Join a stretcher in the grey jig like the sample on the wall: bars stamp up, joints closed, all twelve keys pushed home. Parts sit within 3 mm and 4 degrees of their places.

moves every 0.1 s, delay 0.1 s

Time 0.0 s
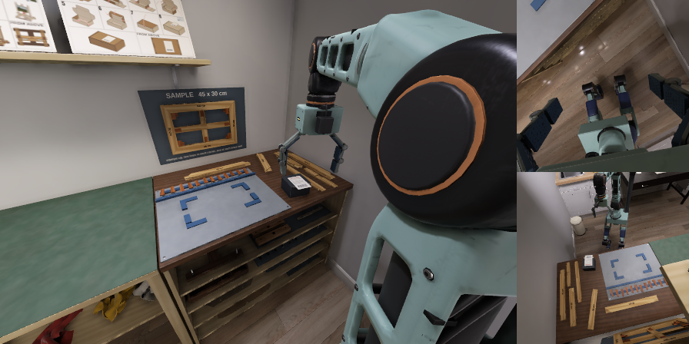C530 R536561357500600501600500509138e531508271

hold
R500498500
R500493500e500493500
R500487500e500485500
R500481500e500480500
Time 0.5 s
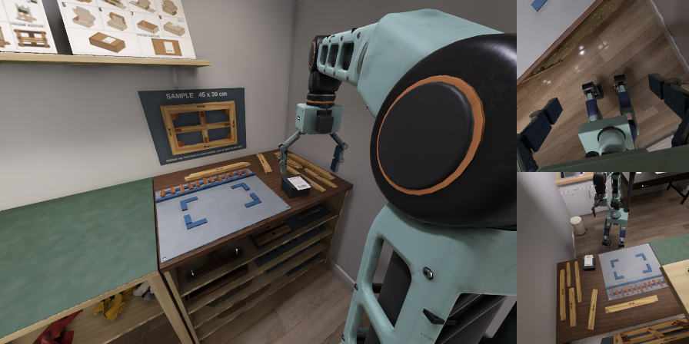C530 R536560357500600501600500509138e531509271

R500476500e500480501
R500474500e500480501
R500477500e500480501
R500480500e500480500
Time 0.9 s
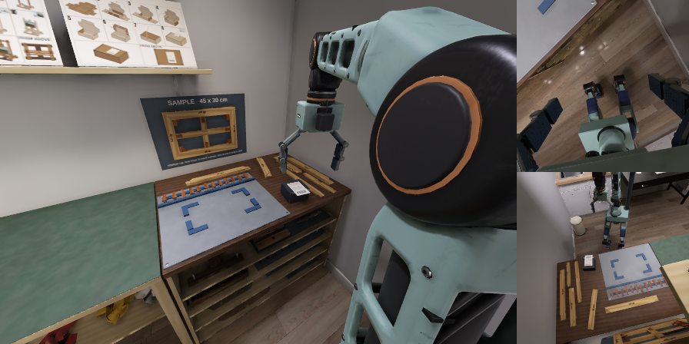C530 R536559357500600501600500509138e531509271

R500481500e500480500
R500480500e500480500
R500481500e500480500
R500482500e500480500
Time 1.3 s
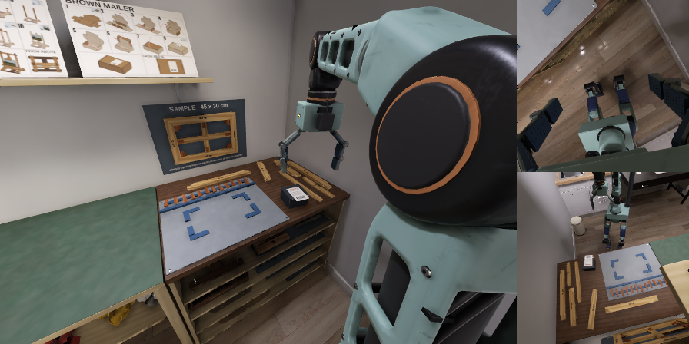C530 R536559357500600501600500509138e531509271

R500481500e500480500
R500480500e500480500
R500480500e500480500
R500480500e500479500
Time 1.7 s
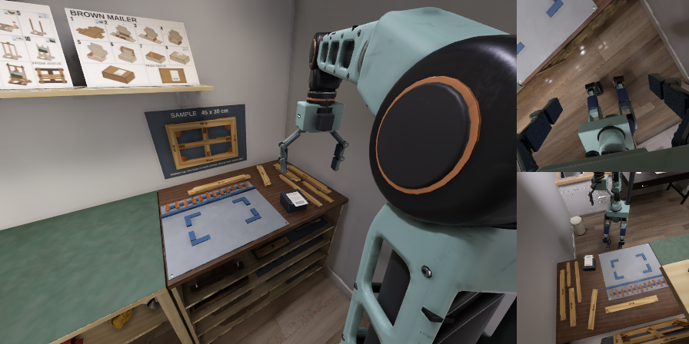C530 R536559357500600501600500509138e531509271

R500483500e500479499
R500489500e500482498
R500495500
hold
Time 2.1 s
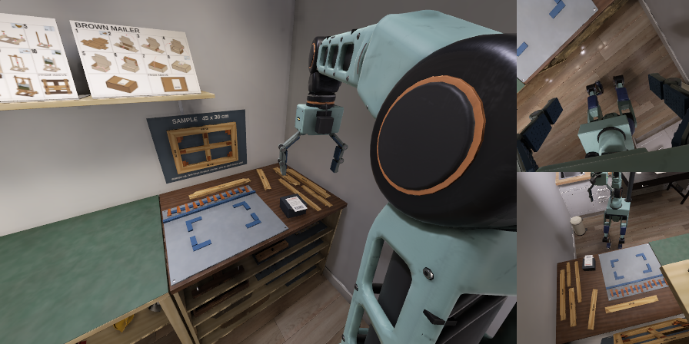C530 R536561357500600501600500509138e531509271

hold
hold
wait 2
B506498505
B516496514
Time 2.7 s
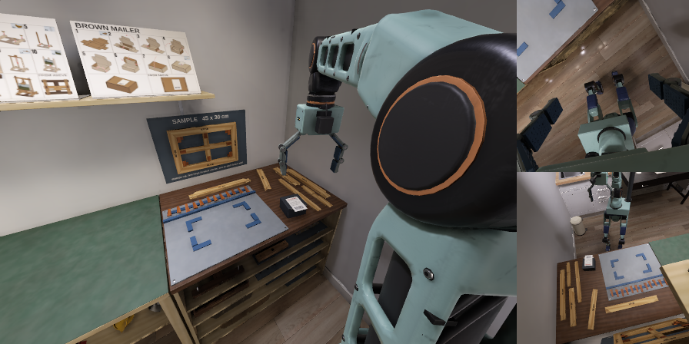C530 R536561357500600501600500509138e531508271

B528493524
B539491532
B548489540
B555487546
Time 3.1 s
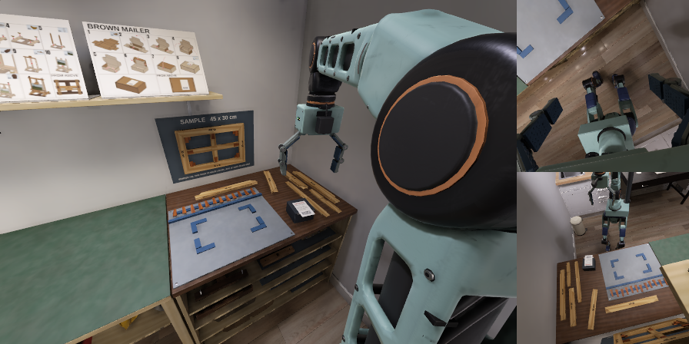C529 R536560357500600501600500509138e531508271

B560486550
B563486553
B563486553
B562486552
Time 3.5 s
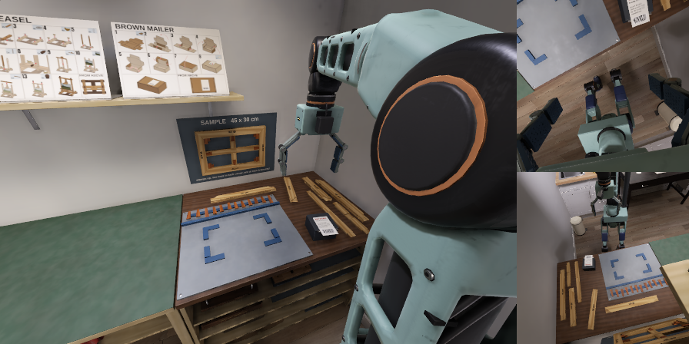C530 R536561357500600501600500509138e531508271

B559487550
B552489544
B544490537
B535491530
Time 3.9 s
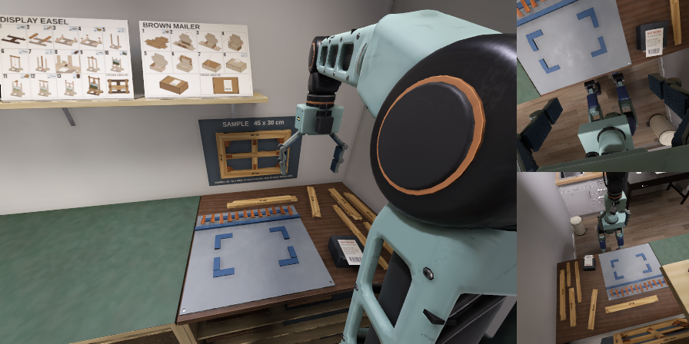C530 R536561357500600500600500509138e531508270

B524494521
B512497511
hold
hold
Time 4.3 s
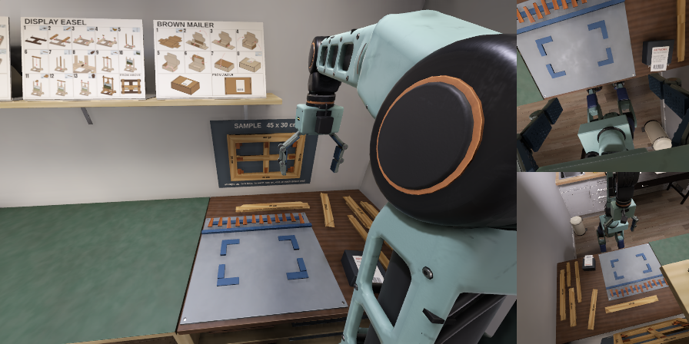C530 R536561357500600500600500509138e531508271

hold
hold
hold
hold
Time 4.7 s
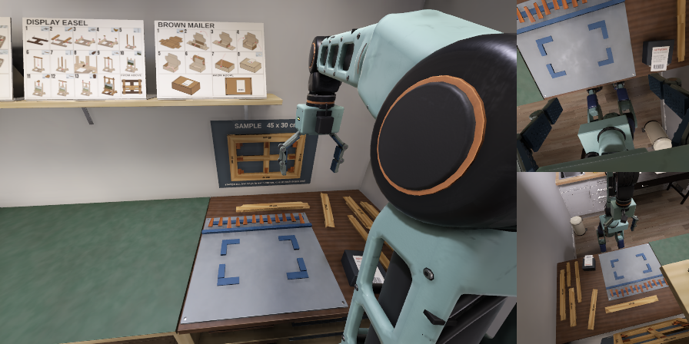C530 R536561357500600501600500509138e531508271

B499500500
B496501497
B493501494
B494501494
hold
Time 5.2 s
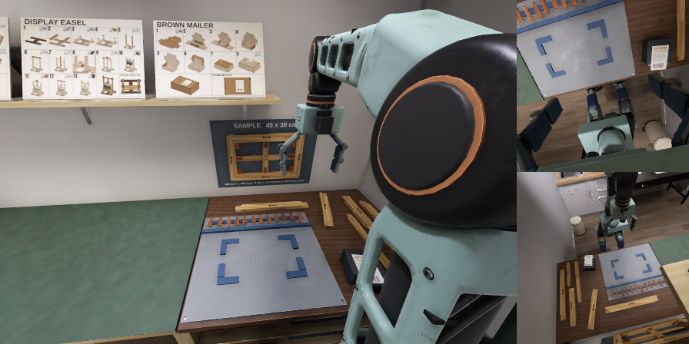C530 R536561357500600501600500509138e531508271

hold
hold
hold
R499501500500500500460
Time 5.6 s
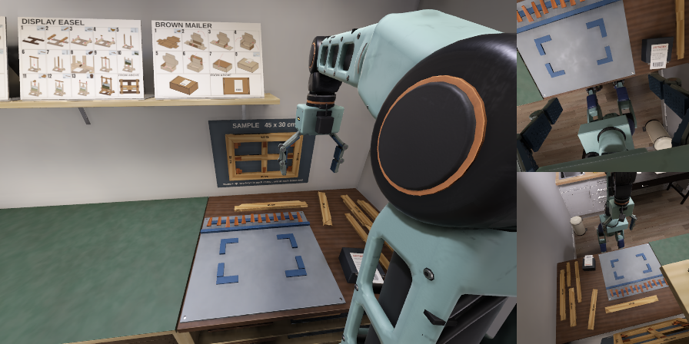C530 R536561357500600501600500509138e531508271

R494506503500500500460
R487513507501500500460
R477523512502500500460
R468531516502501500460
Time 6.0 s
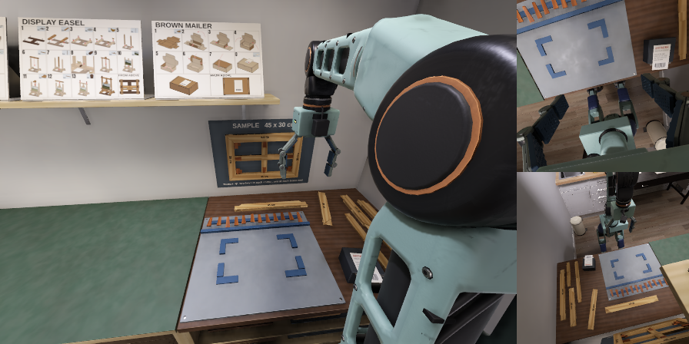C530 R533563358500600501600500509115e531508271

R465535518502501500460
R463536520503500500460
R463535519503500501460
R463536519503501501472
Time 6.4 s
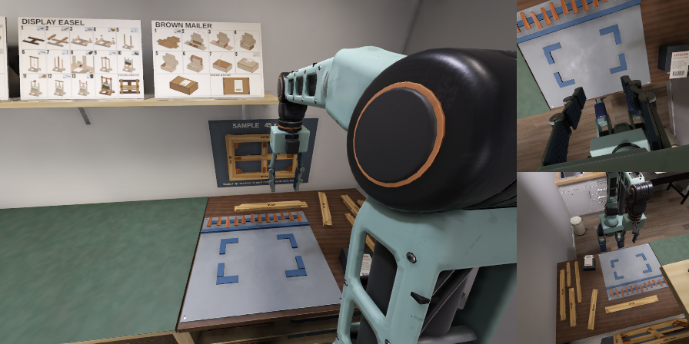C530 R519578366501600504600499508057e529509276

R464536519503501500500
R464536519503501500500
R463536519503501501500
R463536519503500501500
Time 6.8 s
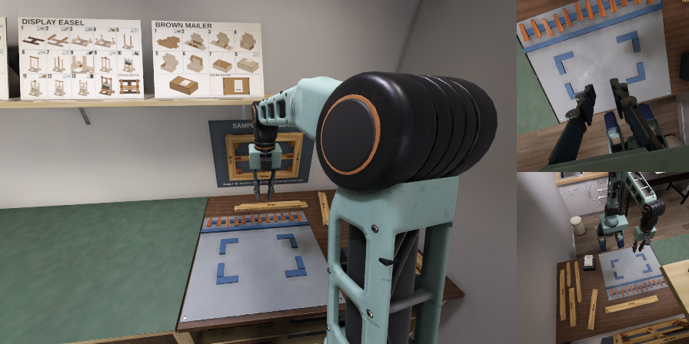C530 R503594375501600508600499507029e526512286

R464535519503500501500
R464535519503501501500
R464536519503501501500
R464536519504500500500
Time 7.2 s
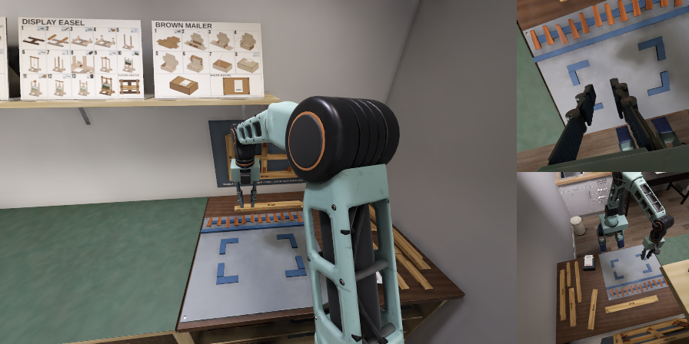C530 R487610384500599511600499506029e520518298

R463536520504500500500
R463535520503501501500
R465536520503501501500
R465536520503501501500
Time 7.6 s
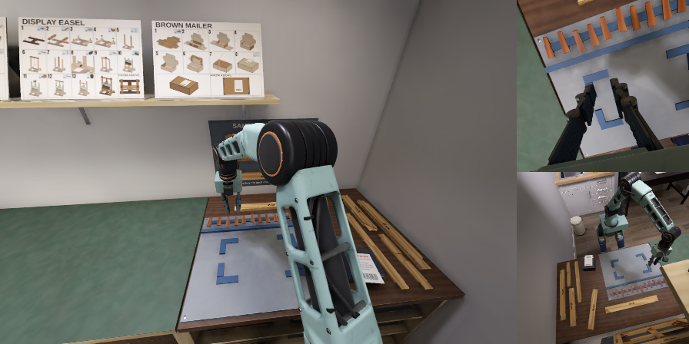C530 R470625392500599515600499505029e511527310

R463536520503501501500
R464536520504500501500
R464536521504500501500
R465535520503501500500
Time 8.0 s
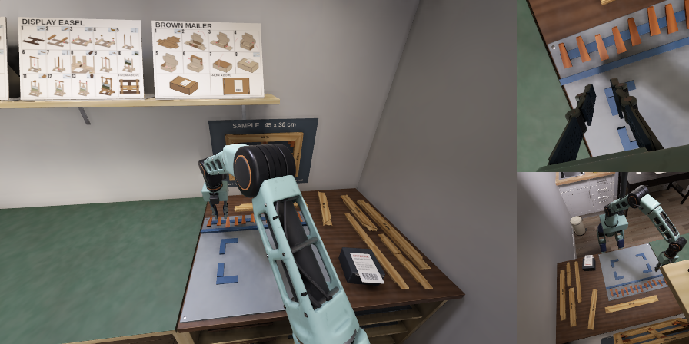C530 R454642401499598519600500504029e500540320

R465535520503501500500
R467533519503500501500
R475525515503500501500
R484516510
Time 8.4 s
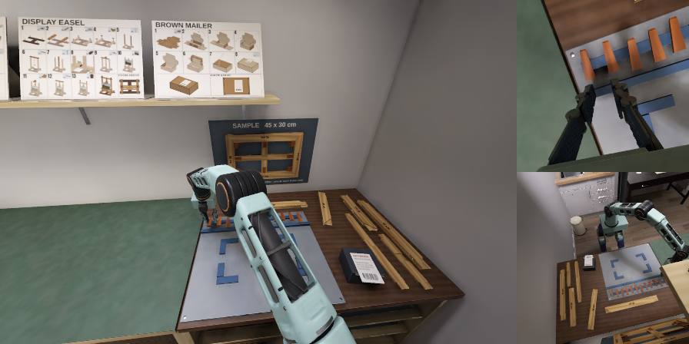C530 R439657409500598522600500503029e488559327

R492506505
hold
hold
hold
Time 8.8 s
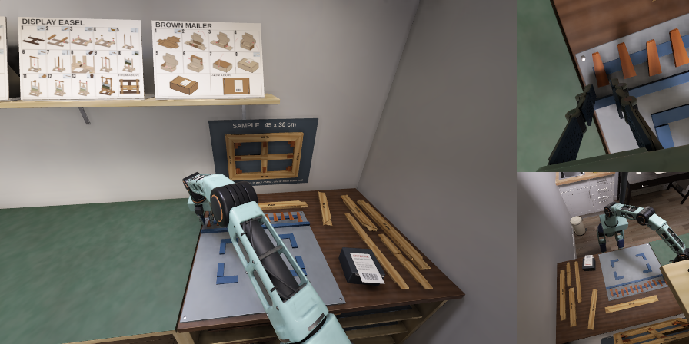C530 R435661411499597523600500503029e485566328

R500507505501500500500
R500513508
R500515507
R501511504
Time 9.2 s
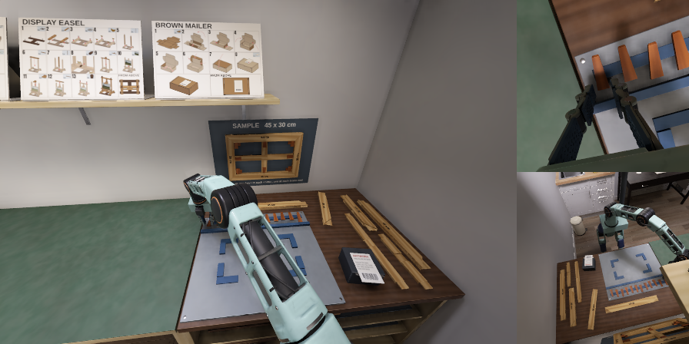C530 R435664413499597524600500503029e484568329

R501506502
R500502501501500500471
hold
R500499501
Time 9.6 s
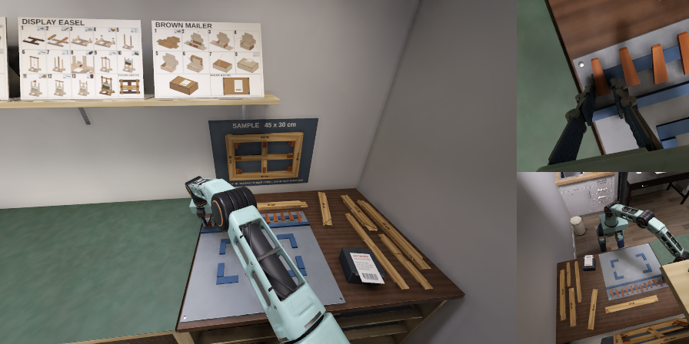C530 R435667414499597525600500503029e484571330

hold
hold
hold
hold
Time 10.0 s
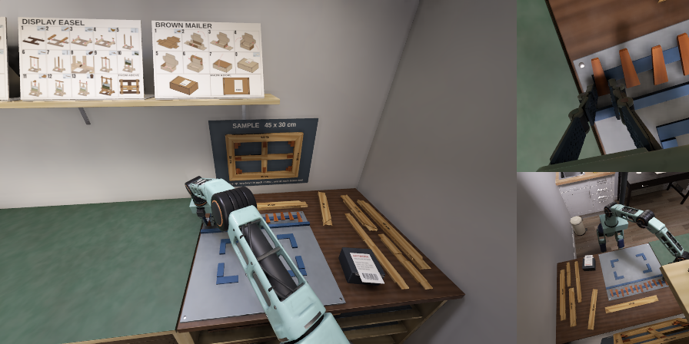C530 R435667415499597525600500503022e484571330

hold
R500492500
R500484499500499500500
R505481497500493500500
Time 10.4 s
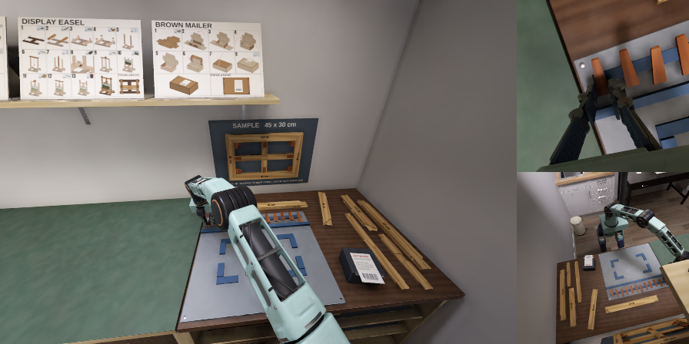C530 R435665415499597525600500503021e484570330

R511485493499486500500
R519492487499475501500
R524498483499467501500
R528500480500462500500e547472505
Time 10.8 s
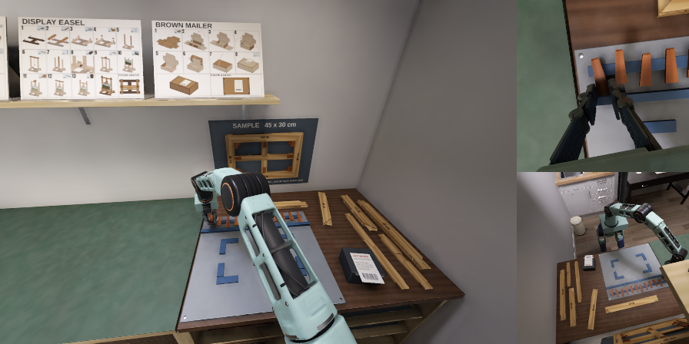C530 R441660411492597524595500531021e491559329

R529500479500461500500
R529500479499461500500
R529500480499461500500
R529501480499461500500
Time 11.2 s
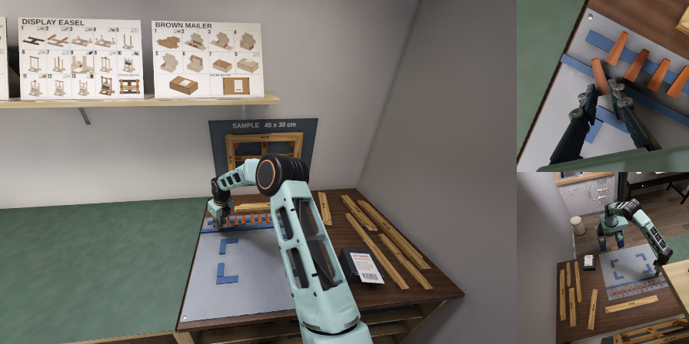C530 R453660402481597516563499578021e512549331

R529501480499461500500
R528503480499462500500
R525505483500466500500
R517510488500477500500
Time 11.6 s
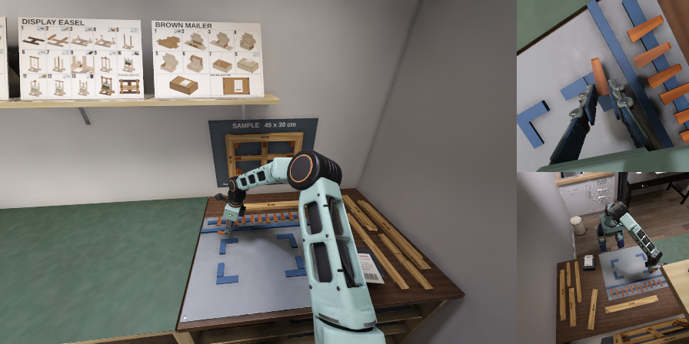C530 R466661393476597503510499599021e530549333

R509513494500488500500
R503510498
hold
hold
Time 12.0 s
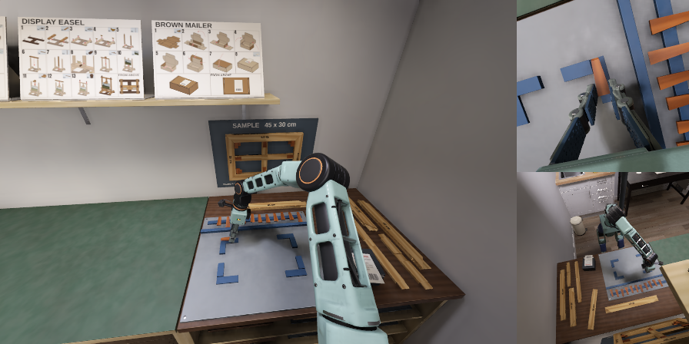C530 R469665390475597499494499600021e536552334

hold
R500504501
R500508501500502500500
R500509501
R501507500500501500510
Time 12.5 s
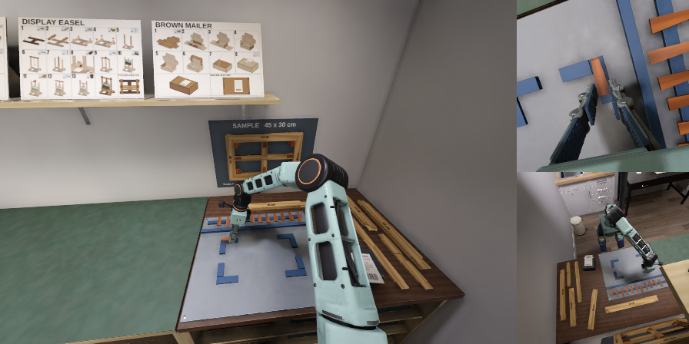C530 R469666391475597500495499600021e535553335

R501503500500500500507
R500501500
hold
hold
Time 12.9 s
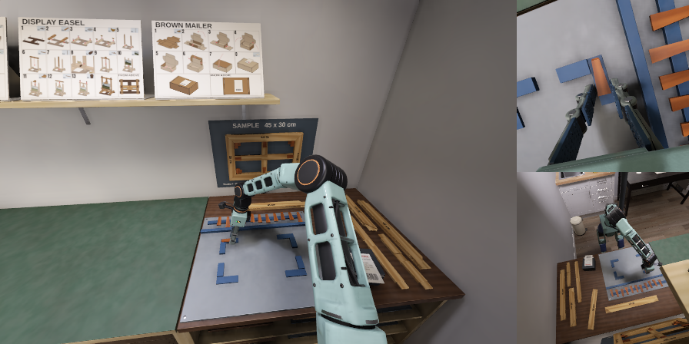C530 R470668391475597500496499600029e535553335

hold
R502492500
R503485500500501500500
R502481503499505499500
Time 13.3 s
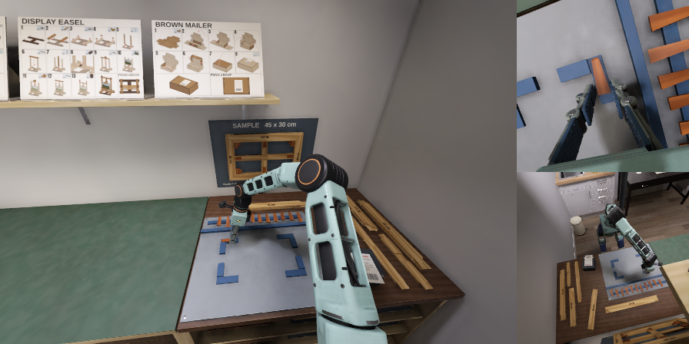C530 R470666391475597500496499600029e536553335

R498483507498511498500
R491490512497521497500
R485496517497531496500
R480500519497535495500
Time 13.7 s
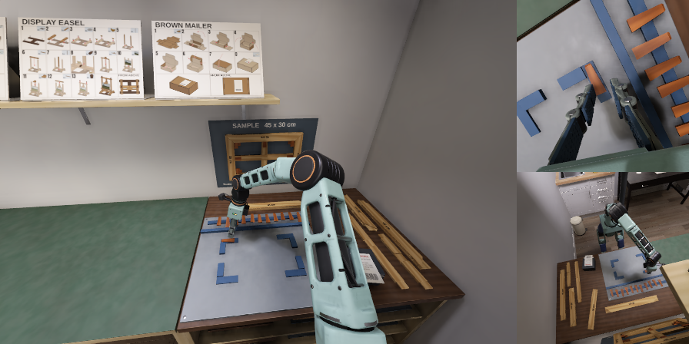C530 R468660395479598502520502598029e532549333

R479501520498536495500
R480502520499537496500
R480501520500537497500
R480502520501537498500
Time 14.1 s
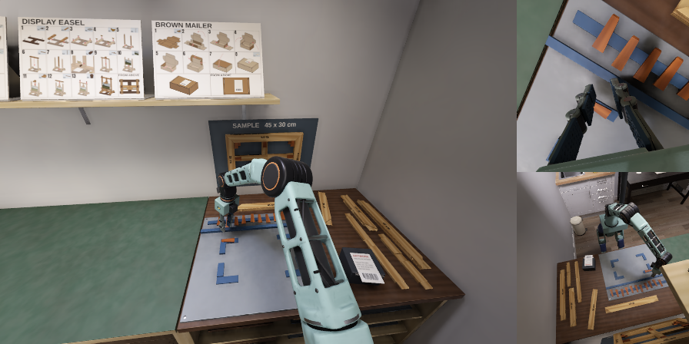C530 R459660404487599508568503573029e515552333

R480501520502537499500
R482501518502534499500e471518500
R483501517503531499500e474520500
R487501513503524500500
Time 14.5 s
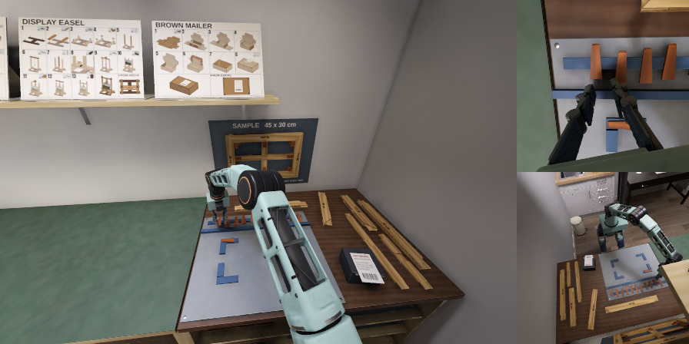C530 R451661412495599514596500529029e500559333

R491501508502515500500
R497500504501507500500
hold
hold
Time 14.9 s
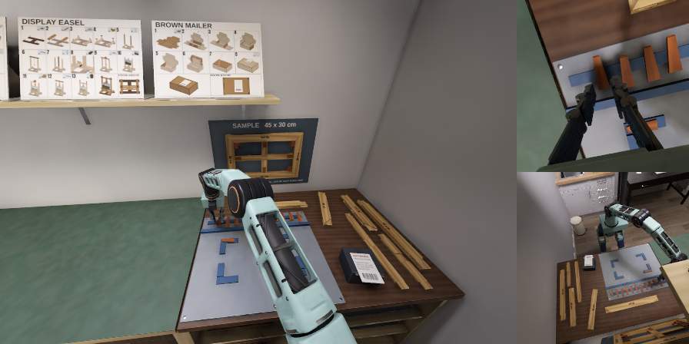C530 R447661415499599517600500509029e494565333

hold
R500507502
R500514503
R500516503
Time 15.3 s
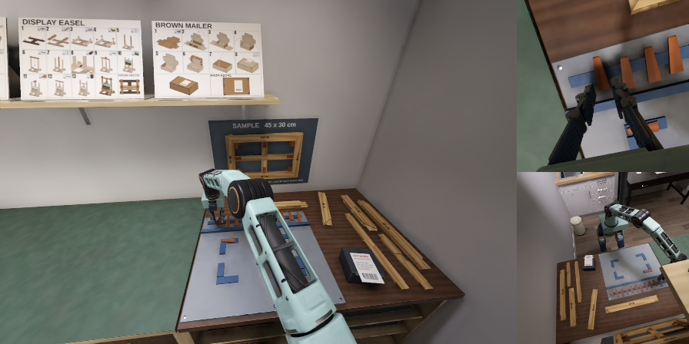C530 R447663416499598517600500509029e494566333

R500511502
R500506501
R500502501500500501471
hold
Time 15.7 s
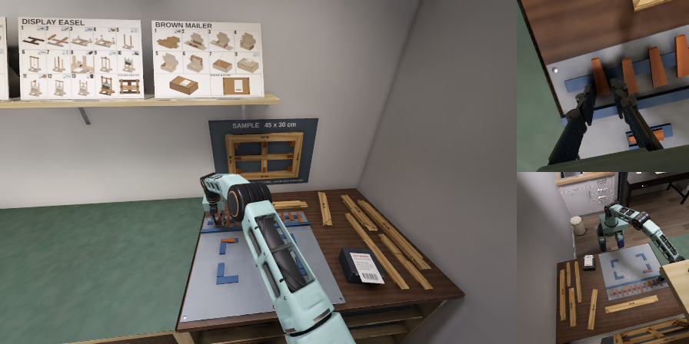C530 R447667416498598517600500509029e493569334

hold
hold
hold
R500499501
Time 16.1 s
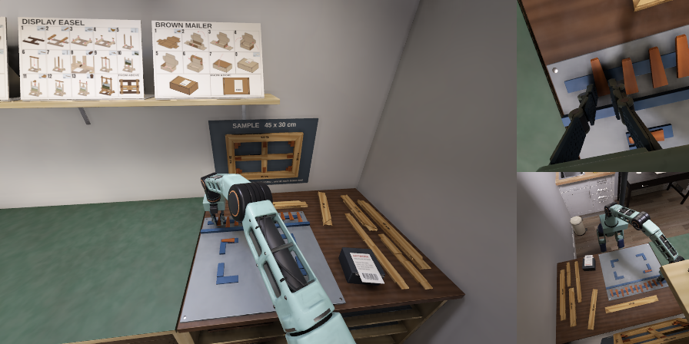C530 R447667416498598517600501509022e493569334

hold
R500500500
hold
R500499500
R500492500
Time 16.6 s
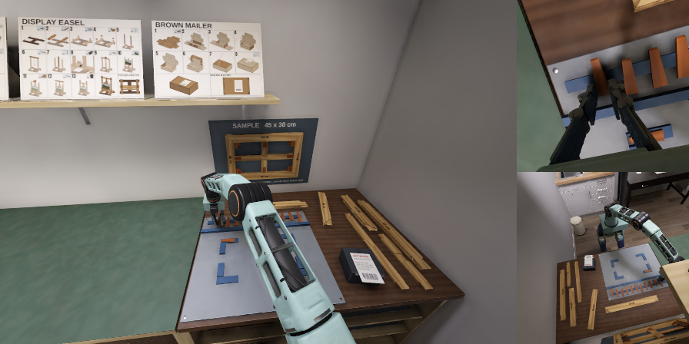C530 R447667416498598517600501509021e493569334

R500485499
R502482492
R506485482
R510491469500500499500
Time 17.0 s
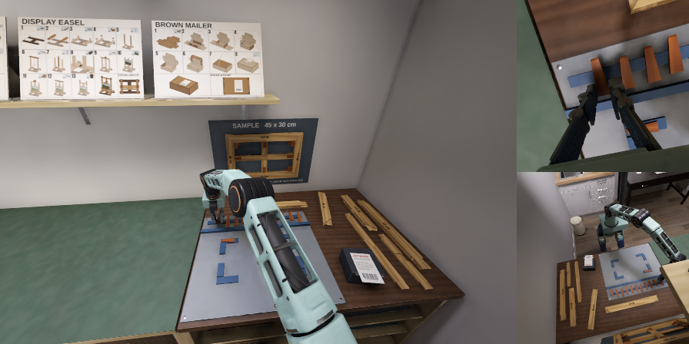C530 R448661414498598517600501509021e494565333

R514498457500499499500
R515501451
R516500449499499500500
R516502451
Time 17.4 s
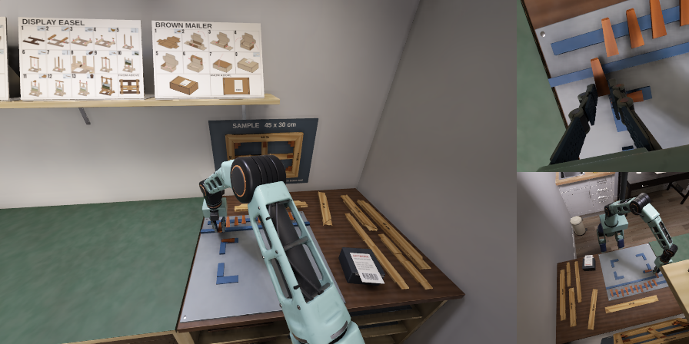C530 R454660396498598519599500510021e498546324

R514504456499499499500
R510508470
R505510484
R502508494
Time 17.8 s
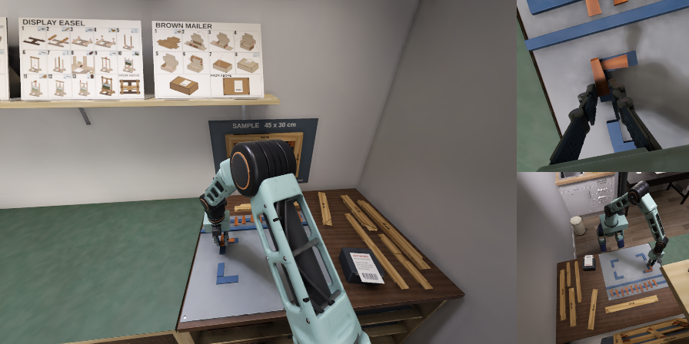C530 R459662380498598518599500511021e500535316

hold
hold
hold
R499504500499501500500
R499508499499502500500
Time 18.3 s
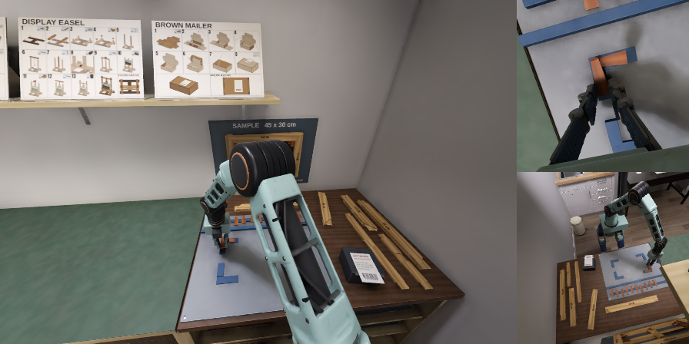C530 R459663379498598518599500511021e500535315

R499509499
R500506500500501500510
R500503500500500500507
hold
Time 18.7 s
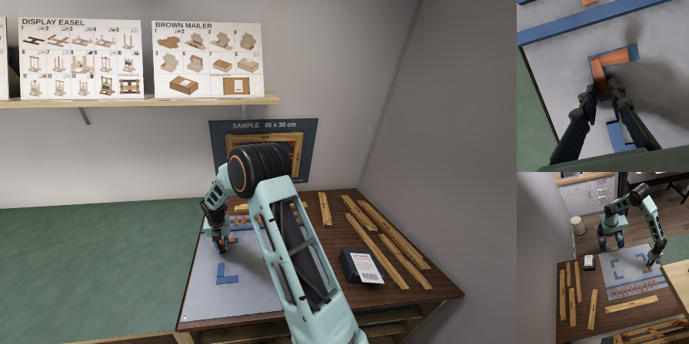C530 R459667379499599517600500509022e499537317

R500500500
hold
hold
R500493499
R500487499
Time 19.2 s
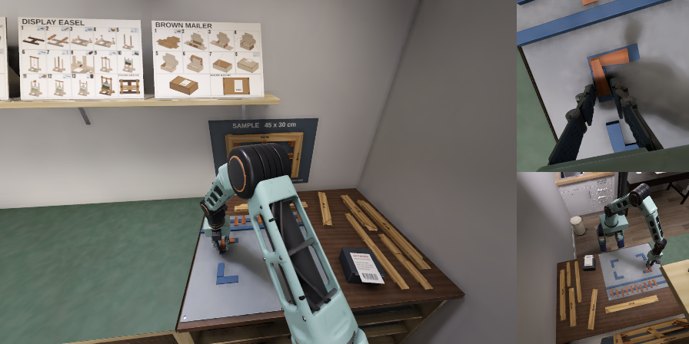C530 R459667378498599517600500509029e499537317

R501484502
R501486508501500500500
R500492522502500501500
R500499534503500501500
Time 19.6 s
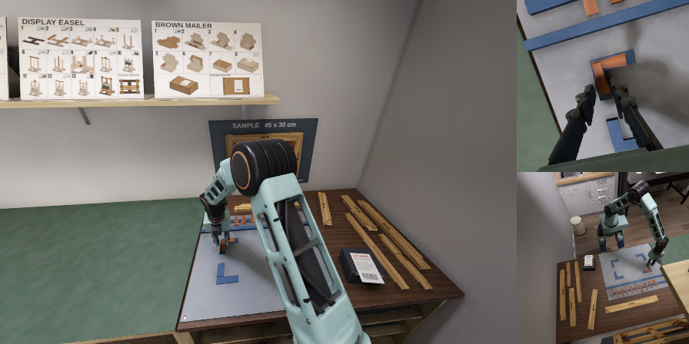C530 R459660381498598518600500510029e501535315

R500503543503500500500
R500503547504500500500
R501502546504500500500
R501502542504500501500
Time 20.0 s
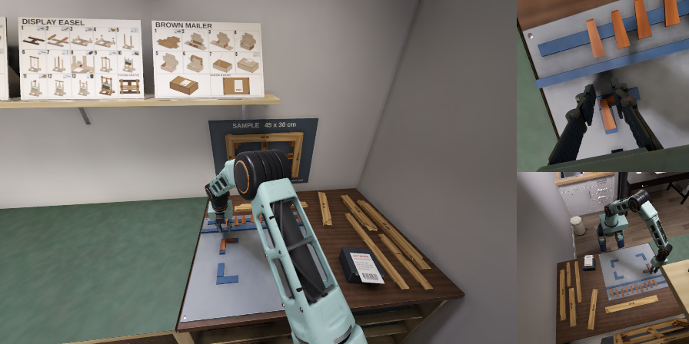C530 R459661400498597522600500509029e500543322

R501502531
R500501519502499500500
R499500509
hold
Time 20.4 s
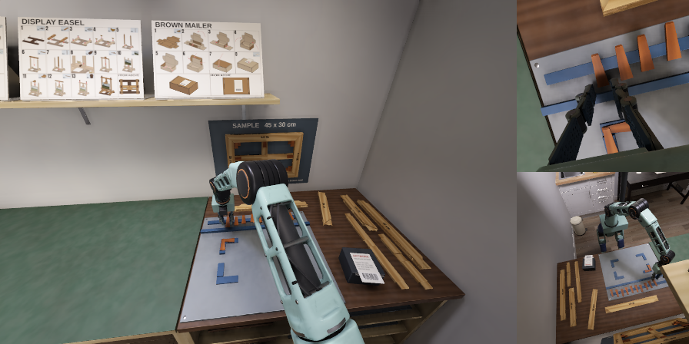C530 R460661412497597525599500510029e500551328

hold
hold
R500504501501500500500
R500509503502500501500
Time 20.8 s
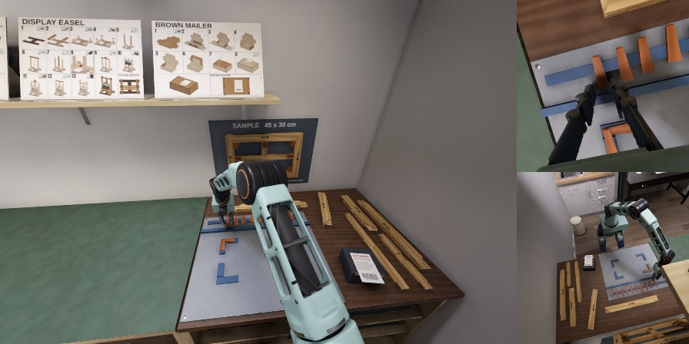C530 R459662412497597526599500510029e500551328

R500514504
R500515504e500511507
R500513503e500510506
R500508502e500506504
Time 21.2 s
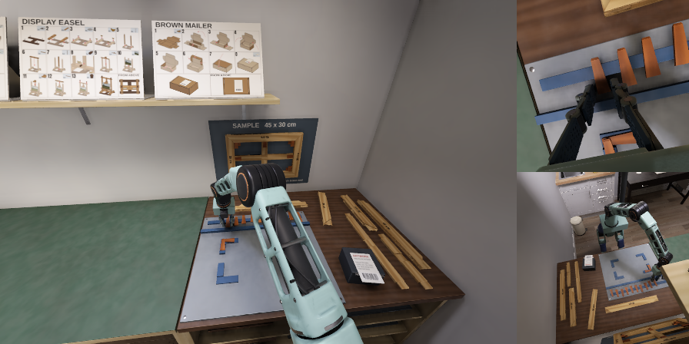C530 R459667414497596527599500510029e500554330

hold
R500501501500500500471
hold
R499500501
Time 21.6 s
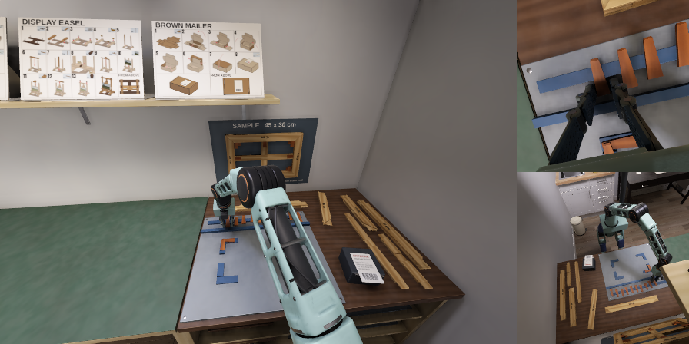C530 R459669414497596527599500510024e500555331

hold
hold
hold
hold
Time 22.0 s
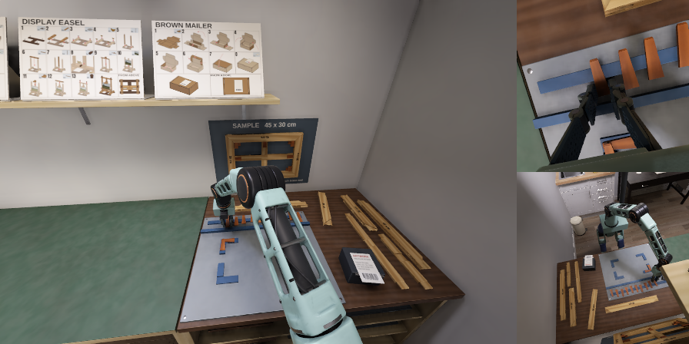C530 R459669414497596527599501510021e500556331

hold
R501492500
R501484499
R501479493499496500500
R502479485498490499500
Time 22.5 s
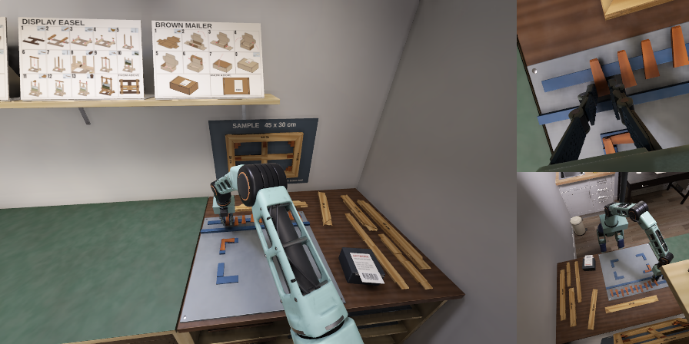C530 R459664414496596527599501511021e500554330

R506486472497481499500
R507495459495473499500
R509500452494468498500
R509501449494466497500
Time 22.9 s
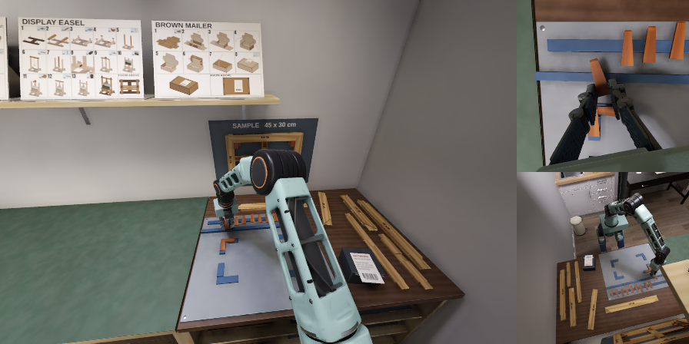C530 R462660400491597521591500542021e508544326

R510501448494466496500
R510501448495466495500
R510502448495466495500
R510502448496465495500
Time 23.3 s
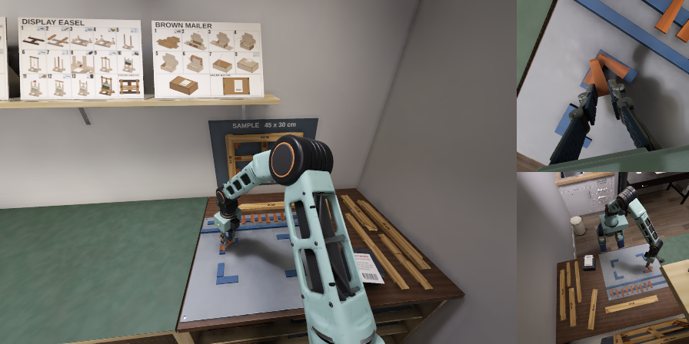C530 R466660377490599509558499581021e518536322

R510501448496465494500e512489491
R510501449497466494500e508490490
R509503455498470494500e503491490
R508506461499474495500
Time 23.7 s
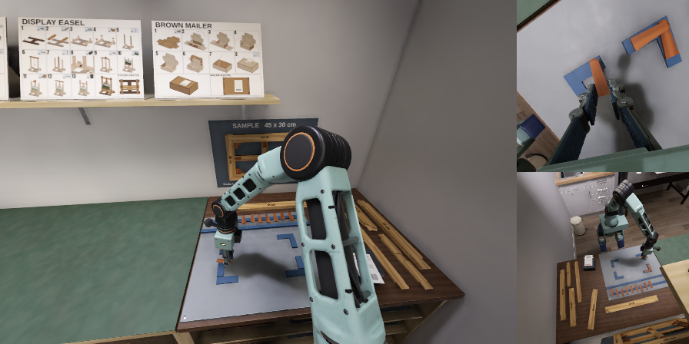C530 R470661355496600501510499599021e523530317

R505510475500483497500
R502513488500492498500
R501509496499498499500
hold
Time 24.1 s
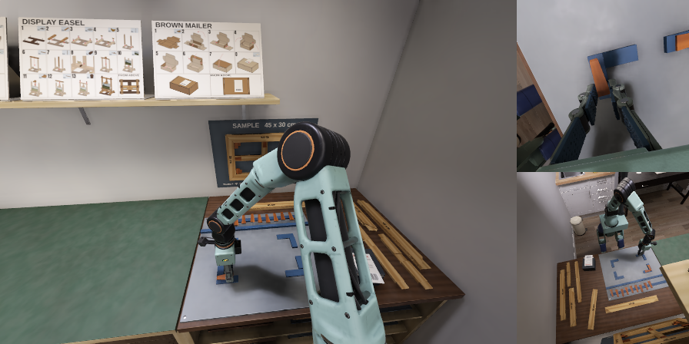C530 R472665346501600501489499599021e522529315

hold
hold
R499504501500501500500
R499508501500503500500
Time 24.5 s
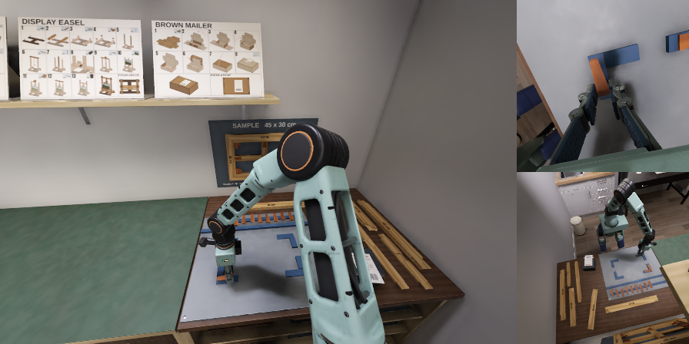C530 R472665346500600500489500599021e522530316

R499508500
R500505500500501499510
R500503500500500499507
R500501500
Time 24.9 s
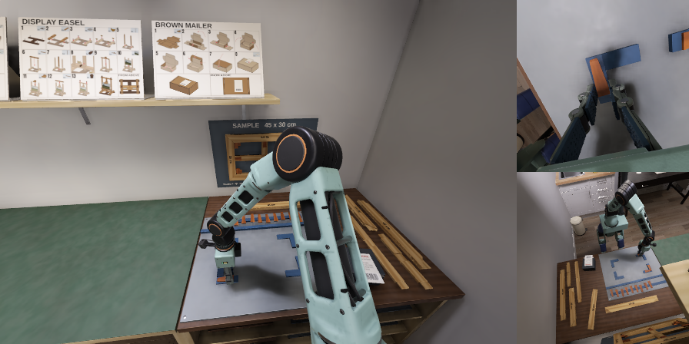C530 R472668346501600500492500600023e520531317

hold
hold
hold
hold
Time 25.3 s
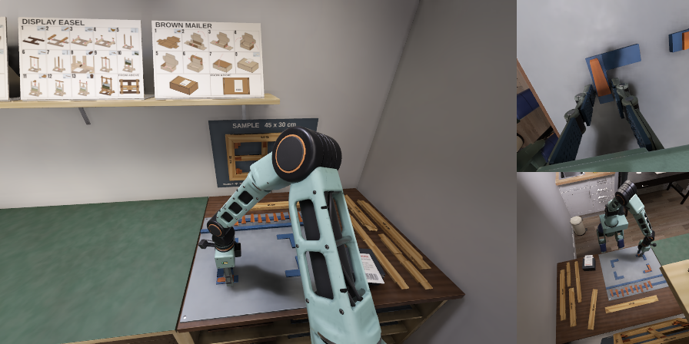C530 R472668346501600500491500600031e520531317

hold
hold
R500493500
R500485501500501500500
R500481506501504500500
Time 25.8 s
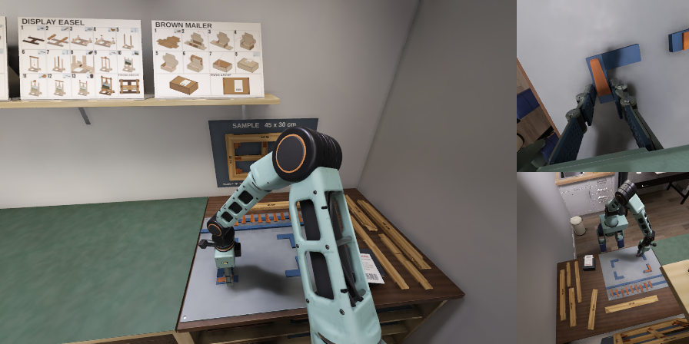C530 R472667346501600500491500600028e520531317

R499482515501509500500
R498490528501517501500
R499497541501525501500
R499501548501530501500
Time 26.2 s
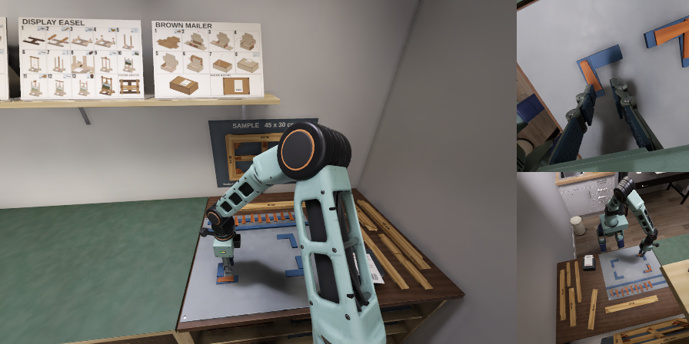C530 R472660352501600501506499600028e521529315

R498502550501531501500
R499501551502532501500
R499501553502532501500
R499501552502532501500
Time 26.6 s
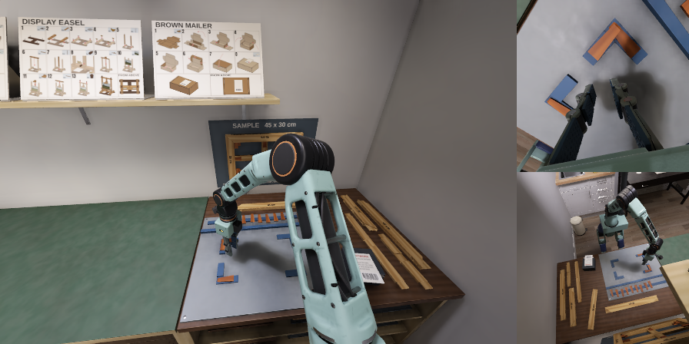C530 R471661374500600502551498586028e518536322

R498501552502532501500
R498501552503532502500e490527518
R499501552503532502500
R499501547502529502500
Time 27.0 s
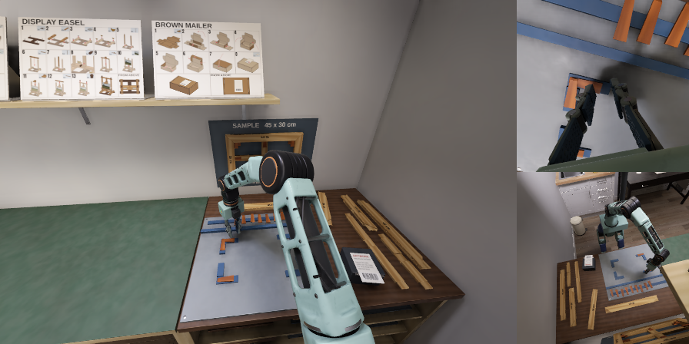C530 R471661397500600504585498552028e513548330

R498501541502525502500
R499501530502518501500
R500501519501511501500
R500500509501505501500
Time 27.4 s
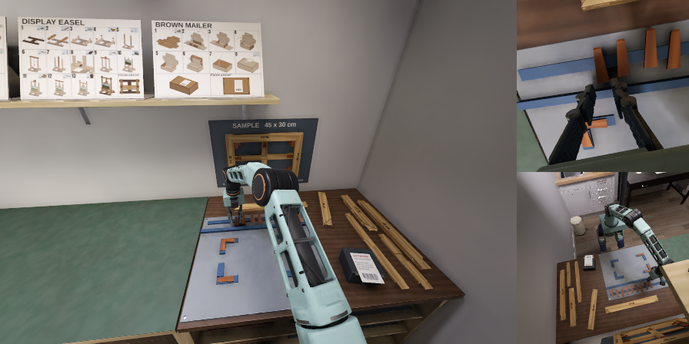C530 R471661414499600506599500517028e508561336

hold
R500499500501500500500
hold
R500501500
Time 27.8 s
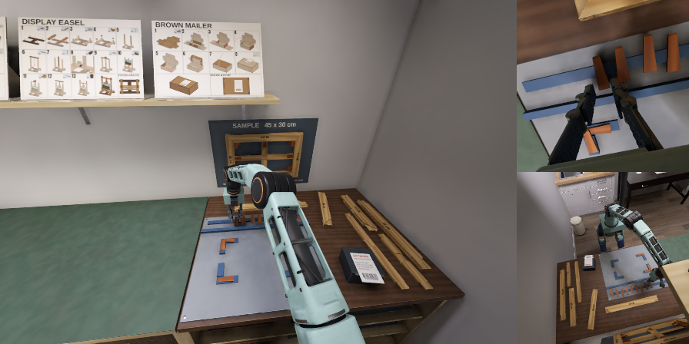C530 R471661416499600507599501512028e508563337

R500508500
R500514500501500500500
R500515501
R500510501
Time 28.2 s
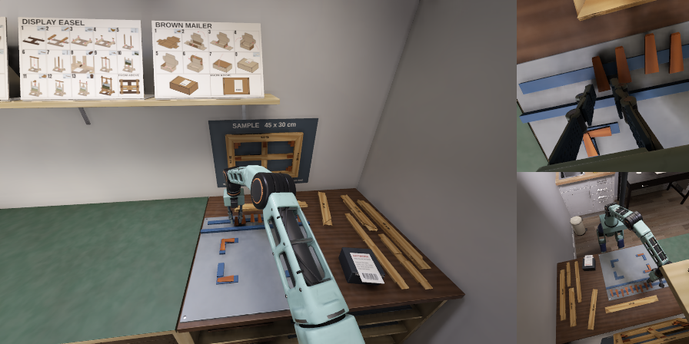C530 R471664416499600507599500513028e508564337

R500506500
R500502500500500500471
R500500501
hold
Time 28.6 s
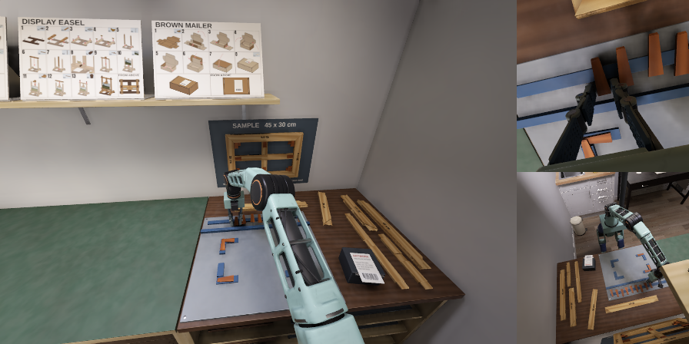C530 R471667417499600508599500512026e507565338

hold
hold
R500492500
R500484500500499500500
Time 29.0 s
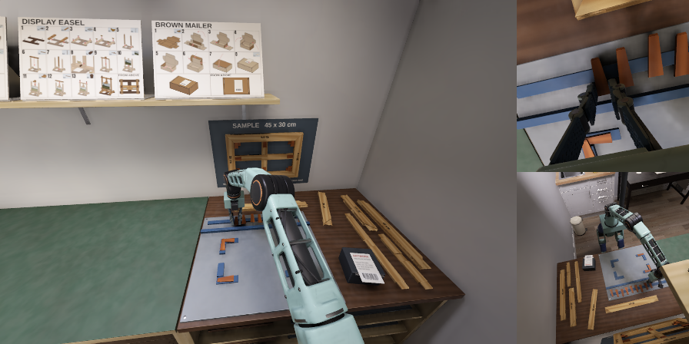C530 R471667417499600508599500512021e507566338

R499481495500493500500
R498485490500485500500
R497491483499475500500
R496497476499467500500
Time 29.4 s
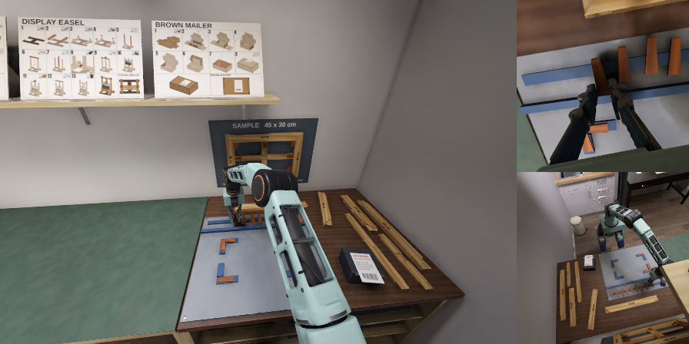C530 R470661415498600508597500523021e509560336

R496500473499463500500
R496500473500462500500
R496500474500461501500
R496500473499461501500e518492498
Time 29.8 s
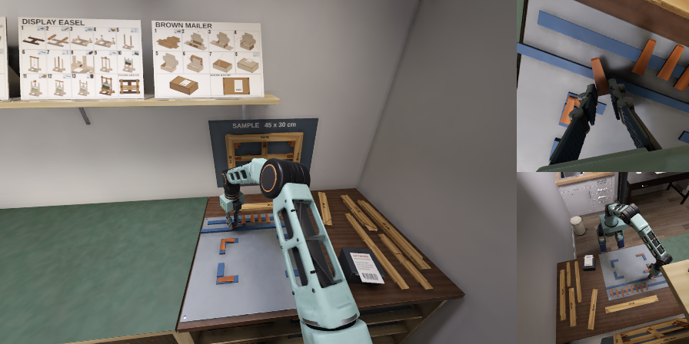C530 R468660404495600506571500570021e515552333

R496501473499462500500e516495499
R496500474500462500500
R496500474499462500500
R496500473499461500500
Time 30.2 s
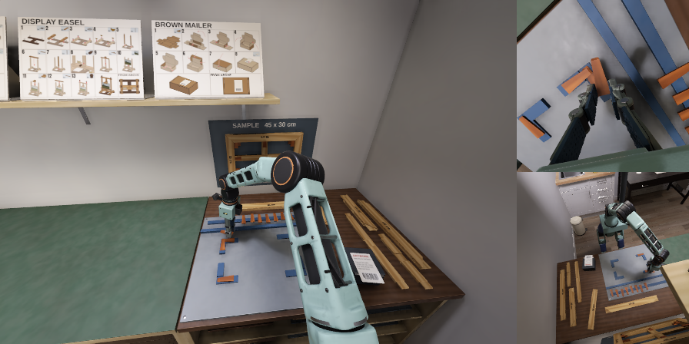C530 R467660392493600502521500598021e521548332

R496501474500461500500
R496500473500461500500
R497500473500462500500
R497501473499461500500
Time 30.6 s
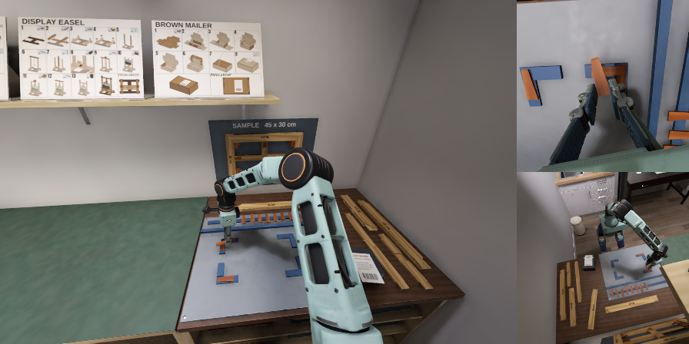C530 R465660381494600498463500593021e525547331

R496501473499461500500
R496500473500461500500
R496500474500462500500e506501501
R496500474500462500500e506502502
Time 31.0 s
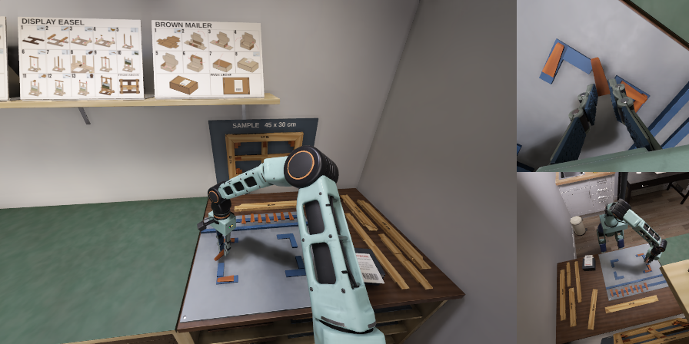C530 R463661369497600495417500556021e528546331

R497502475500463500500
R497503477500466500500
R498507483499476500500
R498510490499487500500
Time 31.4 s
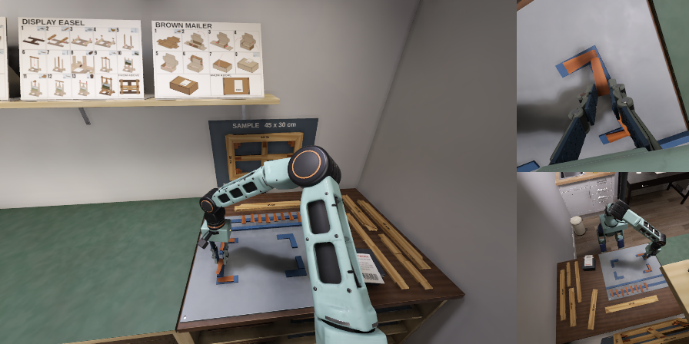C530 R461661358500600494400501504021e530546331

R499507496
R500502499500499500500
hold
hold
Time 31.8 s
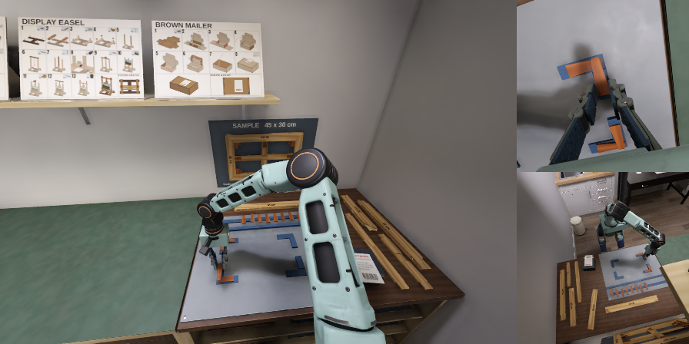C530 R461664355501600493400501492021e529548332

R500504501
R500508500
R500509500
R500506500500500500510
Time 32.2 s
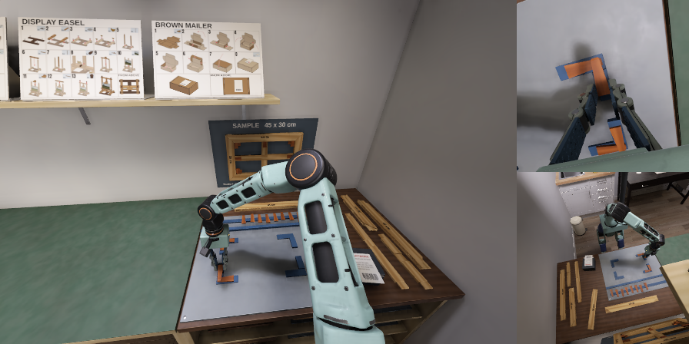C530 R461666355501600493400501492021e529549333

R500503500500500500507
hold
hold
hold
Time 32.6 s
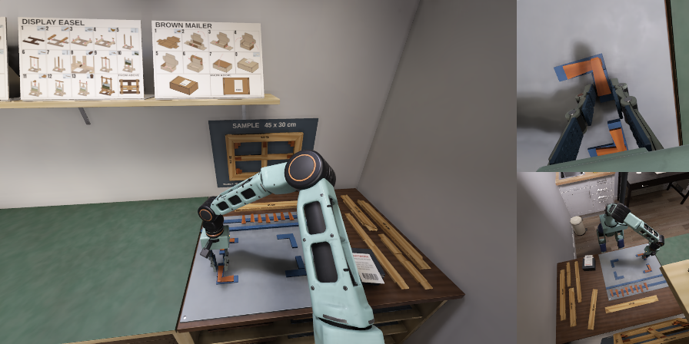C530 R461667356501600493400501492029e528550333

hold
R500492500
R500485502500501500500
R501483506501506500500
R503486512501514499500
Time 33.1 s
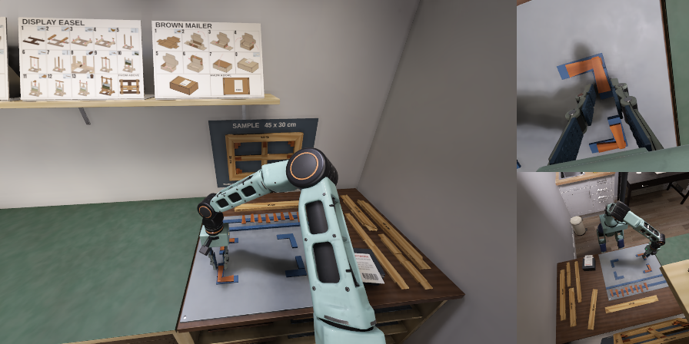C530 R461663356501600494400501494029e529548332

R505492518501525499500
R507498524502533498500
R508501527502538498500
R507501527502538499500e496502501
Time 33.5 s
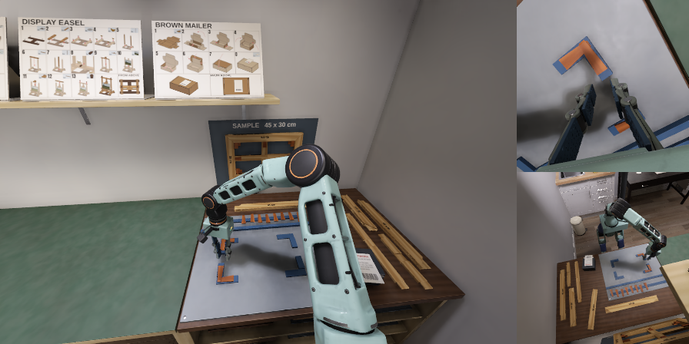C530 R464660365501600496406503534029e528545330

R508501527502539499500
R509501527502539499500
R508500527502538499500
R508500527502538499500
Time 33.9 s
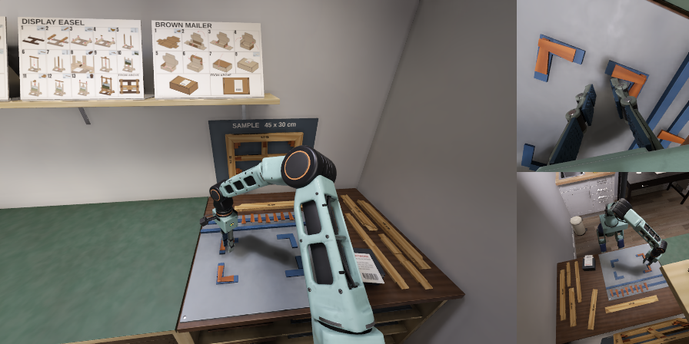C530 R467661377500600498441502581029e526546331

R508501527502539499500
R508501527502538500500
R509501527502538500500
R508501526502538500500
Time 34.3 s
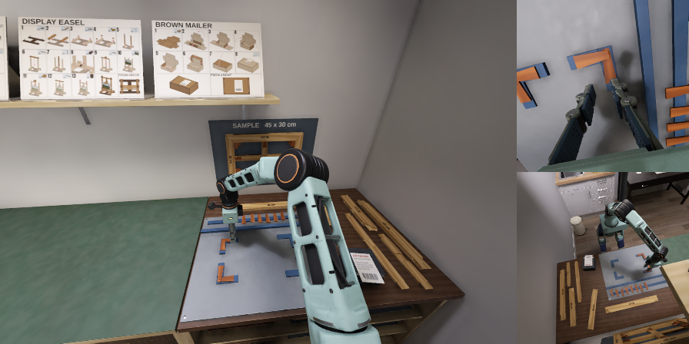C530 R471661388500600500495500600029e522547331

R508501527502539500500
R508500527502539501500
R508500527502539501500e495510506
R508500527502538501500
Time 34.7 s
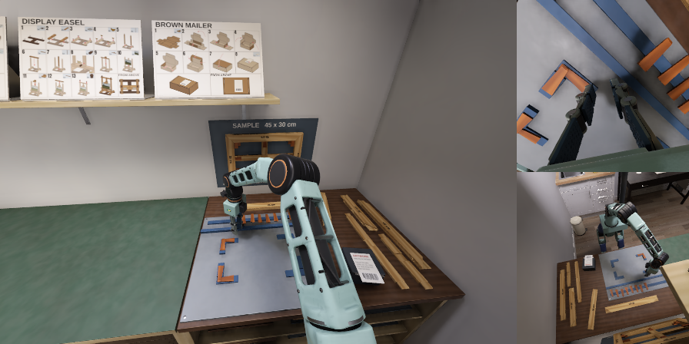C530 R475661400500600503552498585029e518551333

R508502528502538501500
R508501527502539502500
R507501525502537502500
R508500524502534502500
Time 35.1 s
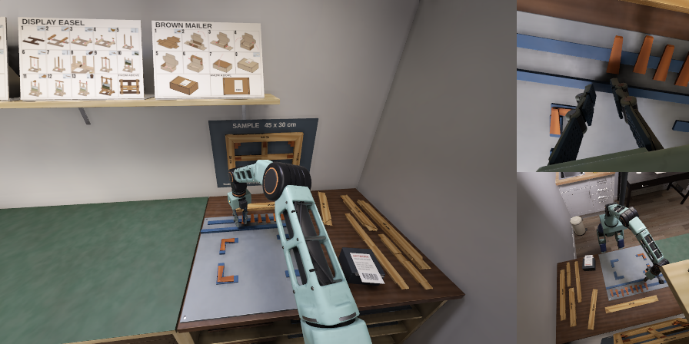C530 R479661413499600506593499536029e515558337

R506501518501525502500
R503500512501516501500
R501500505501508500500
hold
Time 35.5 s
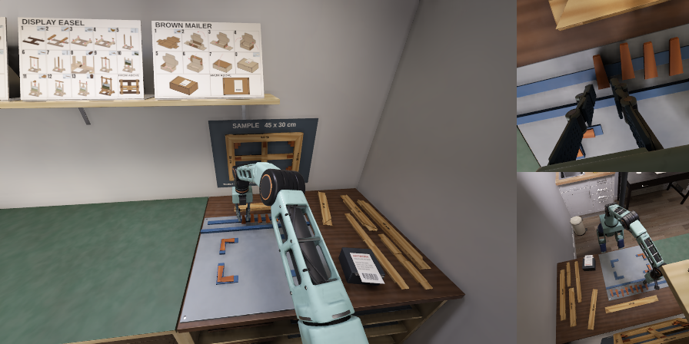C530 R480661419499600507599500511029e513562338

R501500500
hold
hold
hold
R500507501
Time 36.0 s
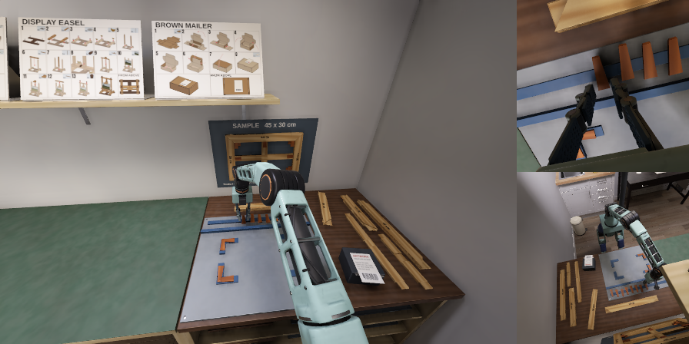C530 R480661419499600507600500510029e513562338

R500514501
R500516501
R500511501
R500505500
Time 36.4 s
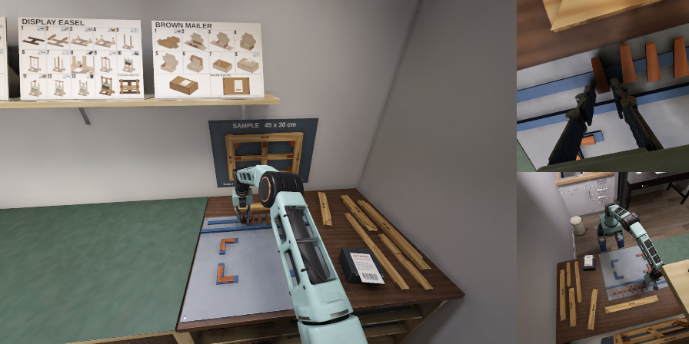C530 R481666419499600507600500510029e513564339

R500502500500500500471
hold
R500500501
hold
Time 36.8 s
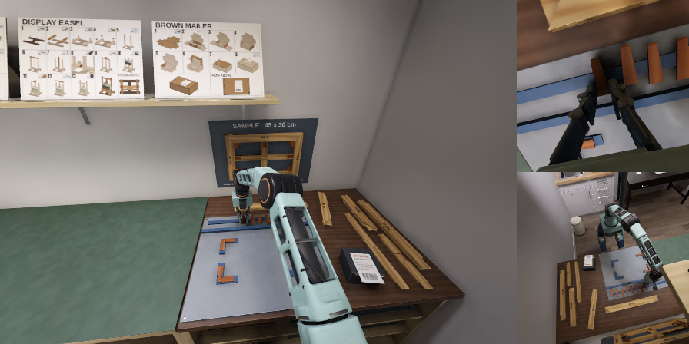C530 R480667419499600507599500510022e513565339

hold
hold
R500492500
R501484499500501500500
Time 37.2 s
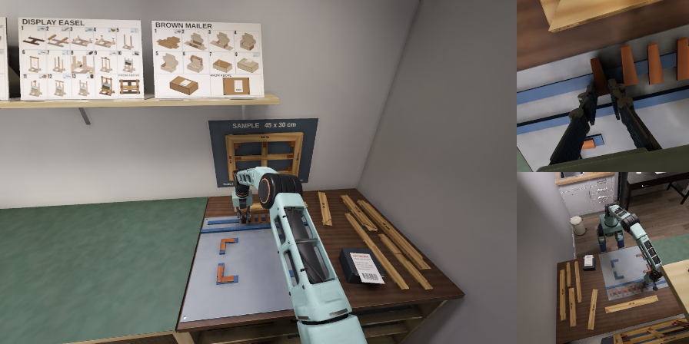C530 R480667420499600507599500510021e512565339

R506481497500506500500
R514485494500512500500
R526492489500522500500
R536497483499531500500
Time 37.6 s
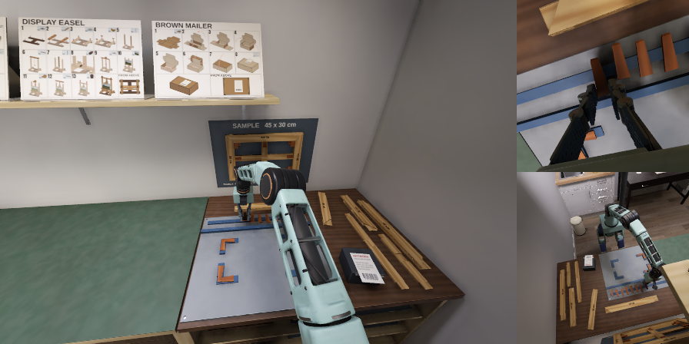C530 R483661418500600508600500501021e514559337

R542500481499537500500
R543501480500538500500
R543501480500538500500
R543500480499539500500e511483489
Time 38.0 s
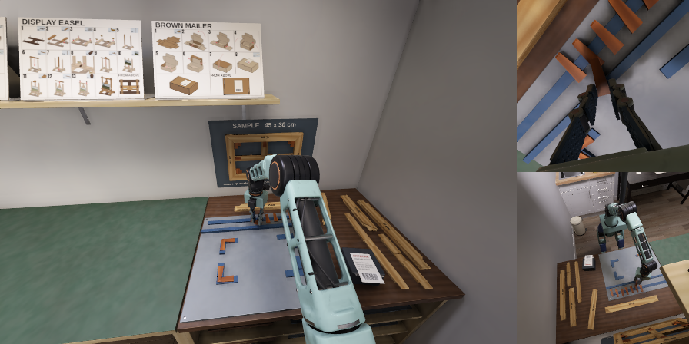C530 R500660410503600507587501451021e519548331

R544500480499539500500
R543501480499538499500
R540502481499535499500
R534505484500531500500
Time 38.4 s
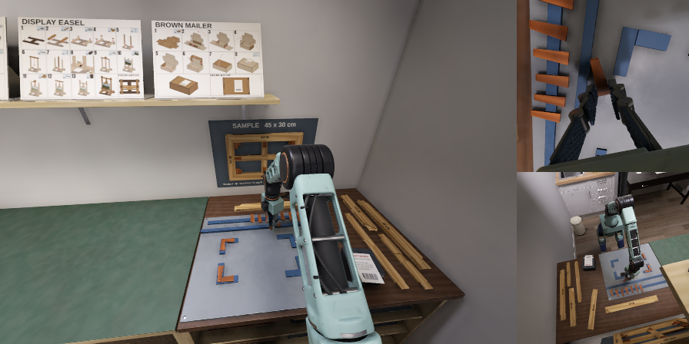C530 R519661401505600504545501411021e523541327

R523510490500521500500
R511512495500510499500
R504509499500503499500
hold
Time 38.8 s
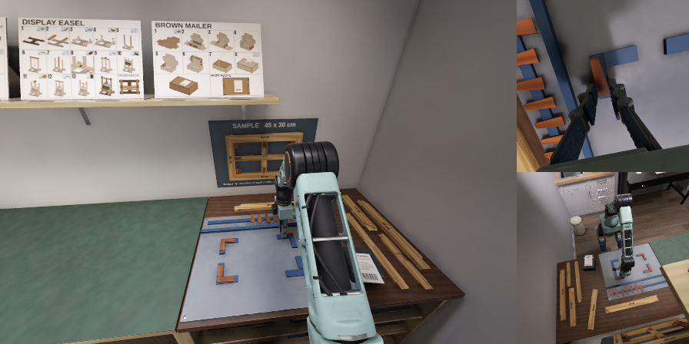C530 R530664396506600502514501401021e524540326

R500500500
R499500500
hold
hold
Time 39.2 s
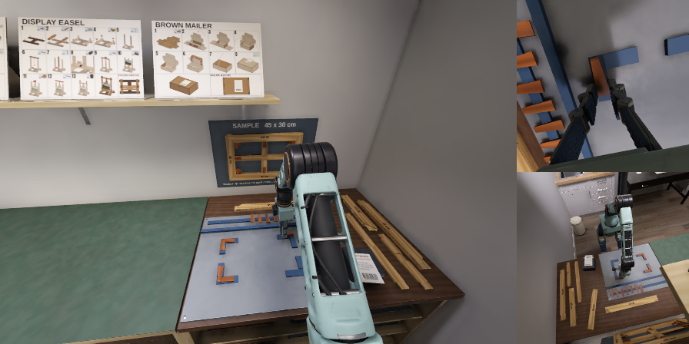C530 R530665396507600502514501401021e524540326

R500504500500501500500
R499508500500502500500
R499509501
R500506501500500500510
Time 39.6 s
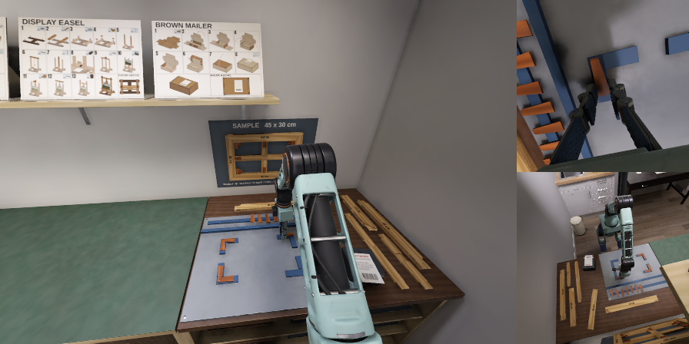C530 R530667396507600502512501401021e524541327

R500502500500500500507
hold
R500501500
hold
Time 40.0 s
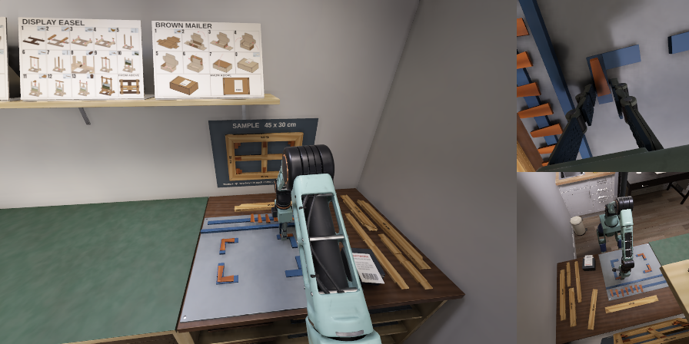C530 R530668396507600502512501401029e523542328

hold
hold
R500492500
R498484500500499500500
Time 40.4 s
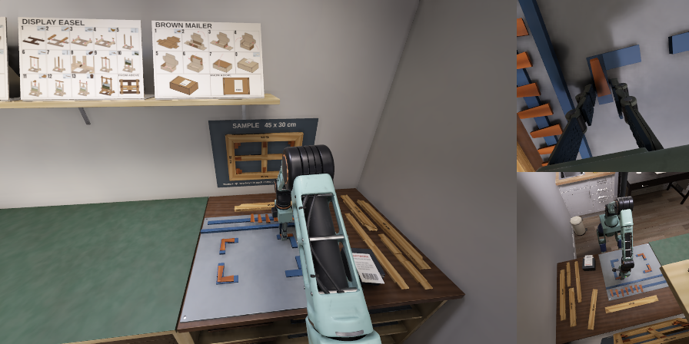C530 R530668396507600502512501401029e524542328

R494480503500495500500
R489483507499489500500
R481490513499478501500
R474498517499469501500
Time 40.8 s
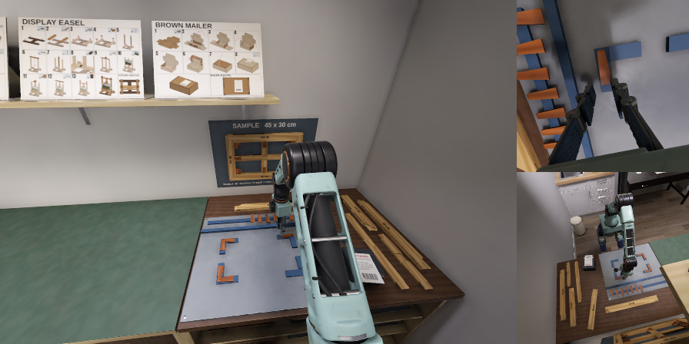C530 R526660399506600502524501403029e523539326

R469501520500465501500
R468502521500464501500
R468501522500463501500
R469502522500463501500
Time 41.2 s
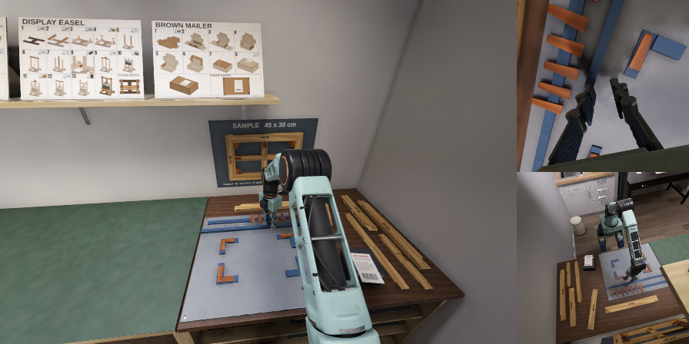C530 R513661407504600504570500429029e523545330

R468501521501462500500
R468501521501463500500
R470501520501466500500
R474502518502469501500
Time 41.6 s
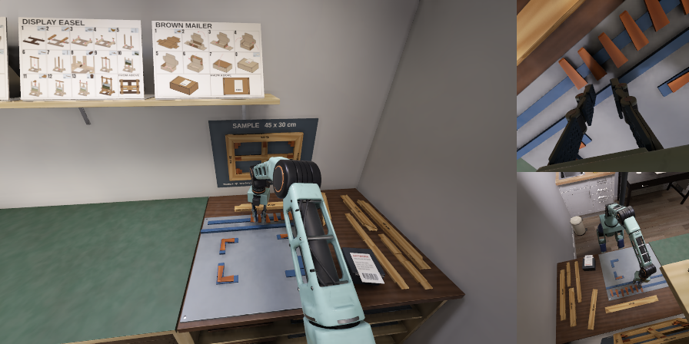C530 R500661417501600505597500477029e521554335

R481501513502477501500
R488500508501486500500
hold
R498500501500498500500
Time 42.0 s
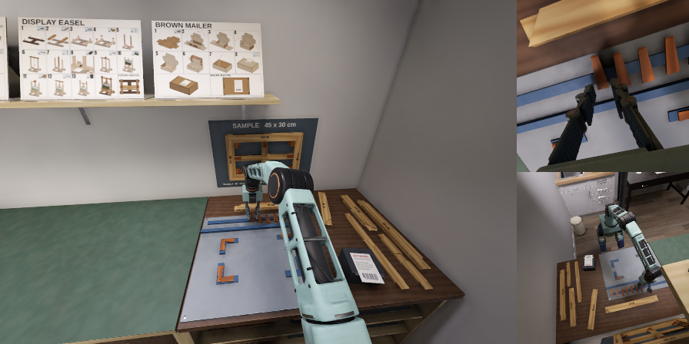C530 R492661422500600507600500507029e518561339

hold
hold
R500508500
R501514501
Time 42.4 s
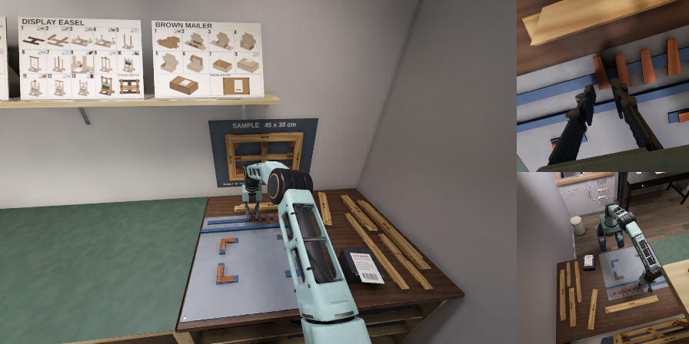C530 R492661422499600507600500508029e518562339

R500515501
R500511501501500500500
R500505501e504502501
R500502500500500500471
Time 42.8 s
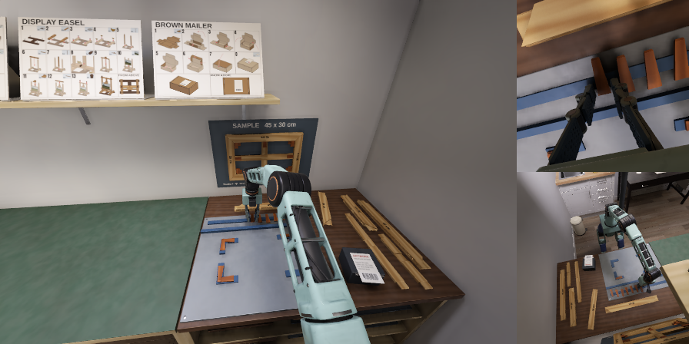C530 R492667422500600507600500507029e518565340

hold
R499500501
hold
R500500500
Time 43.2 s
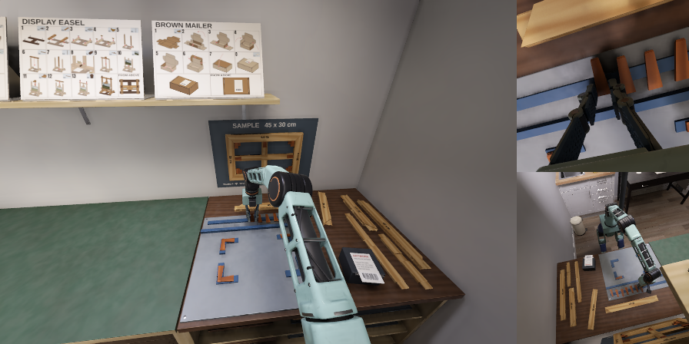C530 R492667423500600507600500507022e519566340

hold
hold
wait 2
R500492500
R501485499
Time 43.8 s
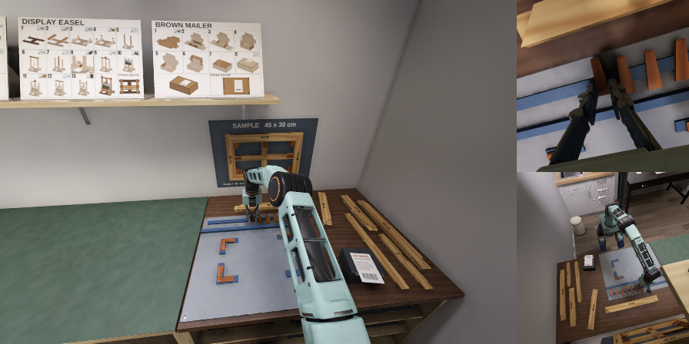C530 R492667422500600507600500507021e519565340

R506482495
R514485490
R526491482
R537497474
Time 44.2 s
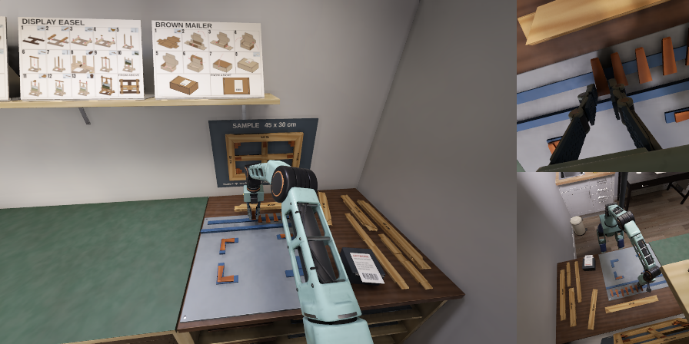C530 R495661420500600507600500507021e521559338

R541500471
R542500470
R542500470
R542500470
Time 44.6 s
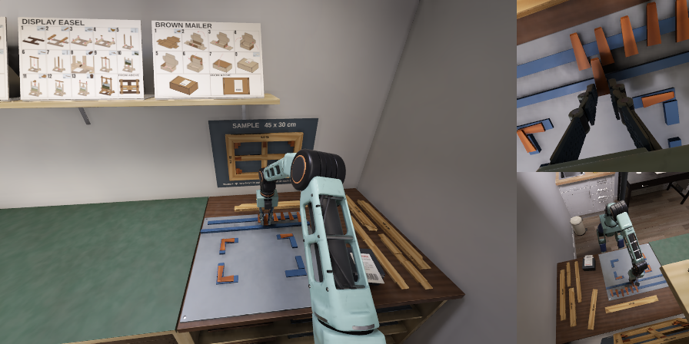C530 R512660408499600508600500507021e532545330

R542501470
R542501470499499500500
R540501472
R537502474
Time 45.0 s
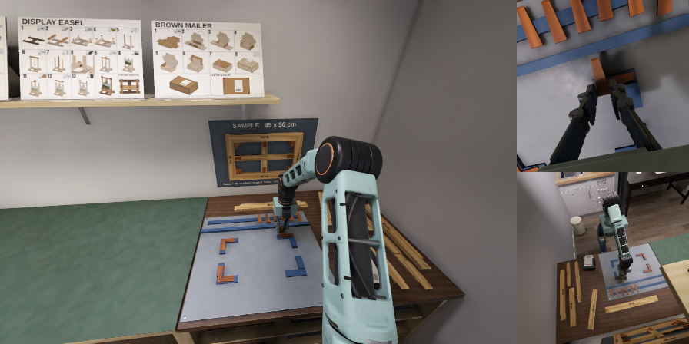C530 R530660395499600507600500508021e542536322

R525507482
R512510491
R504508498
hold
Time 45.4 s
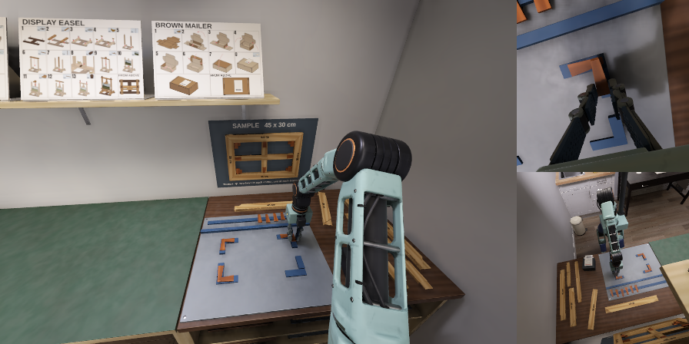C530 R541663387499600507600500508021e547534318

hold
hold
R500504500
R500508499
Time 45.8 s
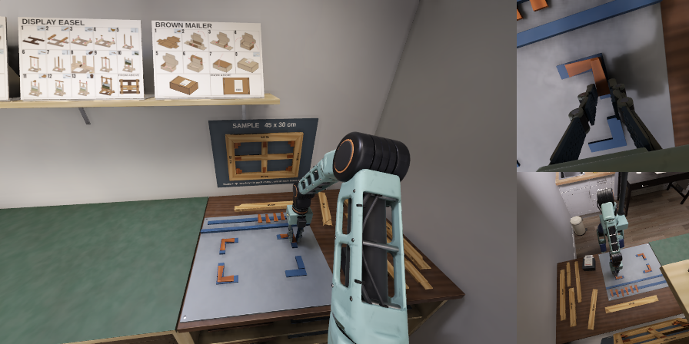C530 R542664387499600507600500508021e548534318

R500509500500501500500
R500506500500501500510
R500502500500500500507
hold
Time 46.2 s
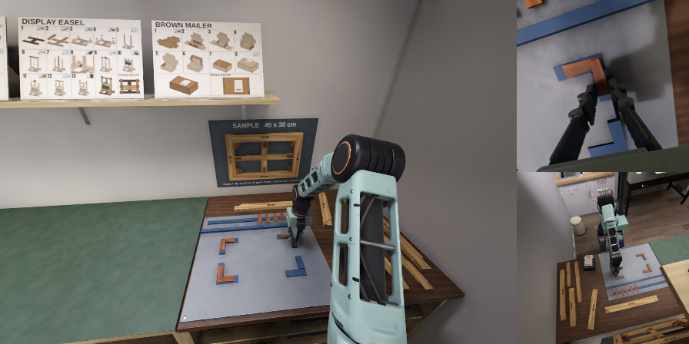C530 R542667387499600507600500508026e548535320

hold
hold
hold
R500492500
R499485500
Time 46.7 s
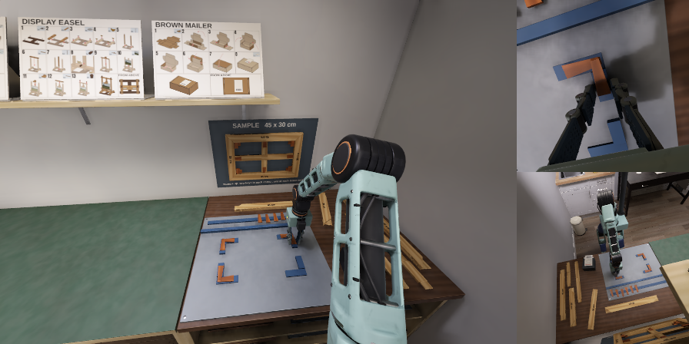C530 R542667386499600506600500508029e548536320

R494483504
R487488510
R476494521499500500500
R467499529498499500500
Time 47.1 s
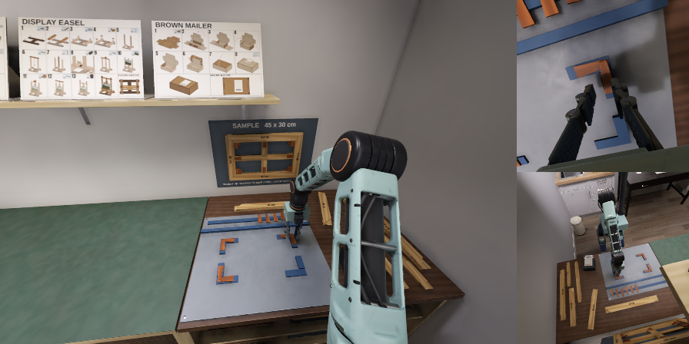C530 R538660390499600506600500508029e546533318

R461502534498499500500e484524525
R461502535498499500500
R461502535
R461502534499500499500
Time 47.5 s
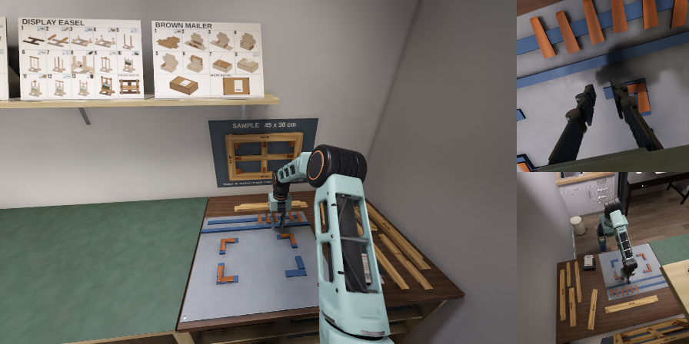C530 R522661404499600503600501509029e539543328

R461501534498499499500
R464502533
R474501525500500501500
R484500516
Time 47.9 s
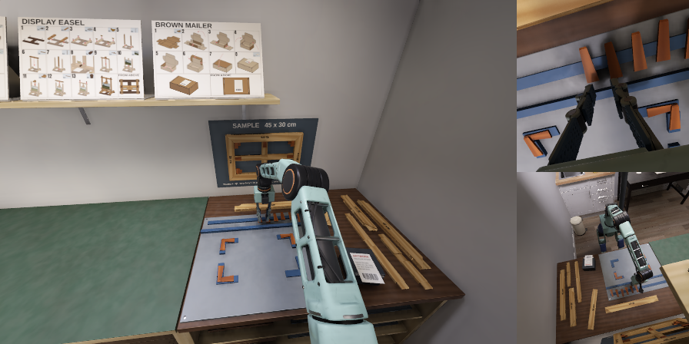C530 R505662418500600500600500510029e527559338

R492499509501500500500
hold
hold
hold
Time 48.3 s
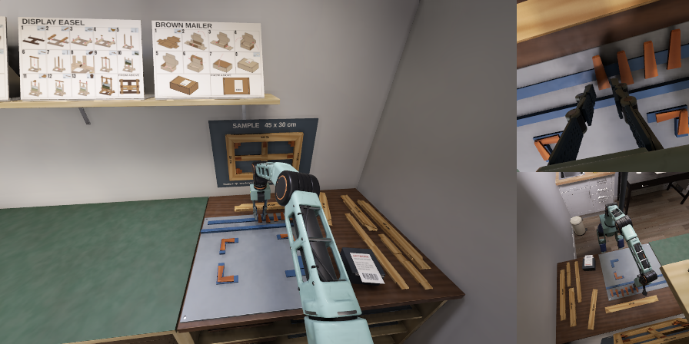C530 R502662421500600500600500510029e524565341

hold
R500507500
R500514500
R501516500
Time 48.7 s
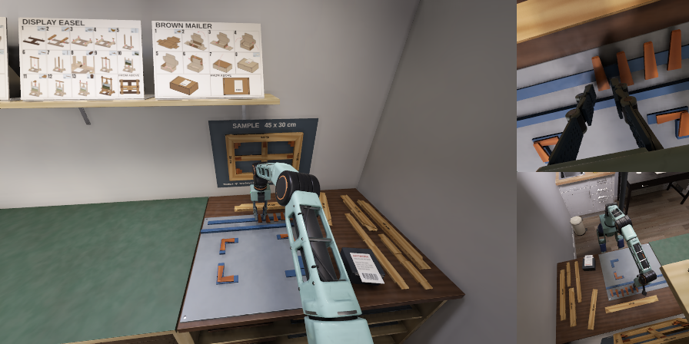C530 R502663421500600500600500510029e524565341

R500511501
R500505500
R500502500500500500471
hold
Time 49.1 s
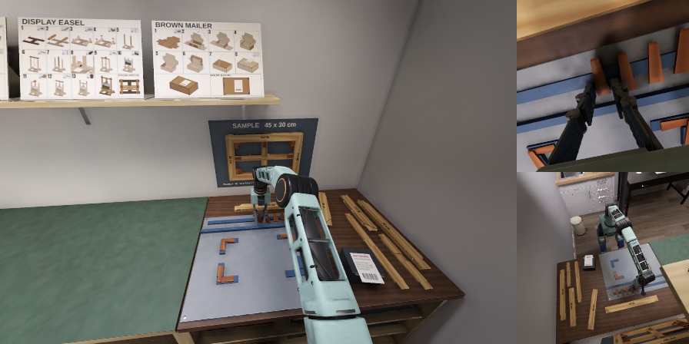C530 R502667422500600500600500510029e524568342

R500500501
hold
hold
hold
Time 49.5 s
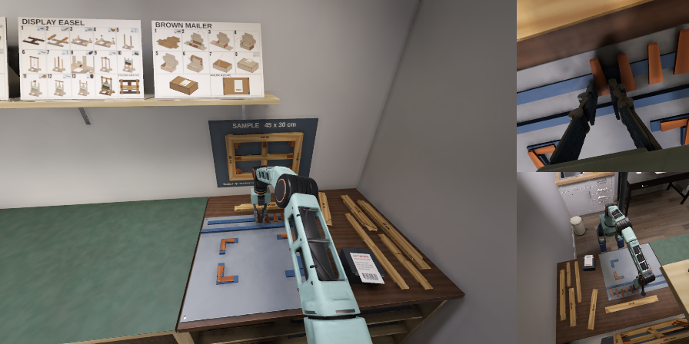C530 R503668422500600500600500510022e524568342

R500500500
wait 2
R500493500
R501485499500501500500
R503482494500504500500
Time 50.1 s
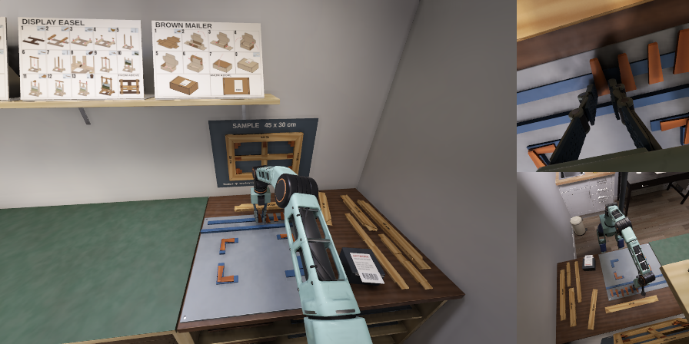C530 R503665422500600500600500510021e524566341

R506484488500508500500
R511490476500515501500
R516497465499522500500
R519500458499527500500
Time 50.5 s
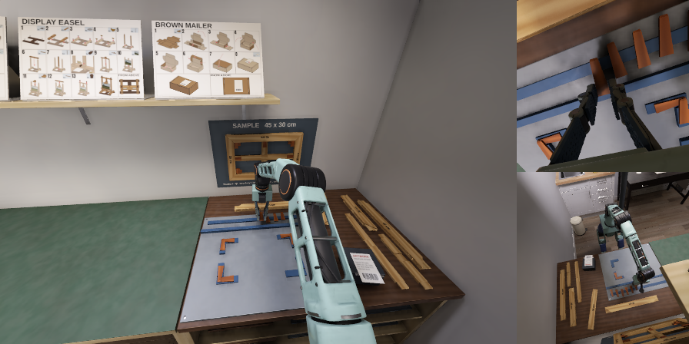C530 R505660416500600501600500497021e526557337

R520500455499529500500
R522500453499529500500
R522501453499530500500e506469475
R521501454499530500500e505473476
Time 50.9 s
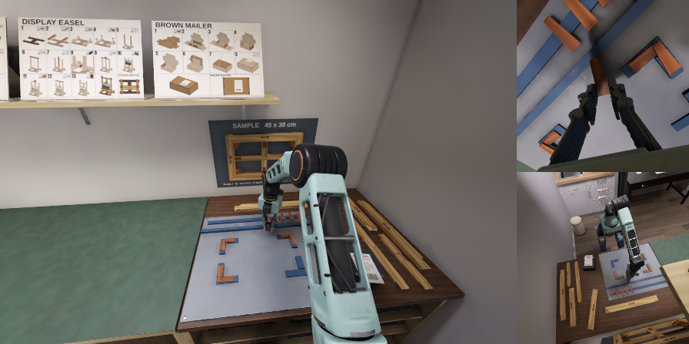C530 R515660395499600501587501451021e530536323

R521501453499530500500
R521500454499529500500
R521500454498529500500
R521500454498529500500
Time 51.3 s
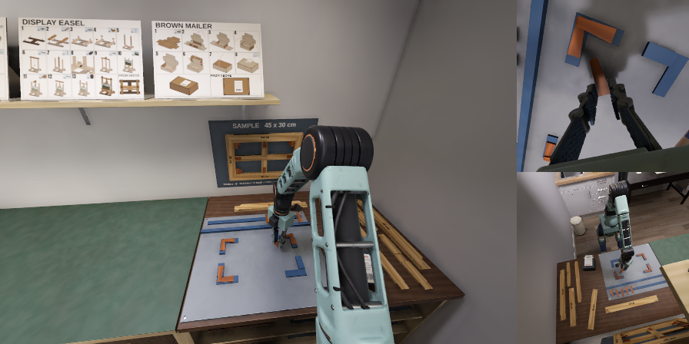C530 R523661377499600502561502421021e530528315

R520501455499529500500
R519503459500526500500
R516506465499522499500
R510510478499514499500
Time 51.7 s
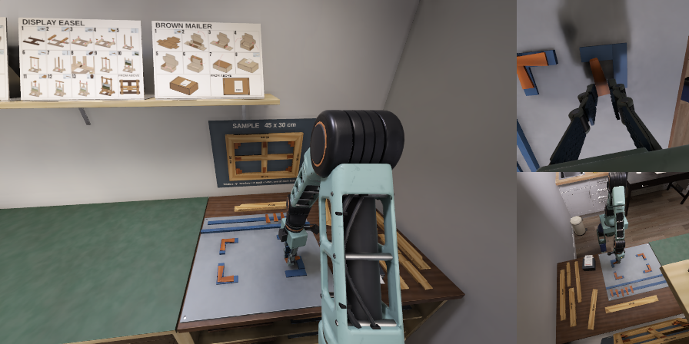C530 R532661357499600502522502403021e531521305

R504512490499507500500
R502508497
R501503500
hold
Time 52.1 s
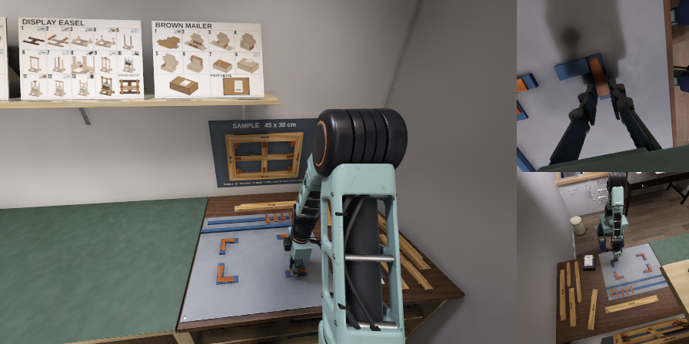C530 R535666351499600501508501400021e531521305

hold
R500504501500501500500
R499508501500502500500
R499508500500502500500
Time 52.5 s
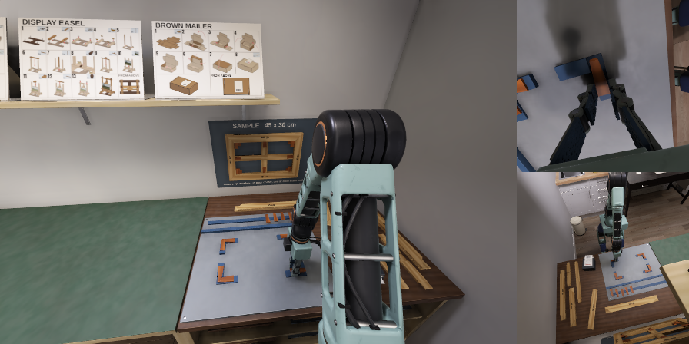C530 R535666351499600501507501400021e531521306

R500506500500501500510
R500503500501500500507
hold
hold
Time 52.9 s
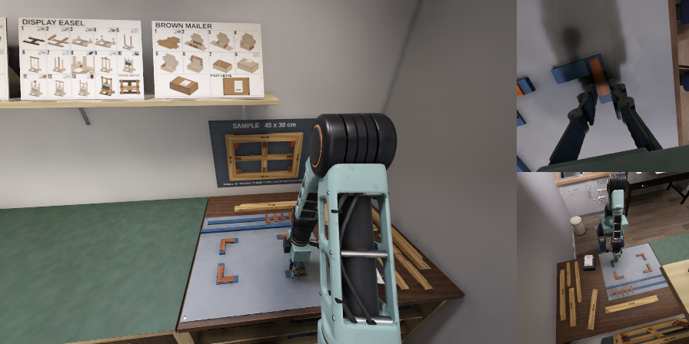C530 R534669351499600501506501400028e530523307

hold
hold
R500492500
R501484501
R502480506500496500500
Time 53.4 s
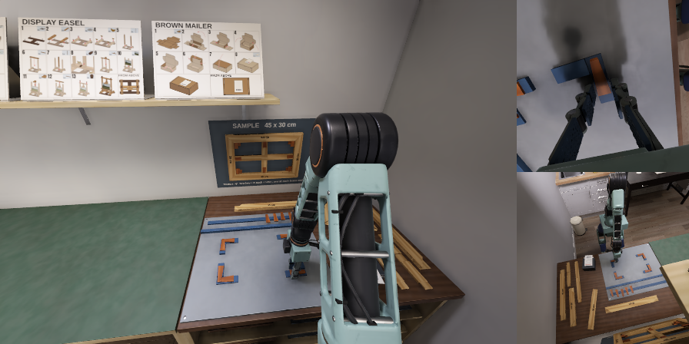C530 R534668351499600502506502400028e530522306

R505483515501490499500
R509490529502482499500
R513498539504474499500
R516502547505469498500
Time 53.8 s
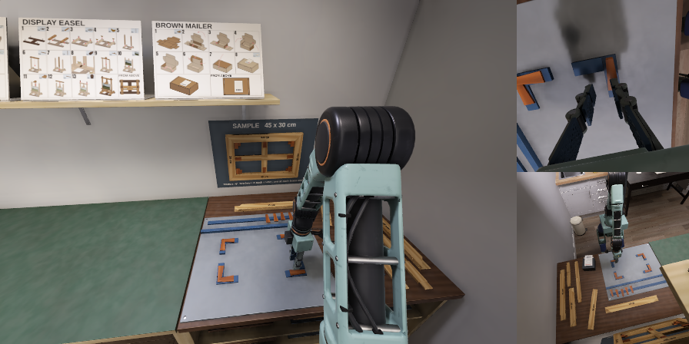C530 R537661358500600503521503402029e532520304

R516502550505467498500
R516501550505467497500
R517501550505467496500e522519518
R516501550505467496500
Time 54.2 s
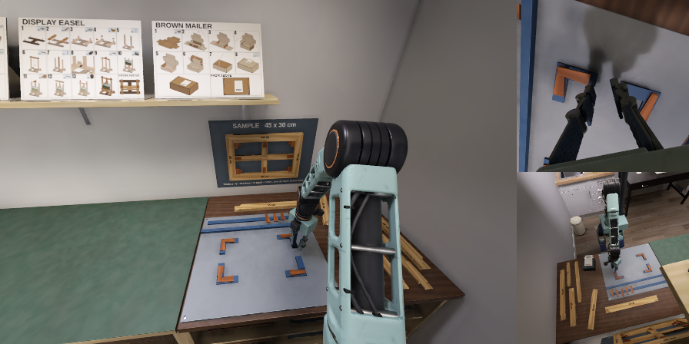C530 R544661379500600510564507424029e539527313

R516501550506468496500
R516501550506467495500
R516501549506468494500
R515501547505470494500
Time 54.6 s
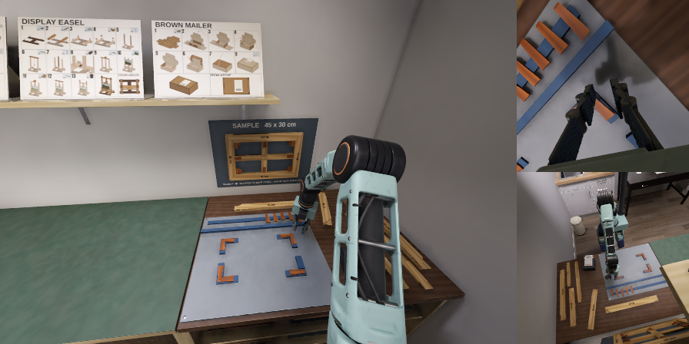C530 R552661404501598517595504470029e551540323

R513501541505474494500
R509501529504481495500
R506501517502489497500
R502500508502495499500
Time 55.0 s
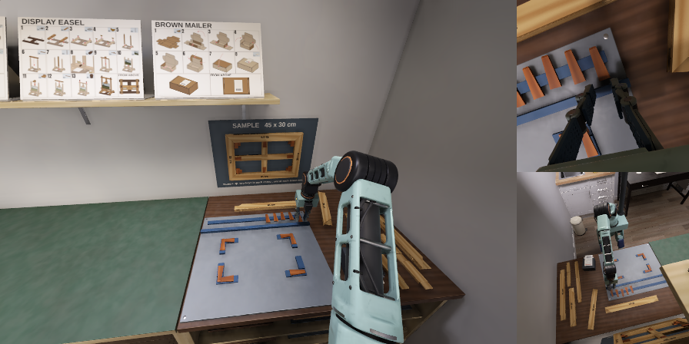C530 R557662418502597522600498502029e555548328

hold
hold
R500500500500500500500
R500500500
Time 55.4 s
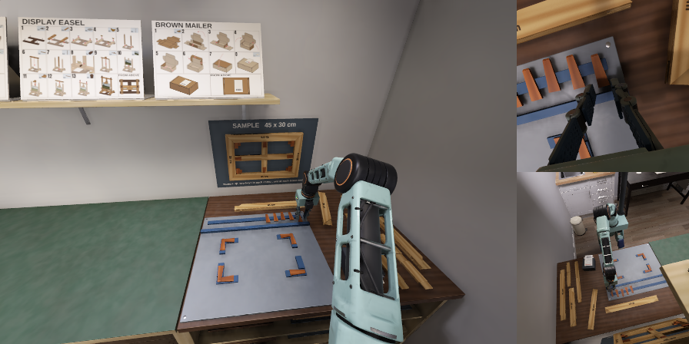C530 R558662420501597524600497507029e555549328

hold
R500500500
R501502502502498502500
R501506504503496503500
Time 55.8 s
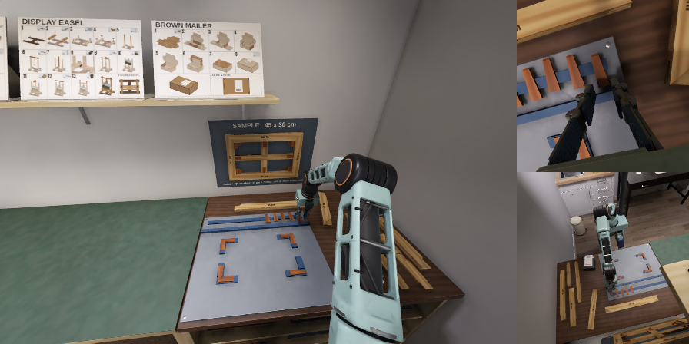C530 R558662420501597524600497508029e556549328

R501512504502497502500
R499516505
R499514504
R500510503
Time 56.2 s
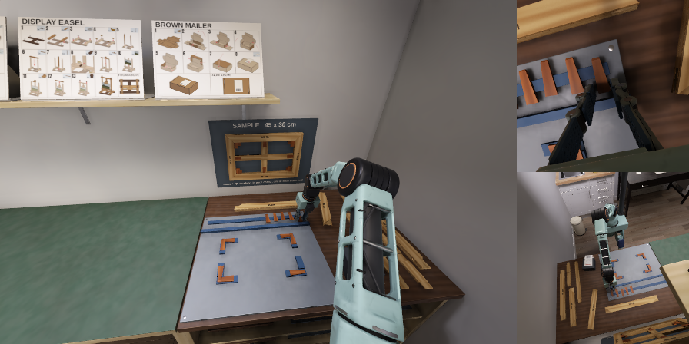C530 R558667422498596526599499511029e559552329

R500505502
R500502501500500500471
hold
hold
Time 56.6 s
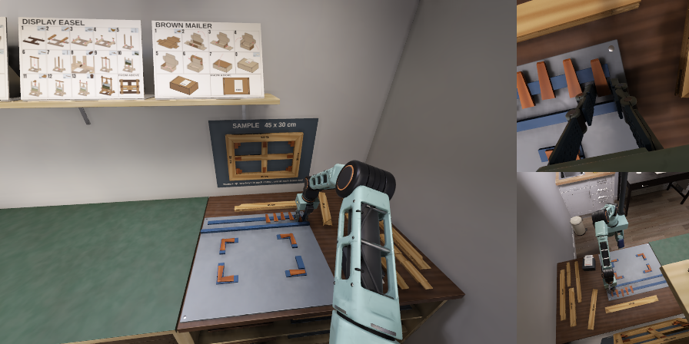C530 R558669423498596526599499511027e558554331

R500500501
hold
hold
hold
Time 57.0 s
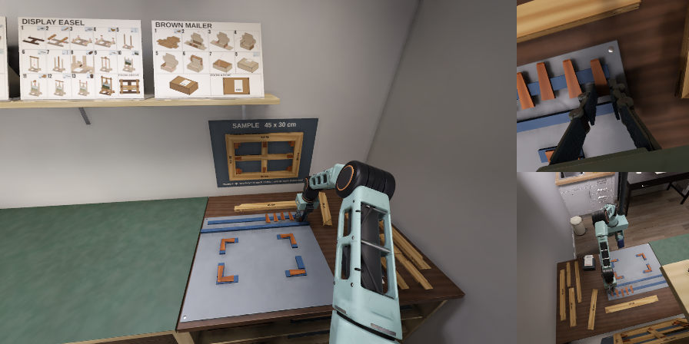C530 R558669423498596526599499511021e558555331

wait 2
R500492500
R499483499500501500500
R499478494500508500500
R498480489499516500500
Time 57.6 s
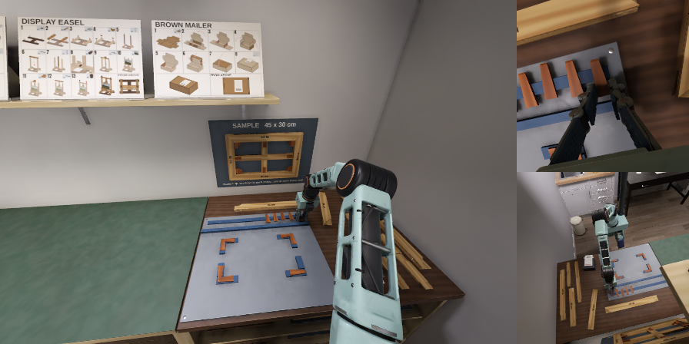C530 R558665423498596526599499510021e558552330

R496487482497526500500
R495495476496534501500
R495500474496538501500
R495501473496539501500e472489498
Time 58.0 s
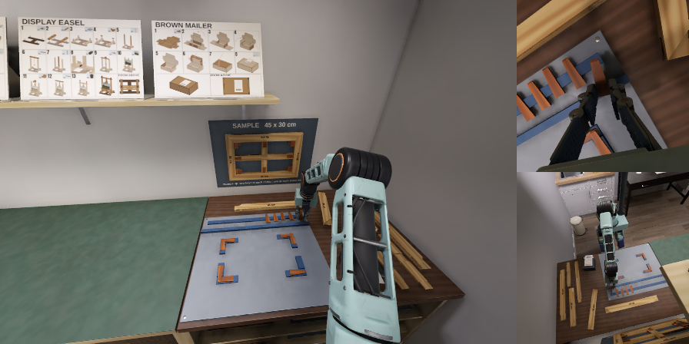C530 R556660414507597522594501467021e545542326

R495501473496540501500e475492498
R495500474496540502500
R494500474497539503500
R494500474498539503500
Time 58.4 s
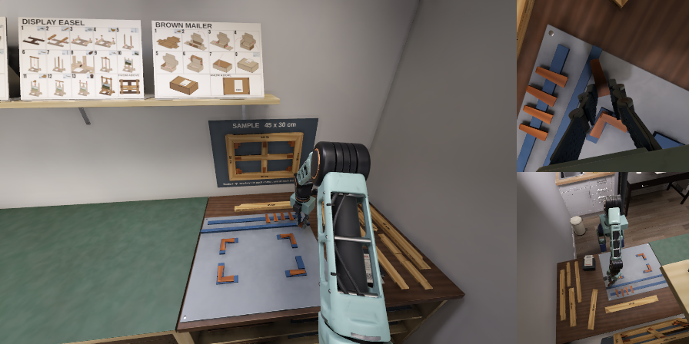C530 R554660404514598512565500424021e537539325

R494501473498539503500
R494501474498539503500
R493501474499539503500
R493501474500538503500
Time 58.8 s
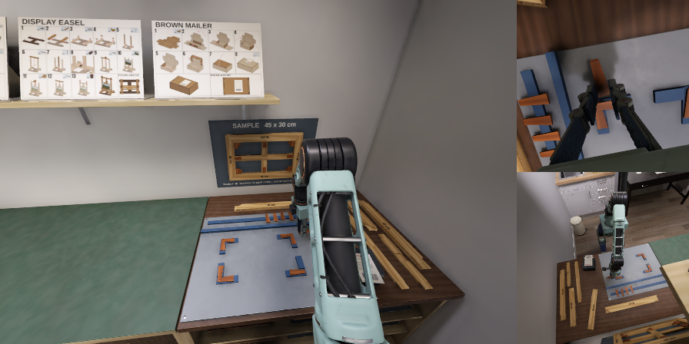C530 R551660393513599502512500401021e530537323

R494500474501538503500
R494500474501539503500
R494501474501539503500
R494501474501539503500
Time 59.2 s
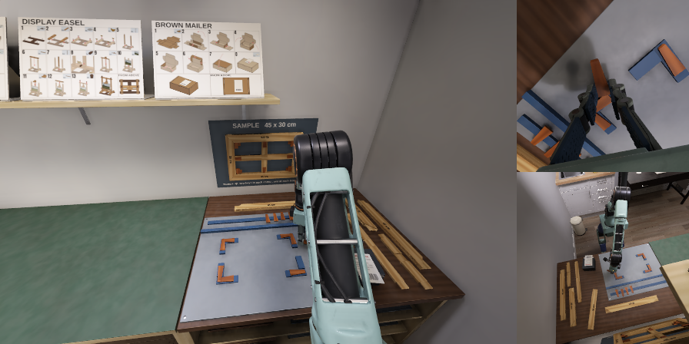C530 R548660381507600498455501411021e526533320

R494500473502539503500
R493500474503539502500e495487485
R494501475502538501500
R495503478502534501500
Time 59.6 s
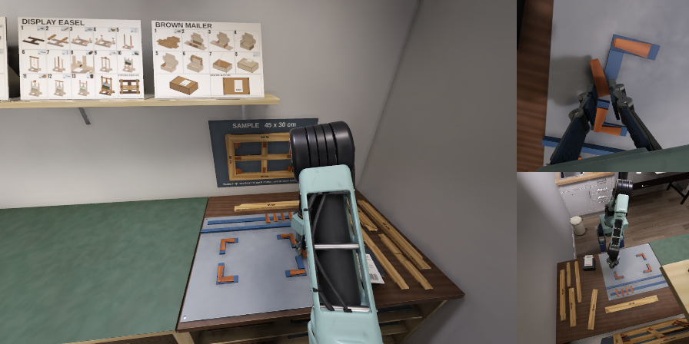C530 R545661370501600499413501451021e523527314

R496507484501524500500
R498510491501514500500
R499507496
R500502499
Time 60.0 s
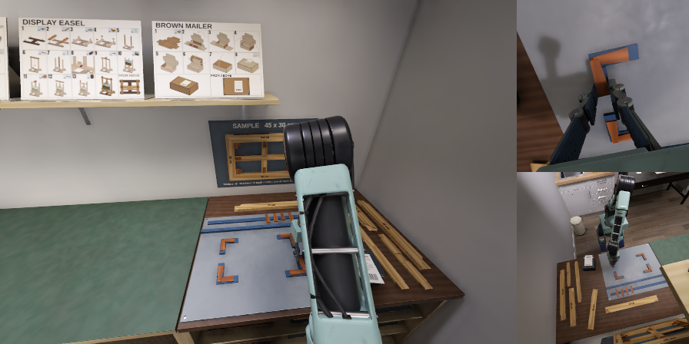C530 R544664363500600501401501487021e521526311

R500500500500500500500
hold
hold
R501504500500501500500
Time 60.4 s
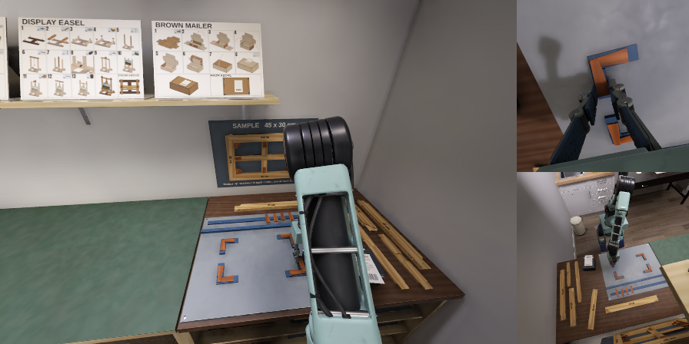C530 R543664362500600502401500488021e521526311

R501508499501502500500
R500508499
R500505500500500500510
R500503500500500500507
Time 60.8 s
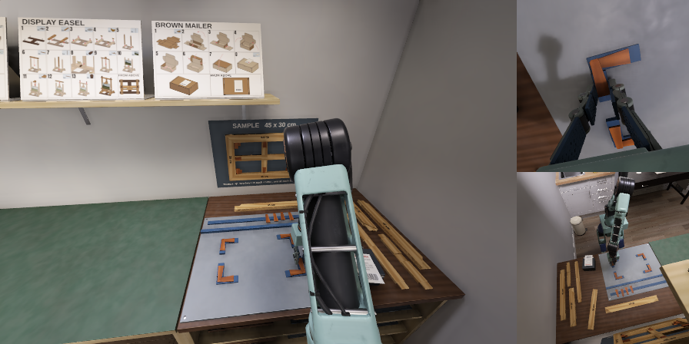C530 R544667362500600502400501490021e521527313

hold
hold
hold
hold
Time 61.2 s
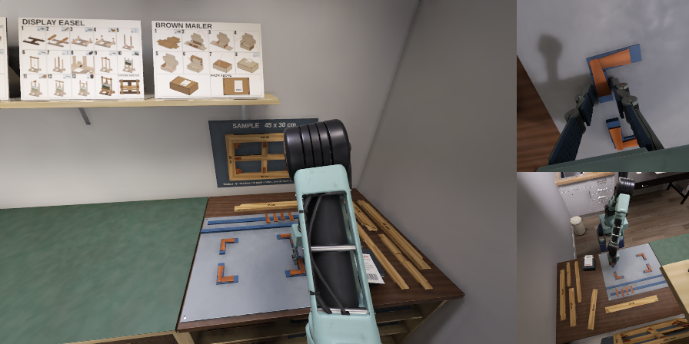C530 R544668362500600502400501490031e521527313

hold
hold
hold
R500492500
R500483501500499500540
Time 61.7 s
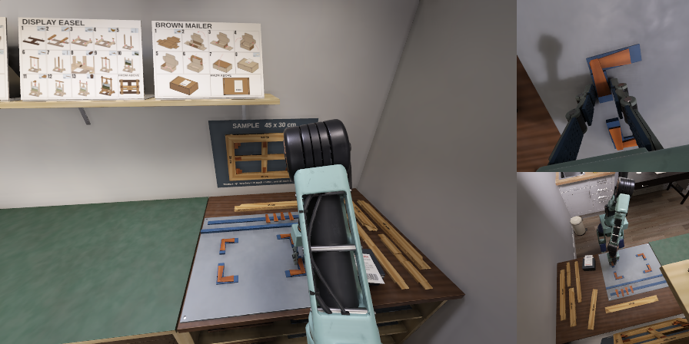C530 R544668362500600502400501490028e521527313

R498475505501495500540
R497472513502489500540
R494480525504479499540
R492491535507469498540
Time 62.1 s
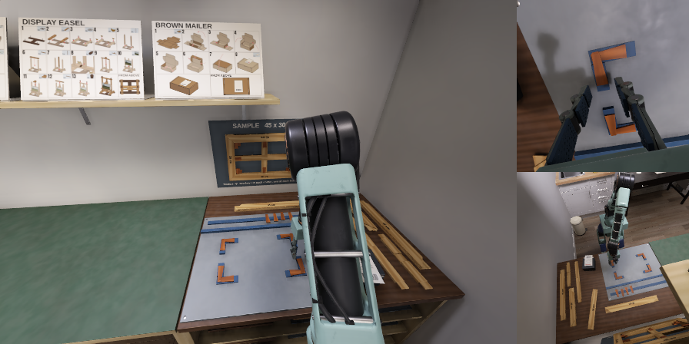C530 R543658365500600504402501482050e521523307

R490498540508464497532
R490500542508464497500
R490500543508463496500
R490500543509464495500
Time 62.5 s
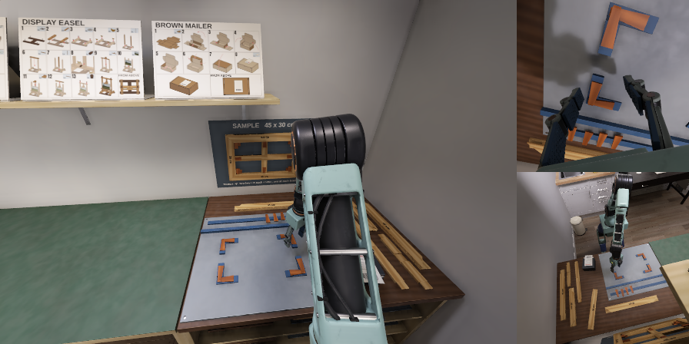C530 R539655381500599515423509437077e524525310

R490500543509464494500
R490501541509464493500
R489501542510464491500e513512513
R489500542510465490500
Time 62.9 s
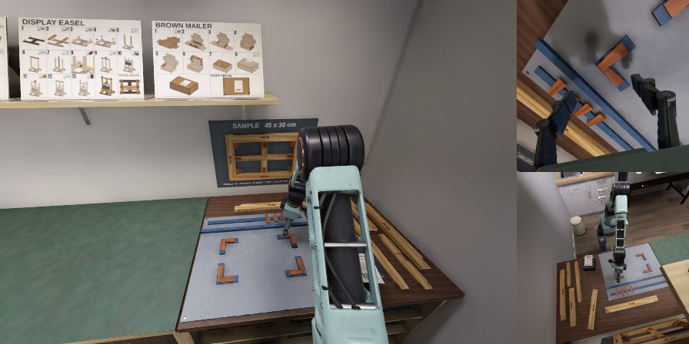C530 R535655400498597526469524408095e528530317

R490499542510466490500
R490500542510466489500
R490500542510466487500
R489500541510467486500
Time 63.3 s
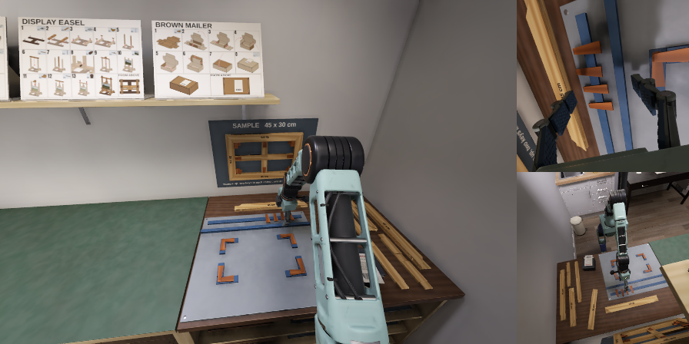C530 R530655419497593538524537410095e533536323

R489500542510467485500
R490500542510467484500
R490500542510468483500
R490500542511469483500
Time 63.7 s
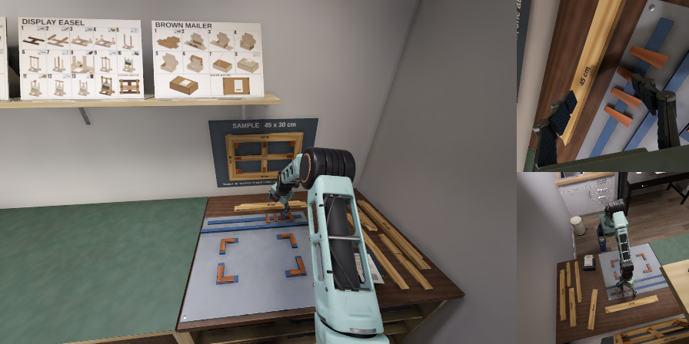C530 R526655437496588548572536441095e535546330

R489500543511469481500
R490502541511470481500
R490506538510472481500
R493512533509477483500
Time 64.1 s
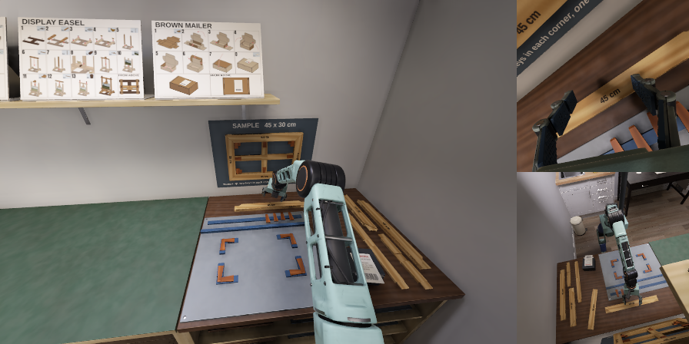C530 R522655455495581559597517485095e536558338

R494515521506486489500
R497515509503494495500
R498509502
hold
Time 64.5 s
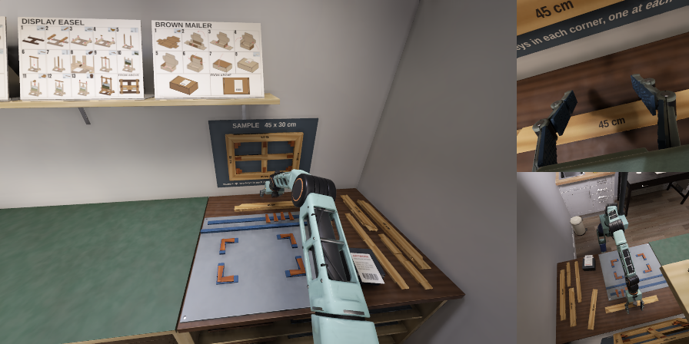C530 R519661465495577564600499509095e535569342

R500501500
hold
hold
R500507499
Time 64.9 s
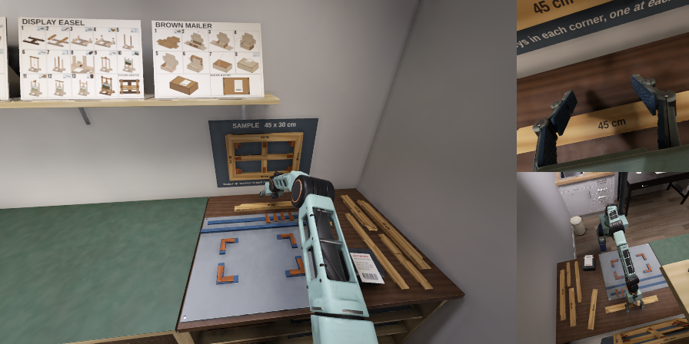C530 R519662465495577564600499509095e535570342

R500515499
R500521500
R500519500
R500514498
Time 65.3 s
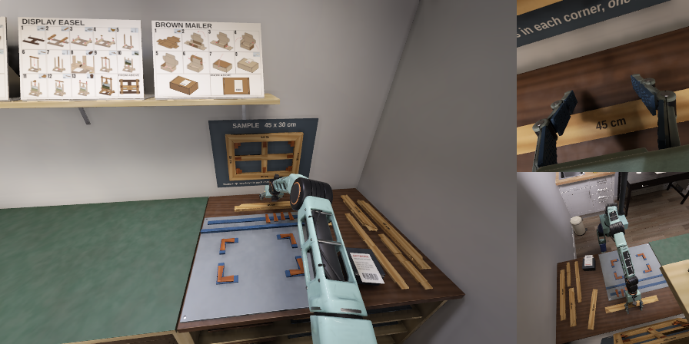C530 R519667465495577564600499509095e534573343

R500508496
R501504494
R501501493
R501500492
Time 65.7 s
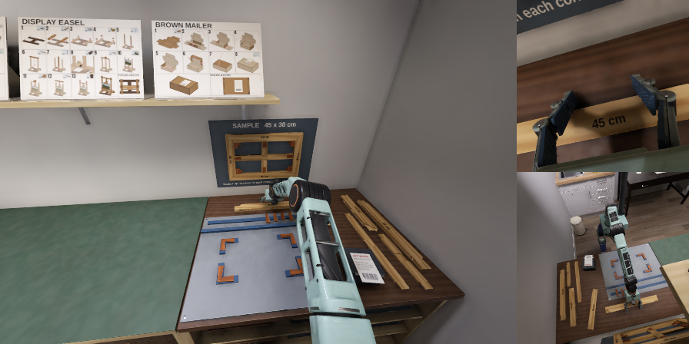C530 R519671464495576564600499509095e534574344

R500501492
R500501493
R500501493
hold
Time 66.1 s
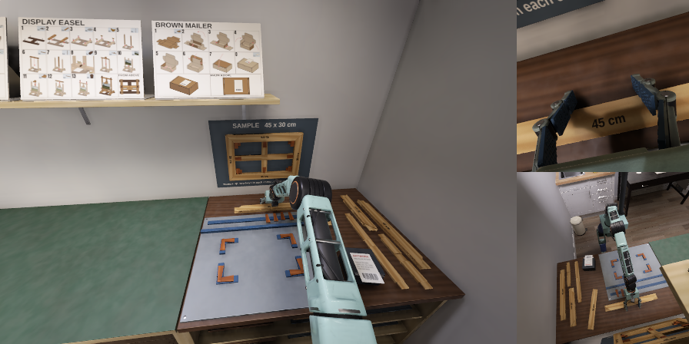C530 R520671461494576564600499509095e533570343

R500500498
hold
hold
R500494502
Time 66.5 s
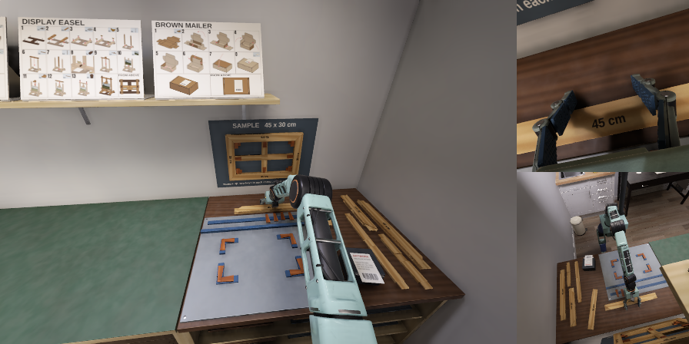C530 R520671459495577564600499509095e533569342

R500487503500499500500
R500479502500497498500
R500477498498493495460
R500482494496484488460
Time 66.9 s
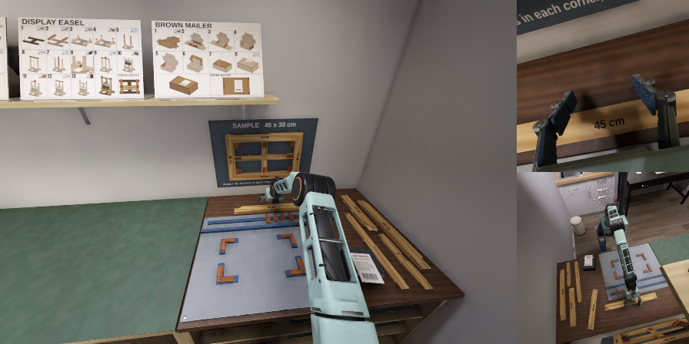C530 R520665460494577564599497513095e534567341

R502489492494476481460
R501496490492471478467
R500498489491469479500
R502500489491467480500
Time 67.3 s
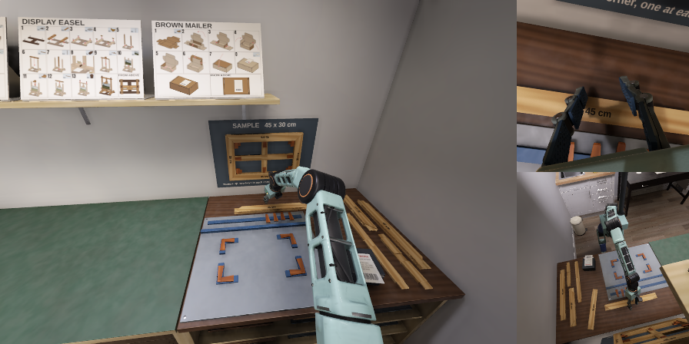C530 R520661456496585553584474548053e539565340

R502501489491466481500
R501502489491466483500
R500501489492466484500
R501501489492465485500
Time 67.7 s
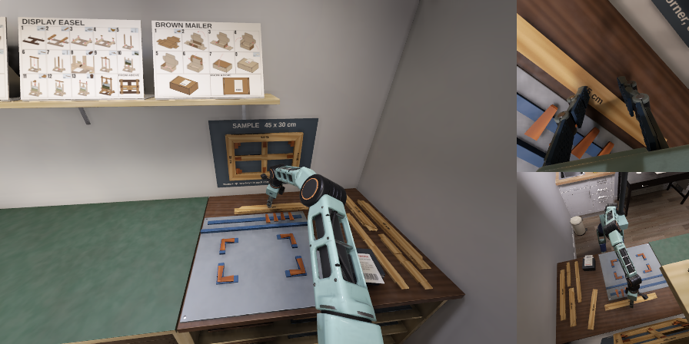C530 R521661451497592539540466585053e542570342

R501501490492467487500
R501501492493474491500
R500501495495483494500
R500500498498492497500
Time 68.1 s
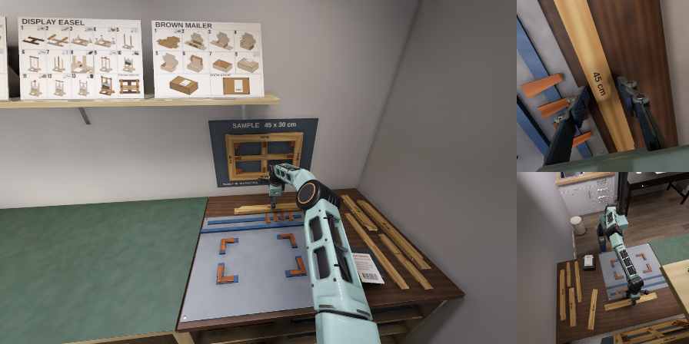C530 R521662447498596527495473596053e540576344

hold
R500500500500500500500
hold
R500501500
R500504502
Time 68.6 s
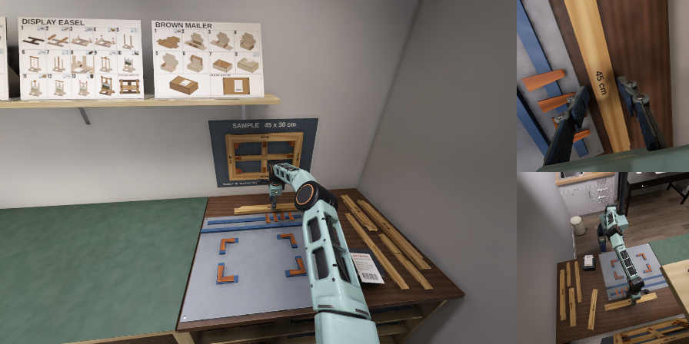C530 R521662447499597526490474596053e539577344

R500509503
R499514504
R499516504
R500514504
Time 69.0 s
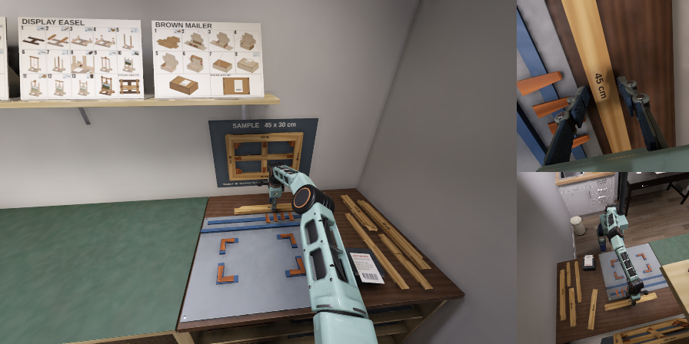C530 R521666448499597526491474596053e538581345

R500508503
R500503501
R500501500500500500460
R500501500500500500460
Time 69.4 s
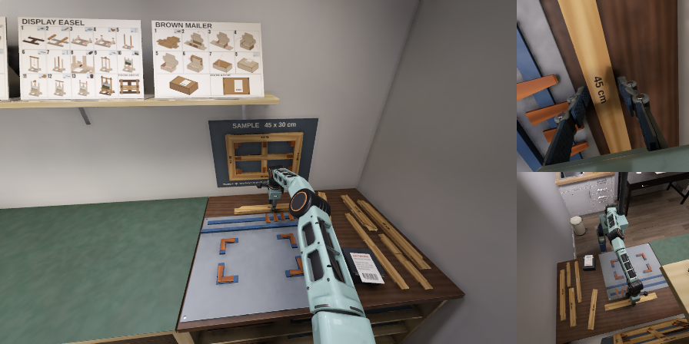C530 R521669449499597526491474596053e536585346

R499500500500500500460
R499500500500500500490
R499500500500500500490
R499500500500500500490
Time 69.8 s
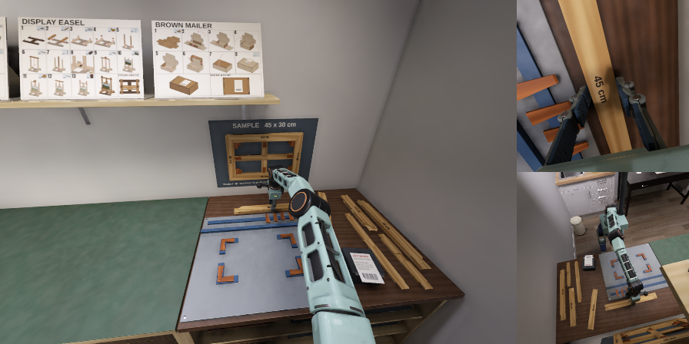C530 R521669449499597526491474596046e536585346

hold
hold
hold
R500493500
R500484500
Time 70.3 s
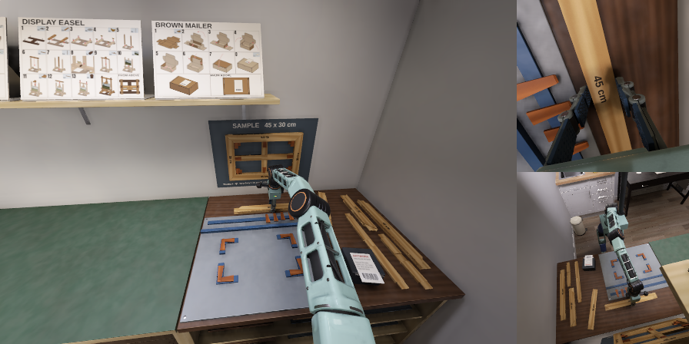C530 R521669449499597526491474596045e536585346

R500472498501502500500
R499466493500505500500e508474494
R498474481499514500500
R497488468499524500500
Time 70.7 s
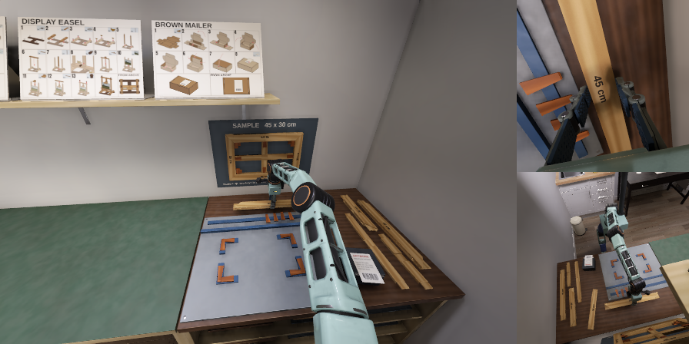C530 R520659447500597526494474596045e538577344

R495496457500532500500
R495498450499537500500
R495500448498539500500
R494501448498539500500
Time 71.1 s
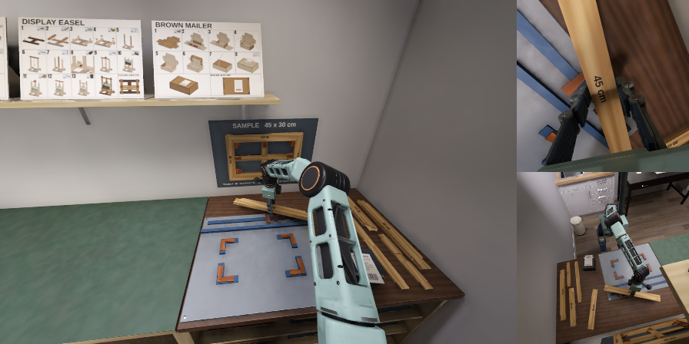C530 R518656431511596524537473589045e538556337

R494500448499538500500
R494500449499538500500
R493500449498539500500
R492500449498539500500e486485488
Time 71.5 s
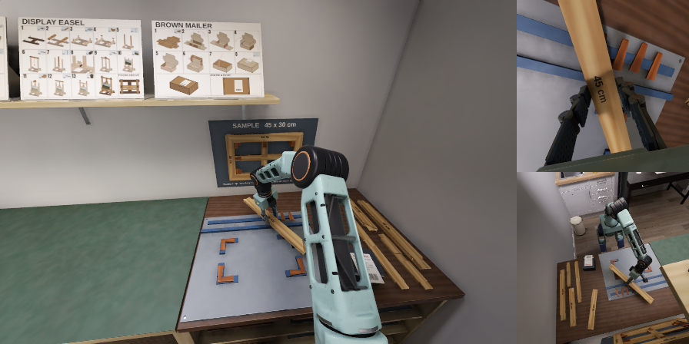C530 R516656408521597515580474553045e530543329

R492500449498538500500
R493500448498538500500
R493500448499539500500
R492499448499539500500
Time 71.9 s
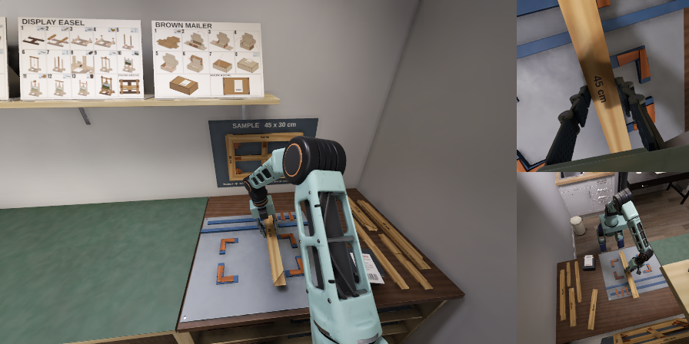C530 R513656386525597500597475500045e524536322

R492499449499538500500
R492500449499539500500
R492500449499539500500
R492500449499538500500
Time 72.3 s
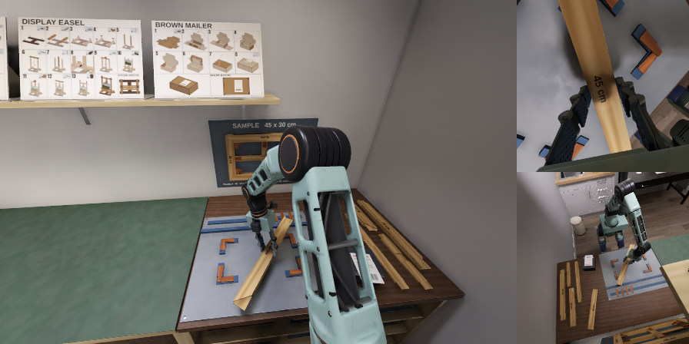C530 R510656364520597486580476446045e521528314

R492499450499537500500
R493500451499537500500e504486480
R493505456499534500500e504490485
R494511463499528500500e502494491
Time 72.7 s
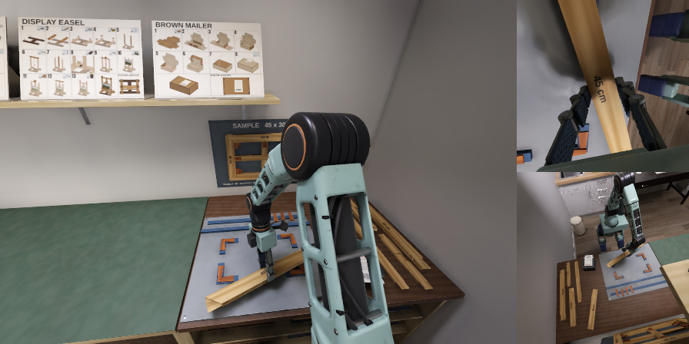C530 R506656342509597478537476410045e521521305

R496515477499518500500
R499516490499508500500
R499510497
hold
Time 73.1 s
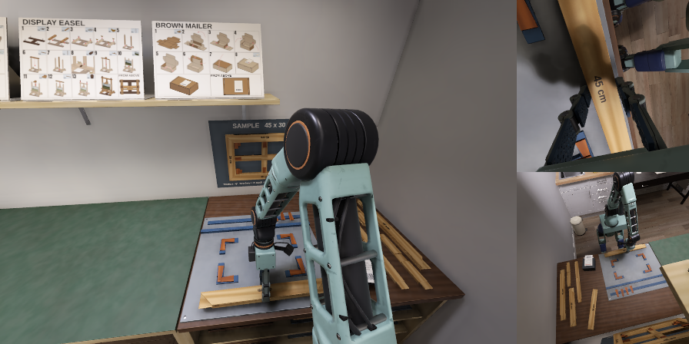C530 R505663331502597475510475404045e521521304

R500499500
hold
R500501500501500500500
R500505500504500500500
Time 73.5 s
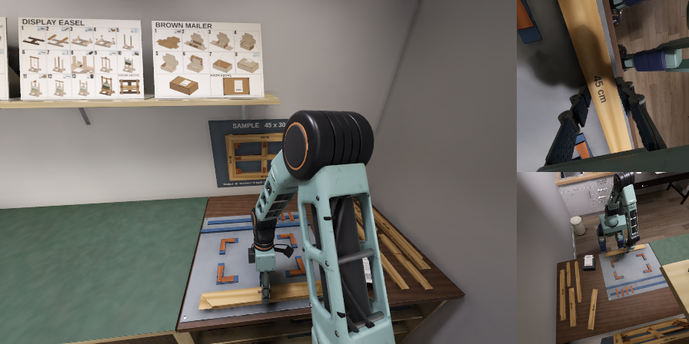C530 R504663331502597475510475404045e521521305

R500508499506500500500
R500508499504500500500
R500506500502501500500
R500504500
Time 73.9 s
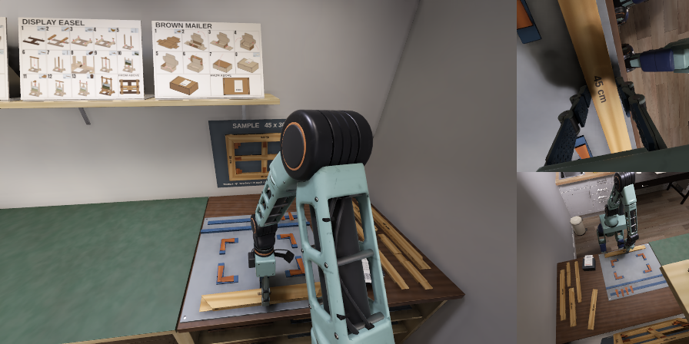C530 R504666330502598481510481402045e520521304

hold
R500501500500500500500
hold
R500501500500500500510
hold
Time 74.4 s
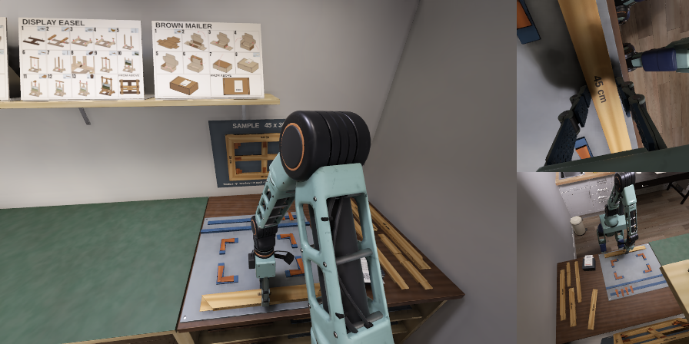C530 R504667330501598482509482402045e520521305

R500500499501500500510
R501498498505500501500
R501497498510499501500
R501497498513499501500
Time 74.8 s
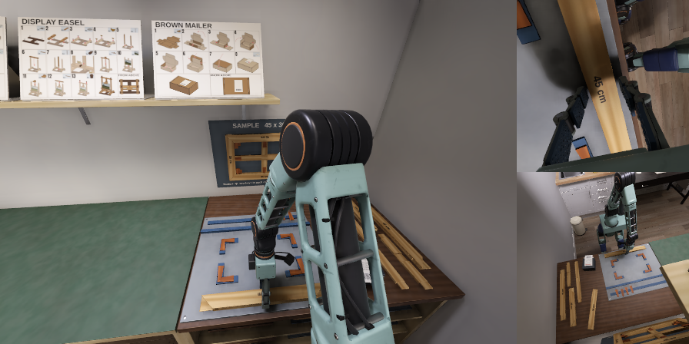C530 R505667330501599485509485402056e520520303

R500499499512500501500
R500500500507500501500
R500500500
hold
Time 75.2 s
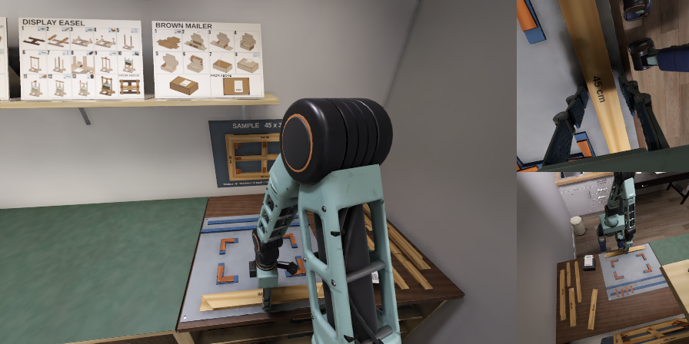C530 R505667330499600501510501400056e519517296

R500500499500500500500
hold
R500500500
hold
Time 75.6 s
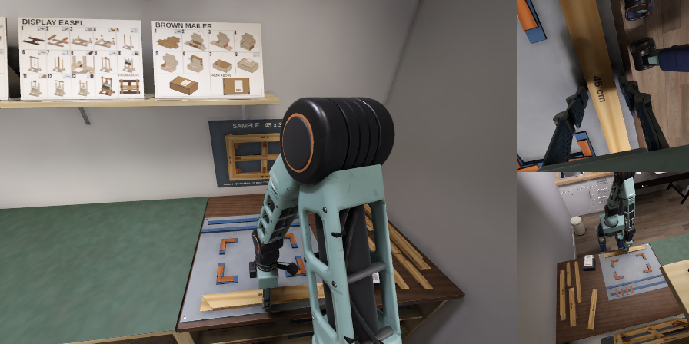C530 R505667329499600501510501400056e519516296

hold
R500500500500500500460
R500500500500500500460
R501500500500500500460
R501500500500500500460
R501500500500500500490
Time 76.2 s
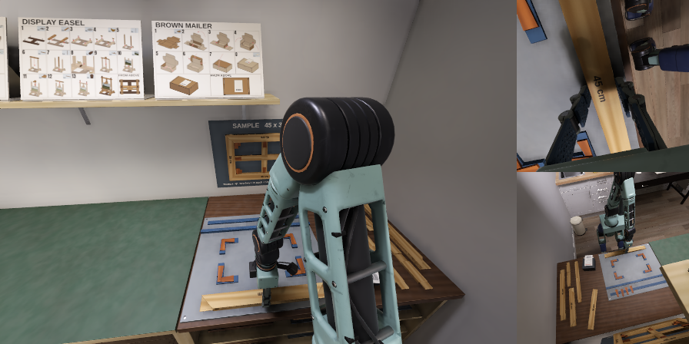C530 R505667329499600501510501400044e519516296

R500500500500500500490
R500500500500500500490
hold
hold
R500491500
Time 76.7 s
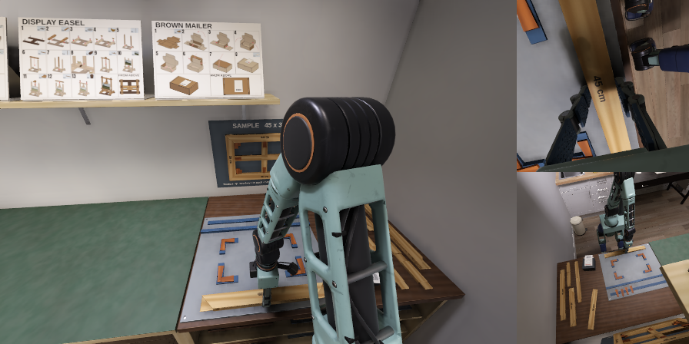C530 R505667329499600501510501400044e519516296

R500482501
R499475506
R498474515
R497482531
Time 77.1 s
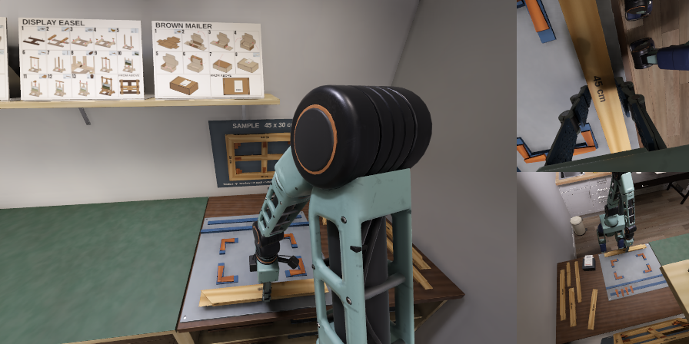C530 R505658331499600501510501401044e521514290

R496493545
R495500552
R494500554
R495500554
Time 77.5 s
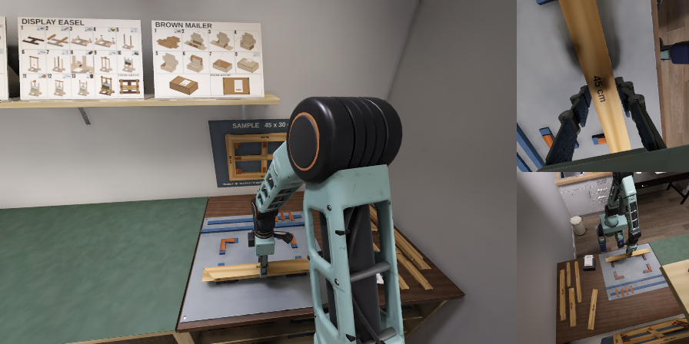C530 R503655351499600500510500400044e521516296

R495500554e499519531
R495500554e500521530
R494499554e498523529
R494499554e497525529
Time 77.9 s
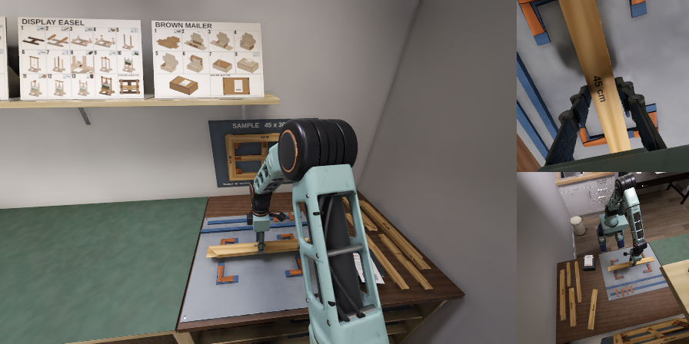C530 R501655374500600500510500400044e520525310

R494500554e496527529
R495504551e496530529
R495509544
R497513529
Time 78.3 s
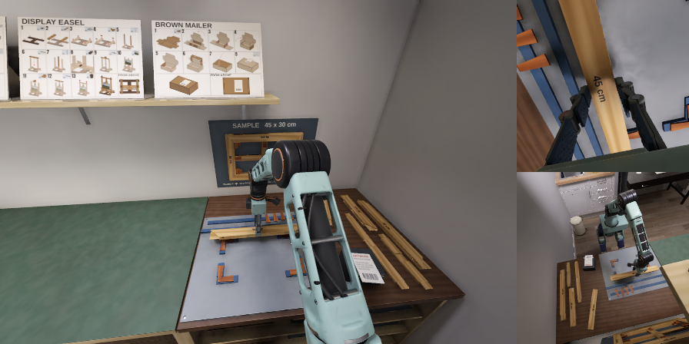C530 R499656397500600500510500400044e518538323

R498515514
R500509504
R500502501
hold
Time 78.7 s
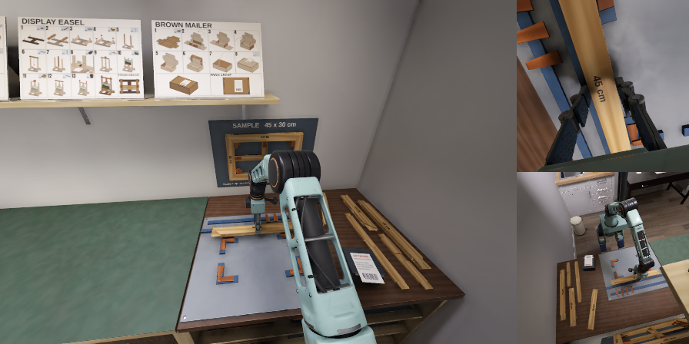C530 R498661403499600501510501400044e517545329

hold
R500504499
R500508499
R500508501
R500505503
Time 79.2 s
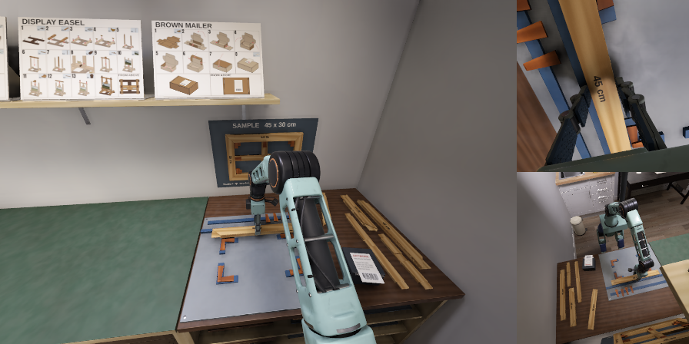C530 R498663402499600501510501400044e517546330

R500504502
R500505500
hold
R500502500500500500510
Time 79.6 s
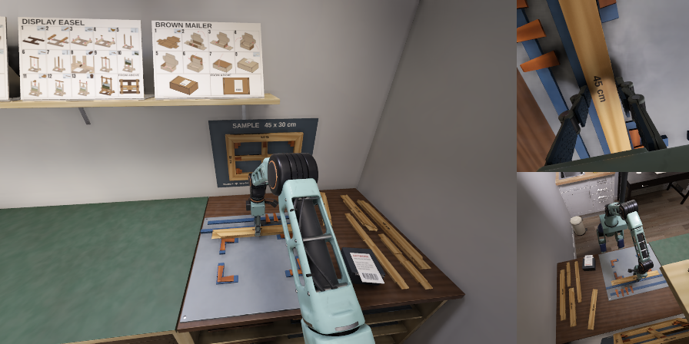C530 R498666403499600501510501400044e517548331

R500500500500500500507
hold
hold
hold
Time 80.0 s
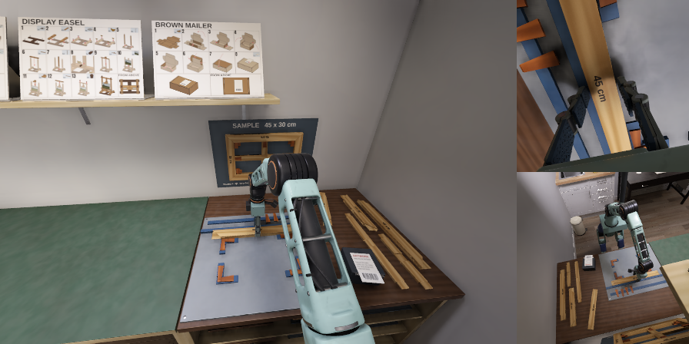C530 R498666403499600501510501400051e517548331

hold
R500492500
R500484500
R500480500
R500482500
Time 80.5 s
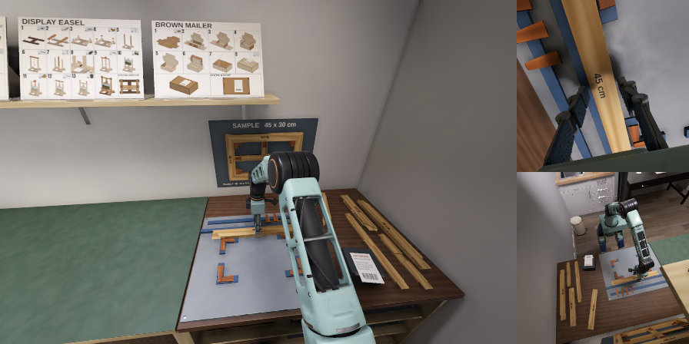C530 R498661403499600501510501400051e517546330

R500489500
hold
hold
hold
B500499500
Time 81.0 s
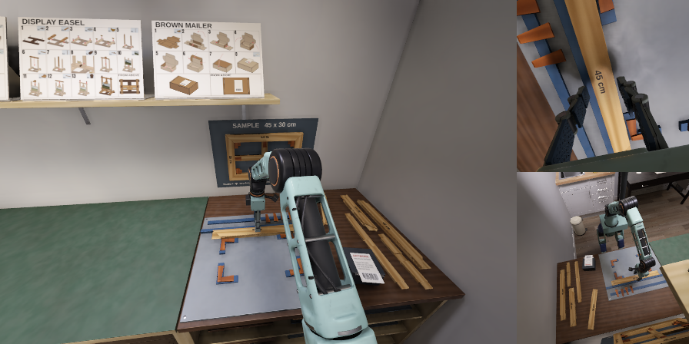C530 R498658403499600501510501400051e517544328

B500496500
B500492500
B500488500
B500484500
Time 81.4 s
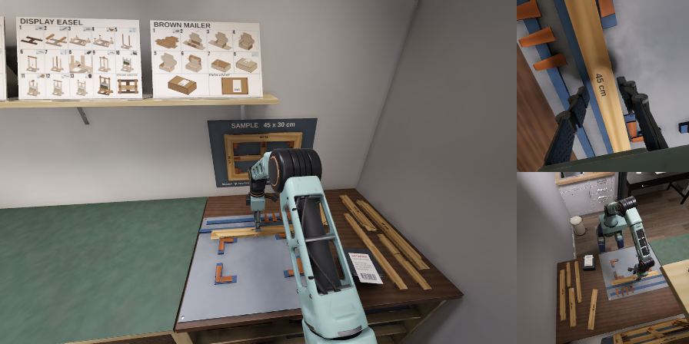C530 R498658403499600501510501400051e517544328

B500481500
B500477500
B500474499
B500471499
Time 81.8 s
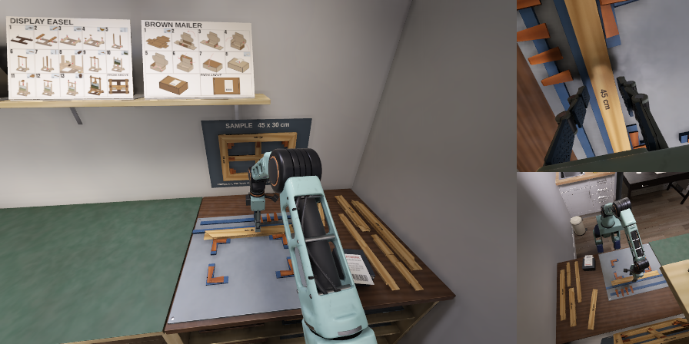C530 R498658403499600501510501400051e516544328

B500468500
B500466500
B500465500
B500464500
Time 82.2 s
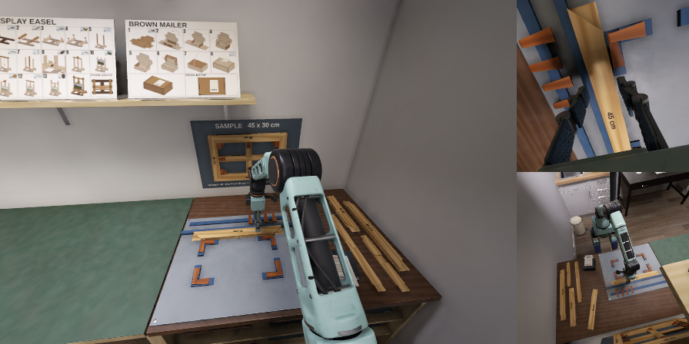C530 R498658403499600501510501400051e515544328

B500462500
B500462499
B500462499
B500463499
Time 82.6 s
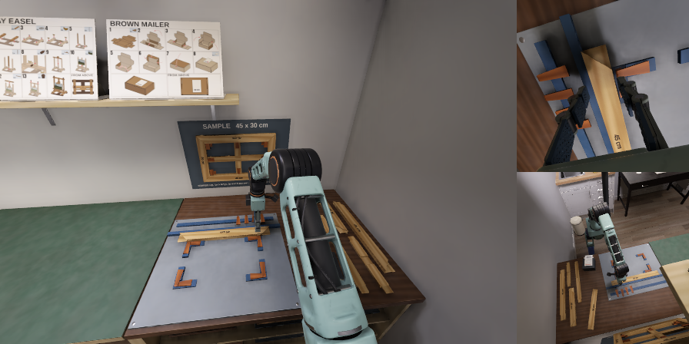C530 R498658403499600501510501400051e515544328

B500464500
B500465500
B500467500
B500469500
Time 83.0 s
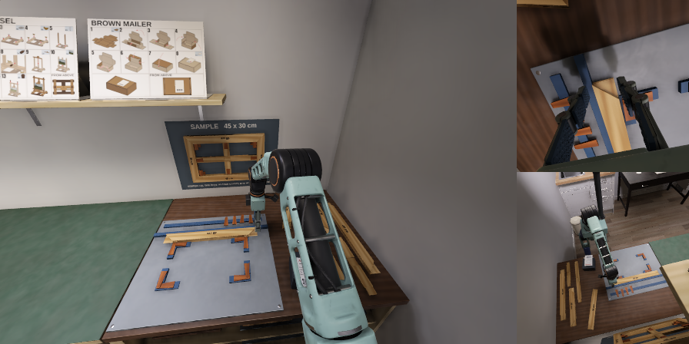C530 R498658403499600501510501400051e515544328

B500471500
B500473499
B500477499
B500481500
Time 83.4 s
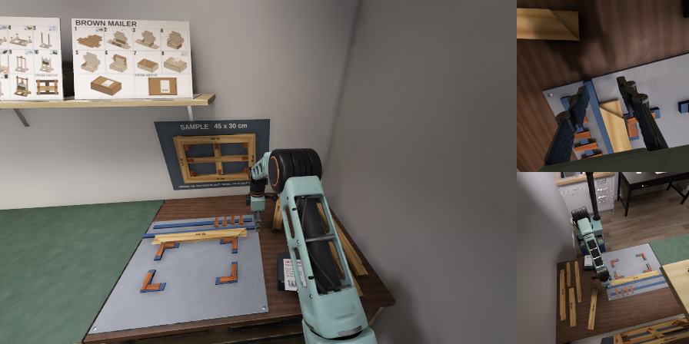C530 R498658403499600501510501400051e516544328

B500485500
B500489500
B500492500
hold
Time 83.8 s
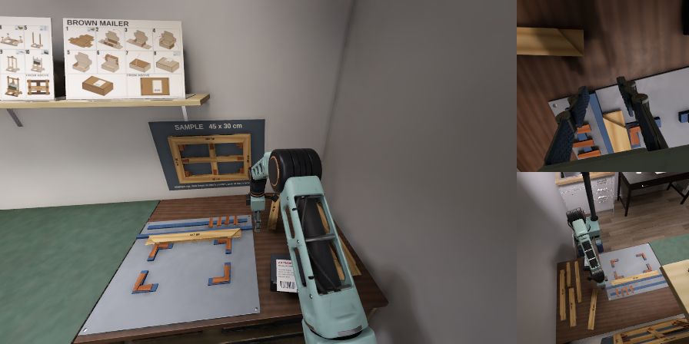C530 R498658403499600501510501400051e517544328

hold
hold
hold
hold
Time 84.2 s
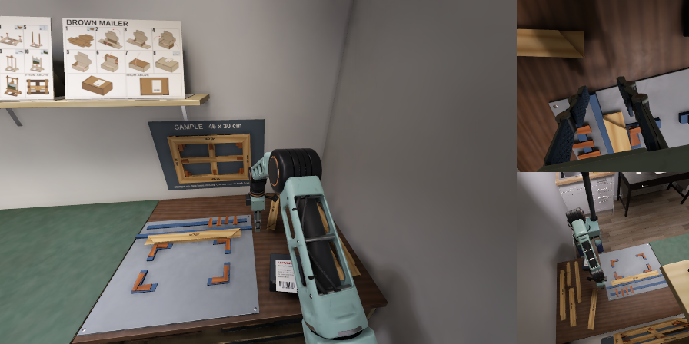C530 R498658403499600501510501400051e517544328

R507500497500496500493
R515501494500492500500
R529501489500485500500
R540502484500478500500
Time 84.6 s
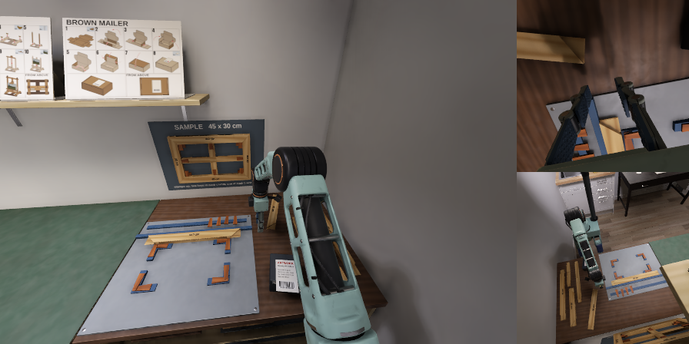C530 R503658401499600501518501402044e519543328

R547502481500474500500
R550503480500473500500
R550503480499472500500
R551502480499472500500
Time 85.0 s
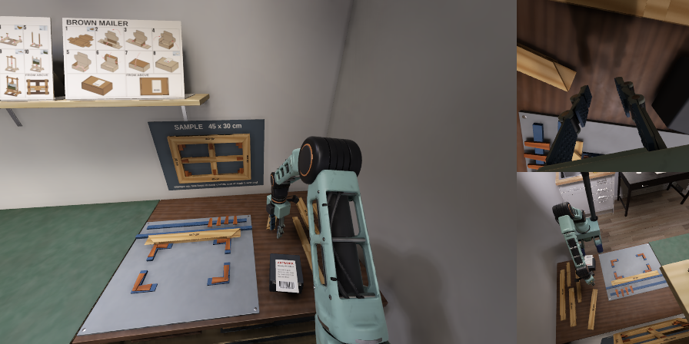C530 R524659393499600501554501416044e532537323

R551503480500471500500
R551503480500471500500
R551503480499472500500e535497486
R550502481500472500500e535498485
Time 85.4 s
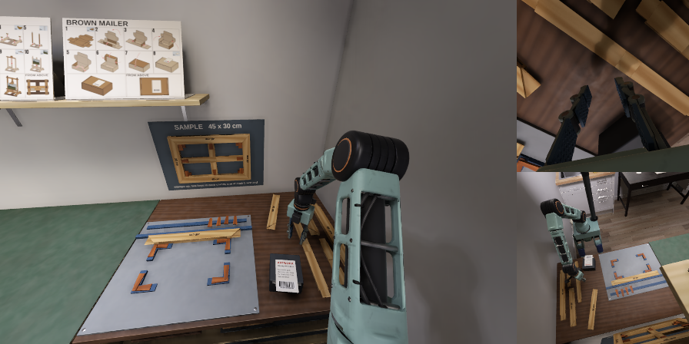C530 R546660384499600501585501447044e546533318

R551503480500472499500e534498484
R550503480500473499500e532500485
R548503481499473500500
R543502483499476500500
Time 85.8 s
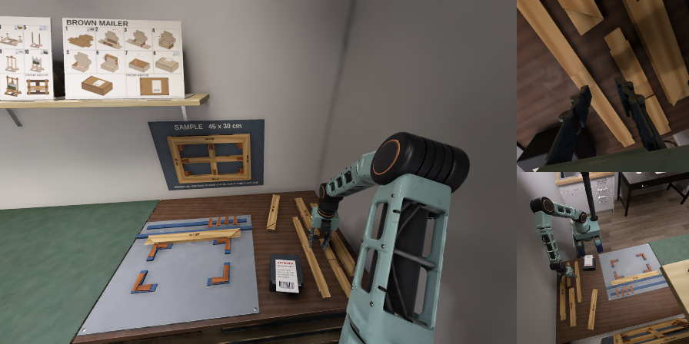C530 R568662375500600500599500486044e562532311

R532502487500482500500
R520501492500489500500
R510501496500495499500
hold
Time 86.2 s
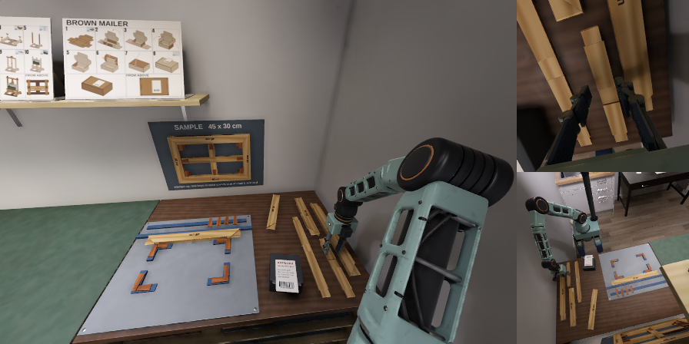C530 R581662370500600500600500509044e571533306

hold
R499500501500500500500
hold
R500501500
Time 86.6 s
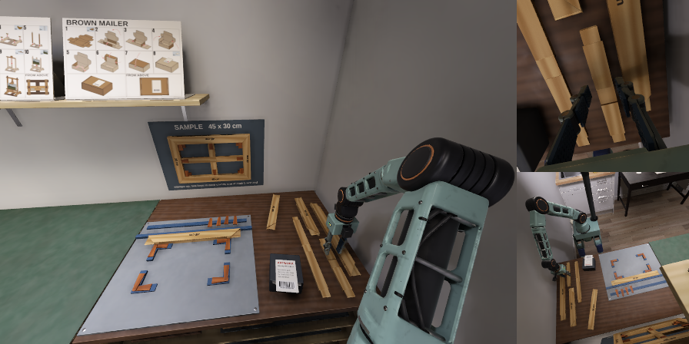C530 R581662370500600500599500510044e571533306

R500505500
R500511500
R500517501
R500519500
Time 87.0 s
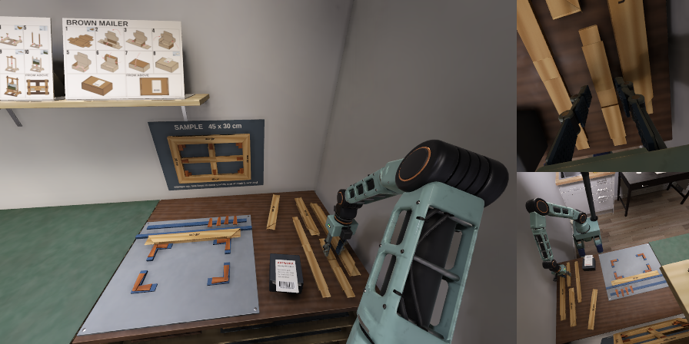C530 R581666370500600500599500510044e571535307

R500515500
R500510500
hold
R500501500500500500460
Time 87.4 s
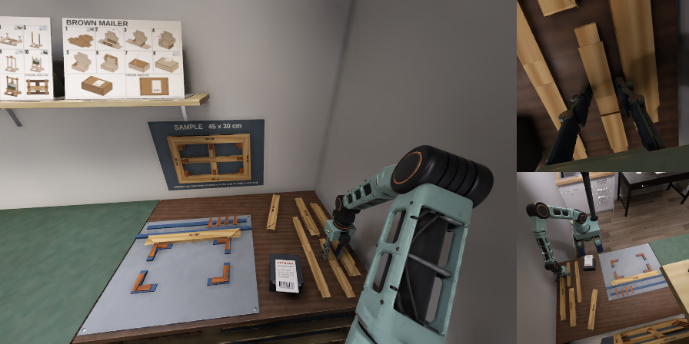C530 R581672370500600500599500510044e572538310

R500500501500500500460
R500500501500500500460
hold
hold
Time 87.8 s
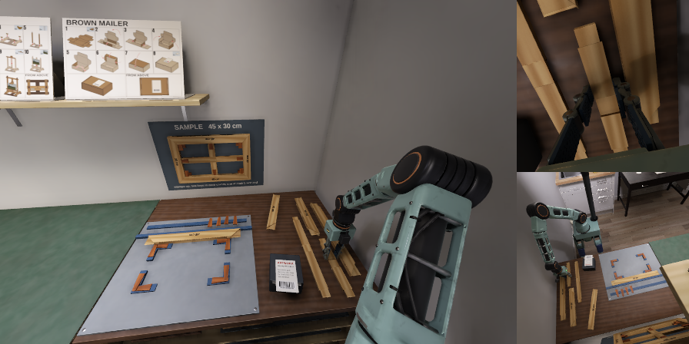C530 R581672370500600500599500510035e572538310

R500492500
R500481500
R500468500
R499460500
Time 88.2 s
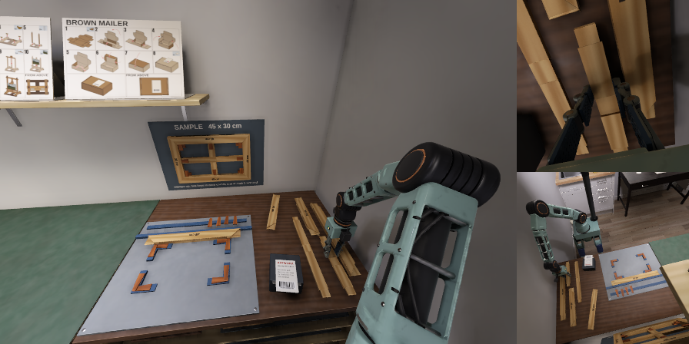C530 R581666370500600500600500510034e572536308

R494457500
R487459500
R472468499
R459478498
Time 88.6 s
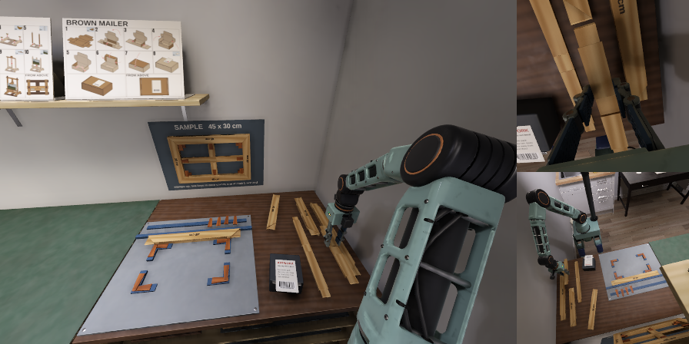C530 R576648370500600501600500510034e566527301

R450488498e480490496
R448496497
R447500497
R446500498
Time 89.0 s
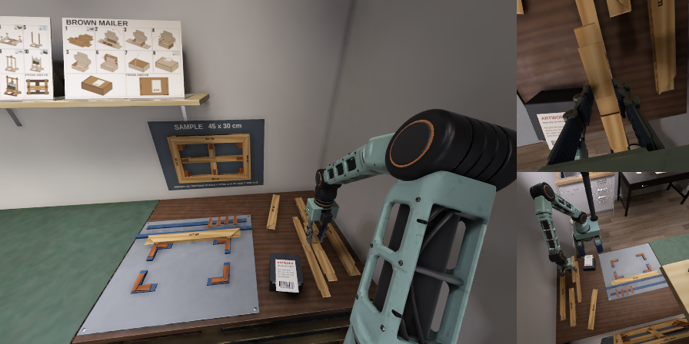C530 R555643369500600500599500510034e557522298

R445500498
R447500498
R446500498
R446500497
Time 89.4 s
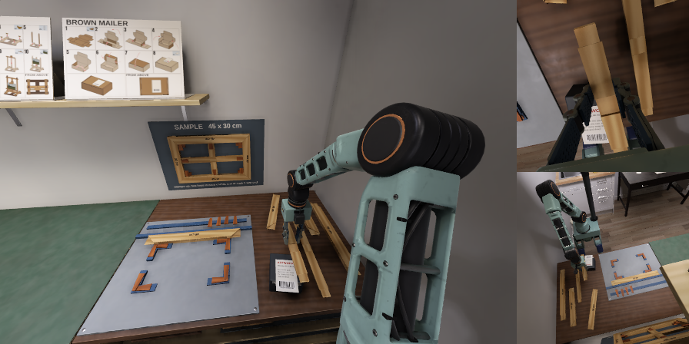C530 R531643368500600500600500510034e547520300

R447500497e484502509
R446500498
R448500498
R447500498
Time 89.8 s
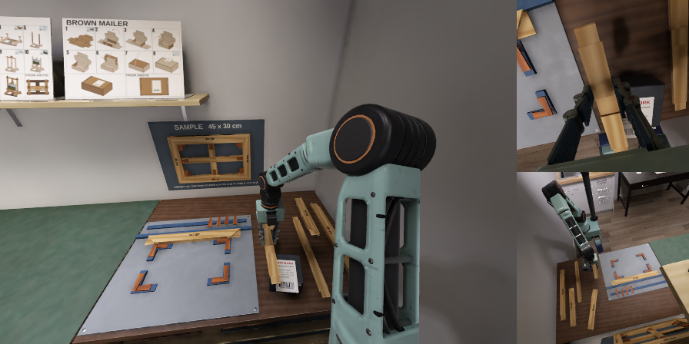C530 R507644368500600500600500510034e539521304

R446500497
R446500498
R446500498
R446500498
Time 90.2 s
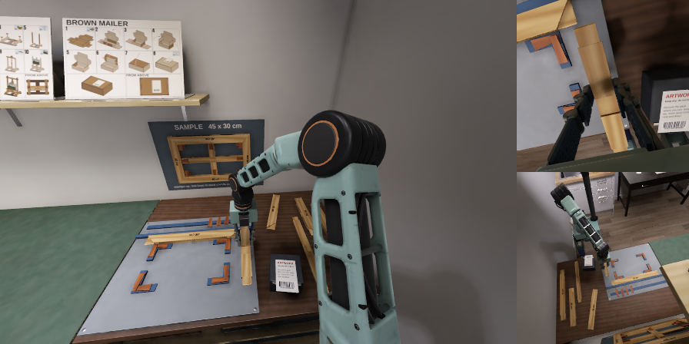C530 R483644367500600500600500510034e529523309

R447500497e477512513
R447500498
R447500498
R445500497
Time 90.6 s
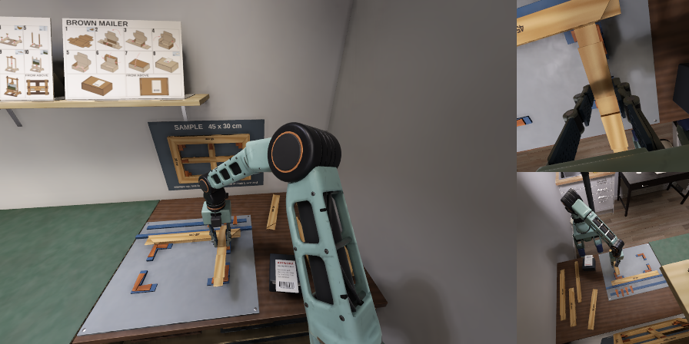C530 R460644366500600500600500510034e517529314

R446501497
R448504498
R450513498
R455524498
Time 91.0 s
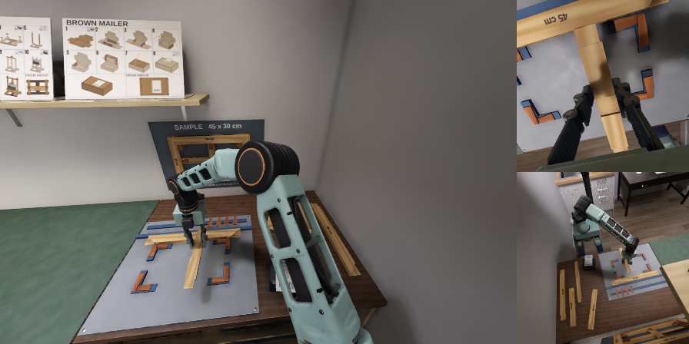C530 R436645365500600500600500510034e503537318

R468536499
R482542500e484527512
R492536500
R498524500
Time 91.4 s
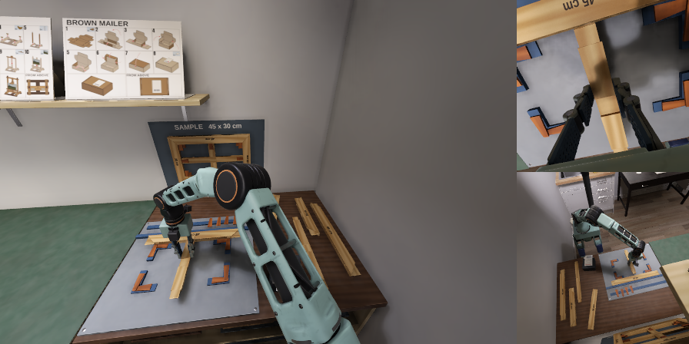C530 R424661364500600500600500510034e491550323

R501511500500499501500
hold
R501500501500500500500
hold
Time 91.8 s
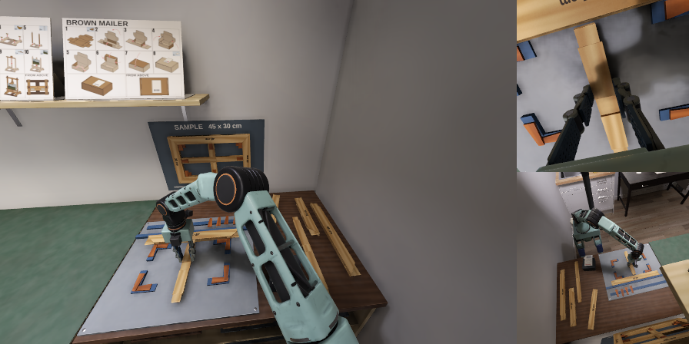C530 R424665365499600500599501511034e490553324

hold
R501504500
R501508500
R501510501
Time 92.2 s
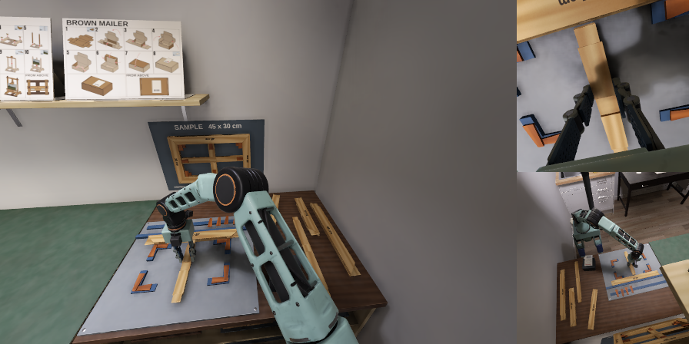C530 R424666365499600500599501511034e490553325

R500508501
R500505503
R499502505
R499500506
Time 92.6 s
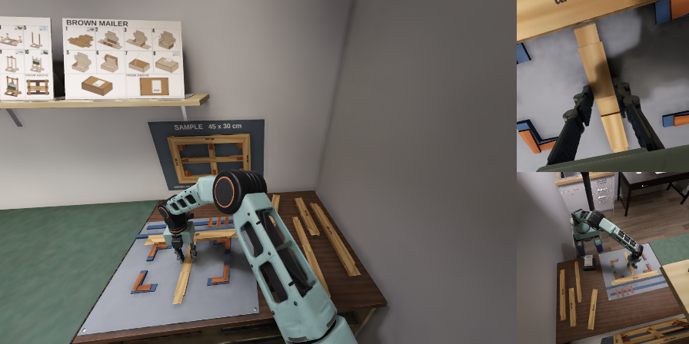C530 R424669366499600500599501511034e489555325

R499500506
hold
hold
hold
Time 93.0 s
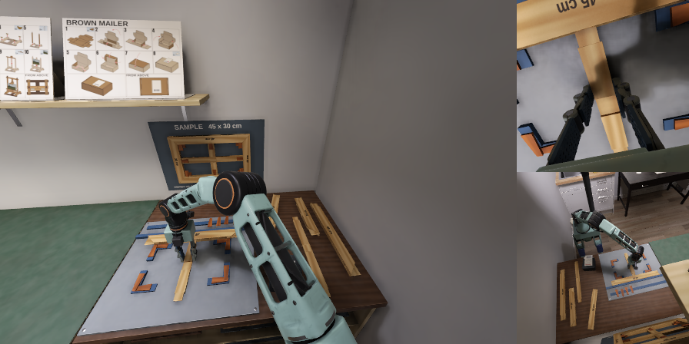C530 R424669367499600500599501511034e489556326

R500500504
R499500507
R499500508
R499500507
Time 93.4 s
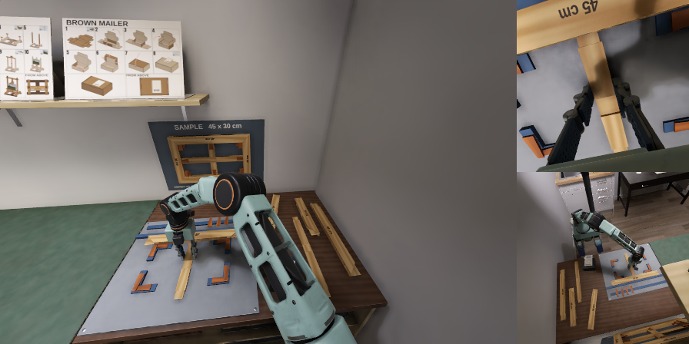C530 R424669369499600500599501511034e489557326

R499500507
R499500505
hold
R500500500500500500510
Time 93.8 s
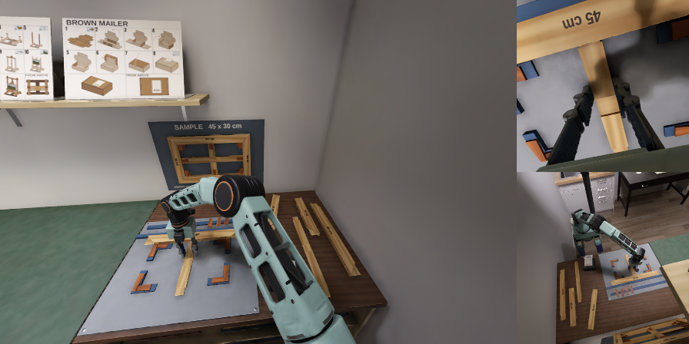C530 R423669372499600500599501510034e488559327

R500500500500500500507
hold
hold
hold
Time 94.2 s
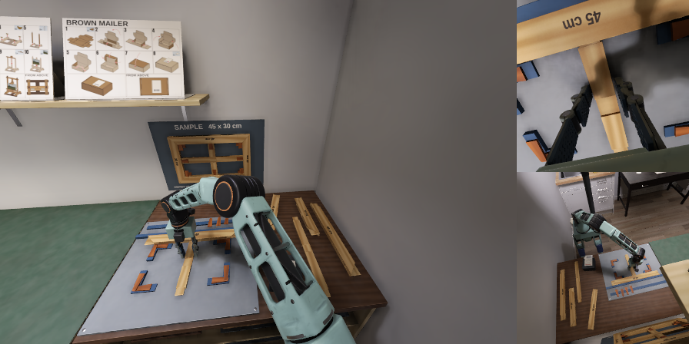C530 R423669372499600500599501510042e488559327

hold
R500492500
R502484500500500500504
R509479501
R518480502
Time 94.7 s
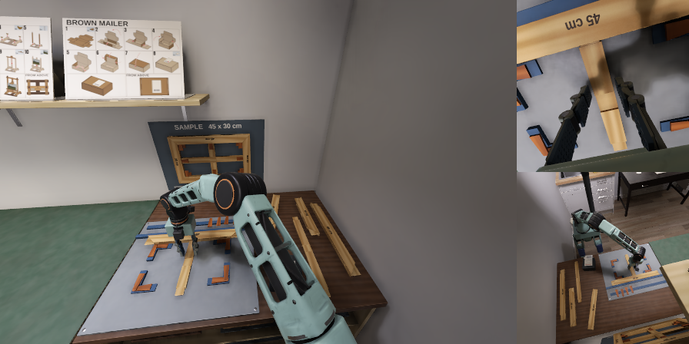C530 R424665372499600500599501510046e489557327

R532487504
R544496506
R551501507e535483503
R552501507
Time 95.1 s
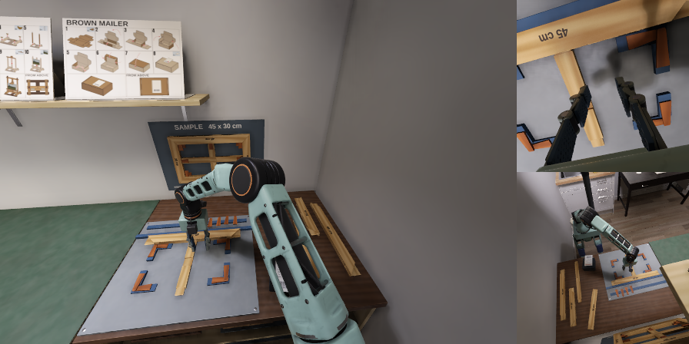C530 R440660374499600501599501510046e498548326

R552500507
R551500507
R552501507
R551501507
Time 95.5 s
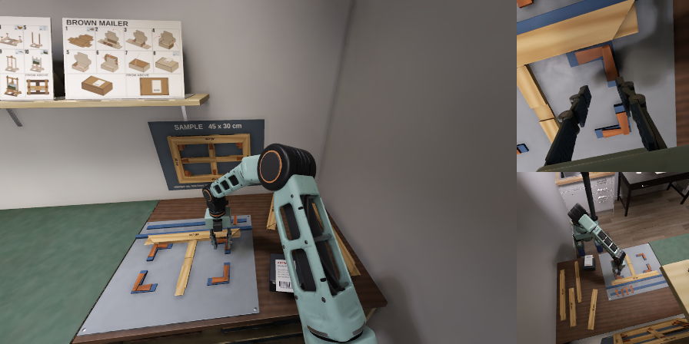C530 R463661377499600501599501510046e513542326

R551501507
R551501507e530494498
R552501508e531496498
R551501507
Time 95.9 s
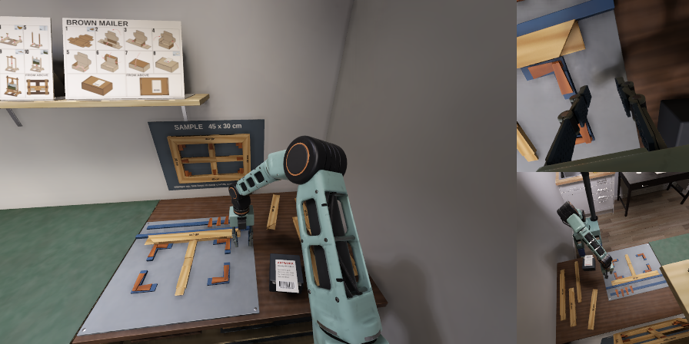C530 R485661380499600500599501510046e526538324

R552501507
R552500508
R552501507
R551501507
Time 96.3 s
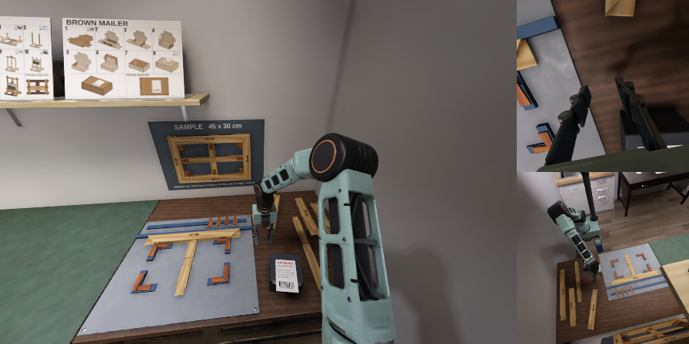C530 R508661383499600500599501510046e538536322

R551501507
R552501507
R551501507e527505497
R551501508e527507497
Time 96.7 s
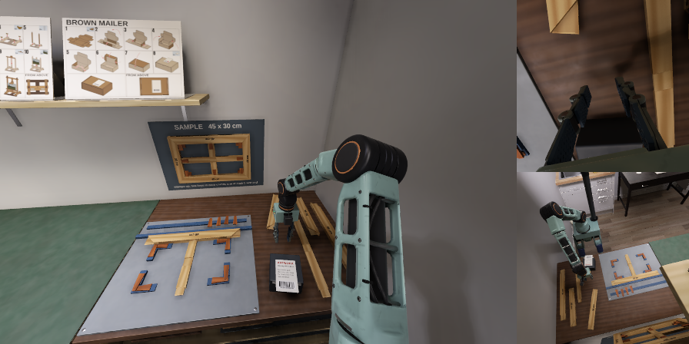C530 R531662385499600500599501510046e549536320

R551501508e525507496
R548501506
R535500505
R522500503
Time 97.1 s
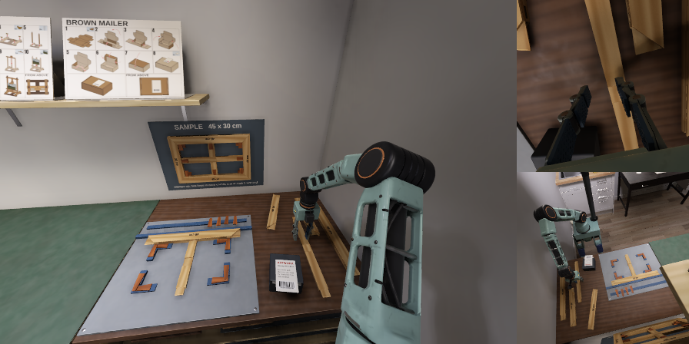C530 R552662388499600500599501510046e560540319

R511501501
hold
hold
hold
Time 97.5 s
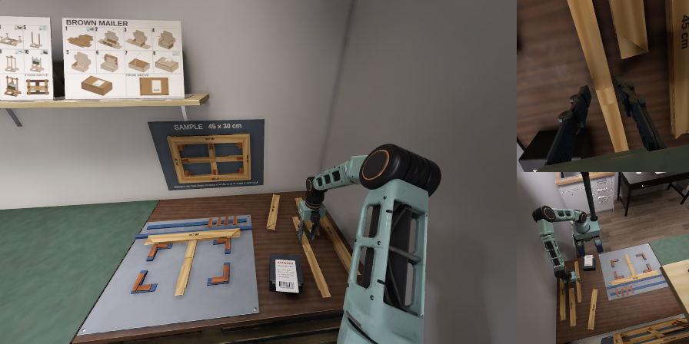C530 R557662389500600500599500510046e563541318

hold
R500505501
R499512501
R499517500
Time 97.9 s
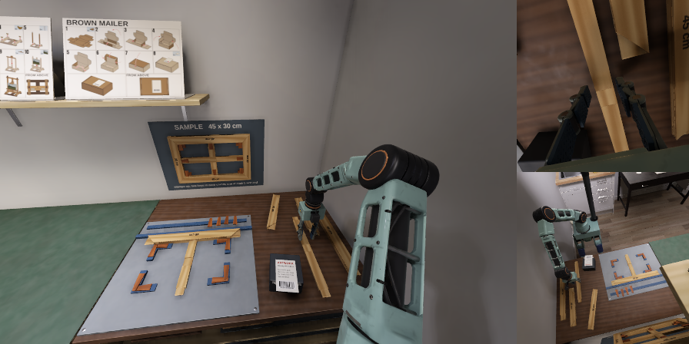C530 R556664389500600500599500510046e563541319

R500519499
R500515500
R500509500
R500504500
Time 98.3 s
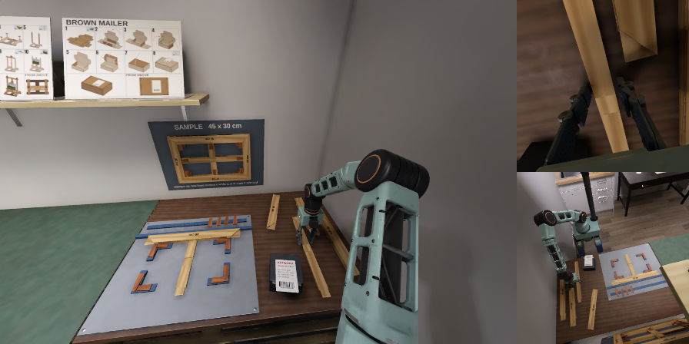C530 R556671389500600500599500510046e563545322

R500502500500500500460
R500500501500500500460
R500500501500500500460
R500500501500500500464
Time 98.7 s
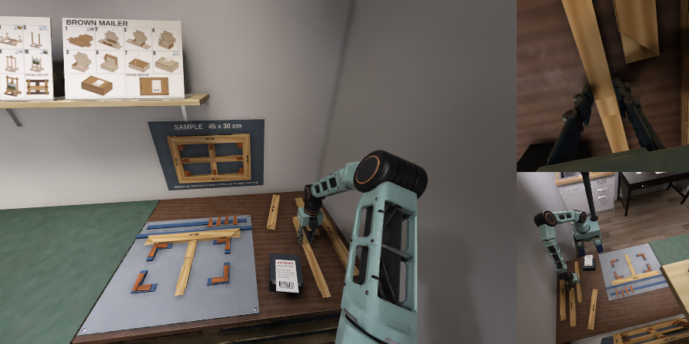C530 R556671389500600500599500510035e563545322

R500500500
hold
hold
R500492500
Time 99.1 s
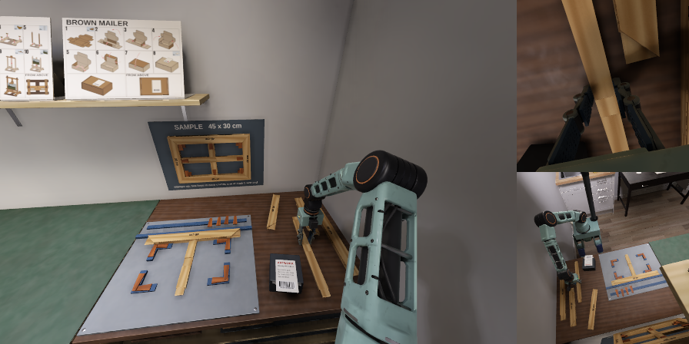C530 R556672389500600500599500510035e563545322

R500482500
R500470500
R499461500
R495457499500502500500e496481484
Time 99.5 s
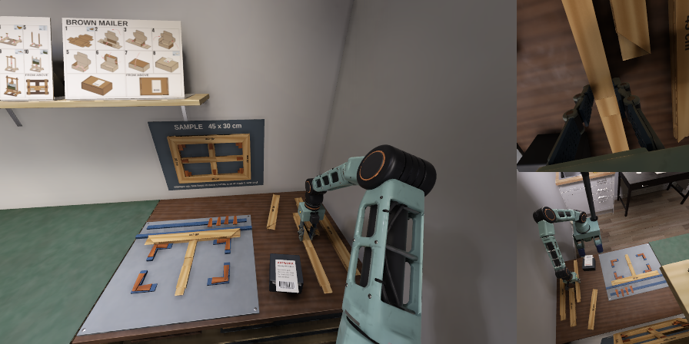C530 R556662389500600500599500510035e562541319

R489459498500504500500
R477467495499508500500
R463475493499513500500
R454487490499516500500
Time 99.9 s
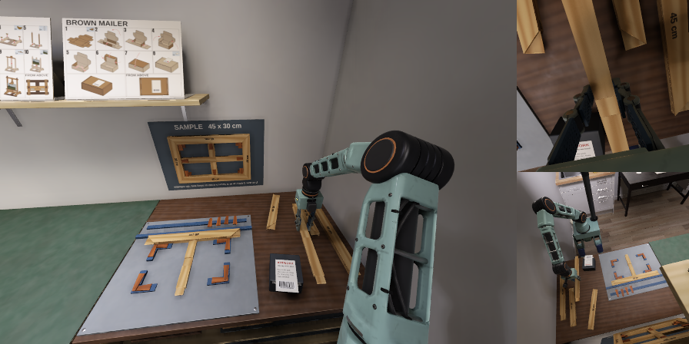C530 R549646388500600500600500501035e558533313

R450495489499518500500
R450499489500519500500
R449500489500519500500
R449500489500518500500e477496501
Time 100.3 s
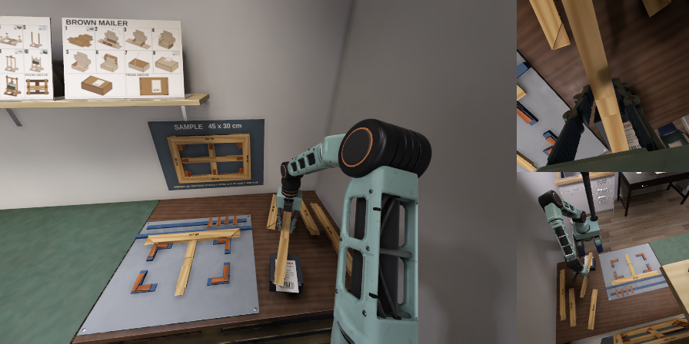C530 R524643383500600500595500470035e543526311

R450500490499518501500
R449500489499519501500
R448500489500519500500
R449500489500518500500
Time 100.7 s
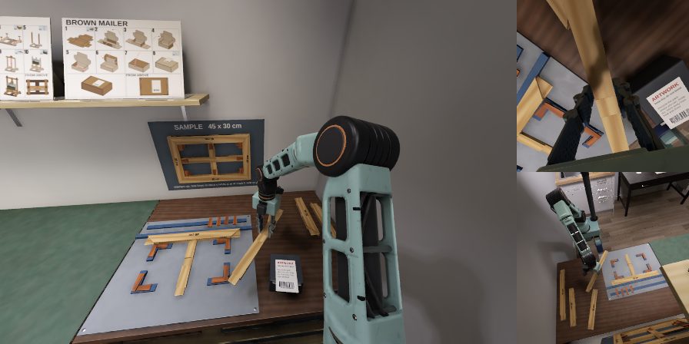C530 R504644379499600500585500448035e535526311

R449500489500519501500
R450499490500519501500
R449499490500518500500
R450500489500518500500e474505502
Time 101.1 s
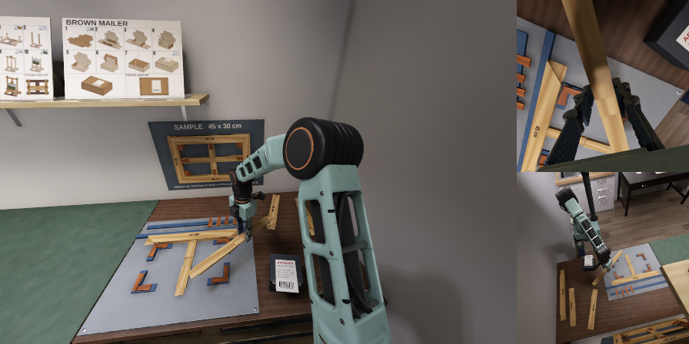C530 R482643374499600500567501426035e523526311

R449500489500519501500e474506501
R449500489500519501500e472507500
R449500489501518500500e471508500
R449502489501518500500
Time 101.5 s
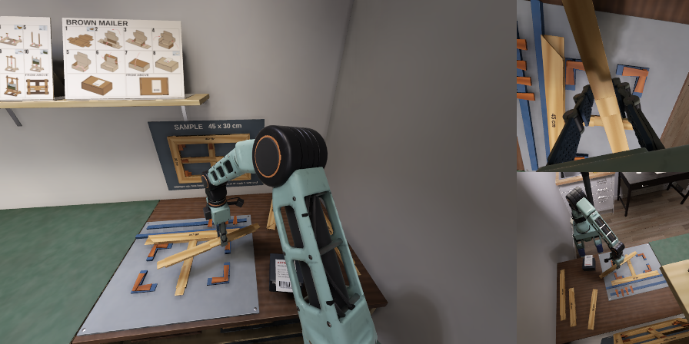C530 R457643369499600500541501409035e507529312

R450505490500518501500
R454515491500517501500
R461526492501515500500
R473537494501510500500
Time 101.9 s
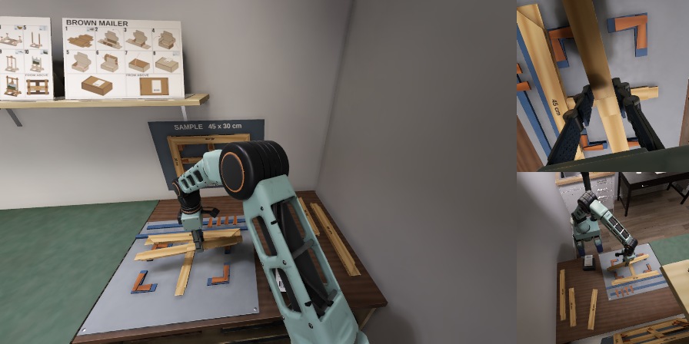C530 R437650365500600501516501401035e493537313

R484542497500506501500
R494535499
R499523500
R500510499
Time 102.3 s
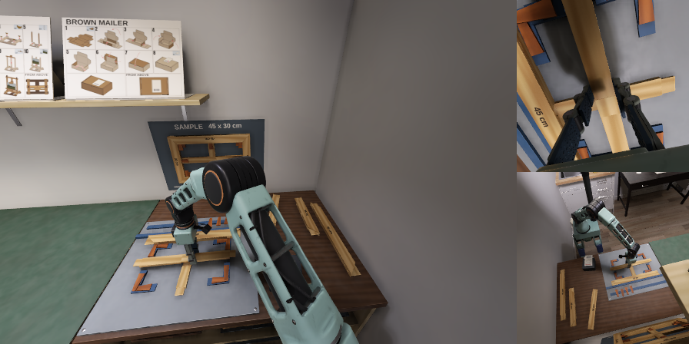C530 R432665364499600501511501401035e487544316

R500503500
hold
hold
R502502499500500503500
R503504498500500505500
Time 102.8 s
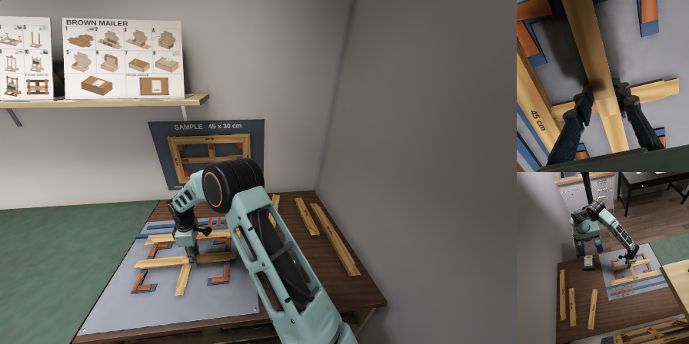C530 R432666364499600501511501401035e487545317

R502503499500500504500
R500502500
R499502500
R498501500
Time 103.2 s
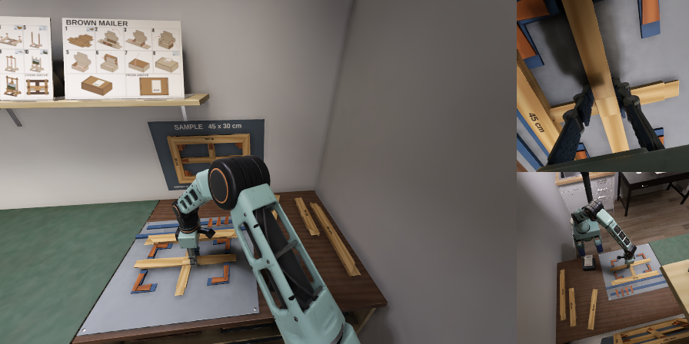C530 R433667364494600501511502401035e490544317

R498500501499500499500
R499501501497500497500
R500501501495500496500
R501502501495500496500e498514510
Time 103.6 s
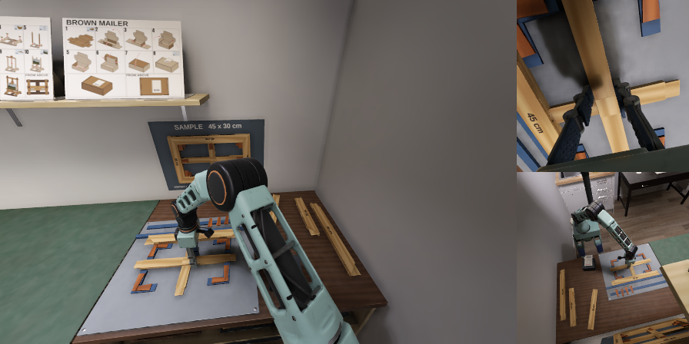C530 R432667364496600499511499401035e488546318

R500501501497500498500
hold
R500500501
R500501503
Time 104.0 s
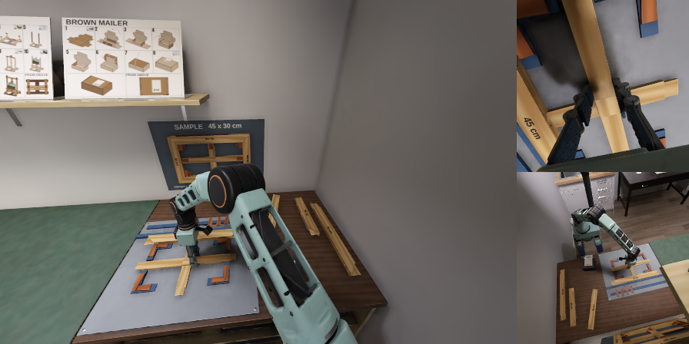C530 R433668364500600494511494401035e488549321

R500501502502500500500
R500501499505500501500
R500501498506500501500
R500502498504500500500
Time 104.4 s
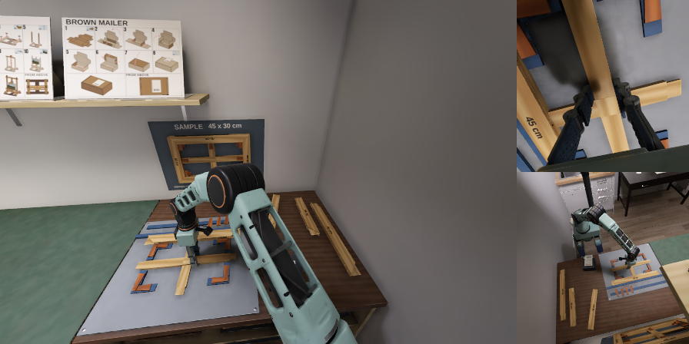C530 R433669365499600497511497401035e488548320

R500502499502500500500
hold
hold
R499500500500500500510
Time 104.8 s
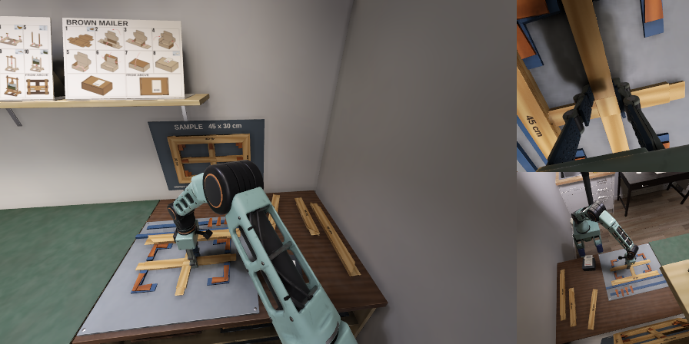C530 R433669364499600502511502401035e487547318

R499500500500500500507
R500500500
hold
hold
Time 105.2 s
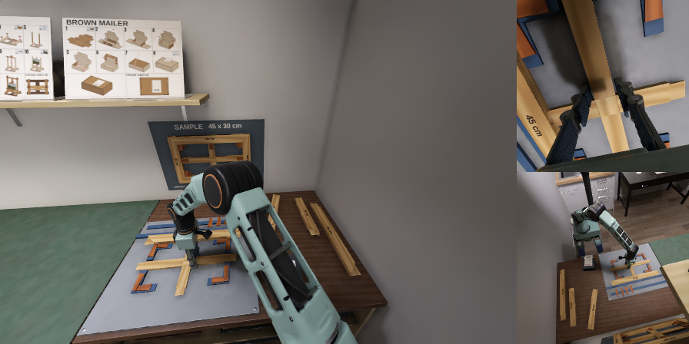C530 R432669364499600502511502401042e487547318

hold
R500491500
R502482500500500500512
R509478502500498500500
R520481505500494500500
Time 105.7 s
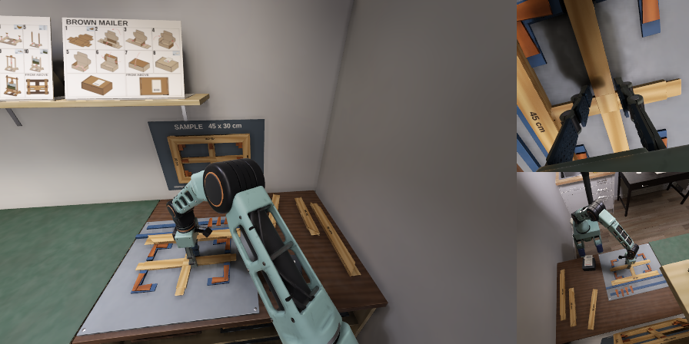C530 R433665364499600502511502401042e488544317

R535488510500490500500
R547497512499487500500
R553501513499486500500
R553501514500485500500
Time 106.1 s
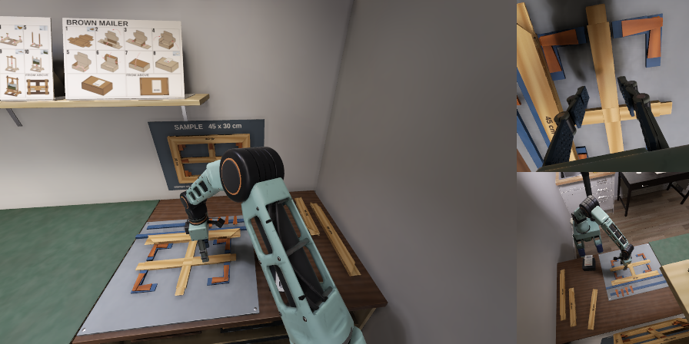C530 R447660368499600501524502403054e498538317

R553500514500485499500e534493507
R552501513500485499500
R554501514500485499500
R552500514499485500500
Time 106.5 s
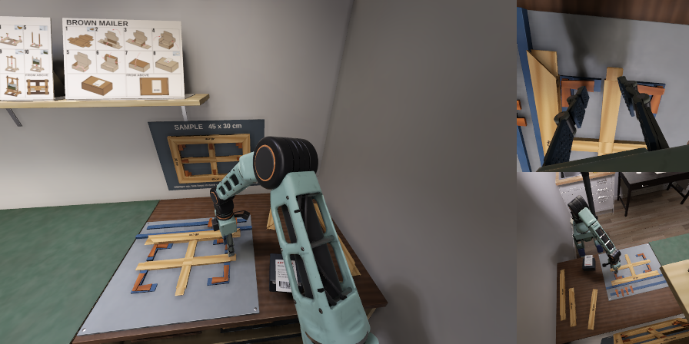C530 R470661374499600501546502411054e512535319

R553501514499485500500
R553501514500485500500
R552501514500485499500
R553501514500485499500e533503503
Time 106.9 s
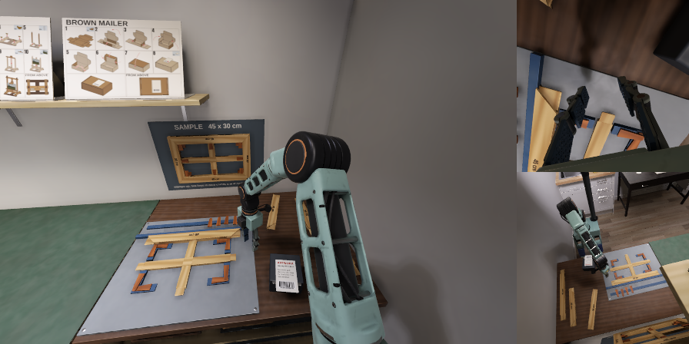C530 R494661380499600501565501424054e526534321

R553501514500485500500e535505502
R553500513500485500500e533505501
R553500513500485499500e531506501
R553501514500485499500
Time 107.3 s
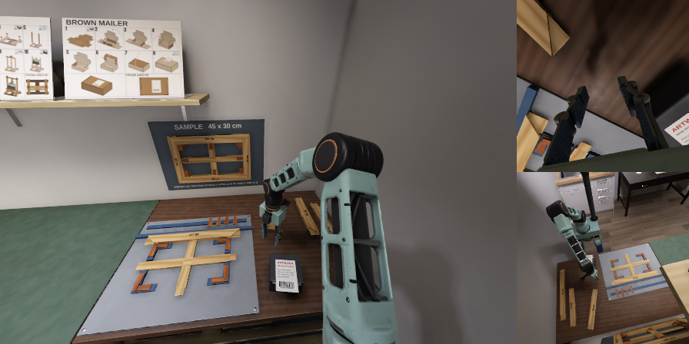C530 R517661385499600500580501440054e541536322

R553502514500485500500
R554501515500485500500
R553501514500485500500
R552501514501485500500
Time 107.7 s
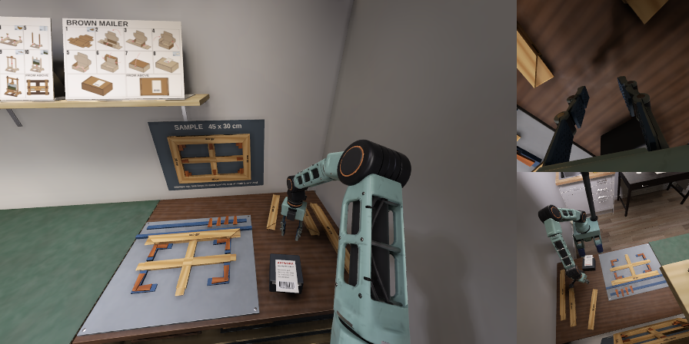C530 R541662391499600500592500460054e554540322

R553501514501485499500
R552501514500485499500e527519500
R552501514500485500500
R554501514500485500500
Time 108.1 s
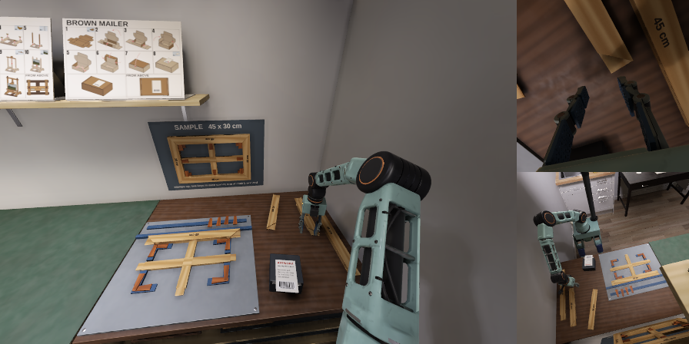C530 R564662397500600500598500482054e567547322

R551500514501485499500
R548501513501486499500
R536501510500490500500
R523501506500494500500
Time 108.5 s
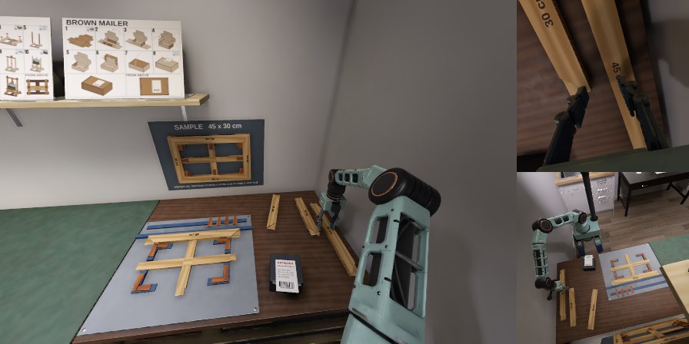C530 R586662403500600500600500504054e576557323

R510500503501497499500
R503500501
R500500500500500499500
hold
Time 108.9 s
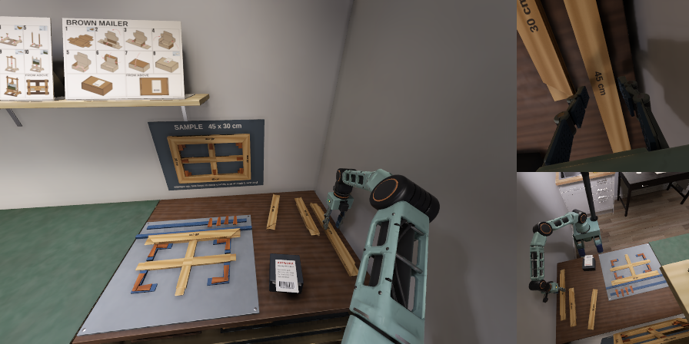C530 R593662404500600500599500510054e578561324

hold
R500508501
R500515501
R500516501
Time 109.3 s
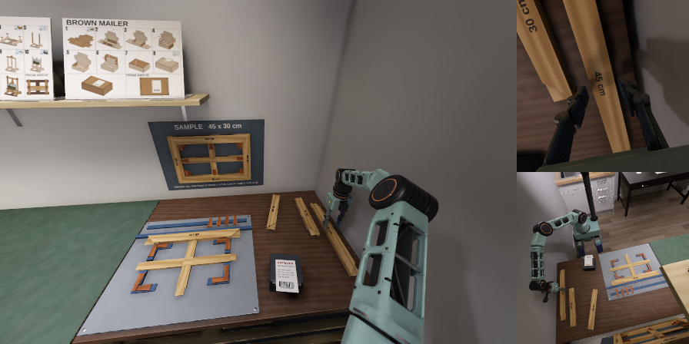C530 R593663404500600500599500510054e578562324

R500512500
R500507500
R500503500500500500460
R500500501500500500460
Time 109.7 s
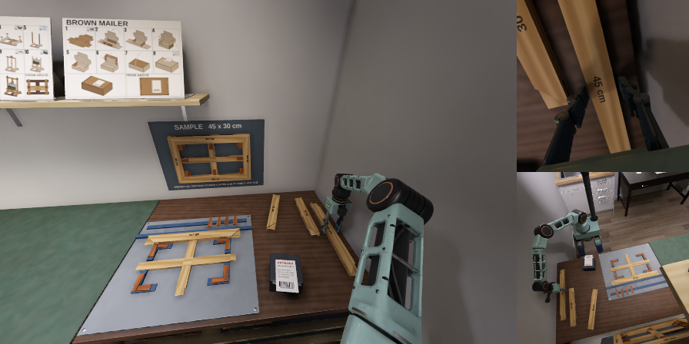C530 R593669404500600500599500510054e578565325

R499499501500500500460
R499500501500500500460
R500500500500500500490
R500500500500500500490
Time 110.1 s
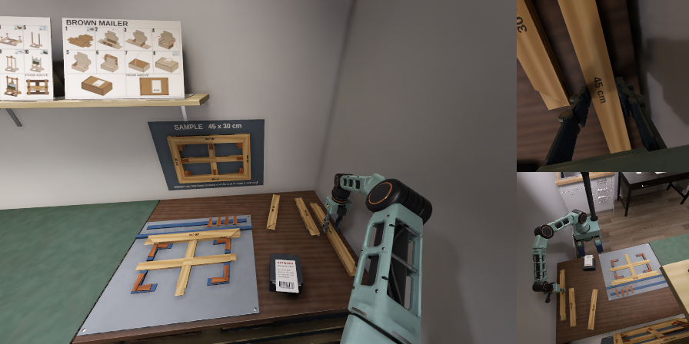C530 R593669405500600500599500510044e578565326

R500500500500500500490
hold
hold
R500491500
R500480500
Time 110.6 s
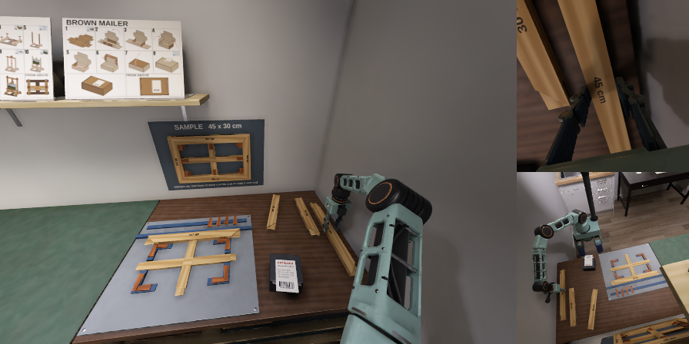C530 R593669405500600499599500510044e578565326

R500467500e501486492
R499458500500499500500
R495455497500498500500
R487458493500497500500
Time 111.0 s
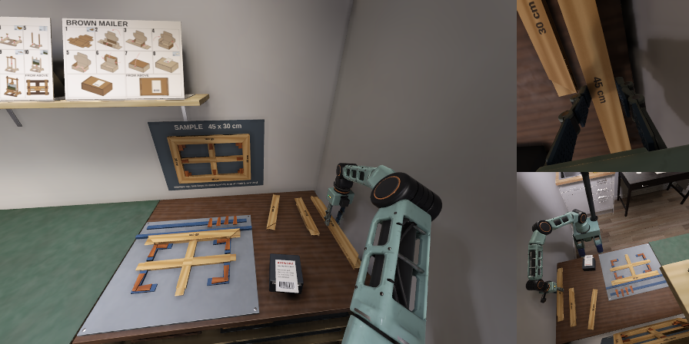C530 R592654405501600500599499511044e577559323

R474467486500493500500
R462478481500489501500
R454488477499488501500
R451495476499487500500
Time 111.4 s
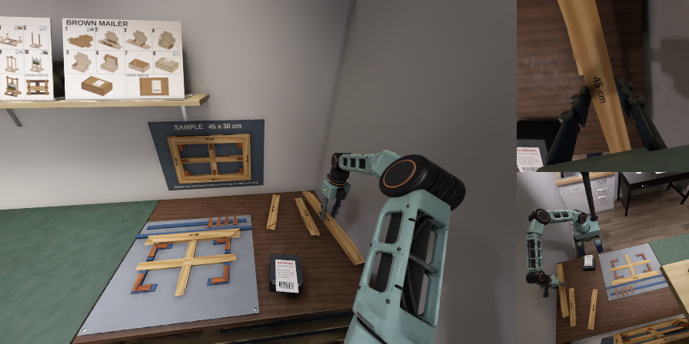C530 R579641398500600501597500523044e574545316

R451499475499487500500e488479486
R450500475499486501500e489482487
R452500476499487501500e488483489
R451499476500487501500e486484490
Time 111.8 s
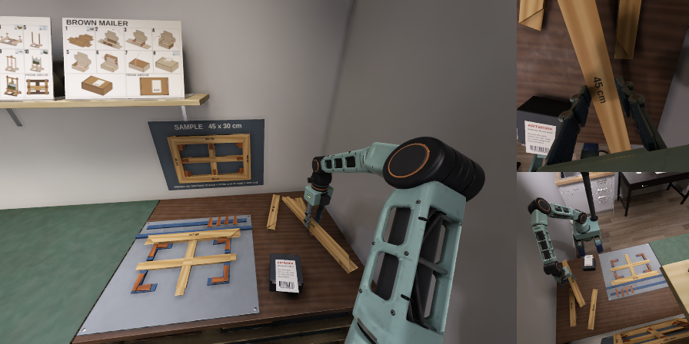C530 R558641388501600500591499542044e568535310

R451499475500486500500e485485491
R452499475499486500500
R451499476499487501500
R452499476499487501500
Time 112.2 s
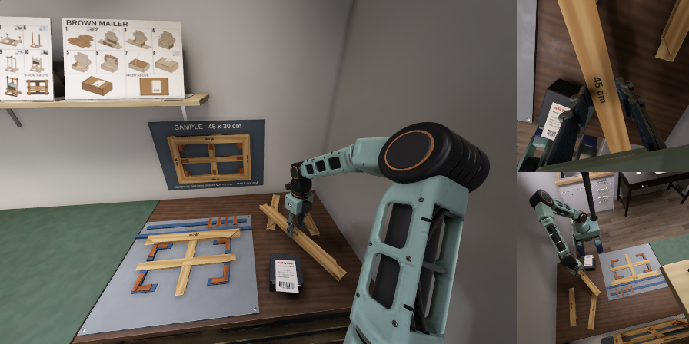C530 R536641377501600500580499560044e561528305

R451499476500487500500
R451500475500487500500
R451500475499486500500e486496500
R452499475499486501500
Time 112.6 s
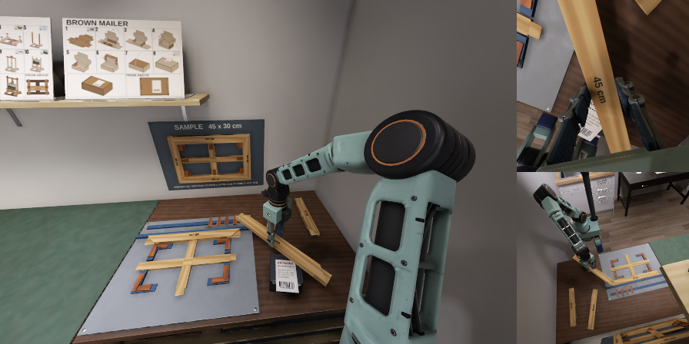C530 R514641366501600500566499575044e553524304

R453499476499487501500
R451499476500487501500
R450500476500487500500
R452500475500487500500
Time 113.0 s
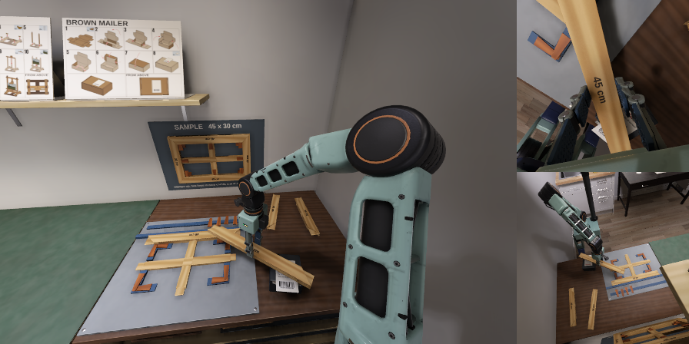C530 R493641356501600500550499587044e545522304

R452499475500486501500e482504509
R451499476500486501500
R452500477499487500500
R451500476499487501500
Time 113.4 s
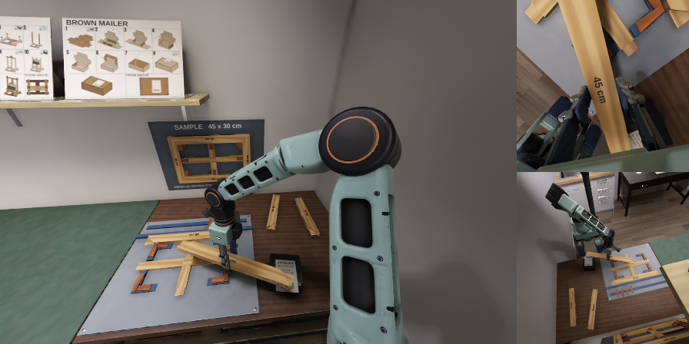C530 R471641345501600500531499595044e536523308

R452499476500487501500
R453499475500487501500
R451500476500487501500e471512512
R451503476500486500500e469516513
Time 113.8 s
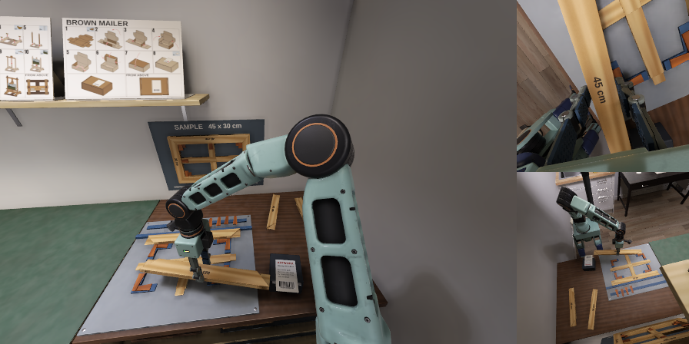C530 R450641335501600500511500599044e524526312

R455513478500487501500
R459523479500489501500
R471535486500493501500
R483542492500495501500
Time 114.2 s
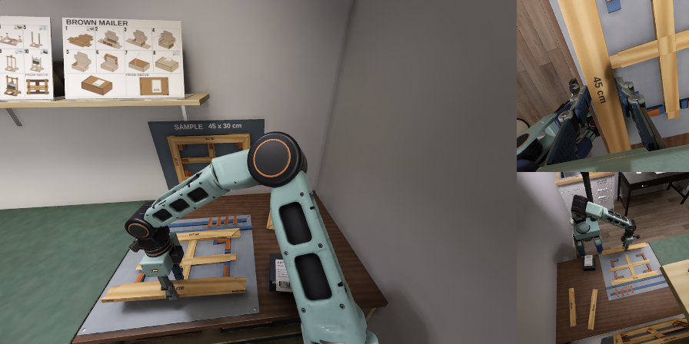C530 R431648326501600500493500600044e508535318

R493536496
R499524499
R501511500
hold
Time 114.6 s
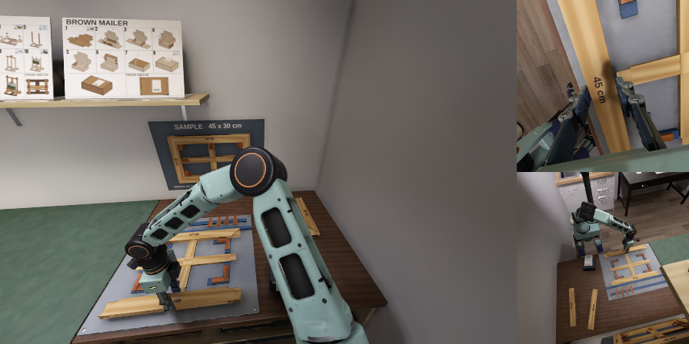C530 R428662324501600500490500599044e500542322

hold
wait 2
R500505500
R501509500e498506505
R501510500
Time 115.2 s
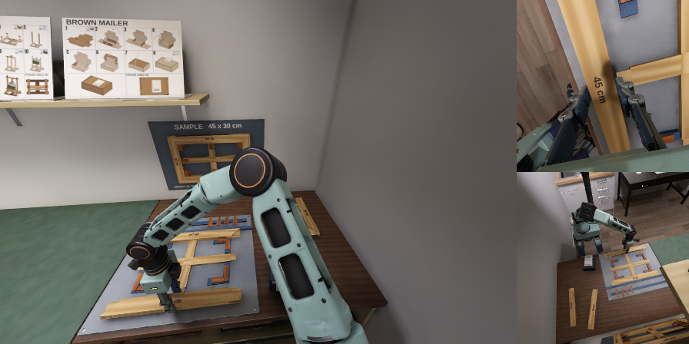C530 R428663324501600500490500599044e499543322

R500508501
R499504503
R499501506
R500500507
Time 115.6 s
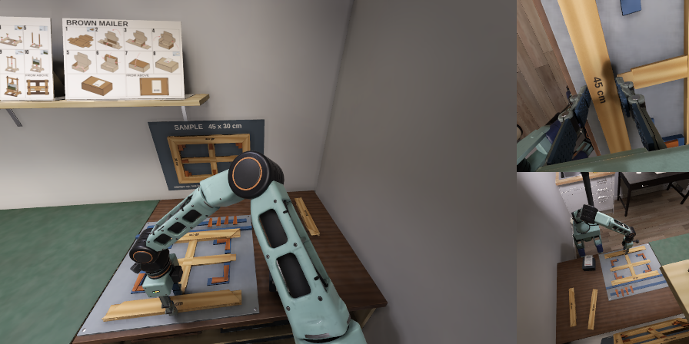C530 R428667325501600500490500599044e498546324

R500500506
hold
hold
hold
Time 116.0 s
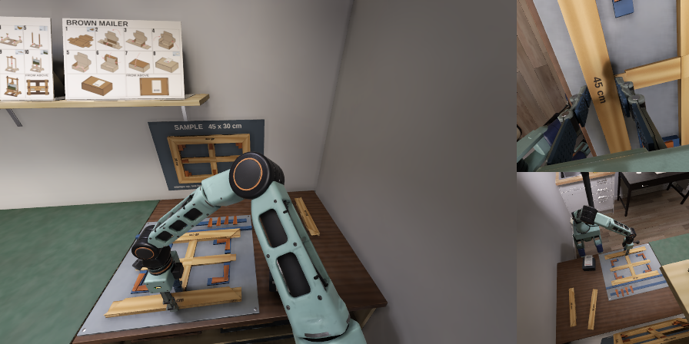C530 R428667327501600500490500599044e499546324

R500500503
R499500507
R498500508
R498500508
R499500506
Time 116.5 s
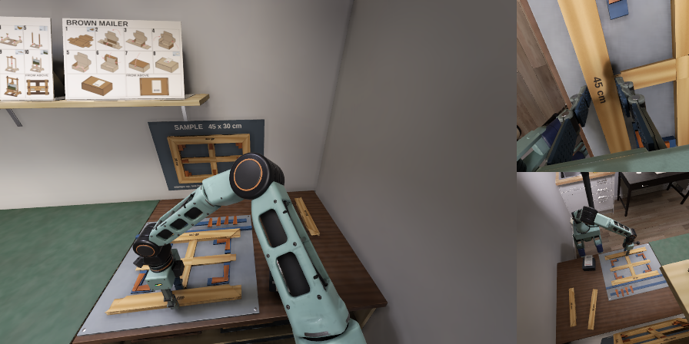C530 R427667329501600500490500599044e499547325

R500500504
R500500502
R500501501500500500510
R500501501500500500507
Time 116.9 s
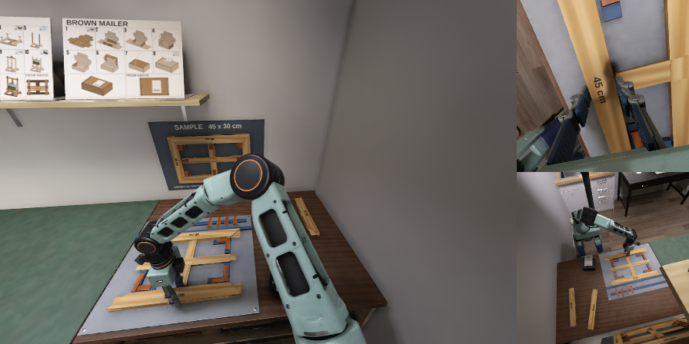C530 R427667331501600500490500599044e499548326

hold
hold
hold
hold
R500491499
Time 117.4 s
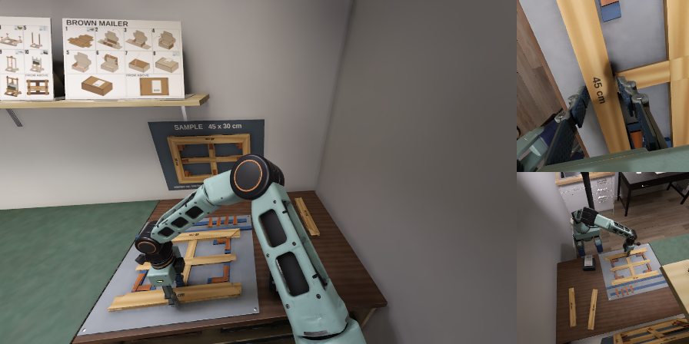C530 R427667331501600500490500599051e499548326

R501483500500501500503
R507483505501503500500
R516488512501505500500
R527494520500508500500
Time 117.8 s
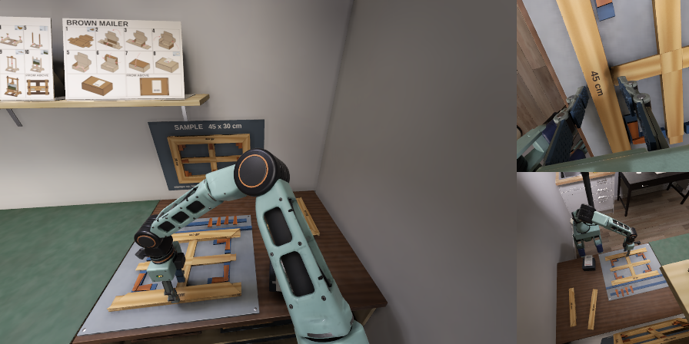C530 R429661333500600501493499600054e501544324

R537498528501512500500e530492503
R543501532501514500500e532492503
R544501533501514500500e531492501
R544501532501514500500
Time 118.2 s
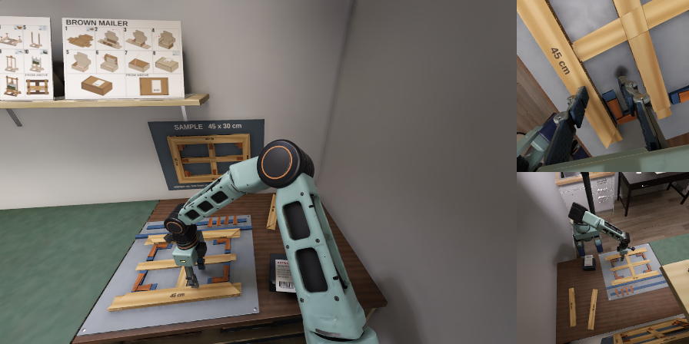C530 R448661347500600502513498599054e516539325

R544501532501514500500
R544500533501514501500
R544500533502514501500
R543500533502514500500
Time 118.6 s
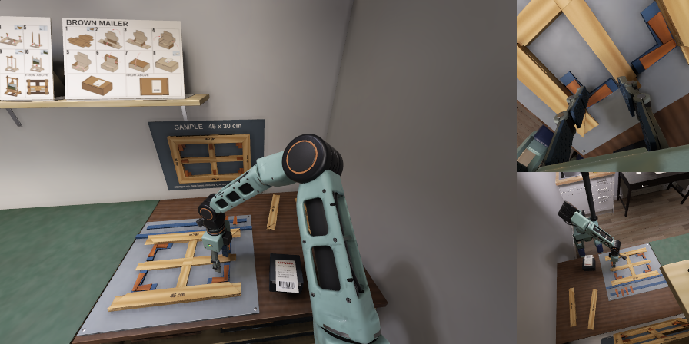C530 R465661359499600504532497595054e525537324

R543501532501514500500
R543501532501514500500e524503501
R544501533501514500500
R543501532501514501500
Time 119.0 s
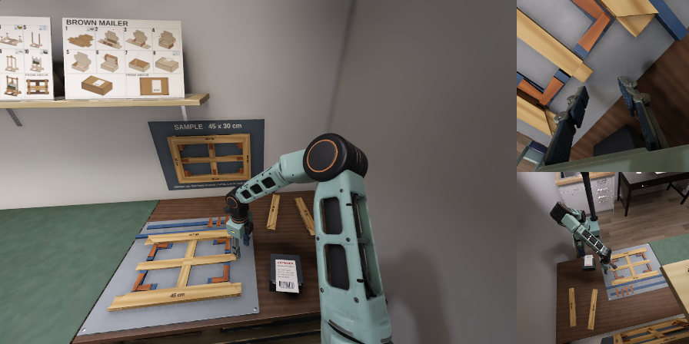C530 R484661373500600505551496586054e536537324

R543500532502514501500
R543500532502514501500
R543501532502514501500
R543501532501514501500
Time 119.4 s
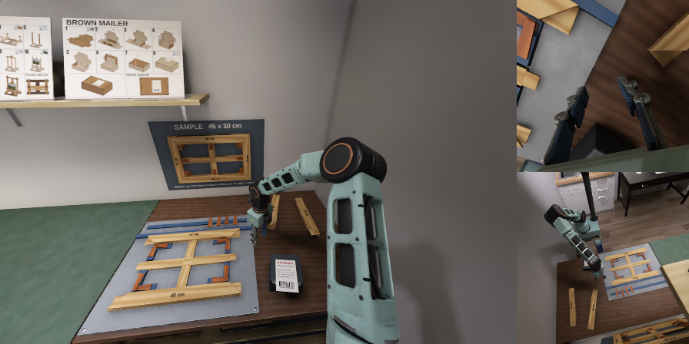C530 R504661387499600507568495573054e545539324

R544500533501514501500e519512505
R543500533502513501500e519514505
R544501533502514501500e516515506
R544501532501514501500e514516507
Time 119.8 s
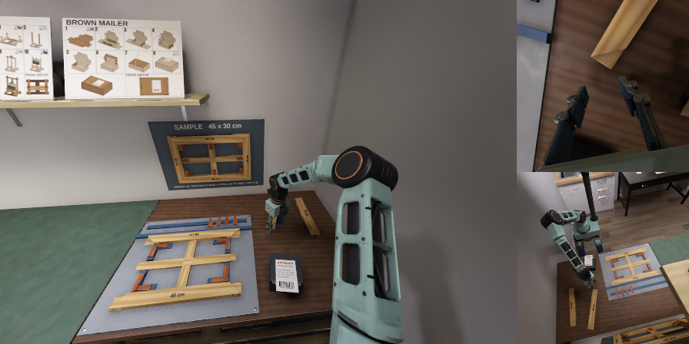C530 R523661401499600509582496557054e553545326

R544501533502514501500e513518508
R543501532502514501500e512520508
R544501533502514501500
R544501533502514501500
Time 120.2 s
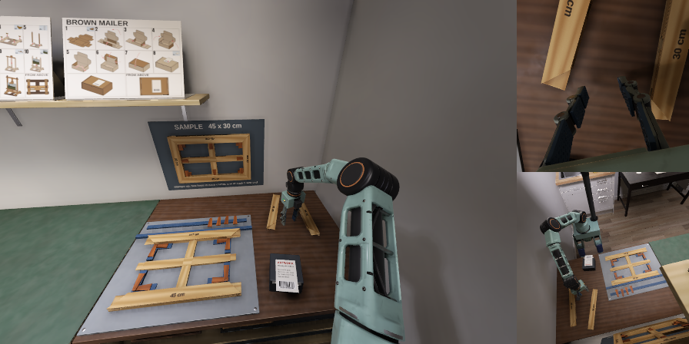C530 R543661415499599511592497538054e559553330

R543501532502514501500
R543500532502514501500
R539500530501512501500
R530501523501509501500
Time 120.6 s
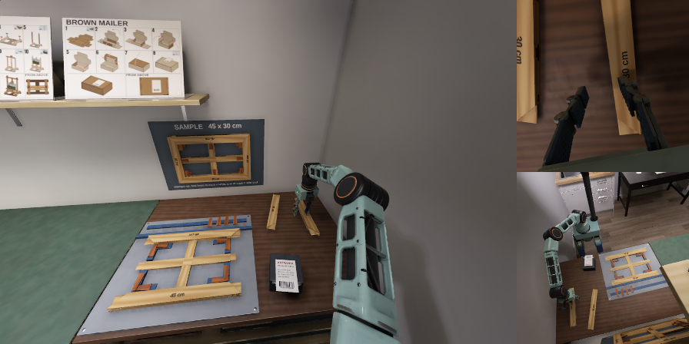C530 R561661429499599512598499518054e562566335

R519501515501506501500
R510499508502503500500
R503499503501501499500
hold
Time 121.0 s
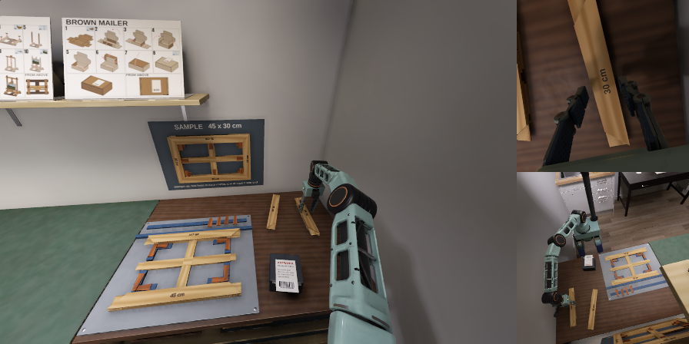C530 R569662434498599513599501511054e561576339

hold
hold
hold
R499508502
R499516503
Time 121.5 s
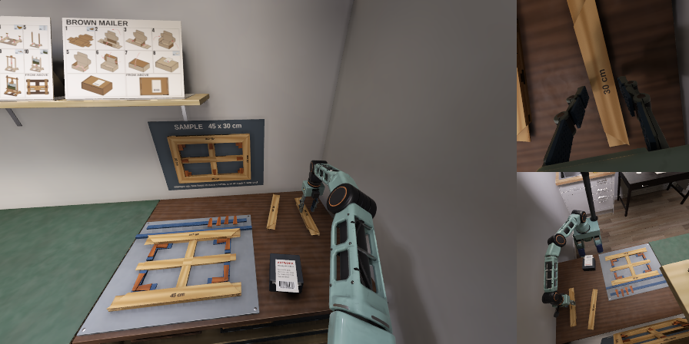C530 R569661434499599513599500511054e561576339

R500518502
R500513501
R500507501
R500502501500500500460
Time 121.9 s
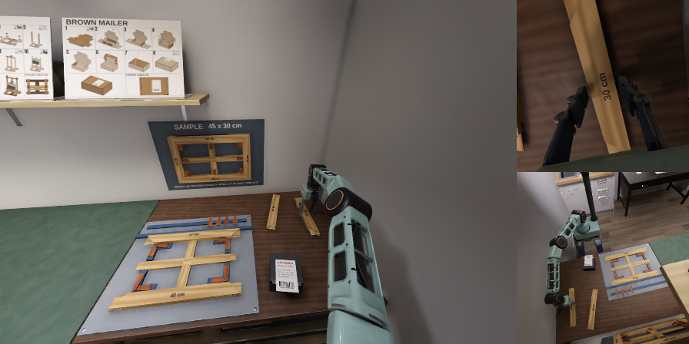C530 R568668435499599513599500511054e560581340

R501499501500500500460
R500499501501500500460
R499500501500500500460
R500500500500500500490
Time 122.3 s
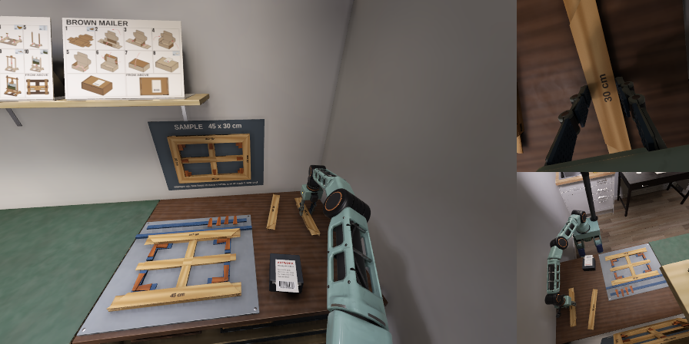C530 R569668435499599514599500511045e560581340

R500500500500500500490
R500500500500500500490
R500500500
hold
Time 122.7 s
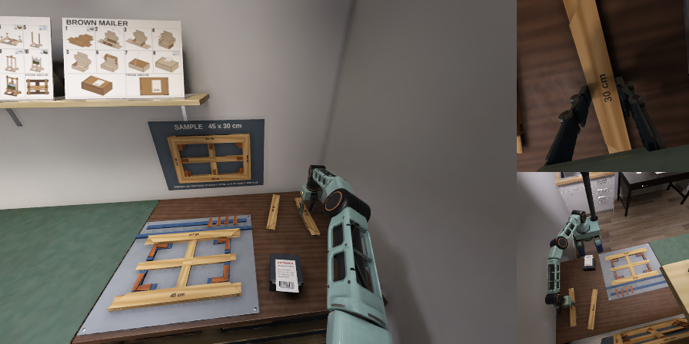C530 R568668435499599514599500511044e560582340

hold
R500492500
R500483500
R498472499
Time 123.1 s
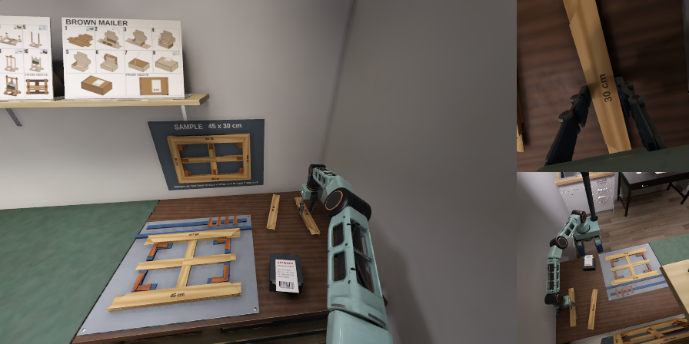C530 R568666435499599514599500511044e560581340

R493468497
R479476492
R465489486e500468490
R456497483
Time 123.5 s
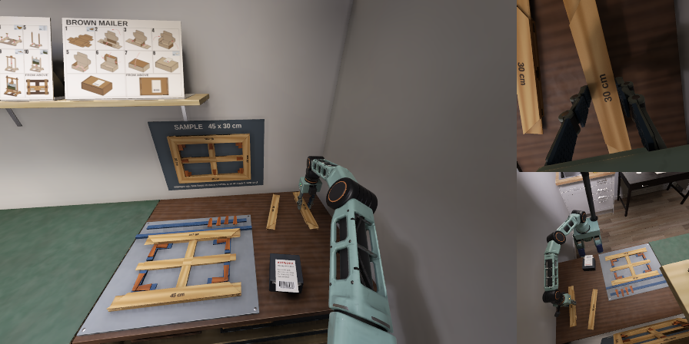C530 R562656433499599514599500511044e559571338

R453498481
R450499480
R452500480
R452500481
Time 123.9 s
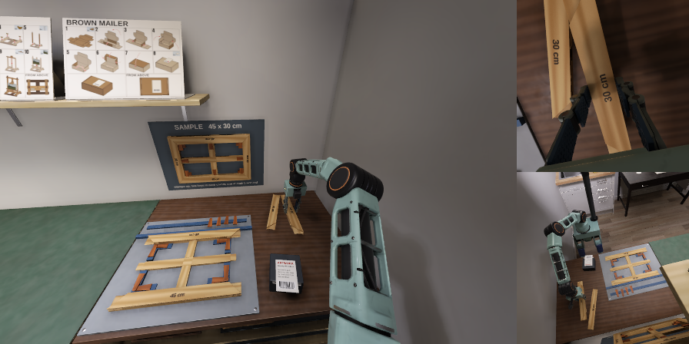C530 R539655424499599514599499511044e553556333

R451500480e483485496
R451499481e483487496
R451499480
R453499476
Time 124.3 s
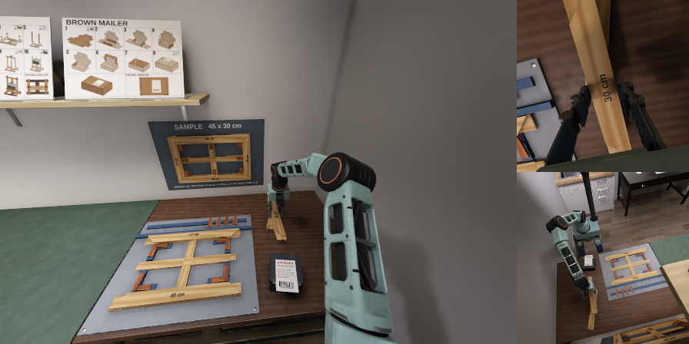C530 R520655417499599514599500511044e547550332

R456500472
R462500467
R467500461
R474499455
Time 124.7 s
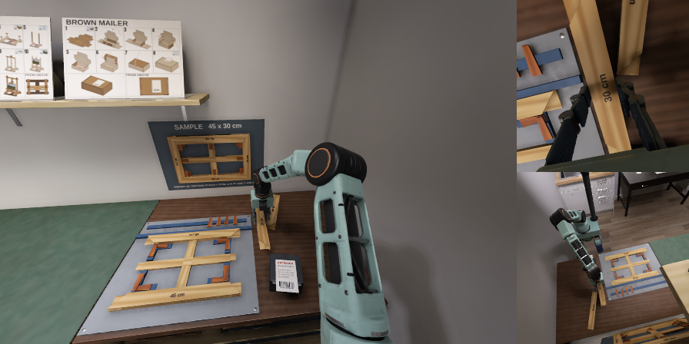C530 R502656404499599514599500511044e538543328

R479499452e493477480
R482499451
R484501451
R485505454
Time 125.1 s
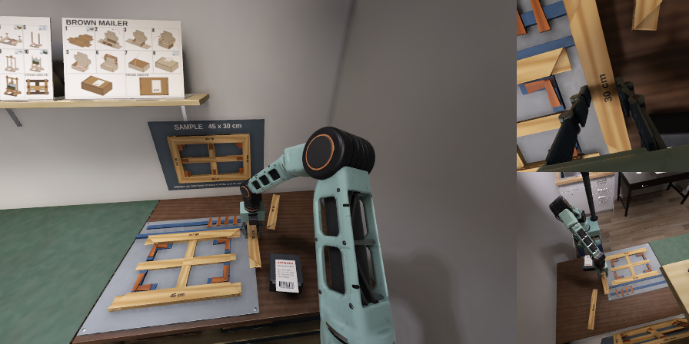C530 R492655383498599515599500511044e534532319

R488511461
R493516476
R497516490
R499510497
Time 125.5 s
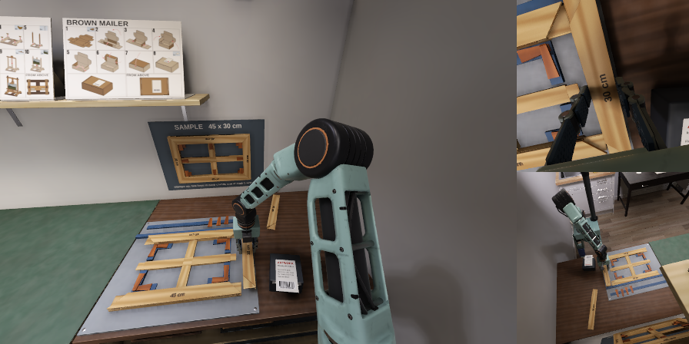C530 R488661369498599514599500511044e528527314

R500503499
hold
hold
hold
hold
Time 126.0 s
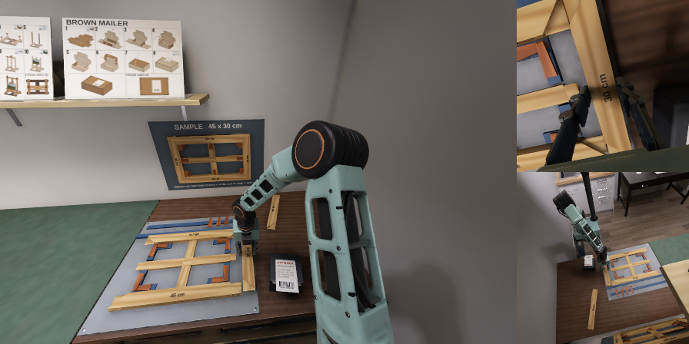C530 R487662369498599514599500511044e528528315

R500505501
R500510501
R499510501500501501500
R497507500
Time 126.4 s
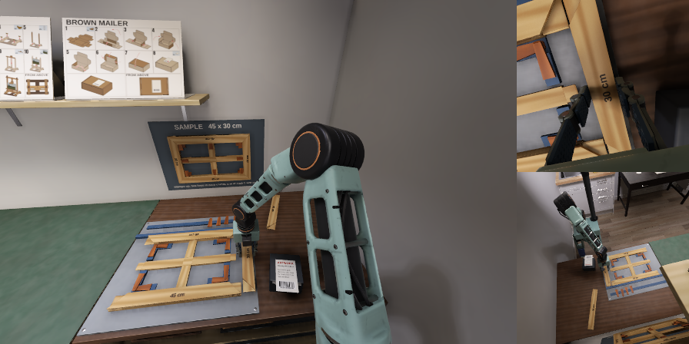C530 R487665369498599514599500511044e527529316

R493504499500500500500
R487501499
R485501498
R487501498e496503503
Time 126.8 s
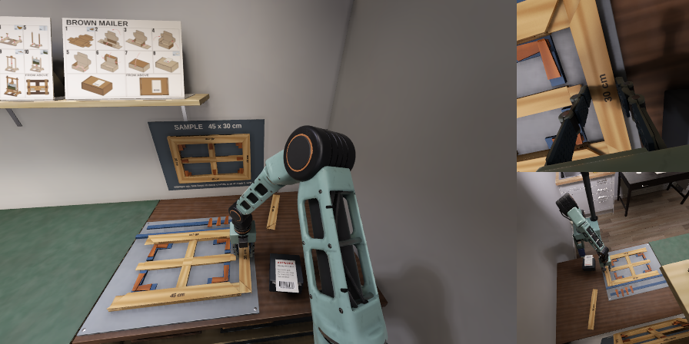C530 R483666369498599514599500510044e525531318

R491501499
R494501500
R496501500
hold
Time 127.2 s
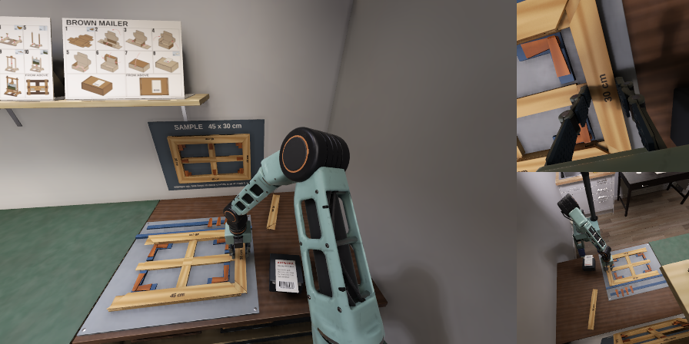C530 R480666369498599514599501510044e523532318

hold
hold
R496501500
R493501499
R491500499
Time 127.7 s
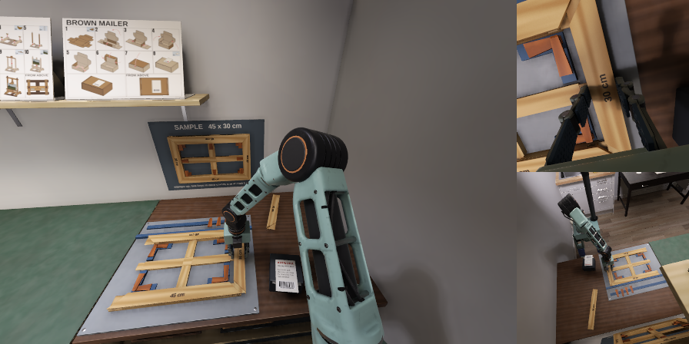C530 R478666369498599514599501510044e522532319

R491500498
R492500499
R494500500
hold
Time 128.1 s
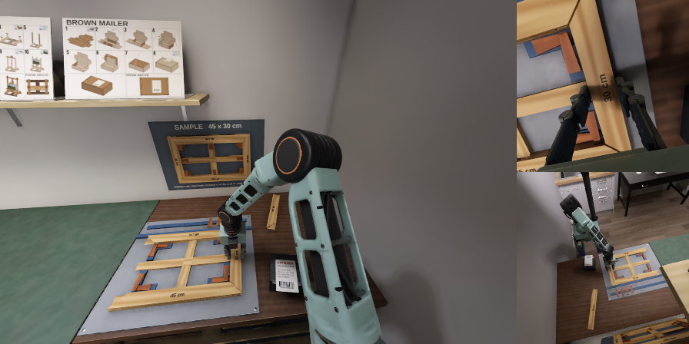C530 R475666368498599514599501510044e520532319

R499501500500500500510
R499501500500500500507
R500500500
hold
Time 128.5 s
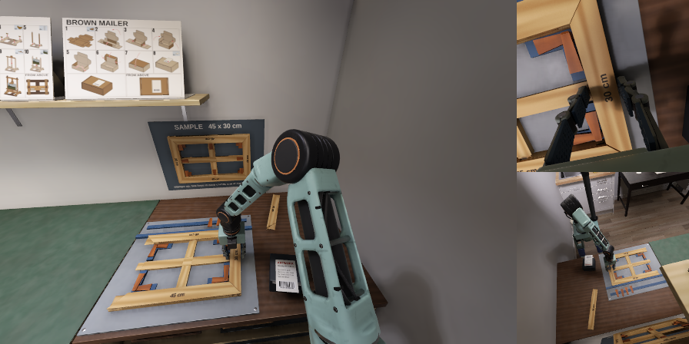C530 R474667368498599514599500510051e519533319

hold
hold
R500492499
R501485499500500500503
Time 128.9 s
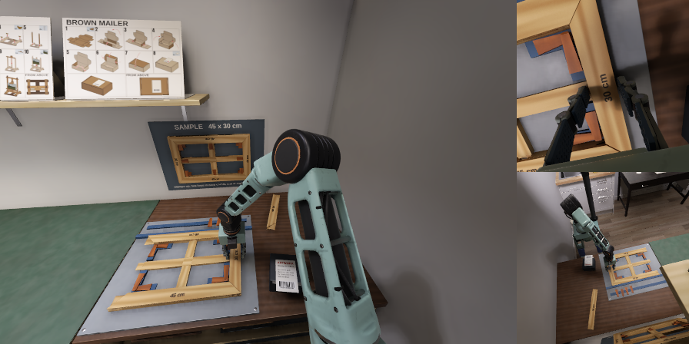C530 R474665368498599514599501510051e520532318

R505484504
R509488513500502500500
R517494527501503500500
R524499538501504500500
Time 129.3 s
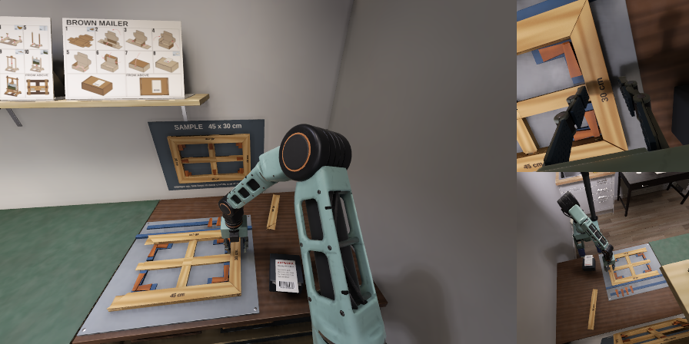C530 R477660372498599514600501508054e522530316

R529502544501505500500
R529502546501505500500
R528501545501505500500e515518517
R528501546502505500500e514520517
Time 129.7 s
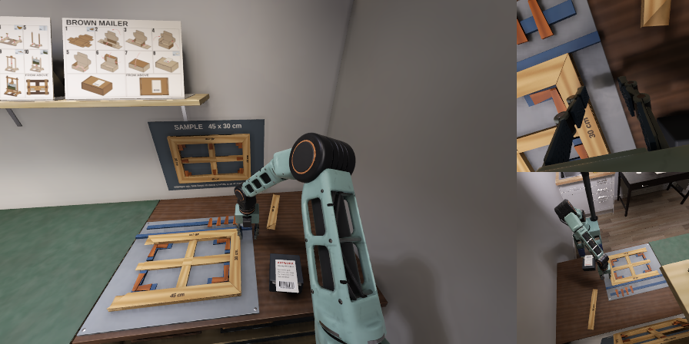C530 R490660391499599515600500501054e528536323

R529502546502505499500e512521516
R529501545502505499500
R528501545502505500500
R529501546502505500500
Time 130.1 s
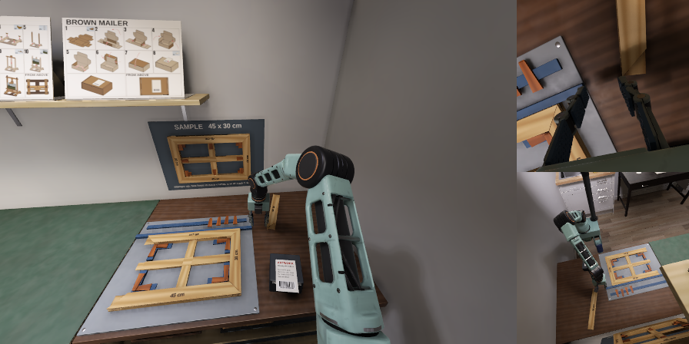C530 R503661410501599517600500494054e534545330

R528502545502505500500
R528501546503505499500
R528501545503505499500
R526501543502505500500
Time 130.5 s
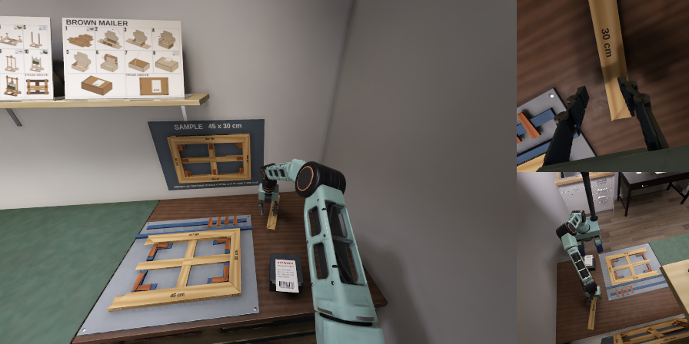C530 R515661430503598519599500486054e536558338

R520501533502504500500
R513501521
R506499510502501500500
hold
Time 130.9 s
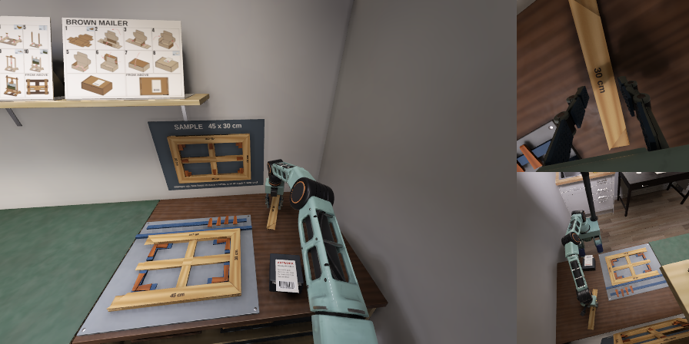C530 R523662442504598520598500482054e535573343

hold
R500499501
hold
hold
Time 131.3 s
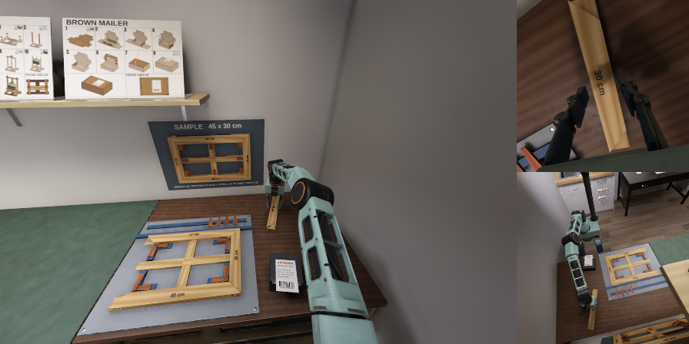C530 R523661442503598521598500481054e535574344

R500505501
R500509502
R500513502
R500514502
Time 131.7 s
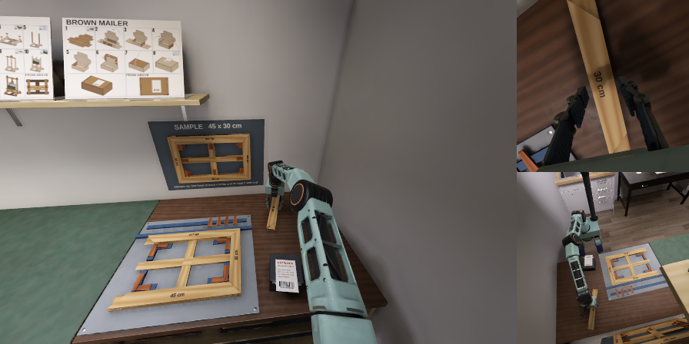C530 R523664443503598521598500481054e535575344

R501511502
R500507502
R500504501
R500501501500500499460
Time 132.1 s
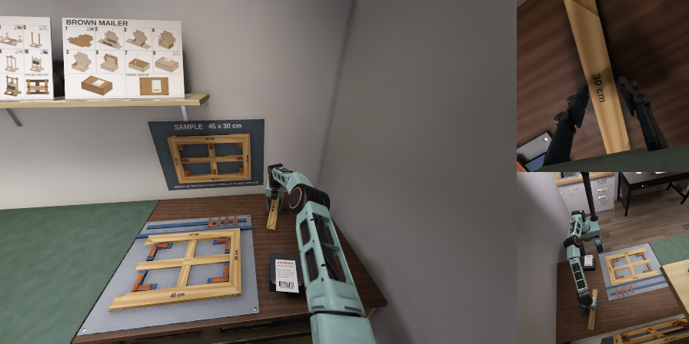C530 R523668444503598520598500481054e534579345

R501500501500500499460
R500500501500500500460
R500500500500500500460
R500500500500500500490
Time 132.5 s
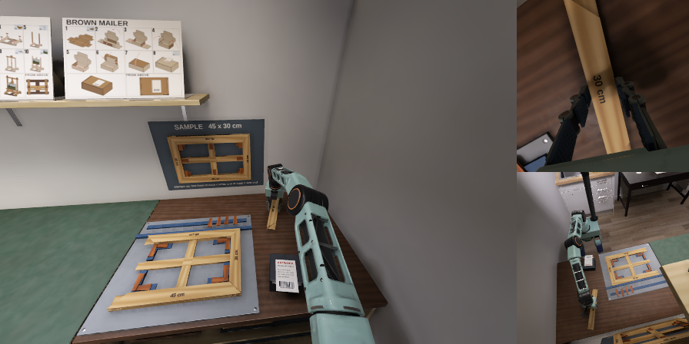C530 R524668444504598521598500481044e533580345

R500500500500500500490
R500500500500500500490
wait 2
R500494500
R500486500
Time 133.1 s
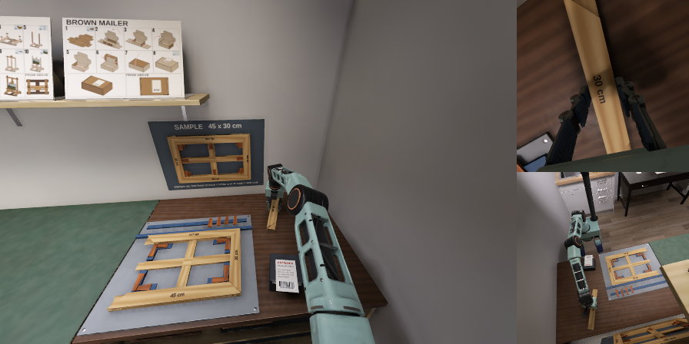C530 R524668444504598520598500481044e533580345

R500475500
R500469500
R500473500
R500481500
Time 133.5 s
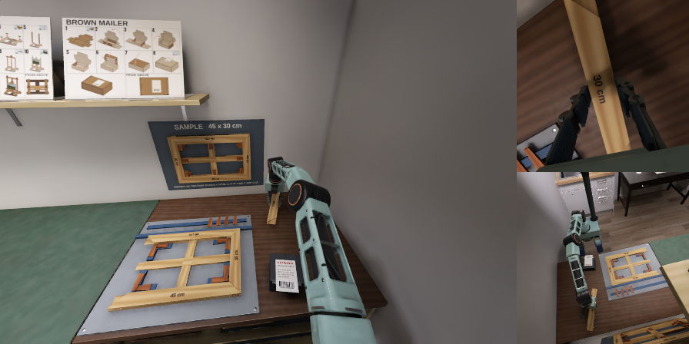C530 R524657444504598521598500481044e533575344

R500491500
hold
hold
hold
hold
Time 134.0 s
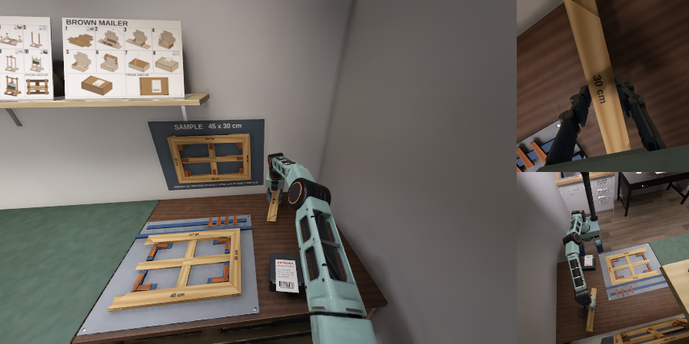C530 R524654444504598520598500481044e533574344

B500504500
B500509500
B500516500
B500521501
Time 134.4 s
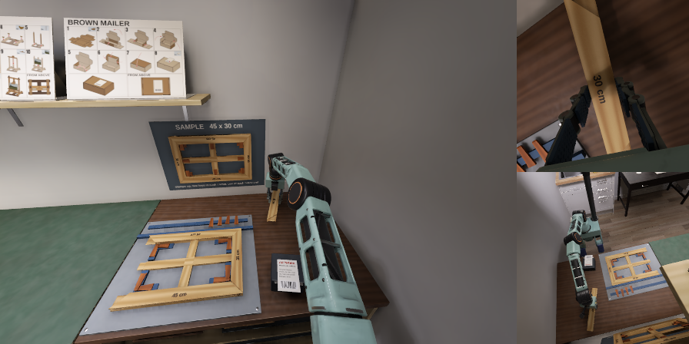C530 R524654444504598520598500481044e534574344

B500527501
B500531500
B500533500
B500534501
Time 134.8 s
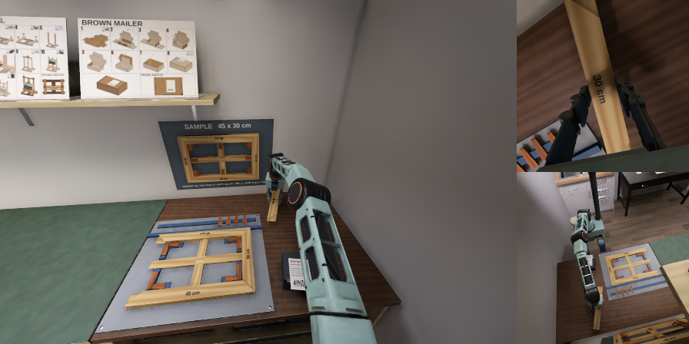C530 R524654444504598520598500481044e535574344

B500534501
B500533500
B500531500
B500527501
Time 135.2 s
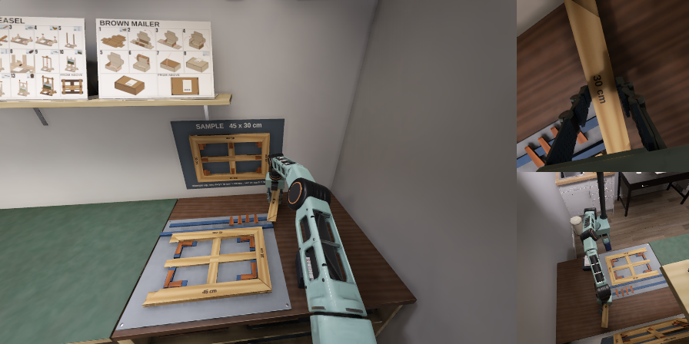C530 R524654444504598520598500481044e535574344

B500522501
B500517500
B500511500
B500505500
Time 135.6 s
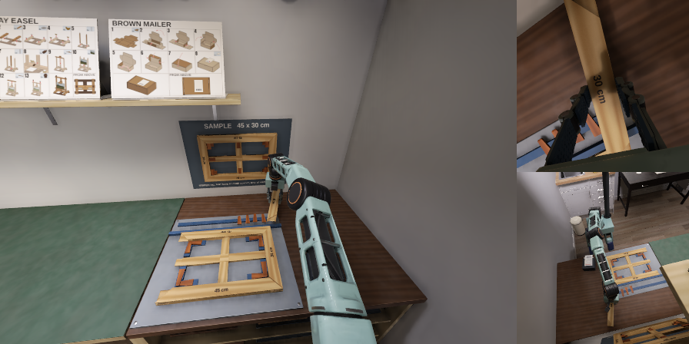C530 R524654444504598520598499481044e534574344

hold
hold
hold
hold
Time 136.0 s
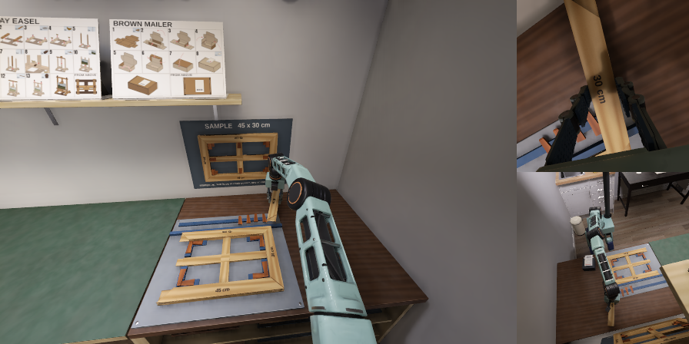C530 R524654444504598520598500481044e533574344

R494500495
R486500490500499500500
R474499482500498500500
R464499475500497500500
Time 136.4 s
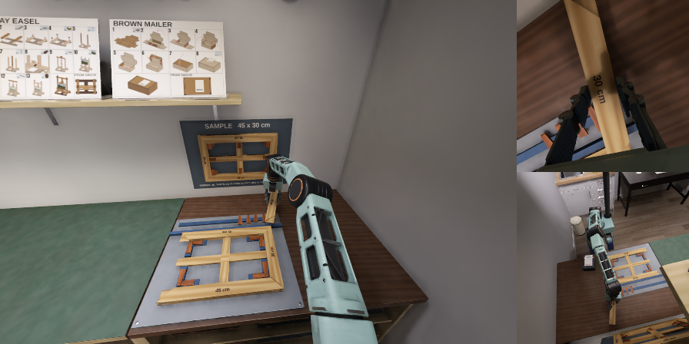C530 R520654441504598521598500482044e533570343

R459499471500497500500
R457500470499497500500
R458500470499497500500
R458500470499497501500
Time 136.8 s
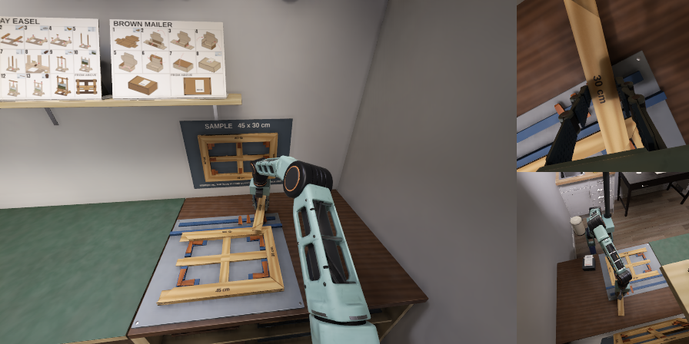C530 R501654429504598521599499487044e528557338

R458500470499497501500
R458500470500497500500e485487491
R458500470500497500500
R458499471500497500500
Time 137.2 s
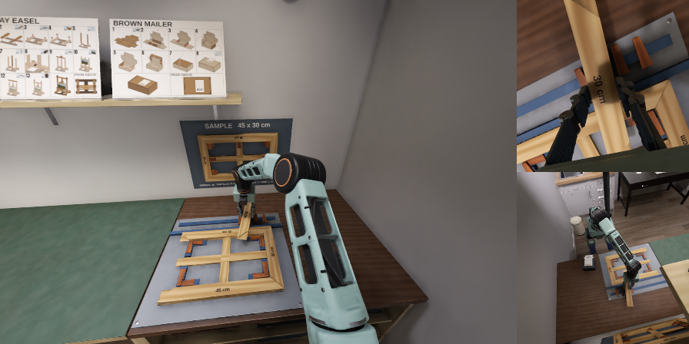C530 R483654416502598521600500491044e522549333

R458500471499497500500
R458501471499497500500
R458500470499497501500
R458500470500497501500
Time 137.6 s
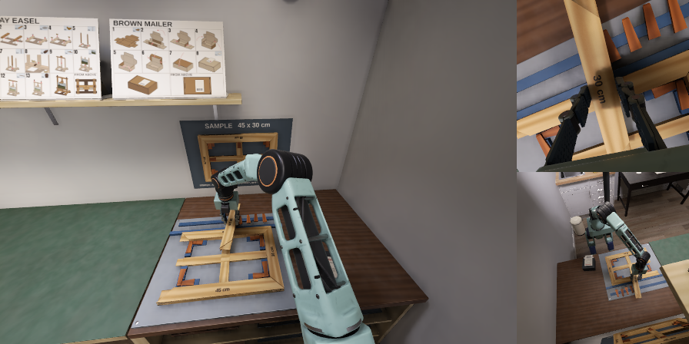C530 R464655403501598521600500495044e512546329

R458500470500497500500
R459501471500497500500
R458500471499497500500e480501493
R458500470499497500500e479502493
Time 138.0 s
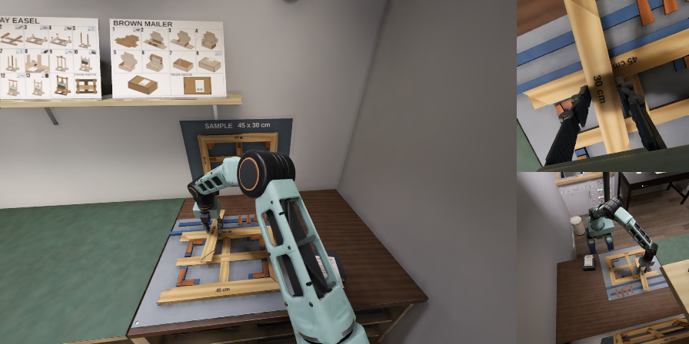C530 R446655391500598521600500500044e503544324

R458500471500497500500e478502491
R457500471500497501500e477503490
R458500470500497501500e477505490
R458501470500497500500e476507490
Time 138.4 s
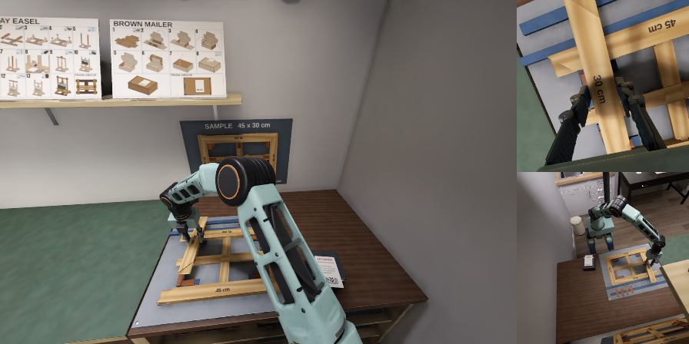C530 R427655378499598520600500504044e493545320

R458500471500497500500e475508490
R458501471500497501500e475510490
R462507473500497501500e477512491
R467512477e478515493
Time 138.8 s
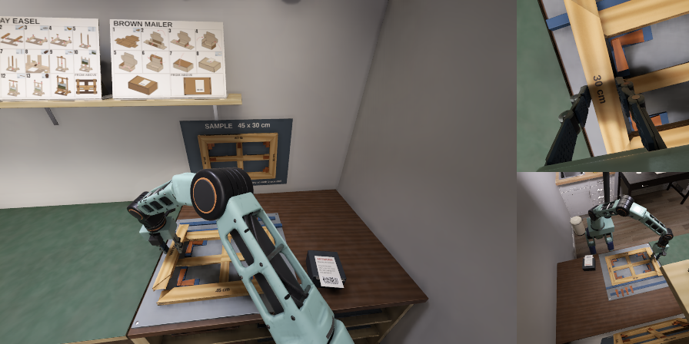C530 R408656365498598520600500509044e482549316

R480515486
R492516494500499501500
R499509499
R500503500
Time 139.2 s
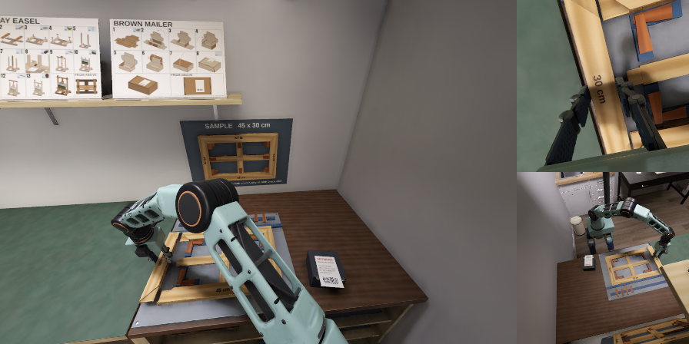C530 R401662360497598520599501510044e475554314

hold
hold
R499505500
R498509501
R500510501
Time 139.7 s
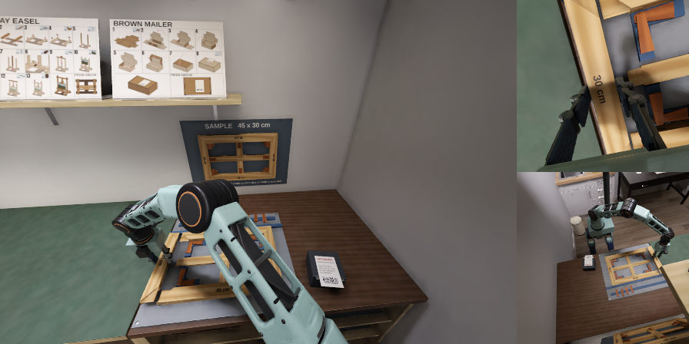C530 R401663360497598520599501510044e474555314

R503506501501500500500
R509503501
R513501501
R515501502
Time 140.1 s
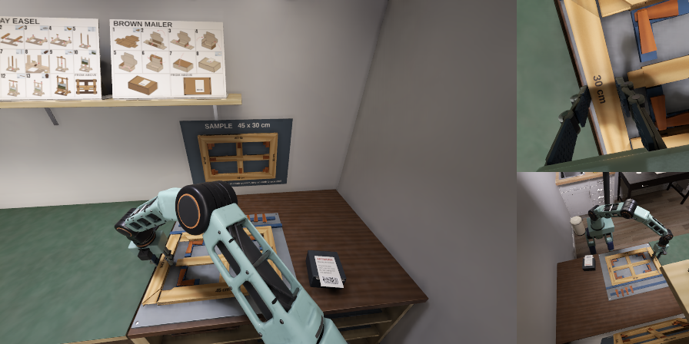C530 R403666361497598521599501510044e475555315

R513501502
R510501501
R507501501
hold
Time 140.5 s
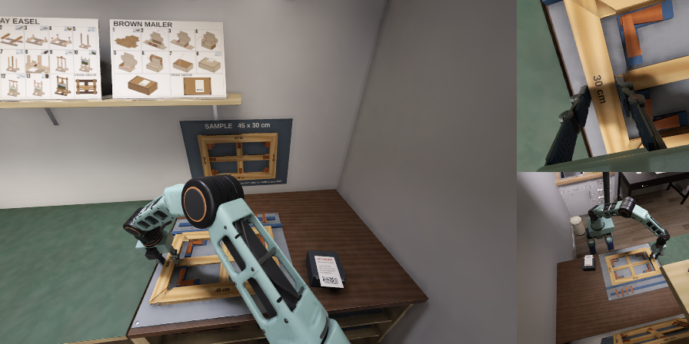C530 R407666361497598521599501510044e477552315

hold
R500501500
hold
R501501500
R504501500
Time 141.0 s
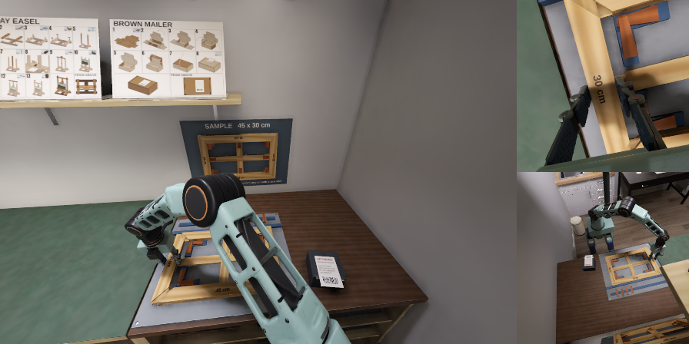C530 R408666361497598521599501510044e478552315

R508501501
R510501502
R510501502
R508501501
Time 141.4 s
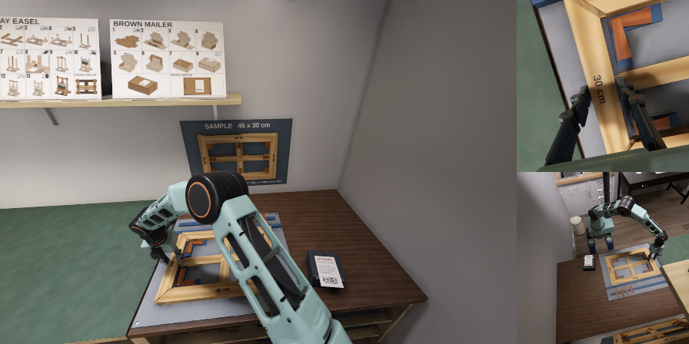C530 R411666361497598521599501510044e479550315

R505501501
R503501501
R501501500500500500510
R501501500500500500507
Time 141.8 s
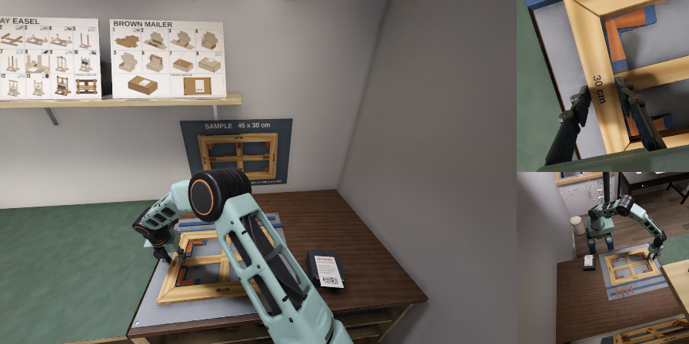C530 R413666362497598521599501510044e481549315

hold
hold
hold
hold
R500492499500500500500
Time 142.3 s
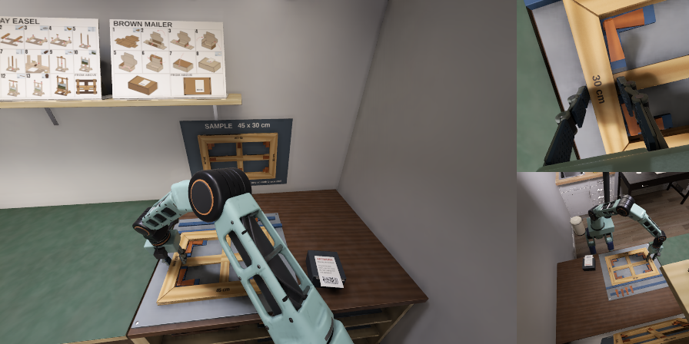C530 R414666362497598521599501510051e481549315

R501484496500501500460
R506483492499505501460
R514488488498511502460
R526494483497521503460
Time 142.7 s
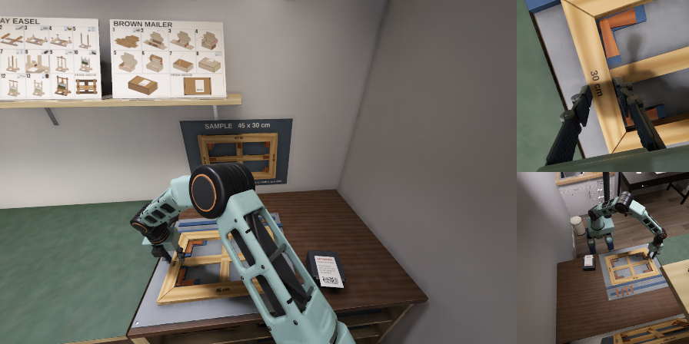C530 R417660358497598520600502502029e484543312

R536498476495530505500e519476489
R543501472494535505500e521474487
R546502470494538505500e519474484
R545502471494538504500e517477483
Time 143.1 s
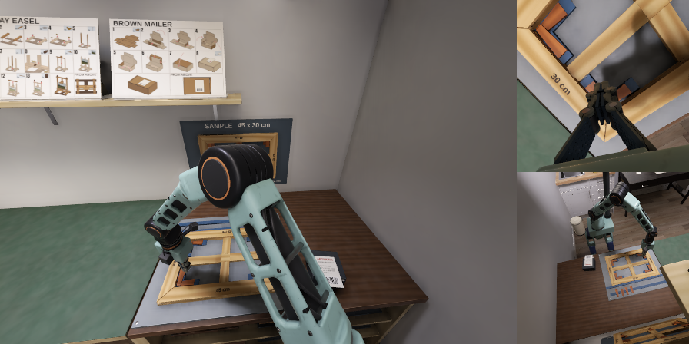C530 R432660348498599515591508460000e490534308

R545502471494538503500e517480483
R547502470494539502500
R546501470494539501500
R542501472494536501500
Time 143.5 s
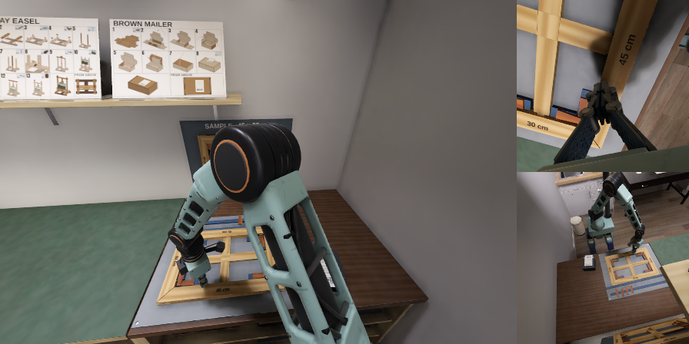C530 R452661335498600508553507416000e498524300

R538503474495532500500
R529509481496524499500
R517514489497514499500
R507517496499506499500
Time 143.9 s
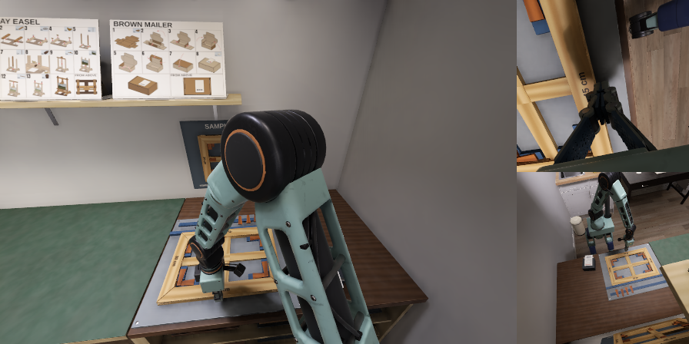C530 R466664325499600502513502401000e503520294

R502517499
R500510499500500500500
R500503500
hold
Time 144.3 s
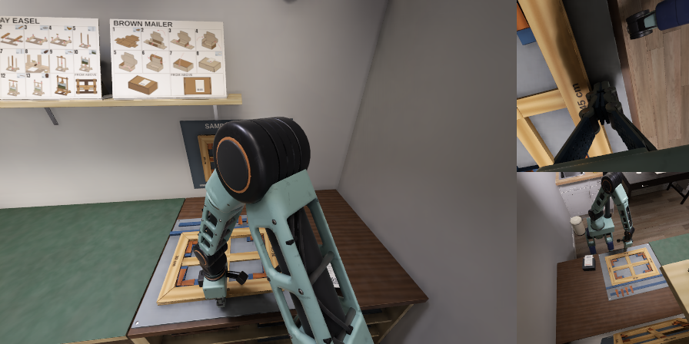C530 R467669325499600501510501400000e500522297

hold
R500500502
R500500504
R499500505
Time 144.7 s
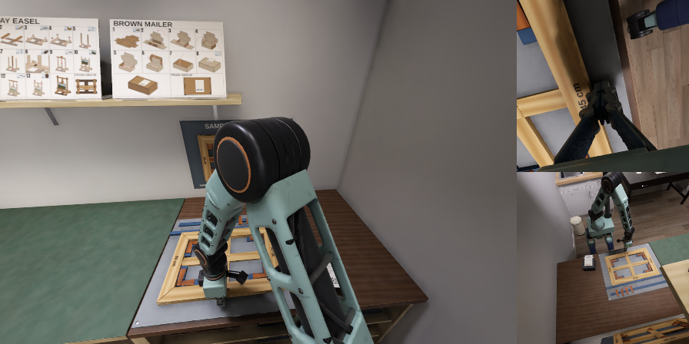C530 R467669325499600501510501401000e500522297

R499500505
R499500505
R500501504
R500501503
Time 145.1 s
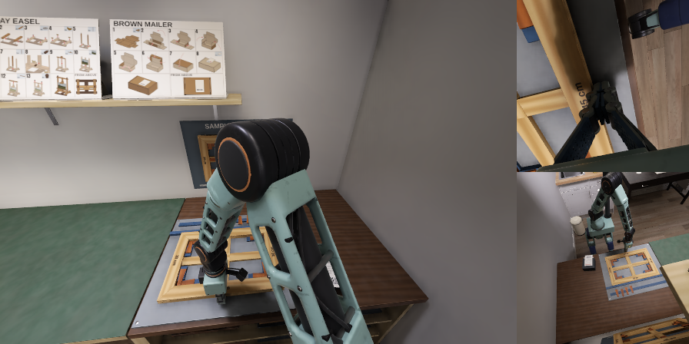C530 R467669327499600501510501401000e500523298

hold
hold
R500495500
R499489499
R495482502
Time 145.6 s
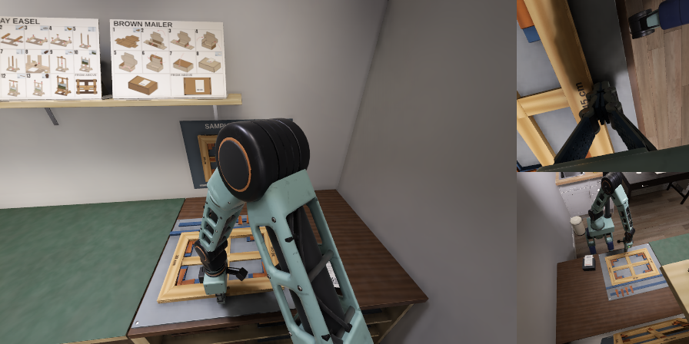C530 R467669327499600501510501401000e500522298

R489479506
R475486515
R463496523e486514516
R456502528
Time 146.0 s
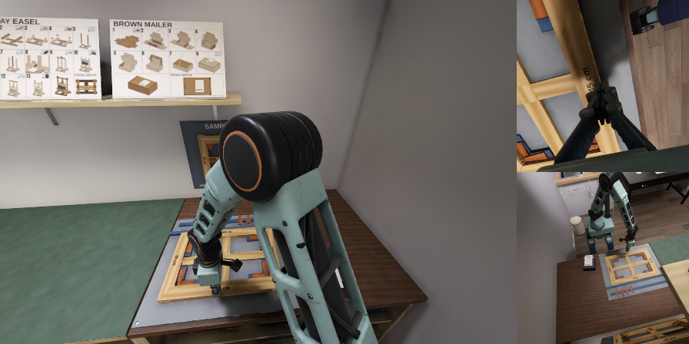C530 R461661331499600502510502401000e501521296

R458504528
R466509521
R477514514
R490516507
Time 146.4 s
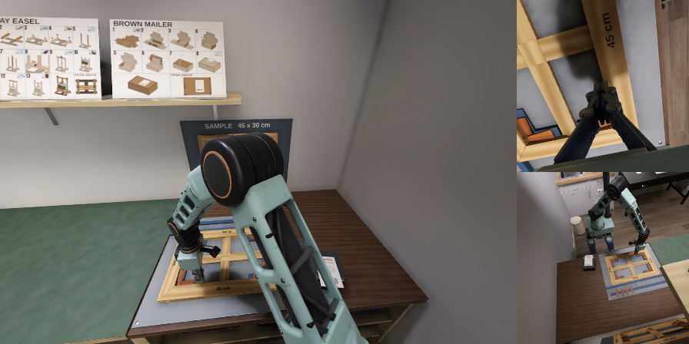C530 R444663341500600501510501401000e492530304

R497514502
R500509500
hold
hold
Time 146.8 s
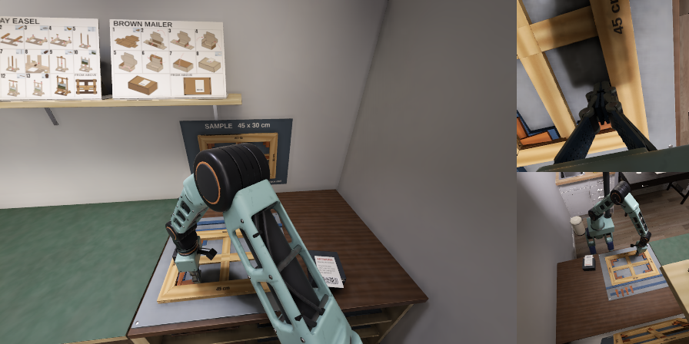C530 R441669343500600501510501401000e489534306

hold
R496500499
R491500499
R488500499
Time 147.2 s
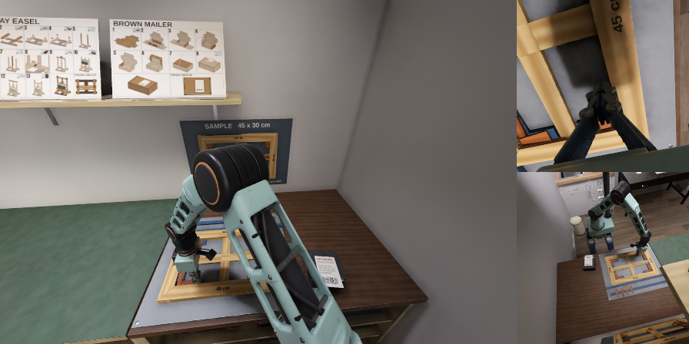C530 R440669343499600501510501401000e488534306

R487500499
R488500498
R490500499
R493500499
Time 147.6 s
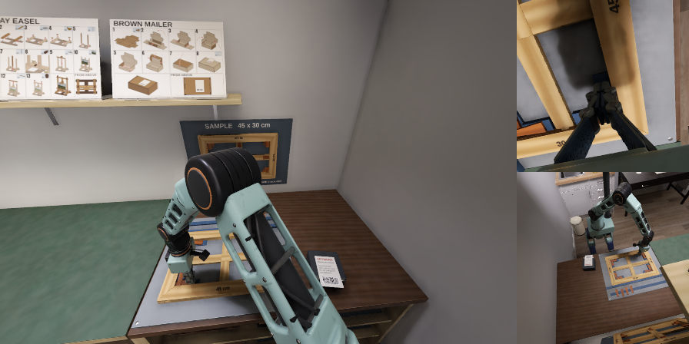C530 R435669343499600501510501401000e485536306

R494500499
hold
R499500500
hold
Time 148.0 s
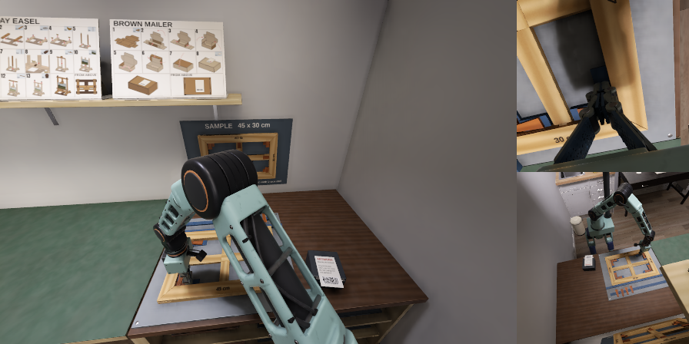C530 R433669342499600501510501401000e484537306

hold
R501494500
R502488501
R503483505
R502481511
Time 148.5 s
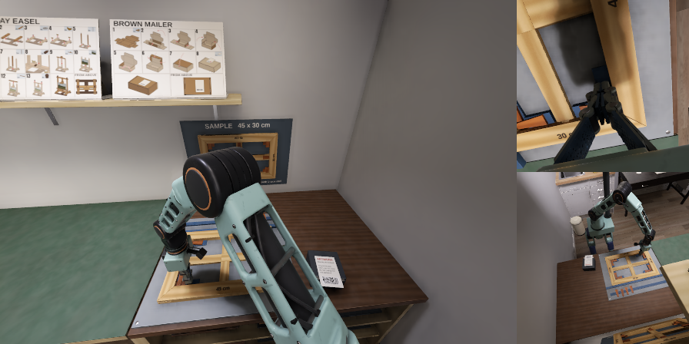C530 R433665343499600501510501401000e485535305

R501487524
R502496537
R504502545e504518524
R504502549e504521526
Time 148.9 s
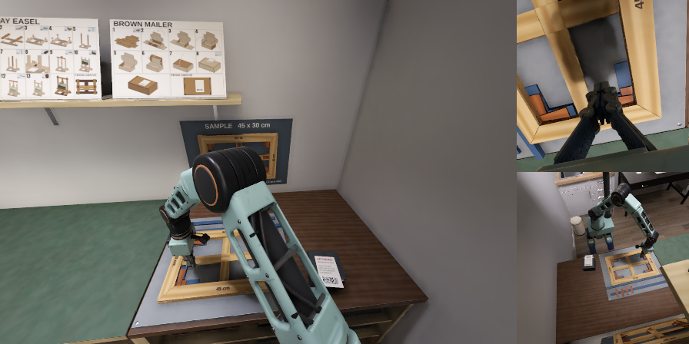C530 R434661355499600501510501401000e487536308

R504501549e503523524
R503501548
R503502546
R503503544
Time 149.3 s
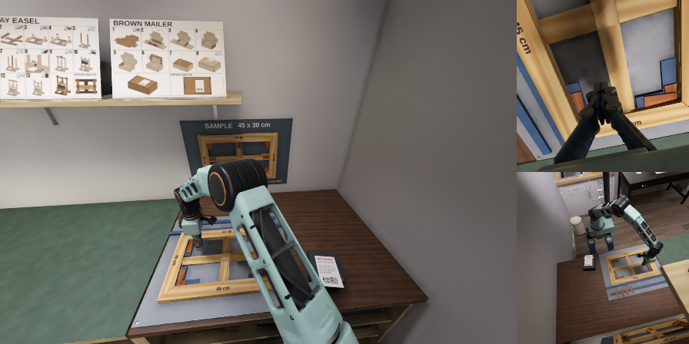C530 R436661376500600501510501401000e489546319

R502509530
R501515517
R500516507
R500513502
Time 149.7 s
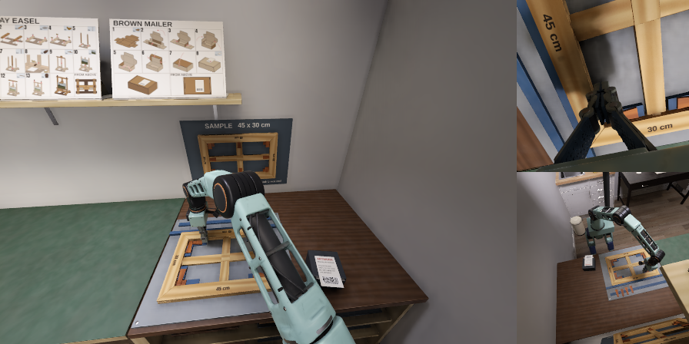C530 R437667388500600501510501401000e488558326

R500507500
hold
hold
R495500500
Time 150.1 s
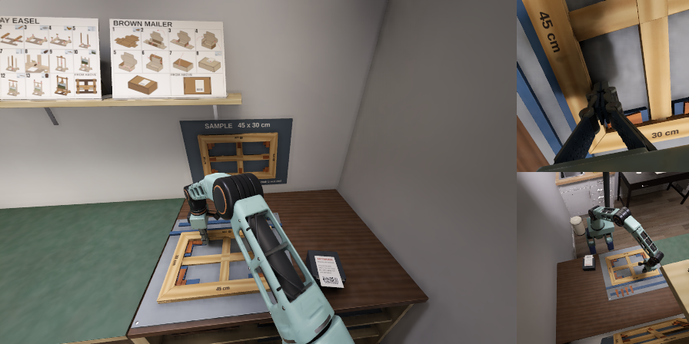C530 R437668388499600501510501401000e487559326

R491500499
R488500498
R488500498
R488501499
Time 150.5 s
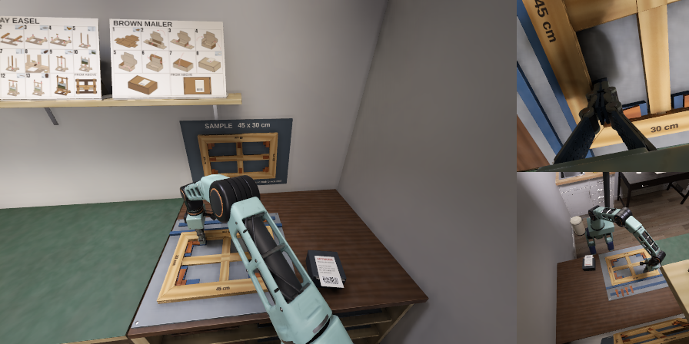C530 R433668387499600501510501401000e485560326

R490501499
R492500500
R495500500
R497500500
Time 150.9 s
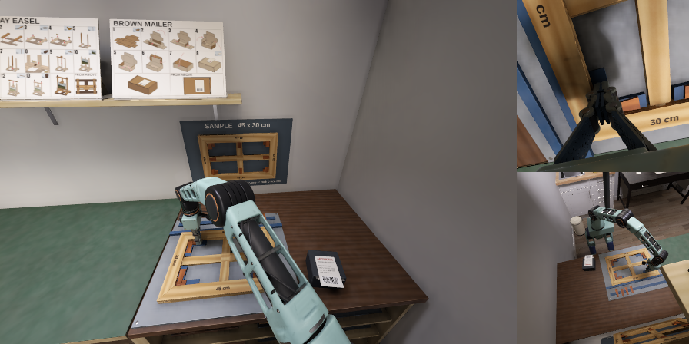C530 R429668387500600501510501401000e483563326

hold
hold
hold
R501494500
R502488500500499500500
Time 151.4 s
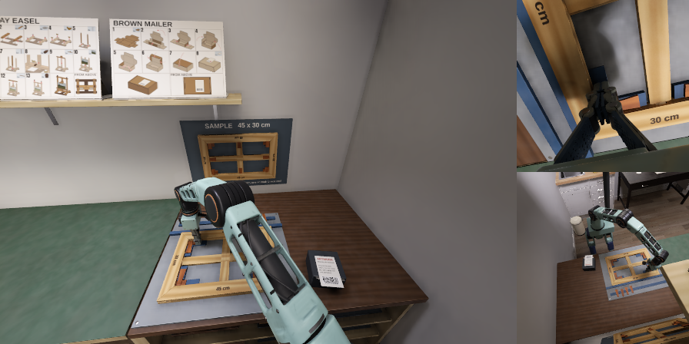C530 R429668387499600501510501401000e482563326

R502485499500496500500
R500487496500491500500
R497491492500481500500
R495497488500471500500
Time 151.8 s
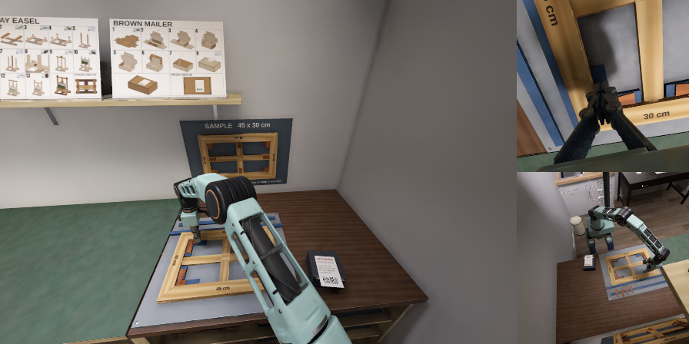C530 R429663386499600502517502401000e484559324

R494500486500465500500e506495502
R494500485500464499500
R494500485500463500500
R494501485499463500500
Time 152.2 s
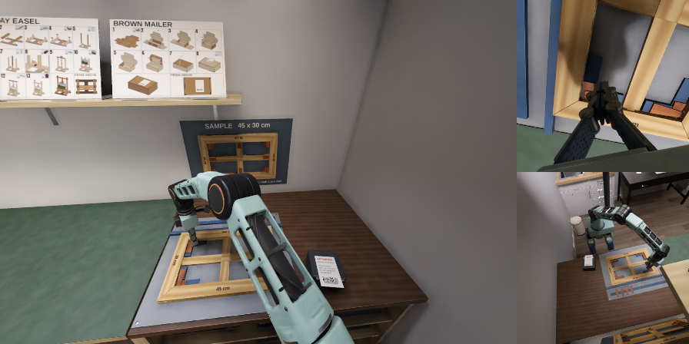C530 R427662380499600502561502421000e486557324

R495501486499464500500
R494501485500464500500
R494500485500463500500
R495500486500465500500
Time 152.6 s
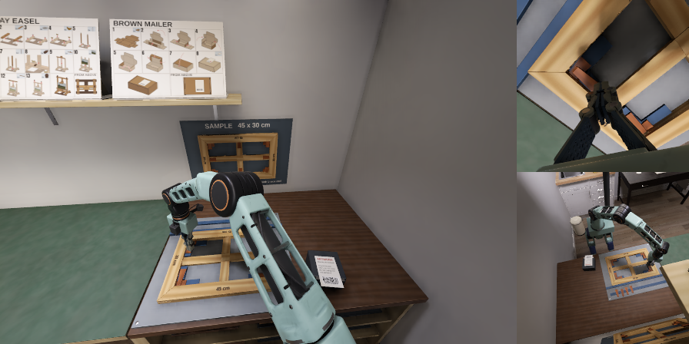C530 R424663374499600501594501466000e487555324

R496504489500472500500
R497507492500481500500
R499511496499491500500
R499512499499497500500e502509506
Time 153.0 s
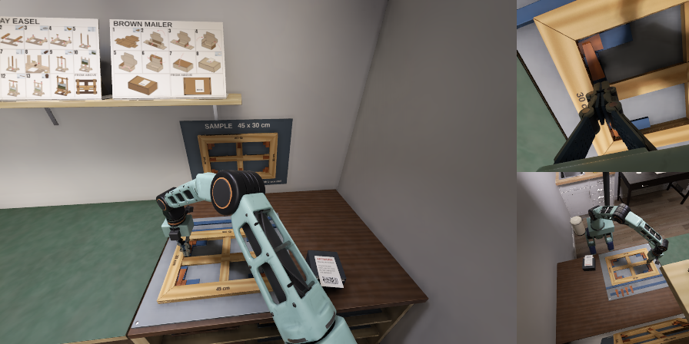C530 R422664369499600501600501508000e488555325

R500507500e501506504
hold
R500500500
hold
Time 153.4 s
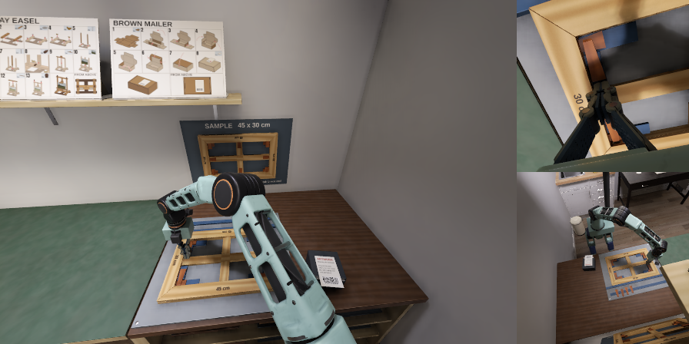C530 R422667369499600500599501510000e488557326

hold
hold
R500500504
R499500509
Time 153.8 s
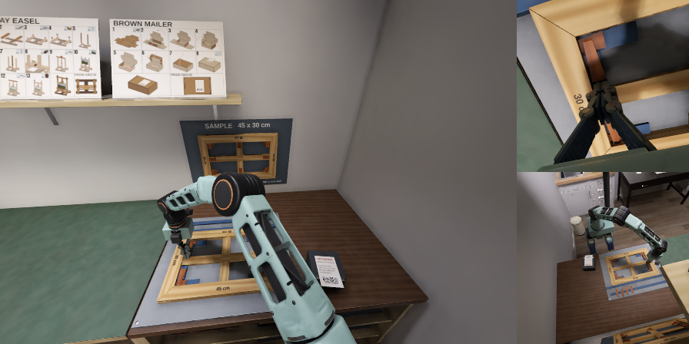C530 R422667369499600500599501510000e488557326

R499500513
R498500514
R499500512
R499500511
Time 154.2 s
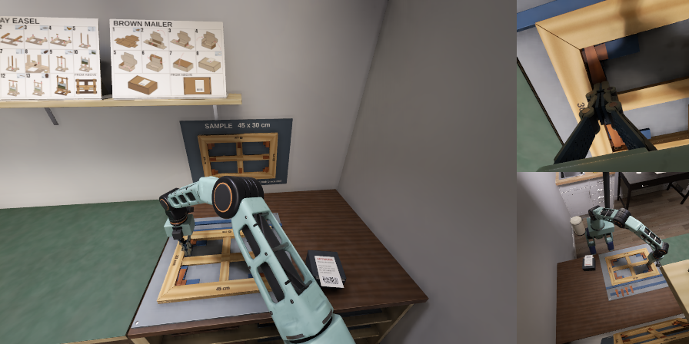C530 R422667374499600500599501510000e487561328

R499500508
R499500506
R499500503
hold
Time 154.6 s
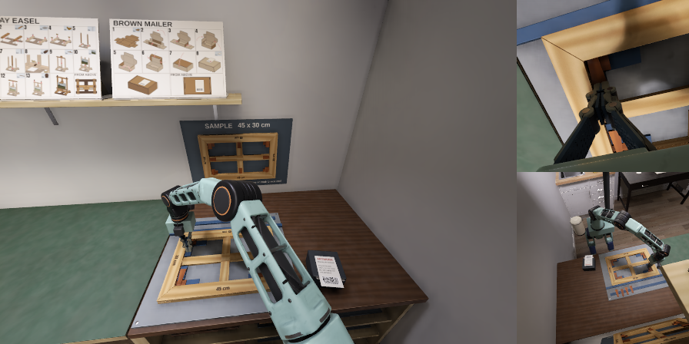C530 R421667377499600500599501510000e486564328

hold
R501500494
R502500486
R502499478
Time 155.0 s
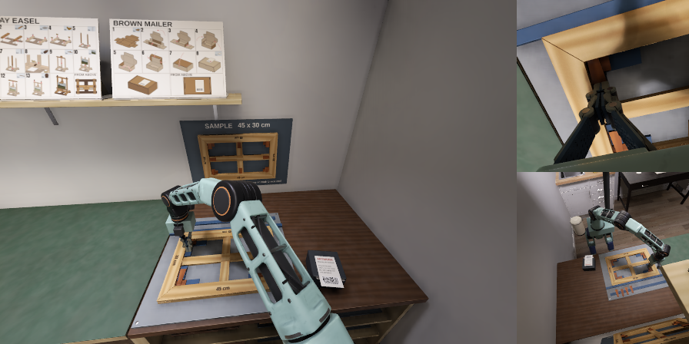C530 R422667377499600500599501510000e487563328

R503499474
R503500472
R503500473
R502500477
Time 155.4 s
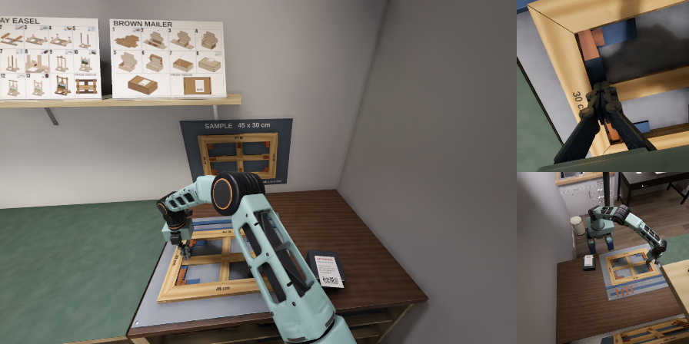C530 R423667366499600501599501510000e488555325

R501499483
R501500491
hold
R500500500
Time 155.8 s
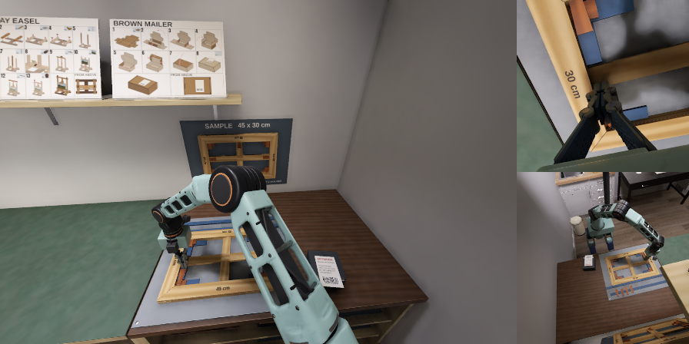C530 R423667359499600500599501510000e488551322

hold
R500500499
R500500496
R501500492
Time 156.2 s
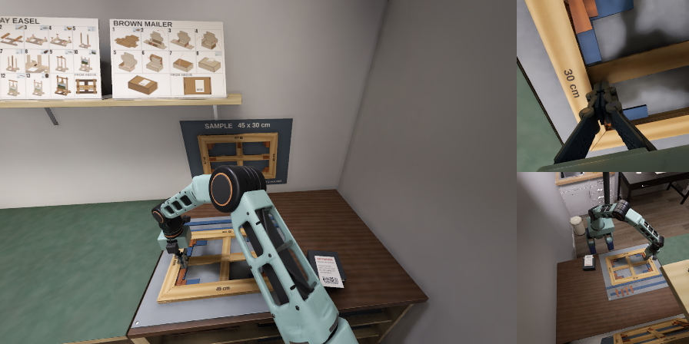C530 R423667358499600500599501510000e488551322

R501500488e503494498
R502500486
R501500489
R501500490
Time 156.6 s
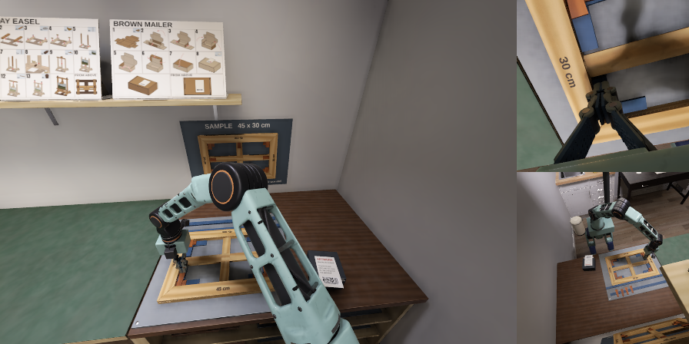C530 R424668353499600500599501510000e489549321

R501500492
R501500495
R500500497
hold
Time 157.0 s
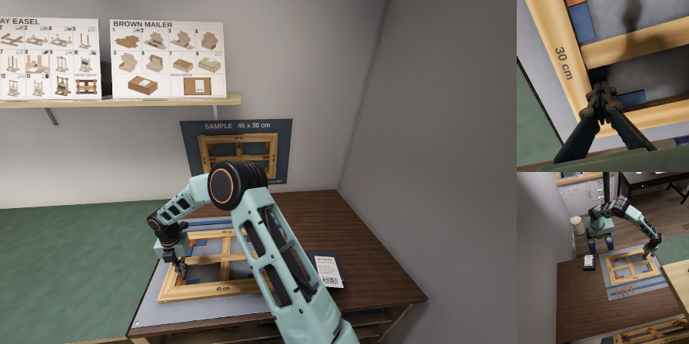C530 R424668350499600500599501510000e489547320

hold
hold
R500494501
R501488502
R505485503
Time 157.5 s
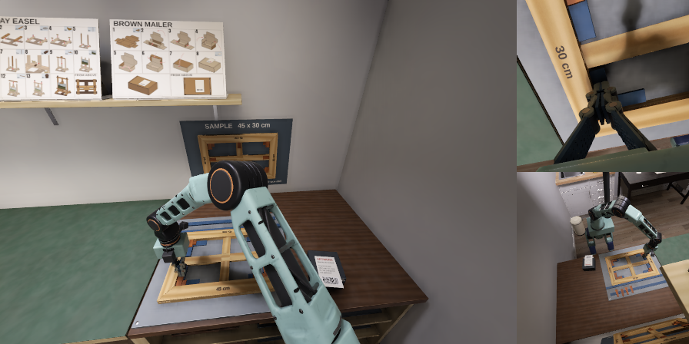C530 R424667350499600500599501510000e489546319

R512485503
R526491505
R539497508
R548500510
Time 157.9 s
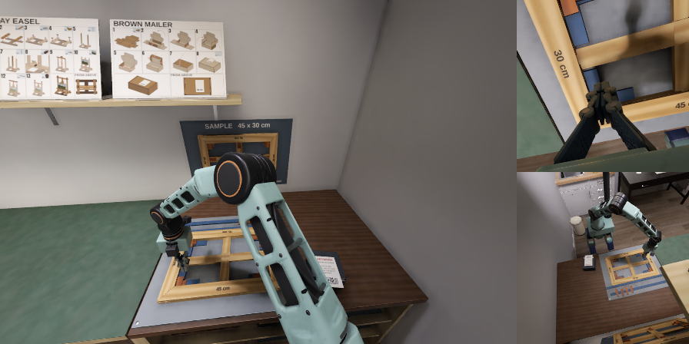C530 R430661352499600500599501510000e494541318

R549500510
R549501509e531488501
R549501510e531490501
R549501510e529491499
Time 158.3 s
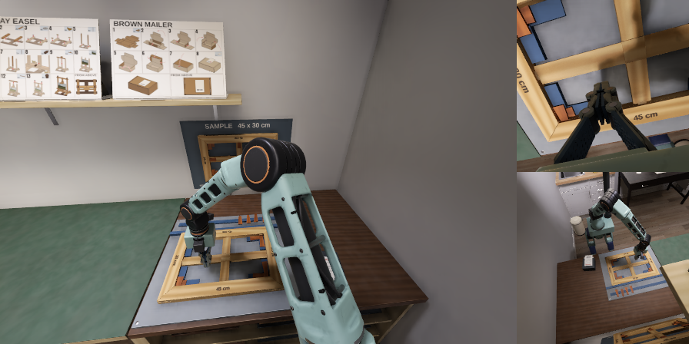C530 R451661356499600500599501510000e507535318

R550500510e528491497
R550501509e527492497
R550501510e527493497
R549501510e526495497
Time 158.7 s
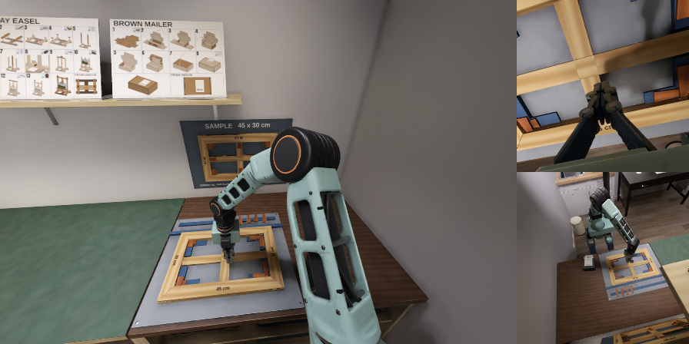C530 R473661360499600500599501510000e520531317

R548500510e526496497
R548500510
R546502509
R535506507
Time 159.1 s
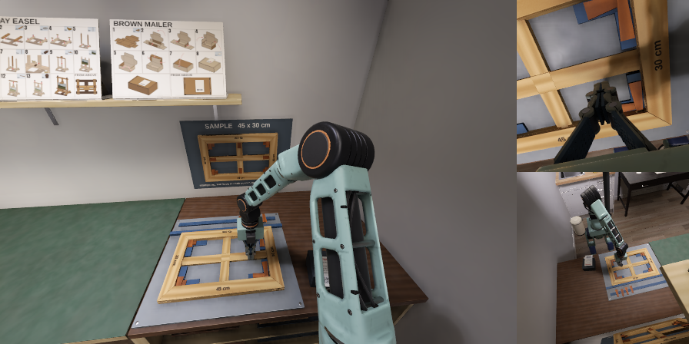C530 R494662364499600500599501510000e532529316

R522510505
R510513502
R503513500
R500508500
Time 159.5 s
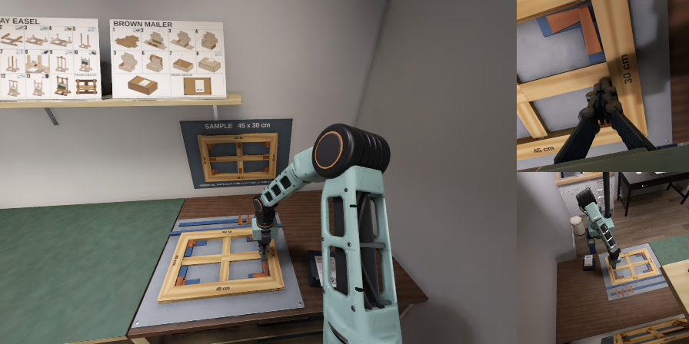C530 R505666366499600500599501510000e537530317

hold
hold
R500500495
R501500491
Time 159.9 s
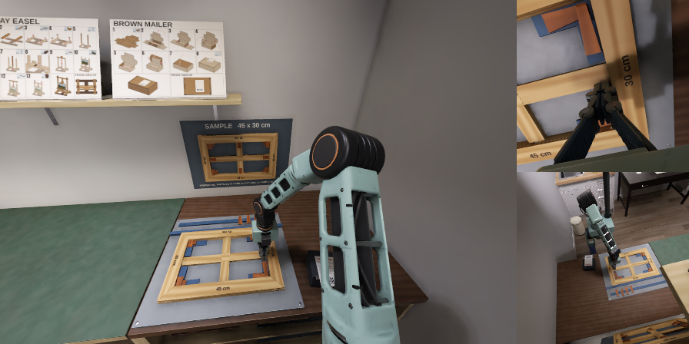C530 R505668366500600500599500510000e537531318

R501499488
R501499488
R501500488
R501500490
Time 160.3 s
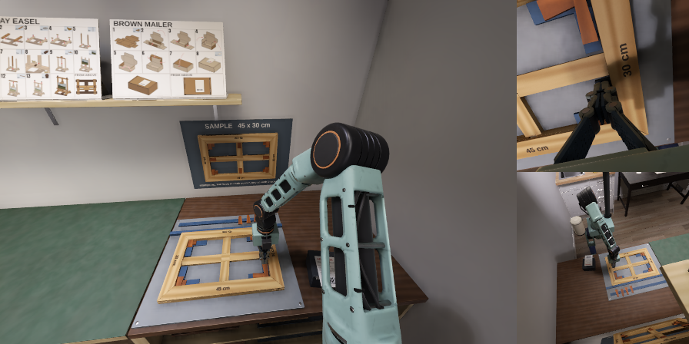C530 R506668362500600500599500510000e536529316

R501500493
R501500494
hold
R500500499
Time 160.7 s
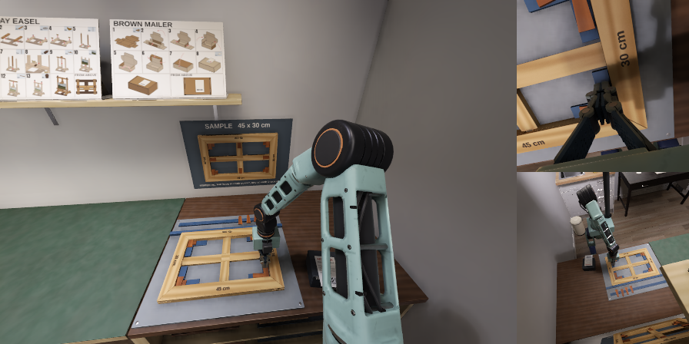C530 R506668358500600500599500510000e536528314

hold
hold
R499500507
R498500514
R498500521
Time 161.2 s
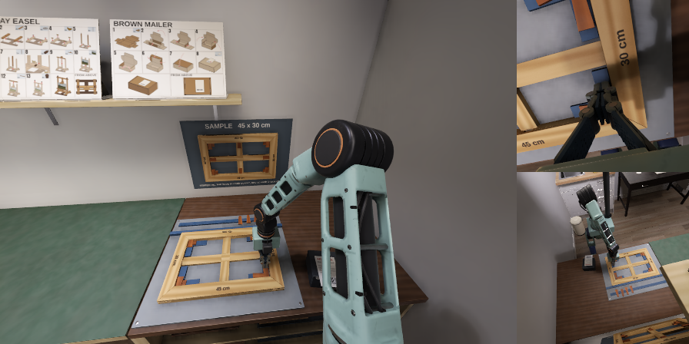C530 R506668359500600500599500510000e536528315

R497500526
R497500527e504513513
R498500526
R499500523
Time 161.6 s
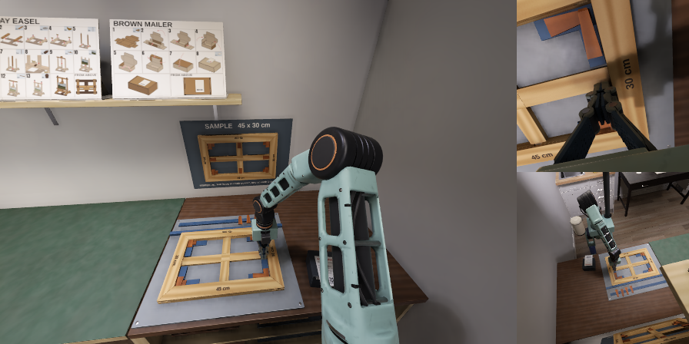C530 R505668369500600500599500510000e537533319

R498500517
R499500509
hold
hold
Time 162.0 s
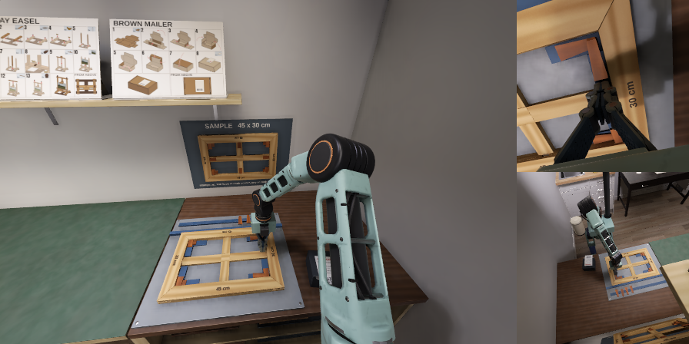C530 R504667376500600500599500510000e537536323

hold
R499500505
R499500510
R499500512
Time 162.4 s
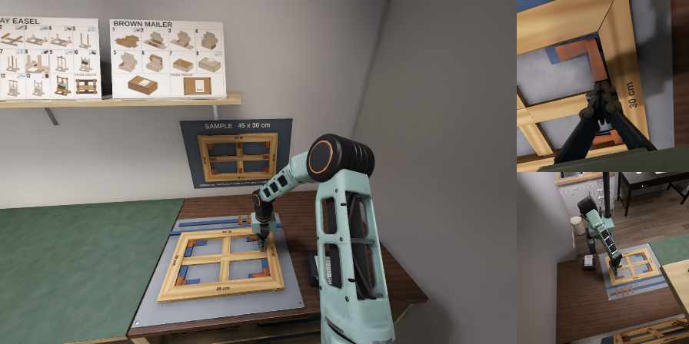C530 R504667377500600500599500510000e537537323

R499500512
R498500512
R499501511
R499500508
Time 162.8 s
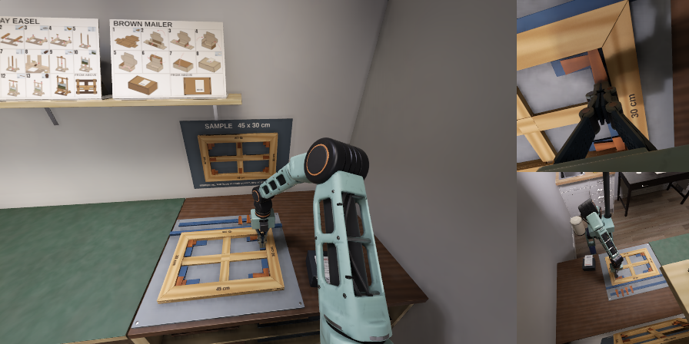C530 R504667383500600500599500510000e537539326

R499500506
hold
hold
hold
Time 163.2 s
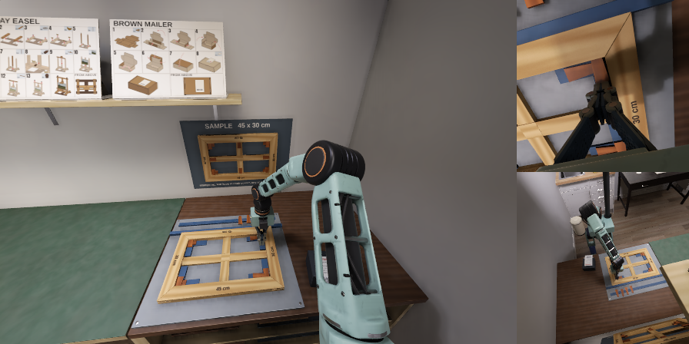C530 R504668385500600500599500510000e536541327

R501494499
R500488498
R499487499500497500500
R497491501500492500500
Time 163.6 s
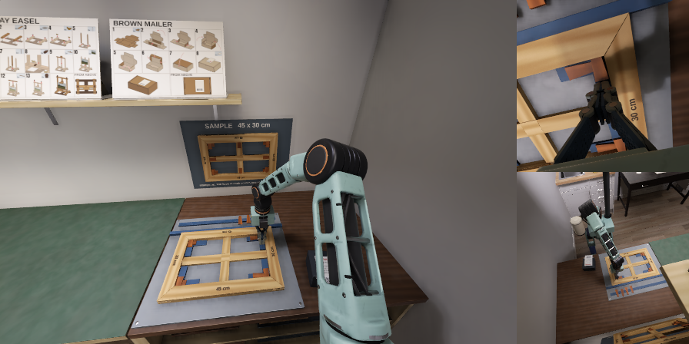C530 R504665385500600500599500510000e537539325

R493495504500482500500
R489498505500472500500
R486501506500466500500
R485501506500463500500e505512509
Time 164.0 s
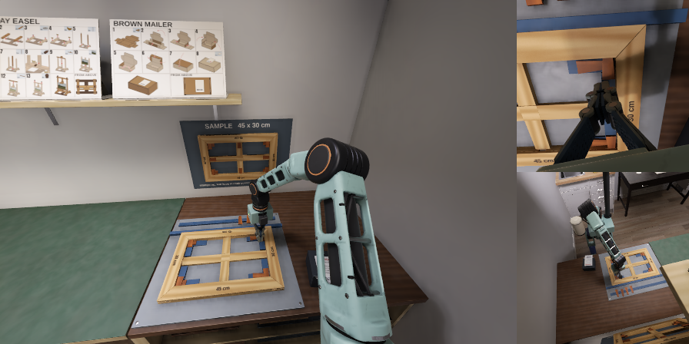C530 R501662386500600500594500535000e537540326

R485500506500463500500e505513509
R486501506500463500500e503513509
R485501506500462500500e501513509
R485500507501463500500e501513509
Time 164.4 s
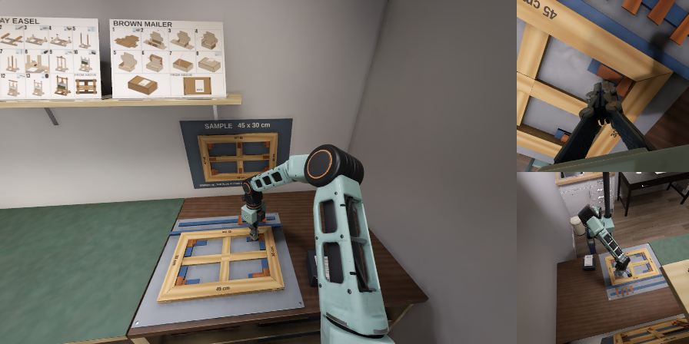C530 R494663389500600500560500580000e539546330

R485501506500463500500e500514509
R486502505500465500500
R488506505500472500500
R492511503500480500500
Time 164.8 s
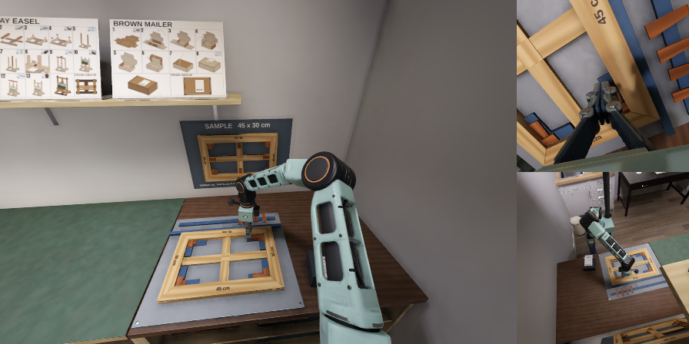C530 R488663391501600500509500600000e539551334

R496513502500490501500
R499513500
R501508500500500500500
hold
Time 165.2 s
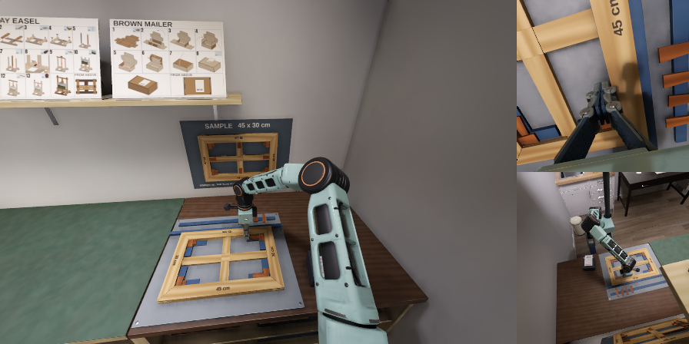C530 R486668392501600500490500600000e538556336

R500500500
hold
R501500500
R505500500
R509500501
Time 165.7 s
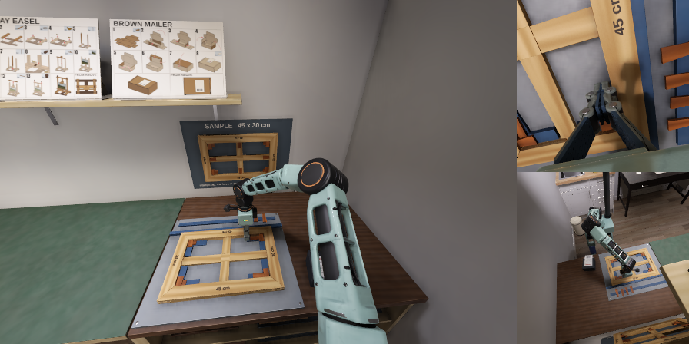C530 R486669392501600500490500600000e538556337

R512500501
R512500501
R511499501
R510500501
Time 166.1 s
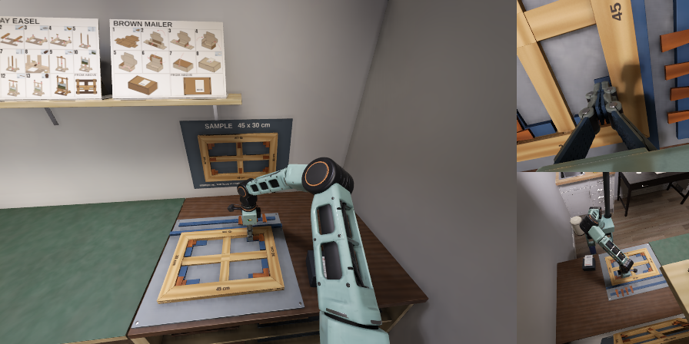C530 R491669393501600500490500600000e540555336

R508500501
R506500501
hold
hold
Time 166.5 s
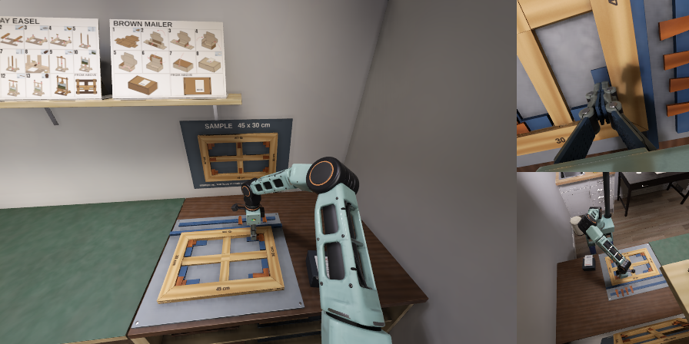C530 R494669393501600500490500600000e543555335

hold
R499495500
R498489499
R498482495
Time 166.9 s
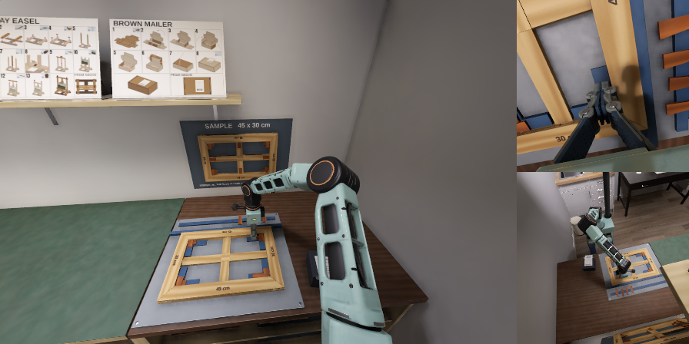C530 R494667393501600500490500600000e543555335

R499480489
R498487476e507482487
R497496463
R497501456500500500500
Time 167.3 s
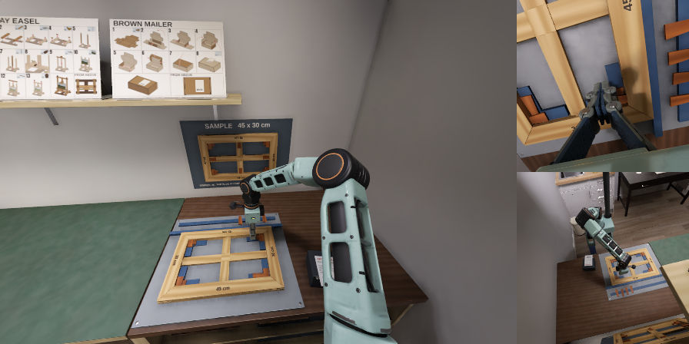C530 R493661385501600500490500600000e544548331

R496501453
R496501452
R497501452
R497501453e498482484
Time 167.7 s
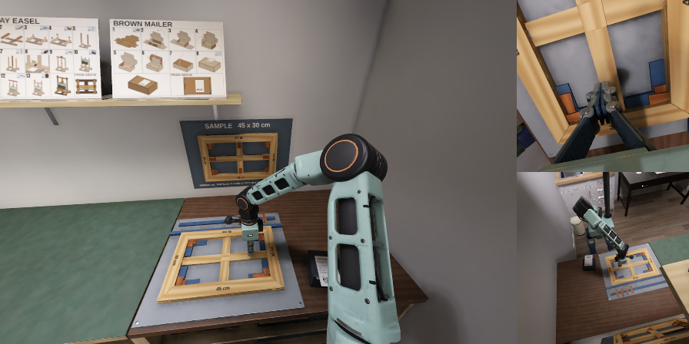C530 R491662364501600501490499600000e544537323

R497502457e497486487
R498509469
R498516482
R499517493
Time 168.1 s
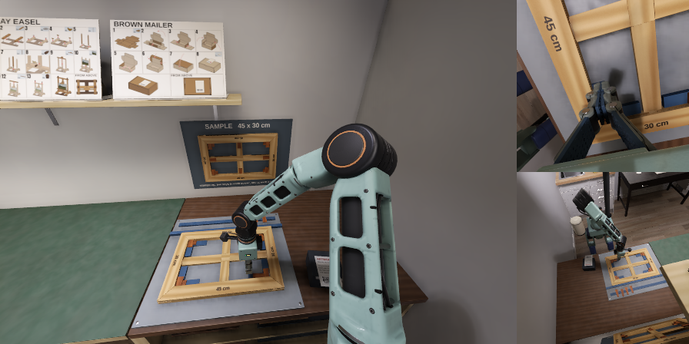C530 R490665349501600501490499600000e542531317

R500513499
R500507500
hold
hold
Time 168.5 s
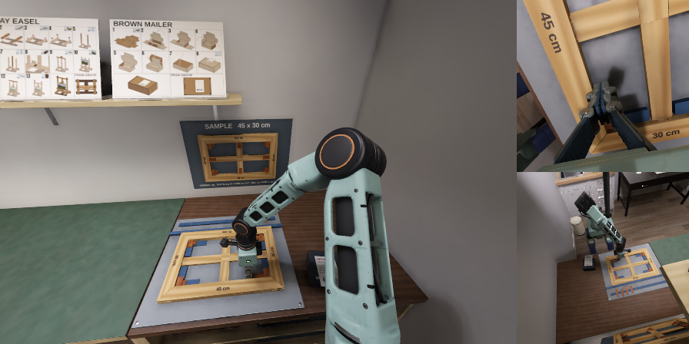C530 R490669348501600500490500600000e540533319

R505500501
R509500502
R512500502
R513500501
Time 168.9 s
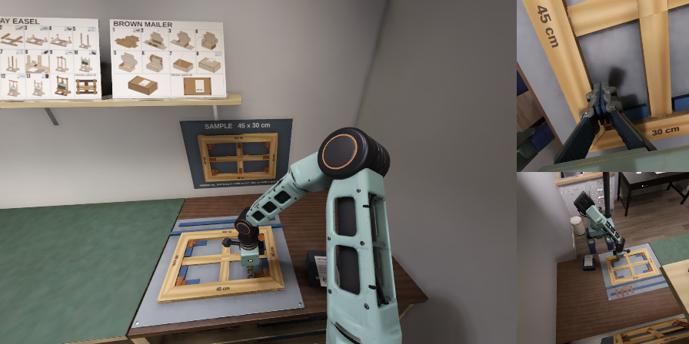C530 R492669348501600500490500600000e541533319

R512500501
R510500501
R507500501
R505500501
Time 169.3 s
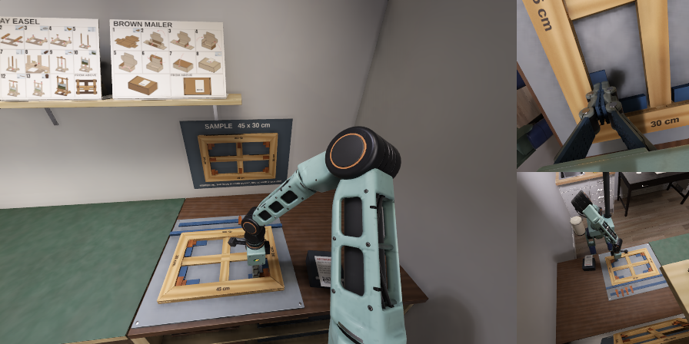C530 R497669348501600500490500600000e544532318

R503500500
hold
R500500500
hold
R500499500
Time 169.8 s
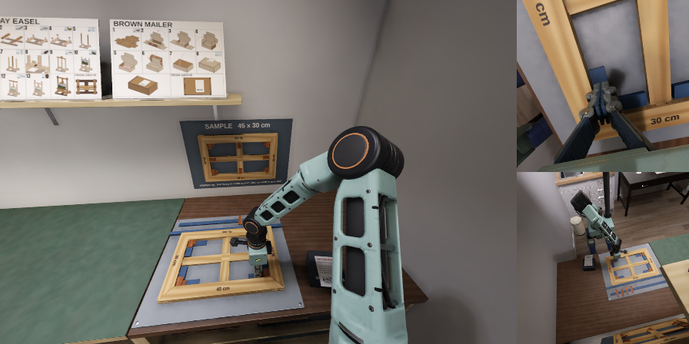C530 R499669349501600500490500600000e545532317

R499493500
R498487501500500500529
R496482506500504500500
R495482513500509500500
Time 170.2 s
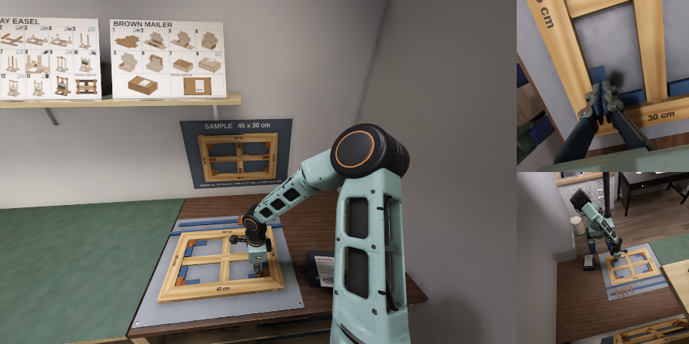C530 R498665349501600500491500600006e545531316

R492489526501517500500
R487496539501524500500e491512515
R485501546501529501500e488517520
R484501549502532501500e484518520
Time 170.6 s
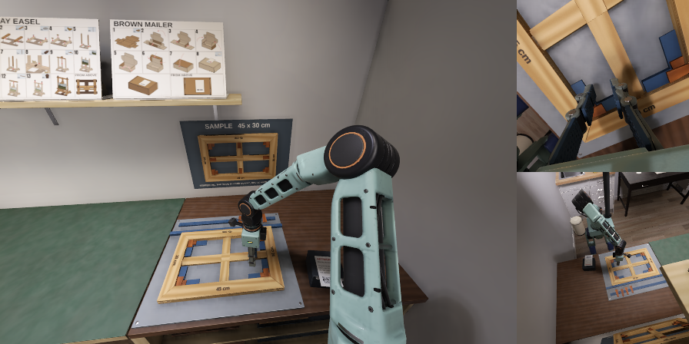C530 R494661362501600501520499598029e543532317

R484500550502533501500
R483500551502533501500
R483501551502532501500
R483501550502532501500
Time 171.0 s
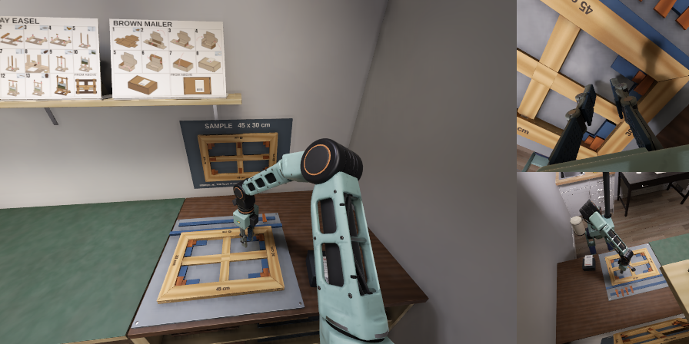C530 R487661384500600503564498576029e535540326

R484501550503532502500
R484500551503532502500
R485500547502530502500
R486500542502527502500
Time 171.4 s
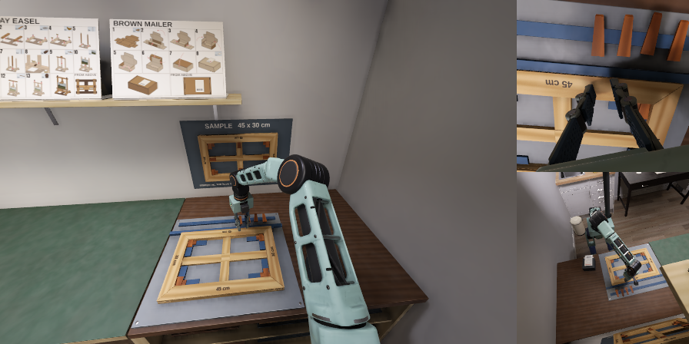C530 R480661406499600505593499537029e525552335

R490500530502519501500
R494500519502511501500
R497500509502505500500
R500499503501502500500
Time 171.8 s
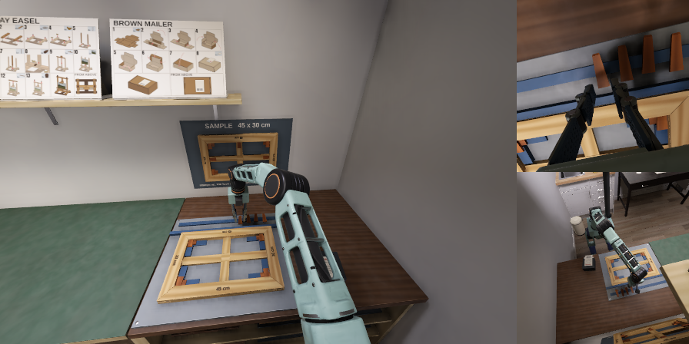C530 R476661417499600506599500513029e516563339

hold
hold
R500508501
R500515501
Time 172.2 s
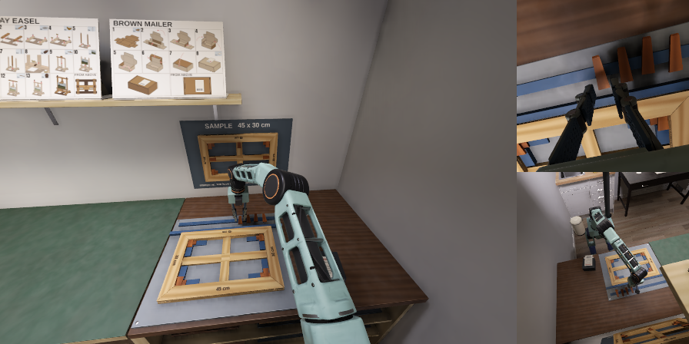C530 R476661418499600507599500512029e516564339

R500515501e502509504
R500510501
R500506501
R500503500501500500471
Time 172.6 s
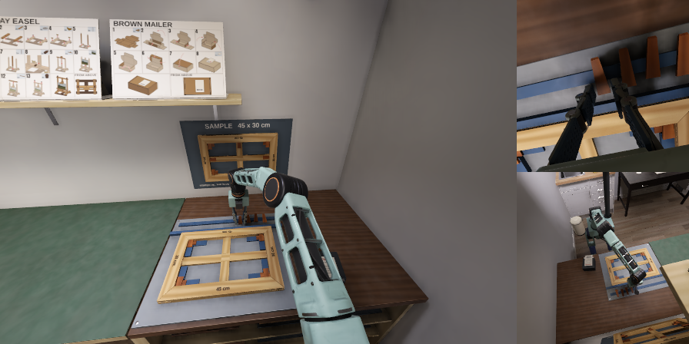C530 R476667418499600507599500512029e516567341

R500500500
R500499501
hold
hold
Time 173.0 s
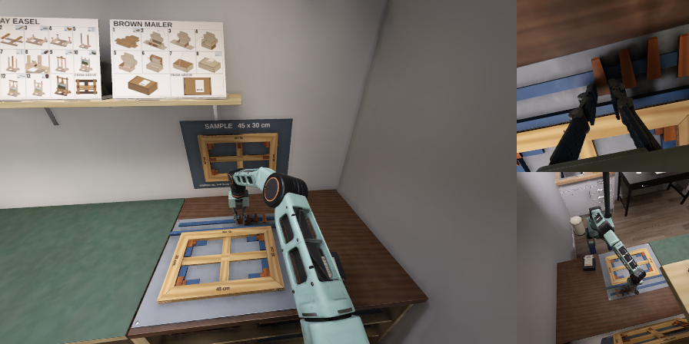C530 R476667418499600508599500512022e516567341

hold
R501492500
R500484499500499500500
R499481495500493500500
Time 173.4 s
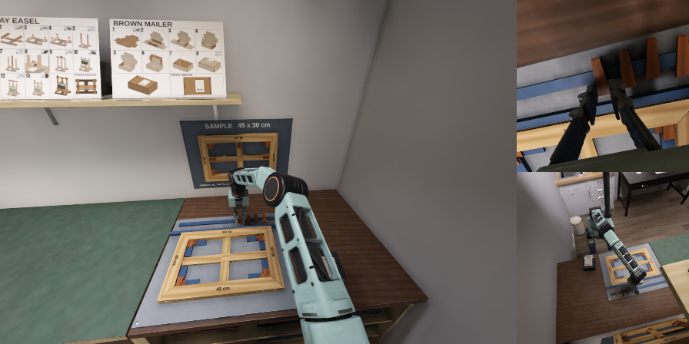C530 R476665418499600508599500512021e516567340

R498485490499485500500
R497492482499475500500
R496497476500466500500
R495500473500462500500
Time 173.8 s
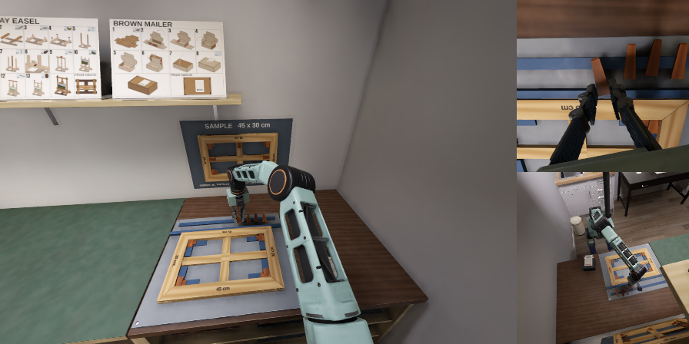C530 R475660412497600507592500540021e519560338

R495500473499461501500e519491497
R496500473499461500500e518493498
R496500473499461500500
R495500473499461500500
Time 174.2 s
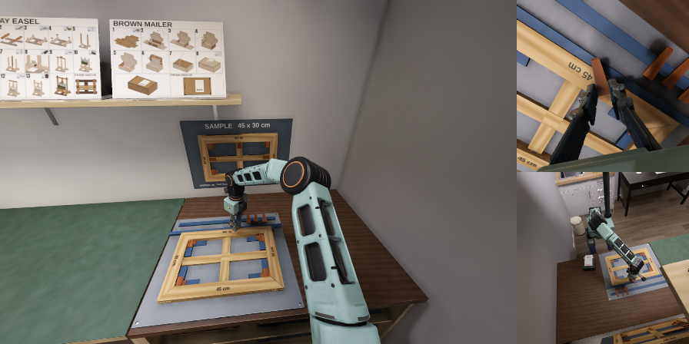C530 R473660400494600504553500584021e527555336

R495501473499462500500
R496501473500461500500
R496500472500461500500
R495500473499462500500e512502500
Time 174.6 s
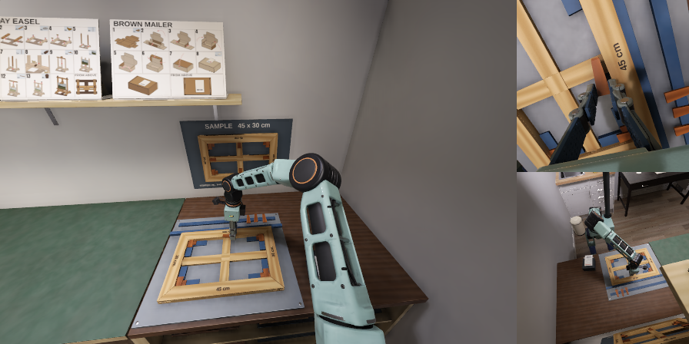C530 R470660387493600500490500600021e533552334

R496500473499461500500
R496501473499461500500
R496500473500462500500
R496501473500462500500
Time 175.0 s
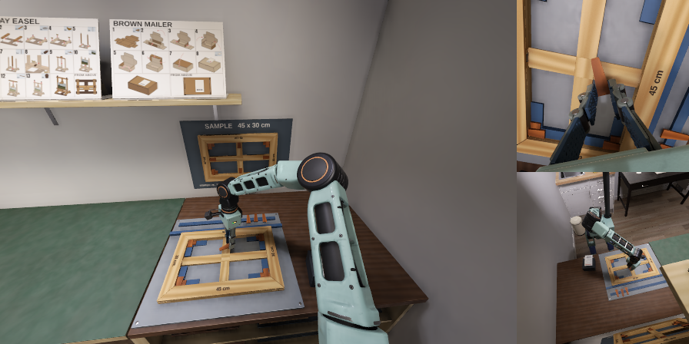C530 R468660377495600496442500582021e536552335

R496501473500461500500
R495501473499461500500
R495500473499461500500e504505502
R496501474500463500500e504505502
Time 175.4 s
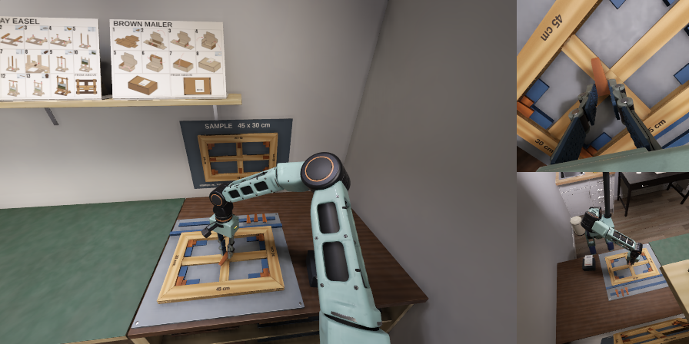C530 R467661365499600494407501536021e538552334

R497503476500466500500e502504502
R498506483499476500500
R498509491499487500500
R499507496500494500500
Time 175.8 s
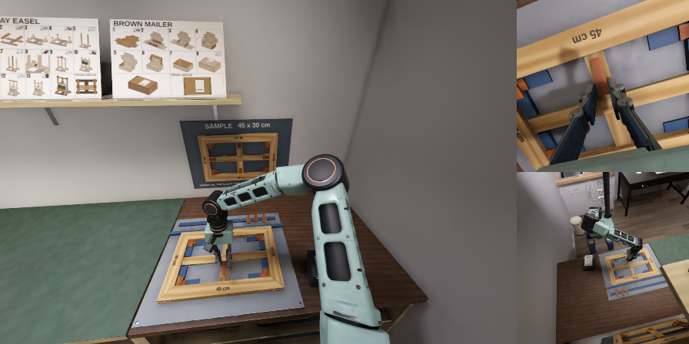C530 R465662356501600494400501494021e539554335

hold
hold
hold
R500505501
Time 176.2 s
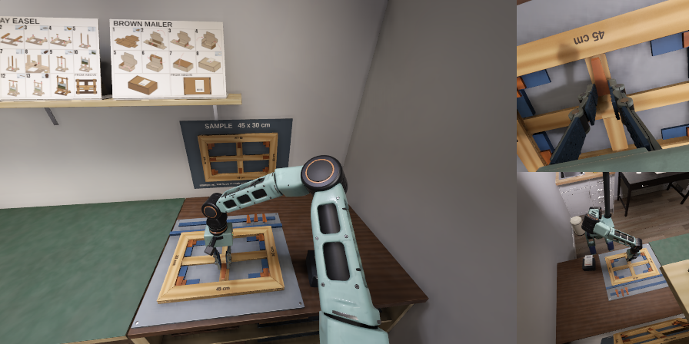C530 R465664356502600494400501490021e538554336

R500509500501499500500
R500509498
R501506494
R502503491
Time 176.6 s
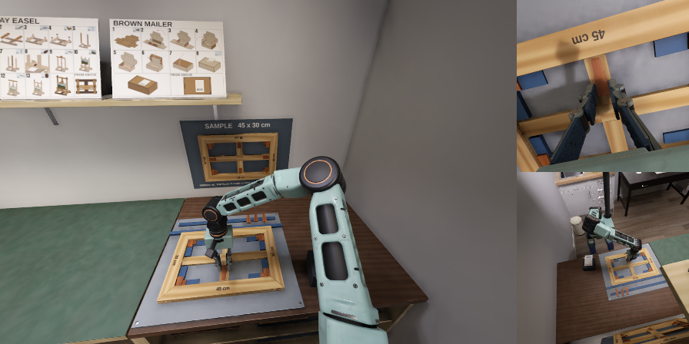C530 R465667355502600495401501489021e538555336

R502500489
R501500488
R501500490
R500500492
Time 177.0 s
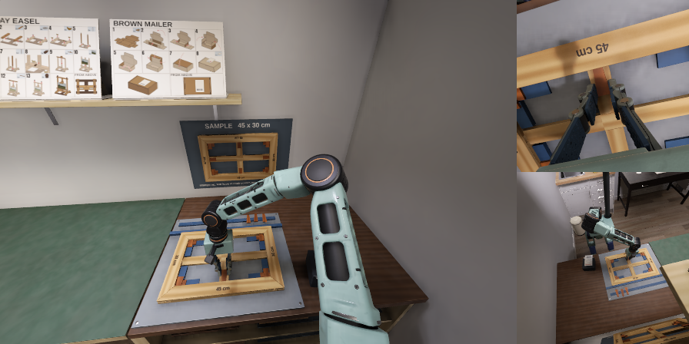C530 R466667350502600495401501489021e538554335

R500500494
hold
R500500499500500500510
R500500500500500500507
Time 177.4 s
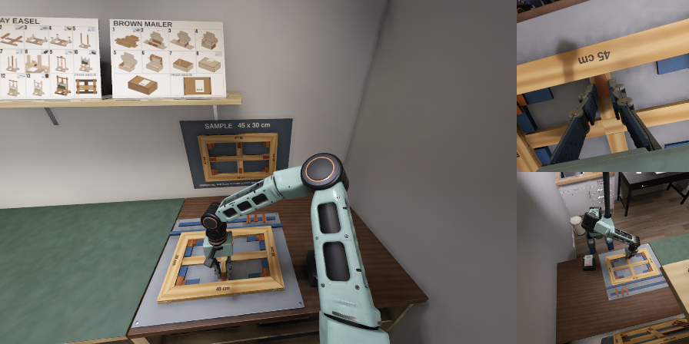C530 R466667348502600495401501489021e538553335

hold
hold
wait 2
R500492501
R501485502500501500500
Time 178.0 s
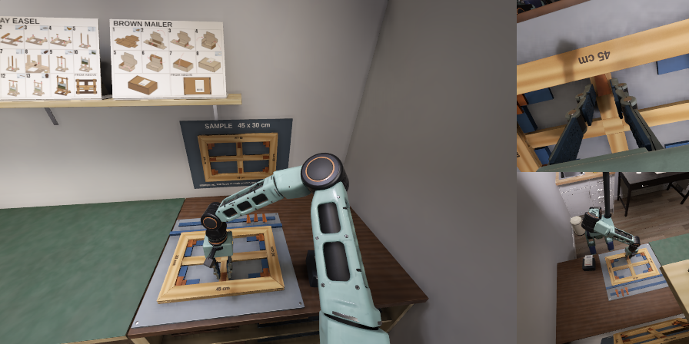C530 R466667348502600495401501489029e538552335

R503483507500507500500e507494496
R506487512500514500500
R512493521500524499500
R516498527501533498500
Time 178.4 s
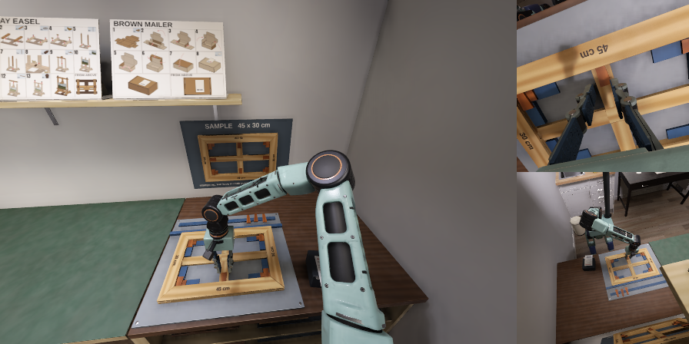C530 R467661351501600495400501500029e540550333

R518501531501538498500
R518501532501539498500
R518500532501539498500e502500500
R518500532501539498500
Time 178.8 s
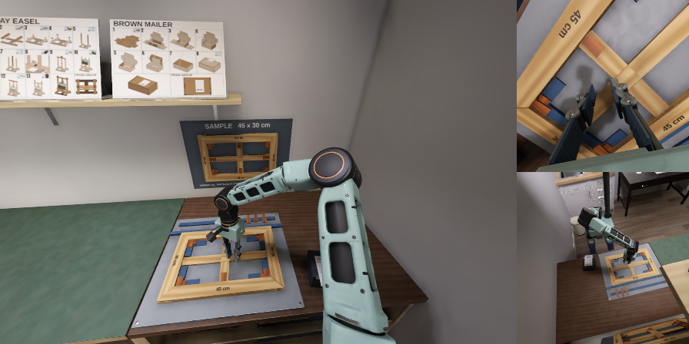C530 R475661364501600495414503552028e541548331

R519501532501539498500
R518501532502539498500
R518501532502539499500
R518501532501539499500
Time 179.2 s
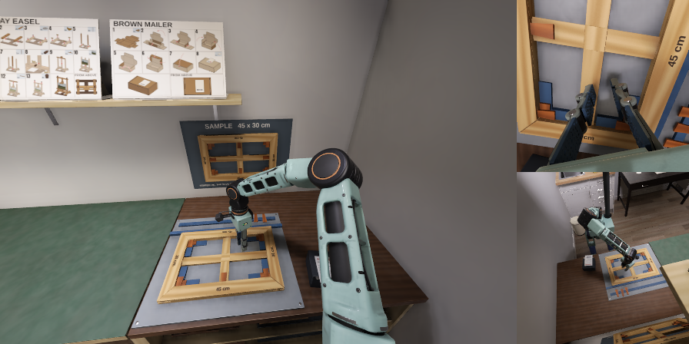C530 R483661378501600496458504591028e541548331

R518501532501539499500e498507504
R518501532501539498500e497508505
R519501531501538498500e496508505
R518501531502538499500
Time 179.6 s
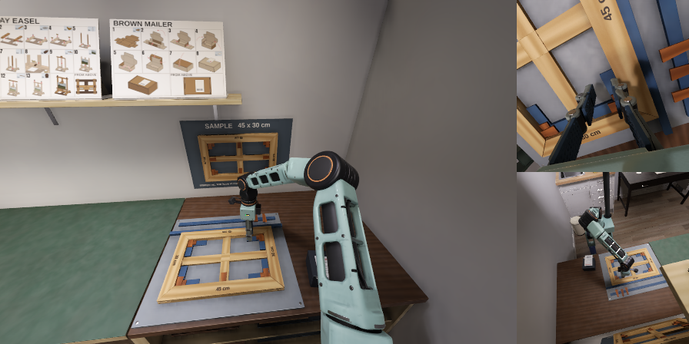C530 R491661392500600497517503598029e540551333

R518500532502539499500
R518500532501539499500
R518501532501539499500
R518501532501538500500
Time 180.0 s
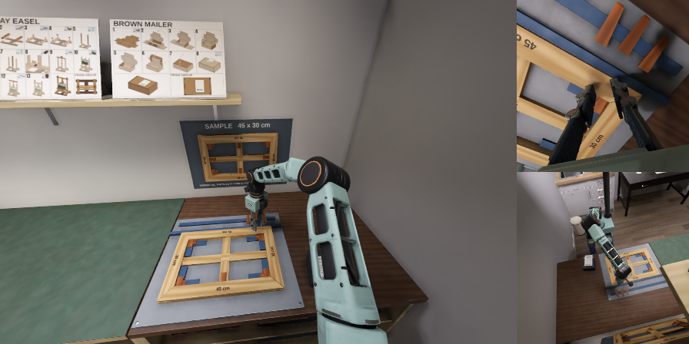C530 R500661407500600498575501567028e536557337

R518501530501537500500
R516501527501534499500
R511501520501525499500
R507500513501515500500
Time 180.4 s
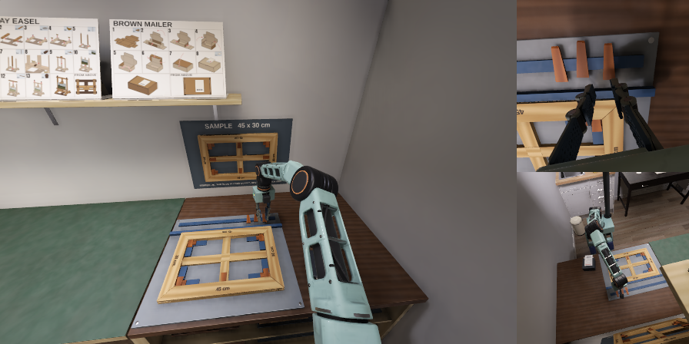C530 R507661419500600499597500524028e533564340

R504500506501507500500
hold
R500500500
hold
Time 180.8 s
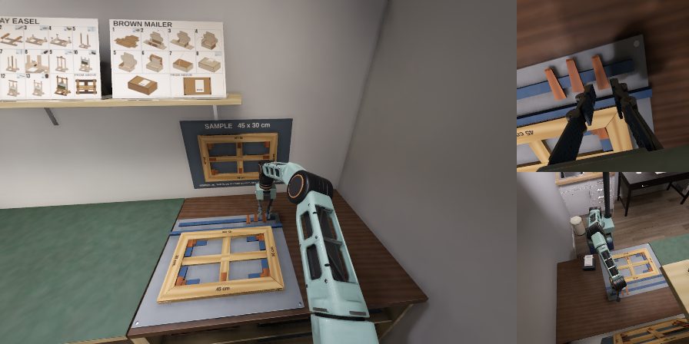C530 R509661422500600500599500510029e532566341

hold
hold
R500507500
R500514500500501500500
R500516500
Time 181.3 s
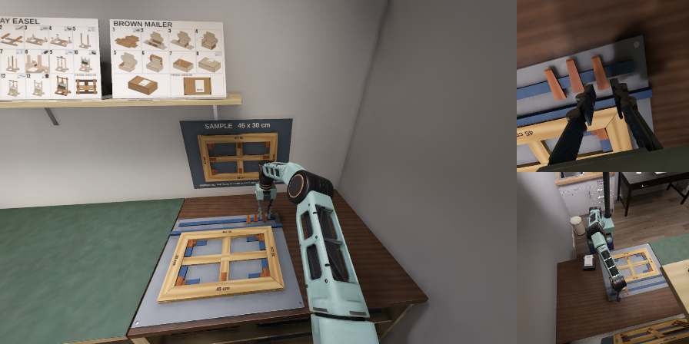C530 R509662422500600500599500510029e532567342

R499512500e503507502
hold
R500502500500500500471
hold
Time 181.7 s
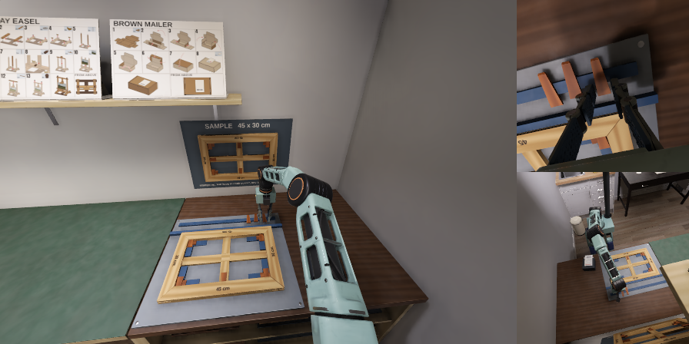C530 R509667422500600500600500509028e533570342

R500500501
R500500501
hold
hold
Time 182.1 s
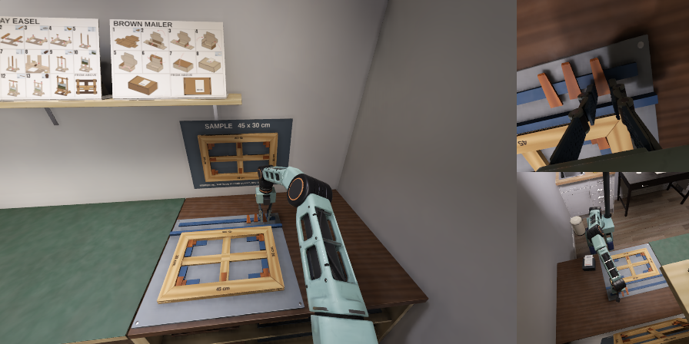C530 R509667422500600500600500510022e533570343

hold
hold
R500492500
R499484499500499500500
R494481495500496500500
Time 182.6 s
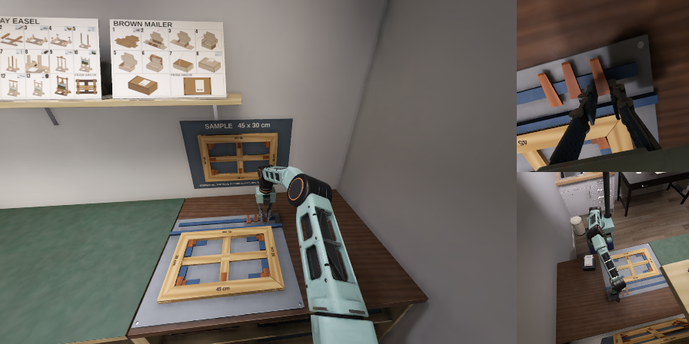C530 R509666422500600500600500510021e533569342

R487485490500492500500
R476492482500486500500
R466497474500480500500
R460500469500477500500
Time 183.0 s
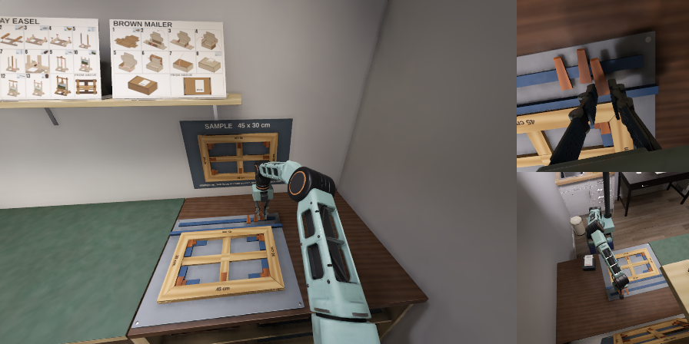C530 R503660418499600500598500522021e532562340

R458500468500475500500
R459500468499475500500
R459500468499475500500e490492495
R458500468499475500500e489494496
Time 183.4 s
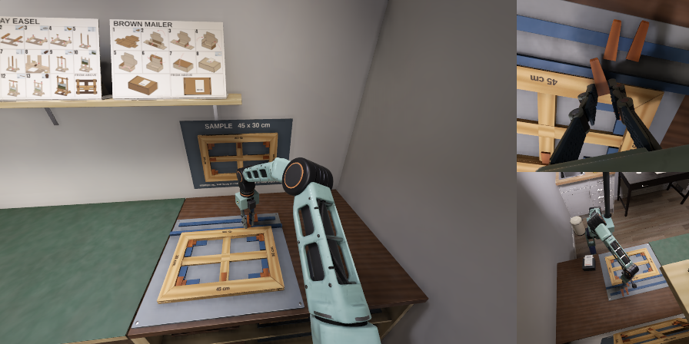C530 R485660404500600500583500556021e527555336

R458500468500475500500e486494496
R458500468500475500500
R459500468499476500500
R459500468499476501500
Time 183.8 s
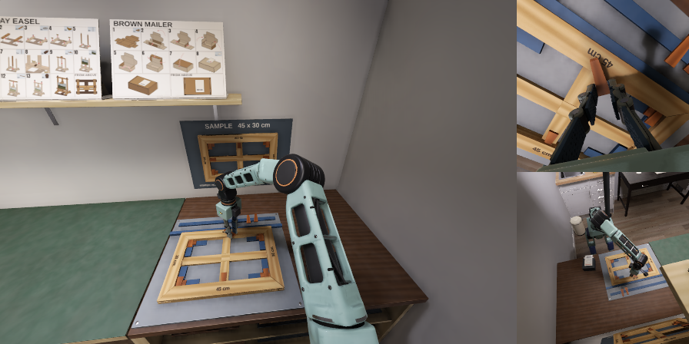C530 R467660391501600500556499583021e521552334

R458501468499475501500
R459501469500475500500
R459501468500476500500
R461501470500477500500e480505498
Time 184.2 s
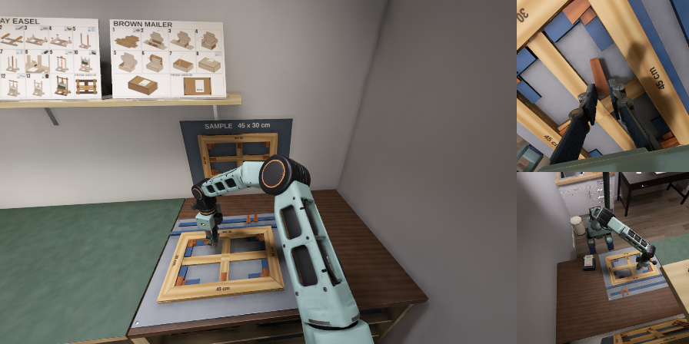C530 R448661377501600500522500598021e513552333

R466501474500480500500e483507499
R477506483500486501500
R488510491500493501500
R496507497
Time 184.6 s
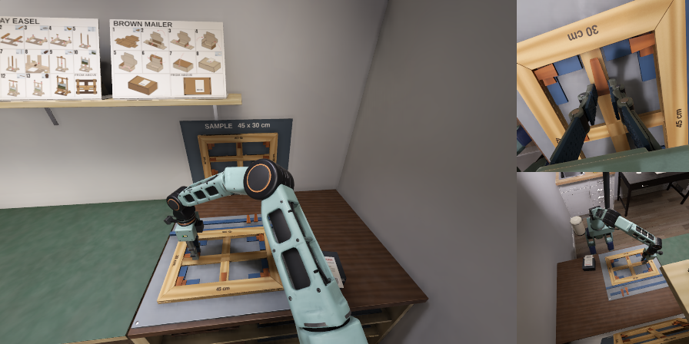C530 R434662366501600500492500600021e505554332

R499503499500499500500
hold
hold
hold
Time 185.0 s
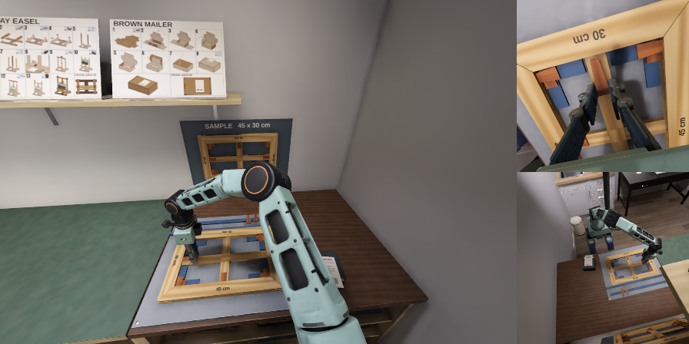C530 R433664365501600500490500599021e504555332

hold
R500504500500502499500
R500509500
R497509500500501499500
R495505500500501500500
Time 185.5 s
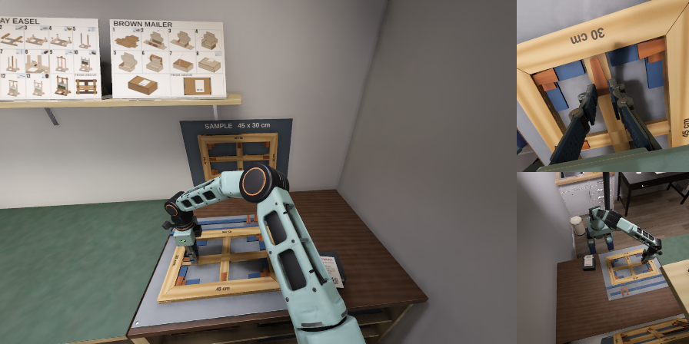C530 R433666365502600500492500600021e503556332

R491502499
R488501499
R488501499
R490500499
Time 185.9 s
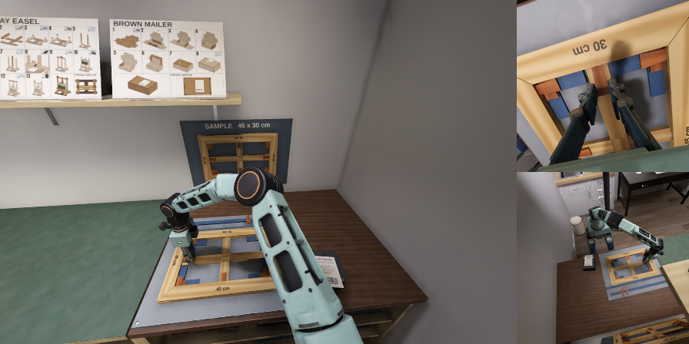C530 R428667365502600500493500600021e499559332

R492500499
R494500500
hold
R499500500500500500510
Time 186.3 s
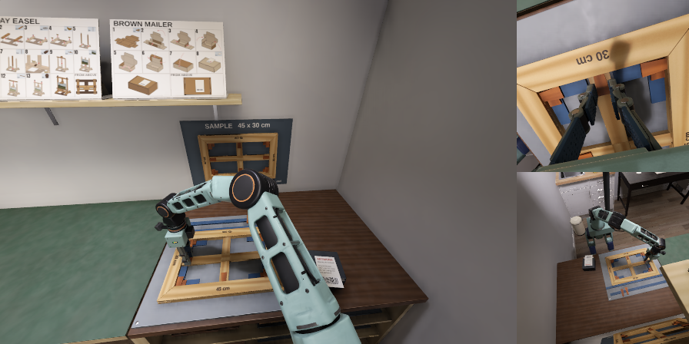C530 R425667364502600500493500600021e497560332

R500500500500500500507
hold
hold
hold
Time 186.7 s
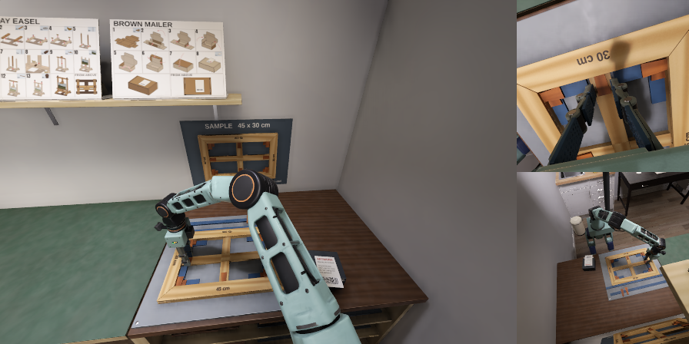C530 R425667364502600500493500600028e496560332

hold
R500493500
R501486501
R504483503500503500500
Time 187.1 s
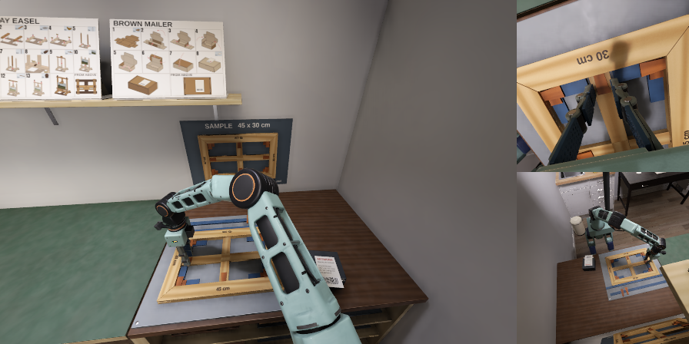C530 R425665364502600500493500600029e497560332

R510486508500507500500
R521492517501514500500
R531498525501520500500
R537501530501523501500e523496506
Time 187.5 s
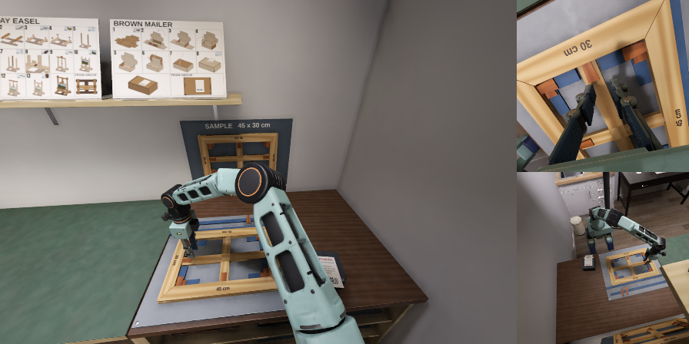C530 R432660370502600501508499600029e500555331

R538501532501525501500e524497506
R539500532502526501500
R539500531502525500500
R539501532501525500500
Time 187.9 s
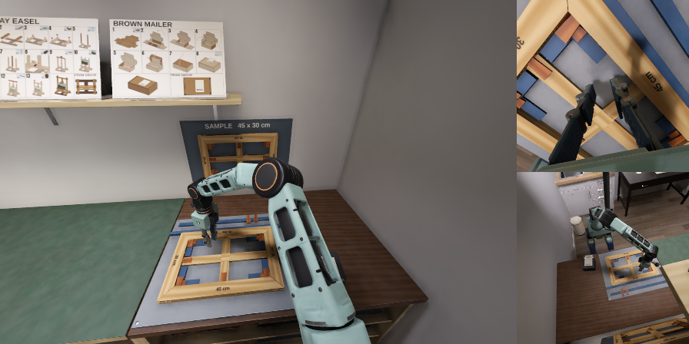C530 R449660383501600503544497590029e510553333

R540501533501526501500
R540501532501525501500
R539501531501525501500
R538501532501525501500
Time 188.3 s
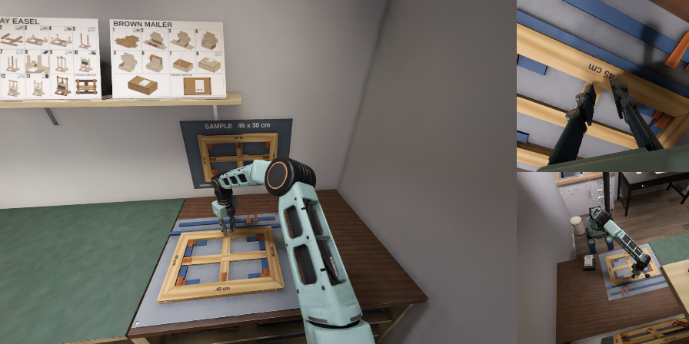C530 R466661397500600504575497566029e517553335

R539501532502525501500e515508506
R539501532502525501500e514509506
R539500531501525501500e513511507
R536501530501524501500
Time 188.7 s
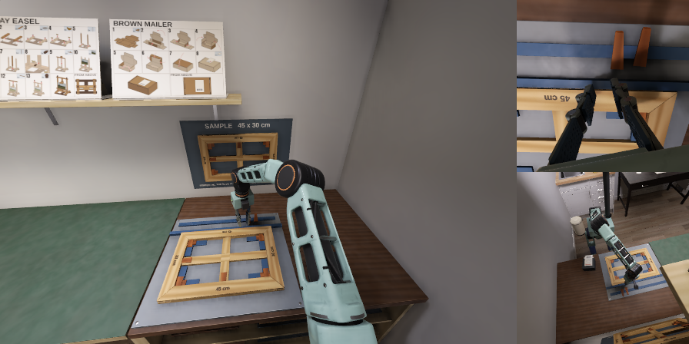C530 R484661411500600505594498533029e524557337

R533501527501521501500
R523501519501515501500
R514500513501510501500
R506500506501504500500
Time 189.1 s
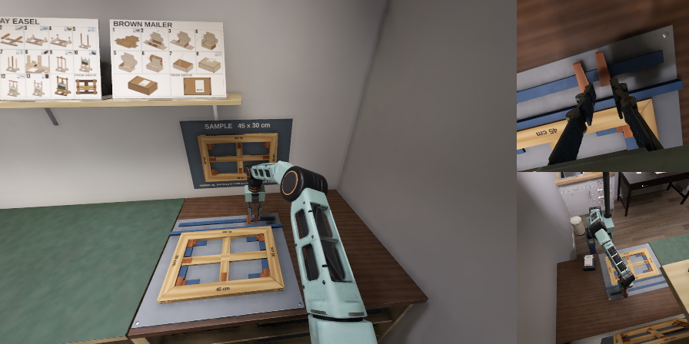C530 R496661421499600506600500505029e527563340

hold
hold
hold
R500507500
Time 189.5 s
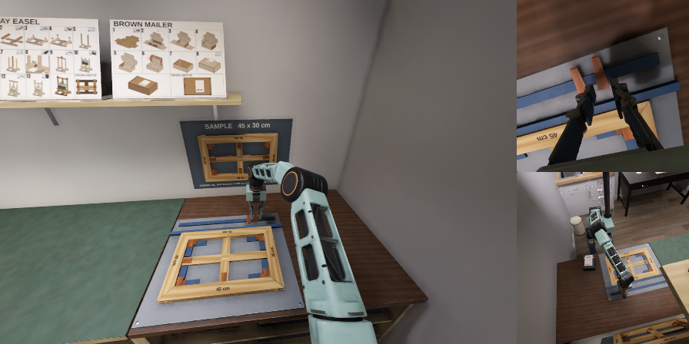C530 R497661422500600507600500503029e528563340

R500514501501500500500
R500515501
R500511500
R500506500
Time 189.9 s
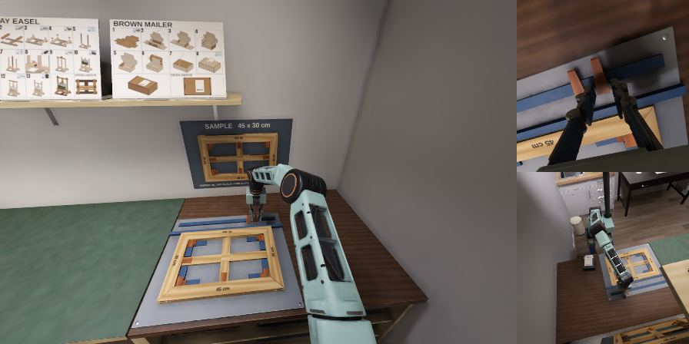C530 R497666422500600507600500503028e528565341

R500502500500500500471
R500500501
hold
hold
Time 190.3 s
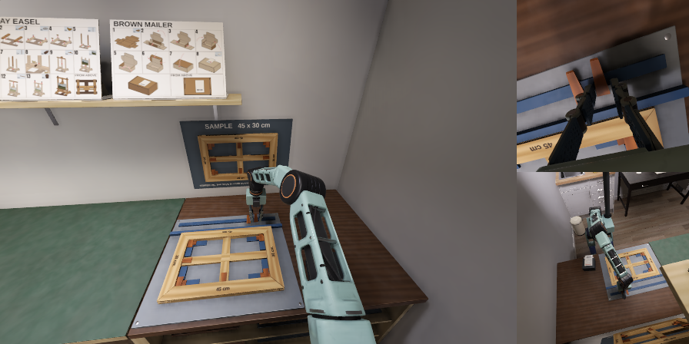C530 R497667423500600507600500503028e527566341

hold
hold
hold
hold
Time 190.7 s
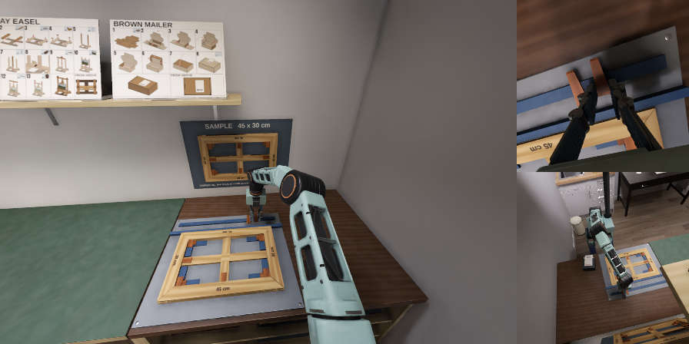C530 R497667422500600507600500503022e527566341

hold
R500492500
R500484499500501500500
R500482494500505500500
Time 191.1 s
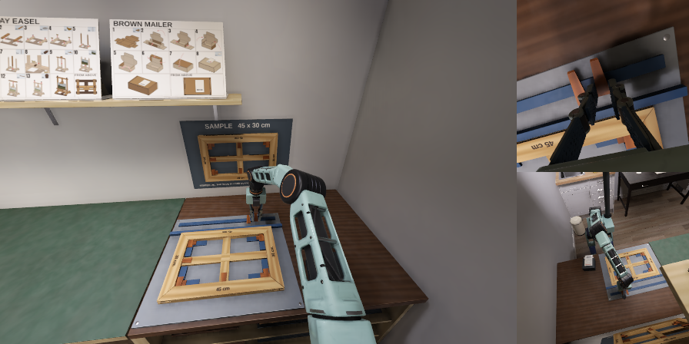C530 R497665422500600508600500503021e527565341

R499485486499511500500
R499491474499521500500
R498497464500530500500
R498500457500536500500
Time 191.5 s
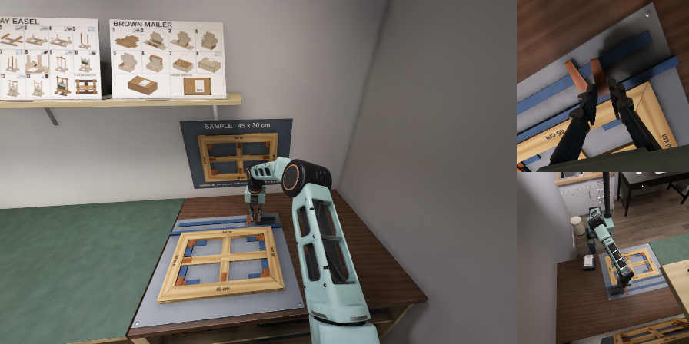C530 R496660412501600508596501473021e527552334

R498500455499538500500e492469478
R498501454499538500500
R499501453499538500500
R498500454499538500500
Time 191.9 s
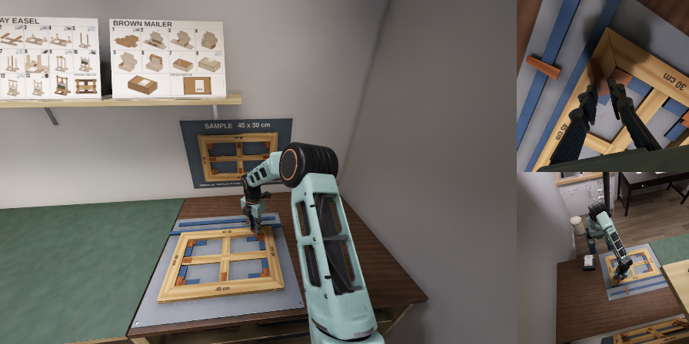C530 R496660395504600506572502430021e524541327

R498500455499538500500
R499501458499536500500
R499502464499530500500
R499506476499520500500
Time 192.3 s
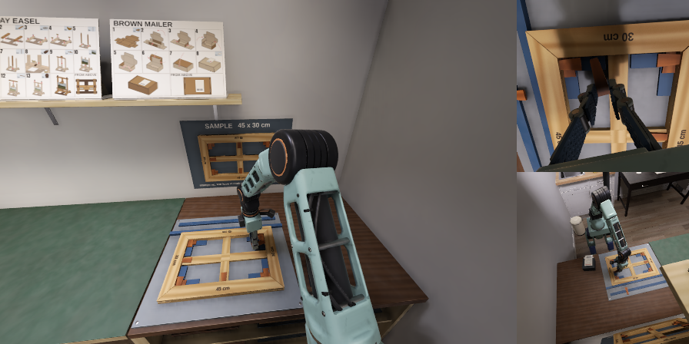C530 R495660376506600504525502403021e517531316

R499510487499511499500
hold
R500503499500501500500
hold
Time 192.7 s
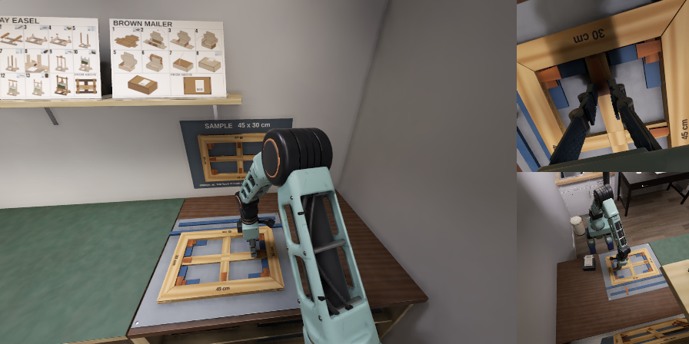C530 R494663371507600502510501401021e514530314

R500500500
hold
R500504500500501500500
R501509500500503501500
R503509500
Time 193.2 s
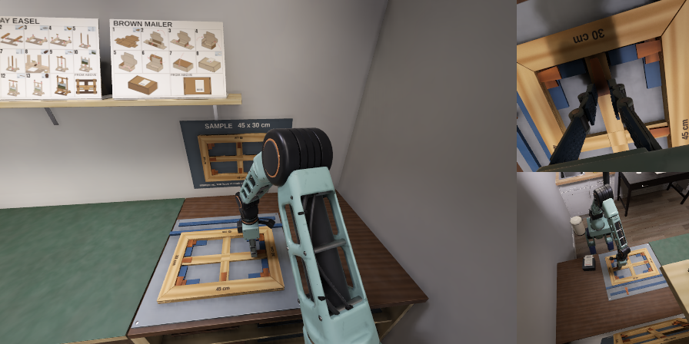C530 R494664371507600502509501400021e514530315

R506506500
R509503501
R511501502
R512500502e509499502
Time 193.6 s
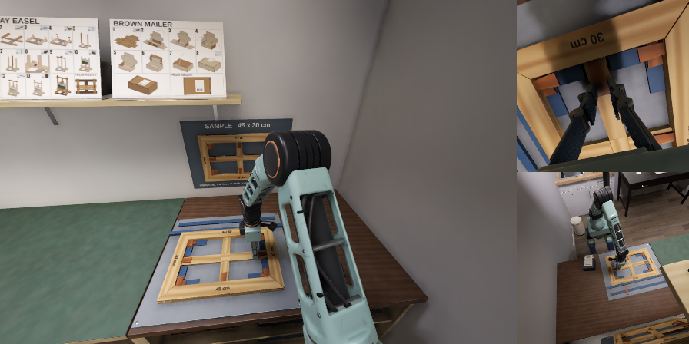C530 R497667371506600502507501400021e515531316

R510500501e509499502
R508500500
R505500500
R503500500
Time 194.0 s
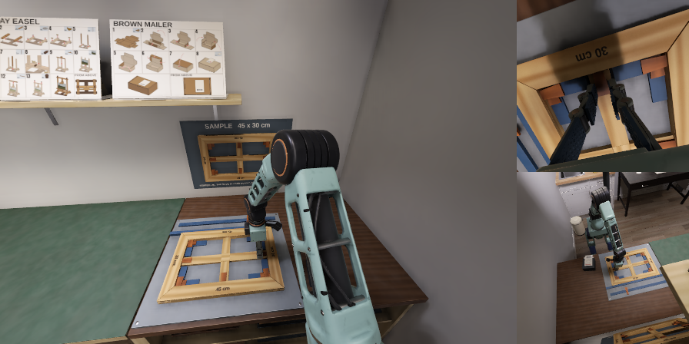C530 R501667371506600502507501400021e518531317

R501500500500500500510
R500500500500500500508
R500500500
hold
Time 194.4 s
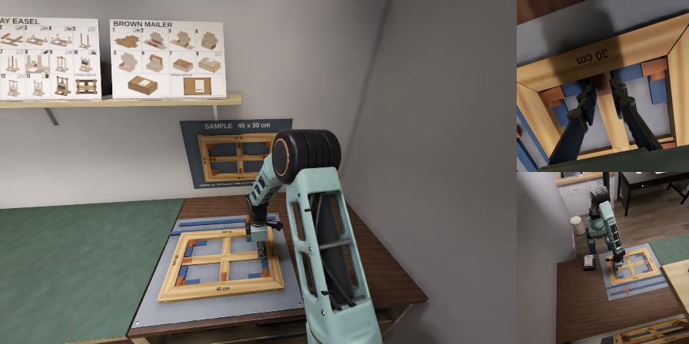C530 R502667371506600502507501400030e518531317

hold
hold
R500492500
R499485501500499500500
R497483506500494500500
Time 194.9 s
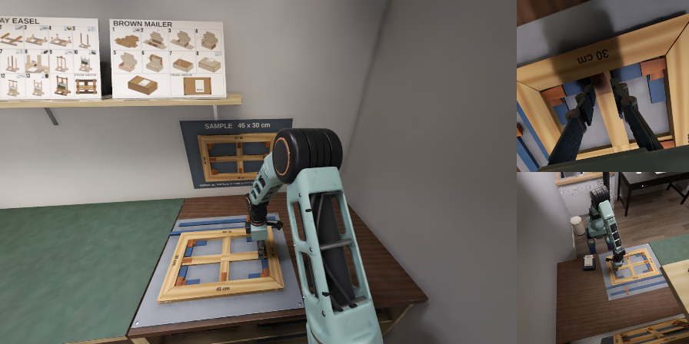C530 R502665371506600502508501400029e518530316

R495487513500488500500
R492493525499478501500
R489499533499468501500
R488502539500463501500
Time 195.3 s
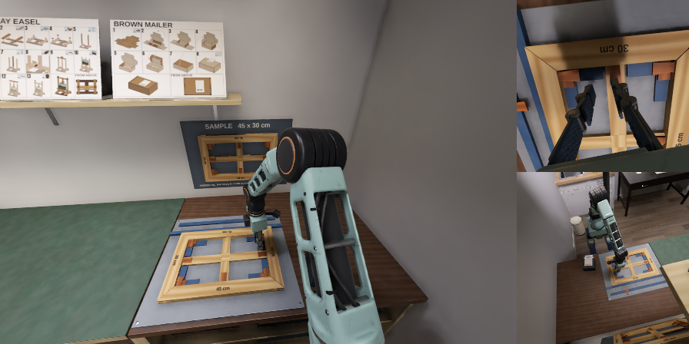C530 R499660379505600502532501405029e520530317

R487502541500461501500
R488501540500462500500
R488501541501461500500
R487501540502461501500
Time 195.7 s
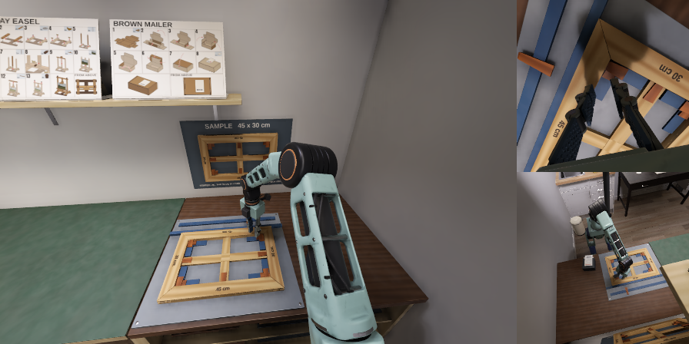C530 R494661396503600503579500439029e523541327

R488502540502461501500e506533522
R488502538502464500500e504534520
R489501535502467500500e498532517
R492500526501476500500e496525511
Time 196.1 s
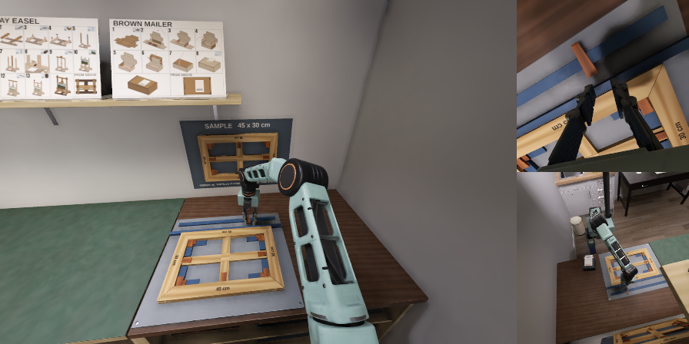C530 R489661413500600506599500490029e525555336

R495501516501485500500
R498501507501493500500
R499500502
R499499500501500500500
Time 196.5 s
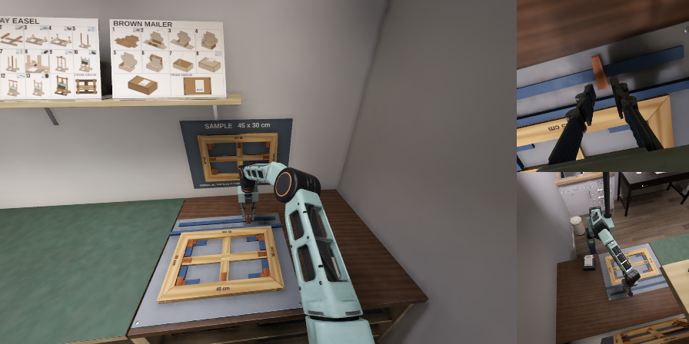C530 R487661419499600506600500510029e523564340

hold
hold
R500508501
R500514501
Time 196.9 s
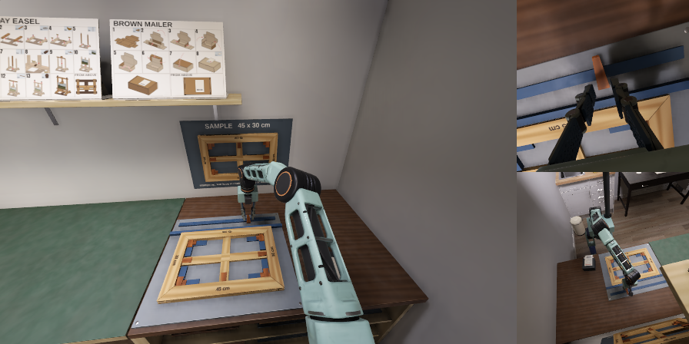C530 R487661419499600507600500510029e523563340

R500515501
R499511501501500500500
R499506500
R500502500500500500471
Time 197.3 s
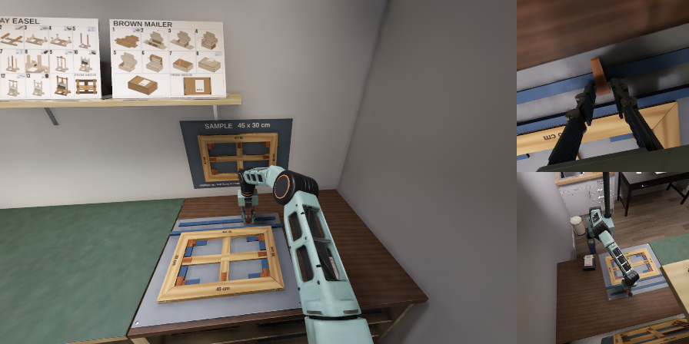C530 R487667420499600507600500510029e523566341

hold
R500500501
hold
hold
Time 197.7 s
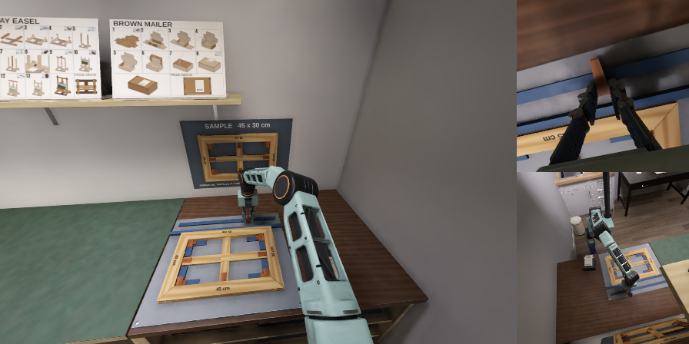C530 R487667420499600507600500510022e523566341

hold
hold
R500493500
R499485499
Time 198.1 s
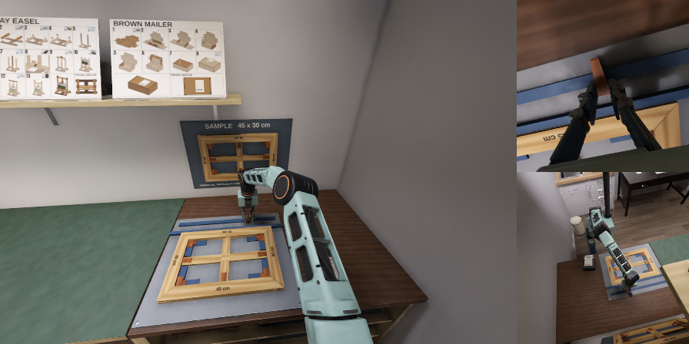C530 R487667420499600507600500510021e523566341

R497482494
R493484487
R485490475
R479497465
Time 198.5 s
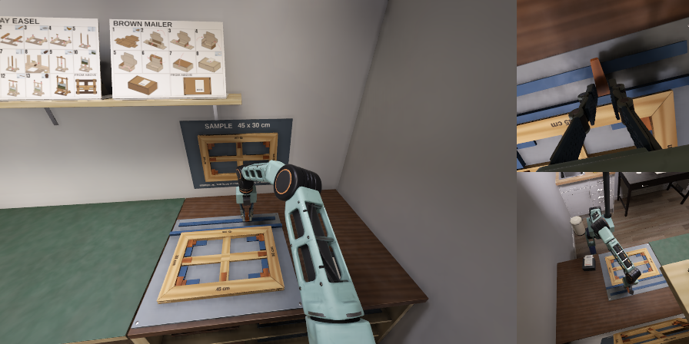C530 R485660416499600507600500510021e523560339

R476500459
R476500458
R475501457e494479486
R475501457
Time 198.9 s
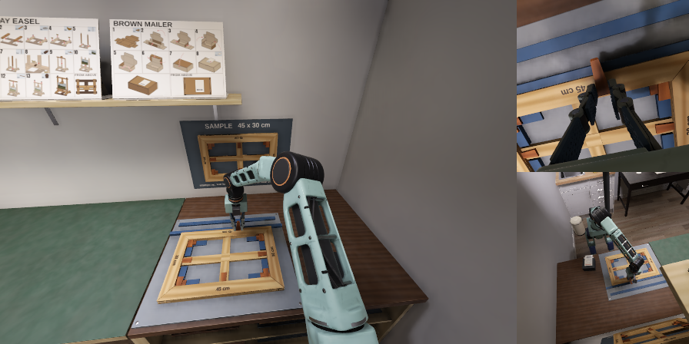C530 R474660398499600508600500510021e520549332

R476501459
R479502464
R486506475
R493510488
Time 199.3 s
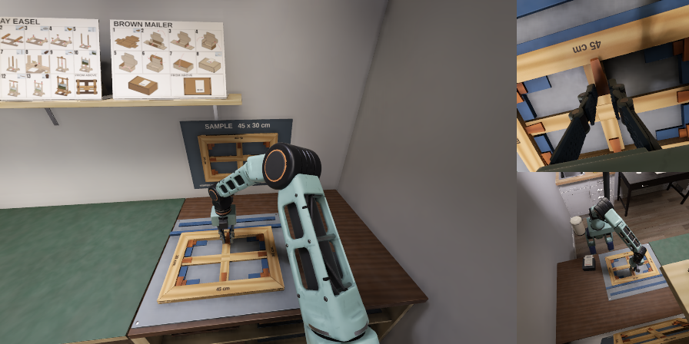C530 R464661382499600508600500510021e516541326

R497507496
hold
hold
hold
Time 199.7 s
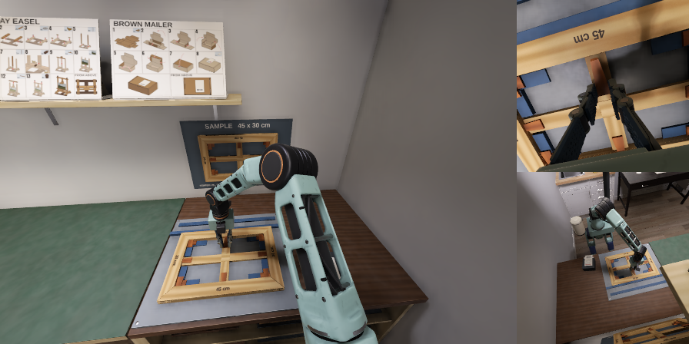C530 R463663380499600507600500510021e514542326

hold
hold
R500505500500501500500
R500510501499503500500
R500510503
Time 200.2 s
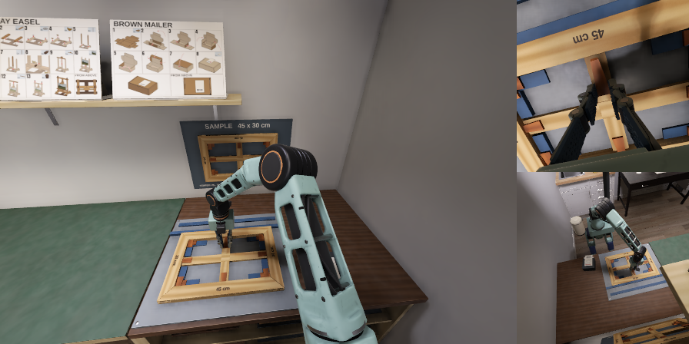C530 R463665380499600507600500509021e514542326

R500506505
R499502508
R498501511
R498500512
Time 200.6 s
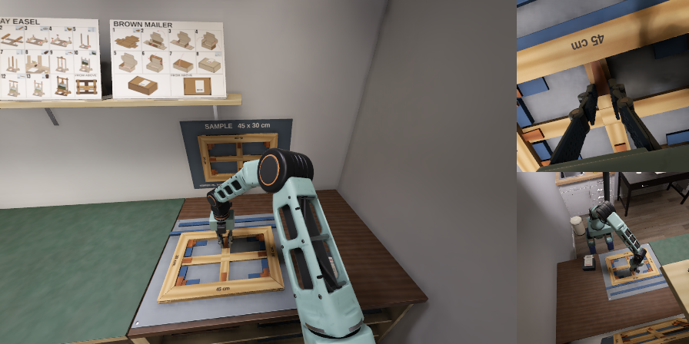C530 R462667383499600506600500507021e513545328

R499500510
R499500508
R499500506
R500500503
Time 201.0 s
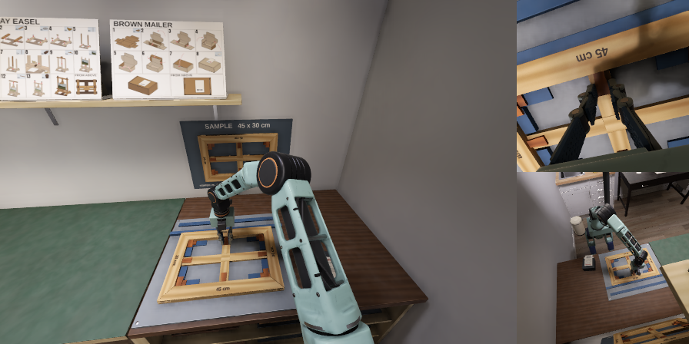C530 R462667387499600506600500507021e512548330

R500500501500500500510
R500500500500500500507
hold
hold
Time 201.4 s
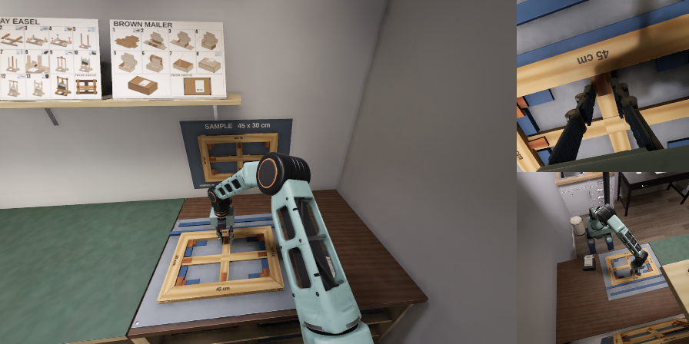C530 R462667387499600506600500507028e512548330

hold
hold
R500492500
R501482498500500500540
R503469493500500500540
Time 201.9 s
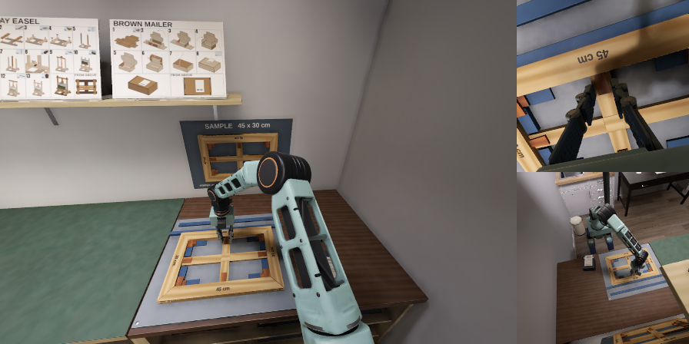C530 R462665387499600506600500507029e512547330

R506460488499500500540e513476483
R508454484499500500540e516473480
R509452481498499500536
R509452480
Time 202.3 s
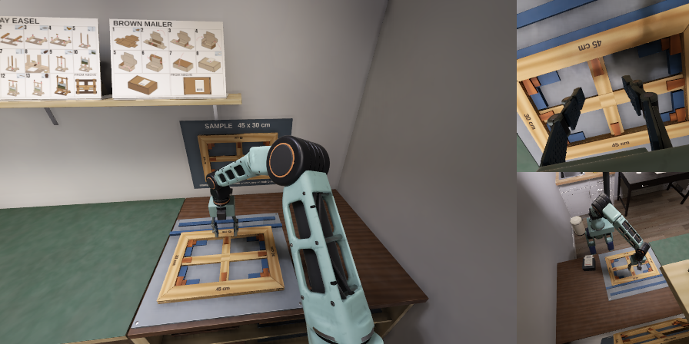C530 R465647381499600506600501507075e517537323

R510452481
R510453481498499499500
R509452480497499499500
R509452480
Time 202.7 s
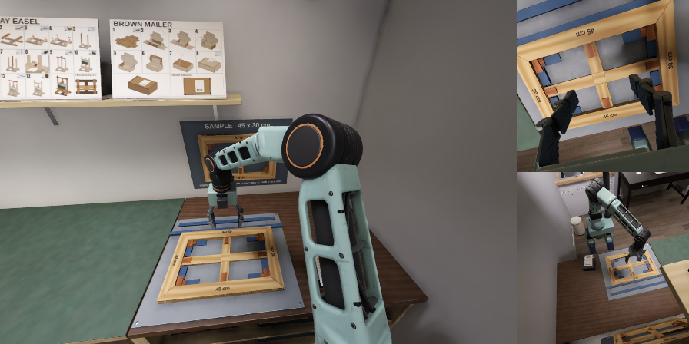C530 R469626373499600504600500509090e523525310

R510452480498499500500
R510453481
R509456483498500500500
R506466487498500500500
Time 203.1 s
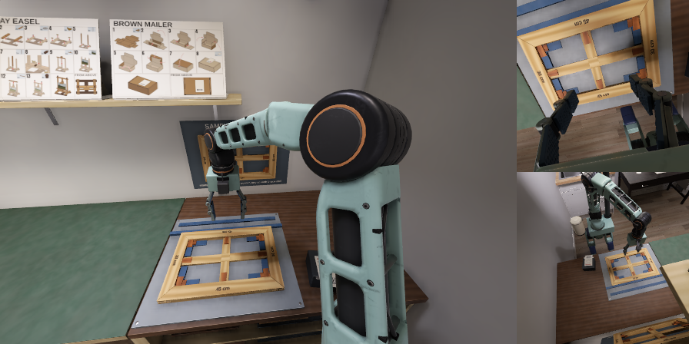C530 R473605364499600502600501510090e526516296

R504478492
R502491497
R500498500499500499500
R500500500
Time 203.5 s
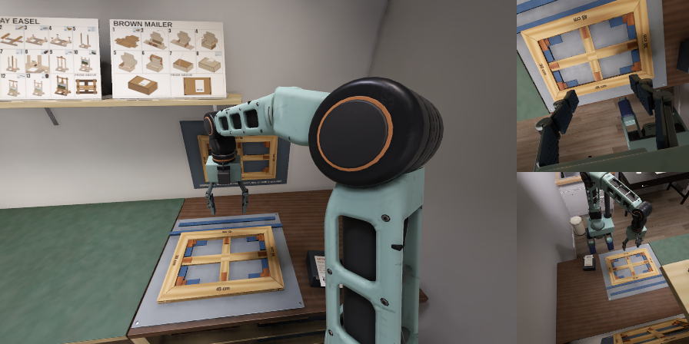C530 R475597361499600501600501510090e527513290

hold
R500500500
hold
hold
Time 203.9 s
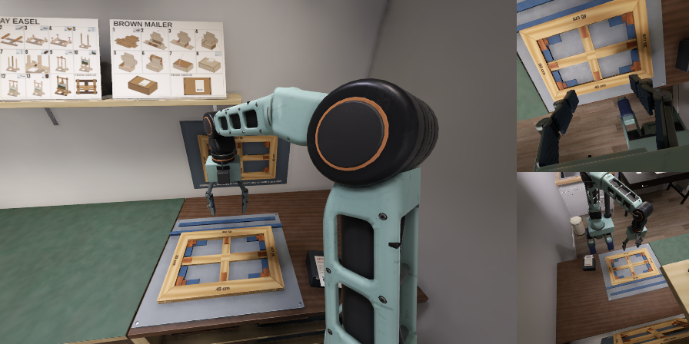C530 R474597361500600500600500510090e526514291

hold
hold
hold
hold
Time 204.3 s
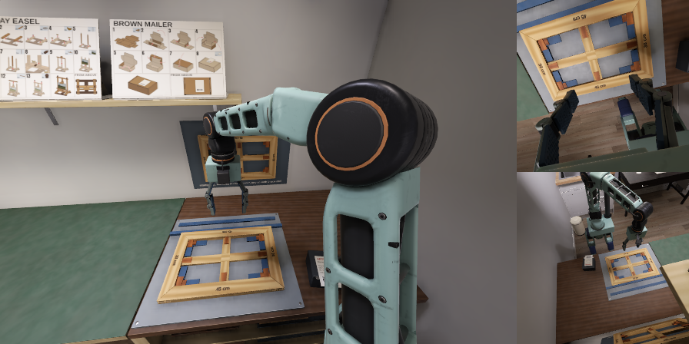C530 R474597361500600500600500510090e526514291

hold
hold
hold
hold
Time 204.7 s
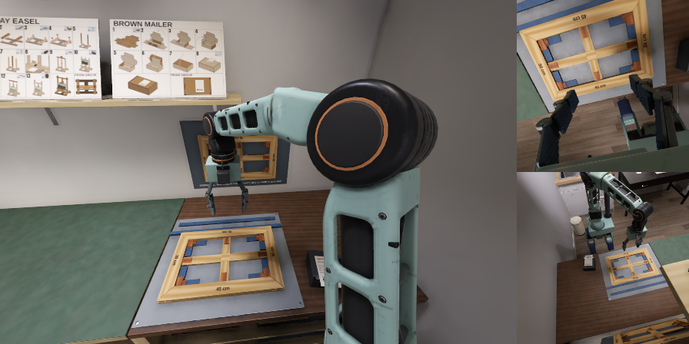C530 R474597361500600500600500510090e526514291

done
